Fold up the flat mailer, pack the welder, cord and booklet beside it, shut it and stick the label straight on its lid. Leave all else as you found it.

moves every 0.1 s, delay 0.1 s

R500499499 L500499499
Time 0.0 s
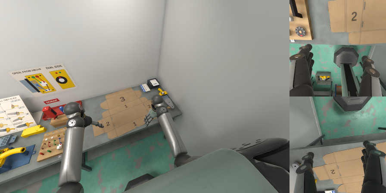C546 R517680357500600500405500468126t500425645i523574647m500574647r477574647e543640273 L402666330500600501595500533126t500576645i523426647m500426647r477426647e425636247 E481546

R500502499 L500502499
R501509499e500509502 L500509499e500508501
R501515499e500517502 L501515499e500517502
R500517499e499520502 L501517499e499519502
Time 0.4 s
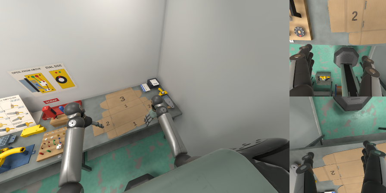C546 R517681357501600499405500468126t500425645i523574647m500574647r477574647e543639273 L402666331500600500595500533126t500576645i523426647m500426647r477426647e425634247 E481546

R500512500e499514502 L500511500e499513502
hold
hold
hold
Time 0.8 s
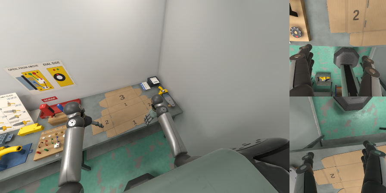C546 R517680357501600500405500468126t500425645i523574647m500574647r477574647e543640273 L402665330500600501595500533126t500576645i523426647m500426647r477426647e425636247 E481546

hold
hold
L500500499 B501500500
B506501501
B514503502
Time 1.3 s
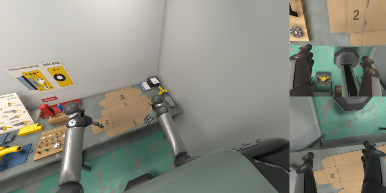C546 R517680357501600500405500468126t500425645i523574647m500574647r477574647e543640273 L402666331500600501595500533126t500576645i523426647m500426647r477426647e424636247 E481546

B523505503
B533507505
B541509506
B546510507
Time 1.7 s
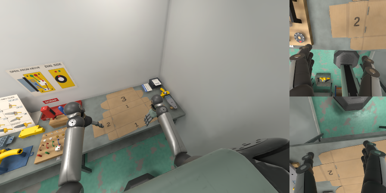C546 R516680358500600500405500468126t500425645i523574647m500574647r477574647e542640275 L402665331499600501595500533126t500576645i523426647m500426647r477426647e424635249 E481546

B550511507
B552511508
B554511508
B554511508
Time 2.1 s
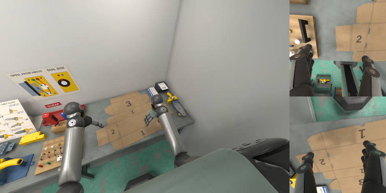C546 R517680357501600500405500468126t500425645i523574647m500574647r477574647e543640273 L402666331500600501595500533126t500576645i523426647m500426647r477426647e424635247 E481546

B551511508
B547510507
B542509506
B535508505
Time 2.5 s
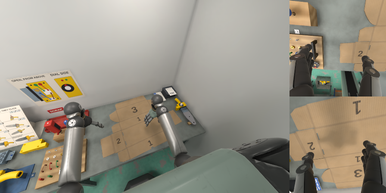C546 R517680357501600499405500468126t500425645i523574647m500574647r477574647e543640272 L403666330500600500595500533126t500576645i523426647m500426647r477426647e425635246 E481546

B526506504
B518503503
B509501501
hold
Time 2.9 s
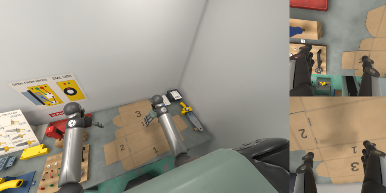C546 R517680356501600500405501468126t500425645i523574647m500574647r477574647e543640272 L403666330500600500595500533126t500576645i523426647m500426647r477426647e425636246 E481546

hold
hold
hold
hold
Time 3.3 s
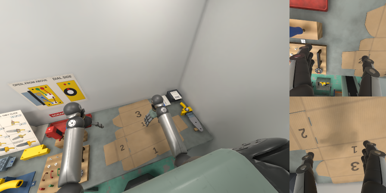C546 R516680357500600500405500468126t500425645i523574647m500574647r477574647e542640273 L402665330500600501595500533126t500576645i523426647m500426647r477426647e424636247 E481546

hold
hold
hold
hold
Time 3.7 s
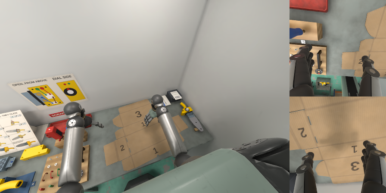C546 R517680357501600500405500468126t500425645i523574647m500574647r477574647e543640273 L402666330500600500595500533126t500576645i523426647m500426647r477426647e425636247 E481546

hold
R500499501501500500500
R502498507503500499500
R504496516507500497500
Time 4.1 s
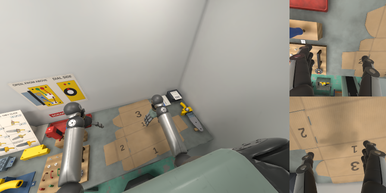C546 R517680357501600500405501468126t500425645i523574647m500574647r477574647e543640273 L402666330500600500595500533126t500576645i523426647m500426647r477426647e424636247 E481546

R505494526512500496500
R505492536516500496500e517496517
R504489542519499497500e520494520
R502486544520497498500e527492522
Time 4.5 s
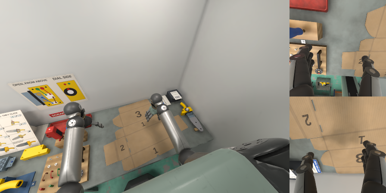C546 R519678369506598517406511469126t500425645i523574647m500574647r477574647e549639278 L402666330500600501595500533126t500576645i523426647m500426647r477426647e424636247 E481546

R500485544521495500500e532489524
R498485542520494503500e535486526
R496488535517492505500e537483526
R497492526513491507500e540479526
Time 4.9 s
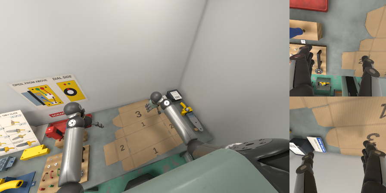C546 R518671392504587549408522468126t500425645i523574647m500574647r477574647e567632292 L402666330500600501595500533126t500576645i523426647m500426647r477426647e424636247 E481546

R501499515507491509500e540475524
R507504506501491510500e540472522
R513509496496492510500e538470520
R520511488491494509500e536468518
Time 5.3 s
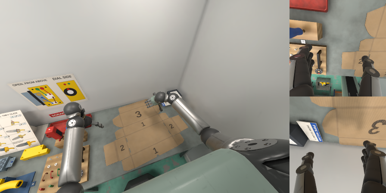C546 R518671398489582556410515459126t500425645i523574647m500574647r477574647e580624299 L402666330500600501595500533126t500576645i523426647m500426647r477426647e424636247 E481546

R528513481486497508500e532467515
R534512476483500506500e528468512
R538509474482503504500e524471510
R537506474483505503500e520475507
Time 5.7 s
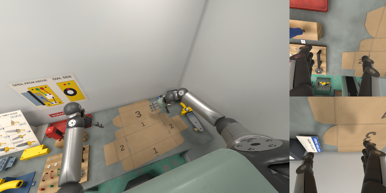C546 R529677390476589539411497454126t500425645i523574647m500574647r477574647e595610305 L402666330500600500595500533126t500576645i523426647m500426647r477426647e424636247 E481546

R533503476485505502500e515479506
R526501481488505501500e510484504
R518500486491504500500e505490504
R509499492
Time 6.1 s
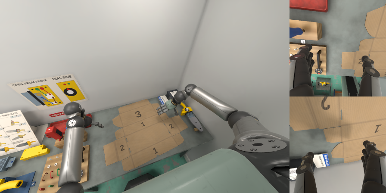C546 R544679380476595521408484463126t500425645i523574647m500574647r477574647e603600306 L402666330500600500595500533126t500576645i523426647m500426647r477426647e424636247 E481546

hold
hold
R499499499500500500500
hold
R499498499
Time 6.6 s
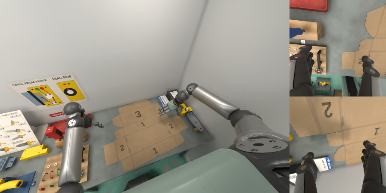C546 R546679378476596517408483465126t500425645i523574647m500574647r477574647e604599306 L402665330500600500595500533126t500576645i523426647m500426647r477426647e424636247 E481546

R499498498
R499498498
hold
hold
hold
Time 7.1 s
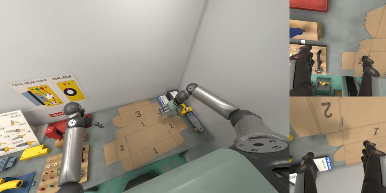C546 R546679378476595517408483465126t500425645i523574647m500574647r477574647e604599306 L402665330500600500595500533126t500576645i523426647m500426647r477426647e424636247 E481546

Ri500504499r500504499
Ri500512494r500512494
Ri500518490r500518490
Ri500519489r500519489
Ri500514491r500514491
Ri500512491r500512491
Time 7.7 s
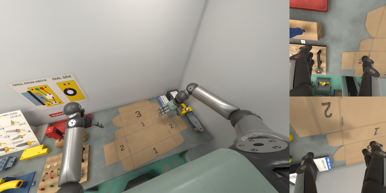C546 R546679378476595517408483465126t500425645i523590639m500574647r477590639e604599306 L402666330500600500595500533126t500576645i523426647m500426647r477426647e424636247 E481546

Ri500508493r500508493
Ri500506495
Rt500501500m500499500 L501500499500501500500
R500507498t500505500m500496500 L514503499501515501500
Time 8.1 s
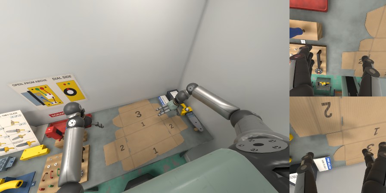C546 R546679378476595517408483465126t500424645i523601630m500574647r477601630e604599306 L402665330500600500595500533126t500576645i523426647m500426647r477426647e424636247 E481546

R500516498t500508500m500492500 L532506499503533502500
R500521499t500510500m500490500 L542508499503542503500
R500521499t500511500m500489500 L543509499503545503500
R499521498t500509500m500489500 L542510499504545503500
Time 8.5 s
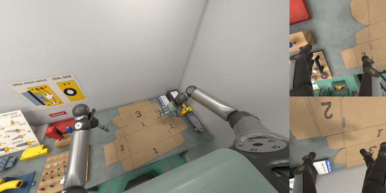C546 R546685378476596517408483465117t500432645i523603629m500566647r477603629e603601306 L414668331497600504600503492126t500576645i523426647m500426647r477426647e430638243 E481546

R499520499t500508500m500489500 L542511499504544502500
R499513499t500506499m500489499 L541511499503544504500
R499504499t500506499m500489499 L541511500502544506500
Rt500506499m500489497 L541511499502543507500
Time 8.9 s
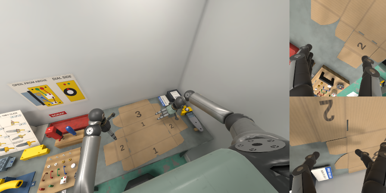C546 R546694378476596517408483465094t500441646i523603629m500553647r477603629e601604305 L433673331496599511571510430126t500576645i523426647m500426647r477426647e437640237 E481546

Rt500508500m500489493 L543512499502543506500
Rt500508500m500489489 L542513499502543506500
Rt500509499m500489487 L542513500502543507500
Rt500509495m500490490 L540513500502543508500
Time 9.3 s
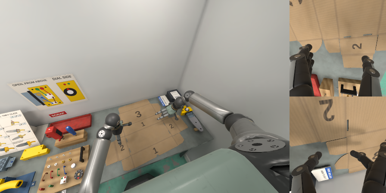C546 R546694378476595517408483465073t500448645i523603629m500538640r477603629e600604305 L452679331494598517510517402126t500576645i523426647m500426647r477426647e439640235 E481546

Rt500509493m500496495 L542514500502543509500
Rt500509490m500497498 L542515499501542510500
Rt500510488 L541515499501542511500
Rt500510490m500498500 L526509500501528507500
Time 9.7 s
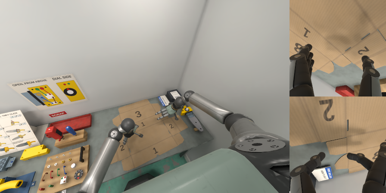C546 R546694378476596517408483465053t500459639i523603629m500530631r477603629e600604305 L471685332493597523445515418126t500576645i523426647m500426647r477426647e435639240 E481546

Rt500507497m500497499r500500501 L509503499
Rt500503503i500496503m500488496r500497503
Rt500496503i500500501m500499500r500500501
Rt500499498m500502501
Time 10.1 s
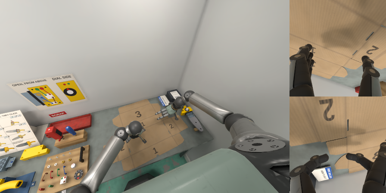C546 R546694378476595517408483465039t500469631i523602630m500526630r477602629e600604305 L478688331492596526426512434126t500576645i523426647m500426647r477426647e433638244 E481546

Rt500502496i500502498r500501499 L500499499500500500500
L507502500500507502500
Rt500503498i500499501m500493497r500500499 L524508500501524506500
Ri500501500m500501500r500503497 L530510500501531508500
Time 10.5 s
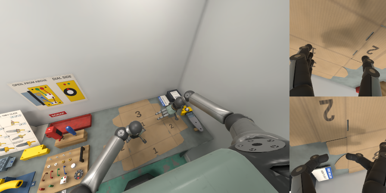C546 R546694378476596517408483465041t500469629i523602629m500527631r477601631e600604305 L479689332492596526423511437126t500576645i523426647m500426647r477426647e433637245 E481546

Rt500501500 L518506499500519505500
Rr500504496
Rr500504496
hold
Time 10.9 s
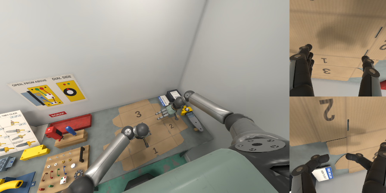C546 R546694378476595517408483465039t500470629i523603629m500527630r477600631e600604305 L487692332493596529408504462126t500576645i523426647m500426647r477426647e433635250 E481546

hold
hold
hold
L499499498
hold
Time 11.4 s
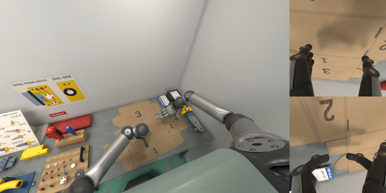C546 R546694378476596517408483465040t500470629i523603629m500528630r477600632e600604305 L487692332493596528408505462126t500576645i523426647m500426647r477426647e433635251 E481546

hold
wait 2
Lt500503499i500497499m500497499r500497499
Lt500512493i500488494m500488494r500488494
Lt500520486i500479488m500479488r500479488
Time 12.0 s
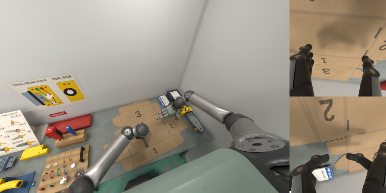C546 R546694378476596517408483465040t500470629i523603629m500528630r477600632e600604305 L487692332493596528408505462126t500576645i523425646m500426646r477426646e433635250 E481546

Lt500522483i500476484m500476484r500476484
Lt500519484i500481486m500481486r500481486
hold
Li500495496m500495496r500495496
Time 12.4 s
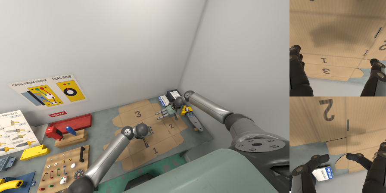C546 R546694378476595517408483465040t500470629i523603629m500528630r477600632e600604305 L487692332493596529408505462126t500596631i523403633m500403633r477403633e433635250 E481546

hold
Le499497506
Le499495510
Le499493515
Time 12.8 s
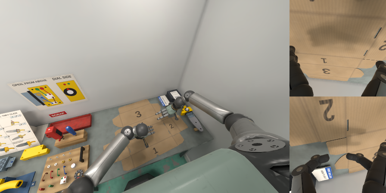C546 R546694378476595517408483465040t500470629i523603629m500528630r477600632e600604305 L487692332493596529408505462126t500602625i523397628m500397628r477397628e433635251 E481546

Le498491518
L499499500500500500500e497490520
Le496488522
L500499499500500500500e495485525
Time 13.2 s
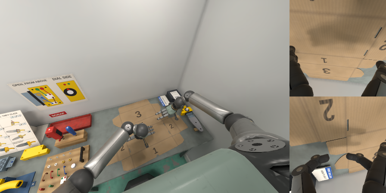C546 R546694378476595517408483465040t500470629i523603629m500528630r477600632e600604305 L487692332493595529408505462126t500602625i523397629m500397629r477397629e431631258 E481546

Le493482527
L499499499e492479528
Le492476529
Le492474529
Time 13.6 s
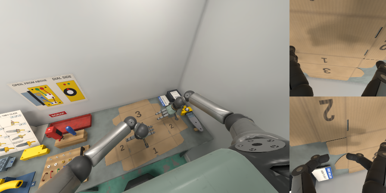C546 R546694378476596517408483465040t500470629i523603629m500528630r477600632e600604305 L487692332493595529408505462126t500602625i523397629m500397629r477397629e428624269 E481546

Le493472528
Le495470527
Le497468527
Le500467526
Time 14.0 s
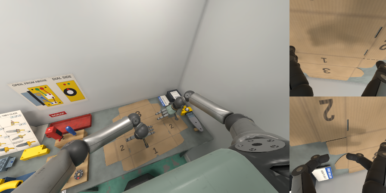C546 R546694378476596517408483465040t500470629i523603629m500528630r477600632e601604305 L487692332493595529408505462126t500602625i523397629m500397629r477397629e425612281 E481546

Le503466524
Le506466522
L500499498e509464521
Le509473515
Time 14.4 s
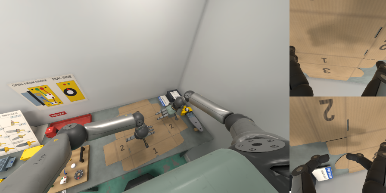C546 R546694378476596517408483465040t500470629i523603629m500528630r477600632e600604305 L487692332493595529408505462126t500602625i523397629m500397629r477397629e425597291 E481546

hold
hold
L499499499
L499499499
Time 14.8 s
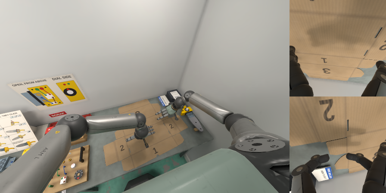C546 R546694378476595517408483465040t500470629i523603629m500528630r477600632e600604305 L487692331493595529408505462126t500602625i523397629m500397629r477397629e427590295 E481546

R499500499 L500500499499500500500
R499505499 L500509499493500498500
R500512498 L500520499486500496500
R500515498 L499525500483499495500
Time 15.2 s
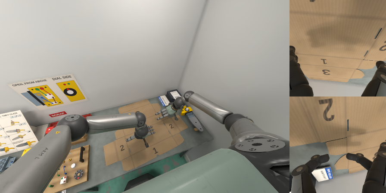C546 R546695378476595517408483465040t500470629i523603629m500528630r477600632e600605305 L487693332494597524408504461126t500603625i523397629m500397629r477397629e428591295 E481546

R499515499 L499522500483499494500
R499509499 L500514499489500496500
R499503499500501500500 L499505499496500498500
R499499498
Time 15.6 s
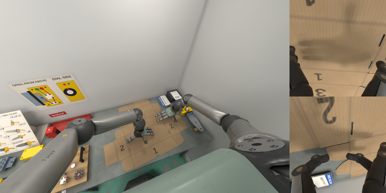C546 R546701378476596517408483465040t500470629i523603629m500528630r477600632e598607304 L487703331501600502408501460126t500603625i523397629m500397629r477397629e433595293 E481546

L499499498500500500500
hold
hold
L499501499
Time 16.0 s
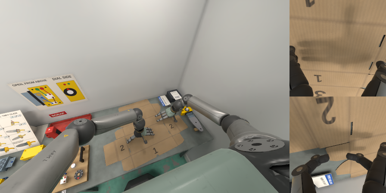C546 R546701378476596517407483466040t500470629i523603629m500528630r477600632e598607305 L487703331501600501408502460126t500603625i523397629m500397629r477397629e434595293 E481546

L499509499
L500517498
L500516498
L500511499
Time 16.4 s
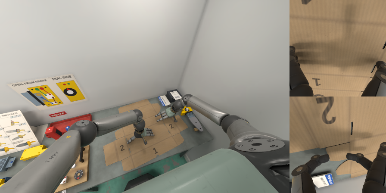C546 R546701378476596517407483466040t500470629i523603629m500528630r477600632e598607305 L487707331501600501408501460126t500603625i523397629m500397629r477397629e436597292 E481546

L499508499
L498510499
L495512499500502500500
L490514498500504500500t500499501i500502502
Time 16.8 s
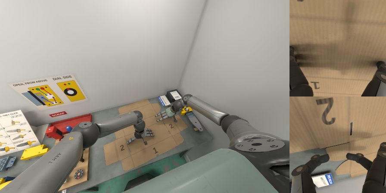C546 R546701379476596517407483466040t500470629i523603629m500528630r477600632e598607306 L487709332501600501408502460126t500603624i523396627m500396627r477396628e437599293 E481546

L486514498500505500500m500502502r500502502
L482515497500507500500i500504503m500503502r500503502
L479515497500508499500m500505503r500504503
L479515495500508499500i500506505m500506504r500505504
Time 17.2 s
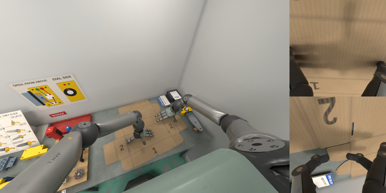C546 R545702379476595517407483466040t500470629i523603629m500528630r477600632e596607306 L484710333500600501407501464126t500603624i523394626m500394626r477395626e435598293 E481546

L478516494499508500500t500498502i500506505m500505504r500505504
L479517494499507500500
L485517495t500497502i500507505m500505504r500505504
L492517496500502500500m500506504r500506504
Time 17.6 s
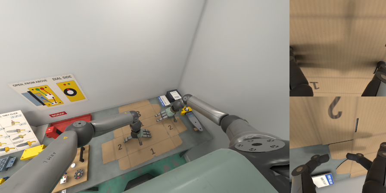C546 R545701379476595517407483466040t500470629i523603629m500528630r477600632e597607306 L480709333501600501404502471126t500604624i523395627m500396627r477396627e431597293 E481546

L496516496499499500500i500508505
L498517497499499500500t500496502i500508505m500506504r500506504
L498517497499499500500t500496503m500506504
Lm500505503
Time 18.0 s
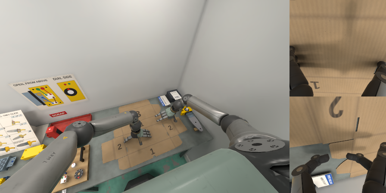C546 R546701379476596517407483466040t500470629i523603629m500528630r477600632e597607307 L481709333502600502404502471126t500604624i523398629m500398629r477398629e431598293 E481546

Lt500495503
Li500504503m500503502
Lt500494504
R499501502500499500500 Lr500502502
R499503503 L496517496i500504503
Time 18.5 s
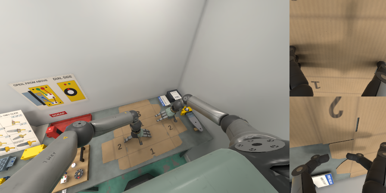C546 R546701379476596517407483466040t500470629i523603629m500528630r477600632e597607307 L482709333502600501404503470126t500604624i523399629m500399629r477399629e432598293 E481546

R498504504500499499500 Lm500502502r500502502
R499504504500498499500 Lt500494504i500504503r500503502
R499504503 Lm500503502
R499504503500499500500
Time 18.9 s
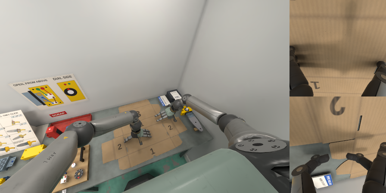C546 R545703381476596517408484464040t500470629i523603629m500528630r477600632e595608308 L481709333502600501405502470126t500603624i523397628m500397628r477397628e432598293 E481546

R499504503500499500500 Lt500494504
R499505502
R499506501
R499506501 Lt500494505
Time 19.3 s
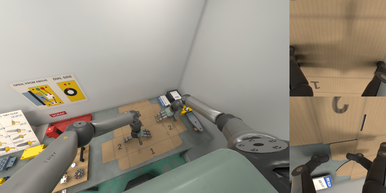C546 R545705382476596517409483463040t500470629i523603629m500528630r477600632e593608309 L481709333502600501405502470126t500603624i523398628m500398629r477398629e432598293 E481546

R500505500
R500505500
R499506500 Lt500493505
R499500500
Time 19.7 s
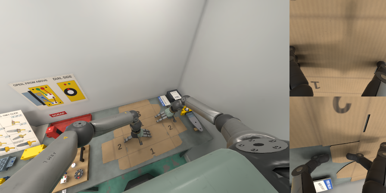C546 R545707382476596517409484463040t500471629i523603629m500528630r477600632e592609309 L482709333502600501405502470126t500604624i523398629m500398629r477398629e432598293 E481546

Rt500499501
Lm500502502r500502502
Lt500492506
Lr500502502
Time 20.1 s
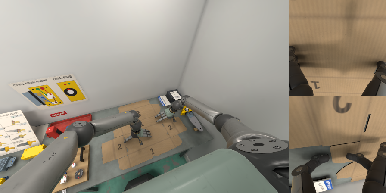C546 R545707382476596517409484463040t500471629i523603629m500528630r477600632e592609309 L481709333502600501405502470126t500603624i523398628m500397628r477397628e432598293 E481546

hold
Lm500504503r500504503
R496500499
R492501497
R490501496 Lt500492506m500504503
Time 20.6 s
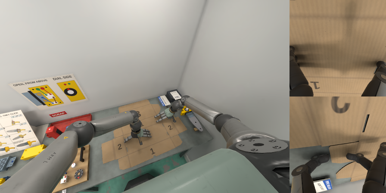C546 R544707381476596517409484463040t500470629i523603629m500528630r477600632e592610309 L481709333502600501405502470126t500603624i523397628m500397628r477397628e432598293 E481546

R491501497 Li500505504
R492501497
Rt500503500
Rt500505500
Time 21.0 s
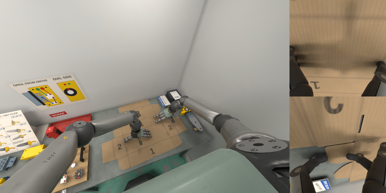C546 R542707381477596517408484463044t500466629i523603629m500528630r477600632e592610309 L481709333502600501405502470126t500603624i523397628m500397628r477397628e432598293 E481546

Rt500506499
Rt500507499 Lt500491507i500506504r500504503
R495499498t500508499
R493494498t500509499
R492489498t500510498
R491485497t500512497
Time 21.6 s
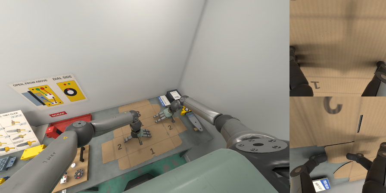C546 R542706380477596517408484463045t500465631i523603629m500528630r477600632e592609308 L481709333502600501405502470126t500603624i523398629m500398629r477398629e431597293 E481546

R489483497t500513496 Li500505503
R487484496t500514495 Lt500490507r500503502
R484485495t500514495 Li500504503
R483487494t500514495 Lt500490508
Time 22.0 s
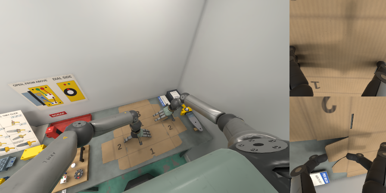C546 R540699380477596517408485463044t500466630i523603629m500528630r477600632e594608308 L481709333502600501405502470126t500603624i523398629m500398629r477398629e431598293 E481546

R485493495t500513496
Lm500503502
Lt500489508r500502502
Rt500503503
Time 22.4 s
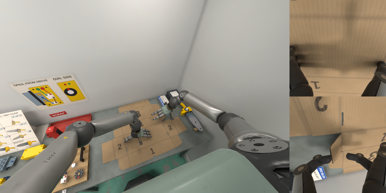C546 R537694380477596517408485463033t500477624i523603629m500528630r477600632e595607309 L481709333502600501405502470126t500603624i523398629m500398629r477398629e432598294 E481546

R497505497t500499505 Li500504503r500502502
Rt500496506 Lt500489508
R499505498t500494507 Lm500503502
R506503500499499501500t500493508
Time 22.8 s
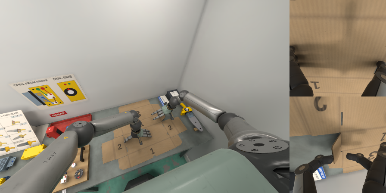C546 R537694380476596517409484463031t500480624i523603629m500528630r477600632e595607309 L481709333502600501405502470126t500603624i523398628m500398629r477397628e432598294 E481546

R513504503498499503500t500492507
R517513506497499507500t500494505 Lr500504503
R517521507497498510500t500496501 Lm500503502
R512527504497497510500t500498498 Lt500489508
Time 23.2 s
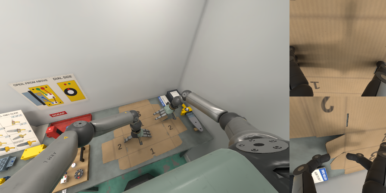C546 R542696381471595514410478462039t500472631i523603629m500528630r477600632e596606309 L482709333502600501405502470126t500603624i523397628m500398628r477397628e432597293 E481546

R505524501497498508500t500500497
R492513498 Lt500488509
R483501495
R479490493
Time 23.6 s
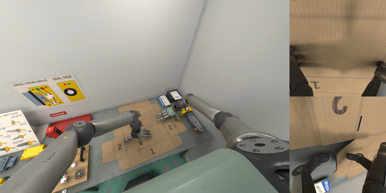C546 R544705381460591509414467461040t500470629i523603629m500528630r477600632e591608310 L481709333502600501405502470126t500603624i523398628m500398628r477398628e432597293 E481546

R478481494501500499500m500499500 Lm500502502
R474477492502500497500t500501500
R470479489503500495500t500501500m500498500r500503497
R468487489503499496500t500502499m500497499
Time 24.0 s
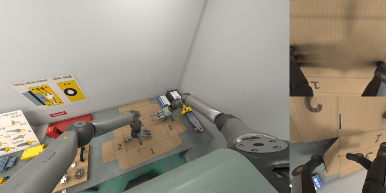C546 R534698378462592511414469460040t500470629i523603629m500527630r477600632e593609309 L481709333502600501405502470126t500603624i523397628m500397628r477397628e432597293 E481546

R469496490503498498500t500506498i500497502m500492497r500501500
R471505490t500511496i500495505m500484493r500498501 Lm500504503
R473513490501500500500i500494505m500487494r500495504 Li500505504r500504503
R477521492501500501500t500507498i500494505m500493498r500494505
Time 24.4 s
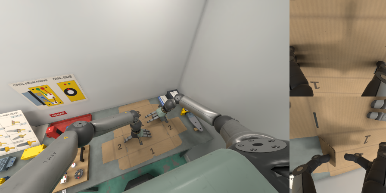C546 R521696373466593514413475458029t500474628i523600631m500520628r477599632e591611308 L481709333502600501405502470126t500603624i523397628m500397628r477397628e432598293 E481546

R483523494t500504500i500494505m500500502r500494505 Lt500487510
R491513497t500504501i500494504m500500503r500496503
Rt500505500i500497502m500497501r500500499
Rt500506499i500499500m500494499r500502498
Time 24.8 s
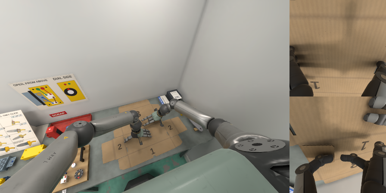C546 R514704371465593515413474457016t500481627i523594637m500514627r477593637e586616307 L482709333502600501405502470126t500603624i523397628m500397628r477397628e432598293 E481546

R503498503501500499500t500507498i500497502m500492498r500499501
R513490509502500497500t500507498i500494504m500493498r500493504 Lm500504503
R521484513502500496500i500493504m500495499r500493504 Li500506504
R523486514502500496500t500505499i500493504m500495499r500495503
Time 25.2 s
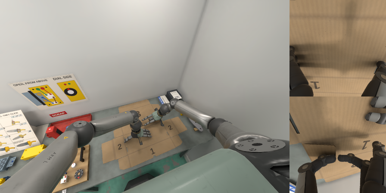C546 R516702372467593517413477457002t500488625i523590639m500507625r477592638e587614307 L482709333502600501405502470126t500603624i523397628m500397628r477398628e432598293 E481546

R520492512501499495500t500503501i500495503m500498501r500494504 Lt500486510r500504503
R518497511501499495500t500504500i500494503m500497500r500493504
R516500510502500496500t500498503i500519487m500503505r500516488
R517501510502500496500t500501503m500500504
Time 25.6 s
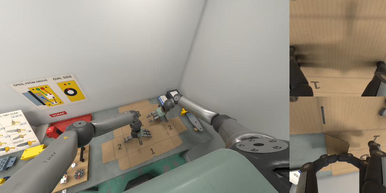C546 R525697378473594518412484456000t500491626i523583643m500505626r477584643e590610309 L482709333502600501405502470126t500603624i523398629m500398629r477398629e432598293 E481546

R514501509502500496500t500503502m500499503
R507501505 Lt500486511i500505504
Rt500503498i500501499m500496497r500502499
Ri500494505m500495497r500494505
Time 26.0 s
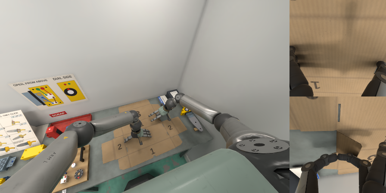C546 R531698381478595521411489455000t500491629i523602630m500506631r477602630e591609310 L481709333502600501405502470126t500603624i523398629m500398629r477398629e432598293 E481546

R500498498t500502498m500496498r500494505 Lt500485511i500505504
R502494493501500500500i500494505r500494505
R504491488t500502499i500495503
R505490484502499501500i500497502 Lm500503502
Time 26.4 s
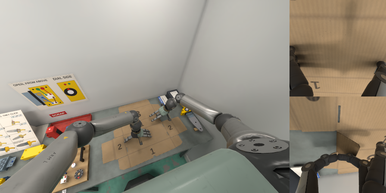C546 R532696380478595522411489455000t500491629i523597634m500505630r477594636e593609309 L482709333502600501405502470126t500603624i523398628m500398629r477398629e432597293 E481546

R506491483503499503500i500497502 Lt500484511
R507493481503500503500t500501499i500497502m500497499 Lr500503502
R507496479502500503500m500498499
R507499479503499503500
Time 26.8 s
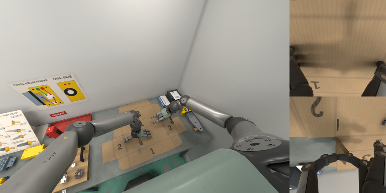C546 R535692372475593525412489454000t500491629i523593637m500505630r477593637e603606302 L481709333502600501405502470126t500603624i523398628m500398629r477398629e432598293 E481546

R508502479503499504500
R508505479503499505500 Li500505504
R507508479504499505500 Lt500484511
R506511480505499503500
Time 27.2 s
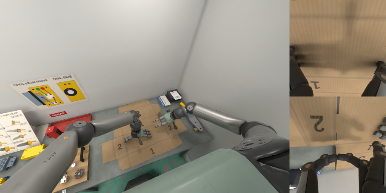C546 R538693363469591529413485453000t500491629i523591638m500505630r477593637e612602294 L481709333502600501405502470126t500603624i523398628m500398629r477398629e432598294 E481546

R506511484505500502500
R503507492503500501500
R499501501 Lt500484512
R494492513497500499500
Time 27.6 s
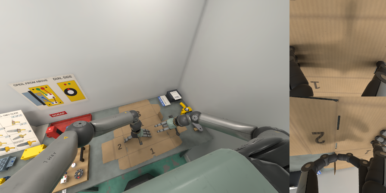C546 R540697356466587534414486451000t500491629i523591638m500505630r477593637e617600288 L481709334502600501405502470126t500603624i523397628m500398629r477398629e432598294 E481546

R492487522494500497500
R491489525494501495500t500501499 Lm500502502
R490493523495501494500 Lr500502502
R491495519495501495500
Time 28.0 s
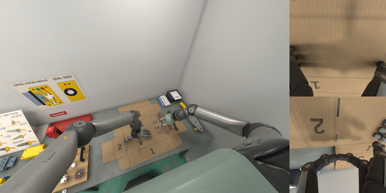C546 R538693364469591529413486452000t500491629i523591638m500505630r477593637e611602295 L481709333502600501405502470126t500603624i523397628m500398628r477398629e432598293 E481546

R492498514496501497500t500501499m500499499r500504497
R492499508t500496500i500504497m500504500 Lm500504503r500504503
R492499504500500499500t500489501i500509494m500512500 L498516496t500483512i500506505
R493498501t500485503i500510492m500516501r500504496
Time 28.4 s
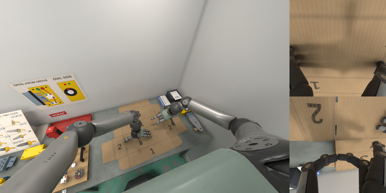C546 R534691369474593525412488454000t500491628i523591638m500506630r477595635e604605301 L481709333501600501405502470126t500603624i523397628m500397628r477397628e432598294 E481546

R494494498t500497502i500508493m500503501r500504496 Li500506505m500504503r500504503
R496490493499500501500t500497501m500501500
R499485489498499502500t500498500i500502498m500501500r500508493 Li500507505
R503481485498499503500t500493500m500506499
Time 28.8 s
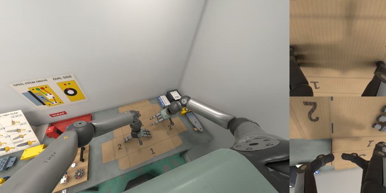C546 R532689368474593524412488454015t500483629i523598633m500515631r477596635e604605302 L481709333502600501405502470126t500603624i523397628m500397628r477397628e432597293 E481546

R504480482496502503500t500491500i500502498m500510500r500507494
R506483479492512504500t500489501m500511500r500502498 Lm500504503r500504503
R507486477489522506500m500508500
R509490474487527506500i500503498 Lt500483513
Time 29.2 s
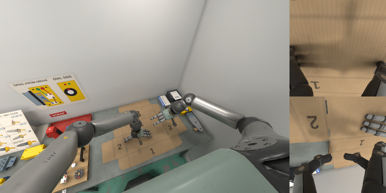C546 R534680360471593520410480461030t500476629i523597634m500523631r477603629e610600299 L481709333502600501405502470126t500603624i523398628m500398628r477398628e432598293 E481546

R510493472486529506500
R509496470486530505500t500499500i500504497 Lm500504503
R506500469487530504500i500505496
R504504468488530504500 Lt500482513
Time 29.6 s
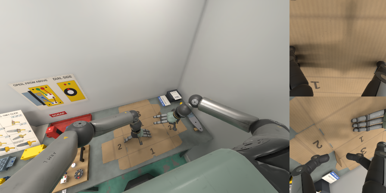C546 R538677348470594515405469507040t500470629i523599632m500528630r477603629e616596294 L481709333502600501405502470126t500603624i523398629m500398629r477398629e432598293 E481546

R503507467488531503500
R502510465487531503500
R502511467488530503500
R501512466488530502500 Lt500481513i500505504
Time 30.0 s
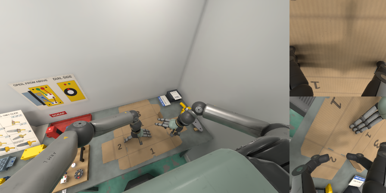C546 R540680333471595511422470555040t500470629i523602629m500528630r477603629e621593287 L481709333502600501405502470126t500603624i523398629m500398629r477398629e432598294 E481546

R497513465488530502500 Lm500503503
R489519463489531502500 Lr500503502
R484524464490529502500
R484528472492522501500
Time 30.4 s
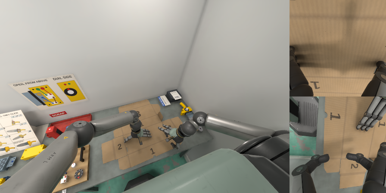C546 R538686317472596507457481588040t500470629i523603629m500528630r477603629e622596281 L481709333502600501405502470126t500603624i523397628m500397628r477398628e432598294 E481546

R488531481495514501500
R494531492498506501500 Lm500505504r500503503
R499527498 Lt500482513
R499515501500500500500
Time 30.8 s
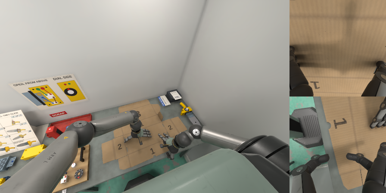C546 R534699308472596506479488597040t500470629i523603629m500528630r477603629e618606273 L481709333501600501405502470126t500603625i523397628m500397628r477397628e432598294 E481546

R499506501 Li500507505
Lr500505504
Lm500506505
Lr500505504
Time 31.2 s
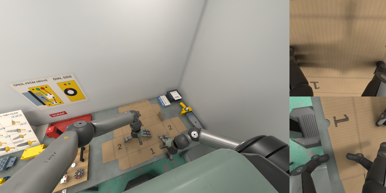C546 R534704308472596506479488597040t500470629i523603629m500528630r477603629e617608272 L481709333502600501405502470126t500603624i523397628m500397628r477397628e432598294 E481546

Lr500505504
Lt500481514
Li500507506m500506505r500505504
Li500507505
R500501501 Lr500505504
Lm500507505
R499500501
Li500507505r500505504
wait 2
Lt500480514
Li500506505m500505504
hold
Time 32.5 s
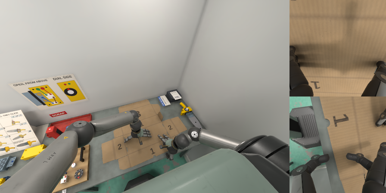C546 R534704309472596506479488597040t500470629i523603629m500528630r477603629e617608272 L481709333502600501405502470126t500603624i523398629m500398629r477398629e432598294 E481546

L494517495500501501500
L491517493500502500500
L488517492499504500500t500480514
L485517491499505500500
L482517490499506499500
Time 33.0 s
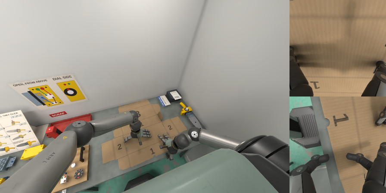C546 R533704308472596506479488597040t500470629i523603629m500528630r477603629e616608272 L480709333501600501404501471126t500602625i523396627m500397628r477397628e431597293 E481546

L481517490499508499500m500507505
L486518491t500485511i500509507
L493518493500505498500t500486510
L498518493500505498500t500487510m500507505r500506505
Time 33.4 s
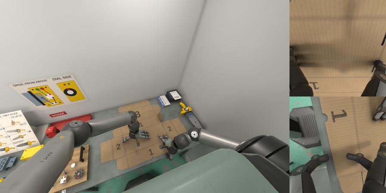C546 R533704308472596506479488597040t500470629i523603629m500528630r477603629e616608272 L477709331500600501403500476126t500599628i523396628m500397628r477397628e428597294 E481546

L501518492t500487510
L501518492499505499500t500487509r500506504
Lt500487510i500508506
Lt500487510
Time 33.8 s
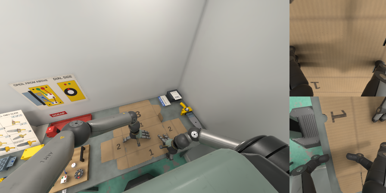C546 R534704309472596506479488597040t500470629i523603629m500528630r477603629e617608272 L479709332501600502403501477126t500601626i523398629m500399629r477399629e429597293 E481546

Lt500487510m500504503r500503503
Lt500487510i500506505r500503502
R498501500 Lr500502502
R496502499500501500500 Lm500503503
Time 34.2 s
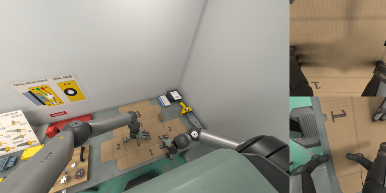C546 R534704309472596506479488597040t500470629i523603629m500528630r477603629e617608272 L479709332502600502403502476126t500602626i523399629m500400630r477399630e428597293 E481546

R494502498 Lt500488509i500506504m500502502
R494502498500501500500 Li500506504r500502502
R495502498500502500500 L499517492
R496503499 Li500505504r500502502
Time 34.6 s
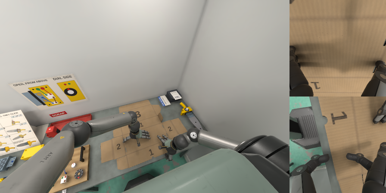C546 R532705308472596506480488597040t500470629i523603629m500528630r477603629e616610271 L479709332501600502403502477126t500601626i523399629m500398629r477399629e429597293 E481546

R498505500 Lm500503502
R499506500 Lt500489509
R500506499 Li500505504r500502502
R500505499 L499517492i500504504m500502502
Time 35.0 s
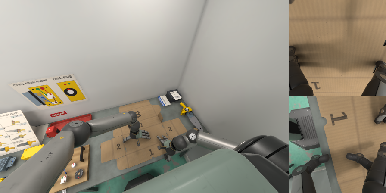C546 R531707308472596507482488598040t500470629i523603629m500528630r477603629e615611270 L479709331501600501403502477126t500602626i523398629m500399629r477398629e429597293 E481546

R499505500
R499499500
Lt500490508i500505504r500502501
R499500501
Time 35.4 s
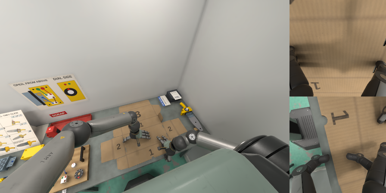C546 R531708308472596506482488598040t500471628i523603629m500528630r477603629e614611270 L479709332501600501403501477126t500602626i523397628m500397628r477397628e429597294 E481546

Lr500503502
hold
Lt500490508
R498500503
R496500510
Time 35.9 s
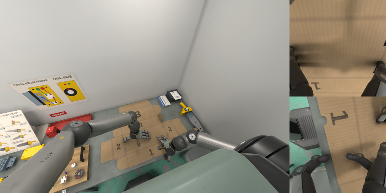C546 R531707308472596507482488598040t500471629i523603629m500528630r477603629e614611270 L479709331501600501403502477126t500602625i523397628m500397628r477398629e429597293 E481546

R495500514 Li500506504
R495500515
R494501514 Lt500491507r500502501
Rt500507499
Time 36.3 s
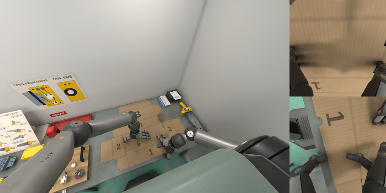C546 R530707311472596505481489598046t500465629i523603629m500528630r477603629e612613273 L479709332501600502403502477126t500602625i523398629m500398629r477398629e429597294 E481546

Rt500510499 Li500504503
Rt500512498 L498518492t500490508
Rt500514498 Lr500499500
R496500509t500516498
R495496511t500517498 Li500504503
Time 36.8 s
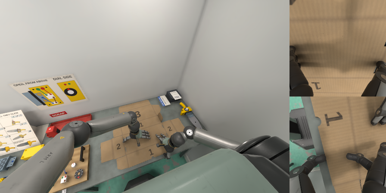C546 R530707312473596505480490597048t500462629i523603629m500528630r477603629e611614274 L479709332502600502403502477126t500603625i523398629m500398629r477398629e428597294 E481546

R495491512t500518497 Li500504503m500503502
R494486514t500520495 Lr500502501
R494483515t500521494
R497484506t500501499 Lr500503501
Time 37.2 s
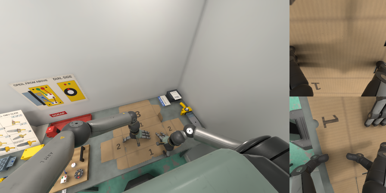C546 R529704315472596507482488598037t500473629i523603629m500528630r477603629e611613275 L479709332502600501403502477126t500602625i523398629m500398628r477397628e429597294 E481546

R498483504t500493501
R498484505t500490502 Lr500502501
R498487506 Li500503503
Lt500490509
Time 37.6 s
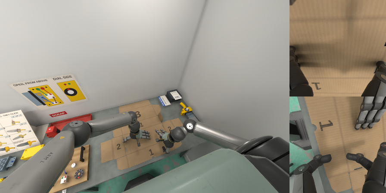C546 R528697317472596507482488598036t500474628i523603629m500528630r477603629e612612278 L479709331502600501403502477126t500603624i523398629m500398629r477398629e429597293 E481546

hold
hold
R499499500 Lr500501500
Lt500489509m500501501
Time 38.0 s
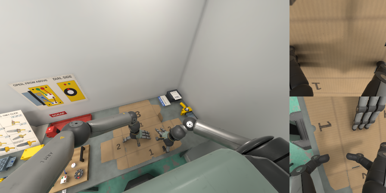C546 R528695318472596507482488598040t500471629i523603629m500528630r477603629e612611278 L479709331502600502403502477126t500603624i523397629m500398629r477398629e429597293 E481546

R500501496 Li500504503
R503504487
R506507480 Lt500489509r500500499
R507509479 Lr500500499
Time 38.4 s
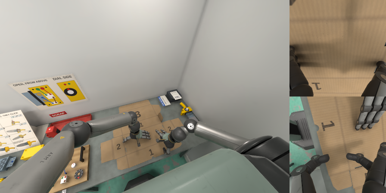C546 R529696314472596507482488598040t500471629i523603629m500528630r477603629e613611277 L479709331502600502403502477126t500603624i523398628m500398628r477398629e429597293 E481546

R505512483
R502516489 Lt500488509
R501515495
R500509498
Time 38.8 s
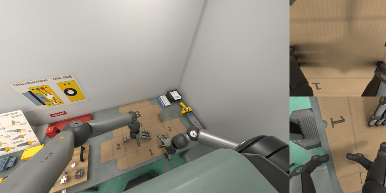C546 R531702308472596507482488598040t500471629i523603629m500528630r477603629e616609272 L479709331502600502403502478126t500603624i523398628m500397628r477398629e429597293 E481546

R499503499 Lr500499499
hold
hold
hold
R500501501500499499500 Lm500503502
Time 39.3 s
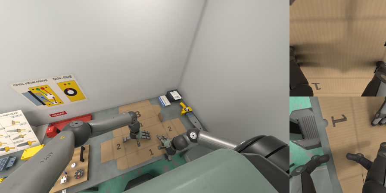C546 R531704307472596507482488598040t500471629i523603629m500528630r477603629e615610270 L479709331501600501403502477126t500602625i523397628m500397628r477397628e429597293 E481546

R500503501 Lt500489509
R499505501
R499506501 Lm500503502
R499505500
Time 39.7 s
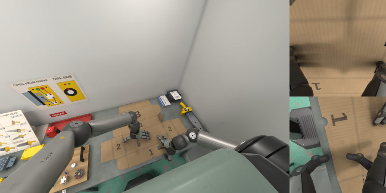C546 R531705308473596506481488597040t500471629i523603629m500528630r477603629e615611270 L479709331502600501403502477126t500603624i523397628m500398628r477397628e429597293 E481546

R500505500 Lt500488510i500505504r500501500
R500506500
R499506500
R499505500 Lm500502502
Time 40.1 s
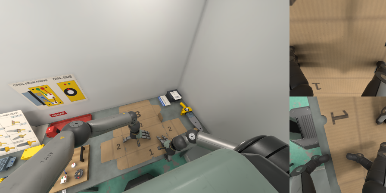C546 R531708308473596506481488597040t500471628i523603629m500528630r477603629e614612270 L479709331502600502403502478126t500603624i523398628m500398629r477398629e429597293 E481546

R499499500
Rt500499502 Lr500499499
Lt500487510
hold
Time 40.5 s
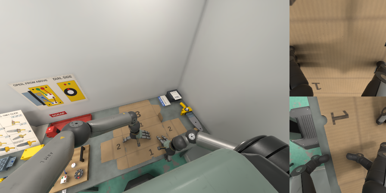C546 R531708308473596506481488597040t500471629i523603629m500528630r477603629e614612270 L479709331502600502403502478126t500603624i523397628m500397628r477398628e429597293 E481546

hold
Lt500487510
R499500503
R496501510 Lm500504503
R494501515
R494501516 Lr500501500
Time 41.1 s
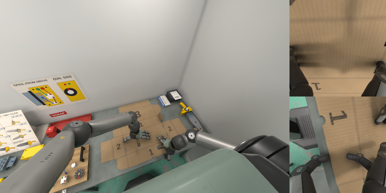C546 R530708309473596506481488597041t500470629i523603629m500528630r477603629e613613271 L479709331501600501403502478126t500603625i523397628m500397628r477397628e429597293 E481546

R494501517 Lm500504503
R494501514t500507500 L498517493i500506504
R495502511t500511499
Rt500514499 L498518493i500505504
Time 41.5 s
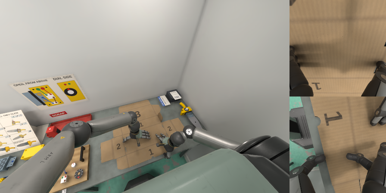C546 R530707313473596504479490597050t500461630i523603629m500528630r477603629e611614274 L479709332502600502403502477126t500603625i523398628m500398629r477398629e429597294 E481546

Rt500516498 Lt500487511
Rt500518498 Lr500499499
R495502511t500519497
R494500513t500520497
R494497515t500521496
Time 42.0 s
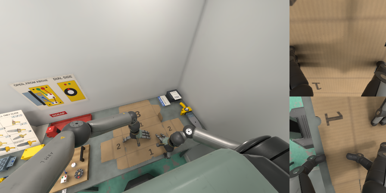C545 R530707312474596504479490597048t500462630i523603629m500528630r477603629e610614274 L479709332502600502403502477126t500603625i523398629m500398629r477398629e429597294 E481546

R493492516t500522495 Lm500503502
R492486516t500523494
R491481515t500522492 Lr500499499
R491478515t500522491 L499518490t500486511i500505504
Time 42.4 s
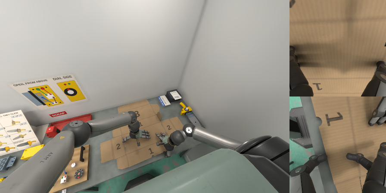C546 R530705314474596504479490597045t500466632i523603629m500528630r477603629e610614275 L478709332502600502403502476126t500603625i523398628m500398629r477398629e428597294 E481546

R490478517t500522490 Lt500485511m500502502
R490481518t500522489
R493489515t500517491
R498498502t500494502 Lt500485511
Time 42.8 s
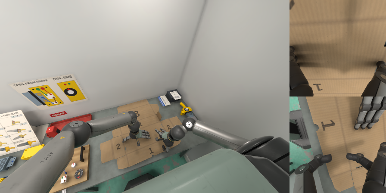C546 R527696318473596506480488597029t500481626i523603629m500528630r477603629e611613279 L479709332501600502403502477126t500603624i523397628m500397628r477397628e429597294 E481546

Rt500486505 Lm500504503
Rt500485506 Lr500501501
hold
R500500500 Lt500485511i500507505m500504503
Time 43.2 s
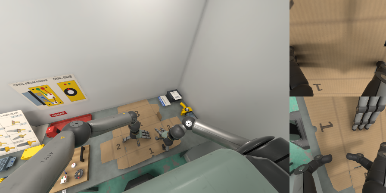C546 R527695319473596506481488597035t500476628i523603629m500528630r477603629e611613279 L479709332501600502403502477126t500603624i523397628m500397628r477397628e429597293 E481546

R502502493
R505505484
R507507479 Li500507505r500502502
R507508478500501501500
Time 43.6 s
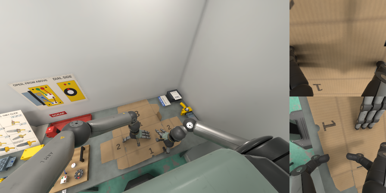C546 R529697314473596506481488597040t500471629i523603629m500528630r477603629e614611274 L479709332501600501403502477126t500603624i523397628m500397628r477396627e429597293 E481546

R505512483 Lm500504503r500503502
R503516490
R501514495 Li500507505r500503502
R500507498 Li500507505m500504503
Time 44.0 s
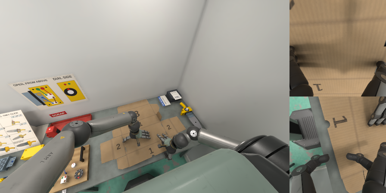C546 R531703308472596507482488598040t500470629i523603629m500528630r477603629e615610270 L479709332502600501403502477126t500603624i523397628m500398628r477397628e429597293 E481546

R500502499
hold
Lt500484512
hold
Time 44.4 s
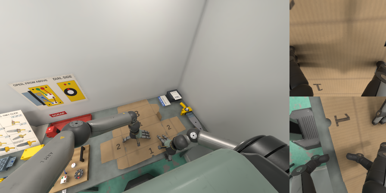C546 R531704308472596507482488598040t500470629i523603629m500528630r477603629e615610269 L479709332502600502403502477126t500603624i523398628m500398628r477397628e429597293 E481546

Lr500503502
R499500501500499500500 Lm500504503
R499501504
R500502505500498500500
R500502505 Lt500483512
R500502505500499500500
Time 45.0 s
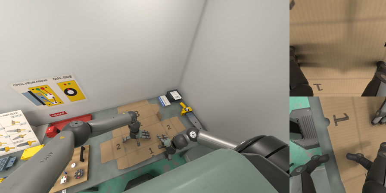C546 R531704309472596506480488597040t500470629i523603629m500528630r477603629e615611270 L479709332502600502403502477126t500603624i523398629m500398629r477398629e429597293 E481546

R499503505500498500500
R499504503
R499505501
R500505500
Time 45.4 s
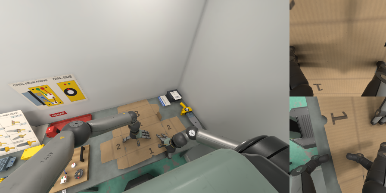C546 R531706311472596505478488597040t500470629i523603629m500528630r477603629e614612271 L479709332502600502403502477126t500603624i523398629m500398629r477398629e429597293 E481546

R500505500
R499505500
R499505500 Lt500482513
R500499500
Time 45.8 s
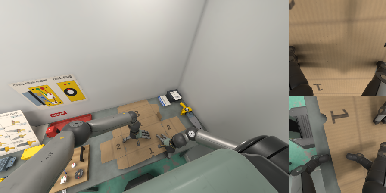C546 R531708311472596505478488597040t500471629i523603629m500528630r477603629e613613271 L479709332502600502403502477126t500603624i523398629m500398629r477398629e429597293 E481546

R500499500m500500501 Lr500502502
hold
Lm500503503
Lr500503502
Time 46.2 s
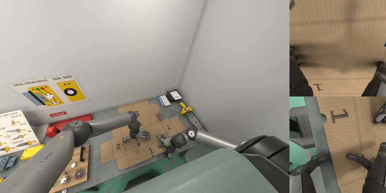C546 R532707311472596505478488597040t500470629i523603629m500528631r477603629e613612271 L479709332502600501403502477126t500603624i523397628m500397628r477397628e429597293 E481546

hold
R498500504
R495500512 Lm500505504r500503502
R493500517
R492500517
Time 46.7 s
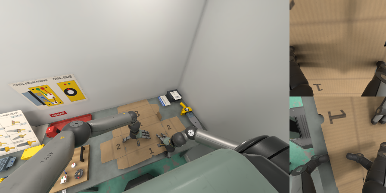C546 R531708313472596505478489597043t500468629i523603629m500528631r477603629e611614273 L479709332502600502403502477126t500603624i523398628m500397628r477398628e429597293 E481546

R493500516t500505500 Lt500481513r500503502
R494501514t500509500
Rt500513500
Rt500515499
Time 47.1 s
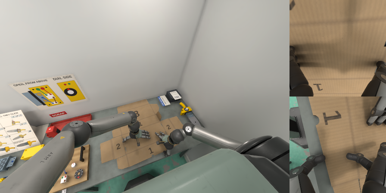C546 R530707316472596504477489597050t500460629i523603629m500528631r477603629e609615275 L478709333502600502403502477126t500603624i523398628m500397628r477398628e429597294 E481546

Rt500518499
R494499511t500519498 Lm500505504
R493494514t500521498
R492488516t500522496
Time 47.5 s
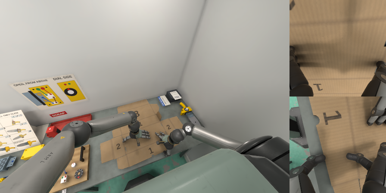C546 R530707316473596503476490597049t500461631i523603629m500528631r477603629e609615276 L479709333501600502403502477126t500603624i523398628m500397628r477398628e428597294 E481546

R491481518t500524495
R490477519t500526493
R490476521t500528491 Lm500505504
R490481520t500529489
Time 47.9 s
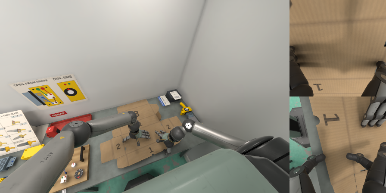C546 R529701318473596503476490597050t500460633i523603629m500528631r477603629e610614278 L478709333502600502403502477126t500603624i523398628m500397628r477398629e428597294 E481546

R491490517t500529488
Rt500527488 Lt500481514
Rt500523490
L499519491
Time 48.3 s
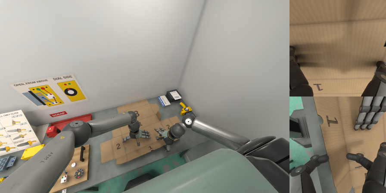C545 R528695319472596503476490597039t500471627i523603629m500528631r477603629e610613281 L479709333502600502403502477126t500603625i523398628m500397628r477398629e429597294 E481546

R498504509501501500500t500511496 Lr500502502
R499499504t500504499
R501494496t500500502 L498518491t500480514
R503490490t500497503 L499517491
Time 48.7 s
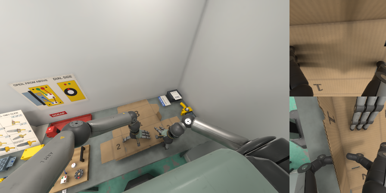C546 R528696321472596505478488597025t500486622i523603629m500528631r477603629e610613280 L479709332502600501403502477126t500603624i523398628m500397628r477397628e429597293 E481546

R505492486502499500500t500495503 Lm500506504
R505498483504498501500t500493502
R504510483506496503500t500492502 Lt500480514
R503520484509493503500t500492502 Lr500503502
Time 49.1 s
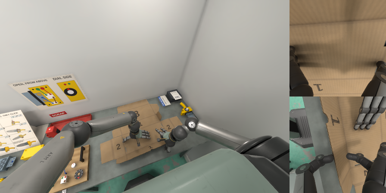C546 R530693315471596508476485596030t500480627i523603629m500528631r477603629e615609275 L479709332502600501403502477126t500603624i523398629m500398629r477397628e429597293 E481546

R502525488510492503500t500492502 Li500506505m500505504
R501524494510493503500
R498516504
R496505514503499500500 Lm500505504
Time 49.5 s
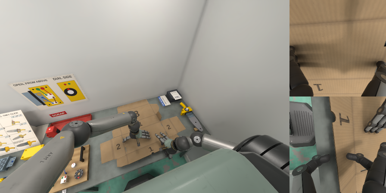C546 R530703311466592517467471590038t500472628i523603629m500528631r477603629e618608265 L479709332502600502403502477126t500603624i523397628m500398628r477398629e429597293 E481546

R502497518503499500500
R511493518505498501500 Lt500479514
R515486516506498502500
R513480516507498503500 Li500507506
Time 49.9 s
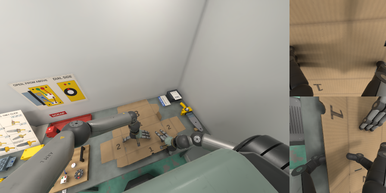C546 R532703318464591522465465587040t500471629i523603629m500528631r477603629e619607266 L479709332502600502403502477126t500603624i523397628m500397628r477398628e429597293 E481546

R504476518508498504500
R495474522507499504500
R490477527506499504500 Li500508506
R488482532505499504500 Lt500480514
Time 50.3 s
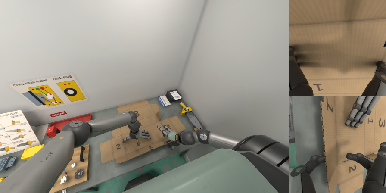C546 R534693326459586530465455582043t500468630i523603629m500528631r477603629e623599268 L479709332501600502403502477126t500602625i523397628m500397628r477398628e429597293 E481546

R486490536503499503500t500505498
R486498537501500502500t500507498 Li500508506
R490500526t500508497 Lr500503502
R496500509501499500500t500509497 Lm500506504
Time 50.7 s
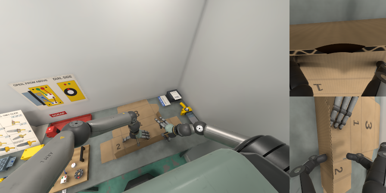C546 R529689340455583533466450580045t500466630i523603629m500528631r477603629e619604273 L479709332501600502403502477126t500603625i523397628m500397628r477398628e429597293 E481546

R507501485503491496500t500508498 Lt500479515m500506505
R517502466506481491500 Li500508506
R523508464508475489500
R525514473508474490500
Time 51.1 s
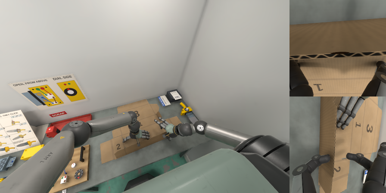C546 R532689335455584531452448571037t500473627i523603629m500528631r477603629e622599273 L479709332502600502403502477126t500603624i523398628m500398628r477398629e429597293 E481546

R531516487508472492500t500501500
R537515499507471495500t500499501 Lr500502502
R537509508507472499500t500497501
R533502514508475501500t500496501
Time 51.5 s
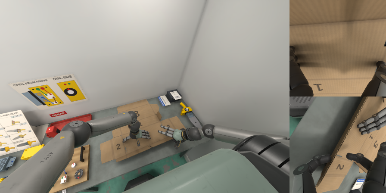C546 R545695328454586523423449538036t500475628i523603629m500528631r477603629e627588276 L479709332502600502403502477126t500603625i523398628m500397628r477398629e429597293 E481546

R515493520506484498500
R493487524504494493500 Lm500507505
R475486521503497491500
R466489514501495492500t500499500
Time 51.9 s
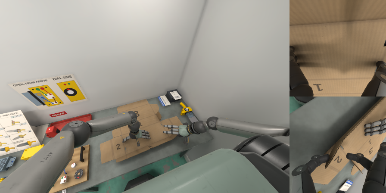C546 R552693336452586518414450512040t500471629i523603629m500528631r477603629e627585280 L478709332501600501403502477126t500603625i523397628m500397628r477397628e428597293 E481546

R461493504500490492500 Lr500504503
R460499496500486492500
R462505487499482492500
R467510480497479492500
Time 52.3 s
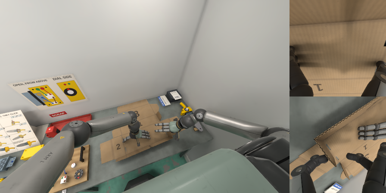C546 R537691339461591514408460499041t500469629i523603629m500528631r477603629e619597286 L479709332502600501403502477126t500603625i523398628m500398629r477398628e429597293 E481546

R475515475496479494500t500501501 Li500508506
R482518472496479495500
R491513481498486497500t500502501
R497503494499496499500t500502500
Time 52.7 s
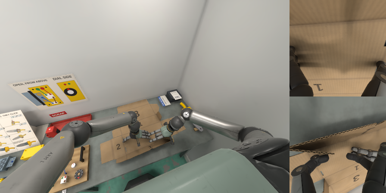C546 R527697328468595498410469471041t500470629i523603629m500528631r477603629e609608292 L479709331502600502403502477126t500603625i523398628m500398629r477398629e429597293 E481546

R508489506501506501500
R517476514503513502500
R523470512503512502500 Lr500503502
R524469506502508501500
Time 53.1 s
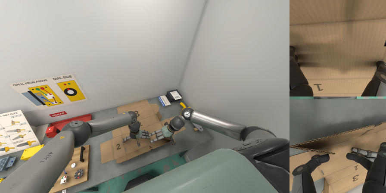C546 R530693330468595501408469475040t500471629i523603629m500528631r477603629e613604291 L479709331502600502403502477126t500603625i523398628m500398629r477398629e429597293 E481546

R523469505502503500500t500500499 Lm500505504
R520470508503499499500t500499500
R512472524506495498500 Lt500478514r500502502
R503475542510492497500t500499500
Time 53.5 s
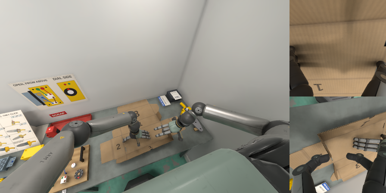C546 R539679333467594507407469480039t500471629i523603629m500528631r477603629e622589290 L479709332502600502403502477126t500603625i523398629m500398629r477398629e429597293 E481546

R494488553509491496500
R487503558507492495500 Li500508506
R483514559506493495500
R482519558506494495500
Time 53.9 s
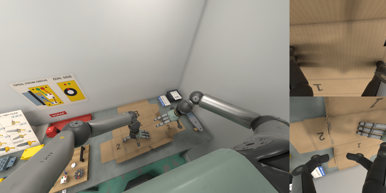C546 R538674355471595515409478465040t500470629i523603629m500528631r477603629e614595298 L479709332501600501403502477126t500602625i523397628m500397628r477397628e429597293 E481546

R482521557505494495500 Lt500479514r500504503
R484520553505494495500 Lm500506505
R490513534504497496500
R496506514502499498500
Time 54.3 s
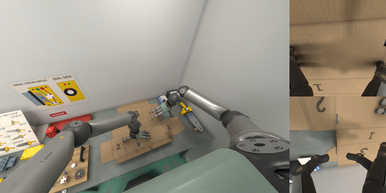C546 R531683380476595519412487455040t500470629i523603629m500528631r477603629e596604311 L479709331501600501403502477126t500602625i523397628m500397628r477397628e429597293 E481546

hold
R499500500 Lt500480514m500507505r500504503
hold
Li500509507
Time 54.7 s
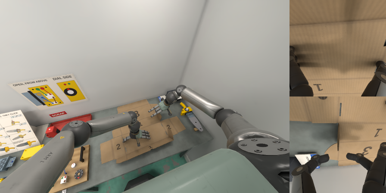C546 R530684383477595521412489454040t500470629i523603629m500528631r477603629e593604313 L479709331501600502403502477126t500602625i523397628m500398628r477398628e429597293 E481546

R499501499t500502500m500498500 L499517491
R499511498t500505500m500495500
R498522497m500495500
R497524498t500505500m500495500
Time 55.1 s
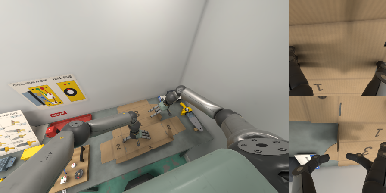C546 R530686383477595520412489454038t500472629i523603629m500527631r477603629e592605312 L479709331502600502403502477126t500603624i523398628m500398629r477398629e429597293 E481546

R497521499501500499500m500495500 Lt500479515
R496520498m500495500
R496518499t500502500m500495500
R498511499t500503500m500495500 Lm500505504r500503502
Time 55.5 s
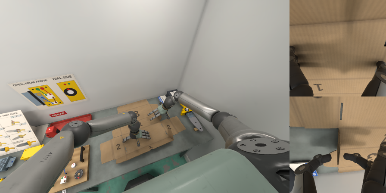C546 R529697382478595521412490454026t500476629i523603629m500520631r477603629e589609311 L479709331502600502403502477126t500603625i523398628m500398629r477398629e429597293 E481546

R499504499t500504500m500495500
Rt500504500m500495500
Rt500504499m500495500
Rt500504499m500495500
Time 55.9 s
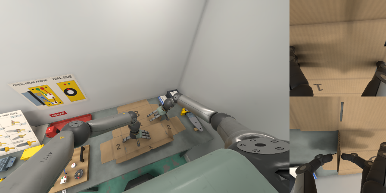C546 R529699382478595521412490454019t500479630i523603629m500515631r477603629e589610311 L479709331502600502403502477126t500603625i523398628m500398629r477398629e429597293 E481546

Rt500504499m500495500
Rt500504500m500495500
Rt500504500m500495500 Lr500502502
Rt500505500m500495500 Lt500478515
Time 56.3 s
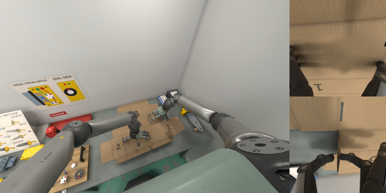C546 R529699382478595521412490454009t500483629i523603629m500510631r477603629e589610311 L479709331502600502403502477126t500603625i523398628m500398628r477398629e429597293 E481546

Rt500505500m500496500
Rt500505500
Rt500500499m500499499
Rt500504497i500498502m500491494r500497502 Li500509507r500504503
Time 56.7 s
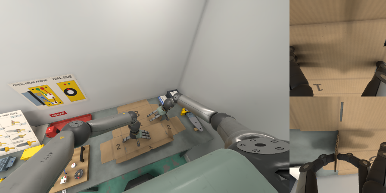C546 R529699382478595521412490454000t500488630i523603629m500506631r477603629e589610311 L479709331501600501403502477126t500602625i523397628m500397628r477397628e429597293 E481546

Rt500510493i500495504m500482487r500494505 Lm500506505
Rt500514489i500494505m500477481r500494505
Rt500514490i500494505m500478482r500494505
R501499501500500500500t500514491i500494505m500477482r500494505 Lt500479514
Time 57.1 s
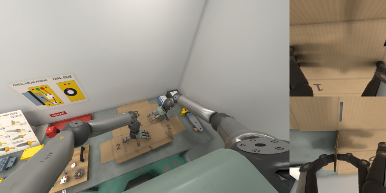C546 R528699382478595521412490454000t500488629i523599633m500505630r477598633e589610311 L479709331501600501403502477126t500602625i523397628m500397628r477397628e429597293 E481546

R501499501i500494505r500493505
R501499500t500515490i500493505m500475480r500493504 Lm500507505
R502495496501500500500t500515489m500474479r500493504
R504492492r500493504 Lr500504503
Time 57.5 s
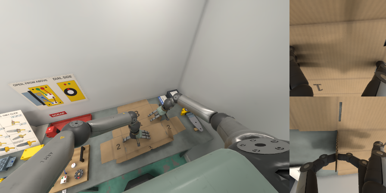C546 R528699382477595521412489454000t500489629i523591639m500505631r477589639e590610310 L479709331501600501403502477126t500602625i523397628m500397628r477397628e429597293 E481546

R505491490502500500500i500497502m500474478r500493504
R505490490502499501500i500496502m500474477r500493504 Li500510507
R505490488502499502500m500474476r500494503
R504490489502499502500 Lm500506505
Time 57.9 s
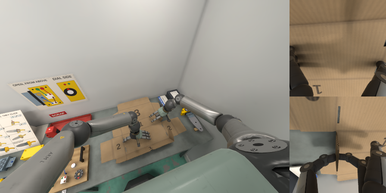C546 R530697378476594523412489454000t500489629i523588641m500504632r477583643e594609307 L480709331502600501402502479126t500602625i523398628m500398629r477398628e429597293 E481546

R501492492i500496502r500497501 Li500509507
R499494496501499501500
Rt500516488i500496502m500475475
hold
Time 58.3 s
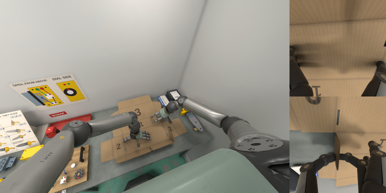C546 R531695375474593525412488453000t500488630i523583643m500504632r477578645e598608304 L480709330502600501402502481126t500602625i523397628m500397628r477398628e428597293 E481546

Ri500497501
hold
R499495498500500500500i500497501
R503494491499501500500 Lt500479515m500507506
R507494483
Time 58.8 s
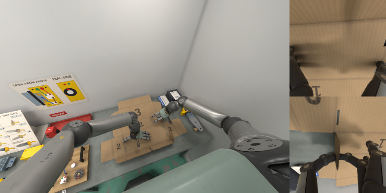C546 R531695374475593525412488454000t500488630i523579645m500504632r477578645e599608304 L480709330502600501402502482126t500602625i523397628m500397628r477397628e428597293 E481546

R509494478499501501500 Lm500508506
R509496476498501501500
R508500475497500501500
R508505475497499501500
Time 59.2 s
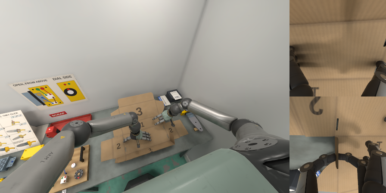C546 R535693367474593525411487456000t500488629i523578645m500504632r477578645e605605300 L480709330501600501401502484126t500602625i523397628m500397628r477397628e429597293 E481546

R508510474496499501500 Lt500480514i500510508
R507515473496499501500
R506520474t500515491 L494517498m500508506r500505504
R505522476
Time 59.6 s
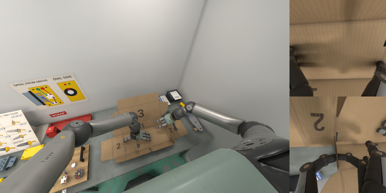C546 R538695359471593523411484457000t500489628i523578645m500504631r477578645e610603296 L480709330501600501401501484126t500602625i523397628m500397628r477397628e429597294 E481546

R504517485t500515490m500475479 Li500511508
R501509496
R497500506
R495494513
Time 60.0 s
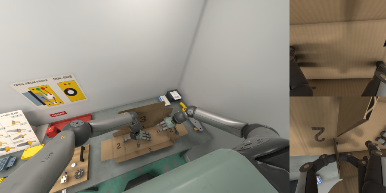C546 R539698355472593522412484456000t500489628i523578645m500504630r477578645e612603294 L480709331501600501401502484126t500602625i523398628m500397628r477397628e429597294 E481546

R493492518
R492492519500500499500
R492494519502500498500 Lm500508506
R492496518502501498500 Lt500481514
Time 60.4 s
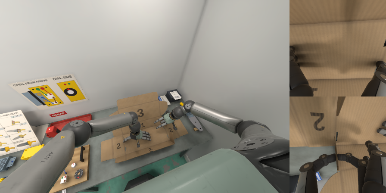C546 R537694362473594522411485456000t500488629i523578645m500504630r477578645e608604297 L480709330501600501401502484126t500602625i523398628m500398628r477397628e429597294 E481546

R492497516502501498500
R494497514t500517487m500476480
R496497509
Lr500505504
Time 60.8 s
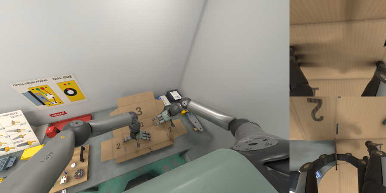C546 R535694368475594524411487457000t500488629i523578645m500503630r477578645e604606301 L480709330502600501402502483126t500603625i523398629m500398628r477397628e429597293 E481546

R500498502 Lt500480513
hold
hold
R499500500500500500500 Lt500481513
hold
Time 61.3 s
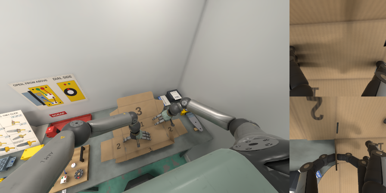C546 R535694368475594524411487457000t500488629i523578645m500503630r477578645e603606301 L480709330502600501402502482126t500602625i523398629m500398628r477397628e429597293 E481546

Rt500517486m500476481
hold
R499500500500500500500
Lr500506504
Lt500481514
hold
Rt500515488m500479484 Lr500505504
R500499500t500507495m500489494
R500498500501500499500t500499500m500499500 Lt500480514i500509507r500504503
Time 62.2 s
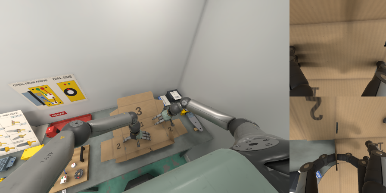C546 R534694368475594523410486458000t500488629i523578645m500504630r477578645e603606301 L480709331502600501402502482126t500603624i523398629m500398629r477398629e429597293 E481546

R501498501502500499500m500501500
R500499500501500499500t500499500
R501498498t500499499m500501499 Lm500507505
R502496496t500500499m500500499
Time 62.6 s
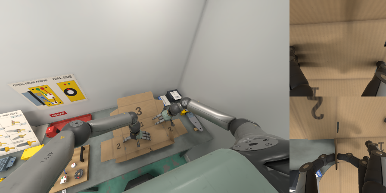C546 R535693369476594525410488458001t500487630i523578645m500505631r477578645e604606301 L480709330502600501402502482126t500603625i523398629m500398629r477398629e429597293 E481546

R504492493500500501500t500496499m500503499
R505487490500500502500t500492500i500511494m500510499r500511494
R508483488499499502500t500489500i500514492m500513500r500517491 Lr500504503
R511481486498499503500t500489500i500514492m500514500r500515492 Lt500480514
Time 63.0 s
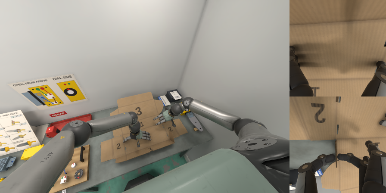C546 R537689366475594525410487458007t500484629i523579644m500508630r477579644e608603299 L480709330502600501402502482126t500603625i523398629m500398629r477398629e429597293 E481546

R524480491497502502500t500489500i500512492m500513501r500513491 Li500509507m500506505
R540482497494504501500t500490501i500510493m500511500r500508493
R551491500493505500500t500494501i500508494r500508494
R556504499495505499500t500497501i500506495 Lr500504503
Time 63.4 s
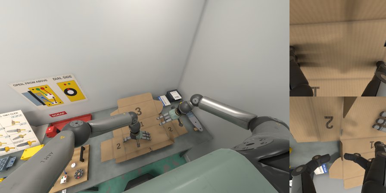C546 R551680362472594520410482462037t500471629i523597633m500525631r477598633e619590295 L480709331502600501402502482126t500603625i523397628m500397628r477398629e429597293 E481546

R553516497497503499500t500501500i500504497
R544526495499501499500t500501499i500503498
R531532496r500501499 Lt500480514
R519533499501500498500
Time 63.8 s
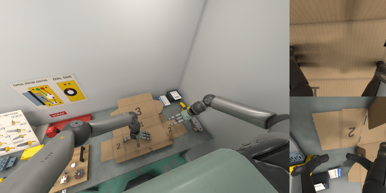C546 R570687360474595517408481466040t500470629i523603629m500528630r477602630e623584292 L480709331502600501402502482126t500603625i523397628m500397628r477398628e428597293 E481546

R511531501 Lm500507506
R510529500500501498500
R506520500
R502510500 Lm500508506
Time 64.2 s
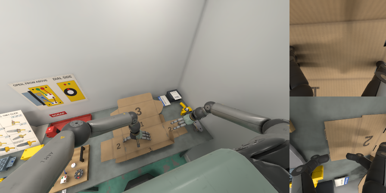C546 R578701360476596518407483466040t500470629i523602629m500528630r477603629e620591291 L480709330502600501402502482126t500603625i523397628m500397628r477398628e429597293 E481546

hold
R500500500 Li500510508
Lt500480515
hold
hold
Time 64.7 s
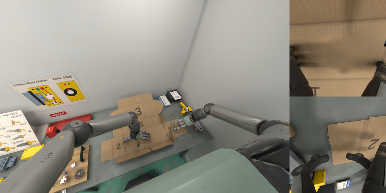C546 R579703360477596518407484466040t500470629i523602630m500528630r477603629e619593291 L480709331502600501402502482126t500603625i523397628m500397628r477398628e429597293 E481546

R498501500 Lt500480514
R497504500
R498505500500499501500
R499505500 Lm500508506
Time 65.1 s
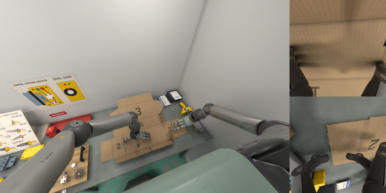C546 R578704360477596518407484466040t500470629i523602630m500528630r477603629e619593291 L480709331501600501402501482126t500602626i523397628m500397628r477398628e429597294 E481546

R499506500500500500500 Li500511508
R499506500 Lt500481513
R499505500
R499505500
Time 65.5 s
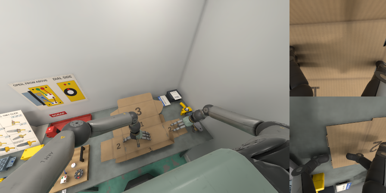C546 R578707360476595518408483466040t500470629i523602630m500528630r477603629e618595291 L480709331501600501402501482126t500602626i523398628m500398628r477398628e429597294 E481546

R499499500t500500501 Lt500481513
hold
hold
Lt500481513
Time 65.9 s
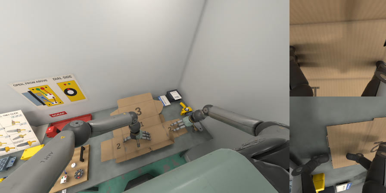C546 R578707360476595518408483466040t500470629i523602630m500528630r477603629e618595291 L480709331501600501402502482126t500602625i523398628m500398628r477398628e429597294 E481546

R499500500
hold
R498500500 Lt500481513
R494501498
R489501496
R488501496 Lt500481513
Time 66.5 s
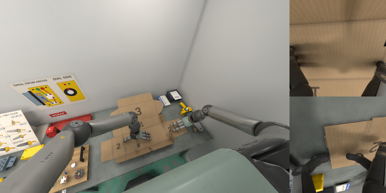C546 R577707360476595518408483466040t500470629i523602630m500528630r477603629e618595291 L480709331502600501402502482126t500602625i523398629m500398629r477398628e429597293 E481546

R488501496
hold
R491502497t500506499
R493502498t500508499
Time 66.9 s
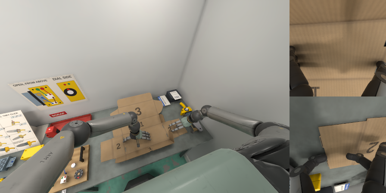C546 R575707359477596518407484466045t500465630i523602630m500528630r477603629e617596291 L479709331502600501402502482126t500603625i523398629m500398629r477398629e428597293 E481546

R493502498t500509498
R493501498t500511498
R492498498t500512498 Li500510507
R491493497t500513497
R490488497t500514496
R488485497t500515495 Li500509507r500503503
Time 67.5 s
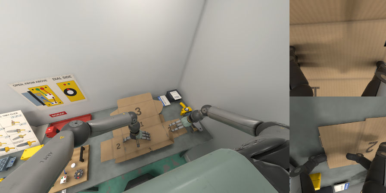C546 R574705359477596518407484466046t500464631i523602630m500528630r477603629e618595290 L479709330502600501402502482126t500603625i523398629m500398629r477398629e427597293 E481546

R486484496t500517495 Lm500507505
R485484495t500518494
R484485495t500518494
R483488494t500518493
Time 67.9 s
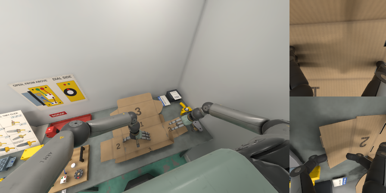C546 R573698359478596519407485466044t500466630i523602630m500528630r477603629e620590291 L479709330502600501402502482126t500603625i523398628m500398629r477397628e427597293 E481546

R486494495t500516494
Rt500512497 Lr500504503
Rt500507499
Rt500502501 Lm500507505
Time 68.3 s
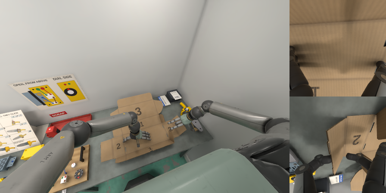C546 R569694357476596518408483466030t500480624i523602630m500528630r477603629e621589291 L480709331502600501402502482126t500602625i523398628m500398629r477397628e428597293 E481546

Rt500498502 Lt500481514r500505504
Rt500495503
Rt500493503
R500499500t500492503
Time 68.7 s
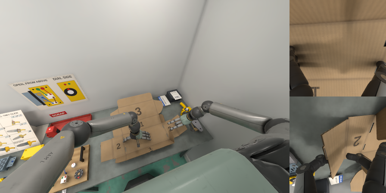C546 R569695357476595518408483466030t500480626i523602630m500528630r477603629e621589291 L480709331502600501402502482126t500603625i523398628m500398629r477397628e428597293 E481546

Rt500492502 Lm500506505
Rt500493502
Rt500495501
R499500500t500496500
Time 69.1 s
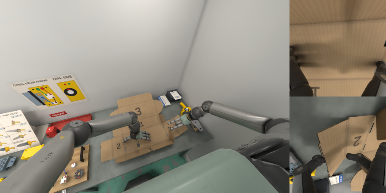C546 R569694357476595518408483466038t500472629i523602630m500528630r477603629e622588291 L479709331502600501402502482126t500603625i523398628m500397628r477397628e428597293 E481546

hold
R506503502
R518508506
R522515507500501499500t500500499 Lm500507506
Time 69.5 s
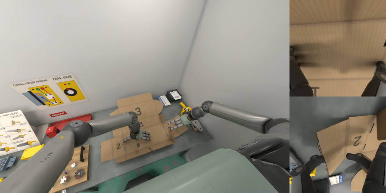C546 R570695357476595518408483466042t500468629i523602630m500528630r477603629e622589291 L480709331501600501402502482126t500602625i523397628m500397628r477397628e429597293 E481546

R516520505t500501499
R509519503t500502500 Lr500505504
R503510502t500502500 Li500510508
Lt500481513
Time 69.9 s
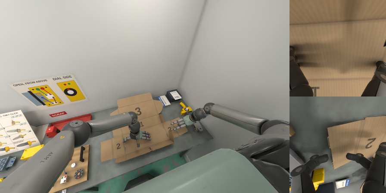C546 R578703360476596518407483467041t500469629i523602630m500528630r477603629e620592291 L479709331501600501402502482126t500602625i523397628m500397628r477397628e428597293 E481546

R500500500500500500500 Lm500508506
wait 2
Lr500506504
R499501500 Li500511508
R497503499
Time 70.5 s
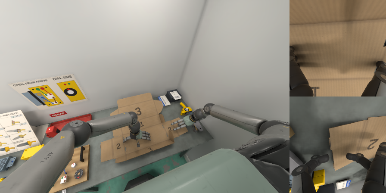C546 R578703360476596518407483467040t500470629i523602630m500528630r477603629e619593291 L479709331501600501402502482126t500602625i523397628m500397628r477398628e428597293 E481546

R496504499 Li500511508m500508506r500505504
R497504499
R498505499
R499506500
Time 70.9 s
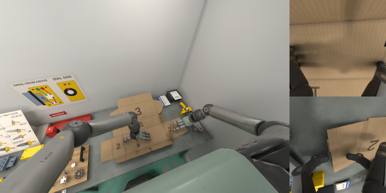C546 R577705360476596518407483467040t500470629i523602630m500528630r477603629e619594291 L480709331502600501402502482126t500603625i523398629m500398629r477398629e428597293 E481546

R499506500 Li500510508
R499505500
R499505500 Lt500481514
R499499500 Li500510508r500505504
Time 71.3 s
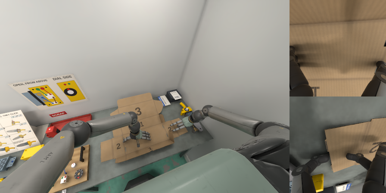C546 R577707360476596518407483467040t500470628i523602630m500528630r477603629e618595291 L480709331502600501402502482126t500603625i523398628m500398629r477398629e428597293 E481546

Lm500507506
hold
Lm500507506
R499500500 Lr500505504
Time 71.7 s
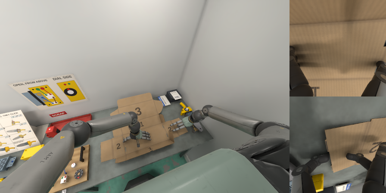C546 R577707359476596518407483467040t500470629i523602630m500528630r477603629e618595291 L479709331502600501402502482126t500603625i523397628m500397628r477398628e428597293 E481546

hold
R497500499 Lm500508506
R492500497 Li500511508
R487501496
R486501496
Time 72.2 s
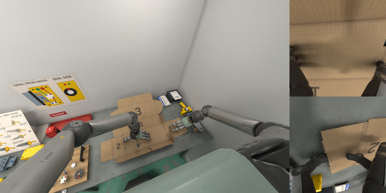C546 R575707359476596518407483467040t500470629i523602630m500527630r477603629e618596291 L479709331501600501402502482126t500602625i523397628m500397628r477397628e428597293 E481546

R489501497m500501501
R494500498
hold
hold
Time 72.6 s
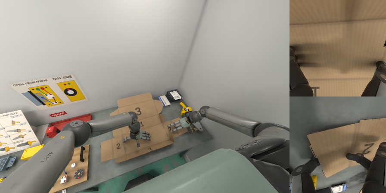C546 R572707358476596518407483467040t500470629i523602630m500528631r477603629e617597291 L480709331502600501402502482126t500602625i523398628m500398628r477398628e429597294 E481546

R496500500
R493500498
R493494498t500501501 Lt500482513
R495488499
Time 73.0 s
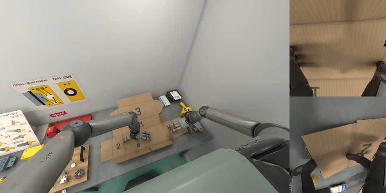C546 R570707357476596518407483467040t500470629i523602630m500528631r477603629e617597290 L480709331502600501402502482126t500603625i523398629m500398628r477398628e429597293 E481546

R495483499
R494481498t500501500
R493480498
R492482498
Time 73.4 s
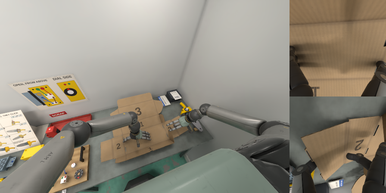C546 R568699356477596518407483467040t500471630i523602630m500528631r477603629e619593290 L479709331502600501402502482126t500603625i523398629m500398628r477398628e428597293 E481546

R494489499t500501499
hold
hold
hold
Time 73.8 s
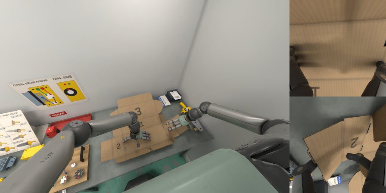C546 R566695356476596518407483467040t500471629i523602630m500528631r477603629e621590291 L480709331502600501402502482126t500603625i523398629m500398628r477398628e429597293 E481546

Rt500500499
hold
hold
R498500500
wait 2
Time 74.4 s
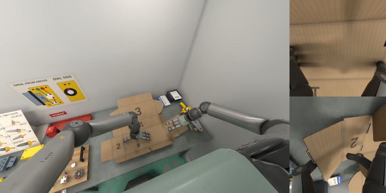C546 R566696356476596518407483467040t500470629i523602630m500528631r477603629e621591291 L480709331502600501402502482126t500603625i523398629m500398628r477398628e428597293 E481546

hold
R509502503
R518505506
R522507507
R520509507 Lt500482512
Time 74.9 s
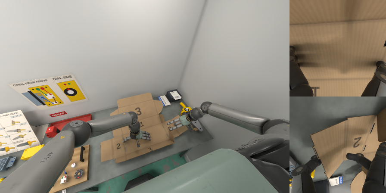C546 R570697357476596518407483467040t500470629i523602630m500528631r477603629e621590291 L480709331502600501402502482126t500603625i523398629m500398628r477398628e429597293 E481546

R515513505
R509515503 Li500510507
R505511502
R502504501
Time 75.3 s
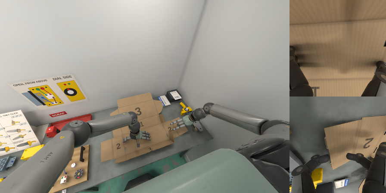C546 R577702359476596517407483467040t500471628i523602630m500528631r477603629e620592291 L479709331502600501402502482126t500602625i523398629m500398628r477398628e428597293 E481546

R500501500 Lt500482513
hold
Li500509507
hold
R499500500
R499502499
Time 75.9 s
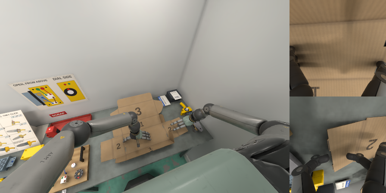C546 R577703359476596518407483467040t500471628i523602630m500528631r477603629e619593291 L480709331502600501402502482126t500603625i523398628m500398629r477398628e428597293 E481546

R500504499
R500505499
R499506499
R499506500
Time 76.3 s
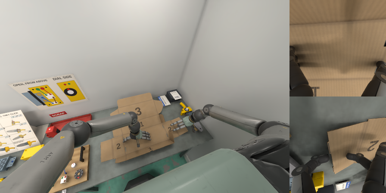C546 R577705359476596518407483467040t500471628i523602630m500528631r477603629e619594290 L480709331502600501402502482126t500603625i523398628m500398629r477398628e428597293 E481546

R499505500
R499505500
R500506500
R499500500t500500501
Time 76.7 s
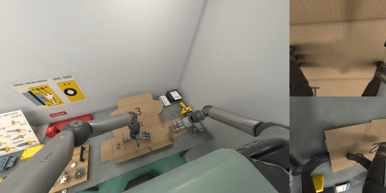C546 R577707359476596518407483467040t500471628i523602630m500528631r477603629e618595291 L480709331502600501402502482126t500603625i523398628m500398629r477398628e428597293 E481546

Rt500499502
hold
R500500500
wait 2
R498500500t500499500
R492501498
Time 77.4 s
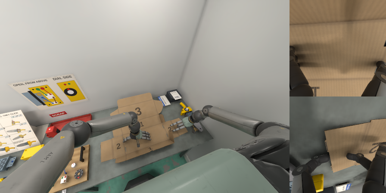C546 R577707359476596518407483467040t500471629i523602630m500528631r477603629e618595291 L480709331502600501402502482126t500603625i523398628m500398629r477398628e428597293 E481546

R486501496
R484501494
R485501494
R491501497
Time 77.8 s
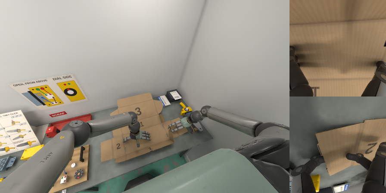C546 R573707358476596518407483467041t500469629i523602630m500528630r477603629e618596290 L479709331502600501402502482126t500603625i523398628m500398629r477398628e428597293 E481546

Rt500501501 Lt500481514
hold
Lm500507505
hold
R495500499
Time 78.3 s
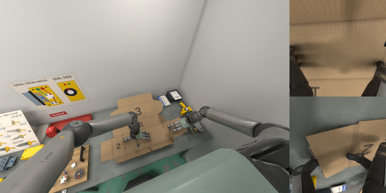C546 R571707357477596518407484467040t500470629i523602630m500528631r477603629e617597290 L480709331502600501402502482126t500603625i523398628m500398629r477398628e428597294 E481546

R492499498
R493494498
R495489499
R495484499 Lm500506505
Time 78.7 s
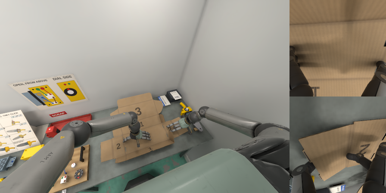C546 R569706356476596518407483467041t500470629i523602630m500528631r477603629e618596290 L480709331502600501402502482126t500603625i523398628m500398629r477398628e428597293 E481546

R494481498
R493480499
R492482499
R495489499t500501499
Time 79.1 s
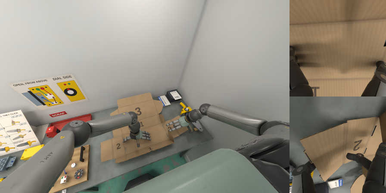C546 R567698356476596518407483467041t500470630i523602630m500528631r477603629e620592290 L479709331502600501402502482126t500603625i523398628m500397628r477398628e428597293 E481546

hold
hold
Rt500501499
R501500501 Lr500506505
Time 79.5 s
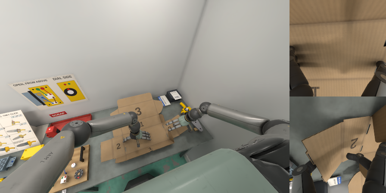C546 R566696355476596518407483467040t500470629i523602630m500528631r477603629e621591290 L479709331502600501402502482126t500602625i523398628m500397628r477398628e429597293 E481546

R508502503
R517504506 Lm500507506
R521506507
R520508506 Lt500481513r500506505
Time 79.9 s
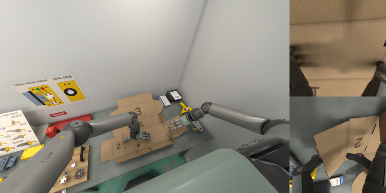C546 R571697357476596518407483467040t500471629i523602630m500528631r477603629e621590290 L480709331501600501402502482126t500602625i523397628m500397628r477397628e429597294 E481546

R515513504
R510516503 Lm500508506
R505511502 Li500510508
R501504501t500499500 Lt500482513
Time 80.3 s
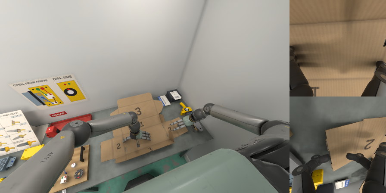C546 R577703359476596517407483467040t500471629i523602630m500528631r477603629e620592290 L479709331501600501402501482126t500602625i523397628m500397628r477397628e429597293 E481546

R499501501 Lr500507505
hold
hold
Lm500508506r500506505
R500500500499499501500 Li500510508
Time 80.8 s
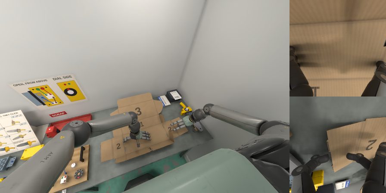C546 R577703359476596518407483467041t500470629i523602630m500528631r477603629e620593290 L480709331502600501402502482126t500602625i523397628m500398628r477398629e429597293 E481546

R500504501494498506500
R499508501491497511500
R491504499492497509500
R484497495496498505500
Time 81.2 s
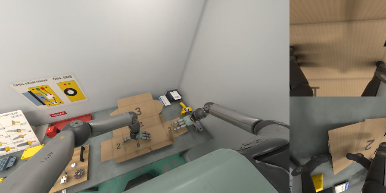C546 R577705359467594510410473466041t500470629i523602630m500528631r477603629e617596293 L479709331501600501402502482126t500602625i523397628m500398628r477397628e429597294 E481546

R480485493503499505500 Lt500482513i500511508
R479473491508499507500t500499500m500501500
R478463491509499507500
R475460491508500505500t500499500
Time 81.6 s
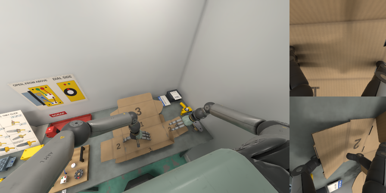C546 R569699356459590511414465463041t500470629i523602630m500528631r477603629e620592290 L480709330502600501402502482126t500602625i523398628m500398629r477397628e429597293 E481546

R471461490506500504500t500497500m500503500
R468464489504499504500t500499500m500501500
R465467488502499503500t500496502m500504502 Lm500507506
R463470487501499503500
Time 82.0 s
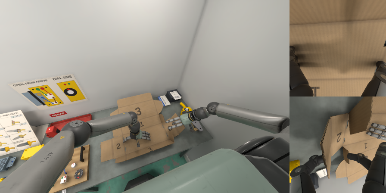C546 R557682352453586519417464459046t500467629i523602630m500530631r477603629e627579287 L479709331502600501402502482126t500602625i523398629m500398629r477398628e428597294 E481546

R461474486501499504500t500495504m500505504
R459477485501498506500m500503502 Lr500507505
R458483485500497508500t500493507m500505506
R458490485499496509500t500498503m500501501
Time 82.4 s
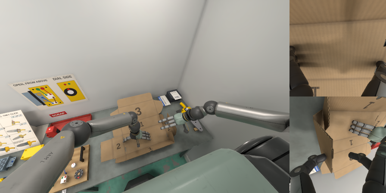C546 R540670346447583520420459456055t500462633i523602630m500535634r477603629e627576287 L480709331502600501402502482126t500602625i523398629m500397628r477398628e429597294 E481546

R458499484498495510500t500496504m500503505
R459508485497494511500t500500502m500503505
R465517487496494512500t500503500
R474523491496495511500t500505498 Li500510507
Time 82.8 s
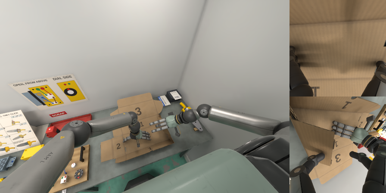C546 R521669339434574514430447452064t500457638i523602630m500539639r477603629e624588286 L480709331502600501402502482126t500602625i523398629m500398629r477398629e428597294 E481546

R483527493497496509500t500506497 Lm500508505r500506504
R490526496498497506500t500505498 Lt500482512
R495517498 Li500509507r500505504
R501502501t500501500
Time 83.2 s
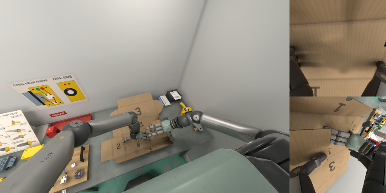C546 R513679336424565506441436451060t500463636i523602630m500540642r477603629e617601285 L480709331502600501402502482126t500603625i523399629m500399629r477399629e428597294 E481546

R515479506501503493500t500499501 Lt500482513m500506504
R529461512503507486500t500498502 Li500508507m500505504r500504504
R543463517503508481500t500496503
R550474519501508480500 Lr500505504
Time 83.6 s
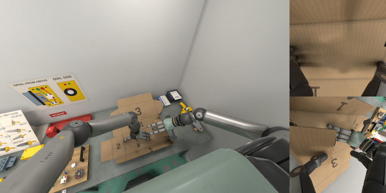C546 R520671338432572511433443453058t500464636i523602630m500540642r477603629e622591286 L480709331502600501402502482126t500603624i523398629m500398629r477398629e429597293 E481546

R546472521499507479500t500497502 Lt500482513i500509507
R535469517496506480500t500498502
R520478511497504487500t500497502 Li500510507
R508491505499501494500t500498501
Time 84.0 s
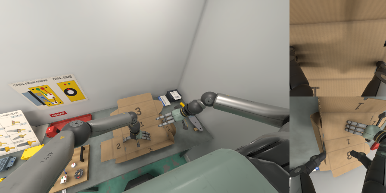C546 R540659346458589516414466461062t500460639i523602630m500540642r477603629e626575291 L479709331502600501402502482126t500603625i523397628m500398628r477397628e428597293 E481546

hold
hold
hold
R492501498496502493500
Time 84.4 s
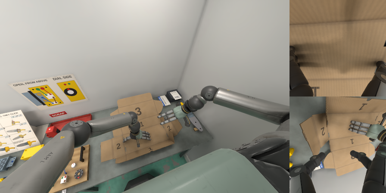C546 R542657347463591515412470462064t500458640i523602630m500540642r477603629e626575292 L480709331502600501402502482126t500603625i523398629m500398628r477398628e428597293 E481546

R486502496494503487500e470542527
R484501497495502487500e469529532
R488500499496501489500e476509530
R489500498496500491500e480493531
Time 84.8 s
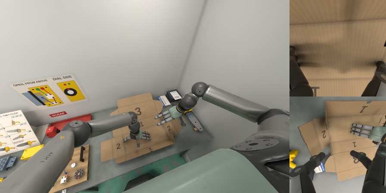C546 R539657346476596511408480467064t500458640i523602630m500540642r477603629e617587301 L480709331502600501402502482126t500603625i523398629m500398629r477398628e429597293 E481546

R492500498497501492500e484483529
R497500499498501495500e491487517
R499500500499500498500 Li500509507
hold
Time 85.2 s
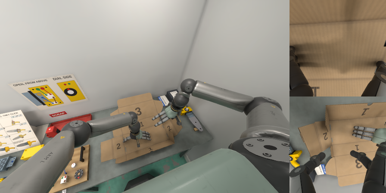C546 R536658345487599507406489469064t500458640i523602630m500540642r477603629e610582312 L480709330502600501402502482126t500603625i523398629m500398629r477398628e429597293 E481546

hold
R499500500t500497501m500503500
Rt500481502m500519502 Lt500482514
Rt500458497m500536499
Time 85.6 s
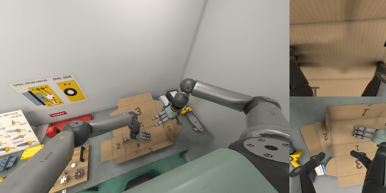C546 R536658345487599506406490469067t500457640i523602630m500541642r477603629e610582312 L480709331502600501402502482126t500603625i523398628m500398629r477398628e429597293 E481546

Rt500447488i500502498m500554489
Rt500454483
Rt500472486i500502498 Lm500506504
Rt500486491i500502498m500513492 Lt500482513
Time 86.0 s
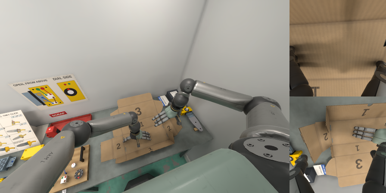C546 R536658345487599506406490469126t500408633i523602629m500594635r477603629e610582312 L480709331501600501402502482126t500602625i523398628m500398629r477398628e429597293 E481546

Ri500502497
Lm500505504
Rt500497496m500501499 Lt500482512
R497500500e498497503 L495511496
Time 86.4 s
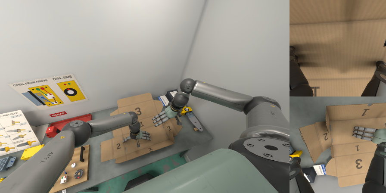C546 R536658345487599506406490469126t500399627i523601630m500603629r477603629e610582312 L480709331501600501402502482126t500602625i523398628m500398629r477398628e429597293 E481546

R493501499499500498500e495494509 L496501496499499500500
R490501498499500497500e490492514 L495495496t500492507i500507505
R490501497499500497500e488493514 L495494496501500497500t500497503i500502502m500502502r500502502
R491500495498501497500e488494513 L496495496501500496500t500491506i500505503m500506504r500506504
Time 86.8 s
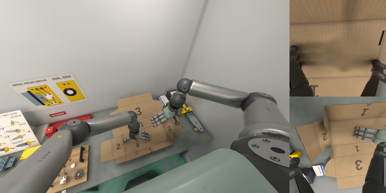C546 R533658343490599505405492469126t500398625i523601631m500603629r477603629e607579315 L478707328502600500402502482126t500595631i523403633m500402632r477402632e425595292 E481546

R490500495498501498500e487494513 L495494496501499496500t500481511i500510506m500511507r500511507
R490501496499500498500e487494513 L495495497501499496500t500483510i500510506
R491502497499500497500e486495513 L495495498501500496500t500479510i500511506m500512506r500512506
R491502498498500497500e485495513 L495496498501500496500t500479510i500512506m500513506r500513506
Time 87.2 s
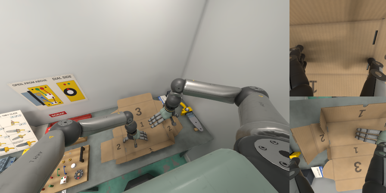C546 R530659342493600503405494469126t500398625i523601631m500603629r477603629e603577320 L477705328506600501402506481126t500586637i523411638m500411638r477411638e420595292 E481546

R490502498498500497500e485494513 L495497499502500495500t500479509i500512505m500512505r500512505
R490502497e486495511 L496497498502500495500t500483507
R489502496499500498500e484496511 L496498498501500494500t500478508i500509504m500509504r500509504
R489501495499500498500e484496511 L496498498501500494500t500504500i500500502m500499502r500500502
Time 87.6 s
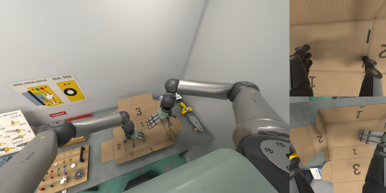C546 R526660342497600500405497470126t500398625i523601631m500603629r477603629e597575325 L474702328509600503402510482126t500575643i523423643m500424643r477423643e415593291 E481546

R488501495e484496510 L496498498501500494500t500507499i500498501m500498501r500498501
R487501494e487497508 L495499497501500495500t500509497i500501502m500501502r500500502
R486501493e485493509 L493498497501500495500t500502500i500502502m500503502
R485501491500500500500e486492509 L494497498501500495500t500495501i500504502m500504502r500504502
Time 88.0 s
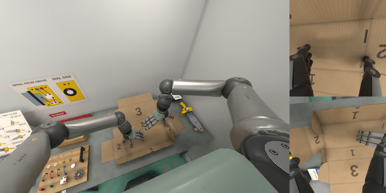C546 R521661339498600499405498470126t500398625i523601631m500603629r477603629e591573329 L473701327515599504403516482126t500579643i523424645m500424645r477423645e409593289 E481546

R485500492e485492509 L493498498501500496500t500493502i500504501m500504501r500505501
R486502493e485494508 L494499497501500497500i500505500m500505500r500505500
R489505494e485496507 L495500497501500497500t500495501i500505500m500505500r500505500
R491509495e486497506 L495500498501500496500t500493501i500505500m500506500r500505500
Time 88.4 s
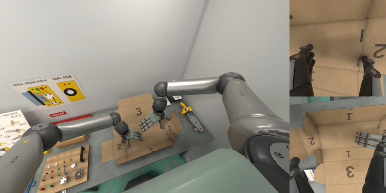C546 R515662337499600499405498470126t500398625i523601631m500603629r477603629e585569333 L470700327520598505404520482126t500574645i523430647m500430647r477430647e403593287 E481546

R493512496e488497505 L494501497501500496500t500494500i500505500r500505500
R496516496e491501503 L494502497501500496500t500494500i500507500m500506500r500507500
R497519497500500500500 L494502497501500496500t500492500i500504500r500504500
R499522498 L495503498501500496500t500490500i500506500m500506500r500506500
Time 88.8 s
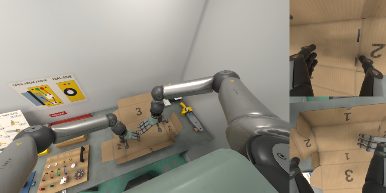C546 R512668335499600499405499470126t500398625i523601631m500603629r477603629e580568335 L468699326523597507405524482113t500567645i523437647m500436647r477437647e399592285 E481546

R499524498 L495503498501500495500t500491500
R499527498 L496503498501500495500t500491501i500507500m500506500r500507500
R499531498 L496503498501500495500t500491501i500509500m500508500r500509500
R499534499 L496504497501500495500t500491501i500511500m500510500r500511500
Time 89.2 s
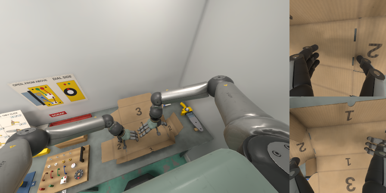C546 R512680335499600499405499470126t500398625i523601631m500603629r477603629e578574335 L466699326527596507406528482100t500560645i523443647m500442647r477443647e395592282 E481546

R499534499 L496504497501500495500t500492500i500509500m500510500r500504500
R499532499 L496504497501500495500t500492500i500510500m500510500r500504500
R500527499 L497504497502500495500t500493500i500505500m500504500r500505500
R499523499e492510499 L498504498t500492501i500505500m500504500r500504500
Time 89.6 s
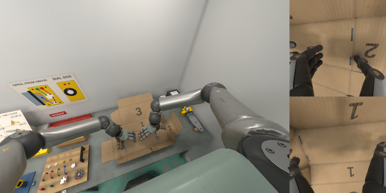C546 R512694335499600499405499470126t500398625i523601631m500603629r477603629e575583333 L464699326531595509407532482080t500552644i523454647m500454647r477450647e392592280 E481546

R499520499 Lt500493501i500502500m500503500r500505500
R499518500 L501504499500501497500t500498501r500504500
R499519499 Lt500497500
R500515499 L497494498502501498500t500501500r500501500
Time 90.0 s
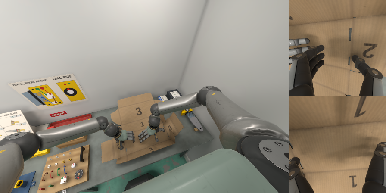C546 R511703335499600499405499470126t500398625i523601631m500603629r477603629e572587333 L463699326532594509407533483073t500548645i523457647m500457647r477456647e390593279 E481546

L486477495505501498500t500495500i500504500m500503500r500502500
L477462494507502499500t500489500i500507500m500506500r500506500
L473458493507502500500t500485499i500508499m500508499r500508499e467473481
L480467494505502500500t500499500i500498500m500499500r500500499e477478486
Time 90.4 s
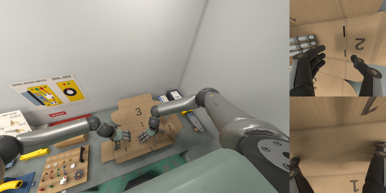C546 R511706334499600499405499470126t500398625i523601631m500603629r477603629e571589331 L456688323533593515407535487064t500542645i523461647m500460647r477459647e381587273 E481546

L491485497503501500500t500505500m500496500r500497500e490489494
L499497499e499499499
Lm500497500
Lt500502500
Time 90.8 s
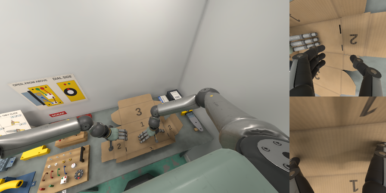C546 R511707335499600499405499470126t500398625i523601631m500603629r477603629e571589332 L452682323533593518407535490067t500543645i523458647m500459647r477458647e375582269 E481546

Lr500499500
hold
R501499498 L501500498
R501499498
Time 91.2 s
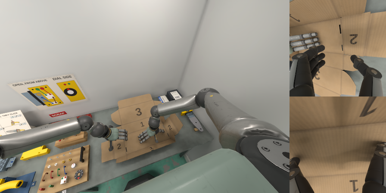C546 R511707335499600499405499470126t500398625i523601631m500603629r477603629e572589332 L452682323533593518407535490068t500544645i523458647m500458647r477458647e375582269 E481546

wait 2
Li500499500
Lt500505502i500491501m500495501r500492501
Lt500515503i500474500m500485502r500474500
Lt500525502i500457493m500475501r500452490
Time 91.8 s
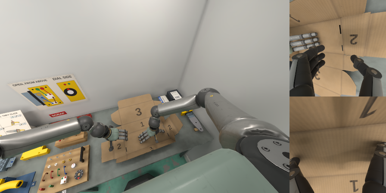C546 R511707334499600499405499470126t500398625i523601631m500603629r477603629e572589332 L452682323533593518407535490070t500545645i523456647m500457647r477456647e375582269 E481546

Lt500527499i500454486m500474499r500457488
Li500470488m500481498r500468486
Li500483490r500481488
Li500489491
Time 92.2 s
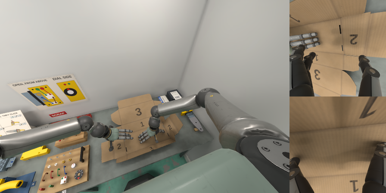C546 R511707334499600499405499470126t500398625i523601631m500603629r477603629e572589331 L452682323533593518407535490124t500571647i523409638m500429648r477409638e375582269 E481546

Lr500493495
R501501499
R502506501500499500500
R504511504
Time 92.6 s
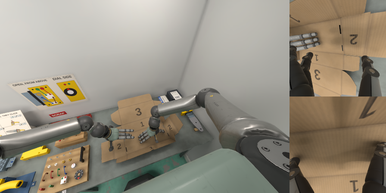C546 R512707334499600499405499470126t500398625i523601631m500603629r477603629e572590331 L452682323533593518407535490126t500575645i523399630m500426647r477397629e375582269 E481546

R503510503500499500500 Lr500499499
R502508501i500503497
R501510500t500499500i500503496r500499500
R501512500i500503496m500499501 L500500500
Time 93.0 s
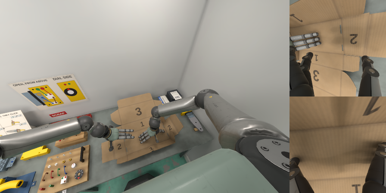C546 R512710336499600499405498469126t500398625i523603629m500603628r477604628e571591332 L452682323533593518407535490126t500576645i523398629m500426647r477399630e375582270 E481546

R502514500i500503495m500498501r500498501
R502514500i500503495r500498501
R503515499500502500500i500503495m500498502r500498501
R504515498500503500500i500502494m500498501
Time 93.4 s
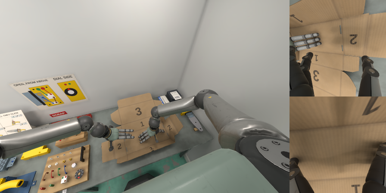C546 R512710337498600499405498469126t500396624i523604628m500603628r477603628e571591333 L452682324533593518407535490126t500576645i523398629m500426647r477399630e375583271 E481546

R505515498t500502501i500504492
R505515498499503499500t500502502i500505491
Rt500503502i500506489m500498501
Ri500507488
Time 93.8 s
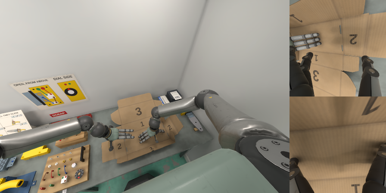C546 R512710337498600500405498469126t500396624i523606625m500603628r477602628e571592332 L452682324533593518407535490126t500576645i523398629m500426647r477399630e375583271 E481546

Ri500501497 L499498501t500498500m500502500
R505516498t500503502i500498502 L488494500502500501500t500495500m500506500
Ri500496504 L476489500505501502500t500492500m500509500
L470487500506501502500t500490499m500510499
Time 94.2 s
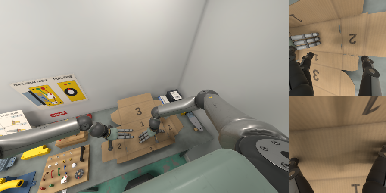C546 R512710337498600501405498469126t500396624i523607625m500603628r477602628e571592332 L450681324533592519407535490126t500573645i523398629m500428647r477399630e373582269 E481546

Rt500504503m500498502 L470486500506501502500t500490499m500510499
Ri500500499 L471486501506501503500t500491499m500510499
Ri500500499m500497502 L474488500505501502500t500493500m500511500
R504516498i500500499 L484493500503501501500t500494500m500511500
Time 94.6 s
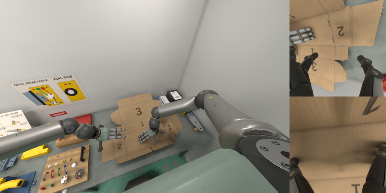C546 R512710337498600501405499469126t500397624i523605626m500604627r477603628e572592332 L437675324530591528406532495103t500562645i523398629m500441646r477399630e365577259 E481546

Rt500504503i500499498r500498501 L495497501t500494500m500512500
Ri500499498 L500499502t500493500m500512496
Ri500500497 Lt500492499m500512491
Rt500505504i500501495m500496503 Lt500491500m500512487
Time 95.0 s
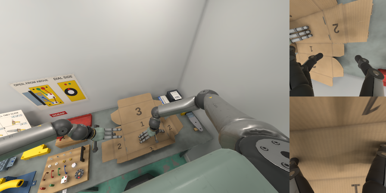C546 R512710337498600501405498469126t500397624i523605627m500603628r477603628e571592332 L432673324529591530405532497083t500556645i523398629m500455646r477399630e363575255 E481546

Ri500503494 Lt500491499m500510488
Ri500504492 Lt500491495m500509492
Ri500505490 Lt500491492m500504496
Ri500506489 L502500502t500491490m500503499
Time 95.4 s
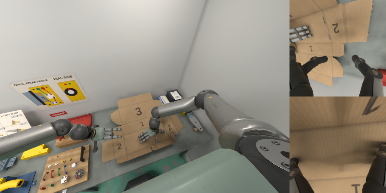C546 R512710337498600501405499469126t500397624i523606626m500603628r477603628e571592332 L432673324529591530405532497059t500546644i523398629m500469632r477399630e363575255 E481546

Rt500506504i500503495 L502500503t500491487e501497504
Ri500498501m500495503 Lt500490490m500501500
Ri500497503 Lt500494499i500500501m500505499r500499499
Ri500498502 L501500501t500494503i500502502m500514495r500502501
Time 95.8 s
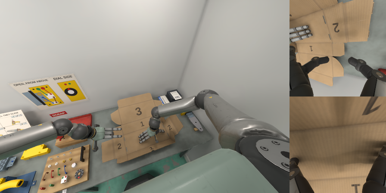C546 R512710337498600501405499469126t500397624i523607624m500603628r477603628e571592332 L432673324529591530405532497044t500534631i523398629m500472631r477399630e363574256 E481546

Rm500495503r500498501 Lt500503501i500500501m500499500r500499499
L501503503501501500500t500500498m500496501
Rt500506505i500500499 L500516510503503497500t500500497i500499499
Ri500500498m500495503 L500529517504506494500t500500499m500501500
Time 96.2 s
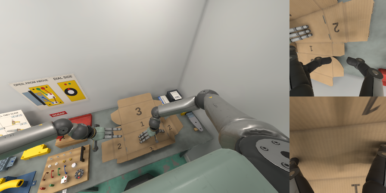C546 R512710337498600501405498469126t500397624i523605627m500603628r477602628e571592332 L432674325530590530405532498038t500532631i523398629m500476630r477401632e363575256 E481546

Ri500499498 L499535521505507492500t500495498i500504504m500512495r500500499
Rt500507505i500500497r500498501 L499535522506507492500t500499499i500499500m500499500r500497497
Ri500500496 L499535521506507492500
Ri500502495 L499535521506507493500r500496496
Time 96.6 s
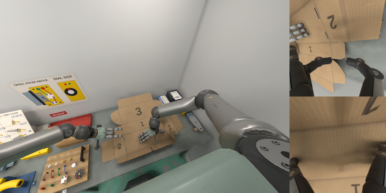C546 R512710337498600500405498469126t500396624i523605627m500602629r477602629e572591332 L432688333542584533409541509032t500529629i523399631m500480628r477402633e367584258 E481546

Ri500503493 L500533520506506493500r500496496e520523513
Rt500508506i500505491 L500529518505505494500e521521513
Ri500506490m500496503 L500518511503503496500e514514508
Ri500507489 L500507505r500496496
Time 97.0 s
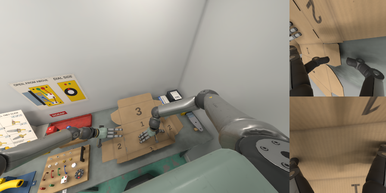C546 R512710337498600500405498469126t500397624i523606626m500602628r477602629e571592332 L431702342554576535416550522039t500530629i523398630m500473630r477401633e376594263 E481546

Ri500500498 L500504501500500500500
Ri500497502
Rt500508506r500498501 Lt500503502
R504517498i500499501m500495504 Lt500504502r500496496
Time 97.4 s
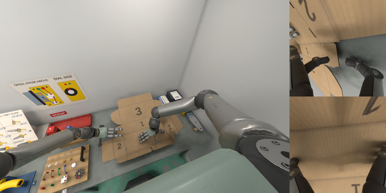C546 R512710337498600501405499469126t500397624i523606626m500603628r477602628e571592333 L431703343555575536416550523037t500527627i523398630m500472630r477402633e376595265 E481546

Rt500509506 L505502501499500500500
Ri500500499 L517498506497497506500t500505502
Ri500500499m500494504 L529492509495494510500t500504502
Ri500499498 L530482503495492509500t500502501r500496496
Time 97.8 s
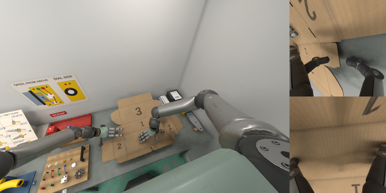C546 R512710337498600501405499469126t500397624i523605626m500603628r477603628e572592333 L434703344551578536414546521040t500530629i523398630m500472630r477402633e378594266 E481546

Ri500499498 L525476493495490506500t500499500
Rt500509507i500499498 L526476490494486503500
Ri500500497 L531480494493484502500t500497499r500494494
R504516498i500502495 L536487501493484503500e519501520
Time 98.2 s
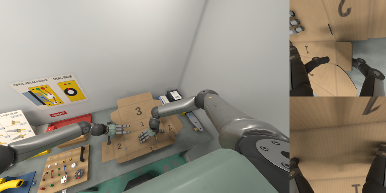C546 R512710337498600501405499469126t500397624i523605627m500603628r477603628e571591332 L445694343537586536408539503042t500532630i523398630m500472630r477402633e378591269 E481546

Ri500503493m500494504 L539495507494486505500t500497499e529504527
R504517498i500505491 L538504511496489505500r500496496e535509527
Ri500506489 L534512513498491504500t500497499e537513522
Ri500507488 L528520515500493503500e537516516
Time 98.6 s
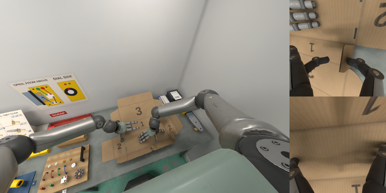C546 R512710337498600501405498469126t500397624i523606626m500603628r477602628e571591332 L460692344524590535408533480040t500530629i523398630m500472630r477401632e389593278 E481546

Ri500501498 L522523514500494502500e533515511
Ri500497503 L511515508
Rt500510508i500496504 L500502502500501501500r500496496
Rm500494505 L486485499500506502500
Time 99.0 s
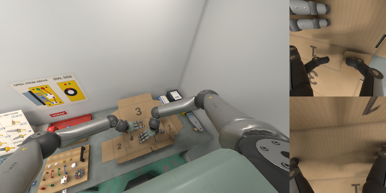C546 R511710337498600501405498469126t500397624i523607625m500603628r477602628e571592332 L469700349519591537409530472038t500528628i523398630m500472630r477402633e402599283 E481546

L475474498500510503500t500501500
Ri500500499 L470473504500509502500
Rt500511508i500500499m500493505 L470476509r500496496
Ri500500498 L474477505
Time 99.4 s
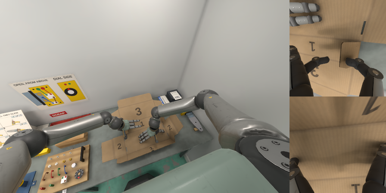C546 R512710337498600501405499470126t500397624i523605627m500603628r477602628e571592332 L460691349519592535405527482038t500528628i523398630m500472630r477402633e393592282 E481546

Ri500500498r500498502 L480477493499497499500
Ri500500497m500493505 L489475473499493496500e470488480
Ri500500497 L495473455500489493500r500496496e465490471
Rt500511508i500501495 L498476444500488493500
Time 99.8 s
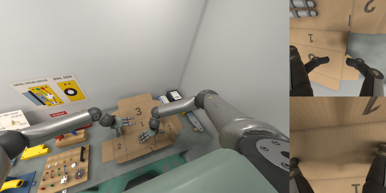C546 R512710337498600500405499470126t500397624i523605626m500603628r477603628e571591332 L451680345521591535407529478039t500529628i523398630m500472630r477402633e382586277 E481546

Ri500503494r500496503 L497482441499488492500
Ri500504492m500492506 L494493440499487489500
Ri500505491 L491504441499486487500r500496496
Rt500511509i500506489r500496503 L490514445499486487500e476507437
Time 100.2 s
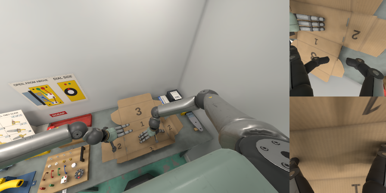C546 R512710337499600500405499470126t500397624i523606626m500603628r477603628e571592332 L449672320525588539418541461039t500529628i523398630m500472630r477402634e367585258 E481546

Ri500503495 L493522453499488488500e484507444
Ri500498501m500491506 L498530464499490490500e494512458
Rt500512509i500497503r500496503 L501536473499492492500e501515472
Ri500498502 L503538478499493493500r500496496
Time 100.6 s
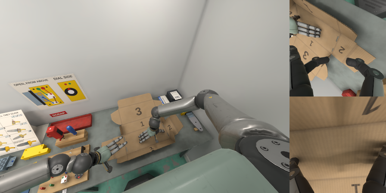C546 R512710337498600501405499470126t500397624i523607624m500603628r477603628e571592333 L447681299533584544435554446039t500529628i523398630m500472630r477403634e360589235 E481546

Rr500496503 L506537481499493494500
Ri500500499 L513529489499494497500
Ri500500499 L519519499499496501500
Ri500500499r500496503 L521503514499499507500r500496497
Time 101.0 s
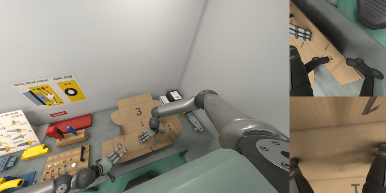C546 R512710337498600500405498470126t500397624i523605627m500602629r477602628e571592333 L449696291535582546445558439039t500529628i523398630m500472630r477403634e364598229 E481546

Rt500513510i500500498 L521490527498502511500
Ri500500497 L519483534497505512500e515504546
Ri500500497 L519482536497509511500t500501501r500496496e519500552
Ri500502495 L525488532497513510500r500496497e526501553
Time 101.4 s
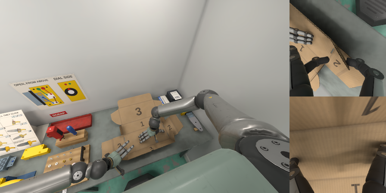C546 R512710337498600500405498470126t500397624i523605627m500602629r477602628e571592333 L457694300525587543437548439039t500529628i523398630m500472630r477401632e370603243 E481546

Rt500514510i500503493 L534495526496518509500e534503554
Ri500505491 L539504515494521507500
Ri500506490 L540511508492522505500t500499500
Ri500507489 L537518498492523504500
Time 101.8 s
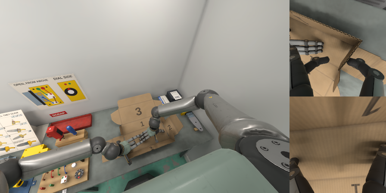C546 R512710337498600500405498470126t500397624i523606626m500602628r477602628e571591332 L471692310523592532418536456041t500531629i523398630m500472630r477398630e383604264 E481546

Rt500514510i500500498 L531520492494522502500
Ri500497502 L518513493496513501500
L503501498499502500500t500499500
L488487501501490499500
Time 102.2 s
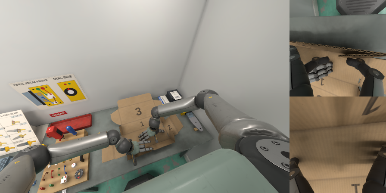C546 R511710337498600501405498470126t500397624i523606626m500602628r477603628e571591332 L483699308527595516407530478040t500530629i523398630m500472630r477397629e396607274 E481546

Ri500500499 L478477501501482499500t500499500e478492489
L477474496501483499500e478490489
Rt500515510i500500498m500493505 L479473491501487500500e479490489
Rt500515511i500500498 L482475486501493500500e480489489
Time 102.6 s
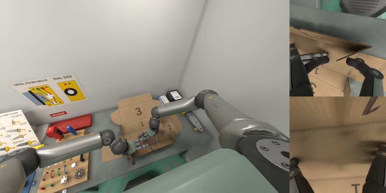C546 R512710337498600500405498470126t500397624i523605627m500602628r477602628e571591332 L476690307524594523414532461039t500529629i523398630m500472630r477397629e388604270 E481546

Ri500500497 L481476486500497499500
Ri500500497 L473477493499494496500
Ri500501496m500492506 L464478503498490492500t500501500
Ri500502494 L457479511498487489500
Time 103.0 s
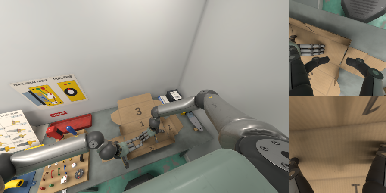C546 R511710337498600500405498470126t500397624i523605627m500603628r477603628e571592332 L466679302524594526419534452039t500529629i523398630m500472630r477397629e377598263 E481546

Ri500504492 L454479517499486487500
Ri500505491 L453479519499486487500
Ri500506489 L457481518498486489500
Ri500505492r500495504 L475489512499492493500
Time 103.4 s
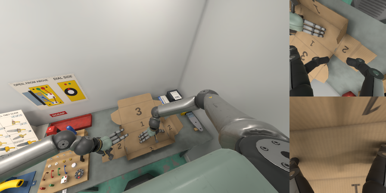C546 R512710337498600501405499470126t500397624i523606625m500603628r477603628e571592333 L446669308535589530438546436040t500530629i523398630m500472630r477397629e362588244 E481546

Ri500499500 L492497505500497497500
Rt500516511i500497503 L500500502
Ri500497503
Rr500494504
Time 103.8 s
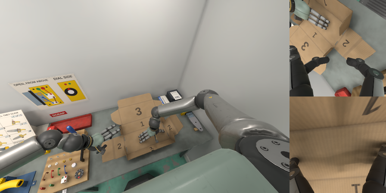C546 R512710337498600501405499470126t500397624i523606626m500603628r477603628e571592333 L439666311539586532447550432040t500530629i523398630m500472630r477397629e359585238 E481546

hold
Ri500499499 Lm500499501
Ri500499499m500491507 Lt500511506m500488507
Rt500516512i500499499 Lt500535510m500463512
Ri500499498 Lt500558503i500498498m500439504
Ri500499497 Lt500562491i500497496m500442494
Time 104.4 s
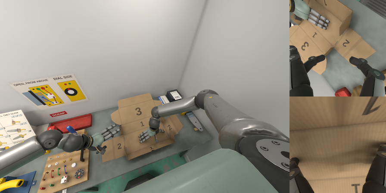C546 R512710337498600501405499470126t500397624i523605627m500603628r477602628e571592333 L439666311539586532447550432077t500546638i523398630m500451641r477397629e359585238 E481546

Ri500501496m500490507 Lm500458485
Ri500502494
Ri500504492 Lt500512492m500491494
Ri500505490
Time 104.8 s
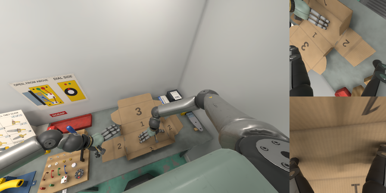C546 R512710337498600501405498470126t500397624i523605627m500602628r477602629e571592333 L439666311539586532447550432126t500598628i523399631m500402632r477397629e359585238 E481546

Rt500517512i500506489 L499502503497497498500t500500501i500501499m500503502r500503501
Ri500503495 L493512510488488488500t500496504i500504501r500506503
Ri500499501 L486523517479479480500e505507508
Ri500497503 L483527520473476477500t500495504m500505502r500504502e508510514
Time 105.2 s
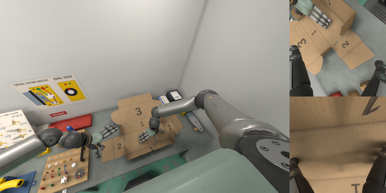C546 R512710337498600501405498470126t500397624i523608624m500602628r477602629e571592333 L436670314546585527462546420126t500600628i523403634m500403632r477402631e360586239 E481546

L483526520471477478500t500496504i500500499r500504503e513514521
L484526519470478481500t500500501i500498499m500499500r500500501e518517527
Rt500518512i500500499 L486524517472481484500t500495504i500502502m500501501r500503502e521516530
Rt500518513i500500499 L492514510483489490500t500498501i500502501m500499500r500501500
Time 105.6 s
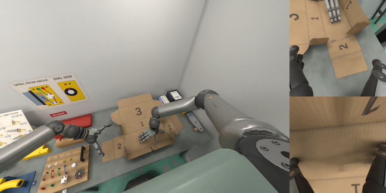C546 R512710337498600501405498470126t500397624i523605627m500602629r477602629e572591332 L429681322565575511504511401126t500597631i523403632m500406634r477404633e366592248 E481546

Ri500500498r500496503 L497506505493495496500t500496503i500500499r500498499
Ri500500498 Lt500494504i500501500m500502501r500499499
Ri500500497 Lt500490506i500502502m500505503r500502501
Ri500500497 Lt500501499i500502501m500501500r500503501
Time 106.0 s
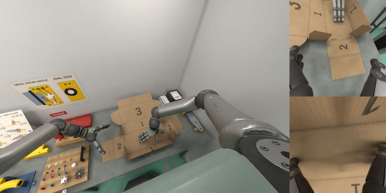C546 R512710337498600501405498470126t500397624i523605627m500602629r477602629e572591332 L428684323569572507511499401126t500592634i523405633m500407634r477404633e370594253 E481546

Ri500501495m500491506 Lt500504497m500499499
Ri500503493 L501503502500500501500i500501500
Rt500519513i500505491 L502515506499498502500
Ri500506490 L503527510498496503500
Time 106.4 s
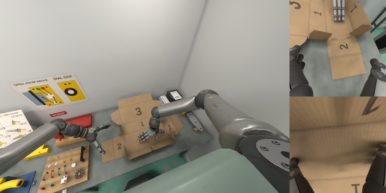C546 R512710337498600500405498470126t500397624i523605626m500602629r477602628e571591332 L428685324569572508512500401126t500593633i523407634m500407634r477407634e370594254 E481546

Ri500506489 L503532512497496504500
Ri500501498 L503529514497496504500
Ri500498502 L502522519498495504500
Ri500497503 L500516524499494505500
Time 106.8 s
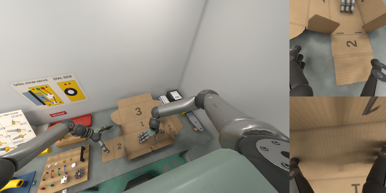C546 R512710337498600501405499470126t500397624i523608624m500602628r477602628e571591332 L428698329565576509518496402126t500594632i523407634m500407634r477407634e377600260 E481546

Ri500499501 L499510529499493505500
L503505530499494503500
Ri500500499 L517501524501496499500
Ri500500499 L530500514502500494500
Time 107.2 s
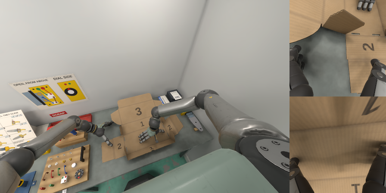C546 R512710337498600500405498470126t500397624i523605627m500602628r477602628e571591332 L429702341560579513527496404126t500594632i523407634m500407634r477407634e386602269 E481546

Rt500519514i500500499 L534499506503506486500
Ri500500498 L536496503505511480500e537504526
Ri500500497m500492506 L527496491504513484500
Rt500520514i500500496 L519495479502514491500t500503498i500498499m500497499r500498499
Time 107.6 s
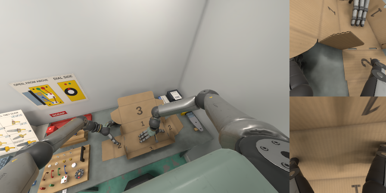C546 R512710337498600500404498471126t500397624i523605627m500602629r477602629e572591332 L443701342577563510517496402126t500594632i523406634m500407634r477407634e397605276 E481546

Ri500502494 L514497472503510495500t500504497i500496498m500496498r500496498
Ri500504492 L512499472505505496500t500504497i500495497
Rt500520514i500505491 L510501473506502496500m500498499
Ri500506490 L510500477506501496500i500498499
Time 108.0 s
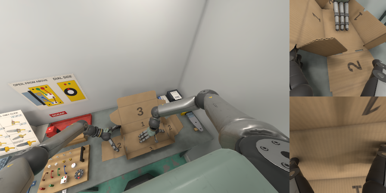C546 R512710337498600501404499471126t500397624i523606626m500603628r477602628e571591332 L448700331583556505505500400126t500597630i523402632m500404633r477403632e394607271 E481546

Ri500505491 L510502479506499497500
Rt500521514i500500499 L511504479506498497500
Ri500497502m500491507 L512505481506496496500i500503502
Ri500497503r500495504 L513505485505493496500i500504503
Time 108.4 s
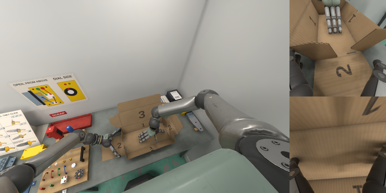C546 R512710337498600501404499471126t500397624i523607625m500603628r477603628e572591332 L452701322585551512509509401126t500598629i523398629m500402632r477403632e386611258 E481546

L515504492503489496500i500505504
L516504497502486496500i500506504
Ri500500499 L516503500502485495500i500507505
Ri500500499 L516502500501485495500t500499501i500502501m500501500r500501501
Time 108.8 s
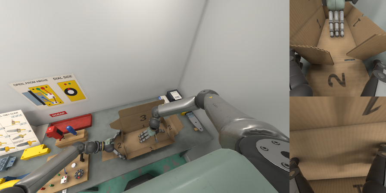C546 R512710337498600501404499471126t500397625i523605626m500603628r477603628e572591332 L458701321585544530527513405126t500598629i523399629m500402632r477403632e384618244 E481546

Ri500499498 L511499500499491495500t500497502m500500499
Ri500499498 L506496501497498493500t500493505i500501502m500501501r500502502
Ri500499498m500490508 L503494503496502493500i500501501r500502501
Ri500500497r500494505 L503492503496502493500t500495504i500503503
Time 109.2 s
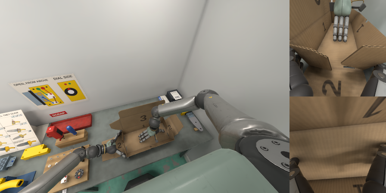C546 R512710338499600501404499471126t500397625i523605626m500603628r477603628e571591332 L460700322585537538538509408126t500596630i523397628m500403632r477404633e386622237 E481546

Ri500502495 L503490503496502492500t500498502i500508506m500502501
Rt500521514i500503493m500489508 L503490503497502493500t500499501
Ri500504491 L503493503498501496500
Ri500505490r500493505 Lm500502502
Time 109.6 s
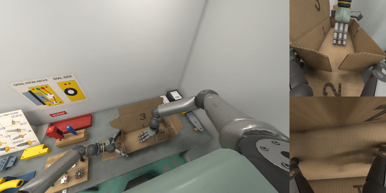C546 R512710337499600501404499471126t500398625i523606625m500603628r477603628e571591332 L460697322589530534536500407126t500596631i523399629m500403632r477405633e387622240 E481546

Ri500506489m500488508 Li500505504
Rt500520515i500501498m500488509r500493506
Ri500497502r500493505 Lt500499500
Rt500521515i500496504
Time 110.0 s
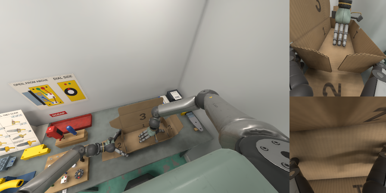C546 R512710337498600501404499471126t500397624i523608623m500603628r477603628e572591332 L460697322589530534536499407126t500596631i523399630m500403633r477405633e387622240 E481546

L503498501
Li500505504
Ri500500499 L502499500
Li500506504
Ri500500498
Ri500500498
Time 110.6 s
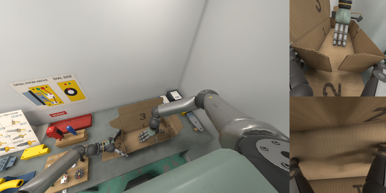C546 R512710337498600501404499471126t500397625i523605627m500603628r477602629e571591332 L460697322589530535536499407126t500596631i523399630m500403633r477405633e387622240 E481546

Ri500500497 Li500504503
Ri500500496
Ri500502494
Ri500503493 L502499500
Ri500505491
Rt500522514i500506490
Ri500507489m500488509
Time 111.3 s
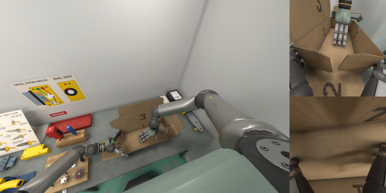C546 R512710337498600501404499471126t500397625i523607625m500603628r477602628e571591332 L460697322589530534536499407126t500596631i523401631m500404633r477405633e387622240 E481546

Ri500500499
Ri500497503
hold
hold
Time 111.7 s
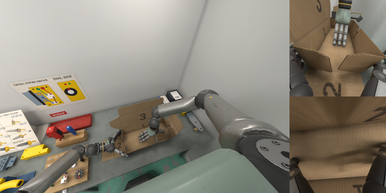C546 R512710337498600501404499471126t500397625i523605626m500603628r477602628e572591332 L460697322589530534536499407126t500596631i523401631m500404633r477405633e387622240 E481546

L500500500
Ri500500499 L499500500
Ri500500499m500487509 L499500500500500500500
Ri500500499
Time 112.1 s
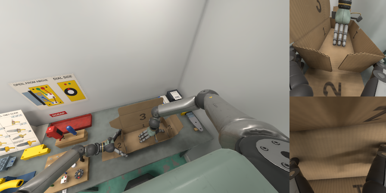C546 R512710337498600501404499471126t500397625i523605627m500603628r477602628e571591332 L459697322589529534536499407126t500596631i523401631m500404633r477405633e387622240 E481546

Ri500500498
Ri500500498
Ri500500496
Ri500502495r500494505
Ri500503493
Rt500522515i500505491
Ri500506490
Ri500507489 Lm500501500
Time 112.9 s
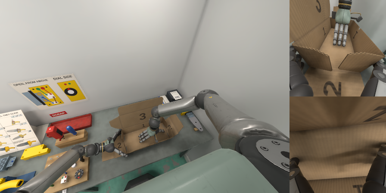C546 R512710337498600501404499471126t500397625i523607625m500602628r477603628e571591332 L459697322589529534536499407126t500596631i523401631m500404633r477405633e387622240 E481546

Ri500501498 Li500505504m500500499
Ri500497502 L500500499
Ri500496504 L499500499
L499500500
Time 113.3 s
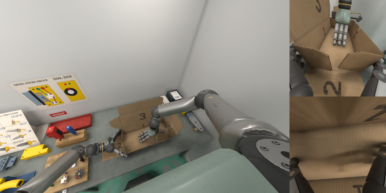C546 R512710337498600501404499471126t500397625i523605626m500602628r477603628e571591332 L459697322589529534536499407126t500596631i523401631m500404633r477405633e387622240 E481546

hold
Ri500500499r500493506
Ri500500499 L501500500
Ri500500498
Ri500500498r500492506
Ri500500497
Ri500500496
Ri500502495
Ri500504493m500488509
Ri500505491
Ri500506490 L499500500
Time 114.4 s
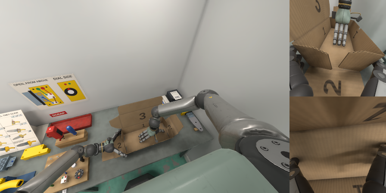C546 R512710337498600501404499471126t500397625i523606626m500603628r477602628e571591332 L458697322589529534536499407126t500596630i523401631m500405633r477405633e387621240 E481546

Rt500523515i500507488
Ri500500499 L499500500
Ri500497503
Ri500496504 L500500500
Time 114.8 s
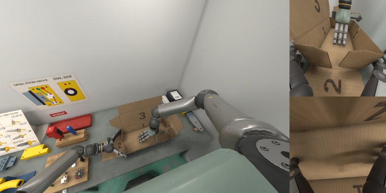C546 R512710337498600501404499471126t500398625i523606625m500603628r477603628e571591332 L457697321589529534536499407126t500596630i523401631m500405633r477405633e386621240 E481546

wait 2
Ri500500499m500487509
Rt500523516i500500499r500492506
Ri500500499
Ri500500498m500487509 L502500500500501500500
Ri500500497
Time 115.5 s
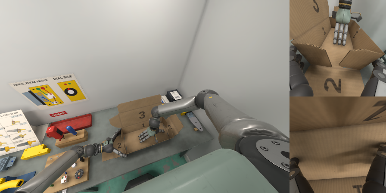C546 R512710337498600501404498471126t500397625i523605627m500602629r477602629e571591332 L457697321589529535537499407126t500596630i523400631m500405633r477405633e386621240 E481546

Ri500501496
Ri500502494 Lt500499501i500504503
Ri500504493 Lt500500501i500502501
Ri500505491 Lt500501500i500499500
Ri500506490 Lt500501499m500499499r500499499
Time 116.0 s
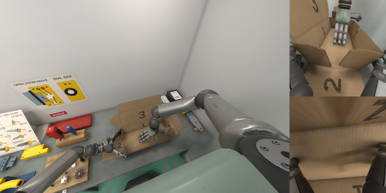C546 R512710337498600501404499471126t500397625i523605626m500602629r477602629e571591332 L457697321589529534536499407126t500596630i523399630m500405633r477405633e386621240 E481546

Ri500505492 Li500499500m500498499r500498499
Ri500500499 Lt500501498m500497498r500497498
Ri500498502m500488509 Lt500503496i500502501m500495497r500495497
Ri500498503 Li500502501r500497498
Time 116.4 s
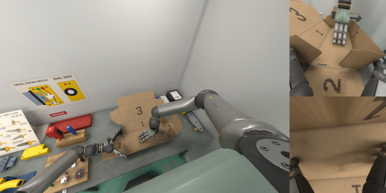C546 R512710337498600501404499471126t500397625i523608624m500602629r477602629e571591332 L458697321589529534536499407126t500598629i523397628m500403632r477403632e386621240 E481546

Lt500503497
hold
Ri500498500
Ri500496502
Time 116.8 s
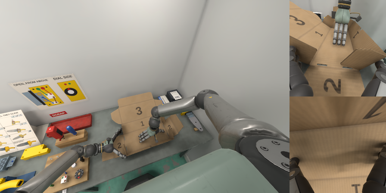C546 R512710337498600501404499471126t500397625i523606626m500603628r477602628e571591332 L458697321589529534536499407126t500601625i523398629m500400630r477400630e386621240 E481546

Ri500495503
Ri500497501
Rt500524515i500497501r500493505 Lt500499501
Ri500497501 L500499501
L498499500
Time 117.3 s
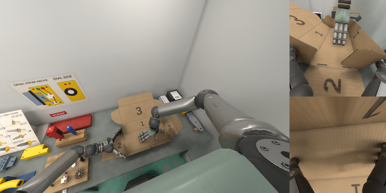C546 R512710337498600500404498471126t500397625i523602628m500602629r477602629e571591332 L457697321589529534536499407126t500601625i523398629m500400630r477400630e386621240 E481546

L494497499499500503500
Rr500494505 L489494498498501506500t500499502
L482491497497502510500t500500501i500499500m500498499r500498499
L476489496496504513500i500502501m500502501r500502501
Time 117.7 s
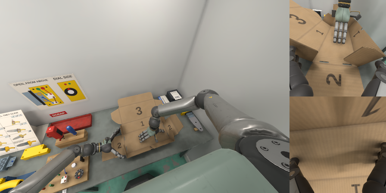C546 R512710337498600500404498471126t500397624i523602629m500602629r477602629e571591332 L453695320588535533535499406126t500601626i523399629m500400630r477400630e383619239 E481546

Rr500494505 L470486500495507516500t500496503i500505503m500506503r500506503
L465483505495510518500t500495505m500505503r500505503
L460479512495513520500i500505503m500505503r500505503
L459479515495515521500t500498502i500501501m500501500r500501500
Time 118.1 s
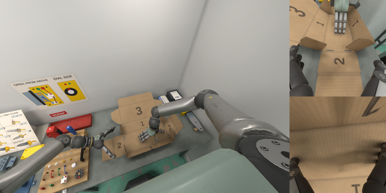C546 R512710337498600500404498471126t500397625i523602629m500602629r477602628e571591333 L439689321579558520524501403126t500598629i523403632m500404633r477405633e374609241 E481546

L474486511497511514500t500496503i500503503m500505503r500504503
Rt500524516 L490494505499505506500t500498501i500501500m500501500r500501500
L499499500499502502500i500503501m500501500
hold
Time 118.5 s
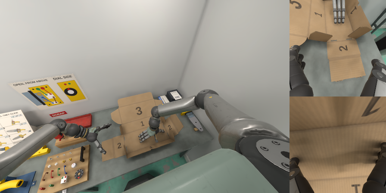C546 R512710337498600500404498471126t500397625i523602629m500602629r477602629e571591332 L429684324570571508512500401126t500595632i523406634m500408634r477408635e371599252 E481546

R505517496m500489509 Lm500499500
L501500502
Ri500498500m500489508 L501502503
L500514506499499502500
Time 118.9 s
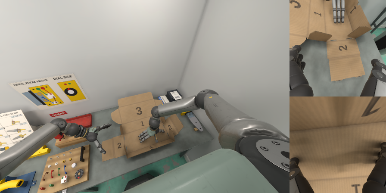C546 R512710337498600500404498471126t500397625i523602629m500602629r477602629e571591332 L429684324569572508511500401126t500595632i523407634m500407634r477408634e372598252 E481546

Ri500499500 L499527511498499504500
L499533514497500504500
Rt500525516 L499533516497499505500
L499524522498497506500
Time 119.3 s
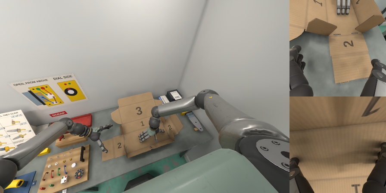C546 R512710337498600500404498471126t500397625i523602629m500602629r477602629e572591332 L428696329566575506512497401126t500595632i523407634m500407634r477408634e378601260 E481546

L502515527499496506500
L516506522500497501500
Rm500490508 L531501514501499495500
L535499510502502488500
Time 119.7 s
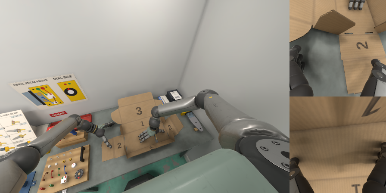C546 R512710337498600500404498471126t500397625i523602628m500602629r477602628e571591332 L432701338563577508516496401126t500595632i523407634m500407634r477408634e389603270 E481546

L535499508502505482500e542501530
L532495501503508483500
L523494487504509489500
L517497475505507492500
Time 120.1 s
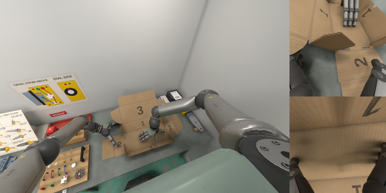C546 R512710337498600500404498473126t500397625i523603628m500603628r477603628e572591331 L444701339579561505509497400126t500595632i523407634m500407634r477408634e402605278 E481546

Rm500489508 L513498472506504494500
L511500474507501495500i500499500
Ri500498501 L510501476507499496500
L511503478506497496500i500501501
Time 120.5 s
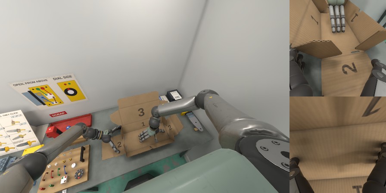C546 R512710337498600500404498473126t500398625i523603628m500602629r477603628e572591332 L450700328585553507505506400126t500595632i523405633m500407634r477408634e393610267 E481546

L512504482506495496500i500503502
L514505488505491496500i500505503
Rt500524515 L515504494503487495500
L516503497502484495500i500507504
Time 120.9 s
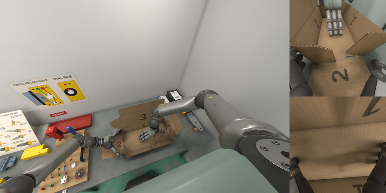C546 R512710337498600500404499473126t500398625i523603628m500602629r477603628e572591332 L455701323586546521517513402126t500595632i523403632m500407634r477408634e387617251 E481546

L516503499501483495500i500507504
L512501499499488494500i500507504
L508496501498496493500i500502501r500501500
Rt500523515 L505494502496500493500t500494504i500501501m500501501r500502502
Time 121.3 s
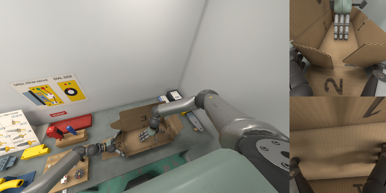C546 R512710338498600500404499473126t500398625i523603628m500602629r477603628e572591332 L459701323584539538537512408126t500597630i523405633m500407634r477408634e389624237 E481546

Rr500493505 L505492502496502493500t500491506i500502501m500503501r500504502
L505491501496502493500t500490507i500503502m500504502r500504503
Rt500523515 L505490501497502493500i500505504
L505492501498502495500t500495503m500503502
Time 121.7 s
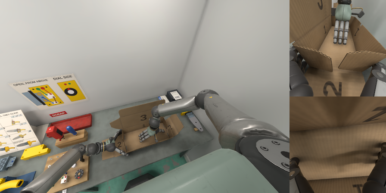C546 R512710338498600500404498473126t500398625i523603628m500602629r477602629e572591332 L460698323589531534535502406126t500591634i523404633m500408635r477411636e390624240 E481546

L505496501499501498500t500499501i500503502m500502501r500501501
Rt500523515 Lt500502499m500501501
Rm500490507r500494504 Lt500503498i500502501r500501500
L504498501t500503498i500501501m500501501r500501500
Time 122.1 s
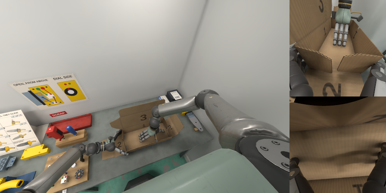C546 R512710338498600500404498473126t500397625i523602628m500602629r477602629e572591332 L460697323589529534535500406126t500592634i523404633m500407634r477410636e390624241 E481546

Ri500498501r500495504 Lt500502498m500501501
Rt500523515m500491507 Lt500496503i500506504m500505504r500505503
Ri500498501 L503498500t500486508i500512507m500511506r500510505
Lt500475513i500517510m500516509r500516508
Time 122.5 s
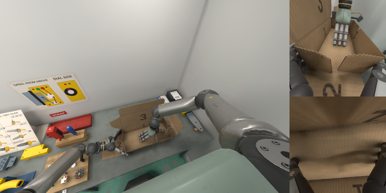C546 R512710337498600500404498473126t500397625i523602628m500602629r477602629e572591332 L460697323589529534535500406126t500594632i523403632m500406634r477410636e390624241 E481546

Rm500491507r500495504 L503499500
Lt500479510i500514507m500516507r500517508
L505500499t500482507i500512505m500516506r500519508
L504500499t500482507m500516507r500520509
hold
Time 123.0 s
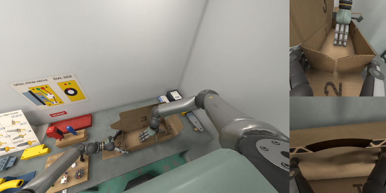C546 R512710337498600500404498473126t500397625i523602628m500602629r477602629e572591332 L459696324589529534535500407126t500582640i523414638m500415639r477416639e390623241 E481546

L504500498
L503500498t500482507r500520508
Rt500522515 Lm500516507
Rm500491507r500495504
hold
Ri500497502 L503500498t500483506r500521508
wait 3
L502500498t500484506r500522508
hold
hold
R505501494 L502500501500501499500
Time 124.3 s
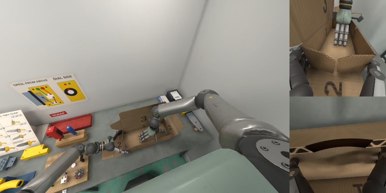C546 R512710337498600500404498472126t500397625i523603628m500602629r477602629e571591332 L459696324589530534536500407126t500582639i523415638m500415639r477416640e390623240 E481546

R505483495t500513510m500493505 L501500504t500485506i500508504m500517507r500523508
R501461497t500504504i500495503r500495503 L501500504500501500500
R499442500t500498499i500493504m500496501r500493503e514469508
R500437500502499501500t500500501i500490506m500493503r500491505e515466507 Lm500514505r500519507
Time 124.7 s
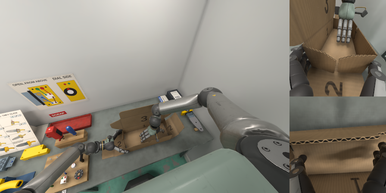C546 R513701335499600499404499472126t500410634i523599631m500595634r477597632e575587332 L458696324589529534536500407126t500584638i523417640m500417641r477419641e390623240 E481546

R503437500504499502500t500505505i500489508m500491506r500490507e520466503
R513443500504500504500t500509507i500488508m500490507r500489507 L500500498
R525448501505500506500t500511508i500488508m500489508r500488508
R539458502505499508500t500512507i500488507m500488507r500488507
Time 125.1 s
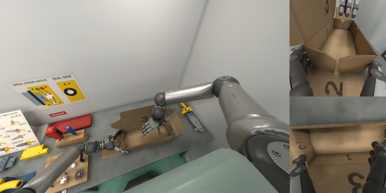C546 R515674336495600504404496471126t500411637i523587639m500587639r477587639e586572332 L459696324589529534535500406126t500585638i523417640m500418641r477420642e390623241 E481546

R550467503504499510500t500512506i500488506m500488506r500489506
R556479505501499510500t500512504i500488503m500487503r500489503
R560489507497499509500i500489502m500489502r500489502 Li500504502r500520507
R560498508495499509500i500490500m500490500r500490500
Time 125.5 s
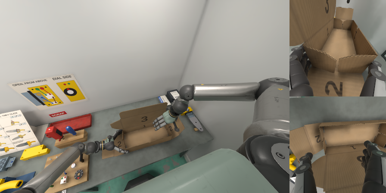C546 R534659338481598510406485469126t500424644i523573646m500573646r477573646e614563313 L458696324589530534535500406126t500585638i523417640m500418641r477420642e389623241 E481546

R555502509496499508500i500491500m500491500r500490500
R535502505498499505500t500503500i500490500m500490500r500490500
R514501501t500506500i500490500m500490500r500489500
R502500500t500509500i500489500m500489500r500489500
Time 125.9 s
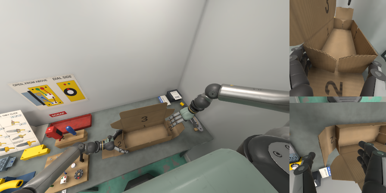C546 R556659342470595504409473469114t500429645i523561647m500560647r477560647e627559294 L458696324589530534535500406126t500585638i523417640m500418641r477420642e389623241 E481546

Rt500511500i500488500m500489500r500488500
Rt500511500i500488500m500488500r500488500
Rt500510499i500488500m500488500r500488500
Rt500510499i500488500m500488500r500488500
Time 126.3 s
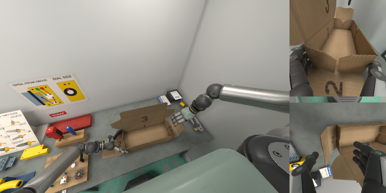C546 R557659342470595504409473469090t500440645i523547647m500548646r477547647e628559293 L458696324589530534535500406126t500585638i523417640m500418641r477420642e389623241 E481546

Rt500510499i500488500m500488500r500488500
Rt500511500i500488500m500488500r500488500
Rt500512500i500495500m500495500r500495500
Rt500512500i500495500m500495500r500495500
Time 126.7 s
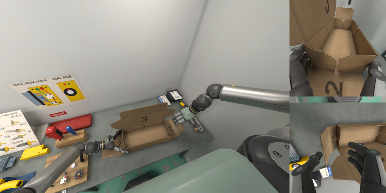C546 R557659342470595504409473469066t500450645i523534647m500534647r477533647e628559293 L458696324589530534535500406126t500585638i523417640m500418641r477420642e389623241 E481546

Rt500511500m500497500 Li500503501m500514505r500520507
Rt500511500
Rt500503500i500498500r500498500
Rt500513498i500492499m500492499r500492499
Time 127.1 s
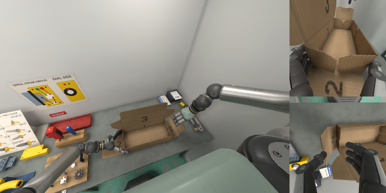C546 R557659342470595504409473469049t500463645i523529647m500529647r477529647e628559293 L458696324589530534535500406126t500585638i523417640m500418641r477420642e389623241 E481546

R500500499499500500500t500502500i500499500m500499500r500499500
R505502500498500501500t500504500i500501500m500501500r500501500
R511504501498500501500
R514506502497501502500
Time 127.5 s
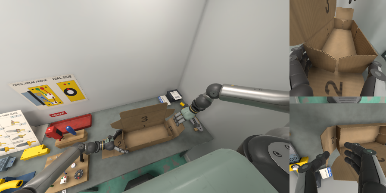C546 R558659342470595503409472469040t500469644i523526646m500526646r477526646e628559293 L458696324589530534535500407126t500585638i523417640m500418641r477420642e389623241 E481546

R514507502497501502500
R515507502497500502500t500501500
R515506502497500502500
R515506502497501502500
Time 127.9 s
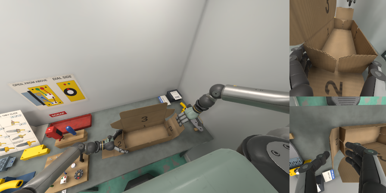C546 R564663343467594498410468471042t500469645i523528646m500528646r477528646e628559292 L458696324589530534536500407126t500585638i523417640m500418641r477420642e389623241 E481546

R514506502497501501500 Li500502501m500515506r500521507
R514506502497500501500
R514506502497500502500
R515506502497501502500
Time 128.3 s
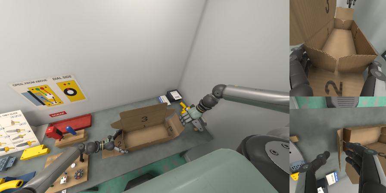C546 R571666344465593494410464474041t500470645i523528646m500528646r477528646e628560293 L458696324589530534536500407126t500585638i523417640m500418641r477421642e389623241 E481546

R514506502498501502500
R513510501497500502500
R510515501497500503500
R504522500497500506500
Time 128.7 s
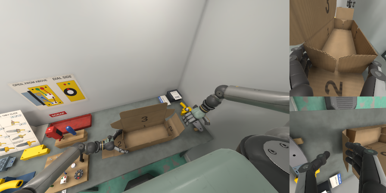C546 R577669345461592490412460476041t500470645i523528646m500528646r477528646e627561294 L458696324589530534536500407126t500585638i523417640m500418641r477421643e389623241 E481546

R498528498497500508500
R487521496499500506500e492507512
R477508492500500503500
R469496491
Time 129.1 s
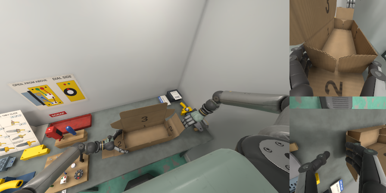C546 R576680345453587486416451478041t500470645i523528646m500528646r477528646e624565299 L458696324589530534536500407126t500585638i523417640m500418641r477421643e389623241 E481546

R467493489
R466492490
R466494490
R466497490
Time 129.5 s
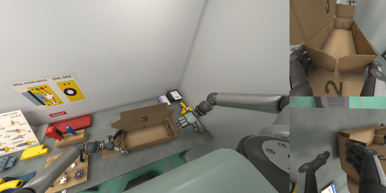C546 R563678341452587487416450478041t500470645i523528646m500528646r477528646e624565300 L458696324589530534536500407126t500585638i523417640m500418641r477421643e389623241 E481546

R465499490
R469506491
R473514492
R482519494501500497500r500502500
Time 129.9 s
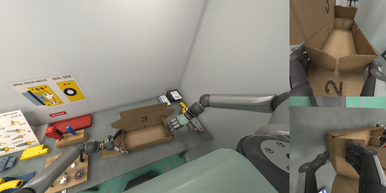C546 R548678338452587487416450478040t500470645i523528646m500528646r477527646e621567303 L458696324589530534536500407126t500585638i523417640m500418641r477421643e389623241 E481546

R490520496502500492500r500503501
R495518497503500488500r500502501e486505516
R496514497505500485500t500499500i500499500
R497513498506500485500t500502500m500499500r500499500
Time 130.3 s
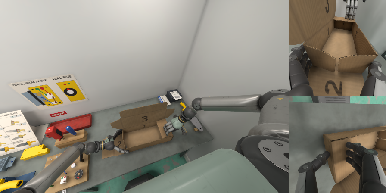C546 R543686336461591489412459477042t500470645i523529647m500529646r477529647e616571309 L458696324589530534536500407126t500585638i523417640m500418641r477421643e389623241 E481546

R499516498506500487500t500505499i500497500m500497500r500497499
R501516498505500493500t500506499
R503516499504500498500
R505514499503500500500i500497500r500498500
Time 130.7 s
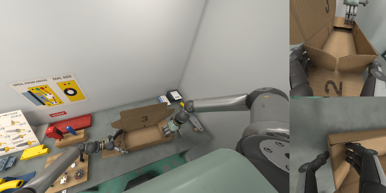C546 R543692336476597496406476474040t500470644i523528646m500528646r477528646e611574314 L458696324589530534536500407126t500585638i523417639m500418641r477421643e390623241 E481546

R506511499502500501500t500504500i500497500m500498500r500498500
R506509500t500504500i500496500m500497500r500497500
R506508500501500500500t500504499i500495499m500496499r500497500
R506506501t500506499i500495499m500496499r500496500
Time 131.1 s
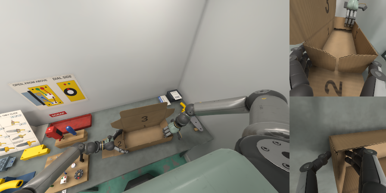C546 R544697336475597499407476474034t500475644i523527647m500526646r477526646e611576313 L458696324589530534536500407126t500585638i523417639m500418641r477421643e389623241 E481546

R505504501t500506499i500494499m500495499r500496500 Li500501501m500516506
R503502500t500506498m500495499r500496499
Rt500506498i500494499m500495499r500495499
Rt500506498i500494499m500495499r500495499 Lt500481508i500508504m500520507r500515505
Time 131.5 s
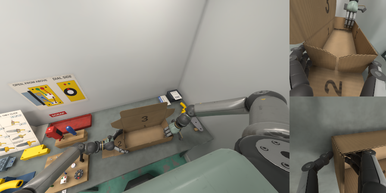C546 R546699336475597500407476474025t500480643i523523646m500523646r477522646e611576313 L458696325589530534536500407126t500583639i523415639m500419641r477426645e390623241 E481546

Rt500507498i500494499 Lt500471509i500521510m500513506
Rt500508498i500494499m500496500r500497500 Lt500468508i500528512m500516506r500509502
Rt500509498i500493499m500496500r500497500 Lt500471506m500512504
Rt500510497i500492498m500495499r500496499 L500499500500500500500t500477501i500519505m500512502r500510501
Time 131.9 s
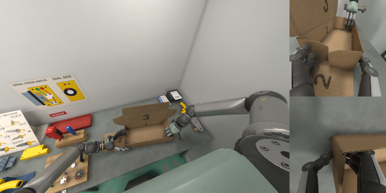C546 R546699336475597500406476474022t500481643i523522646m500520646r477518645e611576313 L458696324589529534535499407095t500553650i523433648m500440650r477444650e390623241 E481546

Rt500511497i500490498m500495499r500496499 Lr500506500
Rt500512496i500489497m500494499r500496499 Lt500489497i500507500m500505499r500505499
Rt500513496 Lt500490496i500507499m500506499r500508499
Rt500513495i500488497m500493498r500496499 Lt500488495i500508498m500508498r500512498
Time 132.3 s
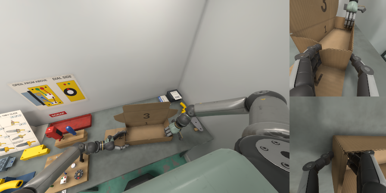C546 R546699336476597500406476475019t500482643i523522646m500519646r477516645e611576313 L458696324589529534535499406074t500540651i523447651m500449651r477448650e390623241 E481546

Rt500514495i500487497m500493498r500495499 Lt500486494i500510497m500510497r500515497
Rt500514494i500486496m500492497 L500499499t500483493i500510497m500512497r500517497
Rt500515494m500491497r500494498 Lt500479493i500509497m500513497r500520497
Rt500516494i500485495m500491497r500493498 Lt500472491i500512497m500518497r500525496
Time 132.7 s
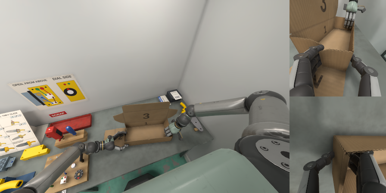C546 R546699336476597499406476475016t500484643i523521647m500518646r477515645e611576313 L458696324590529533535499406070t500541647i523457648m500453648r477451648e390623241 E481546

Rt500516493m500490497 Lt500470491i500511498m500518497r500526497
Rt500516493i500485495m500490497r500493497 Lt500469492r500526497
Rt500516493i500484495m500489497r500492497 Lt500469491i500513498m500516498r500525497
Rt500517492i500484494 Lt500469491i500511498m500516499r500520498
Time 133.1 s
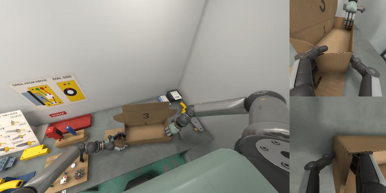C546 R546700336476597499406476475012t500487642i523519646m500516646r477513645e611576313 L458696324590529533535499406059t500538645i523467646m500461646r477460646e390623242 E481546

hold
Rt500518491i500483494m500489496r500492497 Li500504500r500520498
hold
Rt500519491i500483494m500488496r500491497
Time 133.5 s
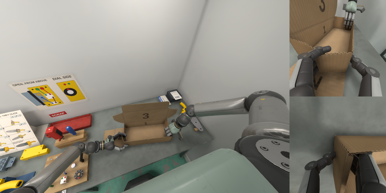C546 R546700336476597499406476475009t500488642i523517646m500514646r477511645e611576313 L458696324590530533534499406058t500538645i523475644m500462646r477461646e390623242 E481546

hold
Rt500520490i500483493
hold
Li500503499
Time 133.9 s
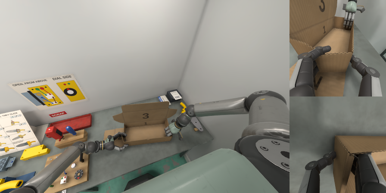C546 R546700336476597499406476475007t500489642i523516646m500513646r477510645e611576313 L458696324590530532534499406058t500538645i523474645m500462646r477461646e390623242 E481546

hold
hold
hold
R499499499501498501500t500518491i500483493m500489495 L502500494500496500500t500470492i500503499
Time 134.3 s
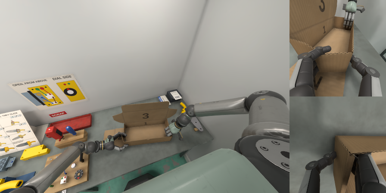C546 R546700336476597499406477475006t500489642i523516646m500513646r477510645e611576313 L458696324590530532534499406058t500538645i523474645m500462646r477461646e390623242 E481546

R499499500 L503500488500494500500
R498498500501497501500 L503500485500493500500
L503499486500493499500
R498498500500497500500 L504499486500493499500i500503499
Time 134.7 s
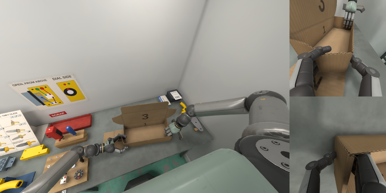C546 R546700337475597499407476473005t500489642i523514646m500512645r477510645e611576313 L459697320588530536538500408058t500538645i523475644m500462646r477461646e388624234 E481546

R498499501500497500500 L504499487500493500500
Rt500518491i500485494m500489496r500491497 L504500487500492500500
R498499500500498501500 L504500487500492500500
R497498500500498501500 L505499487500493500500
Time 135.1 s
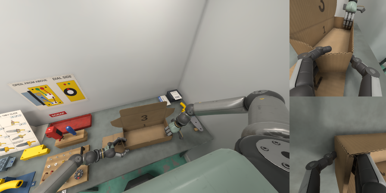C546 R546700338476597499408476470004t500490642i523513645m500511645r477510645e610576313 L460696315585529543546499411058t500538645i523476644m500462646r477461646e388626224 E481546

R498499501501498500500 L505499488500493500500t500477495m500511500r500515499
R498499500i500488495r500490496 L502500492t500492499i500501500m500504500r500505500
Lt500501500i500499500m500500501r500500501
L498500499m500499500r500499500
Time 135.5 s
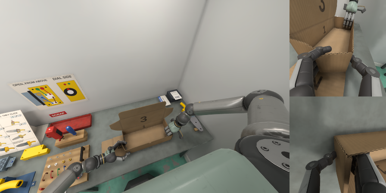C546 R546700338475597499409476467004t500490642i523511645m500511645r477510645e610576314 L462696310582530549551499414059t500539645i523476644m500462646r477461646e388626216 E481546

L498500498
L498500498t500499500i500499500m500498500
L497499497t500501500i500497500m500496500r500498500
L496499497t500505500i500489501m500492500r500494500
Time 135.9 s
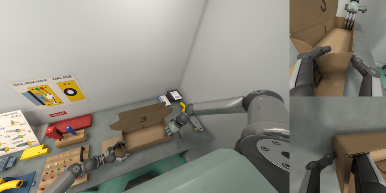C546 R545700338475597498409476467004t500490642i523512645m500511645r477510645e610576314 L461696310581530550552499415062t500541645i523475644m500462646r477459646e388626215 E481546

L496500498t500510500i500478502m500487501r500489500
Rt500519491i500487494m500489495r500488494 L496500498t500511500i500477502m500483500r500489500
L495499498t500512500i500480502m500481500r500489500
L494499498t500511500i500486501m500481498r500490500
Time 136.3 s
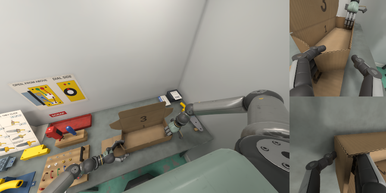C546 R545699338475597499409476467004t500490642i523512645m500511645r477510645e610576314 L459696309581530550553499415080t500548645i523457646m500450646r477450646e387626214 E481546

L493499498t500501500i500499500m500493499r500499500
L489498500500503501500t500502500i500499500m500496499r500499500
L485497502499506503500t500503500i500497500m500501501r500497500
L481495505498509505500t500508500i500492500m500499501r500493500
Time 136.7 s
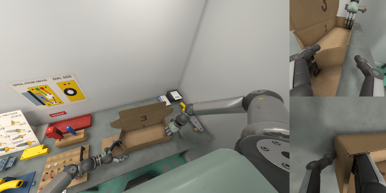C546 R545699338475597499408476467004t500490642i523513646m500511645r477510645e610576314 L456696309582530549551499414100t500555645i523448647m500436645r477444647e386625215 E481546

L478495506497511507500t500511500i500489500m500496501r500490500
L475495507497512507500t500511500i500488500m500492500r500489500
L477495506497511506500t500510500i500488500m500488499r500492501
L485496504498508504500t500512500i500489500m500486498r500489499
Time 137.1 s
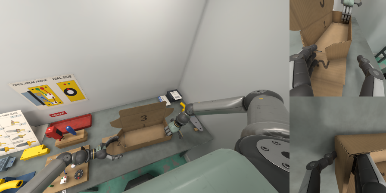C546 R545700338476597499408476467004t500490642i523513646m500511645r477509645e610576314 L446695311585539535538500407114t500564645i523437647m500433647r477434647e380619225 E481546

L494497501m500489497r500494499
L500498499500501501500m500493498
Lt500502499r500501500
L500499499m500499499
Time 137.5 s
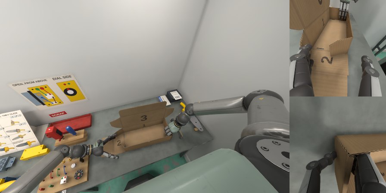C546 R545699338476597499408476468004t500490642i523513646m500511645r477509645e610576314 L442694313586543528531499405126t500576645i523426647m500419644r477425646e378616231 E481546

Lm500498499
Lm500502501
Lm500503501
L500499498m500506501
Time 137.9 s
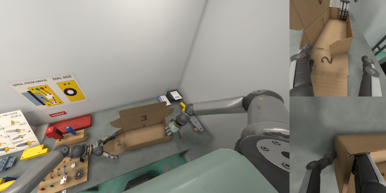C546 R545700338476597499408476468004t500490642i523513646m500511645r477509645e610576314 L442694313586544528531499405126t500576645i523426647m500418644r477426646e378616231 E481546

L499499497
Lm500502500
hold
hold
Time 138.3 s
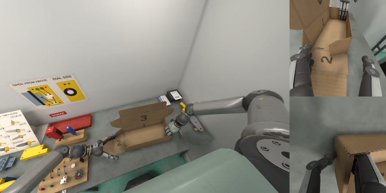C546 R545699338475597499408476467004t500490642i523513646m500511645r477509645e610576314 L442694312586544528531499405126t500576645i523426647m500424645r477426646e377616230 E481546

L495493494
Rt500518492i500485494m500488495r500489495 L491485490501501500500
L494477495507505503500
L501469503514510506500
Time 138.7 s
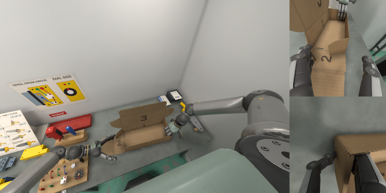C546 R545700338475597499408476467004t500490642i523513646m500511646r477510645e610576314 L440690310586544527530501404126t500576645i523426647m500424645r477426646e375614228 E481546

L505465510517513507500m500501501
L506466511516513507500m500502501e489483513
L504478506510509504500
L501492501
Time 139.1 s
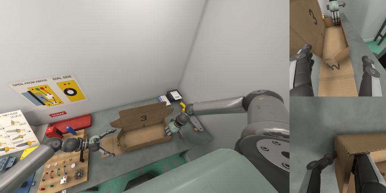C546 R545700338476597499408476467004t500490643i523513646m500511646r477510645e610576314 L442676314585547523511526404126t500576645i523426647m500425646r477426646e370608230 E481546

hold
hold
Lt500499501i500501500
Lt500482507i500510504m500508504r500506503
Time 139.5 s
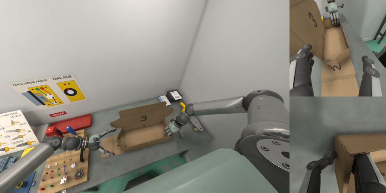C546 R545700338476597499408476467004t500490643i523513646m500511646r477510645e610576314 L442675314586547522510527404126t500576645i523426647m500426646r477426646e370606231 E481546

Lt500448511i500528509m500530510r500529510
Lt500417502i500551509m500552510r500554510
Lt500398479i500550506m500553506r500552507
Lt500421475i500543501m500536502r500543501
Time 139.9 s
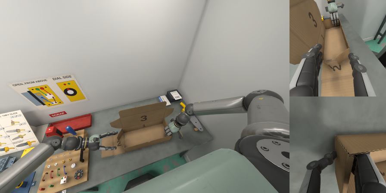C546 R545700338476597499408476467004t500490643i523513646m500511646r477510645e610576314 L442675314586547522510527404050t500526656i523458656m500458656r477458656e370607231 E481546

hold
Lt500481488i500509499m500511499r500510499
Lt500490492i500526489m500544488r500531487
Ri500484493m500487494 Lt500497494i500563437m500584433r500564430
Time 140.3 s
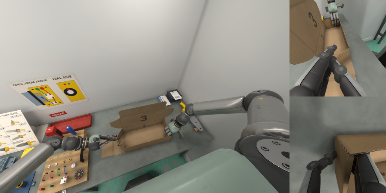C546 R545700338476597499408476467004t500490643i523513646m500511646r477510645e610576314 L442675314586546522510527404000t500479643i523489656m500468658r477489656e370607231 E481546

Lt500508493i500545384m500565379r500541377
Lt500509490i500500379m500533366r500491377
Lt500504489i500462416m500523368r500462420
Lt500499489m500515370r500466472
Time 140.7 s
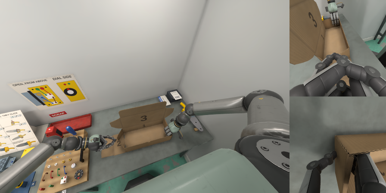C546 R545700338476597499408476467004t500490643i523513646m500511646r477510645e610576314 L442675314586547522510527404000t500502644i523540546m500495651r477540542e370607231 E481546

Lt500495492
Lt500491492m500504375
L503499500502500501500t500489494m500501376
L517496507512504505500t500488494m500498377
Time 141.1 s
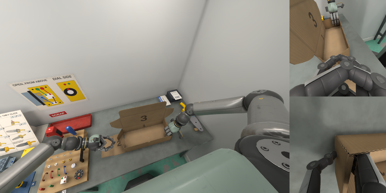C546 R545700338476597499408476467004t500490643i523513646m500511646r477510645e610576314 L442675314586547522510527404000t500515639i523539543m500506646r477540540e370607231 E481546

L533493515522509508500t500488495m500496378
L541492518527511510500t500488495
L541492519527510510500t500487496m500494379
L540492518527510510500
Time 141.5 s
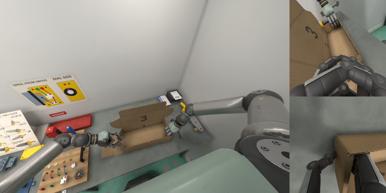C546 R545700338476597499408476467004t500490643i523513646m500511646r477510645e610576314 L456673321583549527493557418000t500518637i523539543m500509644r477540540e372609234 E481546

L540492518527510510500
L540492517527510510500
L540492517527510510500
L539492517526510510500
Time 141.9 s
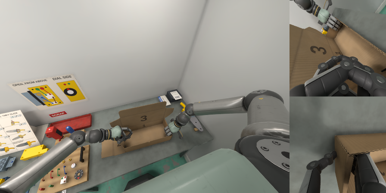C546 R545700338476597499408476467004t500490643i523513646m500511646r477510645e610576314 L474670329580549534471582450000t500518637i523539543m500510643r477540540e378613241 E481546

L535493516524509509500e516505521
L523495510516506505500
L508498503506502502500
L501499499t500486498
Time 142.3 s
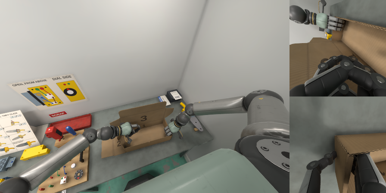C546 R545700338475597499409476467004t500490643i523513646m500511646r477510645e610576314 L487667335579547539458588479000t500518637i523539543m500510643r477540540e384616248 E481546

hold
hold
hold
L526500509501501498500
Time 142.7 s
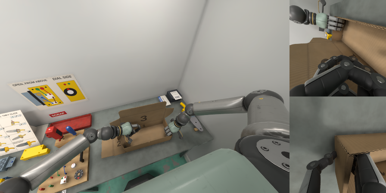C546 R545700338475597499408476467004t500490643i523513646m500511646r477510645e610576314 L487667335579547539458588479000t500518637i523539543m500510643r477540540e385616249 E481546

L552501520502502497500
L564501524502502497500m500492380
L563501524502502497500
L561501523502502496500
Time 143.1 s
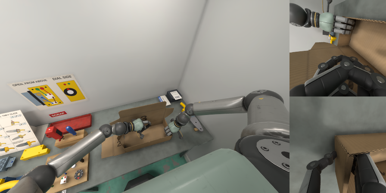C546 R545700338475597499409476467004t500490643i523513646m500511646r477510645e610576314 L509668344582543538461590482000t500518637i523539543m500510643r477540540e399620258 E481546

L560500523501502496500e555498532
L556500521501501498500e554494530
L552501519501501499500e554491525
L547502516e553489520
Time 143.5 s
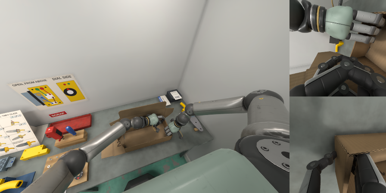C546 R545700338475597499409476467004t500490643i523513646m500511646r477510645e610576314 L535669354585538536465592485000t500518637i523539543m500510643r477540540e422620271 E481546

L540502514e549488516
L522506508e533491509
L506509501e516496501
L498506498e506499500
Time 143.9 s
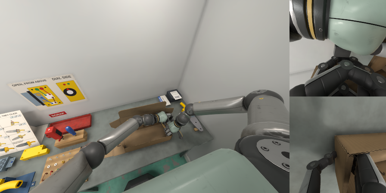C546 R545700338475597499409476467004t500490643i523513646m500511646r477510645e609576313 L548672360585538536465593485000t500518637i523539543m500510643r477540540e441616278 E481546

Lm500492379e503499500
hold
hold
hold
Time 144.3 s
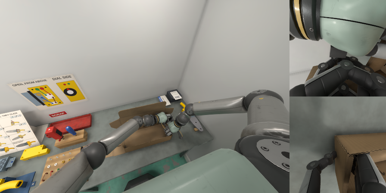C546 R545699338475597499409476467004t500490643i523513646m500511646r477510645e610576314 L549673360585538536465593485000t500518637i523539543m500510643r477540540e443616278 E481546

L499502498
L497504498
L497505498
L497505498
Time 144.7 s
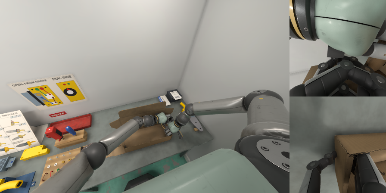C546 R545700338475597499409476467004t500490643i523513646m500511646r477510645e609576314 L548674360585538536465593485000t500518637i523539543m500510643r477540540e443617278 E481546

L498505498
L497506498t500484498
L496508498t500481497
L496511498t500479496
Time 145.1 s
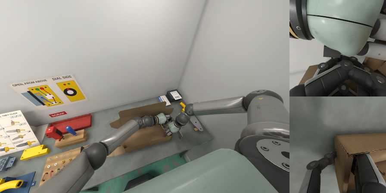C546 R545700338476597499408476467004t500490643i523513646m500511646r477510645e609576314 L548676360585538536465593485000t500517638i523539543m500509643r477540540e444617278 E481546

L495513498t500477495m500493379
L495514498t500476493
L495516499t500477493
L495516499t500479494
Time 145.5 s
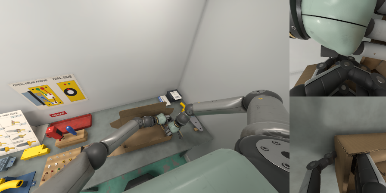C546 R545700339476597499408477467004t500490643i523512646m500511646r477510645e609577315 L547677360585539536464592485000t500511639i523539543m500504646r477540540e444617278 E481546

L495515499t500481493
L495514499501500498500t500483493
Lt500485492
hold
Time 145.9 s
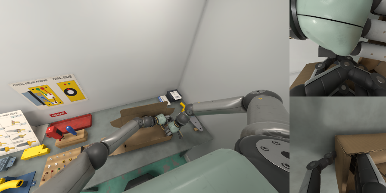C546 R545700339476597499408477467004t500490643i523512646m500511646r477509645e609577315 L547678360585539536464592485000t500507640i523539543m500500647r477540540e445617279 E481546

Lt500485491
L494516499
L494518499
L493520499
L492521499t500485491
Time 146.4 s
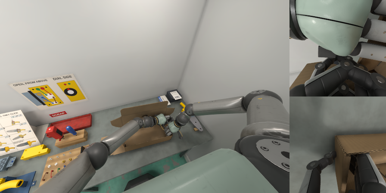C546 R545700339476597499408477467004t500490643i523512646m500511646r477509645e609577315 L548678360585539536465592485000t500507640i523539543m500500647r477540540e446616279 E481546

hold
L491521499t500487492
hold
hold
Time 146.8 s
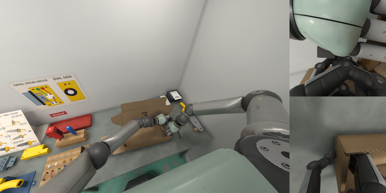C546 R545700339476597499408477467004t500489643i523512646m500511646r477509645e609577316 L548678360585539536464592485000t500506640i523539543m500499647r477540540e446616279 E481546

hold
hold
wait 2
L491510498499499500500
Rt500517491m500489495 L489501496498499502500
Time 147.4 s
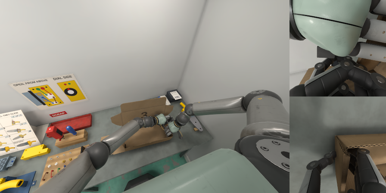C546 R545700339475597499408477467004t500490643i523513646m500511646r477509645e609577316 L547678360584540536463592484000t500506640i523539543m500499647r477540540e446616279 E481546

L493498497500500500500
L496497497501500499500t500485492
Lt500485493
L499499497t500484492
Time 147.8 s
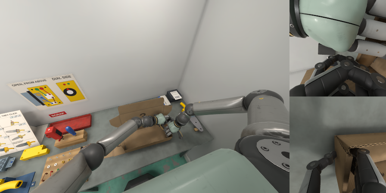C546 R545699338475597499409476467004t500490643i523512646m500511646r477510645e609576313 L545677358583543536461590482000t500510639i523539543m500502645r477540540e441617277 E481546

Lt500484493
L500500498t500484493
hold
hold
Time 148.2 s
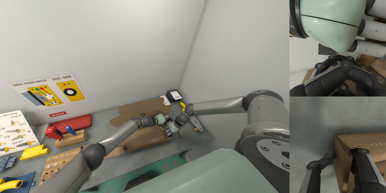C546 R545700338476597499408476467004t500490643i523512646m500511646r477510645e609576314 L545677358583543536461590482000t500511638i523539543m500503644r477540540e441618277 E481546

Lt500483493
L498503498
L497506498
L497508498
L496511498
L495513498t500484494
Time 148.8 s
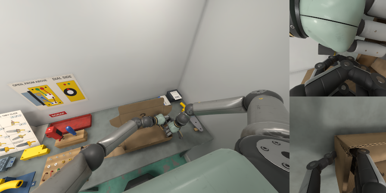C546 R545700338476597499408477467004t500490643i523512646m500511646r477510645e609577314 L545678359583542536462591482000t500510638i523539543m500502644r477540540e441618277 E481546

L495516498t500484493
L494518498
L494519498
L494520498
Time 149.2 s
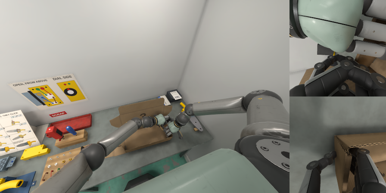C546 R545700339476597499408477467004t500490643i523512646m500511646r477510645e609577315 L545678359583542536461591482000t500508638i523539543m500500645r477540540e442618278 E481546

L494520498
L494520499
L494521499
hold
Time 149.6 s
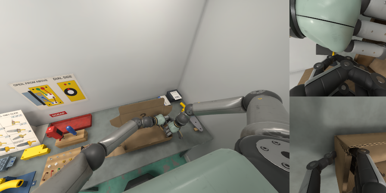C546 R545700339476597499408477467004t500490643i523512646m500511646r477510645e609577315 L545679359583543536461590482000t500506638i523539543m500499645r477540540e443617278 E481546

L493520498
Lt500488493
hold
hold
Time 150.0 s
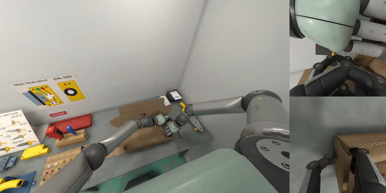C546 R545700339476597499408477467004t500490643i523512646m500511646r477510645e609577315 L545679359583543536461590482000t500506638i523539543m500498645r477540540e442617278 E481546

L494521499t500488492m500504378
Lt500486492
L493522498
hold
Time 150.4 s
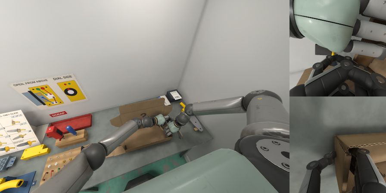C546 R545700339476597499408477467004t500489643i523512646m500511646r477510645e609577316 L545679359583543536461590482000t500505638i523539543m500497645r477540540e443617279 E481546

hold
L493522499
Lt500488492
hold
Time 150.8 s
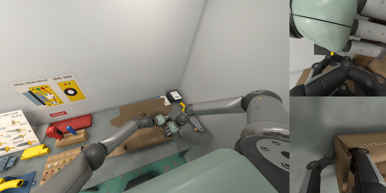C546 R545700339476597499408477467004t500489643i523512646m500511646r477510645e609577316 L545680359583543536461590482000t500503638i523539543m500495645r477540540e443617279 E481546

hold
Rt500514494i500487494m500491496r500491496
Rt500511495i500488494m500492496r500492496
Rt500510496i500489494r500493496 Lt500489492
Rt500509497i500490495m500493497r500494497
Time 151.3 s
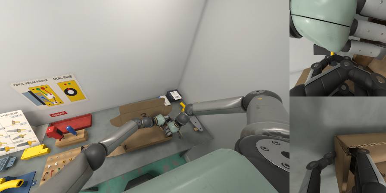C546 R545700339476597499408477467004t500489643i523512646m500511646r477510645e609577316 L545680359583543536461590482000t500502638i523539543m500494645r477540540e443617279 E481546

Rt500509497m500494498
Ri500491496m500495498r500495498
Ri500492496m500496498r500496498
Rt500509496 L494520499
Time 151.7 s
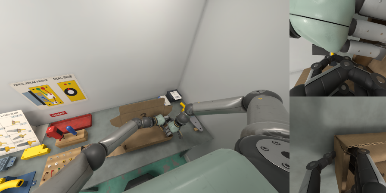C546 R545700340475597499408476467005t500488644i523512646m500511646r477509645e610577316 L545680359583543536461590482000t500502638i523539543m500494644r477540540e443617279 E481546

Rt500511496i500491496m500494498r500495498 L493513498499500500500
L492502497498499502500
Rm500494498 L494498497
Rt500510496 L497497497
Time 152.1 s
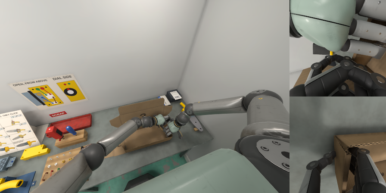C546 R545700338475597498409476467005t500488644i523512646m500511646r477510645e609576314 L543680358581546535458589480000t500504637i523539543m500496644r477540540e440618277 E481546

R500498499500500500500r500494498 L501498498501500499500
L503499498m500504381
L503499499
L502500499
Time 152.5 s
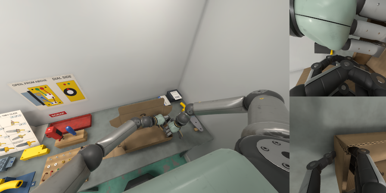C546 R545699338475597498409476467005t500488644i523512646m500511646r477509645e610576314 L543679358581546536459589480000t500507637i523539543m500498642r477540540e440618276 E481546

Lt500485495
Lt500485494
Lm500503381
L500502498t500485495
L499505498
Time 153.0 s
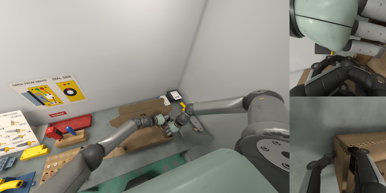C546 R545699338475597498409476467005t500488644i523512646m500511646r477509645e610576314 L544679358581546536459589480000t500507637i523539543m500498642r477540540e440618276 E481546

L498508498t500485494
L497510498
L497513498t500485495
Rt500511495i500492497m500495498r500495498 L496515498t500486494
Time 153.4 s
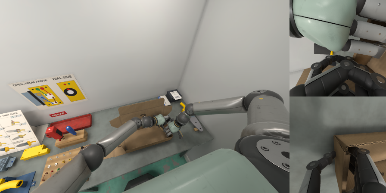C546 R545700339475597499409476467005t500488645i523511646m500510646r477509645e610576314 L544679358582545536459589480000t500506637i523539543m500497642r477540540e441618277 E481546

L495517497
L495519497
L495520498
L495520498
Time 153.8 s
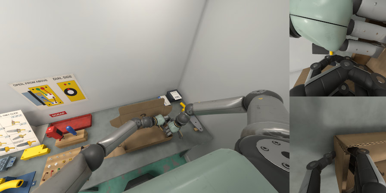C546 R545700339475597499409476467005t500488644i523512646m500511646r477509645e610577315 L544680358582545536459589481000t500503637i523539543m500495642r477540540e441618278 E481546

L495521498t500488493
hold
hold
L495520498
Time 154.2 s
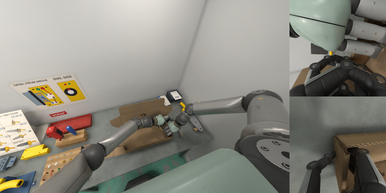C546 R545700339475597499408476467005t500488644i523512646m500511646r477509646e610577315 L544681359581546536459589480000t500502636i523539543m500493642r477540540e442618278 E481546

hold
hold
hold
hold
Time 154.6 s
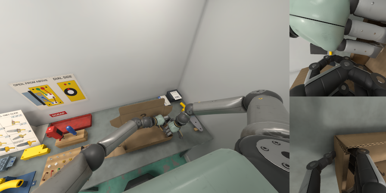C546 R545700339475597499408476467005t500488644i523512646m500511646r477509646e610577315 L543681359581546536459589480000t500501636i523539543m500493642r477540540e442618278 E481546

L494516497
L488502495499500501500
L480487492498499502500
L470477485499499501500
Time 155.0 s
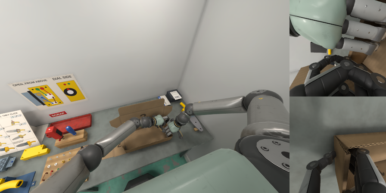C546 R545700338475597498409476467005t500488644i523512646m500511646r477510646e609576314 L540681356580549535456587478000t500504636i523539543m500495641r477540540e438618276 E481546

R499498498 L462473476501499501500t500495499
L452479469501498501500t500496500
L446484467500497503500t500496499e444502472
L443489470499499507500e446493477
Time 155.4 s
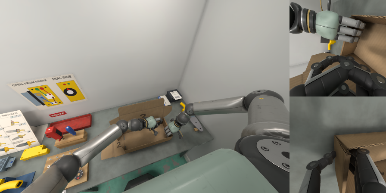C546 R545699338475597498409476467005t500488644i523512646m500511646r477510646e610576314 L522671346577551537455586476000t500510635i523539543m500501639r477540540e417623267 E481546

L442493473499501511500r500470479e451486484
L440496476499503515500
L439498477499504518500
L439499478499504519500
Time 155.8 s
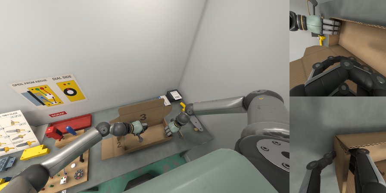C546 R545699338475597498409476467005t500488644i523512646m500511646r477510646e610576314 L496668334567565536439575476000t500513634i523539543m500504638r477540540e394617258 E481546

L438500478498504520500
L438500479498505520500
L439500479498505520500
L438500479498504520500e476473496
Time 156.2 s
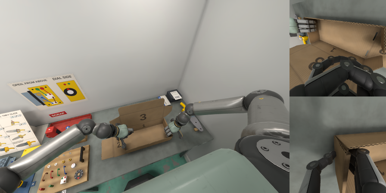C546 R545699338475597498409476467005t500488644i523512646m500511646r477510646e610576314 L466669324544585530416551480000t500514634i523539543m500504638r477540540e377604254 E481546

L442500481498504519500e479475496
Rt500511495i500492497 L464500488499502512500
hold
hold
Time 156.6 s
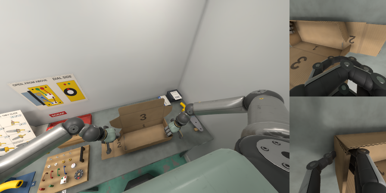C546 R545699338475597498409476467005t500488644i523512646m500511646r477510646e610576314 L450669318529591528408535482000t500514634i523539543m500504638r477540540e371598252 E481546

L500499500
Lt500493501i500477480m500498385r500470480
Lt500500506i500496495m500518399r500491490
Lt500523515i500505536m500531440r500505528
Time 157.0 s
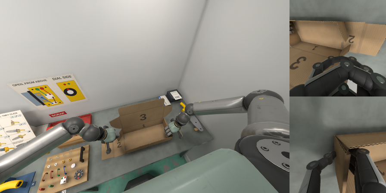C546 R545699338475597498409476467005t500488644i523512646m500511646r477510646e610576314 L450669318529592528408535482000t500515634i523540544m500505638r477540540e371598252 E481546

Lt500549515i500482584m500510489r500491577
Lt500555505i500424605m500451520r500440607
Lt500544496i500358563m500394548r500373581
Lt500528492i500370519m500402524r500357525
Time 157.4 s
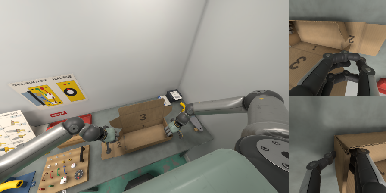C546 R545699338475597498409476467005t500488644i523512646m500511646r477510646e610576314 L450669318529592527408535482038t500561650i523515636m500505639r477526627e371598252 E481546

Lt500512494m500438495
Lt500505498m500477493r500450476
Rt500509497i500494498m500496499r500496499 Lt500499500i500484488m500494497
Rt500503499i500498500m500499500r500499500 L499500499t500494501m500504499
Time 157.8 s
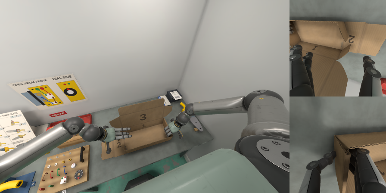C546 R545699338475597498409476467005t500488644i523512646m500511646r477510646e610576314 L450669318529592528408535482126t500579643i523406636m500423647r477401632e371598252 E481546

Rt500499500i500501500m500501500r500501500 L497501500501502500500t500490501m500510500
L492504500506507501500t500488501m500511500r500499499
Ri500501499m500501499r500501499 L487507501511513502500t500489500m500509499
R500498499t500499500 L482510502514517502500t500491500m500509500
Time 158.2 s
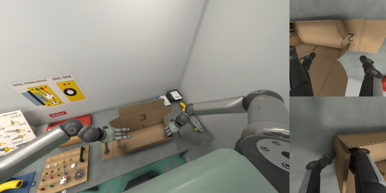C546 R545700338475597498409476467008t500487644i523514647m500513646r477512646e610576314 L448671319530590531406534491116t500568645i523398630m500434647r477398629e370598250 E481546

R500496499t500497500i500503500m500503500r500503500 L480511503516518502500t500492500m500510500
R500489500t500492500i500507500m500506500r500507500 L479511503517519503500t500494500m500511500
R501481501t500486500i500510500m500510501r500511501 L480511503516518503500t500494500m500510500
R501473502500500499500i500510500m500510500r500511500 L488506501510511501500t500493500m500511500
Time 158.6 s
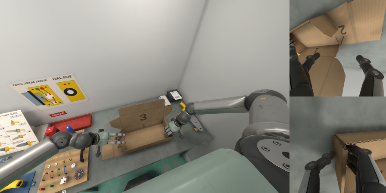C546 R546696339475597498409476467016t500483644i523518646m500516646r477515646e611575313 L439675321537583542407528525096t500560645i523398629m500446647r477398629e365597237 E481546

R500468502501501497500t500498500i500500501m500501500r500502500 Lt500493499m500511496
R493465502502503494500t500499500i500500501m500501500r500502500 L500500499t500492500m500511493
R485466500502504491500t500497500i500502500m500504500r500504500e488490515 Lt500492500m500511489
R468474495503502488500t500493500i500508499m500509500r500508500 Lt500491499m500510487
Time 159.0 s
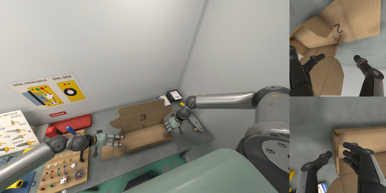C546 R544682340481598501406482470028t500476644i523522647m500521646r477522646e613570312 L437676322539581544409526532074t500552645i523398629m500460642r477398629e363596234 E481546

R455485491504501487500t500491500i500509499m500509500r500509500 Lt500491495m500510490
R453507489503501490500 Lt500491492m500503494
R462527491502501494500i500503500 Lt500491489m500503498
R478538493 Lt500491487m500502499
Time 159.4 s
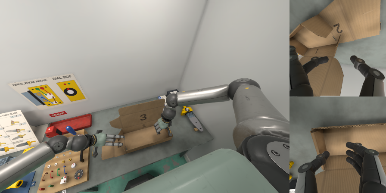C546 R527681337497600506404499471045t500468645i523531646m500530646r477531646e597572326 L437676322539581544409526532054t500542640i523398629m500470631r477398629e364596233 E481546

R491540495e479521504 Lt500490490
R497540497e485520500 Lt500494499m500504499r500501501
R498538499e487519499 Lt500495503i500504503m500514495r500504504
R499523499e493512499 Lt500504502i500500499m500500501r500499500
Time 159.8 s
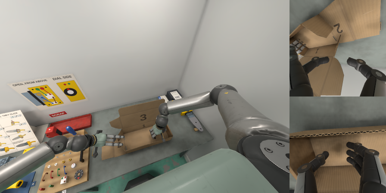C546 R522699335498600506404500471047t500467645i523531646m500531646r477531646e584583330 L437676322539581544409526532041t500531630i523398629m500473630r477398629e363596233 E481546

R499507499 Lt500500497i500499499m500497501r500499499
Lt500499497
Lt500500499m500498501
Lt500496498i500503503m500509496r500501500
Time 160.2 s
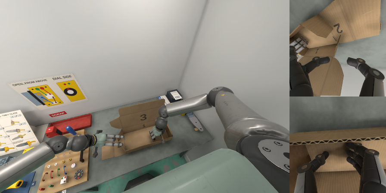C546 R522703335498600506404500471047t500467645i523531646m500531646r477531646e583586329 L437676322539581544409526532040t500531630i523397629m500473630r477399631e364596233 E481546

Lt500499499i500500501m500499500r500497497
R501499500
Li500499499r500497498
Lr500497498
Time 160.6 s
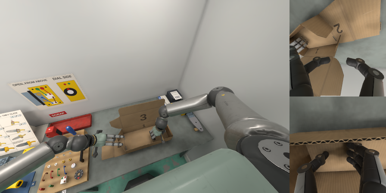C546 R522703335498600506404500471047t500467645i523531646m500531646r477531646e583585329 L437676322539581544409526532038t500530629i523398630m500474630r477401632e364596233 E481546

Lr500496497
Li500498498r500498498
Li500497497
R500502500
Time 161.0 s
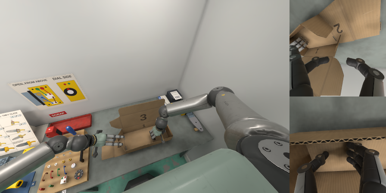C546 R522703335498600506404500471047t500467645i523531646m500531646r477531646e583585329 L437676322539581544409526532040t500530629i523400631m500472630r477398630e364596233 E481546

R500507500499500500500
R500510500
R502511500
Rt500501501i500503502
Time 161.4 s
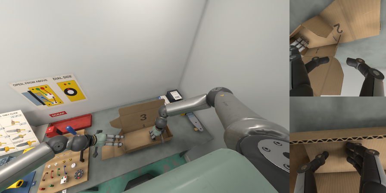C546 R521704336498600505404499471047t500466644i523529645m500531646r477531646e582586330 L437676322539581545409526532040t500530629i523399631m500472630r477398629e364596234 E481546

R502511500t500500501
Rt500504500i500501501m500499500r500498500
Rt500507499i500499501m500497500r500497500
Rt500508499r500496500
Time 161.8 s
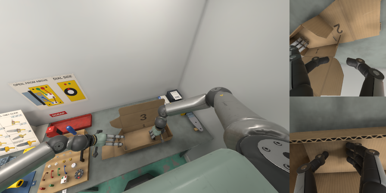C546 R521704337498600504404500471047t500466644i523529645m500530646r477531646e582586331 L437677323539581544409526532040t500530629i523399631m500472630r477398629e364596235 E481546

Ri500498501
hold
Rt500506500 L505506503500501498500
R503512499t500505500i500499502m500498501r500501500 L511518509499503494500
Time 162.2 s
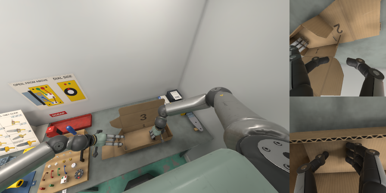C546 R521704337498600504404499471046t500467644i523529645m500530646r477528646e582586331 L437677323539580545409527532040t500530629i523399631m500472630r477398629e364596235 E481546

L516526512499505492500
Rt500504500i500500501 L517528514499506491500
Rm500499500r500501500 L519525511498503492500
Rt500503500r500501500 L522520505496499495500
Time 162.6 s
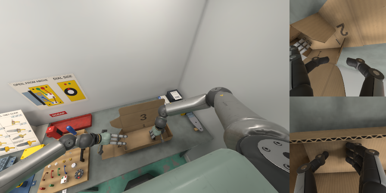C546 R521704337498600504404499471046t500466644i523529645m500530646r477528646e582586331 L444688328552575540416538538040t500530629i523399631m500472630r477398629e369603240 E481546

L527513500494494500500e514511513
Rt500503500i500500502 L532505497492488505500
Rt500504500 L535500500492485509500
Rt500505500m500498501r500499500 L536501505493485511500
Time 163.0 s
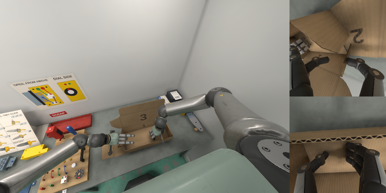C546 R521704337498600504404500471046t500466644i523529644m500530645r477529646e582587331 L456693328546580538411540523040t500530629i523399631m500472630r477398629e376609246 E481546

Rt500506500i500499502 L533501513496489512500
L531501519497492512500
L525502525497495510500t500499500
Rt500505500i500500501 L518503530498497507500
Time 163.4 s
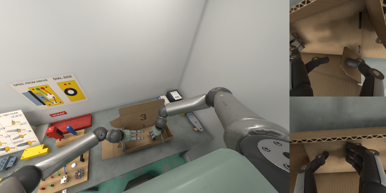C546 R521704337498600504404499471046t500467644i523529645m500530646r477528646e582586331 L470694334525589538403525506040t500530629i523399631m500472630r477398629e390615258 E481546

Rt500504500r500501500 L512502524499498505500t500499501
R502512499t500503500m500499500 L505500511
L496498494500501498500
L486495478502503493500
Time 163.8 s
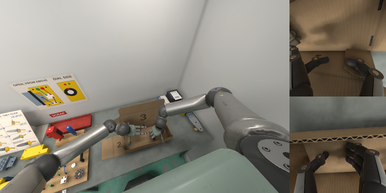C546 R521704336498600504404499471046t500467644i523529645m500531646r477529646e581586330 L473695341519591538402520504040t500529629i523399631m500472630r477398629e400615267 E481546

L479488471502503492500
L477480475501502495500
Rt500504500m500498501 L478476481500499496500e471486482
Rt500505500 L480477483497495496500t500500499
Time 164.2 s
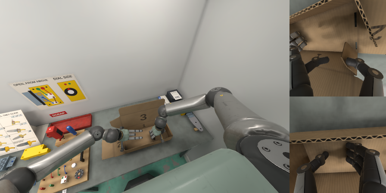C546 R521704337498600504404500471046t500467644i523529644m500530645r477529646e582587331 L465688331529587539404528507039t500529629i523399631m500472630r477398629e387613257 E481546

Ri500499502r500499500 L483482479492490494500
Rt500506500 L486489474487483489500
L488497471484477487500
Rt500505500 L490502472483476486500
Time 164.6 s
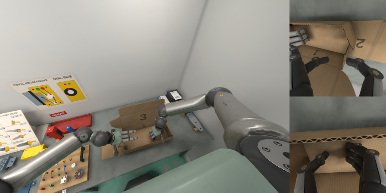C546 R521704337498600504404499471046t500467644i523529645m500530646r477528646e582586331 L457681320533589533410540483039t500529629i523399631m500472630r477398629e378609249 E481546

L493511479485479488500
Rt500504500i500500501r500501500 L497522492489485493500
L504525504492491497500
Rm500499500 L513519513494497500500
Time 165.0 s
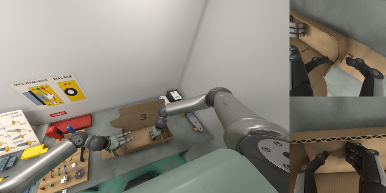C546 R521704337498600504404499471046t500466644i523529645m500530646r477528646e582586331 L455688313538589525425545451039t500529629i523399631m500472630r477398629e376611242 E481546

Rt500503500 L523511517495502502500
L530505517496506504500
Rt500504500 L535502512495508505500
Rt500505500 L537501504493509505500
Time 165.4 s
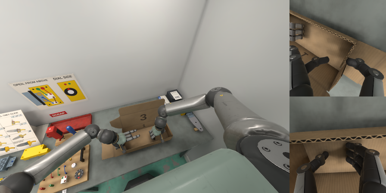C546 R521704337498600504404500471046t500466644i523529645m500530646r477529646e582587331 L465693320536592517422539451040t500529629i523399631m500472630r477398629e387615253 E481546

Rr500499500 L536502494492510505500
Rt500506500 L534503484492510504500
L524503484494507503500
Rt500505500 L511501492t500501501
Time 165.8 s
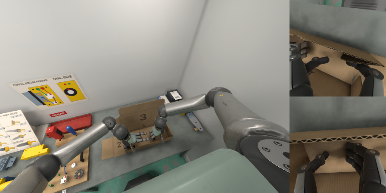C546 R521704336498600504404499471046t500467644i523529645m500531646r477528646e581586330 L480694315531595501413529459040t500529629i523399631m500472630r477398629e401616267 E481546

L494499502501498499500e492497498
Rt500504500r500501500 L479495511506493496500
Rt500503500 L469489514508491496500
Ri500500502 L468483509506493497500t500499500
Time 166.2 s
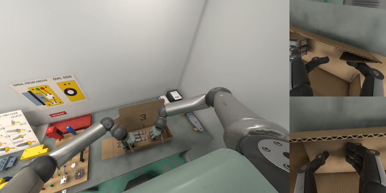C546 R521704336498600504404499471046t500467644i523530645m500531646r477528646e581586330 L475692318533594507416532456041t500530629i523399631m500472630r477398629e398615266 E481546

L469478504504496498500
Ri500500502 L469476499502499500500
Rt500505500 L462481495504502505500
Ri500499502r500499500 L452490493508506510500
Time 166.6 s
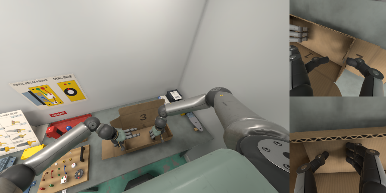C546 R521704337498600504404499471046t500467644i523529645m500530646r477529646e582586331 L461683319533593514418536455040t500530629i523399631m500472630r477398629e386611259 E481546

L445499492510509513500
L442506492510509513500
L444513492507508512500
L447520492504506510500
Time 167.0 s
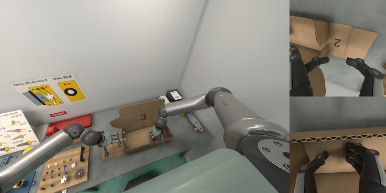C546 R521704337498600504404499471046t500467644i523529645m500530646r477528646e582586331 L436683315518595525408525470040t500530629i523399631m500472630r477398629e374605247 E481546

L455525494503505508500
Ri500500502r500501500 L468528496501503505500
Rt500504500 L481529498501501503500
L493529499e503506498
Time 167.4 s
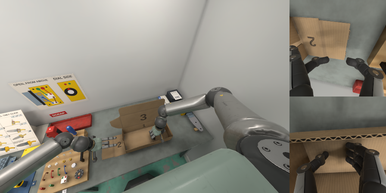C546 R521704337498600504404499471046t500466644i523529645m500530646r477528646e582587331 L419695313510596527404517477040t500530629i523399631m500472630r477398629e368602237 E481546

L500522499
L502511500500500500500
hold
L501500500
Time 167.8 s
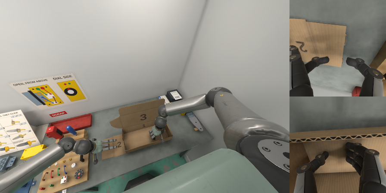C546 R521704337498600504404499471046t500466644i523529645m500530646r477529646e582586331 L418702313510596527404516477040t500530629i523399631m500472630r477398629e369604237 E481546

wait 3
L501500501
L501500502
hold
hold
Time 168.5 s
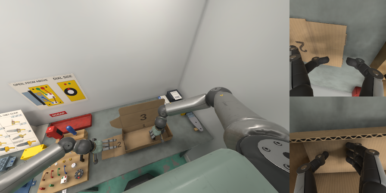C546 R521704337498600504404499471046t500466644i523529645m500530646r477529646e582586331 L418702313510596527404516477040t500530629i523399631m500472630r477398629e370604237 E481546

hold
L502501500
L503503500
L504505500
L503505501
L502505501
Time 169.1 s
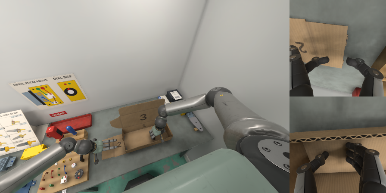C546 R521704337498600504404499471046t500466644i523529645m500530646r477529646e582586331 L418704313510596527404516477040t500530629i523399631m500472630r477398629e370605237 E481546

L501505500
L501505500
L501505500
L501505500
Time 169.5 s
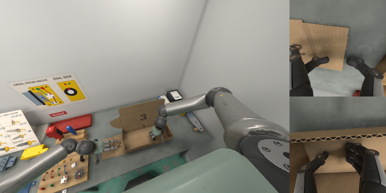C546 R521704337498600504404499471046t500466644i523529645m500530646r477529646e582586331 L419706313510596527404516477040t500530629i523399631m500472630r477398629e371606238 E481546

L501500500
hold
Lt500501500
hold
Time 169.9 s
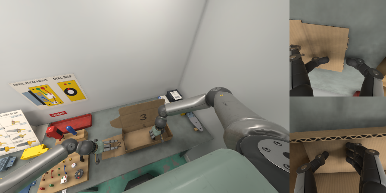C546 R521704337498600504404499471046t500466644i523529645m500530646r477529646e582586331 L419707313510596527404516477040t500530629i523399631m500472630r477398629e371607238 E481546

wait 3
L506500502
L511500503
L513500504
L512500503500500499500
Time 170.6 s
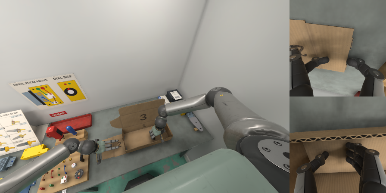C546 R521704337498600504404499471046t500466644i523529645m500530646r477529646e582586331 L421707314509596527404516477041t500531629i523399631m500472630r477398629e372607239 E481546

L510500503t500497500
hold
Lt500493500
Lt500491499
Lt500490499
L508497502t500489499
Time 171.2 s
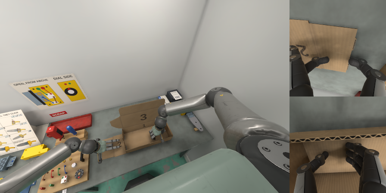C546 R521704337498600504404500471046t500466644i523528645m500530646r477529646e582586331 L422706315509596527404516476046t500535629i523399631m500472630r477398629e373608240 E481546

L510492503t500488499
L512487504t500487497
L513484504t500485496
L514482504t500484495
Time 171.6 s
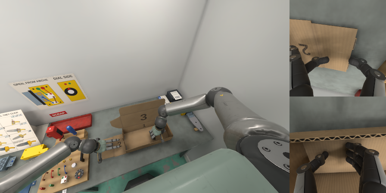C546 R522704337498600504404500471046t500466644i523528645m500529646r477529646e583586331 L423704315509596527404516476046t500536632i523399631m500472630r477398629e373607240 E481546

Rt500506500r500499500 L515482505t500483494
L517483505t500482493
L518485505t500482493
L515491504t500482493
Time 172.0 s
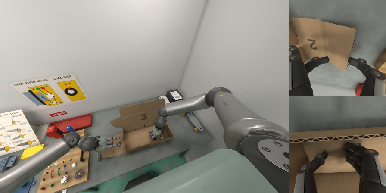C546 R522704337499600504404500472046t500465644i523527645m500528646r477529646e582586331 L425696316509596527404515476044t500534630i523399631m500472630r477398629e372606241 E481546

L512499502
Rr500501500
Rt500506500
Lt500496502
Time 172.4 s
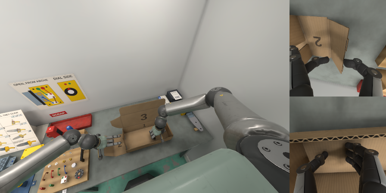C546 R522704337499600504404500472046t500465644i523527645m500528646r477528646e582586331 L427693317509596527404516477032t500522622i523399631m500472630r477398629e372605243 E481546

Lt500499505
L502502496t500502506
L493500494t500504508
L486507493500501496500t500506508
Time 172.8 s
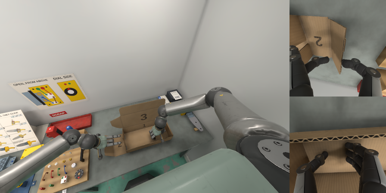C546 R521704337499600504404500471046t500465644i523527645m500529646r477529646e582586331 L426693316510596527404517477030t500520624i523399631m500472630r477398629e371604241 E481546

L483517494499502490500t500508505
L485525495499502488500t500507502
L491527498499502489500t500506500
L502520500499501493500
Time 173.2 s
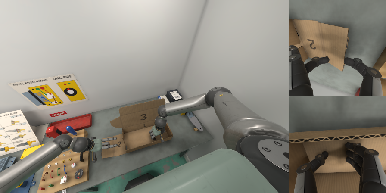C546 R521704337499600504404500471046t500465644i523528645m500529646r477529646e582586331 L420699314522594526406528479036t500526630i523399631m500472630r477398629e369604236 E481546

L514507504500500497500t500502499
L521491506502500499500
L522477506505501499500
L523467506506501500500e494492499
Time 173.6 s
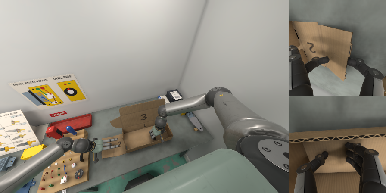C546 R521704337499600504404500471046t500465644i523528645m500529646r477529646e582586331 L424703315529592526408534480039t500529629i523399631m500472630r477398629e371606236 E481546

L525461507506500499500
L529461508505500499500
L534464510504501499500
L539468512502501499500
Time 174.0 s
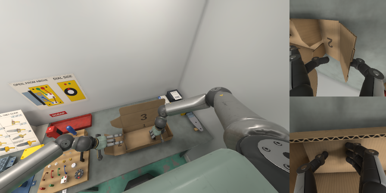C546 R522704337499600504404500472046t500465644i523527645m500529646r477529646e582586331 L435687318530589534409537484040t500530629i523399631m500472630r477398629e369603236 E481546

L542474512501501498500
L545480513501501496500
L547488513501501495500
L548497513502502493500
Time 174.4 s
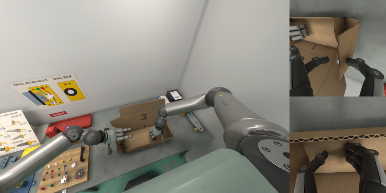C546 R521704337499600504404500472046t500465644i523527645m500529646r477529646e582586331 L455674323535587536410542487040t500530629i523399631m500472630r477398629e377608249 E481546

L545508512502503491500
L531509508502502493500t500500501e513511506
hold
L487493497498499502500
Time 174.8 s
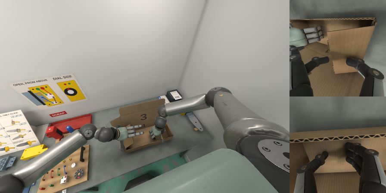C546 R521704337499600504404500471046t500465644i523528645m500529646r477529646e581586331 L471676328544582537414551490040t500529628i523399631m500472630r477398629e382612252 E481546

L466481492494498506500
L454479487492498505500
L450485481491499501500i500498498
L450492475490500498500t500499500i500497497m500501500
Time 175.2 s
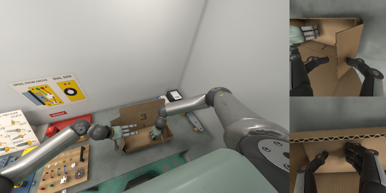C546 R521704337499600504404500471046t500465644i523528645m500529646r477529646e581586331 L459670324539586532412545485040t500530629i523399631m500472630r477398629e376606251 E481546

L450497472490501495500
L452502471490501494500
L455507472491500494500
L470507481494500496500
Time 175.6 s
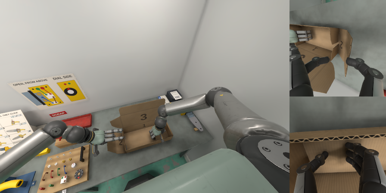C546 R521704337499600504404500471046t500465644i523528645m500529646r477529646e582586331 L437668312545588519415548479039t500529629i523399631m500473630r477398629e365597238 E481546

L486504492496500498500
L497501498
hold
hold
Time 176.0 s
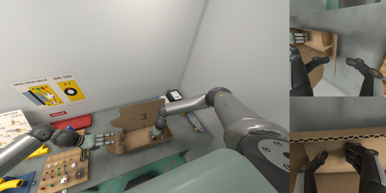C546 R521704337499600504404500471046t500465644i523527645m500529646r477529646e582586331 L429670307548586513417550476038t500529629i523399631m500473630r477398629e362594233 E481546

L488517495
L477533491501500499500
L483539493502500495500
L498536498503500491500
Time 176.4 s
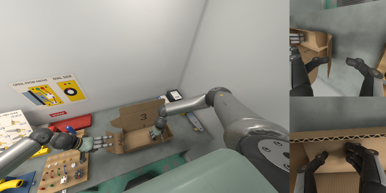C546 R521704337499600504404500471046t500465644i523528645m500529646r477529646e581586331 L423677305549586514417551476038t500529629i523399631m500473630r477397629e362595229 E481546

L514520504502500493500e507511503
L525504508e506507509
L530492510
L533488509
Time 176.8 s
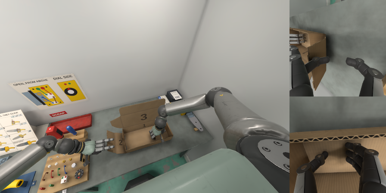C546 R522704337499600504404500471046t500465645i523527645m500529646r477529646e582586331 L427687306557581516422559478038t500529629i523399631m500473630r477397629e365599230 E481546

L533488509
L534490510500500501500
L534491510500500503500
L534493510499500505500m500500501
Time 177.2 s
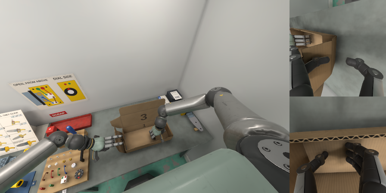C546 R521704337499600504404500471046t500465644i523527645m500529646r477529646e582586331 L442682310556581516422558478038t500529629i523399631m500473630r477397629e368603236 E481546

L535495511498500506500
L534498510498500506500
L531506509499500504500
L526515507499500503500m500499500
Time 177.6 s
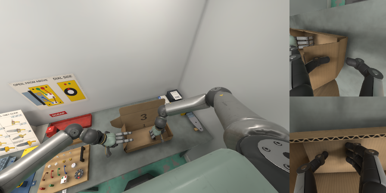C546 R521704337499600504404500471046t500465644i523527645m500529646r477529646e581586331 L456680314549586514417551477038t500529629i523399631m500473631r477397629e375607247 E481546

L515520504499500505500
L507521502498500509500
L504518500497500513500m500497502
L503515500496500516500i500498498m500499501
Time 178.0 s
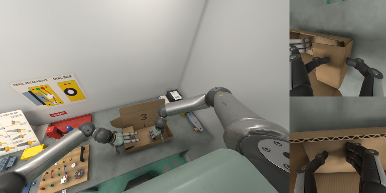C546 R521704337499600504404500472046t500465644i523528645m500529646r477529646e582586331 L463688316542590512414544475037t500529629i523399631m500473630r477397629e383612254 E481546

L501515500497500515500i500497497m500500501
L500516501500500512500t500498500i500498498m500500501
L499516500502500507500t500498499m500503500
L498513499502500503500t500496498i500499499m500506498r500503503
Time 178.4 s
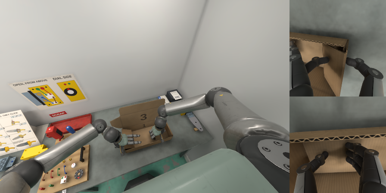C546 R521704337499600504404500471046t500466644i523528645m500529646r477529646e581586330 L463695316523597509406524474039t500528629i523400631m500472630r477397629e391613262 E481546

L496511498502500501500t500497499i500501500r500505504
L496509499502500500500t500497499
L497507499r500503502
L497506499501500499500t500498500i500499499m500504500r500504503
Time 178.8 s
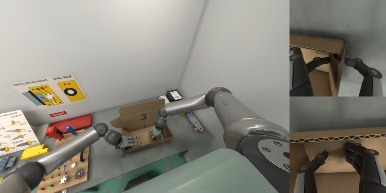C546 R521704337499600504404500471046t500466644i523528645m500529646r477529646e581586331 L462699316520597512406523475032t500525628i523403634m500476629r477402633e391614261 E481546

L497506499t500497499i500498499m500505499r500505504
L497505499t500497499i500499499m500506499r500505504
L496504499t500496499i500499499m500507499r500506504
L496504499t500496499i500501501m500508499
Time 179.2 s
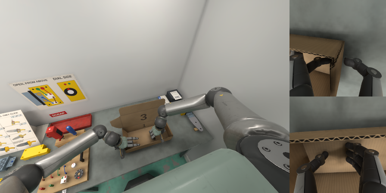C546 R521704337499600504404500471046t500466644i523528645m500529646r477529646e581586331 L461701315521597513406524475028t500523628i523405635m500477628r477406636e390615259 E481546

L497503499t500496499i500504503m500509498r500504503
Lt500496499m500510498r500503502
Lt500496499i500501501m500510497
Lt500496499i500501500m500511497
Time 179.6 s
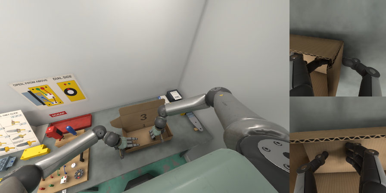C546 R521704337499600504404500471046t500466644i523528645m500529646r477529646e581586331 L460702315522597513406524475022t500519627i523407637m500479628r477411639e390615259 E481546

Lt500496499m500512496r500502501
Lt500496499m500513496r500502501
Lt500496499i500505503m500513496r500503501
Lt500495498i500507504m500514495r500503501
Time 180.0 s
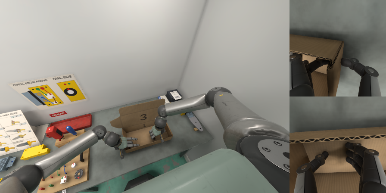C546 R521704337499600504404500471046t500466644i523528645m500529646r477529646e581586331 L460702315521597513406524475016t500516626i523409638m500482628r477413641e390615259 E481546

Lt500494498m500514494r500502501
Lt500493497i500506503m500515493r500502501
Lt500493497i500504502m500516493r500502502
Lt500492497i500504502m500517492r500503502
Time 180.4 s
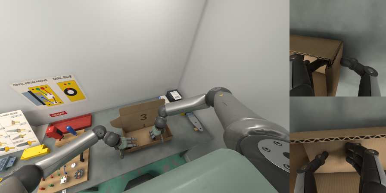C546 R521704337499600504404500471046t500466644i523528645m500529646r477529646e581586331 L460702315521597513406524475013t500514626i523415642m500484628r477416642e390615259 E481546

Li500504502m500517492r500503502
Lt500491497m500518491r500503501
Li500503502
Lt500491495m500519489r500502501
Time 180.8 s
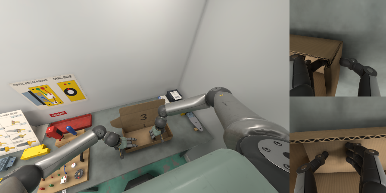C546 R521704337499600504404500471046t500466644i523528645m500529646r477529646e581586331 L460702315521597513406524475009t500513626i523420644m500486629r477419644e390615259 E481546

L500500500t500491495i500501500
L500499500t500489495m500521488r500499500
Lt500489494i500499499m500521487
Lt500488494m500522486
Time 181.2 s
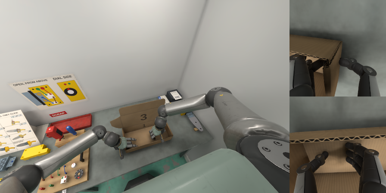C546 R521704337499600504404500471046t500466644i523528645m500529646r477529646e581586331 L460702315521597513406523475007t500512626i523422645m500487629r477421645e390615258 E481546

L501499500t500487493i500499500m500523485r500501500
hold
Lt500487492i500501501m500523483
hold
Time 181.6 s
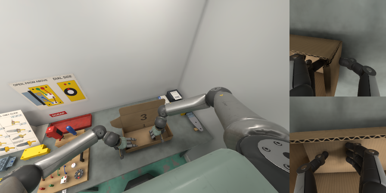C546 R521704337499600504404500471046t500466644i523528645m500529646r477529646e581586331 L460702315521597513406523475005t500511627i523420644m500488630r477421645e390615259 E481546

Li500502501r500501500
hold
R501509498
R500492498500500501500
R498471497498500504500
R492457496497500514500t500499501i500503501m500502501r500502501
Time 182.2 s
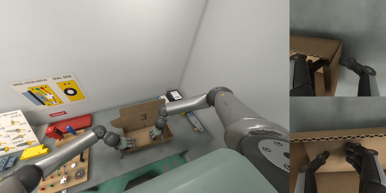C546 R521701335498600503404498471043t500469644i523529646m500529646r477529646e582586329 L460702314521597513406524475005t500511627i523422645m500488630r477422645e390615257 E481546

R486457494495500523500r500502500
R487467494495500523500t500497500i500502500
R493484497497500513500r500501500
hold
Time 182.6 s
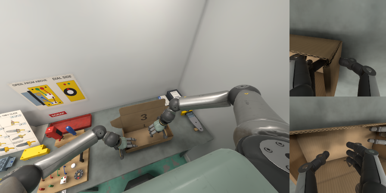C546 R515685334469595497409470473046t500467645i523531647m500531647r477531646e599577323 L460702314521597513406523475005t500511627i523422645m500488630r477422645e389615258 E481546

R498501500500501501500
R499500500
R501500499500500500500
hold
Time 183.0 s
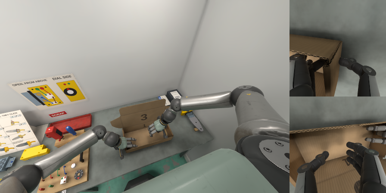C546 R515685334468595497409469473046t500467645i523531647m500531647r477531647e601578322 L460702314521597513406523475005t500511627i523422645m500488630r477422645e390615257 E481546

hold
R499498499500500501500 L500499499500500500500
R496494499499501504500
R494490498498501508500
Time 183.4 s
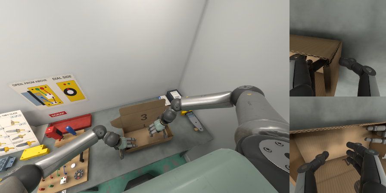C546 R515684334467594496409467474046t500467645i523531647m500531647r477531647e601577322 L460702314520597513406523475005t500511627i523422645m500489630r477422645e390615258 E481546

R494488498498501511500
R493487498498502512500
R493485497495505517500
R493484498493508524500 L499500499
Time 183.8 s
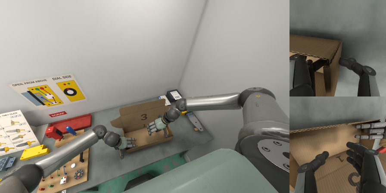C546 R512679334451587494416451478046t500467645i523531647m500531647r477531647e606576317 L460702314520597513406523475005t500511627i523422645m500489630r477422645e390615258 E481546

R494483499492509526500
R494484499493508524500
R496489499496505516500
R498496499498502507500
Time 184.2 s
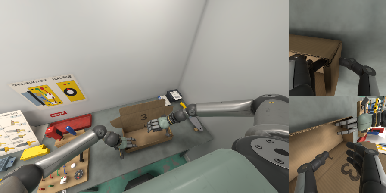C546 R509672334424564494436424494047t500467645i523531647m500531647r477531647e614577309 L460702314520597513406523475005t500511627i523422645m500489630r477422645e390615258 E481546

R498499499
Lm500523482
hold
hold
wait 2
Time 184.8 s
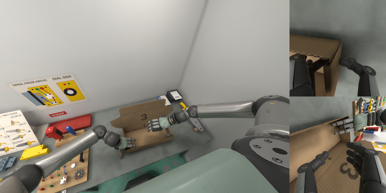C546 R508671334421562494439421495047t500467645i523531647m500531647r477531647e615577307 L460702314520597513406523475005t500511627i523422645m500489630r477422645e390615258 E481546

R499499498
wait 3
Rt500504501i500499501m500499501r500499501
Rt500518504i500495504m500494504r500495504
Rt500540501i500488507m500488507r500488507
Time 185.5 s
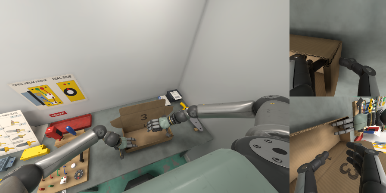C546 R508671333422562494438421495046t500467645i523531647m500531647r477531647e615577307 L460702314520597513406523475005t500511627i523422645m500489630r477422645e390615258 E481546

Rt500558492i500482507m500482507r500482507
Rt500558484i500482504m500483505r500482505
Rt500542483i500488502m500488502r500488502
Rm500491500
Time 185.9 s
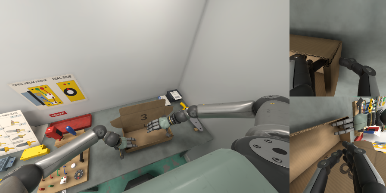C546 R508671333422562494438421495000t500511646i523518655m500522656r477518655e615577307 L460702314520597513406523475005t500511627i523422645m500489630r477422645e390615258 E481546

Rt500512492i500486496m500482497r500486496
Rt500509491i500448465m500434466r500446462
Rt500498493i500441403m500422403r500441398
Rt500493490i500487374m500461367r500486373
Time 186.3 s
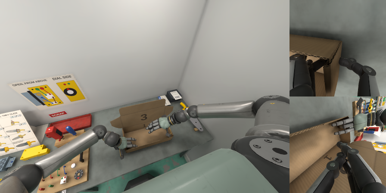C546 R508671333422562494438421495000t500516645i523497650m500525657r477497650e615577307 L460702314520597513406523475005t500511627i523422645m500489630r477422645e390615258 E481546

Rt500494489i500526396m500479366r500530395
Rt500498490m500485369
Rt500504491m500493371 Lt500488493m500523481
Rt500508492r500534478
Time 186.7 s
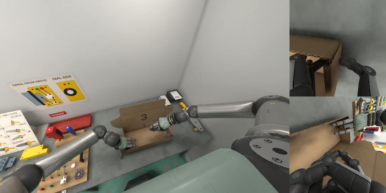C546 R508671333422562494438421495000t500492643i523461544m500500649r477460541e615577307 L460702314520597513406523475005t500511627i523422645m500489630r477422645e390615258 E481546

Rm500502375
R485499499500500503500t500512494
R460498498499499507500t500512495m500506377e480516516
R443497497499498509500t500511496m500508378e470523522
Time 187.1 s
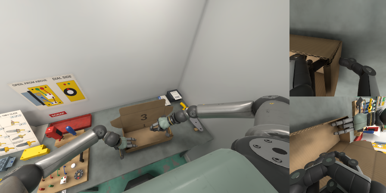C546 R506671334420560494440420495000t500485639i523461544m500493645r477460540e614578308 L460702314520597513406523475005t500511627i523422645m500489630r477422645e390615258 E481546

R438497497500498510500t500512496e466526521
R438497497499498511500
R440497497499498511500m500510379
R443497496499499509500
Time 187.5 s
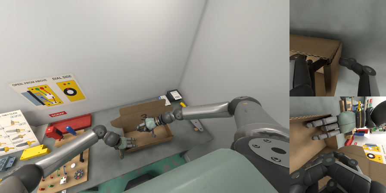C546 R480670333412547490453412495000t500482638i523461544m500491643r477460540e600589317 L460702314520597513406523475005t500511627i523422645m500489630r477422645e390615258 E481546

R448498494500499506500
R452500493500500504500e464517509
R456501492
R468504494
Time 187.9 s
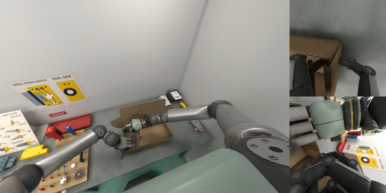C546 R456669331408537488463407495000t500482637i523461544m500491643r477460540e584599321 L460702314520597513406523475005t500511627i523422645m500489630r477422645e390615258 E481546

R486509497
R498509498m500511379
Rt500514498
hold
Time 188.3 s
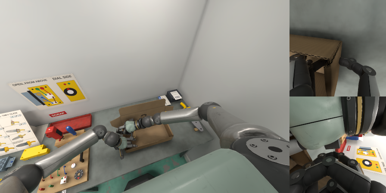C546 R448673330408537488463407496000t500482637i523461544m500491643r477460540e577604322 L460702314520597513406523475005t500511627i523422645m500489630r477422645e391615258 E481546

hold
hold
R500501499
R501503500
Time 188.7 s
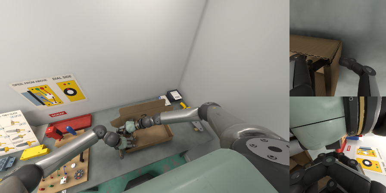C546 R448673330408537488463407495000t500482637i523461544m500491643r477460540e577604322 L460702314520597513406523475005t500511627i523422645m500489630r477422645e390615258 E481546

R502505500
R502506499
R502506499
R502506499
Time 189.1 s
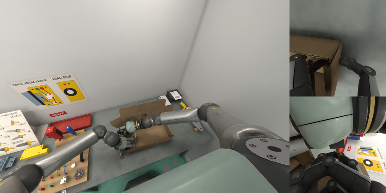C546 R448675330408537488463407495000t500482637i523461544m500491643r477460540e576605321 L460702314520597513406523475005t500511627i523422645m500489630r477422645e390615258 E481546

R502506500t500515498
R503508500t500517497
R503511500t500519497
R504513500t500521496
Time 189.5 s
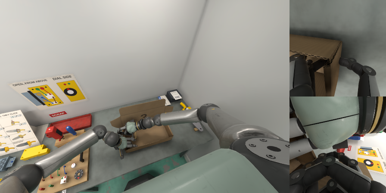C546 R449676330408537488463407495000t500483638i523461544m500491643r477460540e576605321 L460702315520597513406523475005t500511627i523422645m500489630r477422645e390615258 E481546

R504515501t500523494
R504516501t500523493
R504515501
Rt500518493
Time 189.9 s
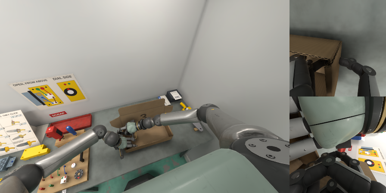C546 R449678331408538488463407495000t500490639i523461544m500498646r477460540e575606322 L460702315520597513406523475004t500511627i523422645m500489630r477422645e390615259 E481546

hold
Lt500488494m500524480
hold
R503513501t500515492
R504516501t500515491
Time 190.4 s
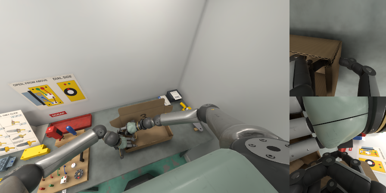C546 R449679331408538488462407495000t500492640i523461544m500500646r477460540e575606322 L460702315520597513406523475004t500511627i523422645m500489630r477422645e390615259 E481546

R504518501
R505519501
R505520501t500513492
R505520502t500513492
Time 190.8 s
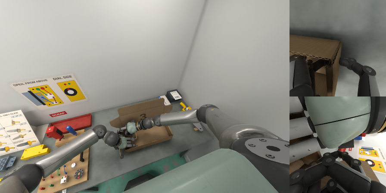C546 R449679331408538488463407495000t500494639i523461544m500501646r477460540e575606322 L459702316520597513406522475004t500511627i523422645m500489630r477422645e390615259 E481546

hold
R505519501
hold
hold
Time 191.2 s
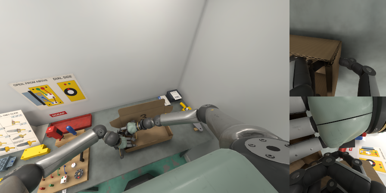C546 R450680332408538488462407495000t500495639i523461544m500503646r477460540e575606322 L459702316520597513406522475005t500511627i523422645m500489631r477422645e390615260 E481546

hold
L499500500500500500500m500524478
hold
hold
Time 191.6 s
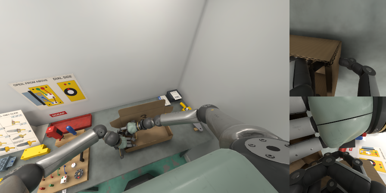C546 R450680332408538488462407495000t500495639i523461544m500503646r477460540e575606322 L459702316519597513406522475004t500511627i523422645m500488631r477422645e390615260 E481546

hold
R511501502500500499500 Lt500493497m500517487
R521486503500501496500 Lt500499499m500504498
R533477501500501497500 Lt500501500m500501500
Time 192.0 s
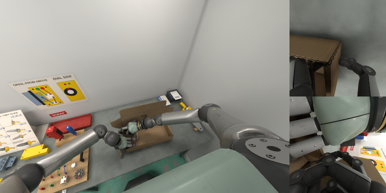C546 R454679332410541489459409496000t500492638i523461544m500500644r477460540e577605321 L460702315519597512406522475005t500510626i523422645m500488631r477422645e391615259 E481546

R546477499500502497500t500508496 Lm500500499
R559483498500503495500t500505498e546470490 Lt500502501m500500499
R564487500501503493500t500505497e546466487 L501499498t500502500m500499499
R566491502503502490500t500507498e543465484 L501497499500500499500t500505501i500498499m500496500r500498499
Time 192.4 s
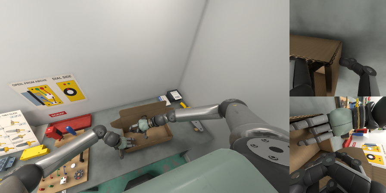C546 R475670331413548493452412497000t500486637i523461544m500495642r477460540e595594318 L460702314519597513406522475008t500512627i523422645m500486631r477422645e390615258 E481546

R565494504505500488500 L500493499t500511503i500488494m500492500r500489494
R564495507507497485500t500511499 L498484500501500499500t500514503i500484491m500490500r500483491
R564497508509495483500 L497475501i500482488m500492500
R565498509510495482500 L496467502500500501500t500507501r500486491
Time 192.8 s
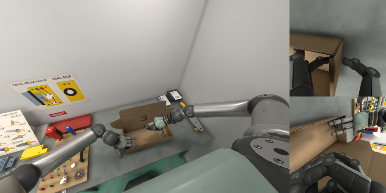C546 R504668334424565497436424489000t500483636i523461544m500492640r477460540e613578310 L459697314521597513406523475025t500522629i523410639m500479631r477410639e389614258 E481546

R565498510510495481500 L495461503499500503500t500503500i500490492r500491493e496479521
R564498511510495481500 L491459500499500505500r500493494e491466528
R563498511509495481500 L483460496499499506500e485456526
R562495514509497481500 L468462488499499507500r500497497e475447516
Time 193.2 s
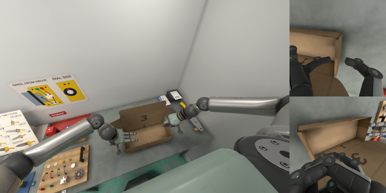C546 R534668339445583504419447474000t500483636i523461544m500492640r477460540e623567300 L456680315515598513405518475033t500526629i523399630m500476631r477400632e385604265 E481546

R560490518509499482500 L454465481499499507500i500499499e467440504
R557486522508501483500 L448467477500499507500r500496497e465438494
R554484526508503484500 L446467476500499507500e469436488
R546482532508504484500 L446467476500499508500e473436483
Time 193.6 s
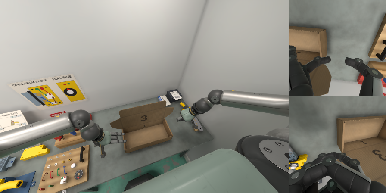C546 R561664348468594515409474469000t500483636i523461544m500492640r477460540e629560291 L436665307505599513404508473033t500527629i523398629m500476631r477399630e372579267 E481546

R535482537508504485500 L450469477500500507500r500499499e479444477
R517482544505502489500 L469481486500500504500e487466483
R501481550501499494500 L489494495
R486481557499498496500 L498500500499500501500
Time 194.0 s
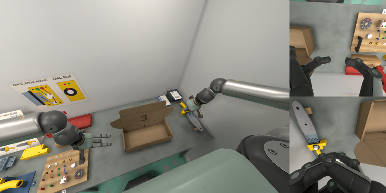C546 R574656366486596524405493471000t500483636i523461544m500492640r477460540e628559294 L419654300497599514404501472033t500527629i523398629m500476631r477397629e362557259 E481546

R477482560499498497500
R473481560500498497500e458503552
R472480558500498496500e451499551
R472478559500498496500e443497550 L500499497
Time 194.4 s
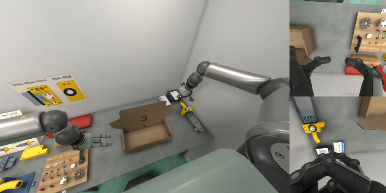C546 R565648392489597522405497468000t500483636i523461544m500492640r477460540e614562313 L419654300496599513404500473033t500527629i523398629m500476631r477397629e362556258 E481546

R475481553500498497500e442494544
R484488533500499498500
R495495510
hold
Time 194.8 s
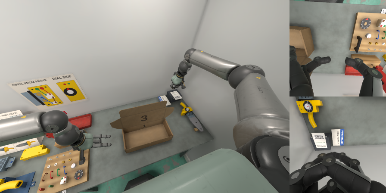C546 R557642410492598520406500466000t500483636i523461544m500492640r477460540e593559330 L420654300496599513404500473033t500527629i523398629m500476631r477397629e363556258 E481546

hold
Rm500510381
hold
R498500500 L498501499
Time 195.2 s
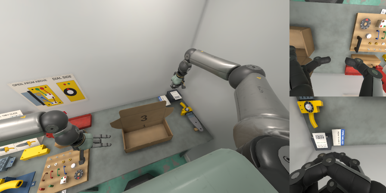C546 R557642410492598521406500466000t500483636i523461544m500492640r477460540e593559330 L420654300496599513404500473033t500527629i523398629m500476631r477397629e362556259 E481546

R498500500 L497500499
hold
L500499498
hold
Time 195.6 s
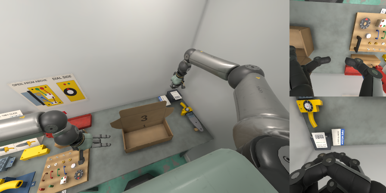C546 R557643410492598520406500466000t500483636i523461544m500492640r477460540e593560330 L419654300496599513404500472033t500527629i523398629m500476631r477397629e362556258 E481546

hold
Rt500505502i500522482m500503384r500524482
Rt500492510i500500508m500473406r500501507
Rt500465515i500500557m500470452r500498555
Rt500444509i500538597m500500495r500533597
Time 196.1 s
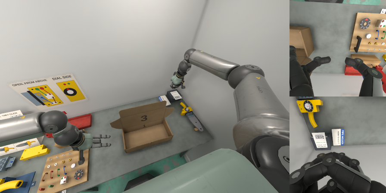C546 R557643410492598521406500466000t500480637i523460545m500490639r477459542e593560330 L419654300496599513404500473033t500527629i523398629m500476631r477397629e362556258 E481546

Rt500453499i500602596m500576543r500594601
Rt500468493i500617558m500612542r500610566
Rt500485494m500595518r500588522
Rt500494497i500543494m500553495r500544498
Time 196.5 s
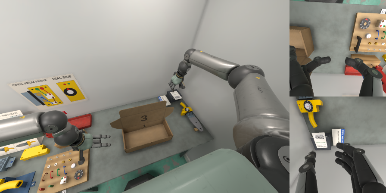C546 R557643410492598521406500466078t500426646i523529653m500522653r477521652e592560330 L419654300496599513404500473033t500527629i523398629m500476631r477397629e362556258 E481546

Rt500499500i500516495m500519494r500525494
R500500498r500515495 L500501499
R500504498e497507502 L500505499e500506500
R500511499t500502501m500500499e497514502 L500512499e500512500
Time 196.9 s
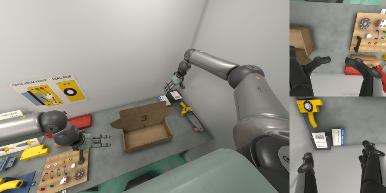C546 R557643410492598521406500466126t500421644i523573647m500576647r477570648e593560330 L419655300496599513404500473033t500527629i523398629m500476631r477397629e362556258 E481546

R500518499e496519502 L499518499e500518501
R499521499m500499500e497522502 L500522499e500522500
R499525499t500501500e497524502 L500526499e500525500
R500525498t500501500m500499500e497524502 L500525498e500524500
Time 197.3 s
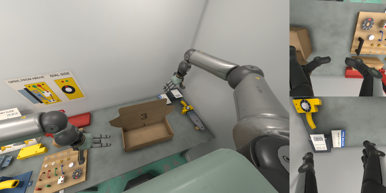C546 R557643411492598521406500466126t500422645i523574647m500575647r477574646e592560330 L419655300496599513404500472033t500527629i523398629m500476631r477397629e362557258 E481546

R500519498t500501500e497521501 L500519498e500521501
R500517498t500501500e497519502 L500518499e500519501
R500518498e497520502 L500519499e500519500
R500516499e497518502 L499516499e500517500
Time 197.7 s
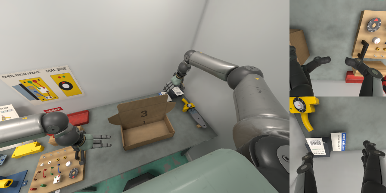C546 R557645410492598520406500466126t500424645i523574647m500574647r477574646e592561330 L419656300496599513404500472033t500527629i523398629m500476631r477397629e362557259 E481546

R499516499e497518502 L499517499e500518500
R499519499e497521502 L500520498e500521500
R500521498e497523502 L500521498e500522500
R500519499e497522502 L500520499e500521500
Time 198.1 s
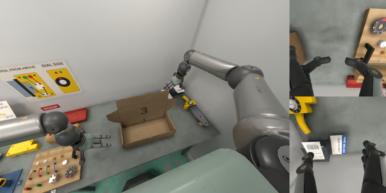C546 R557644411492598521406500466126t500425645i523574647m500574647r477574646e592560330 L419656300496599513404500472033t500527629i523398629m500476631r477397629e362557259 E481546

R500519499e497521502 L500520499e500521500
R500520498e497522502 L500521499e500522501
R499517498e497520501 L499518499e500520501
R500513498e498518501 L500513499e499517500
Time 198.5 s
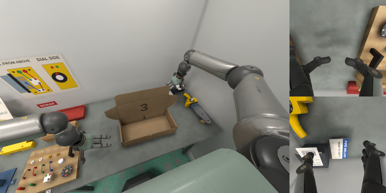C546 R557644411492598521406500466126t500425645i523574647m500574647r477574646e592560330 L419656300496599513404500472033t500527629i523398629m500476631r477397629e362557259 E481546

R500506499e497511502 L500506499
hold
hold
hold
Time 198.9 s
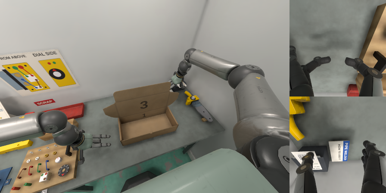C546 R557642411492598521406500466126t500425645i523574647m500574647r477574646e593560330 L419654300496599513404500473033t500527629i523398629m500476631r477397629e362556258 E481546

L500501499
hold
R499500499t500503500i500497500m500496500r500496500
R498500499499501500500t500507500i500493500m500493500r500493500
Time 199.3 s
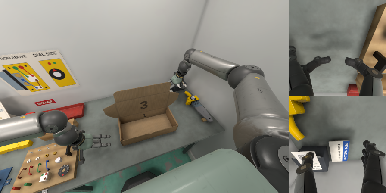C546 R557643411492598521406500466126t500425645i523574647m500574647r477574646e592560330 L419654300496599513404500473033t500527629i523398629m500476631r477397629e362556258 E481546

R497500500t500510500i500490500m500490500r500490500
R496500501499501500500t500510500r500493500
R496501500498501500500t500502501i500501500m500501500r500499501
R496501500498501500500t500496499i500501499m500501499r500499500
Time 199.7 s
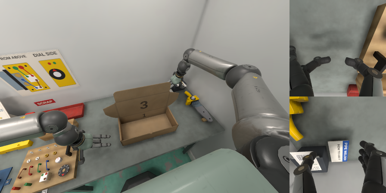C546 R556643411493598519406499467113t500434646i523564647m500564647r477564647e590560332 L419654300496599513404500473033t500527629i523398629m500476631r477397629e362556258 E481546

R497501500498501500500t500499499i500497499m500498499r500496499
R496500500t500503499i500496499m500497499r500497499
R496500500499501500500t500505500i500496500m500496500r500497500
R497502501498501500500t500502500i500499500m500499500
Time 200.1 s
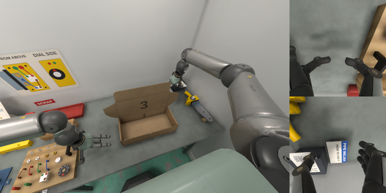C546 R554644412493598516405498468112t500433645i523562646m500563647r477561646e587560333 L419654300496599513404500473033t500527629i523398629m500476631r477397629e362556258 E481546

R497509502498501499500t500505501i500497501m500497501r500496501
R497521503497501499500t500501500i500499500m500499500r500499500
R497527503497500499500t500501500i500498500m500499500r500499500
R499526501t500505500i500497500m500497500r500498500
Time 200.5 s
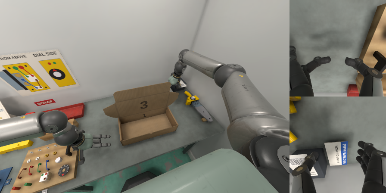C546 R553649413494599513405498470106t500437646i523560647m500561647r477559647e580562336 L419654300496599513404500473033t500527629i523398629m500476631r477397629e362557259 E481546

R500523500500500500500t500500499i500501500m500501500r500501500
R501522498m500501500
R500517498m500501500
Rt500499500
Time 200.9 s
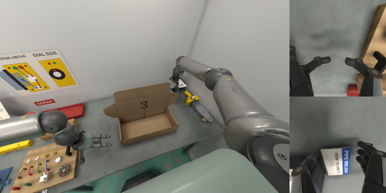C546 R553660414494599511405498470104t500439645i523560647m500561647r477559647e574568337 L419654300496599513404500473033t500527629i523398629m500476631r477397629e362556258 E481546

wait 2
R500499498
hold
R500499498
R500498497
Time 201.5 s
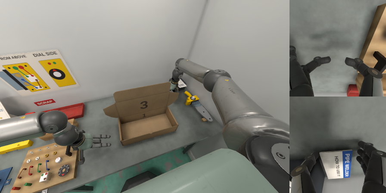C546 R553663414494599511405498470106t500438645i523560647m500561647r477560647e573569337 L419654300496599513404500473033t500527629i523398629m500476631r477397629e362556258 E481546

hold
hold
hold
hold
R500500499
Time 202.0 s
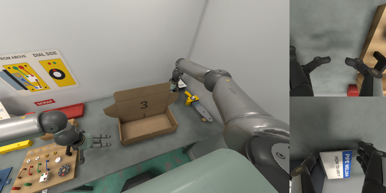C546 R553662413494599511405498470106t500438645i523560647m500561647r477560647e574569337 L419654300496599513404500473033t500527629i523398629m500476631r477397629e362557258 E481546

hold
R500500498
R500500498
R500500498
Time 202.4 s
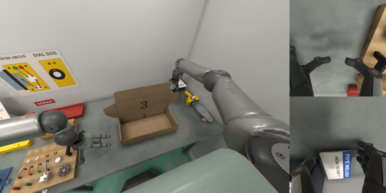C546 R553663414494599511405498470106t500438645i523560647m500561647r477560647e574569337 L419654300496599513404500473033t500527629i523398629m500476631r477397629e362557258 E481546

Rt500504500i500497500m500497500r500498500
Rt500506500i500495500m500496500r500496500
Rm500496500
Ri500495500m500496500r500496500
Ri500495500m500496500r500496500
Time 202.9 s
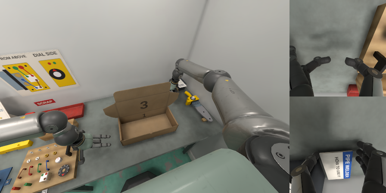C546 R553663414494599511405498470098t500442645i523557647m500557647r477557647e574569337 L419654300496599513404500473033t500527629i523398629m500476631r477397629e362557258 E481546

Rt500502500i500495500m500496500r500496500
Rt500502500i500495500m500496500r500496500
Rt500503500i500495500m500496500r500496500
Rt500504500i500495500m500495500r500496500
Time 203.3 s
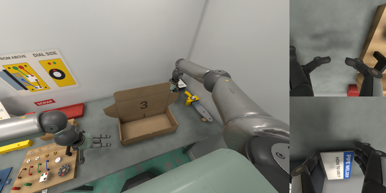C546 R553663414494599511405498470092t500444645i523551647m500553647r477553647e574569337 L419654300496599513404500473033t500527629i523398629m500476631r477397629e362557258 E481546

Rt500504500i500495500m500495500r500496500
Rt500499500i500495500m500500499r500496500
R500500498t500499500i500495500m500501500r500501500
Ri500495500r500501500
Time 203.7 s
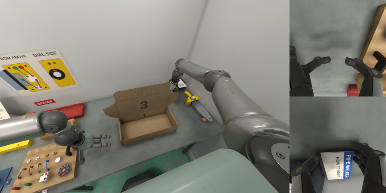C546 R553663414494599511405498470088t500445645i523546647m500550647r477550647e574569337 L419654300496599513404500473033t500527629i523398629m500476631r477397629e362557258 E481546

R500500499i500495500
R499500499i500495500
R499500498i500495500
R500500498i500495500
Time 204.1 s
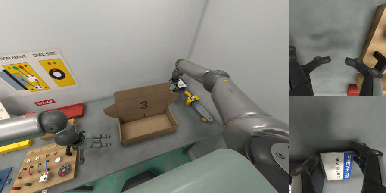C546 R553664414494599511405498470090t500444645i523540647m500552647r477550647e573569337 L419654300496599513404500473033t500527629i523398629m500476631r477397629e362557258 E481546

Ri500495500
R500500498i500495500
R500500499i500495500
R500501499i500495500
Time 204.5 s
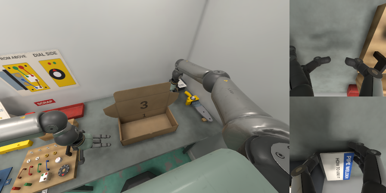C546 R553664414494599511405498470090t500444645i523536647m500552647r477550647e573570337 L419654300496599513404500473033t500527629i523398629m500476631r477397629e362556258 E481546

Ri500495500
R501500498i500495500
Ri500495500
Ri500495500
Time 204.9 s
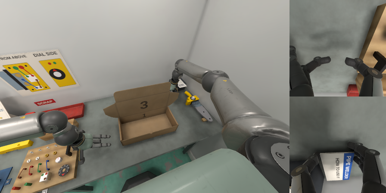C546 R553664414494599511405497470090t500444645i523532647m500552647r477550647e573570337 L419655300496599513404500473033t500527629i523398629m500476631r477397629e362557259 E481546

Ri500495500
Ri500495500
Ri500495500
Ri500495500
Ri500495500
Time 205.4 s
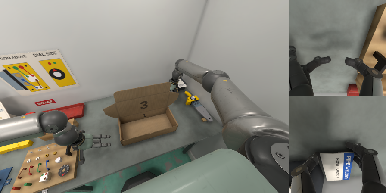C546 R553664414494599511405497470090t500444645i523528647m500552647r477550647e573570337 L419655300496599513404500473033t500527629i523398629m500476631r477397629e362557258 E481546

Ri500495500
Ri500495500
Ri500495500
Ri500495500
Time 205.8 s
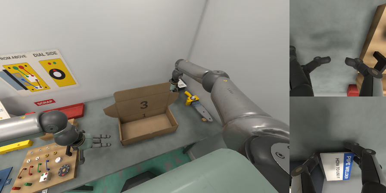C546 R553664414494599511405497470090t500444645i523524646m500552647r477550647e573570337 L419655300496599513404500473033t500527629i523398629m500476631r477397629e362557258 E481546

Ri500495500
Ri500495500
hold
Ri500496500
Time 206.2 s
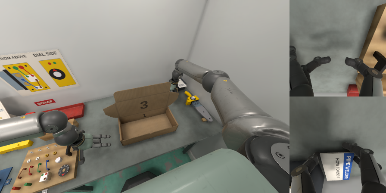C546 R553664414494599511405497470090t500444645i523520646m500552647r477550647e573570337 L419655300496599513404500473033t500527629i523398629m500476631r477397629e362557258 E481546

Ri500496500
Ri500496500
Ri500496500
Ri500496500
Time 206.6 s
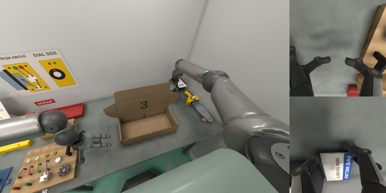C546 R553664414494599511405497470090t500444645i523515646m500552647r477550647e573570337 L419655300496599513404500473033t500527629i523398629m500476631r477397629e362557258 E481546

Ri500496500
Ri500496500
Ri500496501
Ri500496501
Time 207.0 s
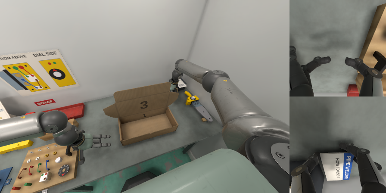C546 R553664414494599511405497470090t500444645i523512646m500552647r477550647e573570337 L419655300496599513404500473033t500527629i523398629m500476631r477397629e362557258 E481546

Ri500496500
R501500499i500495500
Ri500495500
Rt500509500i500499500m500498500r500499500
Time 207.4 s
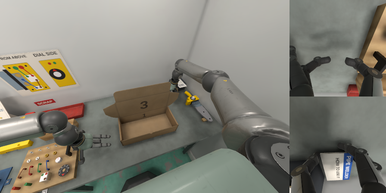C546 R553664414494599511405498470090t500444645i523508646m500552647r477550647e572570337 L419655300496599513404500473033t500527629i523398629m500476631r477397629e362557258 E481546

Rt500514500i500498499m500496500r500496500
R501500498t500518500i500497498m500493500r500494500
Rt500515500i500496498m500492500r500492500
Rm500490501r500490500
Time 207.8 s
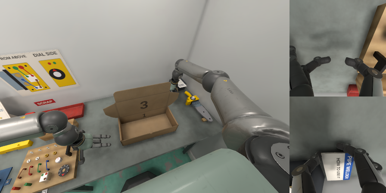C546 R553664414494599511405498470086t500449645i523505645m500553646r477551647e573570337 L419655300496599513404500473033t500527629i523398629m500476631r477397629e362557258 E481546

Rm500489500
R500500498
hold
hold
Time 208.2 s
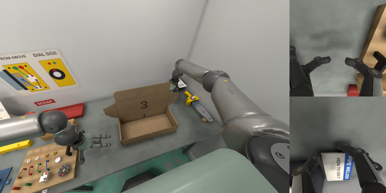C546 R553664414494599511405498470085t500450645i523503644m500552646r477551646e573570337 L419654300496599513404500473033t500527629i523398629m500476631r477397629e362557258 E481546

L500499499
R500497498 L500496499
R500491498e494493501 L500491499e500490500
R499484499e493485501 L500485499e500484501
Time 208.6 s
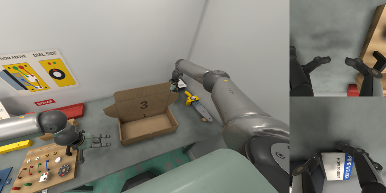C546 R553664414494599511405498470085t500450645i523503644m500552646r477551647e573570337 L419654299496599513404500473033t500527629i523398629m500476631r477397629e362556258 E481546

R499478498e494480502 L500480499e500480501
R500474498e496478501 L500476499e500478500
R500470498e497476501 L500471499e500475500
R500473498e497477501 L500473499e500476500
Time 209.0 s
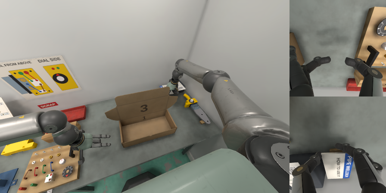C546 R553663414494599511405498470085t500450645i523503644m500552646r477551647e573571337 L419653300496599513404500473033t500527629i523398629m500476631r477397629e362557258 E481546

R500476498e495478501 L500477499e500478500
R499479498e494480501 L500480499e500479501
R499477498e495479501 L500478499e500478501
R500477498e495479501 L500478499e500478500
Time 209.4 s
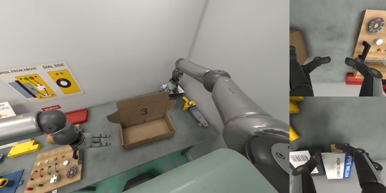C546 R553663414494599511405498470085t500450645i523503644m500552646r477551647e573570337 L419653300496599513404500473033t500527629i523398629m500476631r477397629e362557258 E481546

R500476498e495478501 L500477498e500478500
R500476498e495479501 L500476498e500478500
R500476498e495479501 L500477499e500478500
R500477498e495479501 L500478499e500478501
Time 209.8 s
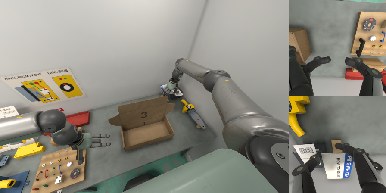C546 R553663414494599511405498470085t500450645i523503644m500552646r477551647e573570337 L419653299496599513404500473033t500527629i523398629m500476631r477397629e362557258 E481546

R500478498e494479502 L500479499e500479501
R499478498e494479502 L500479499e500479501
R499480498e493481501 L500481499e501481501
R500486498e492486501 L500486499e501485501
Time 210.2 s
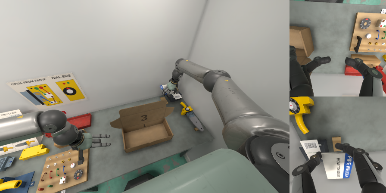C546 R553663414494599511405498470085t500450645i523503644m500552646r477551647e573570337 L419653299496599513404500473033t500527629i523398629m500476631r477397629e362557258 E481546

R500492498e493492502 L500493499e500491502
hold
hold
L500498499
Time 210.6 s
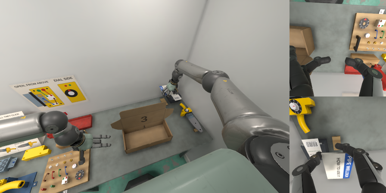C546 R553665414494599511405498470085t500450645i523503644m500552646r477551647e572570337 L419655300496599513404500473033t500527629i523398629m500476631r477397629e362556258 E481546

hold
hold
R510502482501500500500
R520506466502500501500
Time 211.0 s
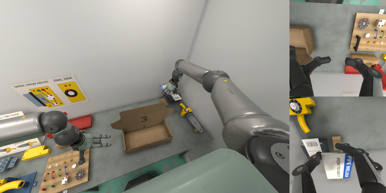C546 R553665413494599511405498470085t500450645i523503644m500552646r477551647e573570337 L419655299496599513404500473033t500527629i523398629m500476631r477397629e363556258 E481546

R527507458502501502500
R530508453502501502500
R532509448503501501500
R531510443503501501500
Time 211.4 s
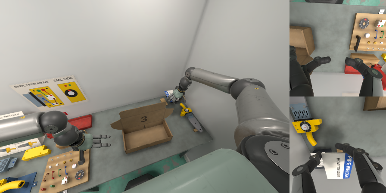C546 R565669394493599515404498471085t500450645i523503644m500552646r477551647e598571325 L419654299496599513404500473033t500527629i523398629m500476631r477397629e362556258 E481546

R528508442502500501500
R524507441500496502500
R521506440498493502500
R517504438497491502500
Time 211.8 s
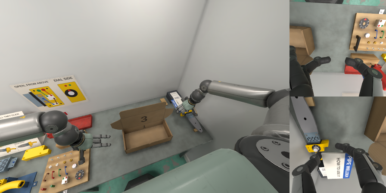C546 R577672369491598516405497468085t500450645i523503644m500552646r477551647e619567306 L419654300496599513404500472033t500527629i523398629m500476631r477397629e362556259 E481546

R513503438497489502500
R507503443497489502500
R500503450497488502500
R486502462499482502500
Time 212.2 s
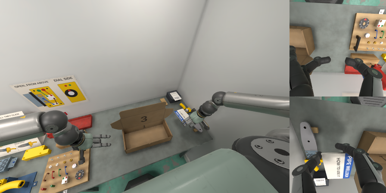C546 R582674344486599510412493453085t500450645i523503644m500552646r477551647e629560290 L419654300496599513404500472033t500527629i523398629m500476631r477397629e362556259 E481546

R473502474502475502500
R459503485504470501500
R450502493504469501500
R446502497505469502500
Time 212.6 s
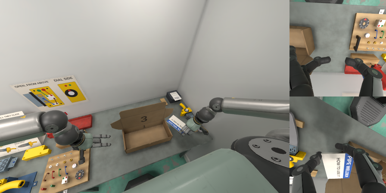C546 R568676334481598507437493423085t500450645i523503644m500552646r477551647e629560290 L419654300496599513404500472033t500527629i523398629m500476631r477397629e362556259 E481546

R445502499505468502500
R443502498505469501500e475521535
R442502498505471500500
R440502497505476497500
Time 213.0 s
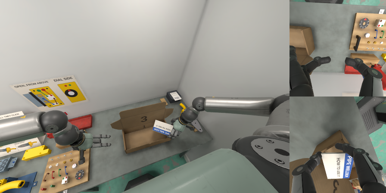C546 R543677333476597504479499402085t500450645i523502644m500552646r477551647e621570302 L419655300496599513404500473033t500527629i523398629m500476631r477397629e362556259 E481546

R438503496504481494500
R436503496504483493500
R435504496505483493500e428520544
R437504496505484493500e425516537
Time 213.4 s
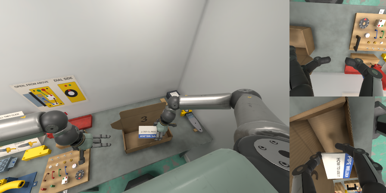C546 R512680332485599504513506401085t500450645i523502644m500552646r477551647e592583325 L419655300496599513404500473033t500527629i523398629m500476631r477397629e362556259 E481546

R445503496504486493500
R466501496502492496500
R487499498501497499500
hold
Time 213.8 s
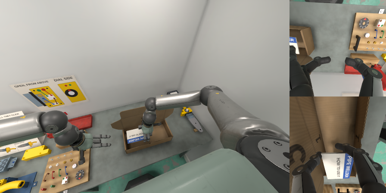C546 R498681331491599506527508404085t500450645i523502644m500552646r477551647e574586332 L420655300496599513404500473033t500527629i523398629m500476631r477397629e364556259 E481546

hold
hold
R500500499
hold
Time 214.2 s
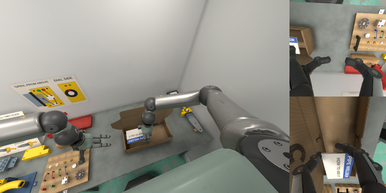C546 R497681331490599506527508404085t500450645i523502644m500552646r477551647e573586333 L419654300496599513404500472033t500527629i523398629m500476631r477397629e362556259 E481546

hold
R500508500500500499500
R499521502499501498500
R499529503
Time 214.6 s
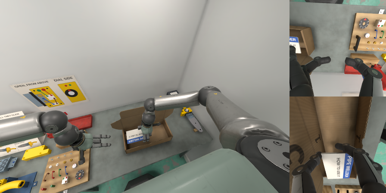C546 R496684332492600505527508404085t500450645i523502644m500552646r477551647e572587333 L419655300496599513404500473033t500527629i523398629m500476631r477397629e363556259 E481546

R499529502499500499500
R500528500499500499500
R500526500499500499500
R501526499499500499500
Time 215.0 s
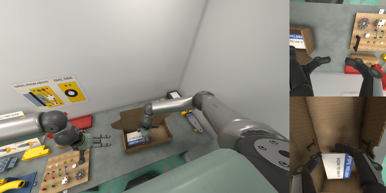C546 R496697333494600503527505404085t500450645i523502644m500552646r477551647e568593331 L419655300496599513404500473033t500527629i523398629m500476631r477397629e363556259 E481546

R501526499499500499500
R500519499
R500507500
hold
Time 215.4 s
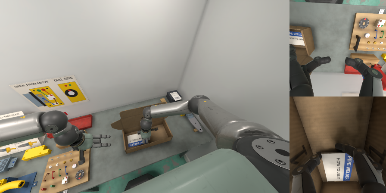C546 R496707333495600502527503404085t500450645i523502644m500552646r477551646e565598329 L419655300496599513404500473033t500527629i523398629m500476631r477397629e363556259 E481546

hold
Rt500509500m500492501r500493500
Rt500502500m500498500r500498500
Rt500499500m500501500r500501500
Ri500501500
Rt500499500i500502500m500501500r500501500
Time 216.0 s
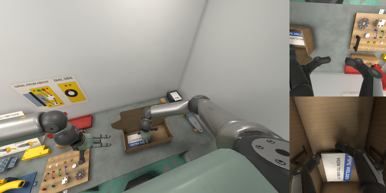C546 R496707333495600502527503404088t500448645i523502644m500554646r477552646e565598329 L419655300496599513404500473033t500527629i523398629m500476631r477397629e363556259 E481546

Rt500499500m500501500r500501500
Rt500497500i500504500m500504500r500504500
Rt500493500i500511501m500508500r500507500
Rt500491500i500519502m500512500r500509500
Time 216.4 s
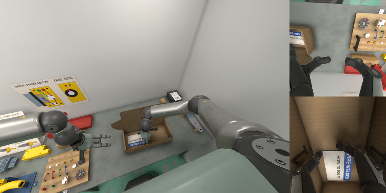C546 R496707333495600502527503404091t500446645i523505644m500555646r477555646e565598329 L419655300496599513404500473033t500527629i523398629m500476631r477397629e363556259 E481546

Rt500490500i500520502m500515500r500510500
Rt500493500i500521501m500513499
Rt500497500i500521501m500509499r500503500
Rt500501500i500523501m500504500
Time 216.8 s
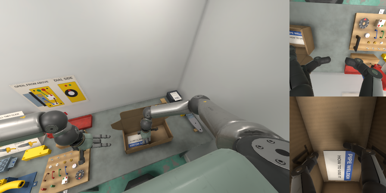C546 R496707333495600502527503404114t500438645i523525646m500570646r477565647e565598329 L419655300496599513404500473033t500527629i523398629m500476631r477397629e363556259 E481546

Ri500528500m500502500r500498500
Rt500499499i500530498m500500501r500497500
Ri500531496m500496500r500497500
Ri500528495m500495500r500497500
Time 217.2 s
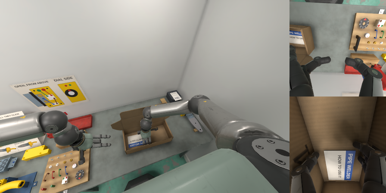C546 R496706333495600502527503404115t500440645i523552646m500572647r477563647e564598329 L419655300496599513404500473033t500527629i523398629m500476631r477397629e363556259 E481546

R501500499500501500500t500502500i500505500m500497500r500497500
R500498500i500493502m500495500r500495500
R500494499i500492502m500492500
R500487500i500493502m500490500
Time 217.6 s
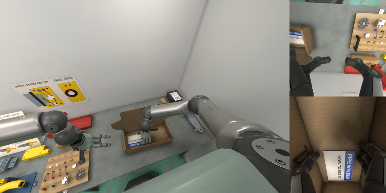C546 R496706333496600502526503404107t500442645i523562645m500566647r477559647e564598329 L419655300496599513404500473033t500527629i523398629m500476631r477397629e363556259 E481546

R501477499t500502501i500495502m500499501
R501469499t500511502i500491502m500498502r500494501
R503462500t500520501i500488501m500494502r500489501e506480509
R507459500500501500500t500516501i500491501m500493502r500491501
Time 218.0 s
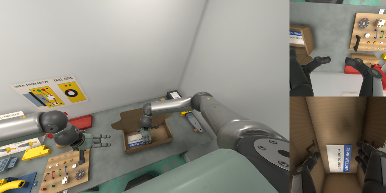C546 R496695332495600502526503404098t500446646i523554647m500561648r477555647e567595330 L419655300496599513404500473033t500527629i523398629m500476631r477397629e363556259 E481546

R516461501499507502500t500493498i500502499m500501498r500500499
R527467501499514505500t500491498i500503499m500500498r500502499
R541472503499523509500t500492498m500497498
R551477503498529511500t500498499m500497499
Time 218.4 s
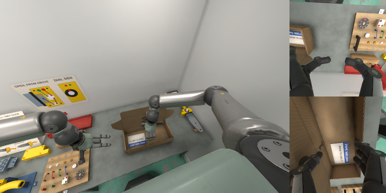C546 R505679333490599503511504401092t500448645i523551647m500557647r477551647e579586331 L419655300496599513404500473033t500527629i523398629m500476631r477397629e363556258 E481546

R558481505498532512500m500496500
R559486507498531510500m500496500
R560491511499530505500m500497500
R561496513500529501500
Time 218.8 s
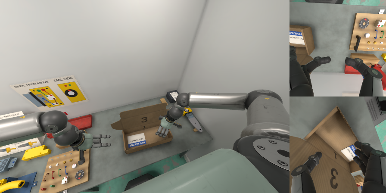C546 R529672337478597508463500407088t500447645i523551647m500552647r477551646e609577314 L419654300496599513404500473033t500527629i523398629m500476631r477397629e362556259 E481546

R562500515500529499500
R563502516499529498500
R564502516499528498500
R564502517500528498500
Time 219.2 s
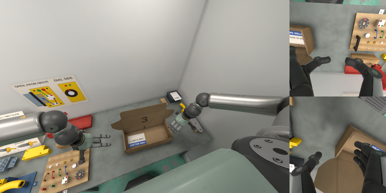C546 R562672345486598517423500436087t500447645i523551647m500552646r477551646e626565296 L419654300496599513404500473033t500527629i523398629m500476631r477397629e362556259 E481546

R561504520500528498500
R556507525500525497500
R551510532499517492500
R546513539498508488500e485514525
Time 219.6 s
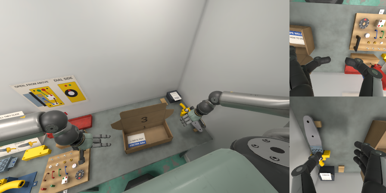C546 R585675355497598519406504465087t500447645i523551647m500552646r477551646e628562293 L419654300496599513404500473033t500527629i523398629m500476631r477397629e362556259 E481546

R540515543498504486500
R535513541499503487500
R520509524499502492500
R506502509
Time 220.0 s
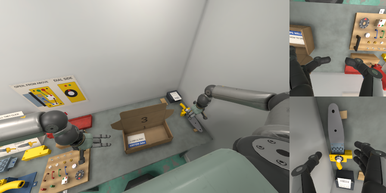C546 R603681371515598516406519472087t500447645i523551647m500552646r477551646e620569303 L419655300496599513404500473033t500527629i523398629m500476631r477397629e362556258 E481546

hold
R499498498
hold
hold
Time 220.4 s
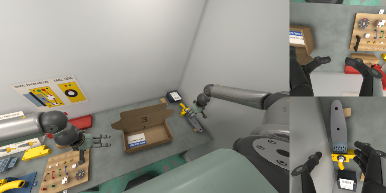C546 R603681373516597516406520472087t500447645i523551647m500552646r477551646e619570306 L419654300496599513404500473033t500527629i523398629m500476631r477397629e362556259 E481546

hold
hold
R499498499
hold
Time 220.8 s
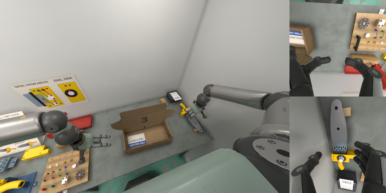C546 R603682373516597516406520472087t500447645i523551647m500552646r477551646e619571305 L419655300496599513404500473033t500527629i523398629m500476631r477397629e362556259 E481546

hold
R500501501499500500500
R501512508494499505500
R501523515490499510500
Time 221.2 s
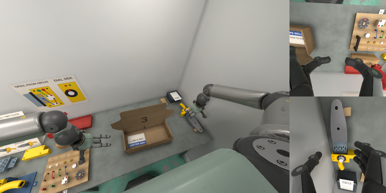C546 R603683374515598514406519472087t500447645i523551647m500552646r477551646e618571306 L419654300496599513404500472033t500527629i523398629m500476631r477397629e362556259 E481546

R501527515490499511500
R500526511492499508500
R500522505496499504500
R503520501
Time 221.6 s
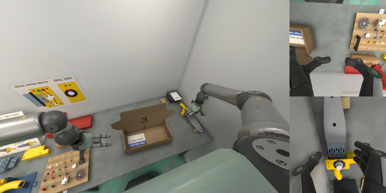C546 R603695379501600500405501469086t500448645i523551647m500552646r477551646e606580316 L419655300496599513404500473033t500527629i523398629m500476631r477397629e362556258 E481546

R504520498
R504520498t500499500i500499500m500498500r500498500
R504512499t500504500i500495500m500495500r500495500
R504504499m500495500r500495500
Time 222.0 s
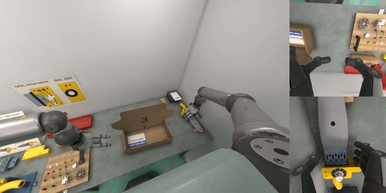C546 R603703380501600500405501468085t500448645i523551647m500551646r477550646e599586320 L419655300496599513404500473033t500527629i523398629m500476631r477397629e362556259 E481546

Ri500495500m500495500r500495500
Rt500502500i500495500m500495500r500495500
Ri500495500m500495500r500495500
Rt500502500i500495500m500495500r500495500
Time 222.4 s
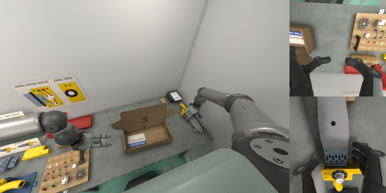C546 R603704380501600500405501468075t500452645i523545647m500545646r477545646e598587320 L419655300496599513404500473033t500527629i523398629m500476631r477397629e362556259 E481546

Rt500502500i500495500m500495500r500495500
Rt500503500i500495500m500495500r500495500
Rt500503500i500495500m500495500r500495500
Rt500504500i500495500m500495500r500495500
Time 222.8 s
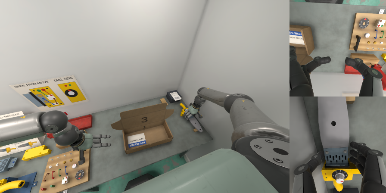C546 R603704380501600500405501468067t500455645i523540647m500540646r477539646e598587320 L419655300496599513404500473033t500527629i523398629m500476631r477397629e362556259 E481546

Rt500504500i500495500m500495500r500495500
Rt500504500i500495500m500495500r500495500
Rt500500499i500499500m500495500r500495500
Rm500495500r500499500
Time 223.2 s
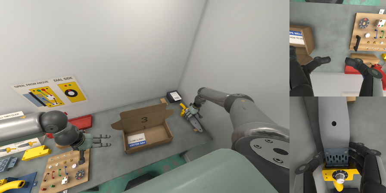C546 R603704380501600500405501468059t500458645i523536647m500534647r477534647e598587320 L419655300496599513404500473033t500527629i523398629m500476631r477397629e362556259 E481546

Rt500510498i500495499r500496499
Rt500523496i500489498m500491498r500491498
Rt500533492i500484497m500486497r500485497
Ri500484497m500485497
Rt500532491i500482496m500483496r500483496
Rt500531491
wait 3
R501488498
R501478498
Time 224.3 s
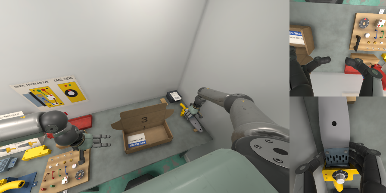C546 R604704380501600500405501468055t500461645i523535646m500533646r477533646e599586319 L419655300496599513404500473033t500527629i523398629m500476631r477397629e362556258 E481546

R498469497501500502500
R496464494501500503500
R492461489501500504500
R488459484501502506500
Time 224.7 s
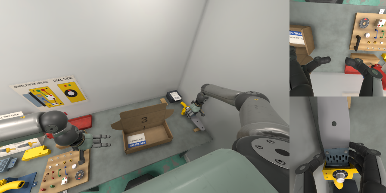C546 R603693378499600500405499468055t500461645i523535646m500533646r477533646e606580316 L419654299496599513404500473033t500527629i523398629m500476631r477397629e362556258 E481546

R485465476501509505500
R483474469500517504500
R480481464498522504500
R478484464498525504500
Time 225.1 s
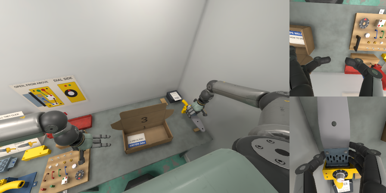C546 R596680369492600502402493481055t500461645i523535646m500533646r477533646e618571305 L419654300496599513404500472033t500527629i523398629m500476631r477397629e362556258 E481546

R475488467498525503500
R473491474499524502500
R469493481499524501500
R467495485498525501500
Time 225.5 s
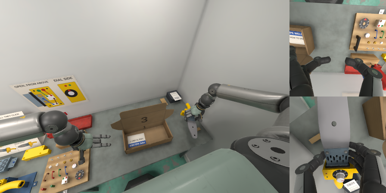C546 R584675355489599503403489523055t500461645i523535646m500533646r477533646e624566298 L419654300496599513404500472033t500527629i523398629m500476631r477397629e362556259 E481546

R467496488498525501500
R467496488499525501500
R466496488499525501500e493504510
R466496488499525501500
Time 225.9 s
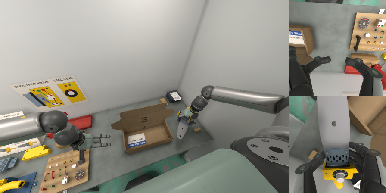C546 R572674350489599504416489554055t500461645i523535646m500533646r477533646e623568299 L419655300496599513404500472033t500527629i523398629m500476631r477397629e362556258 E481546

R465496489499524501500
R463497487498524501500
R459498488499520500500
R457499488500514499500
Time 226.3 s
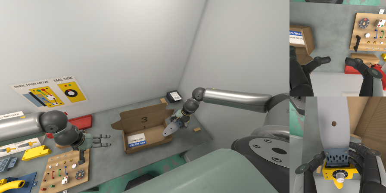C546 R556674346489599505442490581055t500461645i523535646m500533646r477533646e619572304 L419654300496599513404500473033t500527629i523398629m500476631r477397629e362556259 E481546

R453499487500513499500
R453499487499513499500
R453499488499512499500e465519526
R453500488500512499500e461517526
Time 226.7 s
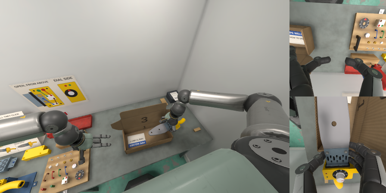C546 R537675341491599506461491592055t500461645i523535646m500533646r477533646e608580314 L419654300496599513404500473033t500527629i523398629m500476631r477397629e362556259 E481546

R458500489500509499500e461509525
R461500489500505498500e460502526
R464500491500502498500e458495526
R466501491500500498500e457492524
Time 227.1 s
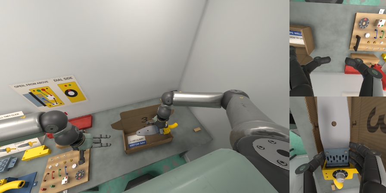C546 R518676336493600506473492596055t500461645i523535646m500533647r477533646e592585325 L419654300496599513404500473033t500527629i523398629m500476631r477397629e363556259 E481546

R468500492500500498500e461497518
R472500493500500498500e464500513
R482499495e475495510
R493498497500500499500e488493506
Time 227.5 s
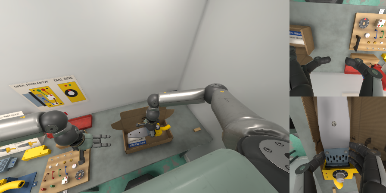C546 R503677333496600506474494596055t500461645i523535646m500533647r477533646e575583333 L419654300496599513404500473033t500527629i523398629m500476631r477397629e363556258 E481546

Re496495503
hold
R501498499
hold
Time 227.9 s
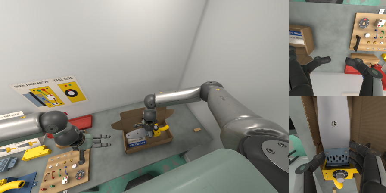C546 R501677333496600505474494596055t500461645i523535646m500533647r477533646e572582334 L419655300496599513404500473033t500527629i523398629m500476631r477397629e363556258 E481546

hold
hold
R501498499
hold
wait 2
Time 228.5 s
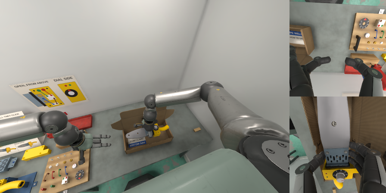C546 R502677333496600505474494596055t500461645i523535646m500533647r477533646e573582334 L419655300496599513404500473033t500527629i523398629m500476631r477397629e363556258 E481546

R501507501502499499500
R501517502503498498500
R501522501
R500522500
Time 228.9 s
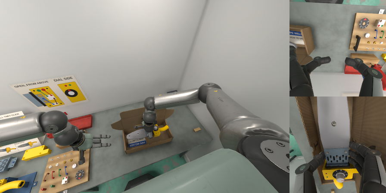C546 R502683334498600507472492596055t500461645i523535646m500533647r477533646e571584334 L419655300496599513404500473033t500527629i523398629m500476631r477397629e363556258 E481546

R501524500499500500500
R500524499
R500523499499500499500e492510498
R500522499499500499500e491509498
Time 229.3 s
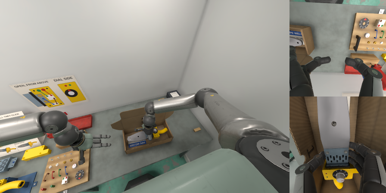C546 R502696334498600506472494596055t500461645i523535646m500533647r477533646e569591332 L419654300496599513404500473033t500527629i523398629m500476631r477397629e362556258 E481546

R500513499e495506498
Re498502500
hold
hold
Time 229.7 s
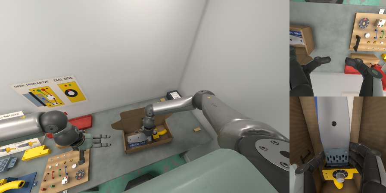C546 R502700334498600505472495596055t500461645i523535646m500533647r477533646e568592331 L419654300496599513404500473033t500527629i523398629m500476631r477397629e363556258 E481546

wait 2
R501499499
R501501499
R500502499500500499500
R500502499
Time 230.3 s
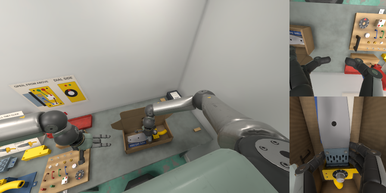C546 R502701334498600505472495596055t500461645i523535646m500533647r477533646e568593331 L419654300496599513404500473033t500527629i523398629m500476631r477397629e363556258 E481546

R500502499
R501503499
R501503499499500500500
R501503499
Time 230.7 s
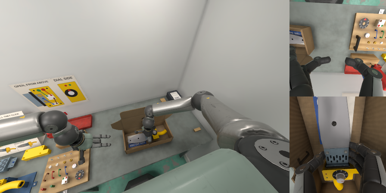C546 R502702334499600505472495596055t500461645i523535646m500533647r477533646e567594331 L419654300496599513404500473033t500527629i523398629m500476631r477397629e363556258 E481546

R501497499501500500500t500531492i500482497m500482496
R501497499501500500500
hold
R500498499
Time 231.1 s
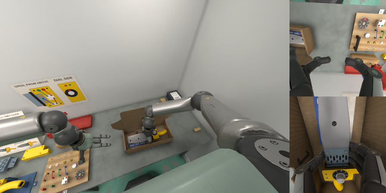C546 R502702334499600504472496596055t500461645i523535647m500533647r477533646e567594331 L419654300496599513404500473033t500527629i523398629m500476631r477397629e363556259 E481546

hold
hold
R500498499500500500500t500525494i500485497m500485496r500486497 L514505494504501496500
R500500499t500510499i500494499m500494499r500495499 L527511490507503492500
R500499499500500501500t500499500i500501500m500501500r500501500 L531513488508503491500
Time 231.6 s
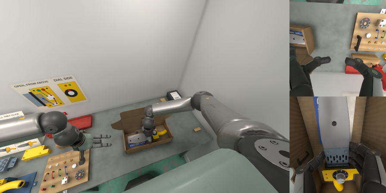C546 R502703334499600504472496596055t500461645i523535647m500533647r477533646e567594331 L422655299499599515404503473033t500527629i523398629m500476631r477397629e362557257 E481546

L531513488508503491500
R501495499i500501500m500501500r500501500 L532513489508503491500
R501490499t500499500i500501500 L532513489509503490500
R501481498t500498500i500502500m500502500r500502500 L531513489509503490500
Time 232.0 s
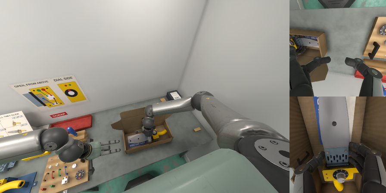C546 R502702334499600503472496596059t500459645i523537647m500535647r477535646e567594331 L436661295513596527404519479033t500527629i523398629m500476631r477397629e361566253 E481546

R502473497t500494500i500506500m500508500r500508500 L532513488508503490500e497523480
R503465497t500492500i500509500m500511500r500512500 L532513488508503490500
R504460497t500494500i500507500m500509500r500509500 L532513489509504490500
R510457497500500502500t500497500 L531514489509504491500
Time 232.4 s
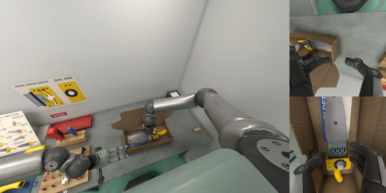C546 R502691334498600504472496596069t500455645i523542647m500541647r477541646e570589332 L450667291528589537407535486033t500527629i523398629m500476631r477397629e359577244 E481546

R518456497500500505500e532471500 L529513490508503491500
R529457496499499511500e557466488 L518507493505501494500
R536458495499498517500
R541459495499498519500
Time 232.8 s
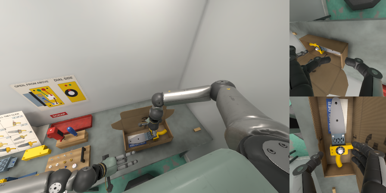C546 R510672333489599504472493596076t500452645i523545647m500546647r477546646e587577331 L461672287539581544411546493033t500527629i523398629m500476631r477397629e361588237 E481546

R542461495499499519500
R531471496500499515500
R513487498 L500500499
hold
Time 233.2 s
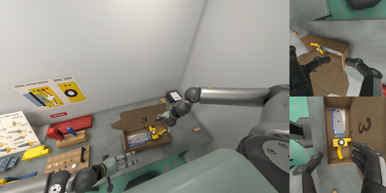C546 R524656331464593503472486595076t500452645i523545647m500546647r477546646e617566308 L461672287539580545412546494033t500527629i523398629m500476631r477397629e359588236 E481546

hold
hold
hold
hold
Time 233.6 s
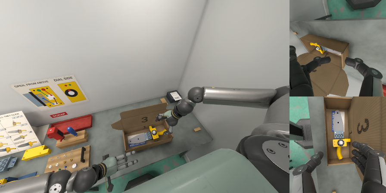C546 R525655331463593503472486595076t500452645i523545647m500546647r477546646e619565307 L461672287539580545412546494033t500527629i523398629m500476631r477397629e361588236 E481546

R502500497 L502498497
hold
L501499498
R500499499
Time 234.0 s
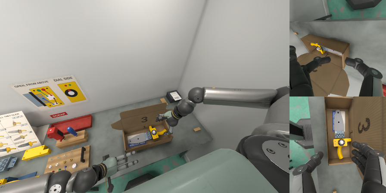C546 R526655331463593503472486595076t500452645i523545647m500546647r477546646e619565307 L461672287539580545412546494033t500527629i523398629m500476631r477397629e360588237 E481546

hold
hold
E506499
E525496
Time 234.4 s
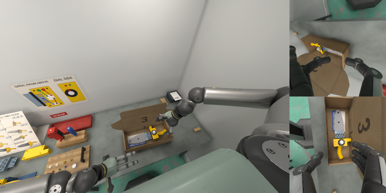C546 R526655331463593503472486595076t500452645i523545647m500546647r477546646e619565307 L462672287539580545412546494033t500527629i523398629m500476631r477397629e360589237 E481546

E554491
E587486
E615481
E637478
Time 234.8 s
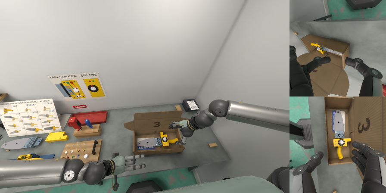C543 R550656319465593512497486599076t500452645i523545647m500546647r477546646e634566273 L477673293549580534413546516033t500527629i523398629m500476631r477397629e366589270 E496544

E651476
E655475
E649476
E634478
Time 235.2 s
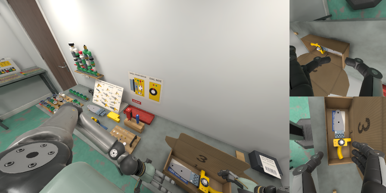C537 R592658268480593531558486580076t500452645i523545647m500546647r477546646e631568180 L518675291559580497441546566033t500527629i523398629m500476631r477397629e416591340 E533538

L499500500 E610482
E579487
E546493
hold
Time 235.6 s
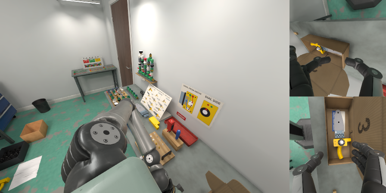C533 R598660220496593537588486546076t500452645i523545647m500546647r477546646e594569124 L543676274552580471476546585033t500527629i523398629m500476631r477397629e473593364 E559533

hold
hold
hold
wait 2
B500501500
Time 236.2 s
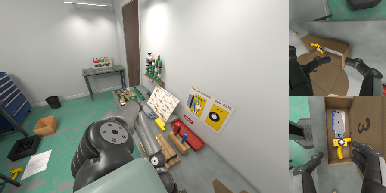C533 R598660216497593537590486542076t500452645i523545647m500546647r477546646e588569120 L545676272550580468480546586033t500527629i523398629m500476631r477397629e479593364 E562533

B497509500
B492523500
B488537500
B485547500
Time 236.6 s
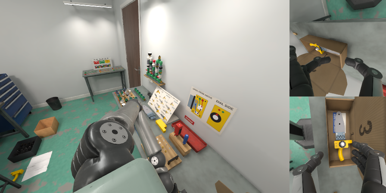C532 R596660217497593537590486542076t500452645i523545647m500546647r477546646e588570121 L543676273550581469480546587033t500527629i523398629m500476631r477397629e478593365 E562533

B482553500
B482552500
B484547500
B488537499
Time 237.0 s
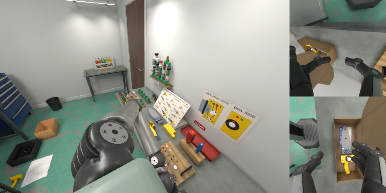C533 R598659215498593537590486542076t500452645i523545647m500546647r477546646e590569118 L545676271551580468481547586033t500527629i523398629m500476631r477397629e481593363 E562533

B492524500
B497510500
B500504500
B501507500
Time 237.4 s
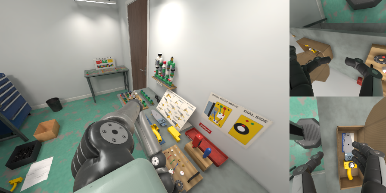C533 R598660215497593537590486542076t500452645i523545647m500546647r477546646e589569119 L545676272550580468480547586033t500527629i523398629m500476631r477397629e481593364 E562533

B501514500
R496498504500500500500 B500522500
R495497505 B500529500
B500535500
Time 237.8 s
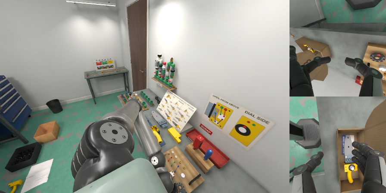C532 R597660216497593537590486542076t500452645i523545647m500546647r477546646e588570120 L544676273550581469480546587033t500527629i523398629m500476631r477397629e479593364 E562533

B501541500
B501545499
B501549499
B501553500
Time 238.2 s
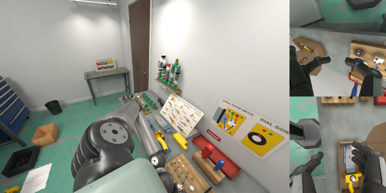C533 R598660216497593537590486542076t500452645i523545647m500546647r477546646e590570118 L545676272550580468480546586033t500527629i523398629m500476631r477397629e480593363 E562533

B501557500
B501562500
B501565500
B501568500
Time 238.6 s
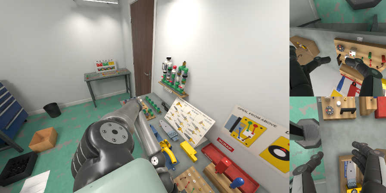C533 R598660216497593537590486542076t500452645i523545647m500546647r477546646e590570117 L545676273550580468480546586033t500527629i523398629m500476631r477397629e481593362 E562533

B501570499
B501570499
B501570500
B501571500
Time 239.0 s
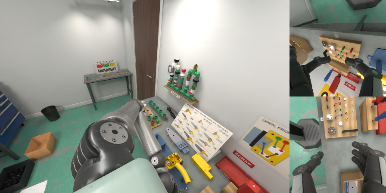C533 R598660215497593537590486542076t500452645i523545647m500546647r477546646e590569116 L545676272550580468480546586033t500527629i523398629m500476631r477397629e481593361 E562533

B501572500
B501572500
B501570500
B501568499
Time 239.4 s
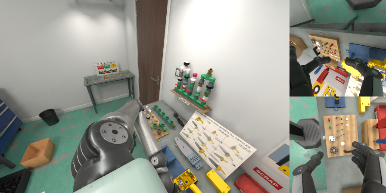C533 R598660216497593537590486542076t500452645i523545647m500546647r477546646e590569116 L545676272550580468480546586033t500527629i523398629m500476631r477397629e481593361 E562533

B501564499
B501563500
B501558500
B501553500
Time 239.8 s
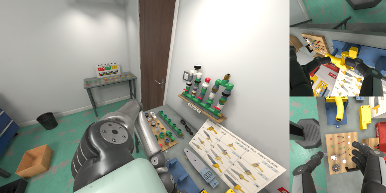C533 R598660215497593537590486542076t500452645i523545647m500546647r477546646e590569116 L545676272550580468480546586033t500527629i523398629m500476631r477397629e481593361 E562533

B501550500
B500545500
B500541500
B500535500
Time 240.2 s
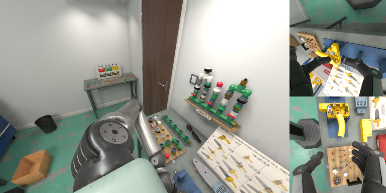C533 R598660215497593537590486542076t500452645i523545647m500546647r477546646e590569117 L545676272550580468480547586033t500527629i523398629m500476631r477397629e481593362 E562533

B501529499
B501522499
B500516500
B500510501
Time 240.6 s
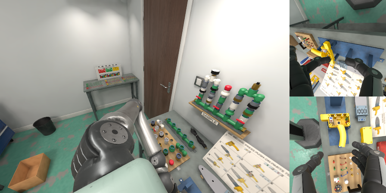C533 R598660215497593537590486542076t500452645i523545647m500546647r477546646e589569118 L545676272550580468480547586033t500527629i523398629m500476631r477397629e480593363 E562533

B500505500
B503508500
B509520500
B516534500
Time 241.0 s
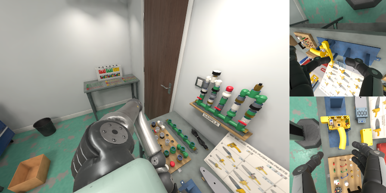C532 R598660216497593538590486542076t500452645i523545647m500546647r477546646e588570120 L545676273550581469480546587033t500527629i523398629m500476631r477397629e479593365 E562533

B520544500
B523550500
B523552500
B522548500
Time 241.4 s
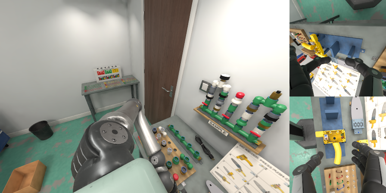C533 R598660216497593537590486542076t500452645i523545647m500546647r477546646e589570116 L545677273550580468480547586033t500527629i523398629m500476631r477397629e479592361 E562533

B517538500
B512526500
B506513500
hold
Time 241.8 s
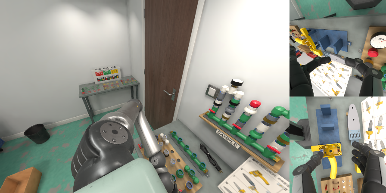C533 R598659214497593537590486542076t500452645i523545647m500546647r477546646e588569116 L545676271550580468480547586033t500527629i523398629m500476631r477397629e480593361 E562533

hold
hold
hold
hold
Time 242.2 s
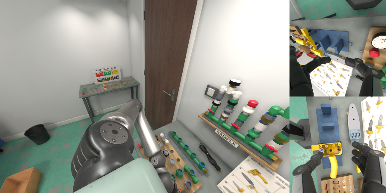C532 R598660216497593537590486542076t500452645i523545647m500546647r477546646e588569121 L545676273550580469480546587033t500527629i523398629m500476631r477397629e479593366 E562533

hold
hold
hold
hold
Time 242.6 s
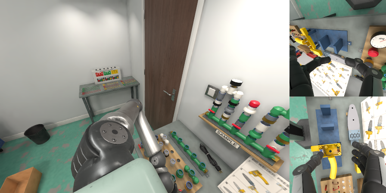C533 R598660215497593537590486542076t500452645i523545647m500546647r477546646e588569119 L545676272550580468480546586033t500527629i523398629m500476631r477397629e479593364 E562533

hold
E490502
E468507
E436513
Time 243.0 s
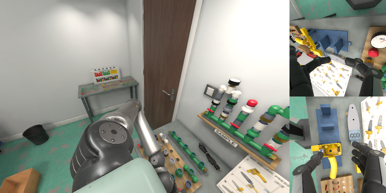C533 R598660218496593537589486544076t500452645i523545647m500546647r477546646e591569122 L544676273551580469478546586033t500527629i523398629m500476631r477397629e477593364 E561533

E404520
E378525
E360529
E352531
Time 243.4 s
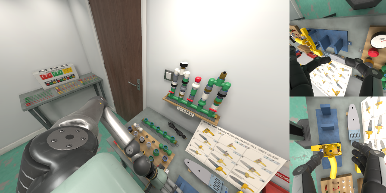C538 R594658261481593532563486576076t500452645i523545647m500546647r477546646e627568170 L522675290559580493445546570033t500527629i523398629m500476631r477397629e423591345 E537538

E355530
E369527
E394522
E426516
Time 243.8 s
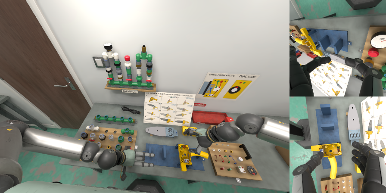C545 R558656314466593515507486599076t500452645i523545647m500546647r477546646e637565259 L483672295552580529415546525033t500527629i523398629m500476631r477397629e370589283 E501546

hold
hold
hold
hold
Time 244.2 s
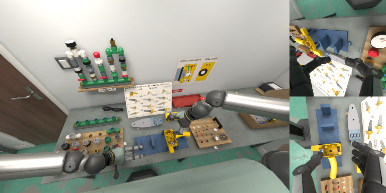C548 R541655325464593509488486598076t500452645i523545647m500546647r477546646e630564286 L471671292546580538412546508033t500527629i523398629m500476631r477397629e363588259 E490548

hold
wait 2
R502492499 L489497510499507508500
R504485499500499500500 L476495522497514516500
R506482501 L469494529496517521500
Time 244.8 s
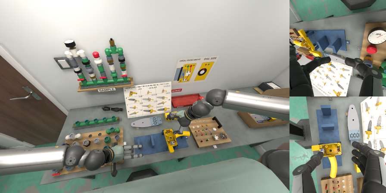C548 R542652325464593509488486598076t500452645i523545647m500546647r477546646e630564286 L468671295542584534409539514033t500527629i523398629m500476631r477397629e363586261 E490548

R506480501500499500500 L466493532495520524500e521464551
R507479500 L463492534495521526500e527463551
R507478499500499499500 L461492535495521527500e531465547
R507478499500498499500 L462492534495521527500
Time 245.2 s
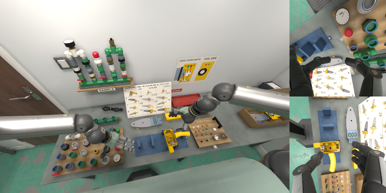C548 R544644325464593508486486598076t500452645i523545647m500546647r477546646e632561282 L452668308518597519409509541033t500527629i523398629m500476631r477397629e370571280 E490548

R506478500 L465491535495521527500
R506478499500499500500 L469490539496522524500
R507478500500499500500 L473488546499525518500
R505482499500499500500 L478487551502528511500e511481510
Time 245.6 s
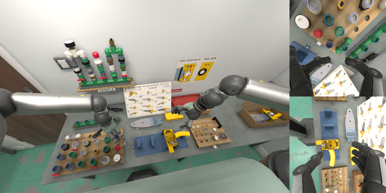C548 R548635325464593507484486598076t500452645i523545647m500546647r477546646e633558279 L437665325487598513429482569033t500527629i523398629m500476631r477397629e384560295 E490548

L482486554504530506500e503483504
R499497498 L485484559505531503500e500486501
L487485560505530502500e500487499
Re499500503 L487484563506531502500
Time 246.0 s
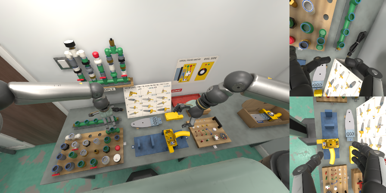C548 R549631326464593507483486598076t500452645i523545647m500546647r477546646e634556278 L430659351487596524468473591033t500527629i523398629m500476631r477397629e387552297 E490548

L488484562505532502500
L491485551505526501500
L495494522503513500500
L498497504
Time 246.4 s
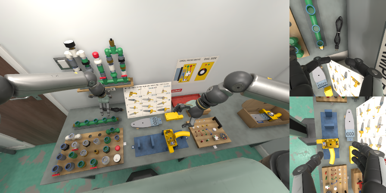C548 R549631325464593507483486598076t500452645i523545647m500546647r477546646e634557277 L426653375497594534507466594033t500527629i523398629m500476631r477397629e389548298 E490548

hold
hold
L500500498
hold
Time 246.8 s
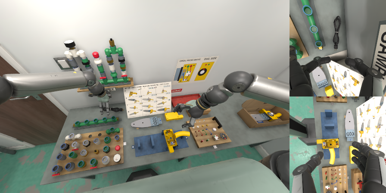C548 R549631325464593507484486598076t500452645i523545647m500546647r477546646e634557278 L426653375498594535508466594033t500527629i523398629m500476631r477397629e388548298 E490548

R498499501 L499501499
R497499501 L498501499
hold
hold
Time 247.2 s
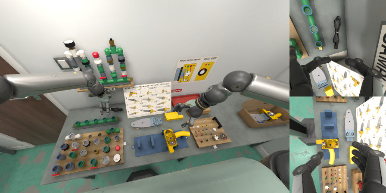C548 R548631326464593507484486598076t500452645i523545647m500546647r477546646e633557278 L425653375498594535508466594033t500527629i523398629m500476631r477397629e388548298 E490548

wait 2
Lt500504505i500503503m500495505r500504503
Lt500516513i500511509m500481513r500512509
Lt500532517i500521514m500463516r500522514
Lt500540512i500523514m500459511r500524514
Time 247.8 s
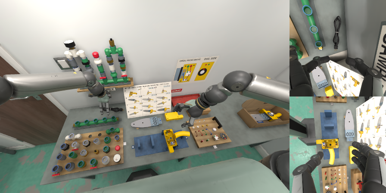C548 R548631326464593507484486598076t500452645i523545647m500546647r477546646e633557278 L425653375498594535508466594043t500531634i523400632m500470636r477401632e388549298 E490548

Lt500535505i500519510m500472504r500519510
Li500511505
Lt500511498m500493499
Lt500506498
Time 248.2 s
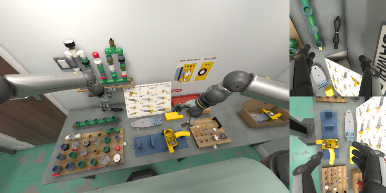C548 R548631326464593507484486598076t500452645i523545647m500546647r477546646e633557278 L425653375498594535508466594123t500571647i523424646m500431647r477424646e388549298 E490548

L500500499t500505498
R499502499e499504503 L500502499e502506501
R499509499e499510503 L499508500t500504498e501512501
R500516499e499517502 L499516499e502519501
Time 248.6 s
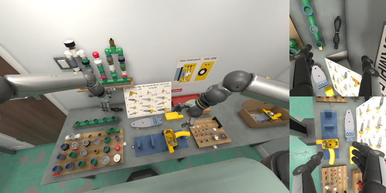C548 R548631326464593507484486598076t500452645i523545647m500546647r477546646e633556279 L425653375498594535508466594126t500576645i523425646m500426647r477426646e388548298 E490548

R500522499e499522502 L499522499t500499500e502523502
R499526499e499524503 L500527498e502527502
R499524499e499522503 L500524499e502525502
R500521499e499521502 L499521498e502522502
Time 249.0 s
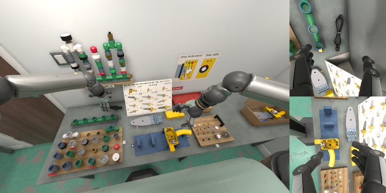C548 R548632326464593507483486598076t500452645i523545647m500546647r477546646e633557279 L425655375498594535508466594126t500577644i523425646m500426647r477426646e388550298 E490548

R500517498e499519502 L499517498e502519501
R500516498e499518502 L499516498e502519501
R499518499e499520503 L499518499e502521501
R499520499e499523503 L499521499e502523501
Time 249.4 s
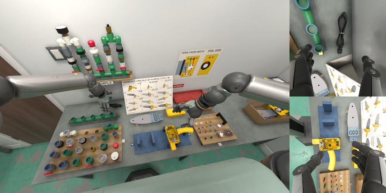C548 R548633326464593507483486598076t500452645i523545647m500546647r477546646e633557279 L425655375498594535508466594126t500576645i523425646m500426647r477426646e388550298 E490548

R499522499e499523502 L499522499e502524501
R500519499e499522502 L500519499e501522501
R500513499e499520502 L500513499e501518500
R499507498e499512502 L499506498e500511500
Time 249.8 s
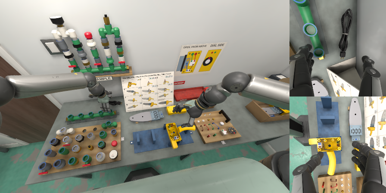C548 R548632326464593507483486598076t500452645i523545647m500546647r477546646e633557279 L425655375498594535508466594126t500576645i523425646m500426647r477426646e388550298 E490548

R499501498
hold
hold
hold
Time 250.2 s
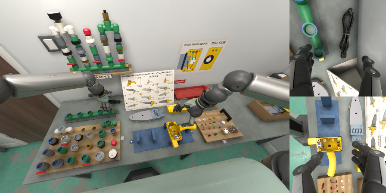C548 R548631326464593507484486598076t500452645i523545647m500546647r477546646e634556279 L425653375498594535508466594126t500576645i523425646m500426647r477426646e388549298 E490548

L499500501t500498500i500501500m500501500r500501500
L499501502t500495500i500505500m500505500r500505500
L498501502t500492500i500508500m500508500r500508500
L498501501t500490500i500510500m500510500r500510500
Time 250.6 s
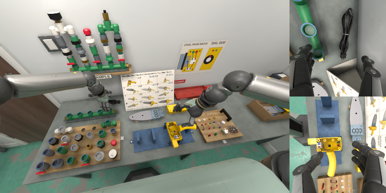C548 R548631326464593507484486598076t500452645i523545647m500546647r477546646e633556279 L425653376498594535508466594126t500574645i523427647m500427647r477428647e388549298 E490548

L498501502t500489500i500511500m500510500r500511500
L498501502499499500500t500491500i500511500m500510500r500511500
L498501502t500492500i500511500m500511500r500511500
L498501502t500494500i500511500m500511500r500511500
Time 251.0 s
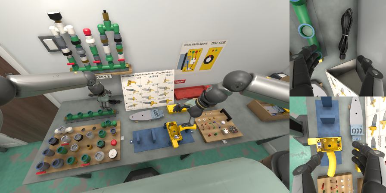C548 R548631326464593507483486598076t500452645i523545647m500546647r477546646e634556279 L424654377498594534507466594105t500562645i523440647m500440647r477441647e389550299 E490548

L498501501t500494500i500512500m500511500r500512500
L498501501t500493500i500512500m500511500r500512500
L498501502t500492500i500512500m500511500r500512500
L498501502t500491500i500510500m500511500r500505500
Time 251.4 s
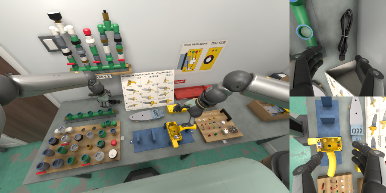C548 R548631326464593507483486598076t500452645i523545647m500546647r477546646e633556279 L424655378497594534507467594086t500556645i523454647m500453647r477454647e390550299 E490548

L498501502t500491500i500505500m500505500r500505500
L498501501t500490500i500504500m500505500r500504500
L498501501t500490500
L497500502500499500500t500501500i500501500m500501500r500501500
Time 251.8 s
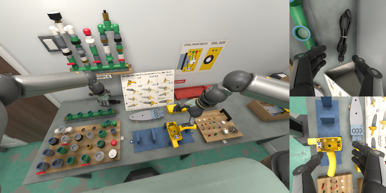C548 R548631326464593507484486598076t500452645i523545647m500546647r477546646e633556278 L423656380497594534507467594068t500547645i523462647m500461647r477461647e391551300 E490548

L497500502t500496499i500504499m500505499r500505499
L498501502t500499500i500501500m500501500r500501500
L498501502t500496500
L498501502t500499500
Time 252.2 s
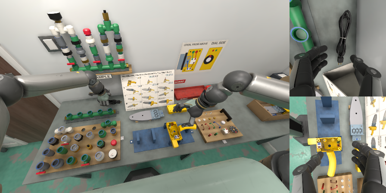C548 R548631326464593507484486598076t500452645i523545647m500546647r477546646e633556279 L422656381497594533506467594060t500542645i523465646m500465646r477465646e391552300 E490548

L498501502t500494499i500503500m500503500r500503500
L498501501t500499500i500499500m500499500r500499500
L498500501t500498500i500501500m500500499r500501500
L498501502499499500500t500499500i500498500m500498500r500499500
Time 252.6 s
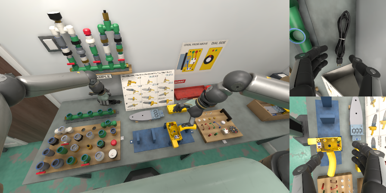C548 R548631326464593507484486598076t500452645i523545647m500546647r477546646e633556278 L422657382497594534506467594056t500539645i523466647m500465647r477465647e392552301 E490548

L498501502m500499500r500499500
L498501502
L497503503
L497507505
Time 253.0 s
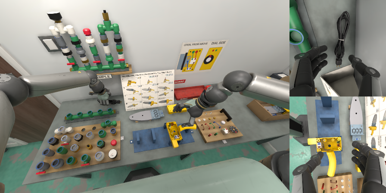C548 R548631326464593507484486598076t500452645i523545647m500546647r477546646e633556278 L421658384497595533505468594057t500538645i523464646m500464647r477464647e394554302 E490548

L498513510499500500500
L498519513498500500500
L498521511497500500500
L498518507497500501500
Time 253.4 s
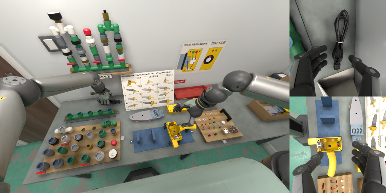C548 R548631326464593507484486598076t500452645i523545647m500546647r477546646e633556279 L420665389497595530505470595057t500538645i523464646m500464647r477464647e402560305 E490548

L498517504497500501500
L498515501498500500500
L499508500
hold
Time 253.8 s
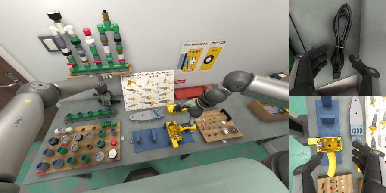C548 R548631326464593507484486598076t500452645i523545647m500546647r477546646e633556278 L419672391496596526506474596057t500538645i523464646m500464647r477464647e408566307 E490548

hold
hold
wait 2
L498499499
hold
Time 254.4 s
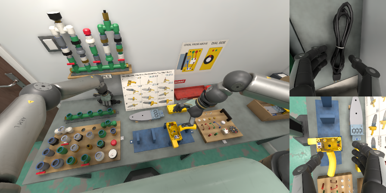C548 R548631326464593507484486598076t500452645i523545647m500546647r477546646e633556278 L419672391496596526506474596057t500538645i523464646m500464647r477464647e408566307 E490548

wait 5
L499500499
L499501499
hold
Lt500497500i500503500m500504500r500503500
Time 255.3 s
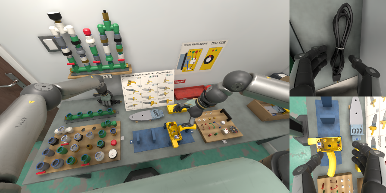C548 R548631326464593507484486598076t500452645i523545647m500546647r477546646e633556278 L419673391496596526506474596057t500538645i523464646m500464647r477464647e408566307 E490548

L500500499t500495500i500505500m500505500r500505500
Lm500505500
Lt500495500i500505500m500505500r500505500
L499499498t500495500i500505500m500505500r500505500
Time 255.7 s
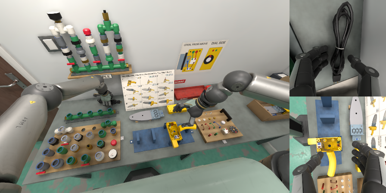C548 R548631326464593507484486598076t500452645i523545647m500546647r477546646e633556278 L419673391496596526506474596050t500535645i523467647m500468647r477468647e409567307 E490548

Lt500495500i500505500m500505500r500505500
Lt500501500i500505500m500505500r500505500
Lt500501500i500505500m500505500r500505500
Lt500502500i500505500m500505500r500499500
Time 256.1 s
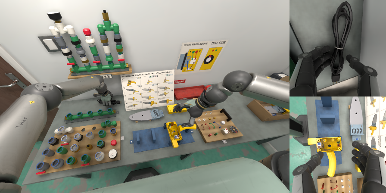C548 R548631326464593507484486598076t500452645i523545647m500546647r477546646e633556278 L419673391496596526506474596041t500532645i523473647m500473647r477472647e409567307 E490548

L499500499i500505500m500505500r500499500
Li500505500m500501500
Li500502500
L500500499t500493499m500503499r500503499
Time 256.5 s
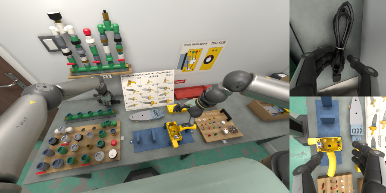C548 R548631326464593507484486598076t500452645i523545647m500546647r477546646e633556278 L419673391496596526506474596040t500534645i523478647m500476647r477473647e409567307 E490548

Lt500487497i500504498m500506498r500506498
L499500499t500483496i500506498m500509498r500509498
Li500507498r500507499
L499500498t500485496i500508498m500509497r500507499
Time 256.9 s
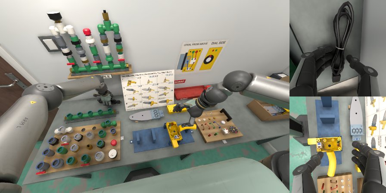C548 R548631326464593507484486598076t500452645i523545647m500546647r477546646e633556278 L419673392496596526506474596037t500532645i523478646m500477647r477475646e409567307 E490548

Lm500509498
hold
hold
L499501498
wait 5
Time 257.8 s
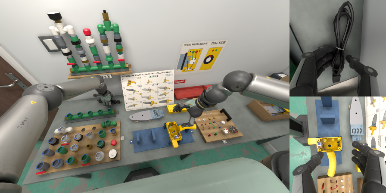C548 R548631326464593507484486598076t500452645i523545647m500546647r477546646e633556279 L419673392496596526506474596035t500531644i523479646m500478647r477477646e409567308 E490548

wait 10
L500493495
L501486491
L501481490502500500500
L502479488
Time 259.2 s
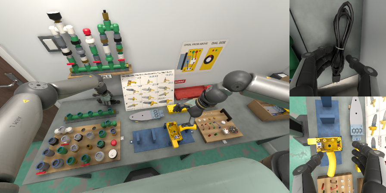C548 R548631326464593507483486598076t500452645i523545647m500546647r477546646e633556278 L419670389496596526506474596035t500530644i523479646m500478647r477476646e406564307 E490548

L502477486502500500500
L502475483502500500500
L503474479502500499500
R499499499 L504475474
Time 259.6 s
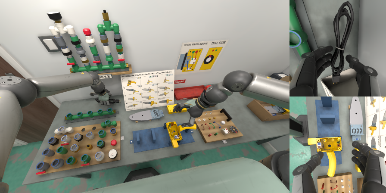C548 R548631326464593507484486598076t500452645i523545647m500546647r477546646e633556278 L421659382496595530506470595035t500530644i523479646m500478647r477476646e393554301 E490548

L504476468498500500500
L505477464496500500500
L506478461496500500500
L507479458495500500500e487482488
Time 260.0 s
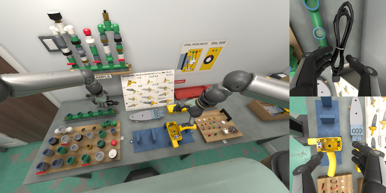C548 R548631326464593507484486598076t500452645i523545647m500546647r477546646e634556279 L423650369496596527505473596035t500530644i523479646m500478647r477476646e387548297 E490548

L507481456496500500500
L506483451497498500500
L505488446501494500500
L506491441506490499500
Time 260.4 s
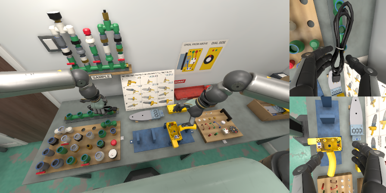C548 R548631326464593507483486598076t500452645i523545647m500546647r477546646e633556279 L426642349496597523503477597035t500530644i523479646m500478647r477476646e379541290 E490548

L505494438508489498500e481498479
L505496442508490498500e486498484
L504498463505494499500
L502500485501497500500
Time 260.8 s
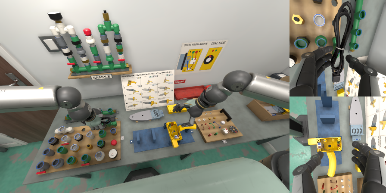C548 R548631326464593507483486598076t500452645i523545647m500546647r477546646e634557279 L429640324494594534488466593035t500530644i523479646m500478647r477476646e371541281 E490548

L500500497
L500500499
Lt500487497m500510497r500507498
hold
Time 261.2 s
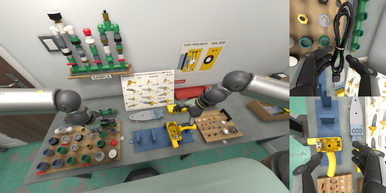C548 R548631326464593507483486598076t500452645i523545647m500546647r477546646e633557279 L429641322493594533486466593035t500530644i523479646m500478647r477476646e370541281 E490548

hold
hold
hold
L500499500
hold
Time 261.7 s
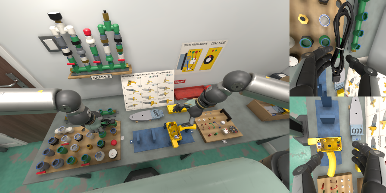C548 R548631326464593507484486598076t500452645i523545647m500546647r477546646e633557279 L429641323493594533487466593035t500530644i523479646m500478647r477476646e371541281 E490548

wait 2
R500498499 L500498499
R500494499e499495502 L500494499e500495500
R500488499e499489502 L500488499e500489500
R499482499e499484502 L499482498e500484500
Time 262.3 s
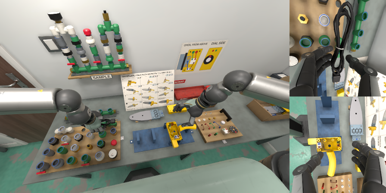C548 R548631326464593507483486598076t500452645i523545647m500546647r477546646e633556279 L429640323493594533487466593035t500530644i523479646m500478647r477476646e371541281 E490548

R499477498e499481502 L499477498e499479499
R499473498e499478502 L500473499e500476499
R500477499e499480502 L500477499e500479500
R500479499e499481502 L500479499e500481500
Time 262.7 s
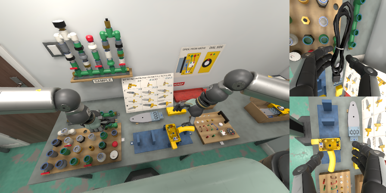C548 R548629326464593507483486598076t500452645i523545647m500546647r477546646e634556279 L429639323493594533487466593035t500530644i523479646m500478647r477476646e371540281 E490548

R500482499e499482502 L500482499e500482500
R500483499e499484502 L500483499e500484500
R500484499e499485502 L500484498e500485501
R499482498e499483502 L499481498e500482500
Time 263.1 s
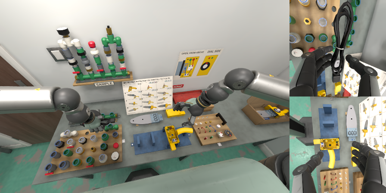C548 R548629326464593507483486598076t500452645i523545647m500546647r477546646e633555279 L429638323493594533487466593035t500530644i523479646m500478647r477476646e371539281 E490548

R499481498e499482502 L499481499e500481500
R500481499e499482502 L500482499e500483500
R500484499e499484502 L500484499e500485501
R500483499e499484502 L500483499e500483501
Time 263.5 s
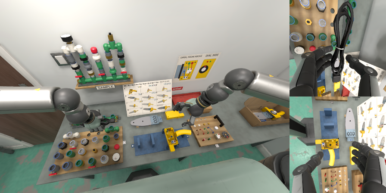C548 R548629326464593507483486598076t500452645i523545647m500546647r477546646e634555279 L429638323493594533487466593035t500530644i523479646m500478647r477476646e371539281 E490548

R500480499e499481502 L500479499e500480500
R499481499e499482502 L499481498e500482500
R499481498e499482502 L499481498e499482500
R499479498e499480502 L500479499e500480500
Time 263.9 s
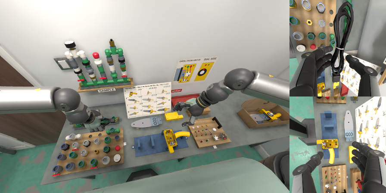C548 R548629326464593507484486598076t500452645i523545647m500546647r477546646e633556279 L429639323493594533487466593035t500530644i523479646m500478647r477476646e371539281 E490548

R500481499e499482502 L500481499e500482500
R500484499e499485502 L500484499e500485501
R500488499e499484502 L499487499e500486501
R499493499e499489503 L499493499e500491501
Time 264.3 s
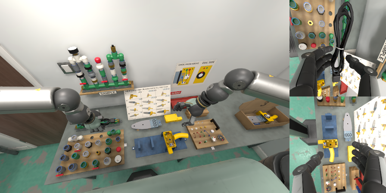C548 R548629326464593507484486598076t500452645i523545647m500546647r477546646e634556279 L429639323493594533487466593035t500530644i523479646m500478647r477476646e371540281 E490548

hold
Lt500487498r500508498
L500498499
hold
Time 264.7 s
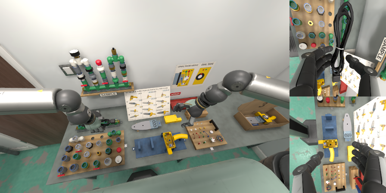C548 R548631326464593507483486598076t500452645i523545647m500546647r477546646e633556279 L429640323493594533487466593035t500531644i523479646m500478647r477476646e371540281 E490548

hold
B498496500
B493486500
B486472500
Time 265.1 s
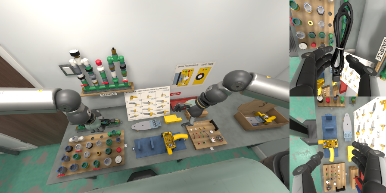C548 R548631326464593507483486598076t500452645i523545647m500546647r477546646e634556279 L429640323493594533487466593035t500531645i523479646m500478647r477477646e371540281 E490548

R506499497 B481461500
B477453500
B475450499
B476452499
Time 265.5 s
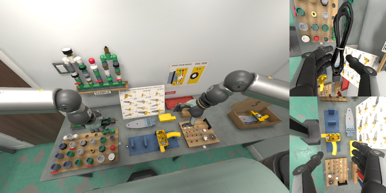C548 R549630326464593507483486598076t500452645i523545647m500546647r477546646e635556277 L430640322493594533487466593035t500531645i523479646m500478647r477477646e373540281 E490548

B479457500
B484467501
B490480500
B496492500
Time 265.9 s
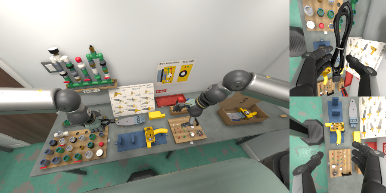C548 R547631327463593507484486598076t500452645i523545647m500546647r477546646e631556280 L428640323492594533487466593035t500531645i523479646m500478647r477477646e368540281 E490548

B500496500
B501493500
B500487500
B499480500
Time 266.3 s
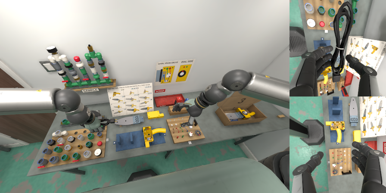C548 R548630327464593507483486598076t500452645i523545647m500546647r477546646e635556280 L429641323493594533486466593035t500531645i523479646m500478647r477477646e372541281 E490548

B499474499
B500469499
B500464500
B500460501
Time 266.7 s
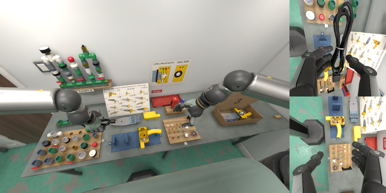C548 R548631326464593507484486598076t500452645i523545647m500546647r477546646e634556279 L429640323493594534487466593035t500531645i523479646m500478647r477477646e371540282 E490548

B500456500
B500453500
B499448500
B499445500
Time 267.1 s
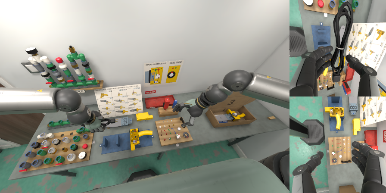C548 R548631326464593507483486598076t500452645i523545647m500546647r477546646e634556279 L429640323493594533486466593035t500531645i523479646m500478647r477477646e372540281 E490548

B499441499
B500439500
B500437500
B500435500
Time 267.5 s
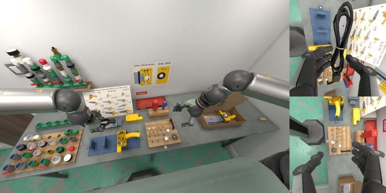C548 R548631326464593507484486598076t500452645i523545647m500546647r477546646e637556280 L429640323493594533487466593035t500531645i523479646m500478647r477477646e374540282 E490548

B499434500
B499434500
B500433499
B500434499
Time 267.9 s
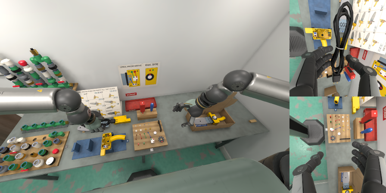C548 R548631326464593507483486598076t500452645i523545647m500546647r477546646e634556279 L429640323493594533487466593035t500531645i523479646m500478647r477477646e371540281 E490548

B499434500
B499435500
B500437500
B500439500
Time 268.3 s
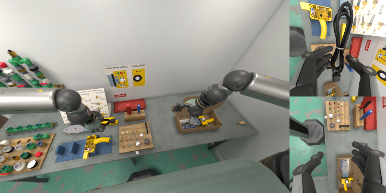C548 R548631326464593507484486598076t500452645i523545647m500546647r477546646e633556279 L429640323493594533487466593035t500531645i523479646m500478647r477477646e370540281 E490548

B500442500
B500445500
B500448500
B499452500
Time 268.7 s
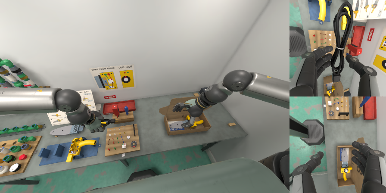C548 R548631326464593507484486598076t500452645i523545647m500546647r477546646e633556279 L429640323493594533487466593035t500531645i523479646m500478647r477477646e370540281 E490548

B499457500
B500461500
B500464500
B500470500
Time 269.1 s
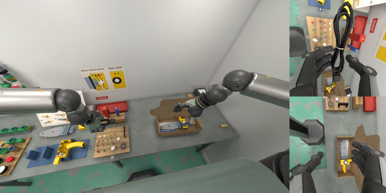C548 R548631326464593507484486598076t500452645i523545647m500546647r477546646e633556279 L428640323493594533487466593035t500531645i523479646m500478647r477477646e370540281 E490548

B500475499
B500481499
B500486500
B500492501
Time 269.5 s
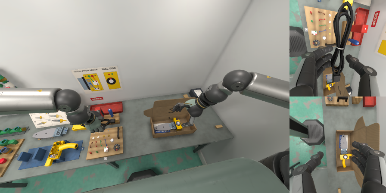C548 R548631326464593507484486598076t500452645i523545647m500546647r477546646e632556279 L428640323493594533487466593035t500531645i523479646m500478647r477477646e370540281 E490548

B500495500
B502491500
B506478500
B510465500
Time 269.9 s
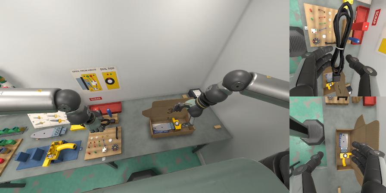C548 R548630326464593507483486598076t500452645i523545647m500546647r477546646e634556279 L429640323493594533486466593035t500531645i523479646m500478647r477477646e372540281 E490548

B513454500
B515449500
B515448500
B513453501
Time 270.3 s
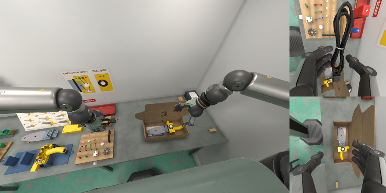C548 R548631326464593507484486598076t500452645i523545647m500546647r477546646e636556280 L429640323493594533487466593035t500531645i523479646m500478647r477477646e373540283 E490548

B510463501
B507476500
B503490500
hold
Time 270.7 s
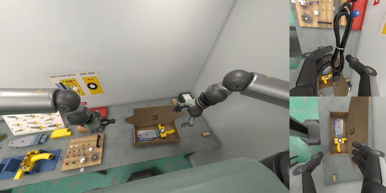C548 R547631326463593507484486598076t500452645i523545647m500546647r477546646e631556278 L427640322492594533487466593035t500531645i523479646m500478647r477477646e368540279 E490548

hold
hold
hold
hold
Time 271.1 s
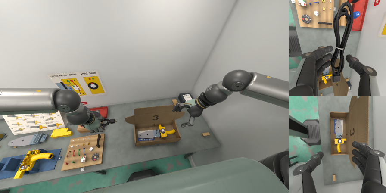C548 R548630326464593507483486598076t500452645i523545647m500546647r477546646e635556279 L429640323493594533486466593035t500531645i523479646m500478647r477477646e372540281 E490548

hold
hold
hold
hold
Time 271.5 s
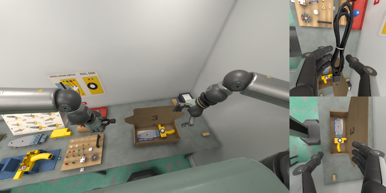C548 R548631326464593507484486598076t500452645i523545647m500546647r477546646e633556279 L429640323493594533487466593035t500531645i523479646m500478647r477477646e370540281 E490548

R489520509499501507500t500504500i500497500m500497500r500497500 L520513501500499498500
R482539520498501515500t500507500i500494500m500494500r500493500 L543526503499499496500i500507498r500508497
R485531527496501519500t500510500i500490500m500490500r500490500 L553532505498499496500
R491509530496500520500t500512500i500489500m500489500r500488500 L553531506499499496500e542524537
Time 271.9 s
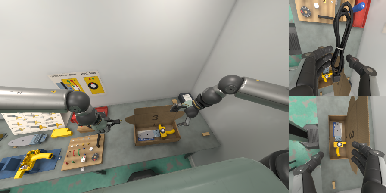C548 R544639331455589506486486598072t500454645i523543647m500544647r477544646e634559282 L438646324495594533485467593035t500531645i523479646m500478647r477477646e378544290 E490548

R495487532495499521500t500511500i500489500m500489500r500489500 L551530503499499496500e542523530
R498476535493499520500t500507499i500496499m500496499r500496500 L548529501499498495500e539526524
R497487543490499514500t500501500i500499500m500499500 L548529502499498495500e540528520
R496505546487500508500t500501500i500498500m500498500r500498500 L547530505499498496500
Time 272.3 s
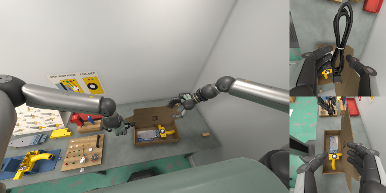C548 R540637345430571498488491599049t500466645i523532647m500532647r477532646e630562284 L460660326500595530481470594035t500531645i523479646m500478647r477477646e395556303 E490548

R496508531490500504500t500505500i500497500m500497500r500497500 L548530509499496498500
R498503511t500515497i500492499m500492499r500492499 L549530510500494500500
Rt500502500i500499500m500498500r500499500 L550528508500493500500
L551528506500493500500
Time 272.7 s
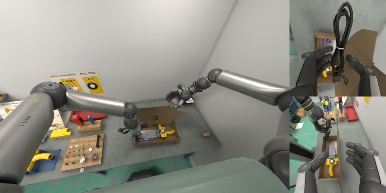C548 R540638358424564488488504599043t500470644i523530646m500530646r477530646e622565297 L482674329501596528474473593035t500531645i523479646m500478647r477477646e418568308 E490548

L547527507500493500500
L542526508500494500500e552521494
Rm500501500 L525516506500496500500
L510505503
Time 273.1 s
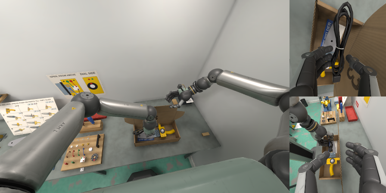C548 R539638358424564489488504599042t500469645i523530647m500529647r477530646e621565298 L503687334497596527465473590035t500531645i523479646m500478647r477477646e441580309 E490548

hold
hold
hold
hold
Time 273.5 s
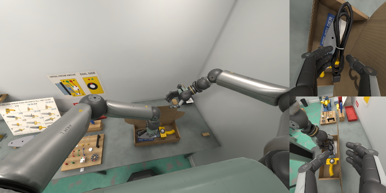C548 R539638358424564489488504599043t500469645i523530647m500530647r477530646e621565298 L506689334497596528463473589035t500531645i523479646m500478647r477477646e445581308 E490548

hold
hold
hold
R499499498
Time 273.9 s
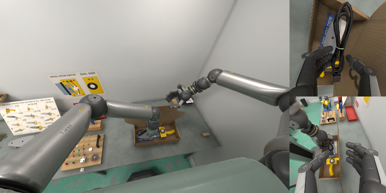C548 R539638358424564489488504599043t500469645i523530647m500530647r477530646e621565298 L506689334497596528463473589035t500531645i523479646m500478647r477477646e444581308 E490548

hold
hold
hold
L502510503498498501500
L505520507497496502500
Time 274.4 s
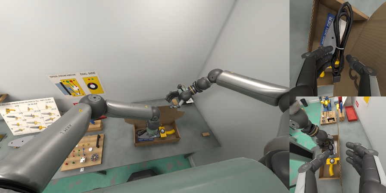C548 R540638358424564489488504599043t500469645i523530647m500530647r477530646e621565298 L506689335497596527463473589035t500531645i523479646m500478647r477477646e445581308 E490548

L505522507498497503500e524521489
L504521504499498504500e521523487
L501521500499499504500e519523486
R499498498 L500519498500500503500e516520487
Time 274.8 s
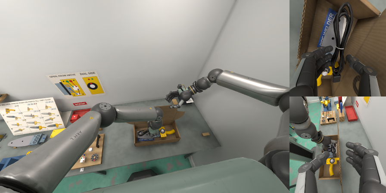C548 R539638358424564489488504599043t500469645i523530647m500530647r477530646e621565297 L508699338491597524460475588035t500531645i523479646m500478647r477477646e453589303 E490548

L499510498500500502500e510512491
Le505505496
hold
L499499499
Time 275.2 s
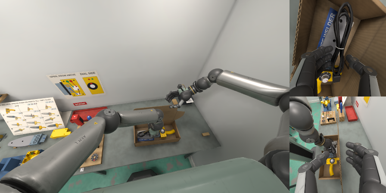C548 R540638358424564489488504599043t500469645i523530647m500530647r477530646e621565298 L508704337488597523461474588035t500531645i523479646m500478647r477477646e457595300 E490548

hold
L499501499
L500503499
L500504498e502508495
L499505498e501509494
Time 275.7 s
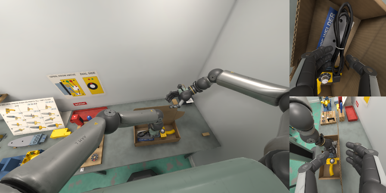C548 R540638358424564489488504599043t500469645i523530647m500530647r477530646e621565298 L508705338488597523461474588035t500531645i523479646m500478647r477477646e457595300 E490548

L498505498
L499504499
L499504499
L500504499
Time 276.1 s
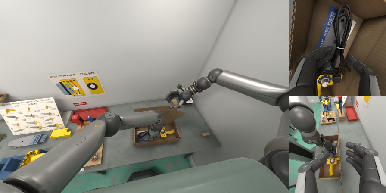C548 R540638358424564489488504599043t500469645i523530647m500530647r477530646e621565298 L508708338488597523461474588035t500531645i523479646m500478647r477477645e457598298 E490548

L500505498
L499498498
L499497499t500485496i500504499m500507498r500505499
hold
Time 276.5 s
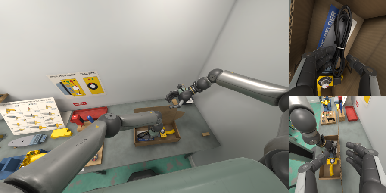C548 R540638358424564489488503599043t500469645i523530647m500530647r477530646e621565298 L508708338489597523461474588035t500532645i523480646m500479646r477478645e458599298 E490548

hold
hold
hold
R488506499t500503500i500497500m500497500r500497500 Lt500493499i500503500m500504499r500503500
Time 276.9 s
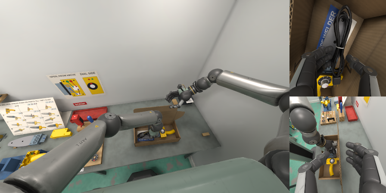C548 R540638358424564489488504599043t500469645i523530647m500530647r477530646e621565298 L508708338488597523461474588035t500531645i523480646m500478647r477477645e457598298 E490548

R477514499501499500500t500504500i500495500m500495500r500495500 Lt500501500i500501500m500501500r500501500
R474517498t500504500 Li500499500m500499500r500499500
R478515497t500504500i500495500m500495500r500495500 L499499499t500501500
R482513496t500504500i500495500m500495500r500495500 Li500499500m500499500r500499500
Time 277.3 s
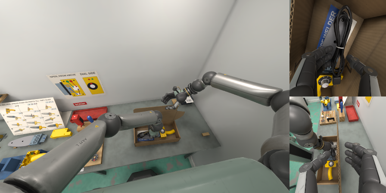C548 R531644358424564488487503599036t500472645i523526647m500526646r477526646e617569301 L508708338488597523461474588039t500533645i523479647m500477647r477476645e458598298 E490548

R487510496t500504500i500495500m500495500 L500496497501500499500t500501500i500499500m500499500r500499500
R492506496t500504500i500495500m500495500r500495500 L499488496503502493500t500504500i500495500m500495500r500495500e469501507
R495502498t500504500i500495500m500495500r500496500 L497478496504504486500t500507500i500490500m500490500r500491501e443499511
R495500499t500504500i500495500m500495500r500496500 L493471495506505482500t500505500i500489500r500492501
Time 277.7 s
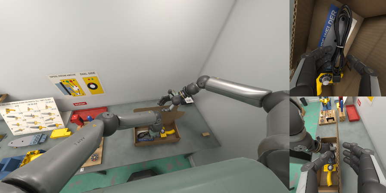C548 R526648357424564488487503599027t500476645i523521647m500521646r477521646e615571303 L508706337493597525461474588041t500534645i523477647m500475647r477474645e451598299 E490548

Rt500504500i500495500m500495500r500496500 L490465492507506480500t500499500i500496500m500497500r500498501
Rt500504500i500495500m500495500r500496500 L484464487506506481500t500494500i500505500m500506500r500504501
Rt500504500i500495500m500495500r500496500 L477465485506504484500t500490500i500505500m500506500
Rt500504500i500495500m500495500r500496500 L466470483503500486500t500493500i500506500m500506500r500505501
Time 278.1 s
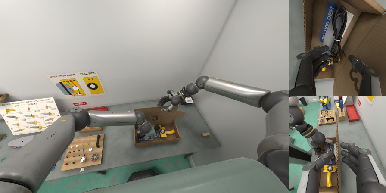C548 R526649357424565488487503599018t500480644i523515647m500515647r477517646e616572303 L505692334521592533461477589050t500537645i523470647m500469647r477469646e420594301 E490548

Rt500504500i500495500m500495500r500495500 L453474483499496488500t500494500r500504500
R499500497t500504500i500495500m500495500 L445477486497493489500t500498499i500501499m500502499r500501499
R499500494501500500500t500504500i500495500m500495500r500495500 L443478489497492490500t500494498i500503499m500504499r500504499e437480465
R501501489511500502500t500504500i500495500m500495500r500495500 L443475495499490495500t500498500i500500499m500500499r500501500e449476468
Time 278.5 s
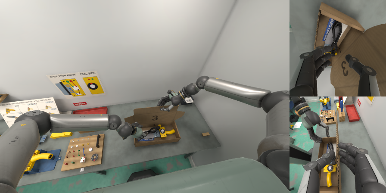C548 R526649357424564488487503599008t500484645i523510647m500510647r477512646e616572303 L487679328536586536453484587037t500530645i523475647m500475647r477474647e390587292 E490548

R502503483526500504500t500504500i500495500m500495500r500495500 L447471502502487502500t500497500i500501500m500501500r500501500e465477476
R504504478535500505500t500504500i500499500r500495500 L454472508504487506500t500494499i500503500m500502500r500503500e477478485
R504506476537500505500t500503499i500497498m500498499r500498499 L462477513504490507500t500499500i500499500m500499500r500499500
R503510478537500505500t500512494i500490495m500494496r500495497 L471485519503502506500r500499500
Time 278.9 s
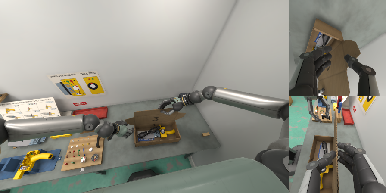C548 R527650351422561509487470595001t500487645i523508648m500505647r477507647e627571290 L464667329530585544439482577032t500526645i523476646m500477646r477476647e373577280 E490548

R503514481538500505500t500519489i500483492m500490494r500492495 L481494524501518503500r500499500
R503518483538501505500t500520489i500480491m500489495r500492496 L489501527500529501500
R503522486538501505500t500518491i500478490e495525496 L495505528500531500500
R503527489538500504500t500518491i500480492m500488495 L499504521500524499500
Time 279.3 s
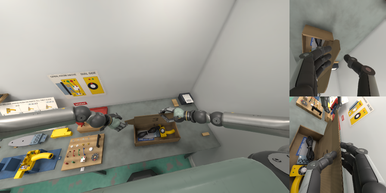C548 R528653344417541539492424564000t500491643i523513649m500506646r477500643e632574279 L455664339534585539457477587032t500526644i523475646m500475646r477475647e369571279 E490548

R503530492538500504500m500487494 L501501510
R503531495538501504500 L501500502500502500500
R502530497539501504500i500484493r500491496
R501526499536501504500i500487494r500489495
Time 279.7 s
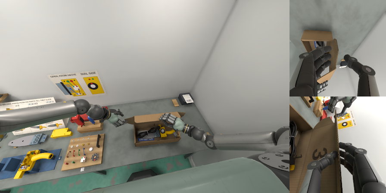C548 R528662341415507553499401513000t500492643i523509648m500507647r477505645e624593279 L455665344542585531476477594033t500526645i523475646m500475646r477475647e371570281 E490548

R500523501531501504500e454563484
R500521503527501503500e450559476
R501516501516501501500i500489495e463538482
R501508499t500514493i500492497m500490496r500490496
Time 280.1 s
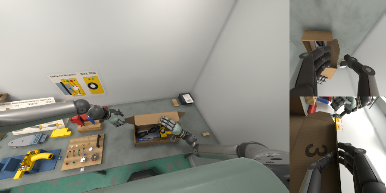C548 R528670342416476549506407464000t500492643i523508647m500507647r477506645e604619273 L455665344542585531476477594033t500526645i523475646m500475646r477475647e371570281 E490548

R501496498490500498500t500505497i500497499m500496498r500495498
R502487496478499497500t500500499i500501500m500501500r500499500
R503484494471499496500t500499500i500501500r500501500
R502483495470499495500i500501500m500501500
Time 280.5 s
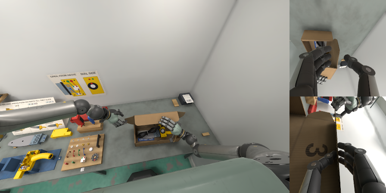C548 R528669341416482552504404474000t500491643i523509648m500508647r477506645e611614274 L455665344542585531476477594033t500526645i523475646m500475646r477475647e371570281 E490548

R501482497471499495500t500499500i500500499r500501499
R500483499472499496500t500497500i500502499m500502499r500502499e525454506
R500483500473499496500t500492501i500507499m500507499r500507500
R502484501474499496500t500488501i500512498m500512499r500511501
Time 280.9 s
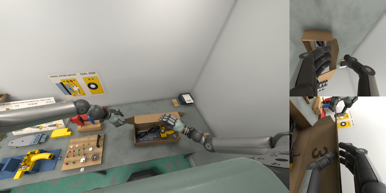C548 R529662340416511553499402517003t500490643i523511648m500510647r477508645e626592276 L455665344542585531476477594033t500526645i523475646m500475646r477475647e370570281 E490548

R509483497479500496500t500485501i500513499m500514500r500513501
R518482491485500497500t500492501i500504500m500505500r500506501
R527483488491499497500
R533486487496497496500t500496500i500501500m500502500r500503500
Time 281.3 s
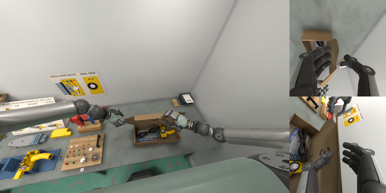C548 R533655339417531547494412547027t500477644i523523646m500522647r477520646e633575273 L455665344542585531476477594033t500526645i523475646m500475646r477475647e370570280 E490548

R535490490504493490500t500496500i500503500m500504500r500505500
R537494495512489482500
R537497498516486477500t500499500
R537499498517485476500
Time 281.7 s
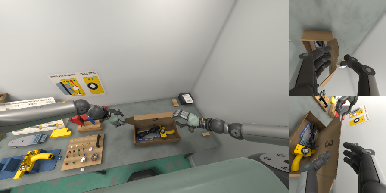C548 R548651335419543541475413542033t500474644i523524647m500524646r477524646e637561266 L455665344542585531476477594033t500526645i523475646m500475646r477475647e370570281 E490548

R537499498517485476500
R535500498517485476500
R529501500517484477500
R524502502516483478500
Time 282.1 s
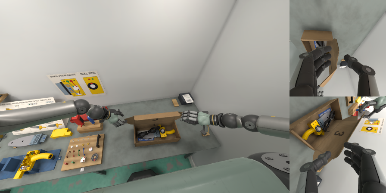C548 R565651335430561537438422510034t500473645i523524647m500525647r477525646e639551259 L455665344542585531476477594033t500526645i523475646m500475646r477475647e370570280 E490548

R519504505516482478500
R512506507515480480500
R507507508515479480500
R506508508515479480500
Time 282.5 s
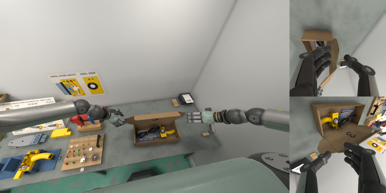C548 R574654337441573535419448473034t500473645i523524647m500525647r477525646e639549259 L455665344542585531476477594033t500526645i523475646m500475646r477475647e370570281 E490548

R505508508514479480500
R505507508515479480500
R505507508515478480500
R505508508515479480500
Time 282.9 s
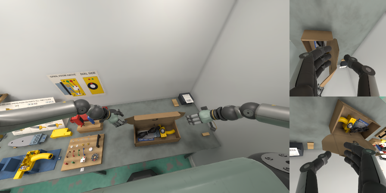C548 R577658341453581535423483438034t500473644i523524647m500525647r477525646e638552262 L455665344542585531476477594033t500526645i523475646m500475646r477475647e370570280 E490548

R504508510515479481500
R503507511514478481500
R501504508509484487500
R499501503504494495500
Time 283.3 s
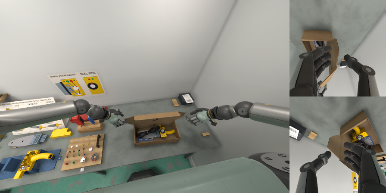C548 R580662346465585540448518416034t500473644i523524647m500525647r477525646e638556265 L455665344542585531476477594033t500526645i523475646m500475646r477475647e370570280 E490548

hold
hold
hold
hold
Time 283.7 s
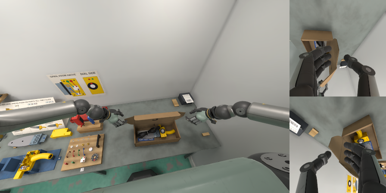C548 R580662347467585541454523415034t500473645i523524647m500525647r477525646e637557266 L455665344542585531476477594033t500526645i523475646m500475646r477475647e370570280 E490548

R498502510500486500500
R497505520500472500500
R496506524500469500500
R495505524500471500500e485527534
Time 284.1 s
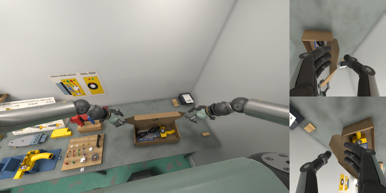C548 R579664352459585533472523407034t500473644i523525647m500525647r477525646e636562270 L455665344542585531476477594033t500526645i523475646m500475646r477475647e370570281 E490548

R496502515500481500500
R497499505500493499500
hold
R499498497501500500500
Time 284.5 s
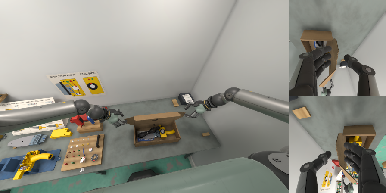C548 R578666357451585520500522403034t500473644i523525647m500525647r477525646e632569278 L455665344542585531476477594033t500526645i523475646m500475646r477475647e370570279 E490548

R500498498
hold
hold
hold
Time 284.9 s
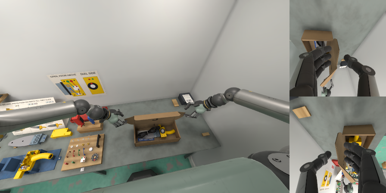C548 R578665358451585520500523403034t500473645i523525647m500525647r477525646e632569279 L455665344542585531476477594033t500526645i523475646m500475646r477475647e370570280 E490548

R499499499
hold
hold
hold
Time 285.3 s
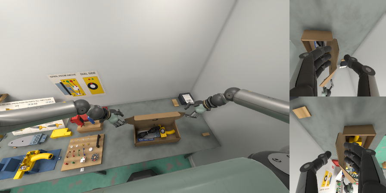C548 R578665358451585520500523403034t500473644i523525647m500525647r477525646e632569279 L455665344542585531476477594033t500526645i523475646m500475646r477475647e370570280 E490548

R499499499
hold
R498505499t500503500i500497500m500497500r500497500 L502505500501500500500t500497500i500502500m500503500r500503500
R496514499502501500500t500504500i500495500m500495500r500495500 L507515501502499500500t500496500i500504500m500504500r500505500
R495521500503501500500 L509522502502499500500
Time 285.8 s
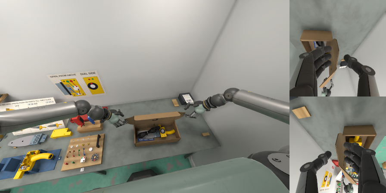C548 R577667358451585521500524403032t500474644i523524647m500524646r477524646e632569279 L456667344542585532476476594031t500525645i523476646m500476646r477476647e371571281 E490548

R495522500503502500500t500504500i500495500m500495500r500495500 L510523503503499500500t500496500i500504500m500504500r500505500e511514508
R495518500503502500500t500504500i500495500m500495500r500495500 L508519503503498500500t500496500i500503500m500504500r500505500
R496514500t500504500i500495500m500495500r500495500 L506514502t500496500i500503500m500504500r500505500
R497509500t500504500i500495500m500495500r500495500 L504510501t500496501i500503501m500504501r500505500
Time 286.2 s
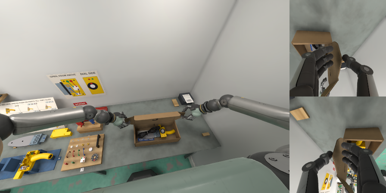C548 R575676359452584525498527404022t500479644i523518647m500518647r477518646e630573280 L460676346541584536474473593022t500521644i523480646m500481646r477482647e375576283 E490548

R498504500t500504500i500495500m500495500r500495500 L502505501500500499500t500496501i500503501m500504501r500505500
R499501500499500500500t500504500i500495500m500495500r500495500 L500502501499500499500t500496500i500504500m500504500r500505500
Rt500504501i500495500m500495500r500495500 Lt500495500i500505500m500506500r500505500
R499498500499500500500t500504501i500495500m500495500r500495500 L499499500499500500500t500494500i500505500m500506500r500505500
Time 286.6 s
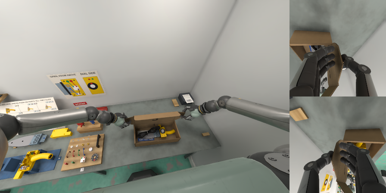C548 R575679359452584525498527404012t500483644i523512647m500512647r477513647e629576281 L461679347542584535474474593014t500516645i523484647m500485647r477487647e377579284 E490548

R499498500t500504500i500495500m500495500r500495500 L499498500498500500500i500505500m500505500r500505500
R499499500499500500500t500505500i500495500m500495500r500495500 Lt500495500i500505500m500506500r500505500
R499499500t500506500i500495500m500495500r500495500 L499499500499500500500t500495500i500505500m500506500r500505500
R498499495497508502500 L501499496498492496500t500499500i500505500m500505500r500500499
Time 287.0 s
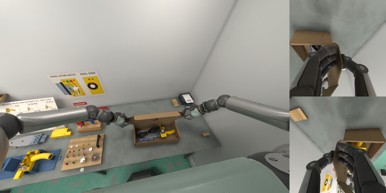C548 R575678360452584523498525403003t500487645i523507647m500507647r477507647e629576282 L461678347542584533474476593002t500512645i523489647m500491647r477492647e377578285 E490548

R497499487493523508500t500505498i500498499m500498499r500498499 L504499489496478490500i500505500m500501499r500500499
R495499480490533513500t500510494i500496497m500496497r500495497 L508500482494469486500t500495498i500501499m500503498r500504498
R492499477490536515500t500515491i500494496m500494496r500492495 L511499480493465484500t500489495i500503498m500504498r500507498e494522481
R487499478490537517500t500514492m500494497 L515499481494464481500t500483492i500504497m500508497r500510497e496523481
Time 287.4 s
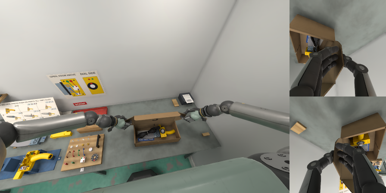C548 R574679354451581532461512409000t500488645i523503645m500506646r477508647e632574276 L463678343541581542441489580001t500513646i523493646m500494646r477491647e375583280 E490548

R483498481489538521500t500514493i500495498m500493497r500489495 L519499484495463478500t500482492i500505498m500508497e500527481
R479499484489537524500t500514494m500494498r500490496 L522499489495463475500m500509496r500510496
R475499487489537526500i500496499 L524500492495464473500
R477502487495531524500i500495499 L523503491499471475500i500505498m500510496
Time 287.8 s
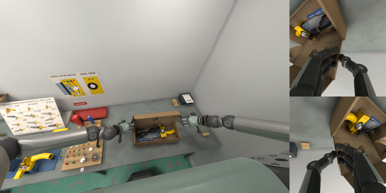C548 R567679348449572547419479445000t500490644i523503645m500505646r477507647e634572271 L471679338540572557409521536000t500509645i523494645m500494647r477493647e374595272 E490548

R484507486504520518500 L518507488508481483500t500486493
R491512483513510513500t500512495i500493497m500492497r500488495 L512513483515490491500
R498518480521504507500 L506519479521496498500i500508496m500512495
R501524480526501503500e483551489 L503525478526499502500
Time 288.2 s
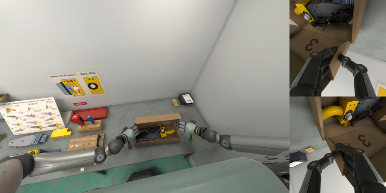C548 R562682342448554566415462463000t500491643i523504646m500506647r477508647e634579268 L477682334538554575409538518000t500508644i523492646m500493647r477492647e381610263 E490548

R502528482529500502500 L502530479528501504500
R502529486528499501500 L501532483527501505500t500488495i500509495m500513494
R500528489526499500500 L500531487525501506500
R500524492522500500500e454559475 L500528490521501506500e547530475
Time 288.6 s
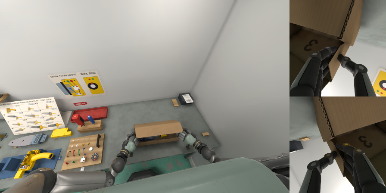C548 R563693335446522581416478450000t500490644i523504646m500506647r477508647e623603262 L477692327535522591408523531000t500508643i523492646m500493648r477492648e395627254 E490548

R499514494513500500500e469534481 L500518494512500503500
R499503497504500499500t500508497i500494497m500494497r500491496 L499508497503500501500t500493498i500507497m500510496r500508497
R499499498498500498500t500503499i500498499m500498499r500498499 L499503498497501501500t500498499i500502499m500503499r500502499
R499497499496500498500t500500499i500501500m500501500r500501500 L500500499494501502500t500500499i500499500m500499500r500500499
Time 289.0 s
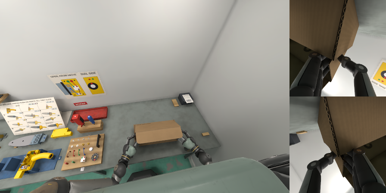C548 R563697334446510583416485448000t500490644i523504646m500506647r477507647e611619255 L477697325535509593407514534000t500508644i523493646m500493648r477491648e408634247 E490548

R499495499496500498500t500500499m500501500r500501500 L500498499494501501500i500499500r500500499
R500493499496500498500t500500499i500502500m500501500r500501500 L500496499494501501500t500501500i500499500m500499500r500499500
R501492498496499498500t500500499m500501500r500501500 L499494497495501501500i500499500m500499500r500499500
R502491494495499498500t500498500i500504500m500504500r500504500 L498492493495501501500t500503500i500496500m500496500r500497500
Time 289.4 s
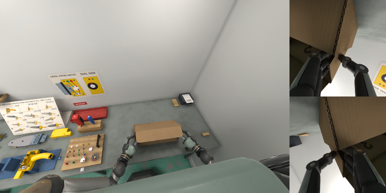C548 R563695333447517583416484449002t500488644i523506646m500507647r477509648e617613256 L477695324535518592407516533001t500510644i523491646m500491648r477490648e402632248 E490548

R508489485493500498500t500492500i500509500m500509499r500508499 L494489484493500500500t500508500i500493500m500492499r500492499
R514485477490500499500t500487500i500513500m500512499r500511499 L490484475490500499500t500514500i500490500m500489499r500490499
R517482473483499498500t500485501i500515501m500513500r500512500 L488482471483500498500t500516500i500488500m500488499r500489499
R517482474476499497500t500489501i500512500m500511500r500510500 L488482471476501497500t500512501i500490501m500490500r500491500e457469500
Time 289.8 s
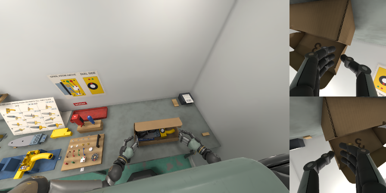C548 R568691326447530579415479451018t500480644i523515646m500516646r477517647e625601257 L474690316535531588407521530018t500518644i523484646m500483647r477483647e392627247 E490548

R516482477473500497500t500494501 L488482473473501496500t500506501i500493500m500494500e458463504
R513484481473500498500t500499501 L489484478474500497500r500497500
R507490487483499498500t500501500 L493490487483500498500
R503496494493499499500 L497495494493500499500
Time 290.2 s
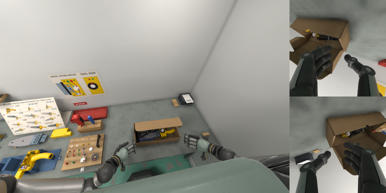C548 R575684317449560562414465462034t500472645i523524646m500524646r477525647e636573261 L470684306537559571408534519034t500527645i523476646m500476647r477476647e375612247 E490548

hold
hold
hold
R499499500
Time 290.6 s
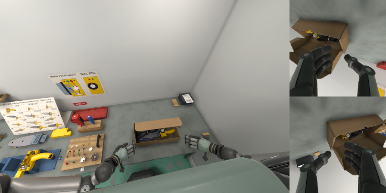C548 R575684316448562559414464463034t500473645i523524646m500525646r477525647e637569262 L469684305538562569408535518034t500527645i523475646m500475647r477475647e372610247 E490548

hold
Ri500501500
R505497508497503501500t500496500i500504500m500504500r500504500 L495496506497504503500t500503500i500496500m500496500r500496500
R513495523492507502500t500493500i500508500m500508500r500507500 L487490516493510508500t500507500i500493500m500493500r500493500
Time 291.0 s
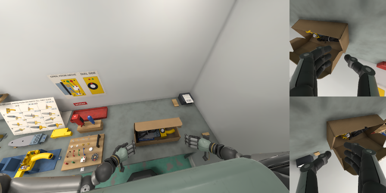C548 R575684316448562559414464464034t500473645i523525646m500525646r477525647e637569262 L470684305538562568408535519034t500527645i523475646m500475647r477475647e372610247 E490548

R518494533488509503500t500489500i500510500m500510500r500510500 L480486524491514510500t500507500i500493500m500492500r500493500e478454527
R517494535486509503500t500488500i500512500m500512500r500512500 L479485525490515512500i500495500r500495500e483452532
R515494534486509503500t500487500i500512500m500512500r500512500 L483483523489515513500e493458535
R513494534486510503500t500488500i500512500m500512500r500512500 L486481521489516513500e501464537
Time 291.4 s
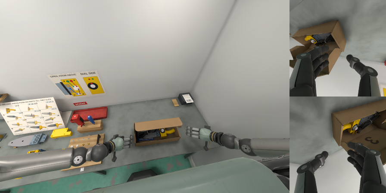C548 R583682330453570554413455483055t500463645i523536646m500536647r477536647e638564264 L463678315539576551409524534048t500533645i523468646m500468647r477468647e365593257 E490548

R507495535485514503500i500508500m500508500 L494477519491520513500e509469540
R498496539482520504500 L505471519495526513500e515469544
R490499541480523505500 L515468518497529512500e523468548
R483500540480523505500 L523467515497530512500
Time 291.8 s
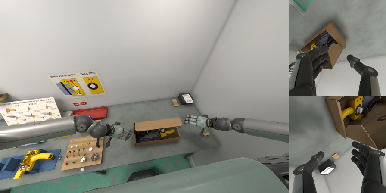C548 R585681347461580546416449517074t500454645i523545646m500545647r477545647e636566267 L462668323537588531422512561049t500534645i523468646m500467647r477468647e368579274 E490548

R480500539480523505500 L528469513497528511500
R479501538479524505500 L533475512498525509500
R478501536479524505500 L537482512499520508500
R477501533480523505500 L538488511500515506500
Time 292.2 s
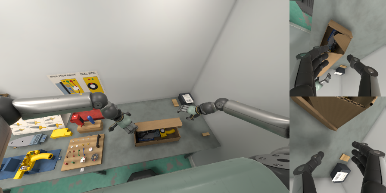C548 R576682365468589533434454560074t500453645i523545646m500545647r477546647e629582278 L475656329532594514450504587049t500534645i523468646m500467647r477468647e383568293 E490548

R473501527482521504500 L540492511500513505500
R469503519485517502500 L541495510500512505500e552492526
R466504511489512501500 L541496510500512504500e552489522
R463506503493509501500e473510522 L541496510500512504500e553492517
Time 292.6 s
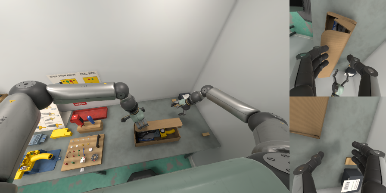C548 R565684375470593519458469586074t500453645i523545646m500545647r477546647e614593294 L493653333527596507469501595049t500534645i523468646m500467647r477468647e404563306 E490548

R461506498495508500500 L541496510500512505500e555495513
R459506496495508500500 L541496510500512505500e557488509
R458507496495507500500 L530497507500508503500e543488505
R458508496495507500500 L512498503501503501500
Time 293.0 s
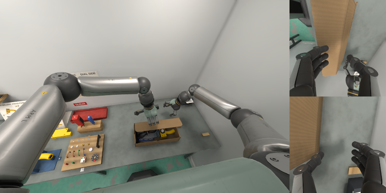C548 R547688375471595514470477593074t500453645i523545646m500545647r477546647e602598302 L511653338521598503486500599049t500534645i523468646m500467647r477468647e428559312 E490548

R457507496494508501500
R457505497495508501500
R458506496495507500500
R462507496495507500500 L500499498
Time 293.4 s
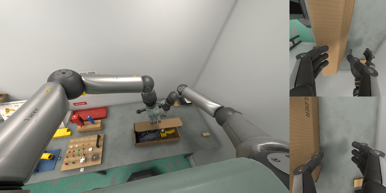C548 R529690374471595509481485597074t500453645i523545646m500545647r477546647e591603307 L512652339520598503487500599049t500534645i523468646m500467647r477468647e433557312 E490548

R472505497496505501500
R487501498
R496499499500501500500
hold
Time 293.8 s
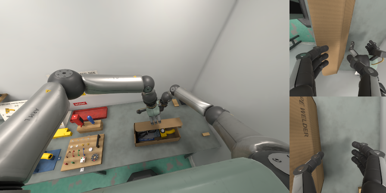C548 R519693374471596506487490599074t500453645i523545646m500545647r477546647e581605310 L513652339520598503487500599049t500534645i523468646m500467647r477468647e433557312 E490548

hold
hold
hold
hold
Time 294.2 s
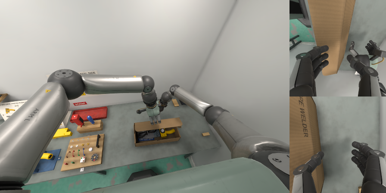C548 R519693374471596506487490599074t500453645i523545646m500545647r477546647e581605311 L513652339520598503487500599049t500534645i523468646m500467647r477468647e433557312 E490548

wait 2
R500512496 L499502497t500498500i500502500m500503500r500502500
R501524494 L498506495t500499500i500501500m500501500r500501500
R501525492 L498508494t500494499i500502500m500503499r500503499
R501518492 L499508495t500498500r500502500
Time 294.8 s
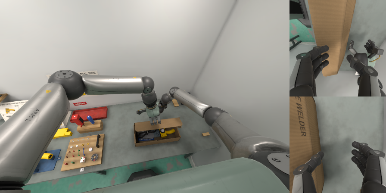C548 R519698373471596506487490599074t500453645i523545646m500545647r477546647e579607310 L512653338520598503487500599047t500533645i523468646m500468647r477469647e432558312 E490548

R501511491 L499508495r500501500
R501507490 L499509495t500497500i500502500m500503500r500502500
L499509495t500498500m500501500r500501500
Rt500499500 L499509496t500501500i500499500m500499500r500499500
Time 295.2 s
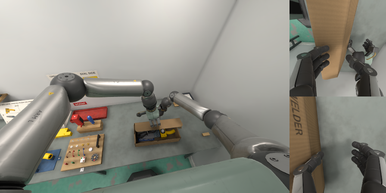C548 R520704370471596506487490599074t500453645i523545646m500545647r477546647e580609307 L512657336520598503487500599042t500531645i523470646m500470646r477470647e432560312 E490548

R499499498 L499510498t500505500i500497500m500496500r500496500
L499511499t500503500i500499500m500498500r500499500
L499511498501501500500t500505500i500496500m500496500r500496500
L499512498t500505500i500495500m500495500r500496500
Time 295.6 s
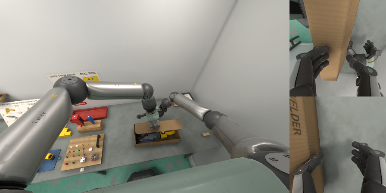C548 R520704369471596506487490599075t500453645i523545646m500545647r477546647e580610307 L512662336520598503487500599046t500532645i523468646m500469646r477469646e433563312 E490548

L499514499502500500500i500495500
L499517499504500500500t500502500i500497501m500499500r500499500
L499519497505500500500i500497501
Rt500499500 L499521495506500500500t500499500i500500501
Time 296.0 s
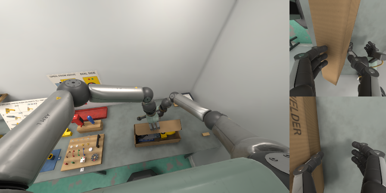C548 R520705369471596506487490599075t500453645i523545646m500545647r477546647e580610307 L512669336520598506488496599053t500536645i523464646m500465646r477466646e434568312 E490548

L500521493508500500500t500497500r500501500
L500520492509500501500t500494499i500505500m500502500r500503500
L500521491509500501500
L500522489509500501500
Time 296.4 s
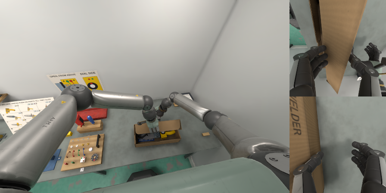C548 R520705369471596506487490599075t500453645i523545646m500545647r477546647e580610307 L513676334519597515487487598052t500536645i523462646m500466646r477466646e434572311 E490548

L500521489511500501500i500504500
L500521490513500501500m500503500
L500521490513500502500
L500520490513500502500t500497500i500503500
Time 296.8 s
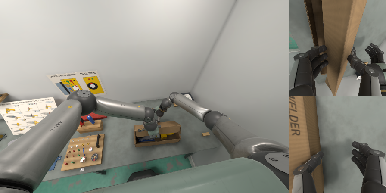C548 R520704369471596506487490599075t500453645i523545646m500545647r477546647e580610307 L513685331517594530488472595051t500534644i523463646m500465646r477468647e437578310 E490548

L501519490511500501500t500499500i500501500m500501500r500501500
L500516491507500501500t500501500i500499500m500499500r500501500
L500511494r500501500
Lr500501500
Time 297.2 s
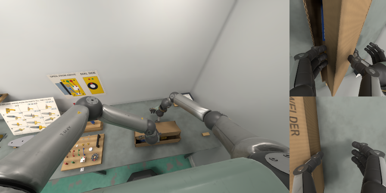C548 R520704370471596507487489599075t500453645i523545646m500545647r477546647e580610308 L514692327515588545489457589054t500536644i523462647m500464647r477466647e441584308 E490548

Lt500499501
Rt500500499 Lt500495500i500503499m500503499r500504499
Li500503500m500503500r500503500
L499503498493500499500t500498500i500501500m500501500r500501500
L499503496487500498500t500500499i500499500m500499500r500499500
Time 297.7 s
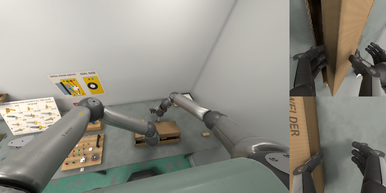C548 R520704369471596506487490599075t500453645i523545646m500545647r477546647e580610308 L514693326515588545489456589057t500538644i523461646m500463646r477465647e441585307 E490548

Rt500500501 L499502495487500498500t500501500i500499500m500499500r500499500
L500502494489500499500t500499500
L500502494490500499500t500498500i500500501m500501500
L500501494491500499500t500499500i500499500m500499500r500499500
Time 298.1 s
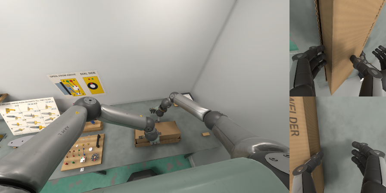C548 R520705369471596506487490599075t500453645i523545646m500545647r477546647e580610307 L514693324517594530488471595064t500542644i523458647m500460647r477462647e439584308 E490548

L499501494t500502501i500495500m500495500r500494500
Lt500502501i500497500m500496500
Lm500497500
Lt500500501i500501500
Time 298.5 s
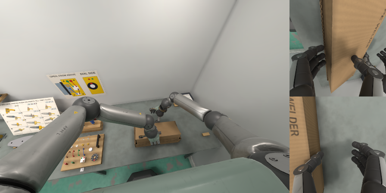C548 R520705369471596506487490599075t500453645i523545646m500545647r477546647e580610307 L514693322518595524488478597070t500546644i523456647m500458647r477459647e438584307 E490548

Lt500501501i500499500m500497500r500497500
L499503497497500499500t500501501
L500504495496500499500t500501501m500497500
L500504494496500500500
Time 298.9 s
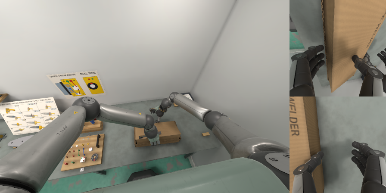C548 R520705369471596507487489599075t500453645i523545646m500545647r477546647e580610307 L514693322518596523488479597075t500548645i523455647m500456647r477456647e437584308 E490548

L500504494496500500500
L500505494496500499500t500500501i500497500m500498500r500497500
L500505494496500499500
L500505494496500500500
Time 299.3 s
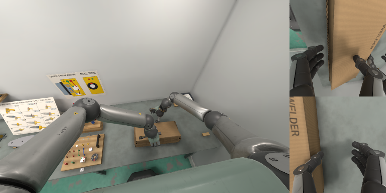C548 R520705369471596506487490599075t500453645i523545646m500545647r477546647e580610307 L514695320519596519487484598079t500551645i523454647m500454647r477455647e437586307 E490548

L500506494496500500500t500497500
L500506495495501499500t500495500
L500506495495501499500m500499500
L500506495t500494500
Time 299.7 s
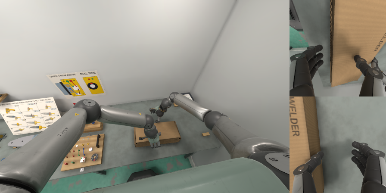C548 R520704369471596506487490599075t500453645i523545646m500545647r477546647e580610307 L515697319519597514488488599083t500554645i523452647m500453647r477452647e437587306 E490548

L500506495498500500500t500493500
L499506495498500500500t500492500
L499506496
L499507496497500499500t500492500
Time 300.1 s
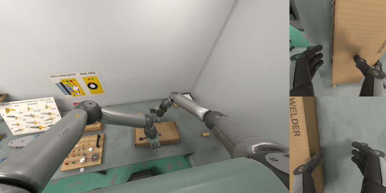C548 R520704369471596506487490599075t500453645i523545646m500545647r477546647e580610307 L515699318519597512487490599082t500552645i523452647m500452647r477452647e438588306 E490548

L499507496
Lt500492500
Lt500491500
hold
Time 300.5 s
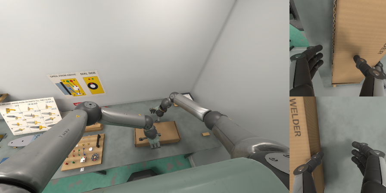C548 R520704370471596507487489599075t500453645i523545646m500545647r477546647e580610308 L515700319520597512487490599082t500552644i523452647m500452647r477452647e438589306 E490548

hold
Lt500490501
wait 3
Lt500489502
R500496500 L499504496
R500482503 L499496497
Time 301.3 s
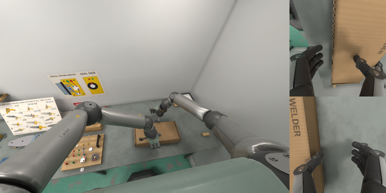C548 R520704369471596506487490599075t500453645i523545646m500545647r477546647e580610308 L515700319520597513487490599081t500551644i523452647m500452647r477452647e438589306 E490548

R501466507t500501500i500498500m500498500r500499500e506486508 L497486498496501500500t500491501i500501500m500501500r500500499
R508461509503500499500t500504500i500495500m500495500r500495500e514484505 L491476505500501500500t500495500i500504500m500505500r500504500
R519466508506501499500t500508500i500491500m500491500r500492500e524487498 L482472513504500500500t500500499
R534471508512502499500t500511500i500489500m500489500r500489500 L473470521506500501500i500504500m500505500r500505500
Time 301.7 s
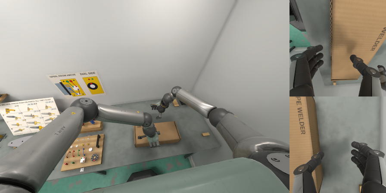C548 R523692373472596510488486598071t500454645i523543646m500543647r477543647e584606308 L512693320520597512488490599071t500543646i523454647m500454647r477454647e435585307 E490548

R547474510517502498500t500511500i500488500m500488500r500488500 L466468527508501501500t500498500i500505500m500505500r500505500
R554478510519502498500t500511500i500488500m500488500r500488500 L464468530510501501500t500496500m500505500r500504500
R555479510519502498500t500512500i500488500m500488500r500488500 L464469530510500501500i500505500m500505500r500505500
R556480509519503498500t500511500i500495500m500495500r500494500 L463469531510500501500t500496500i500505500m500505500r500505500
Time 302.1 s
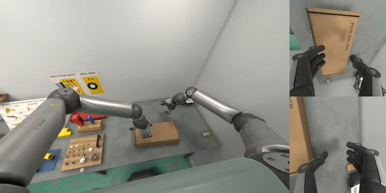C548 R544680378476591534490462592046t500466645i523530647m500530647r477530647e605600298 L498679333518595525489477597064t500541645i523459647m500460647r477459647e422574309 E490548

R556481508519503498500t500506500i500495500m500495500r500494500 L465471528510501501500t500495500i500505500m500505500r500505500
R558484506519504498500t500502499i500499500m500499500r500499499e535474467 L478481517t500495500i500505500m500505500r500505500
R559486503518505498500t500505498i500496499m500496499r500496499 L492493504502500501500t500495500i500505500m500505500r500505500
R560489501517505498500t500503500i500499500m500499500r500498500 Lt500495500i500505500m500505500r500505500
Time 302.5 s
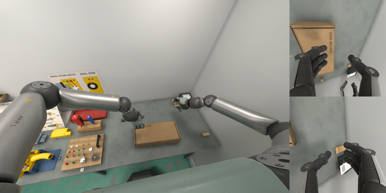C548 R570672382481578559492439579033t500473645i523524647m500524647r477524647e623590283 L486669343518592535490466594054t500537645i523464647m500465647r477464647e410565308 E490548

R560491500517506498500t500503500i500499500m500499500r500499500 L501500499t500495500i500505500m500505500r500505500
R561491499517506498500t500507498i500497499m500497499r500497499 Lt500494500i500506500m500505500r500506500
R560491498517506498500t500500501i500499500m500499500r500499500 Lt500494500i500506500m500505500r500506500
R560492498517507498500t500499500 Lt500494500i500506500m500506500r500506500
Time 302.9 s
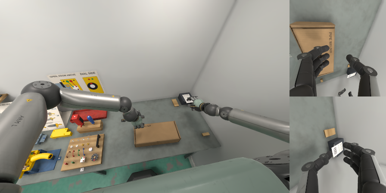C548 R597668383489562578496421562026t500478644i523522646m500522646r477522646e631580271 L486669343517592535490466594043t500531645i523470647m500471647r477470647e409565308 E490548

R555493499515506498500r500501501 Lt500494500i500506500m500506500r500506500
R534494499510504499500 Lt500494500i500506500m500506500r500506500
R512497499 Lt500494500i500506500m500506500r500506500
R500499499 Lt500494500i500506500m500506500r500506500
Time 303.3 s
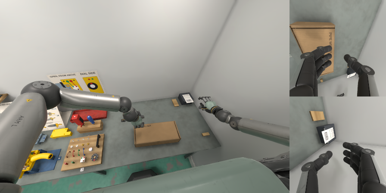C548 R616666383496547588498412547028t500476645i523522646m500522646r477522647e633577267 L486669343517592535490466594030t500525645i523477647m500477647r477477647e409565308 E490548

Lt500494500i500506500m500506500r500506500
Lt500494500i500506500m500506500r500506500
Lt500494500i500506500m500506500r500506500
Lt500494500i500506500m500506500r500506500
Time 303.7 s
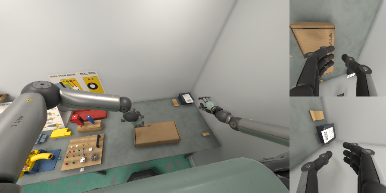C548 R616666383496547588498412547029t500476645i523522646m500522646r477523647e634578267 L486670343517592535490466594017t500519645i523483647m500484647r477484647e409565308 E490548

Lt500494500i500506500m500506500r500506500
Lt500494500i500506500m500506500r500506500
Lt500494500i500506500m500506500r500506500
Lt500494499i500506499m500506499r500506499
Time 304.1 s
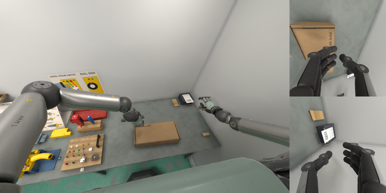C548 R616666383496547588498412547029t500476645i523522646m500522646r477523647e633578267 L486670343517592535490466594004t500512645i523490647m500491647r477490647e409565308 E490548

R499501499 L499502499t500494499i500505499r500505499
R499508499e499510502 L499509499t500495498e502507501
R499516498e499518502 L499517498t500491496i500505498m500505498r500505498e502516501
R499522498e499524501 L499522499t500497498i500501499m500503499r500501499e501522500
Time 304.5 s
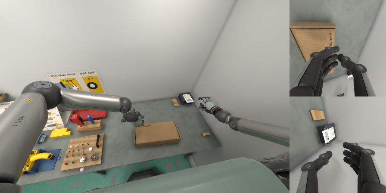C548 R616666383496547588498412547029t500476645i523522646m500522646r477523647e633577268 L486670343517592535490466594000t500508645i523495646m500493647r477495646e410564308 E490548

R500524499e498526501 L499524499t500497499e501524500
R499522499e498525501 L499522499e501522500
R499516499e499520501 L500517499e501519500
R499515498e500518501 L500516498e501517500
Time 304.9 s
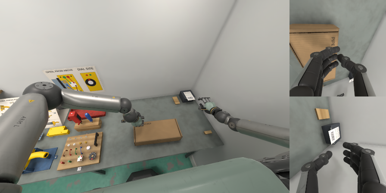C548 R616668383496547588498412547029t500476645i523522646m500522646r477523647e633579267 L486672343517592535490466594000t500508645i523496645m500493647r477496645e410565308 E490548

R499513499e500517501 L499514498e500516500
R499508499e501513500 L499509499e499512500
hold
hold
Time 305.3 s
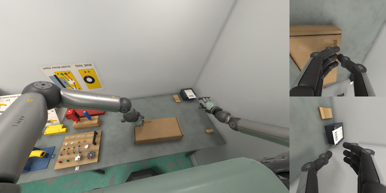C548 R616666383496547588498412547029t500476645i523522646m500522646r477523647e633578267 L486670343517592535490466594000t500508645i523496645m500493647r477496645e410565308 E490548

hold
hold
hold
R498511512504497500500r500499500
R497523524509495501500t500504499i500499500m500498500r500497499
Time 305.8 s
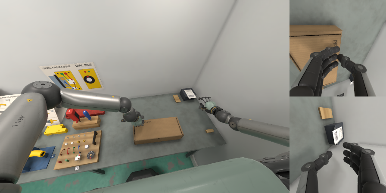C548 R616666383496547588498412547029t500476645i523522646m500522646r477523647e633578268 L486670343517592535490466594000t500507645i523496645m500493647r477496645e410565308 E490548

R495528527510495501500t500501500m500499500r500498499
R495525527510495501500t500502500
R495521524509495501500t500505499i500497500m500498500r500497500
R496516520508496500500t500501500i500500501m500500501r500501500
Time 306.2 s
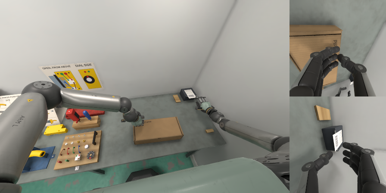C548 R615677395488534593496406534026t500478644i523521646m500521646r477520646e622599273 L486670343517592535490466594000t500507645i523496645m500493647r477496645e410565308 E490548

R496512518t500499500
R496507516i500501500m500501500
R497503514500500500500t500498501r500501501
R497502512
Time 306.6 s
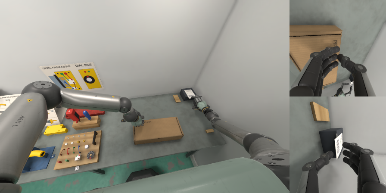C548 R614683404484527595495404527025t500479644i523521647m500521647r477521646e610610281 L486670343517592535490466594000t500507645i523496645m500493647r477496645e410565308 E490548

R498501512
R498501511t500501500i500498500m500498500r500498500
R497500506t500505500i500495500m500495500r500495500
Rr500494500 Lt500498499m500503499
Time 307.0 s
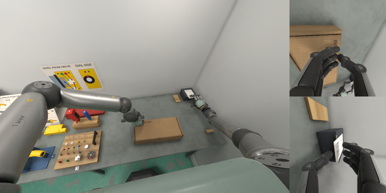C548 R613685409484528595495404527026t500477645i523521646m500521647r477521647e603612287 L486670343517592535490466594000t500507645i523496645m500493647r477496645e410565308 E490548

Rt500505500i500495500m500495500r500494500
R500498498t500505500i500495500m500495500r500494500
Rt500505500i500495500m500495500r500494500
R499498499t500505500i500495500m500495500r500494500
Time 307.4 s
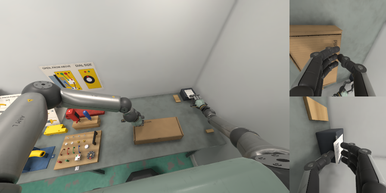C548 R613685410484528595495404527015t500483645i523515646m500515647r477515647e602613288 L486670343517592535490466594000t500508645i523496645m500493647r477496645e410565308 E490548

Rt500505500i500495500m500495500r500494500 L499499499
Rt500505500i500495500m500495500r500494500
Rt500505500i500495500m500495500r500494500
Rt500505500i500495500m500495500
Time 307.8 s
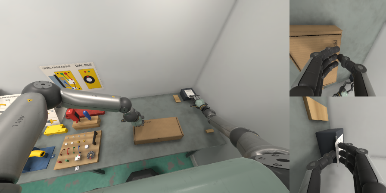C548 R613685410484528595495404527004t500488645i523510647m500510647r477508647e602613287 L486670343517592535490466594000t500508645i523496645m500493647r477496645e410565308 E490548

Rt500505500i500496500m500495500r500498499
Rt500503498i500499499m500499499r500496498
Rt500507496i500497498m500497498r500494497
Rt500510494i500496497m500496497r500493497
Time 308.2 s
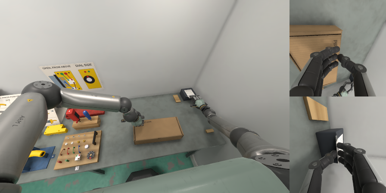C548 R613685410484528595495404527000t500490646i523507647m500507647r477507647e602613288 L486670343517592535490466594000t500508645i523496645m500493647r477496645e410565308 E490548

hold
Rt500510495i500495498m500495498r500493497
hold
hold
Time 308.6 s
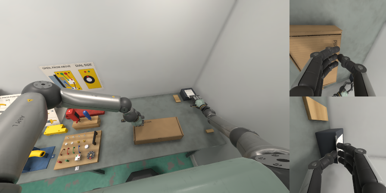C548 R613685410484528595495404527000t500491644i523506646m500506646r477506647e602613288 L486670343517592535490466594000t500508645i523496645m500493647r477496645e410565308 E490548

Rt500509496r500493497
hold
hold
hold
hold
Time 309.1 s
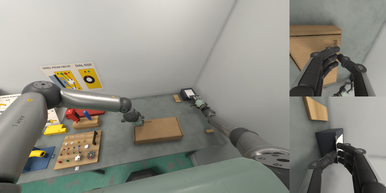C548 R613685410484528595495404527000t500491644i523506646m500506646r477506647e602613288 L486670343517592535490466594000t500508645i523496645m500493647r477496645e410565308 E490548

R500497497
R501492493
R502486487
R502481482498500500500i500498499m500494497r500495498
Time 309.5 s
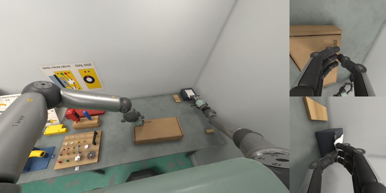C548 R613683408485528595495404527000t500493644i523503645m500507647r477503646e604612286 L486670342517592535490466594000t500508645i523496645m500493647r477496645e410565308 E490548

R502478480495500499500m500492497r500497499
R503476478494500499500t500504498r500500501e537465483
R502477478494500499500
R501485486496499499500t500505498m500491496
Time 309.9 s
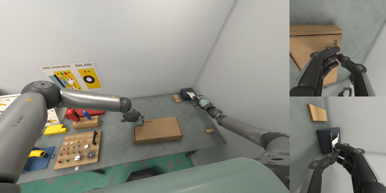C548 R614674400486535593494406534000t500494643i523502644m500508647r477502646e620599277 L486670343517592535490466594000t500508645i523496645m500493647r477496645e410564308 E490548

Rr500498499
R498499499t500506498
R499498499500500500500m500491496
Ri500499500
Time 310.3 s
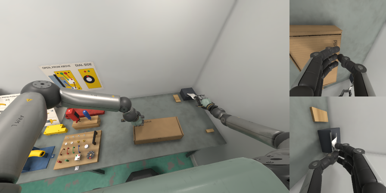C548 R614671398485537592494407537000t500494644i523502644m500507647r477502646e625593275 L486670343517592535490466594000t500508645i523496645m500493647r477496645e410564308 E490548

Rm500490495
hold
hold
hold
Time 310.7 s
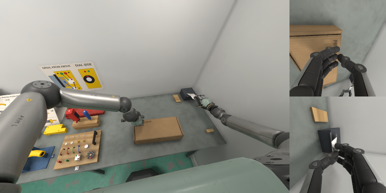C548 R614671398485537591494407537000t500494644i523501644m500507647r477502646e625593275 L486670343517592535490466594000t500508645i523496645m500493647r477496645e410565308 E490548

R500498499
hold
hold
hold
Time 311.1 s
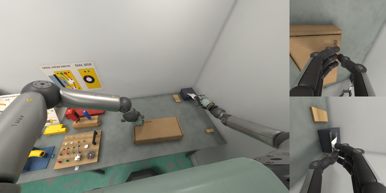C548 R615671398485537591494407537000t500494644i523501644m500507647r477502646e625593274 L486670343517592535490466594000t500508645i523496645m500493647r477496645e410565308 E490548

R499496499 L499497499
R499490499e498494501 L499491499e501491500
R499482498e497485501 L500483499e501483500
R499476498e498479502 L500476499e501478500
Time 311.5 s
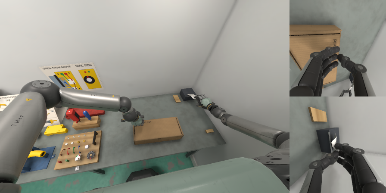C548 R615671398485537591494407537000t500494644i523501644m500507647r477502646e625594274 L486669343517592535490466594000t500508645i523496645m500493647r477496645e409566308 E490548

R499473498m500489495r500499500e500477501 L499474498e500476500
R500471499e501477501 L499473499e500475500
R499475499e500479501 L499476499e501477500
R498479499e498482502 L499480499e501480500
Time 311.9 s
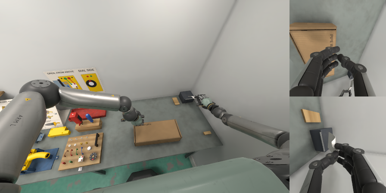C548 R615670398485537592494407537000t500494644i523501644m500507647r477502646e626593274 L486668343517592535490466593000t500508645i523496645m500493647r477496645e409565308 E490548

R499481499e496484503 L500482499e501482500
R499488499e495490503 L500489498e502488500
L499496498e502494501
Le501498501
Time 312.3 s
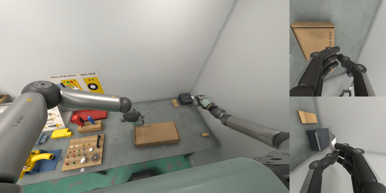C548 R615672398485538591494407537000t500494644i523501644m500507647r477502647e625594274 L486670343517592535490466594000t500508645i523496645m500493647r477496645e410565308 E490548

hold
hold
hold
R480498487498499500500m500488494
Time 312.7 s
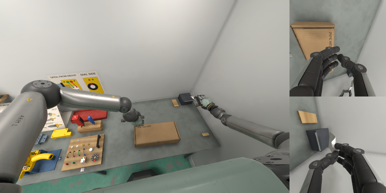C548 R615671398485537591494407537000t500494644i523501644m500507647r477502647e625593274 L486670343517592535490466594000t500508645i523496645m500493647r477496645e410564308 E490548

R461498476497498499500
R453498472496497499500
R453499472496497499500
R453500472496497499500
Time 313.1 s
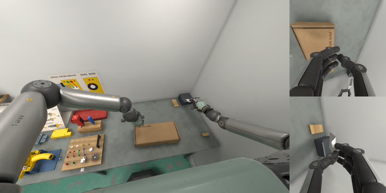C548 R599671389482542589492409541000t500494644i523501644m500507647r477502647e628590271 L486670343517592535490466594000t500508645i523496645m500493647r477496645e410564308 E490548

R455499473496497499500
R455499473496497499500
R455499473496497499500e499501501
R458499473497499500500e498504501
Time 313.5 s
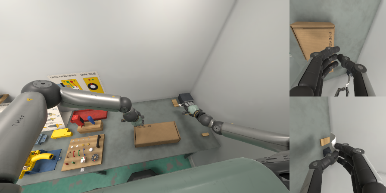C548 R579672377480548585488412547000t500494644i523501644m500507647r477502647e629588269 L486670343517592535490466594000t500508645i523496645m500493647r477496645e410564308 E490548

R459499474498500500500
R461501474498501500500
R464500474499502500500
R465500474499502500500
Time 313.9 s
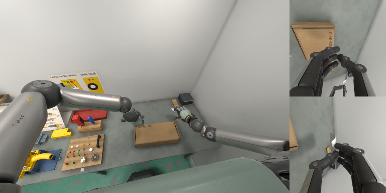C548 R562672366481551584489414550000t500494644i523501644m500507647r477502647e628592269 L486670343517592535490466594000t500508645i523496645m500493647r477496645e410564308 E490548

R465500474499503500500
R464500474499503500500
R465501474499503499500
R465501474499503499500e479529496
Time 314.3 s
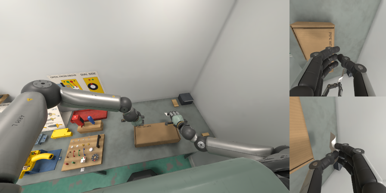C548 R546673355484553583491415552000t500494644i523501644m500507647r477502647e623602266 L486670343517592535490466594000t500508645i523496645m500493647r477496645e410564308 E490548

R465500474499503500500
R465500475499502500500
R465501474499502500500
R466501475499503499500
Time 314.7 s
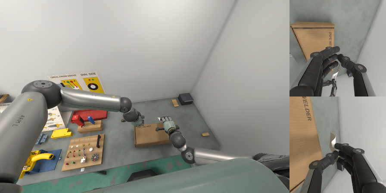C548 R531674344487555583492416554000t500494644i523501644m500507647r477502647e613615263 L486670343517592535490466594000t500508645i523496645m500493647r477496645e410564308 E490548

R469500478499503499500
R480500485
R492499494
hold
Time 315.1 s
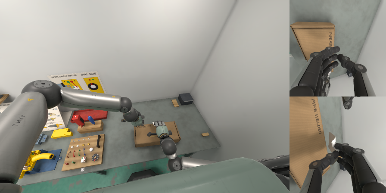C548 R521674336490556582493417556000t500494644i523501644m500507647r477502647e600627258 L486670343517592535490466594000t500508645i523496645m500493647r477496645e411564309 E490548

R500500499
hold
R499499499
R500500498
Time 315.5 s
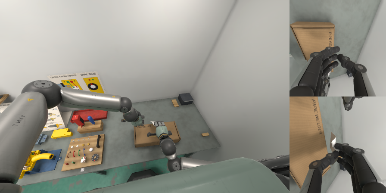C548 R521675336490556582493417556000t500494644i523501644m500507647r477502647e599627257 L486670343517592535490466594000t500508645i523496645m500493647r477496645e410564308 E490548

R504505496500499500500
R509511492500497500500
R510514490500497500500
R508515490500497500500e511493501 L503501500
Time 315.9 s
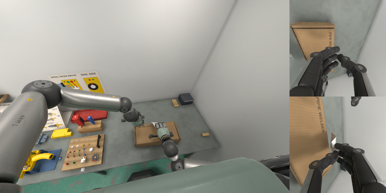C548 R524678334488556582492417555000t500494644i523501644m500507647r477502647e602625257 L486670343517592535490466594000t500508645i523496645m500493647r477496645e411564308 E490548

R504515489e506496500 L514509502500499501500
R502515489t500504499m500489495r500499500e500500497 L527518504500499502500
R501515488t500503499i500501501m500490496r500501500 L534522504500499502500
R502516488 L535523504500498502500
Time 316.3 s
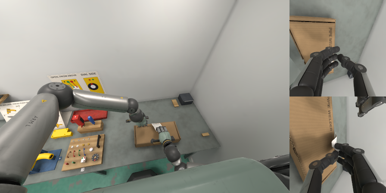C548 R525685330486556582491417555000t500493644i523501644m500507646r477503647e605624256 L495676345515592535490466594000t500508645i523496645m500493647r477496645e419568310 E490548

R501514488m500491496r500500499 L533522504500498503500
R500513488r500499500 L532522503500499503500
R499513489 L529521502500499503500
R499512490 L526520501500498504500
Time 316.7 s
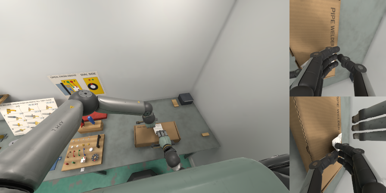C548 R526692325487556582491417555000t500493644i523502645m500507647r477504647e603625253 L509686347510593535489466594000t500508645i523496645m500493647r477496645e437577310 E490548

R500507494t500505498m500490495r500498499 L522519500500498504500e537522488
Ri500499499 L518517498500499504500e529524486
L510515498e518518489
Rm500489495 L503512498e508513493
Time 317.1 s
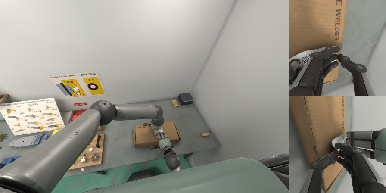C548 R526695323486556582491417555000t500493644i523502645m500507647r477503647e602626252 L518695347503594534489466593000t500508645i523496645m500493647r477496645e453587305 E490548

Rr500499500 L499506499e501509496
Rt500506498 Le498506498
R499499499
Rr500498499
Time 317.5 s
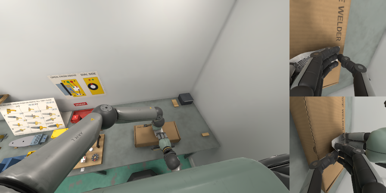C548 R526694323486556582491417555000t500493644i523501644m500507647r477503647e602626252 L518697347503594535489466593000t500508645i523496645m500493647r477496645e454591303 E490548

L500499499
hold
Rt500506497i500499500m500488494
Rt500507497
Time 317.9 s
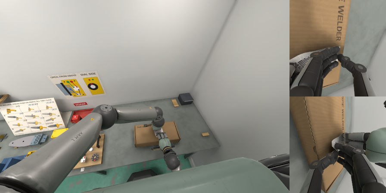C548 R526694323486556582491417555000t500493644i523501644m500507647r477503647e602626252 L518697347503594535489466593000t500508645i523496645m500493647r477496645e454591303 E490548

hold
R499500499
hold
hold
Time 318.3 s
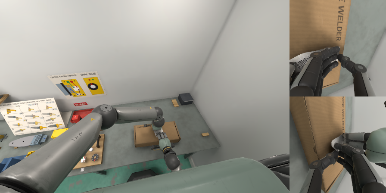C548 R526695323487556582491417555000t500493644i523500644m500507647r477503647e602626252 L518697347503594535489466593000t500508645i523496645m500493647r477496645e454591303 E490548

hold
L502500499
L507501499
R499499499 L507502499
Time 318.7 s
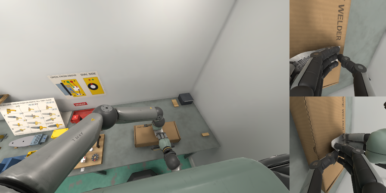C548 R526695323487556582491417555000t500493644i523500644m500507647r477503647e602626252 L519698347503594535489466593000t500508645i523496645m500493647r477496645e455591303 E490548

L504502499
L501502499
L499502499m500503499
Lt500497499
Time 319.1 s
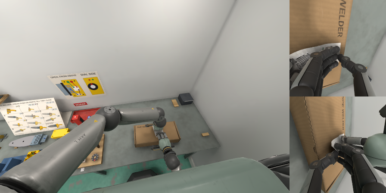C548 R526695323487556582491417555000t500493644i523500644m500507647r477503647e602626252 L521699347503594535489466593000t500508645i523496645m500494647r477496645e458592302 E490548

hold
Rt500505498i500501500m500489495 L499500500
Rt500504498m500491496r500498499
hold
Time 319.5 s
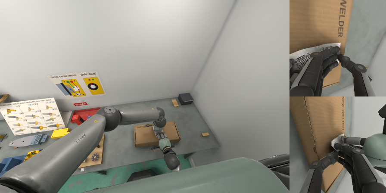C548 R526695324487556582491417555000t500493644i523501644m500507647r477504647e602626252 L521699348504594535489466593000t500508645i523496645m500494647r477496645e458592302 E490548

Rt500502499m500495498r500499500
Rt500501500i500499500m500501500r500499500 L499501499t500498498m500502499
Rt500499500i500499500r500501500 L499502499
Ri500501500m500501500 Lt500498499
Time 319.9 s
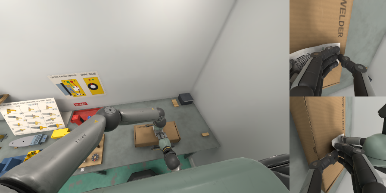C548 R526695324487556582491417555000t500492645i523501644m500507647r477504647e602626252 L521699347503594535489466593000t500508645i523496645m500494646r477496645e458592302 E490548

Rt500499500m500501500r500501500
Rt500499500i500503500m500502500r500502500 L498501500m500501500
Rt500495500i500506501m500505500r500506500 L498502500
Rt500489500i500511502m500508500r500511500 Li500500501
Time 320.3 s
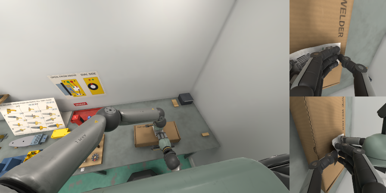C548 R526695324486556582491417555000t500491645i523502644m500509647r477506647e602626252 L521699348504594535489466593000t500509645i523496645m500494646r477496645e458592302 E490548

Rt500485500i500514502m500510500r500512500 Lt500498499
Rt500485499m500506500r500509499
Rt500488499
Ri500504500
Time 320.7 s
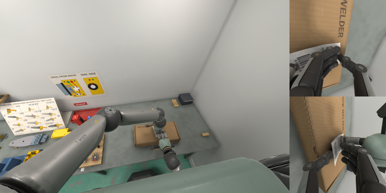C548 R526695324487556582491417555022t500478645i523515646m500518647r477517647e602626252 L521699348503594535489466593000t500509645i523498645m500494646r477496645e458592302 E490548

Ri500502500r500501500 L499502500
Rt500499500
Rt500502500
Rt500503500
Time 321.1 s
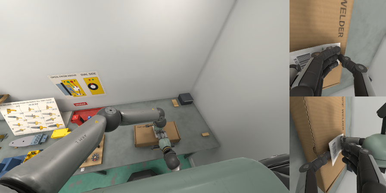C548 R526695324487556582491417555028t500472644i523518646m500518647r477518646e602626252 L521699348503594535489466593000t500509645i523498645m500494646r477496645e459592302 E490548

Rt500505500 Lt500498499m500500501
Rt500505501
R501498495t500505501
R503495487t500504501
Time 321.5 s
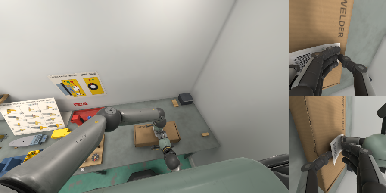C548 R526694324486556582491417555023t500477645i523518646m500518647r477518646e602626252 L521699348503594535489466593000t500509645i523498645m500495646r477496645e459592302 E490548

R508492482t500497500i500506500m500506500r500506500 L498501500t500498499
R515488483t500491500i500510500m500510500r500509500 Lt500498499
R522485490t500485499i500512500m500513500r500512500 Lm500499500
R529482497t500482499i500513500m500513500r500513500e527476506 L499502498
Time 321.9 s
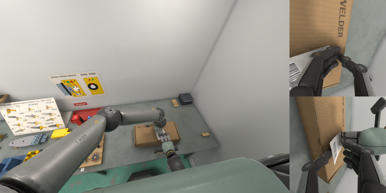C548 R531691317486556582491417555032t500474646i523524646m500524647r477524646e606623249 L521699348503594535489466593000t500509645i523498645m500495646r477496645e458592302 E490548

R534479503t500480498i500512500m500513500r500513500
R538477506t500479498i500512500m500512500r500512500 Lt500498499
R542475508t500479497i500512500m500512500r500512500
R544474510t500480497i500513500m500512500r500512500 L498502499t500499499
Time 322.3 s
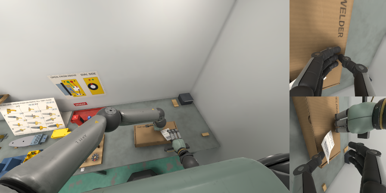C548 R549680320486556582491417555072t500450644i523540647m500540647r477540647e623605253 L521700348503594535489466593000t500509644i523499645m500495645r477496645e458593301 E490548

R534480508t500481497i500513500m500512500r500512500
R516490503t500482497i500512500m500512500r500512500 Lm500498501
Rt500483498i500512500m500512500r500512500
Rt500485498i500512500m500512500r500512500
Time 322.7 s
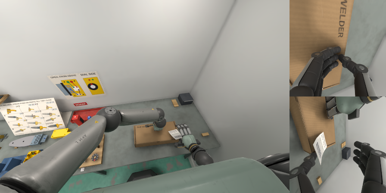C548 R558675322486556582491417555102t500432641i523552647m500552647r477552647e629594256 L521700348503594535489466593000t500510644i523499645m500495645r477496645e458593302 E490548

Rt500487499i500512500m500512500r500512500
Ri500512500m500512500r500512500
Rt500495500i500509500m500512499r500509500
Rt500502503i500508500m500509500r500508500
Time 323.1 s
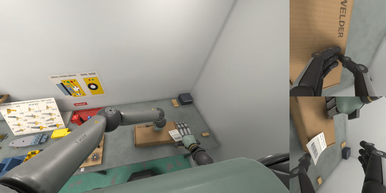C548 R558675322486556582491417555126t500418640i523567647m500567647r477567647e629594255 L521700348503594535489466593000t500510644i523499645m500495645r477496645e458593302 E490548

Rt500506505i500505500m500505500r500506500
Rt500510506
Rt500510505r500501500
Rt500509504
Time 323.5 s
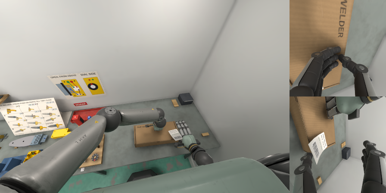C548 R558675322486556582491417555126t500423644i523574647m500574647r477575647e629594255 L521700348503594535489466593000t500510644i523499645m500495645r477496645e458593302 E490548

hold
hold
hold
Rt500499500
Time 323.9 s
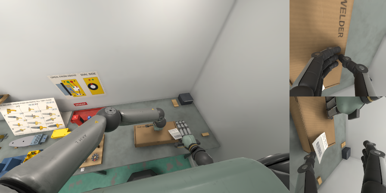C548 R558675322486556582491417555126t500430647i523574647m500574647r477574647e629594255 L521700348503594535489466593000t500510644i523499645m500495645r477496645e458593302 E490548

R499498500t500499499i500499500m500498500r500499500 L498501499
R498489502t500500498i500495500m500495500r500495500 L498492499
R498479505t500504498i500492500m500492500r500492500 L496482498e489499504
R497475506t500507498i500490499m500490499r500490499 L488479498500500499500t500497498i500499500m500501500r500501500e477497507
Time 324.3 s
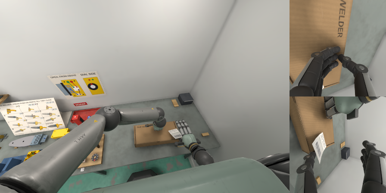C548 R558672323486556582491417555123t500430647i523571647m500570647r477570647e629593256 L521697348503594535489466593000t500510644i523497646m500493646r477496645e457592302 E490548

R496475505t500508498i500490499m500490499r500490499 L478483497500500498500t500491496i500503498m500504498r500504499e468494509
R495479505t500508499i500490499m500490499r500490499 L470484497501501497500t500487494i500506497m500507497r500506498
R494483506t500507500i500489500m500490500r500489500 L465486496500501497500t500490495i500504498m500506497r500504498
R491490505501501500500t500506500i500489500m500489500r500489500 L464488496500501497500t500498499i500499500m500503499r500499500
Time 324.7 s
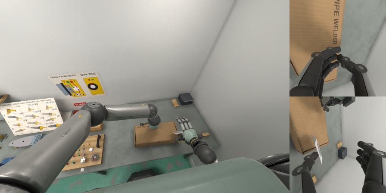C548 R557662326486556582491417555101t500439645i523558646m500558646r477558646e632588258 L510690347506593535489466593000t500505642i523500644m500493646r477500644e443590305 E490548

R489495504t500506500i500488500m500489500r500488500 L464488497501501497500t500503501i500495502m500501500r500496502
R488498504500501500500t500507500i500488500m500488500r500488500 L464488496500501497500
R488500505500501500500t500508500i500488500m500488500r500488500 L465488496500501497500
R487501504500501500500t500509499i500488500m500488500r500488500 L478492497500501498500t500499499i500500501m500503499
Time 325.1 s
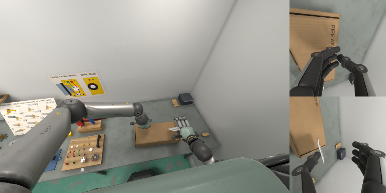C548 R552660328488556582492417555082t500445645i523544646m500545647r477544646e630592258 L495685345511593535488466593000t500508643i523497645m500492647r477497646e423585306 E490548

R487500504500501500500t500509499i500488500m500488500r500488500 Lt500493497i500503499m500505498r500503499
R488500505500501500500t500510500i500488500m500488500r500488500 Lt500488494i500506497m500508496r500505497
R489501505500501500500t500510500i500488500m500488500r500488500e489516503 L500500499500500500500t500491496i500504498m500507497r500504498
R488501504500501500500t500510500i500488500m500488500r500488500e488517504 Lt500499500i500499500m500503499r500499500
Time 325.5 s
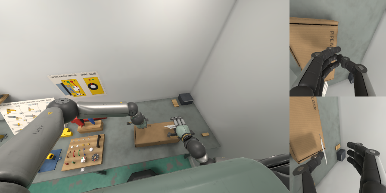C548 R547661331489556582493417556059t500455645i523531646m500531647r477531646e626599258 L492684345513593535489466593000t500505642i523500644m500492647r477500644e416584306 E490548

R486501504500501500500t500511500i500489500m500488500r500489500e488517503 Lt500504502i500496502m500502500r500496502
R486501503500501500500t500512500i500495500m500495500r500495500e487516502
R487500503501501500500t500512500i500496500m500495500r500496500
R488501503500501500500t500512500 Lt500499499
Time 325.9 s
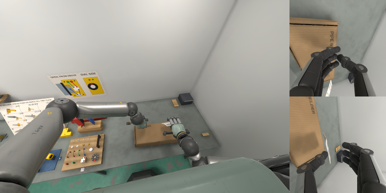C548 R542662333490556582493417556036t500466645i523520646m500520647r477520646e621606259 L492684345513593535489466593000t500508643i523497645m500492647r477498646e416584305 E490548

R488502502500501500500t500512500i500498500m500498500 Lt500493497i500503499m500505498r500503499
R488502500t500504499i500498499m500498499r500498499 L500499499t500488494i500505497m500508496r500505497
R488503499t500510496i500493498m500493498r500493498 Lt500491496i500504498m500507497r500504498
R487503498t500516492i500489496m500489496r500489496 Lt500499499i500499500m500503498r500499500
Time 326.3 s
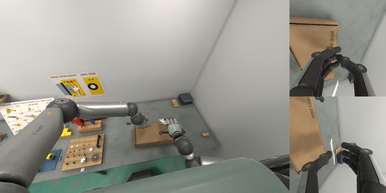C548 R537663334491556582494417556023t500477645i523518646m500518646r477518646e616613258 L492684345513593535489466593000t500504642i523500644m500492647r477500644e416584305 E490548

R487503497t500514494i500492497m500491497r500492497 Lt500504501i500496502m500502499r500496502
R488503497t500512496i500491498m500491498r500491498
R488504498t500492505i500508503m500508503r500508503
R487504498t500488507 Lt500499500m500503499
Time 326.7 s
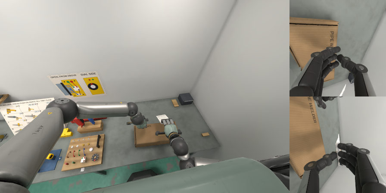C548 R532665334491556582494417556000t500491639i523508643m500507643r477508643e611618258 L492684345513593535489466593000t500507643i523497645m500492647r477498645e416584305 E490548

R487503497t500486508m500510503 Lt500493497i500503499m500506498r500503499
R488503497t500489505 Lt500489495i500505498m500508497r500505498
R488503497 Lt500491496i500504498m500507497r500504498
R488503498 Lt500499500i500499501m500504499r500499501
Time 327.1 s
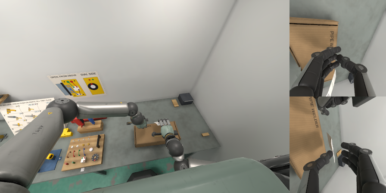C548 R527667333491556582494417556023t500477647i523518646m500517647r477518646e605623257 L492684345513593535489466593000t500505642i523500644m500492647r477500644e416584305 E490548

R489503498 Lt500504502i500496502m500502500r500496502
R492502498t500501500e491507493 Lm500502499
Rt500502499e495505491 Lr500497501
Rt500503499 Lt500499499i500499500m500503498r500499500
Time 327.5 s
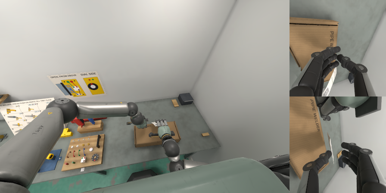C548 R523668333491556582494417556025t500475647i523518646m500518647r477518646e600627254 L492684345513593535489466593000t500508643i523497646m500492647r477497646e416584305 E490548

Rt500504498 Lt500493497i500503499m500506498r500503499
Rt500504498 Lt500488494i500505497m500508496r500506497
Lt500494498i500503499m500505498r500503499
Rt500503498 Lt500502501i500497501m500502500r500497501
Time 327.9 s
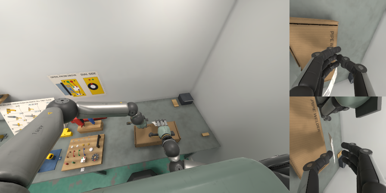C548 R523668333491556582494417556022t500479646i523518646m500518647r477518646e600627253 L492683345513593535489466593000t500504642i523500644m500492647r477500644e416584306 E490548

Lt500504501m500502499
Rt500502499
hold
Lt500495498i500502499m500505498r500502499
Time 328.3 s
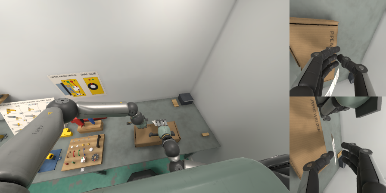C548 R523668333491556582494417556019t500481644i523518646m500518647r477518646e600627253 L492683345513593535489466593000t500508643i523497646m500492647r477497646e416584306 E490548

Lt500489495i500505498m500508497r500505498
R499503497500501500500t500500501 Lt500488495i500506498r500506498
R498512493500504500500e486509484 Lt500494498i500502499m500506498r500502499
R497520490500506500500e478514473 Lt500502501i500497501m500502499r500497501
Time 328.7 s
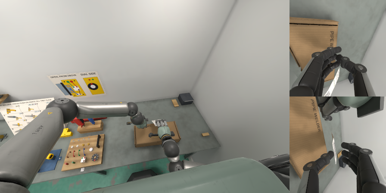C548 R523669333492556583495417556019t500481644i523518646m500518647r477518646e600627253 L492684345513593535489466593000t500504642i523501644m500492647r477501644e416584305 E490548

R497522489500506500500e477513472 Lt500504501i500495502m500502499r500495502
R499519490500505500500t500499500e482509478 L506500499
R500516492e491504488 L523501503500499502500
R500515493e497501496 L536503506500499504500t500497499i500501500m500504499r500501500
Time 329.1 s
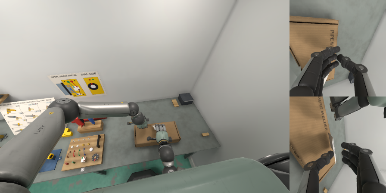C548 R523679329499556583500417556020t500481645i523518646m500518647r477518646e592632242 L494684346512593535489466593000t500507643i523497646m500492647r477497646e418584306 E490548

R502513493e499499498 L540504506500499504500t500491496i500504498m500507497r500504498
R502512491e500499497 L537506503500499504500t500489494i500506497m500508496r500506497
R500512490e500500497 L530509501500499504500t500494498i500502499m500506498r500502499
R499512490e499500497 L523512500500498504500t500502501i500497501m500502499r500497501
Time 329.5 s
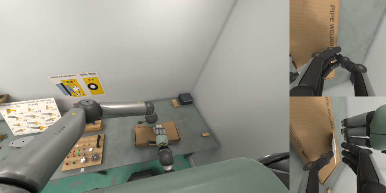C548 R523685325499556583500417556020t500480645i523518646m500518647r477518646e590632239 L510687348506594535489466593000t500504641i523501644m500492647r477501644e437587307 E490548

R499512492e498500498 L519514498500498505500t500504502i500495502m500502500r500495502
R500512493e498501499 L515514498500499504500t500503501
R500511494e498501499 L511514497499499503500i500498501r500498501
R500508496e498501500 L506512498500499502500t500497498i500501499m500504498r500501499
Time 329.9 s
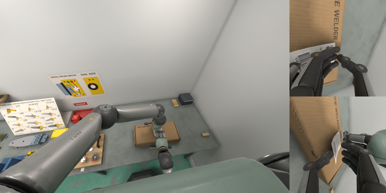C548 R523691322499556583499417556020t500480645i523518646m500518647r477518646e590632238 L518693348499594534489466593000t500507643i523497645m500492647r477497646e455591303 E490548

R499504498e499500501 L503510498500499502500t500491496i500504498m500507497r500504498
L500507498t500489494i500506497m500508496r500506497
L499504498t500494498i500502500m500505498r500502500e501507496
L498501499t500502501i500497502m500502499r500497502e497507497
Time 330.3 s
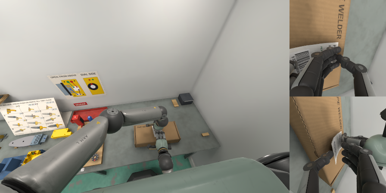C548 R523693322499556583500417556020t500480645i523518646m500518647r477518646e590633238 L520698347496594534489466593000t500504642i523500644m500492647r477501644e461593300 E490548

Lt500504501
Lt500503501m500502499
hold
Rt500501500 Lt500497499i500501500m500504499r500501500
Lt500491496i500504498m500507497r500504498
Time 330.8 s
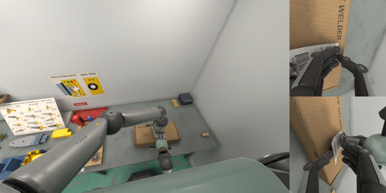C548 R523693322499556583500417556020t500480645i523518646m500518647r477518646e590633238 L520698347496594534489466593000t500508643i523497646m500492647r477497646e460595299 E490548

Lt500489494i500506497m500508496r500505497
L500501496t500494498i500502499m500506498r500502499
L500503494t500502501i500497501m500502499r500497501
L500504494t500504502i500495502m500502500
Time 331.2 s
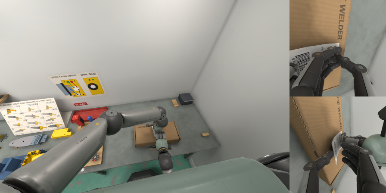C548 R523693322499556583499417556019t500481645i523518646m500518647r477518646e590633238 L520699347496594534489466593000t500504642i523501644m500492647r477501644e460595299 E490548

Rt500499500 L499504497
L499505498r500498501
L499505499
hold
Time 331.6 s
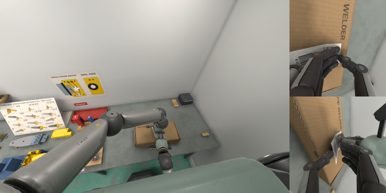C548 R524693322499556583499417556020t500480645i523518646m500518647r477518646e590633239 L520700346496594534489466593000t500509643i523497646m500495646r477497646e461596299 E490548

hold
Lm500498501
hold
L498505500
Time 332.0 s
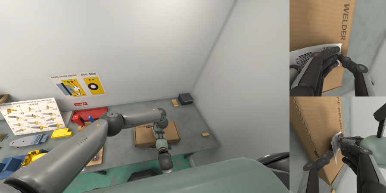C548 R524693322499556583499417556020t500480645i523518646m500518647r477518646e590633239 L520700346496594534489466593000t500509643i523497646m500495645r477497646e461596299 E490548

Lt500500499
L498504500m500497502
hold
hold
R500499495
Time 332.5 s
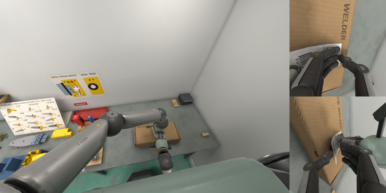C548 R524693322499556583500417556020t500480645i523518646m500518647r477518646e590633239 L520700346496594534489466593000t500510643i523497645m500495645r477497645e461596299 E490548

R501498490
R501497487
R501497486
R502496485
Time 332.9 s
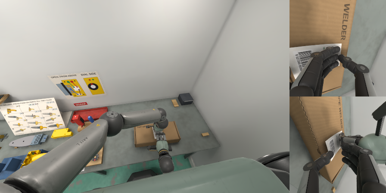C548 R524692319499556583500417556020t500480645i523518646m500518647r477518646e591632237 L520700346497594534489466593000t500510643i523497645m500495645r477497645e461596299 E490548

R502496486
R501497490 L499505500
R500498496
hold
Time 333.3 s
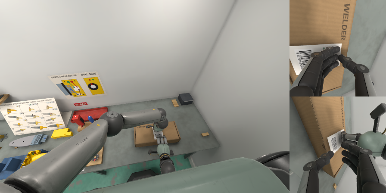C548 R525691314499556583499417556020t500480645i523518646m500518647r477518646e592631234 L520700346496594534489466593000t500510643i523497645m500496645r477498645e461596299 E490548

Lt500500501
Lt500500501m500496502
L498504501t500499500
Lt500499500
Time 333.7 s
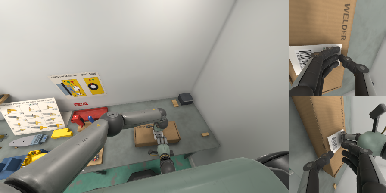C548 R525691314499556583499417556020t500480645i523518646m500518647r477518646e592631233 L520700346496594534489466593000t500510643i523497645m500496645r477498645e461596299 E490548

hold
hold
hold
R500500500
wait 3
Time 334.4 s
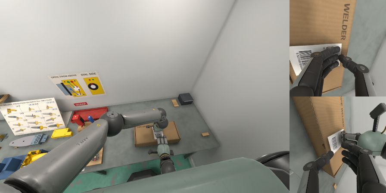C548 R525691314499556583500417556020t500480645i523518646m500518647r477518646e592631234 L520700346496594534489466593000t500510643i523497645m500495645r477498645e461596299 E490548

R513490500t500497500i500504500m500504500r500504500
R527481502t500493500i500507500m500507500r500507500
R535478504500499500500t500490500i500510500m500510500r500510500e537478509
R538478507501498500500t500488500i500512500m500512500r500512500e543471515 L499505500
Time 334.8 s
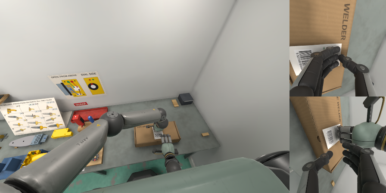C548 R533685314499556583499417556028t500477645i523522646m500522647r477522646e599627234 L520700346497594534489466593000t500510643i523497645m500495645r477498645e461596299 E490548

R542477510501496500500t500488500i500512500m500512500r500512500
R546477512500493500500t500487500i500512500m500512500r500512500
R548477513500492500500t500487500i500512500m500512500r500512500
R545478513500493500500t500487500i500512500m500513500r500512500
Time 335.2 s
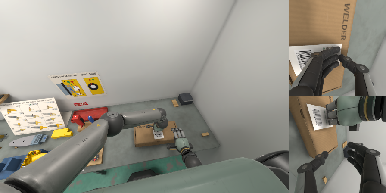C548 R552675319492556583495417556054t500464645i523535646m500535647r477535646e620609243 L520700347496594534489466593000t500510643i523498645m500496644r477498645e461596299 E490548

R527486508t500487500i500513500m500513500r500513500
R509495502500499499500t500487500i500512500m500512500r500513500
Rt500487500i500512500m500512500r500512500
Rt500487500i500512500m500512500r500512500
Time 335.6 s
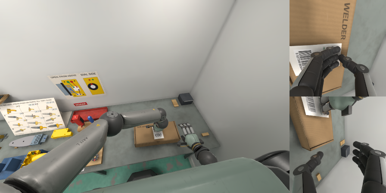C548 R562671322488556582492417556083t500450645i523550647m500550647r477550647e631590250 L520700346496594534489466593000t500510643i523498645m500496644r477498645e460596299 E490548

Rt500485500i500512500m500512500r500512500
Rt500487500i500512500m500512500r500512500 L498504499
R499499500t500487499i500511500m500512499r500511500 L498504495
Rt500490500i500511500m500511499r500511500 L499504490
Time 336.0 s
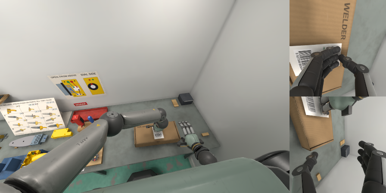C548 R562671322488556582492417555116t500433646i523566647m500566647r477566647e631591250 L520700346496594534489465593000t500510643i523498645m500496644r477499645e460596299 E490548

Rt500494501i500508500 L499503486t500499499
Rt500495500m500504500 L499503484t500499499
Rr500501500 L500503484
Rt500498499 L500503484
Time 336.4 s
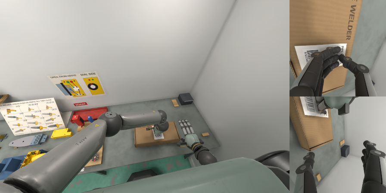C548 R562670322488556582492417555126t500426646i523574647m500574646r477574647e631591250 L520700341496594534489465593000t500511643i523498645m500497644r477499645e459597299 E490548

L500503485
L500503484
L500504484
L500504484t500499499
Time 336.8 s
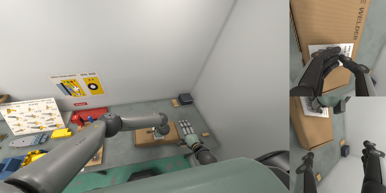C548 R562670322488556582492417555126t500425645i523574647m500574647r477574647e631591250 L521701336496594534489466593000t500511643i523499645m500497644r477499645e458598298 E490548

L500503484
L500503484
L500503485
L500503485t500499500m500494503
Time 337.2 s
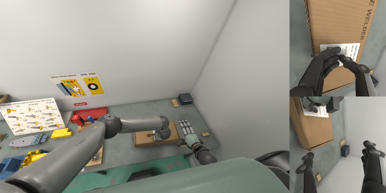C548 R562670322488556582492417555126t500425645i523574647m500574647r477574647e631591250 L522701330496594534489466593000t500512643i523499645m500497644r477499645e457600298 E490548

L499503485
L499503485
L499503489
hold
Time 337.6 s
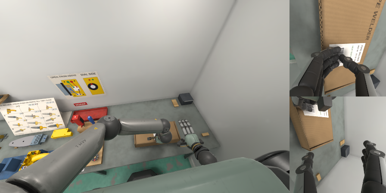C548 R562670322488556582492417555126t500425645i523574647m500574647r477574647e631591250 L522701325496594534489466593000t500512643i523499645m500497644r477499645e457601297 E490548

hold
L499503494
L499503490
L499503489
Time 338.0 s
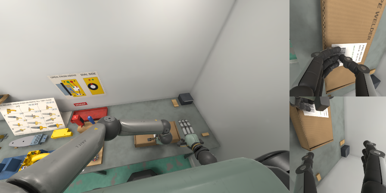C548 R562670322488556582492417555126t500425645i523574647m500574647r477574647e631591250 L523701323496594534489466593000t500512643i523499644m500497644r477499645e457602296 E490548

L499501490t500498499
L498490492
L495477497t500499500i500497502r500497502
L484470505499499496500t500514506i500483506m500483506r500483506
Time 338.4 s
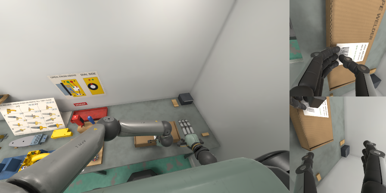C548 R561670322488556582492417555126t500425645i523574647m500574647r477574647e631591250 L522698320496594534489466593001t500511643i523497646m500493647r477497646e456602296 E490548

L472469509497498492500t500545508i500455507m500460507r500456507
L459470515495496489500t500560503i500435500m500439501r500434500
L451470518494495487500t500556496m500451497
L447472518493495486500t500535493i500466493m500469494r500465493
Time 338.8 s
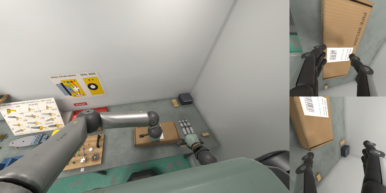C548 R561670322488556582492417555126t500425645i523574647m500574647r477574647e631591250 L509685325507595529481473594086t500551652i523449653m500448654r477450653e436598302 E490548

L447475516494495486500t500518494m500485494
L446479514495491489500
L444483512495486492500t500503499i500497499m500496498
L442488510495483494500
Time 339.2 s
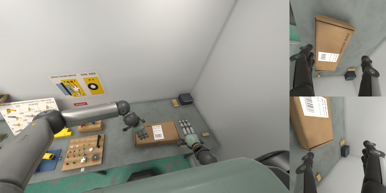C548 R562670322488556582492417555126t500425645i523574647m500574647r477574647e632591250 L486674332522595522466486593126t500576645i523427647m500426647r477427647e403592297 E490548

L441491508496482494500
L441492507496482494500t500499500m500501500e457488472
L447494506496484495500
L466496504497490497500
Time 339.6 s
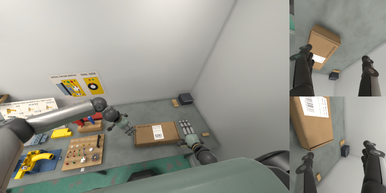C548 R562670322488556582492417555126t500425645i523574647m500574647r477574647e632591250 L461670336525594523441496581126t500576645i523426647m500426647r477427647e382588286 E490548

L486498501499496499500
L498499500500499500500
hold
hold
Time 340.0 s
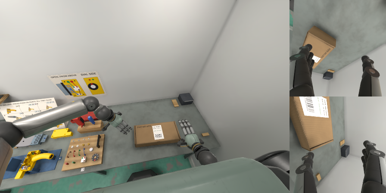C548 R562670322488556582492417555126t500425645i523574647m500574647r477574647e632591250 L455670338525594522436499577126t500576645i523426647m500426647r477427647e377586281 E490548

hold
hold
hold
hold
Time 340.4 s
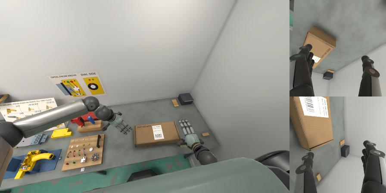C548 R562670322488556582492417555126t500425645i523574647m500574647r477574647e632591250 L455670337525594522436499577126t500576645i523426647m500426647r477427647e377586281 E490548

hold
hold
hold
hold
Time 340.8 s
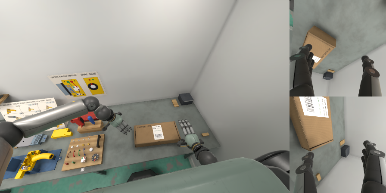C548 R562670322488556582492417555126t500425645i523574647m500574647r477574647e632591250 L455670337525594522436499577126t500576645i523426647m500426647r477427647e377586281 E490548

hold
hold
hold
hold
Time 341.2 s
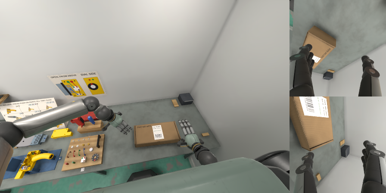C548 R562670322488556582492417555126t500425645i523574647m500574647r477574647e632591250 L455670337525594522436499577126t500576645i523426647m500426647r477427647e377586281 E490548

done
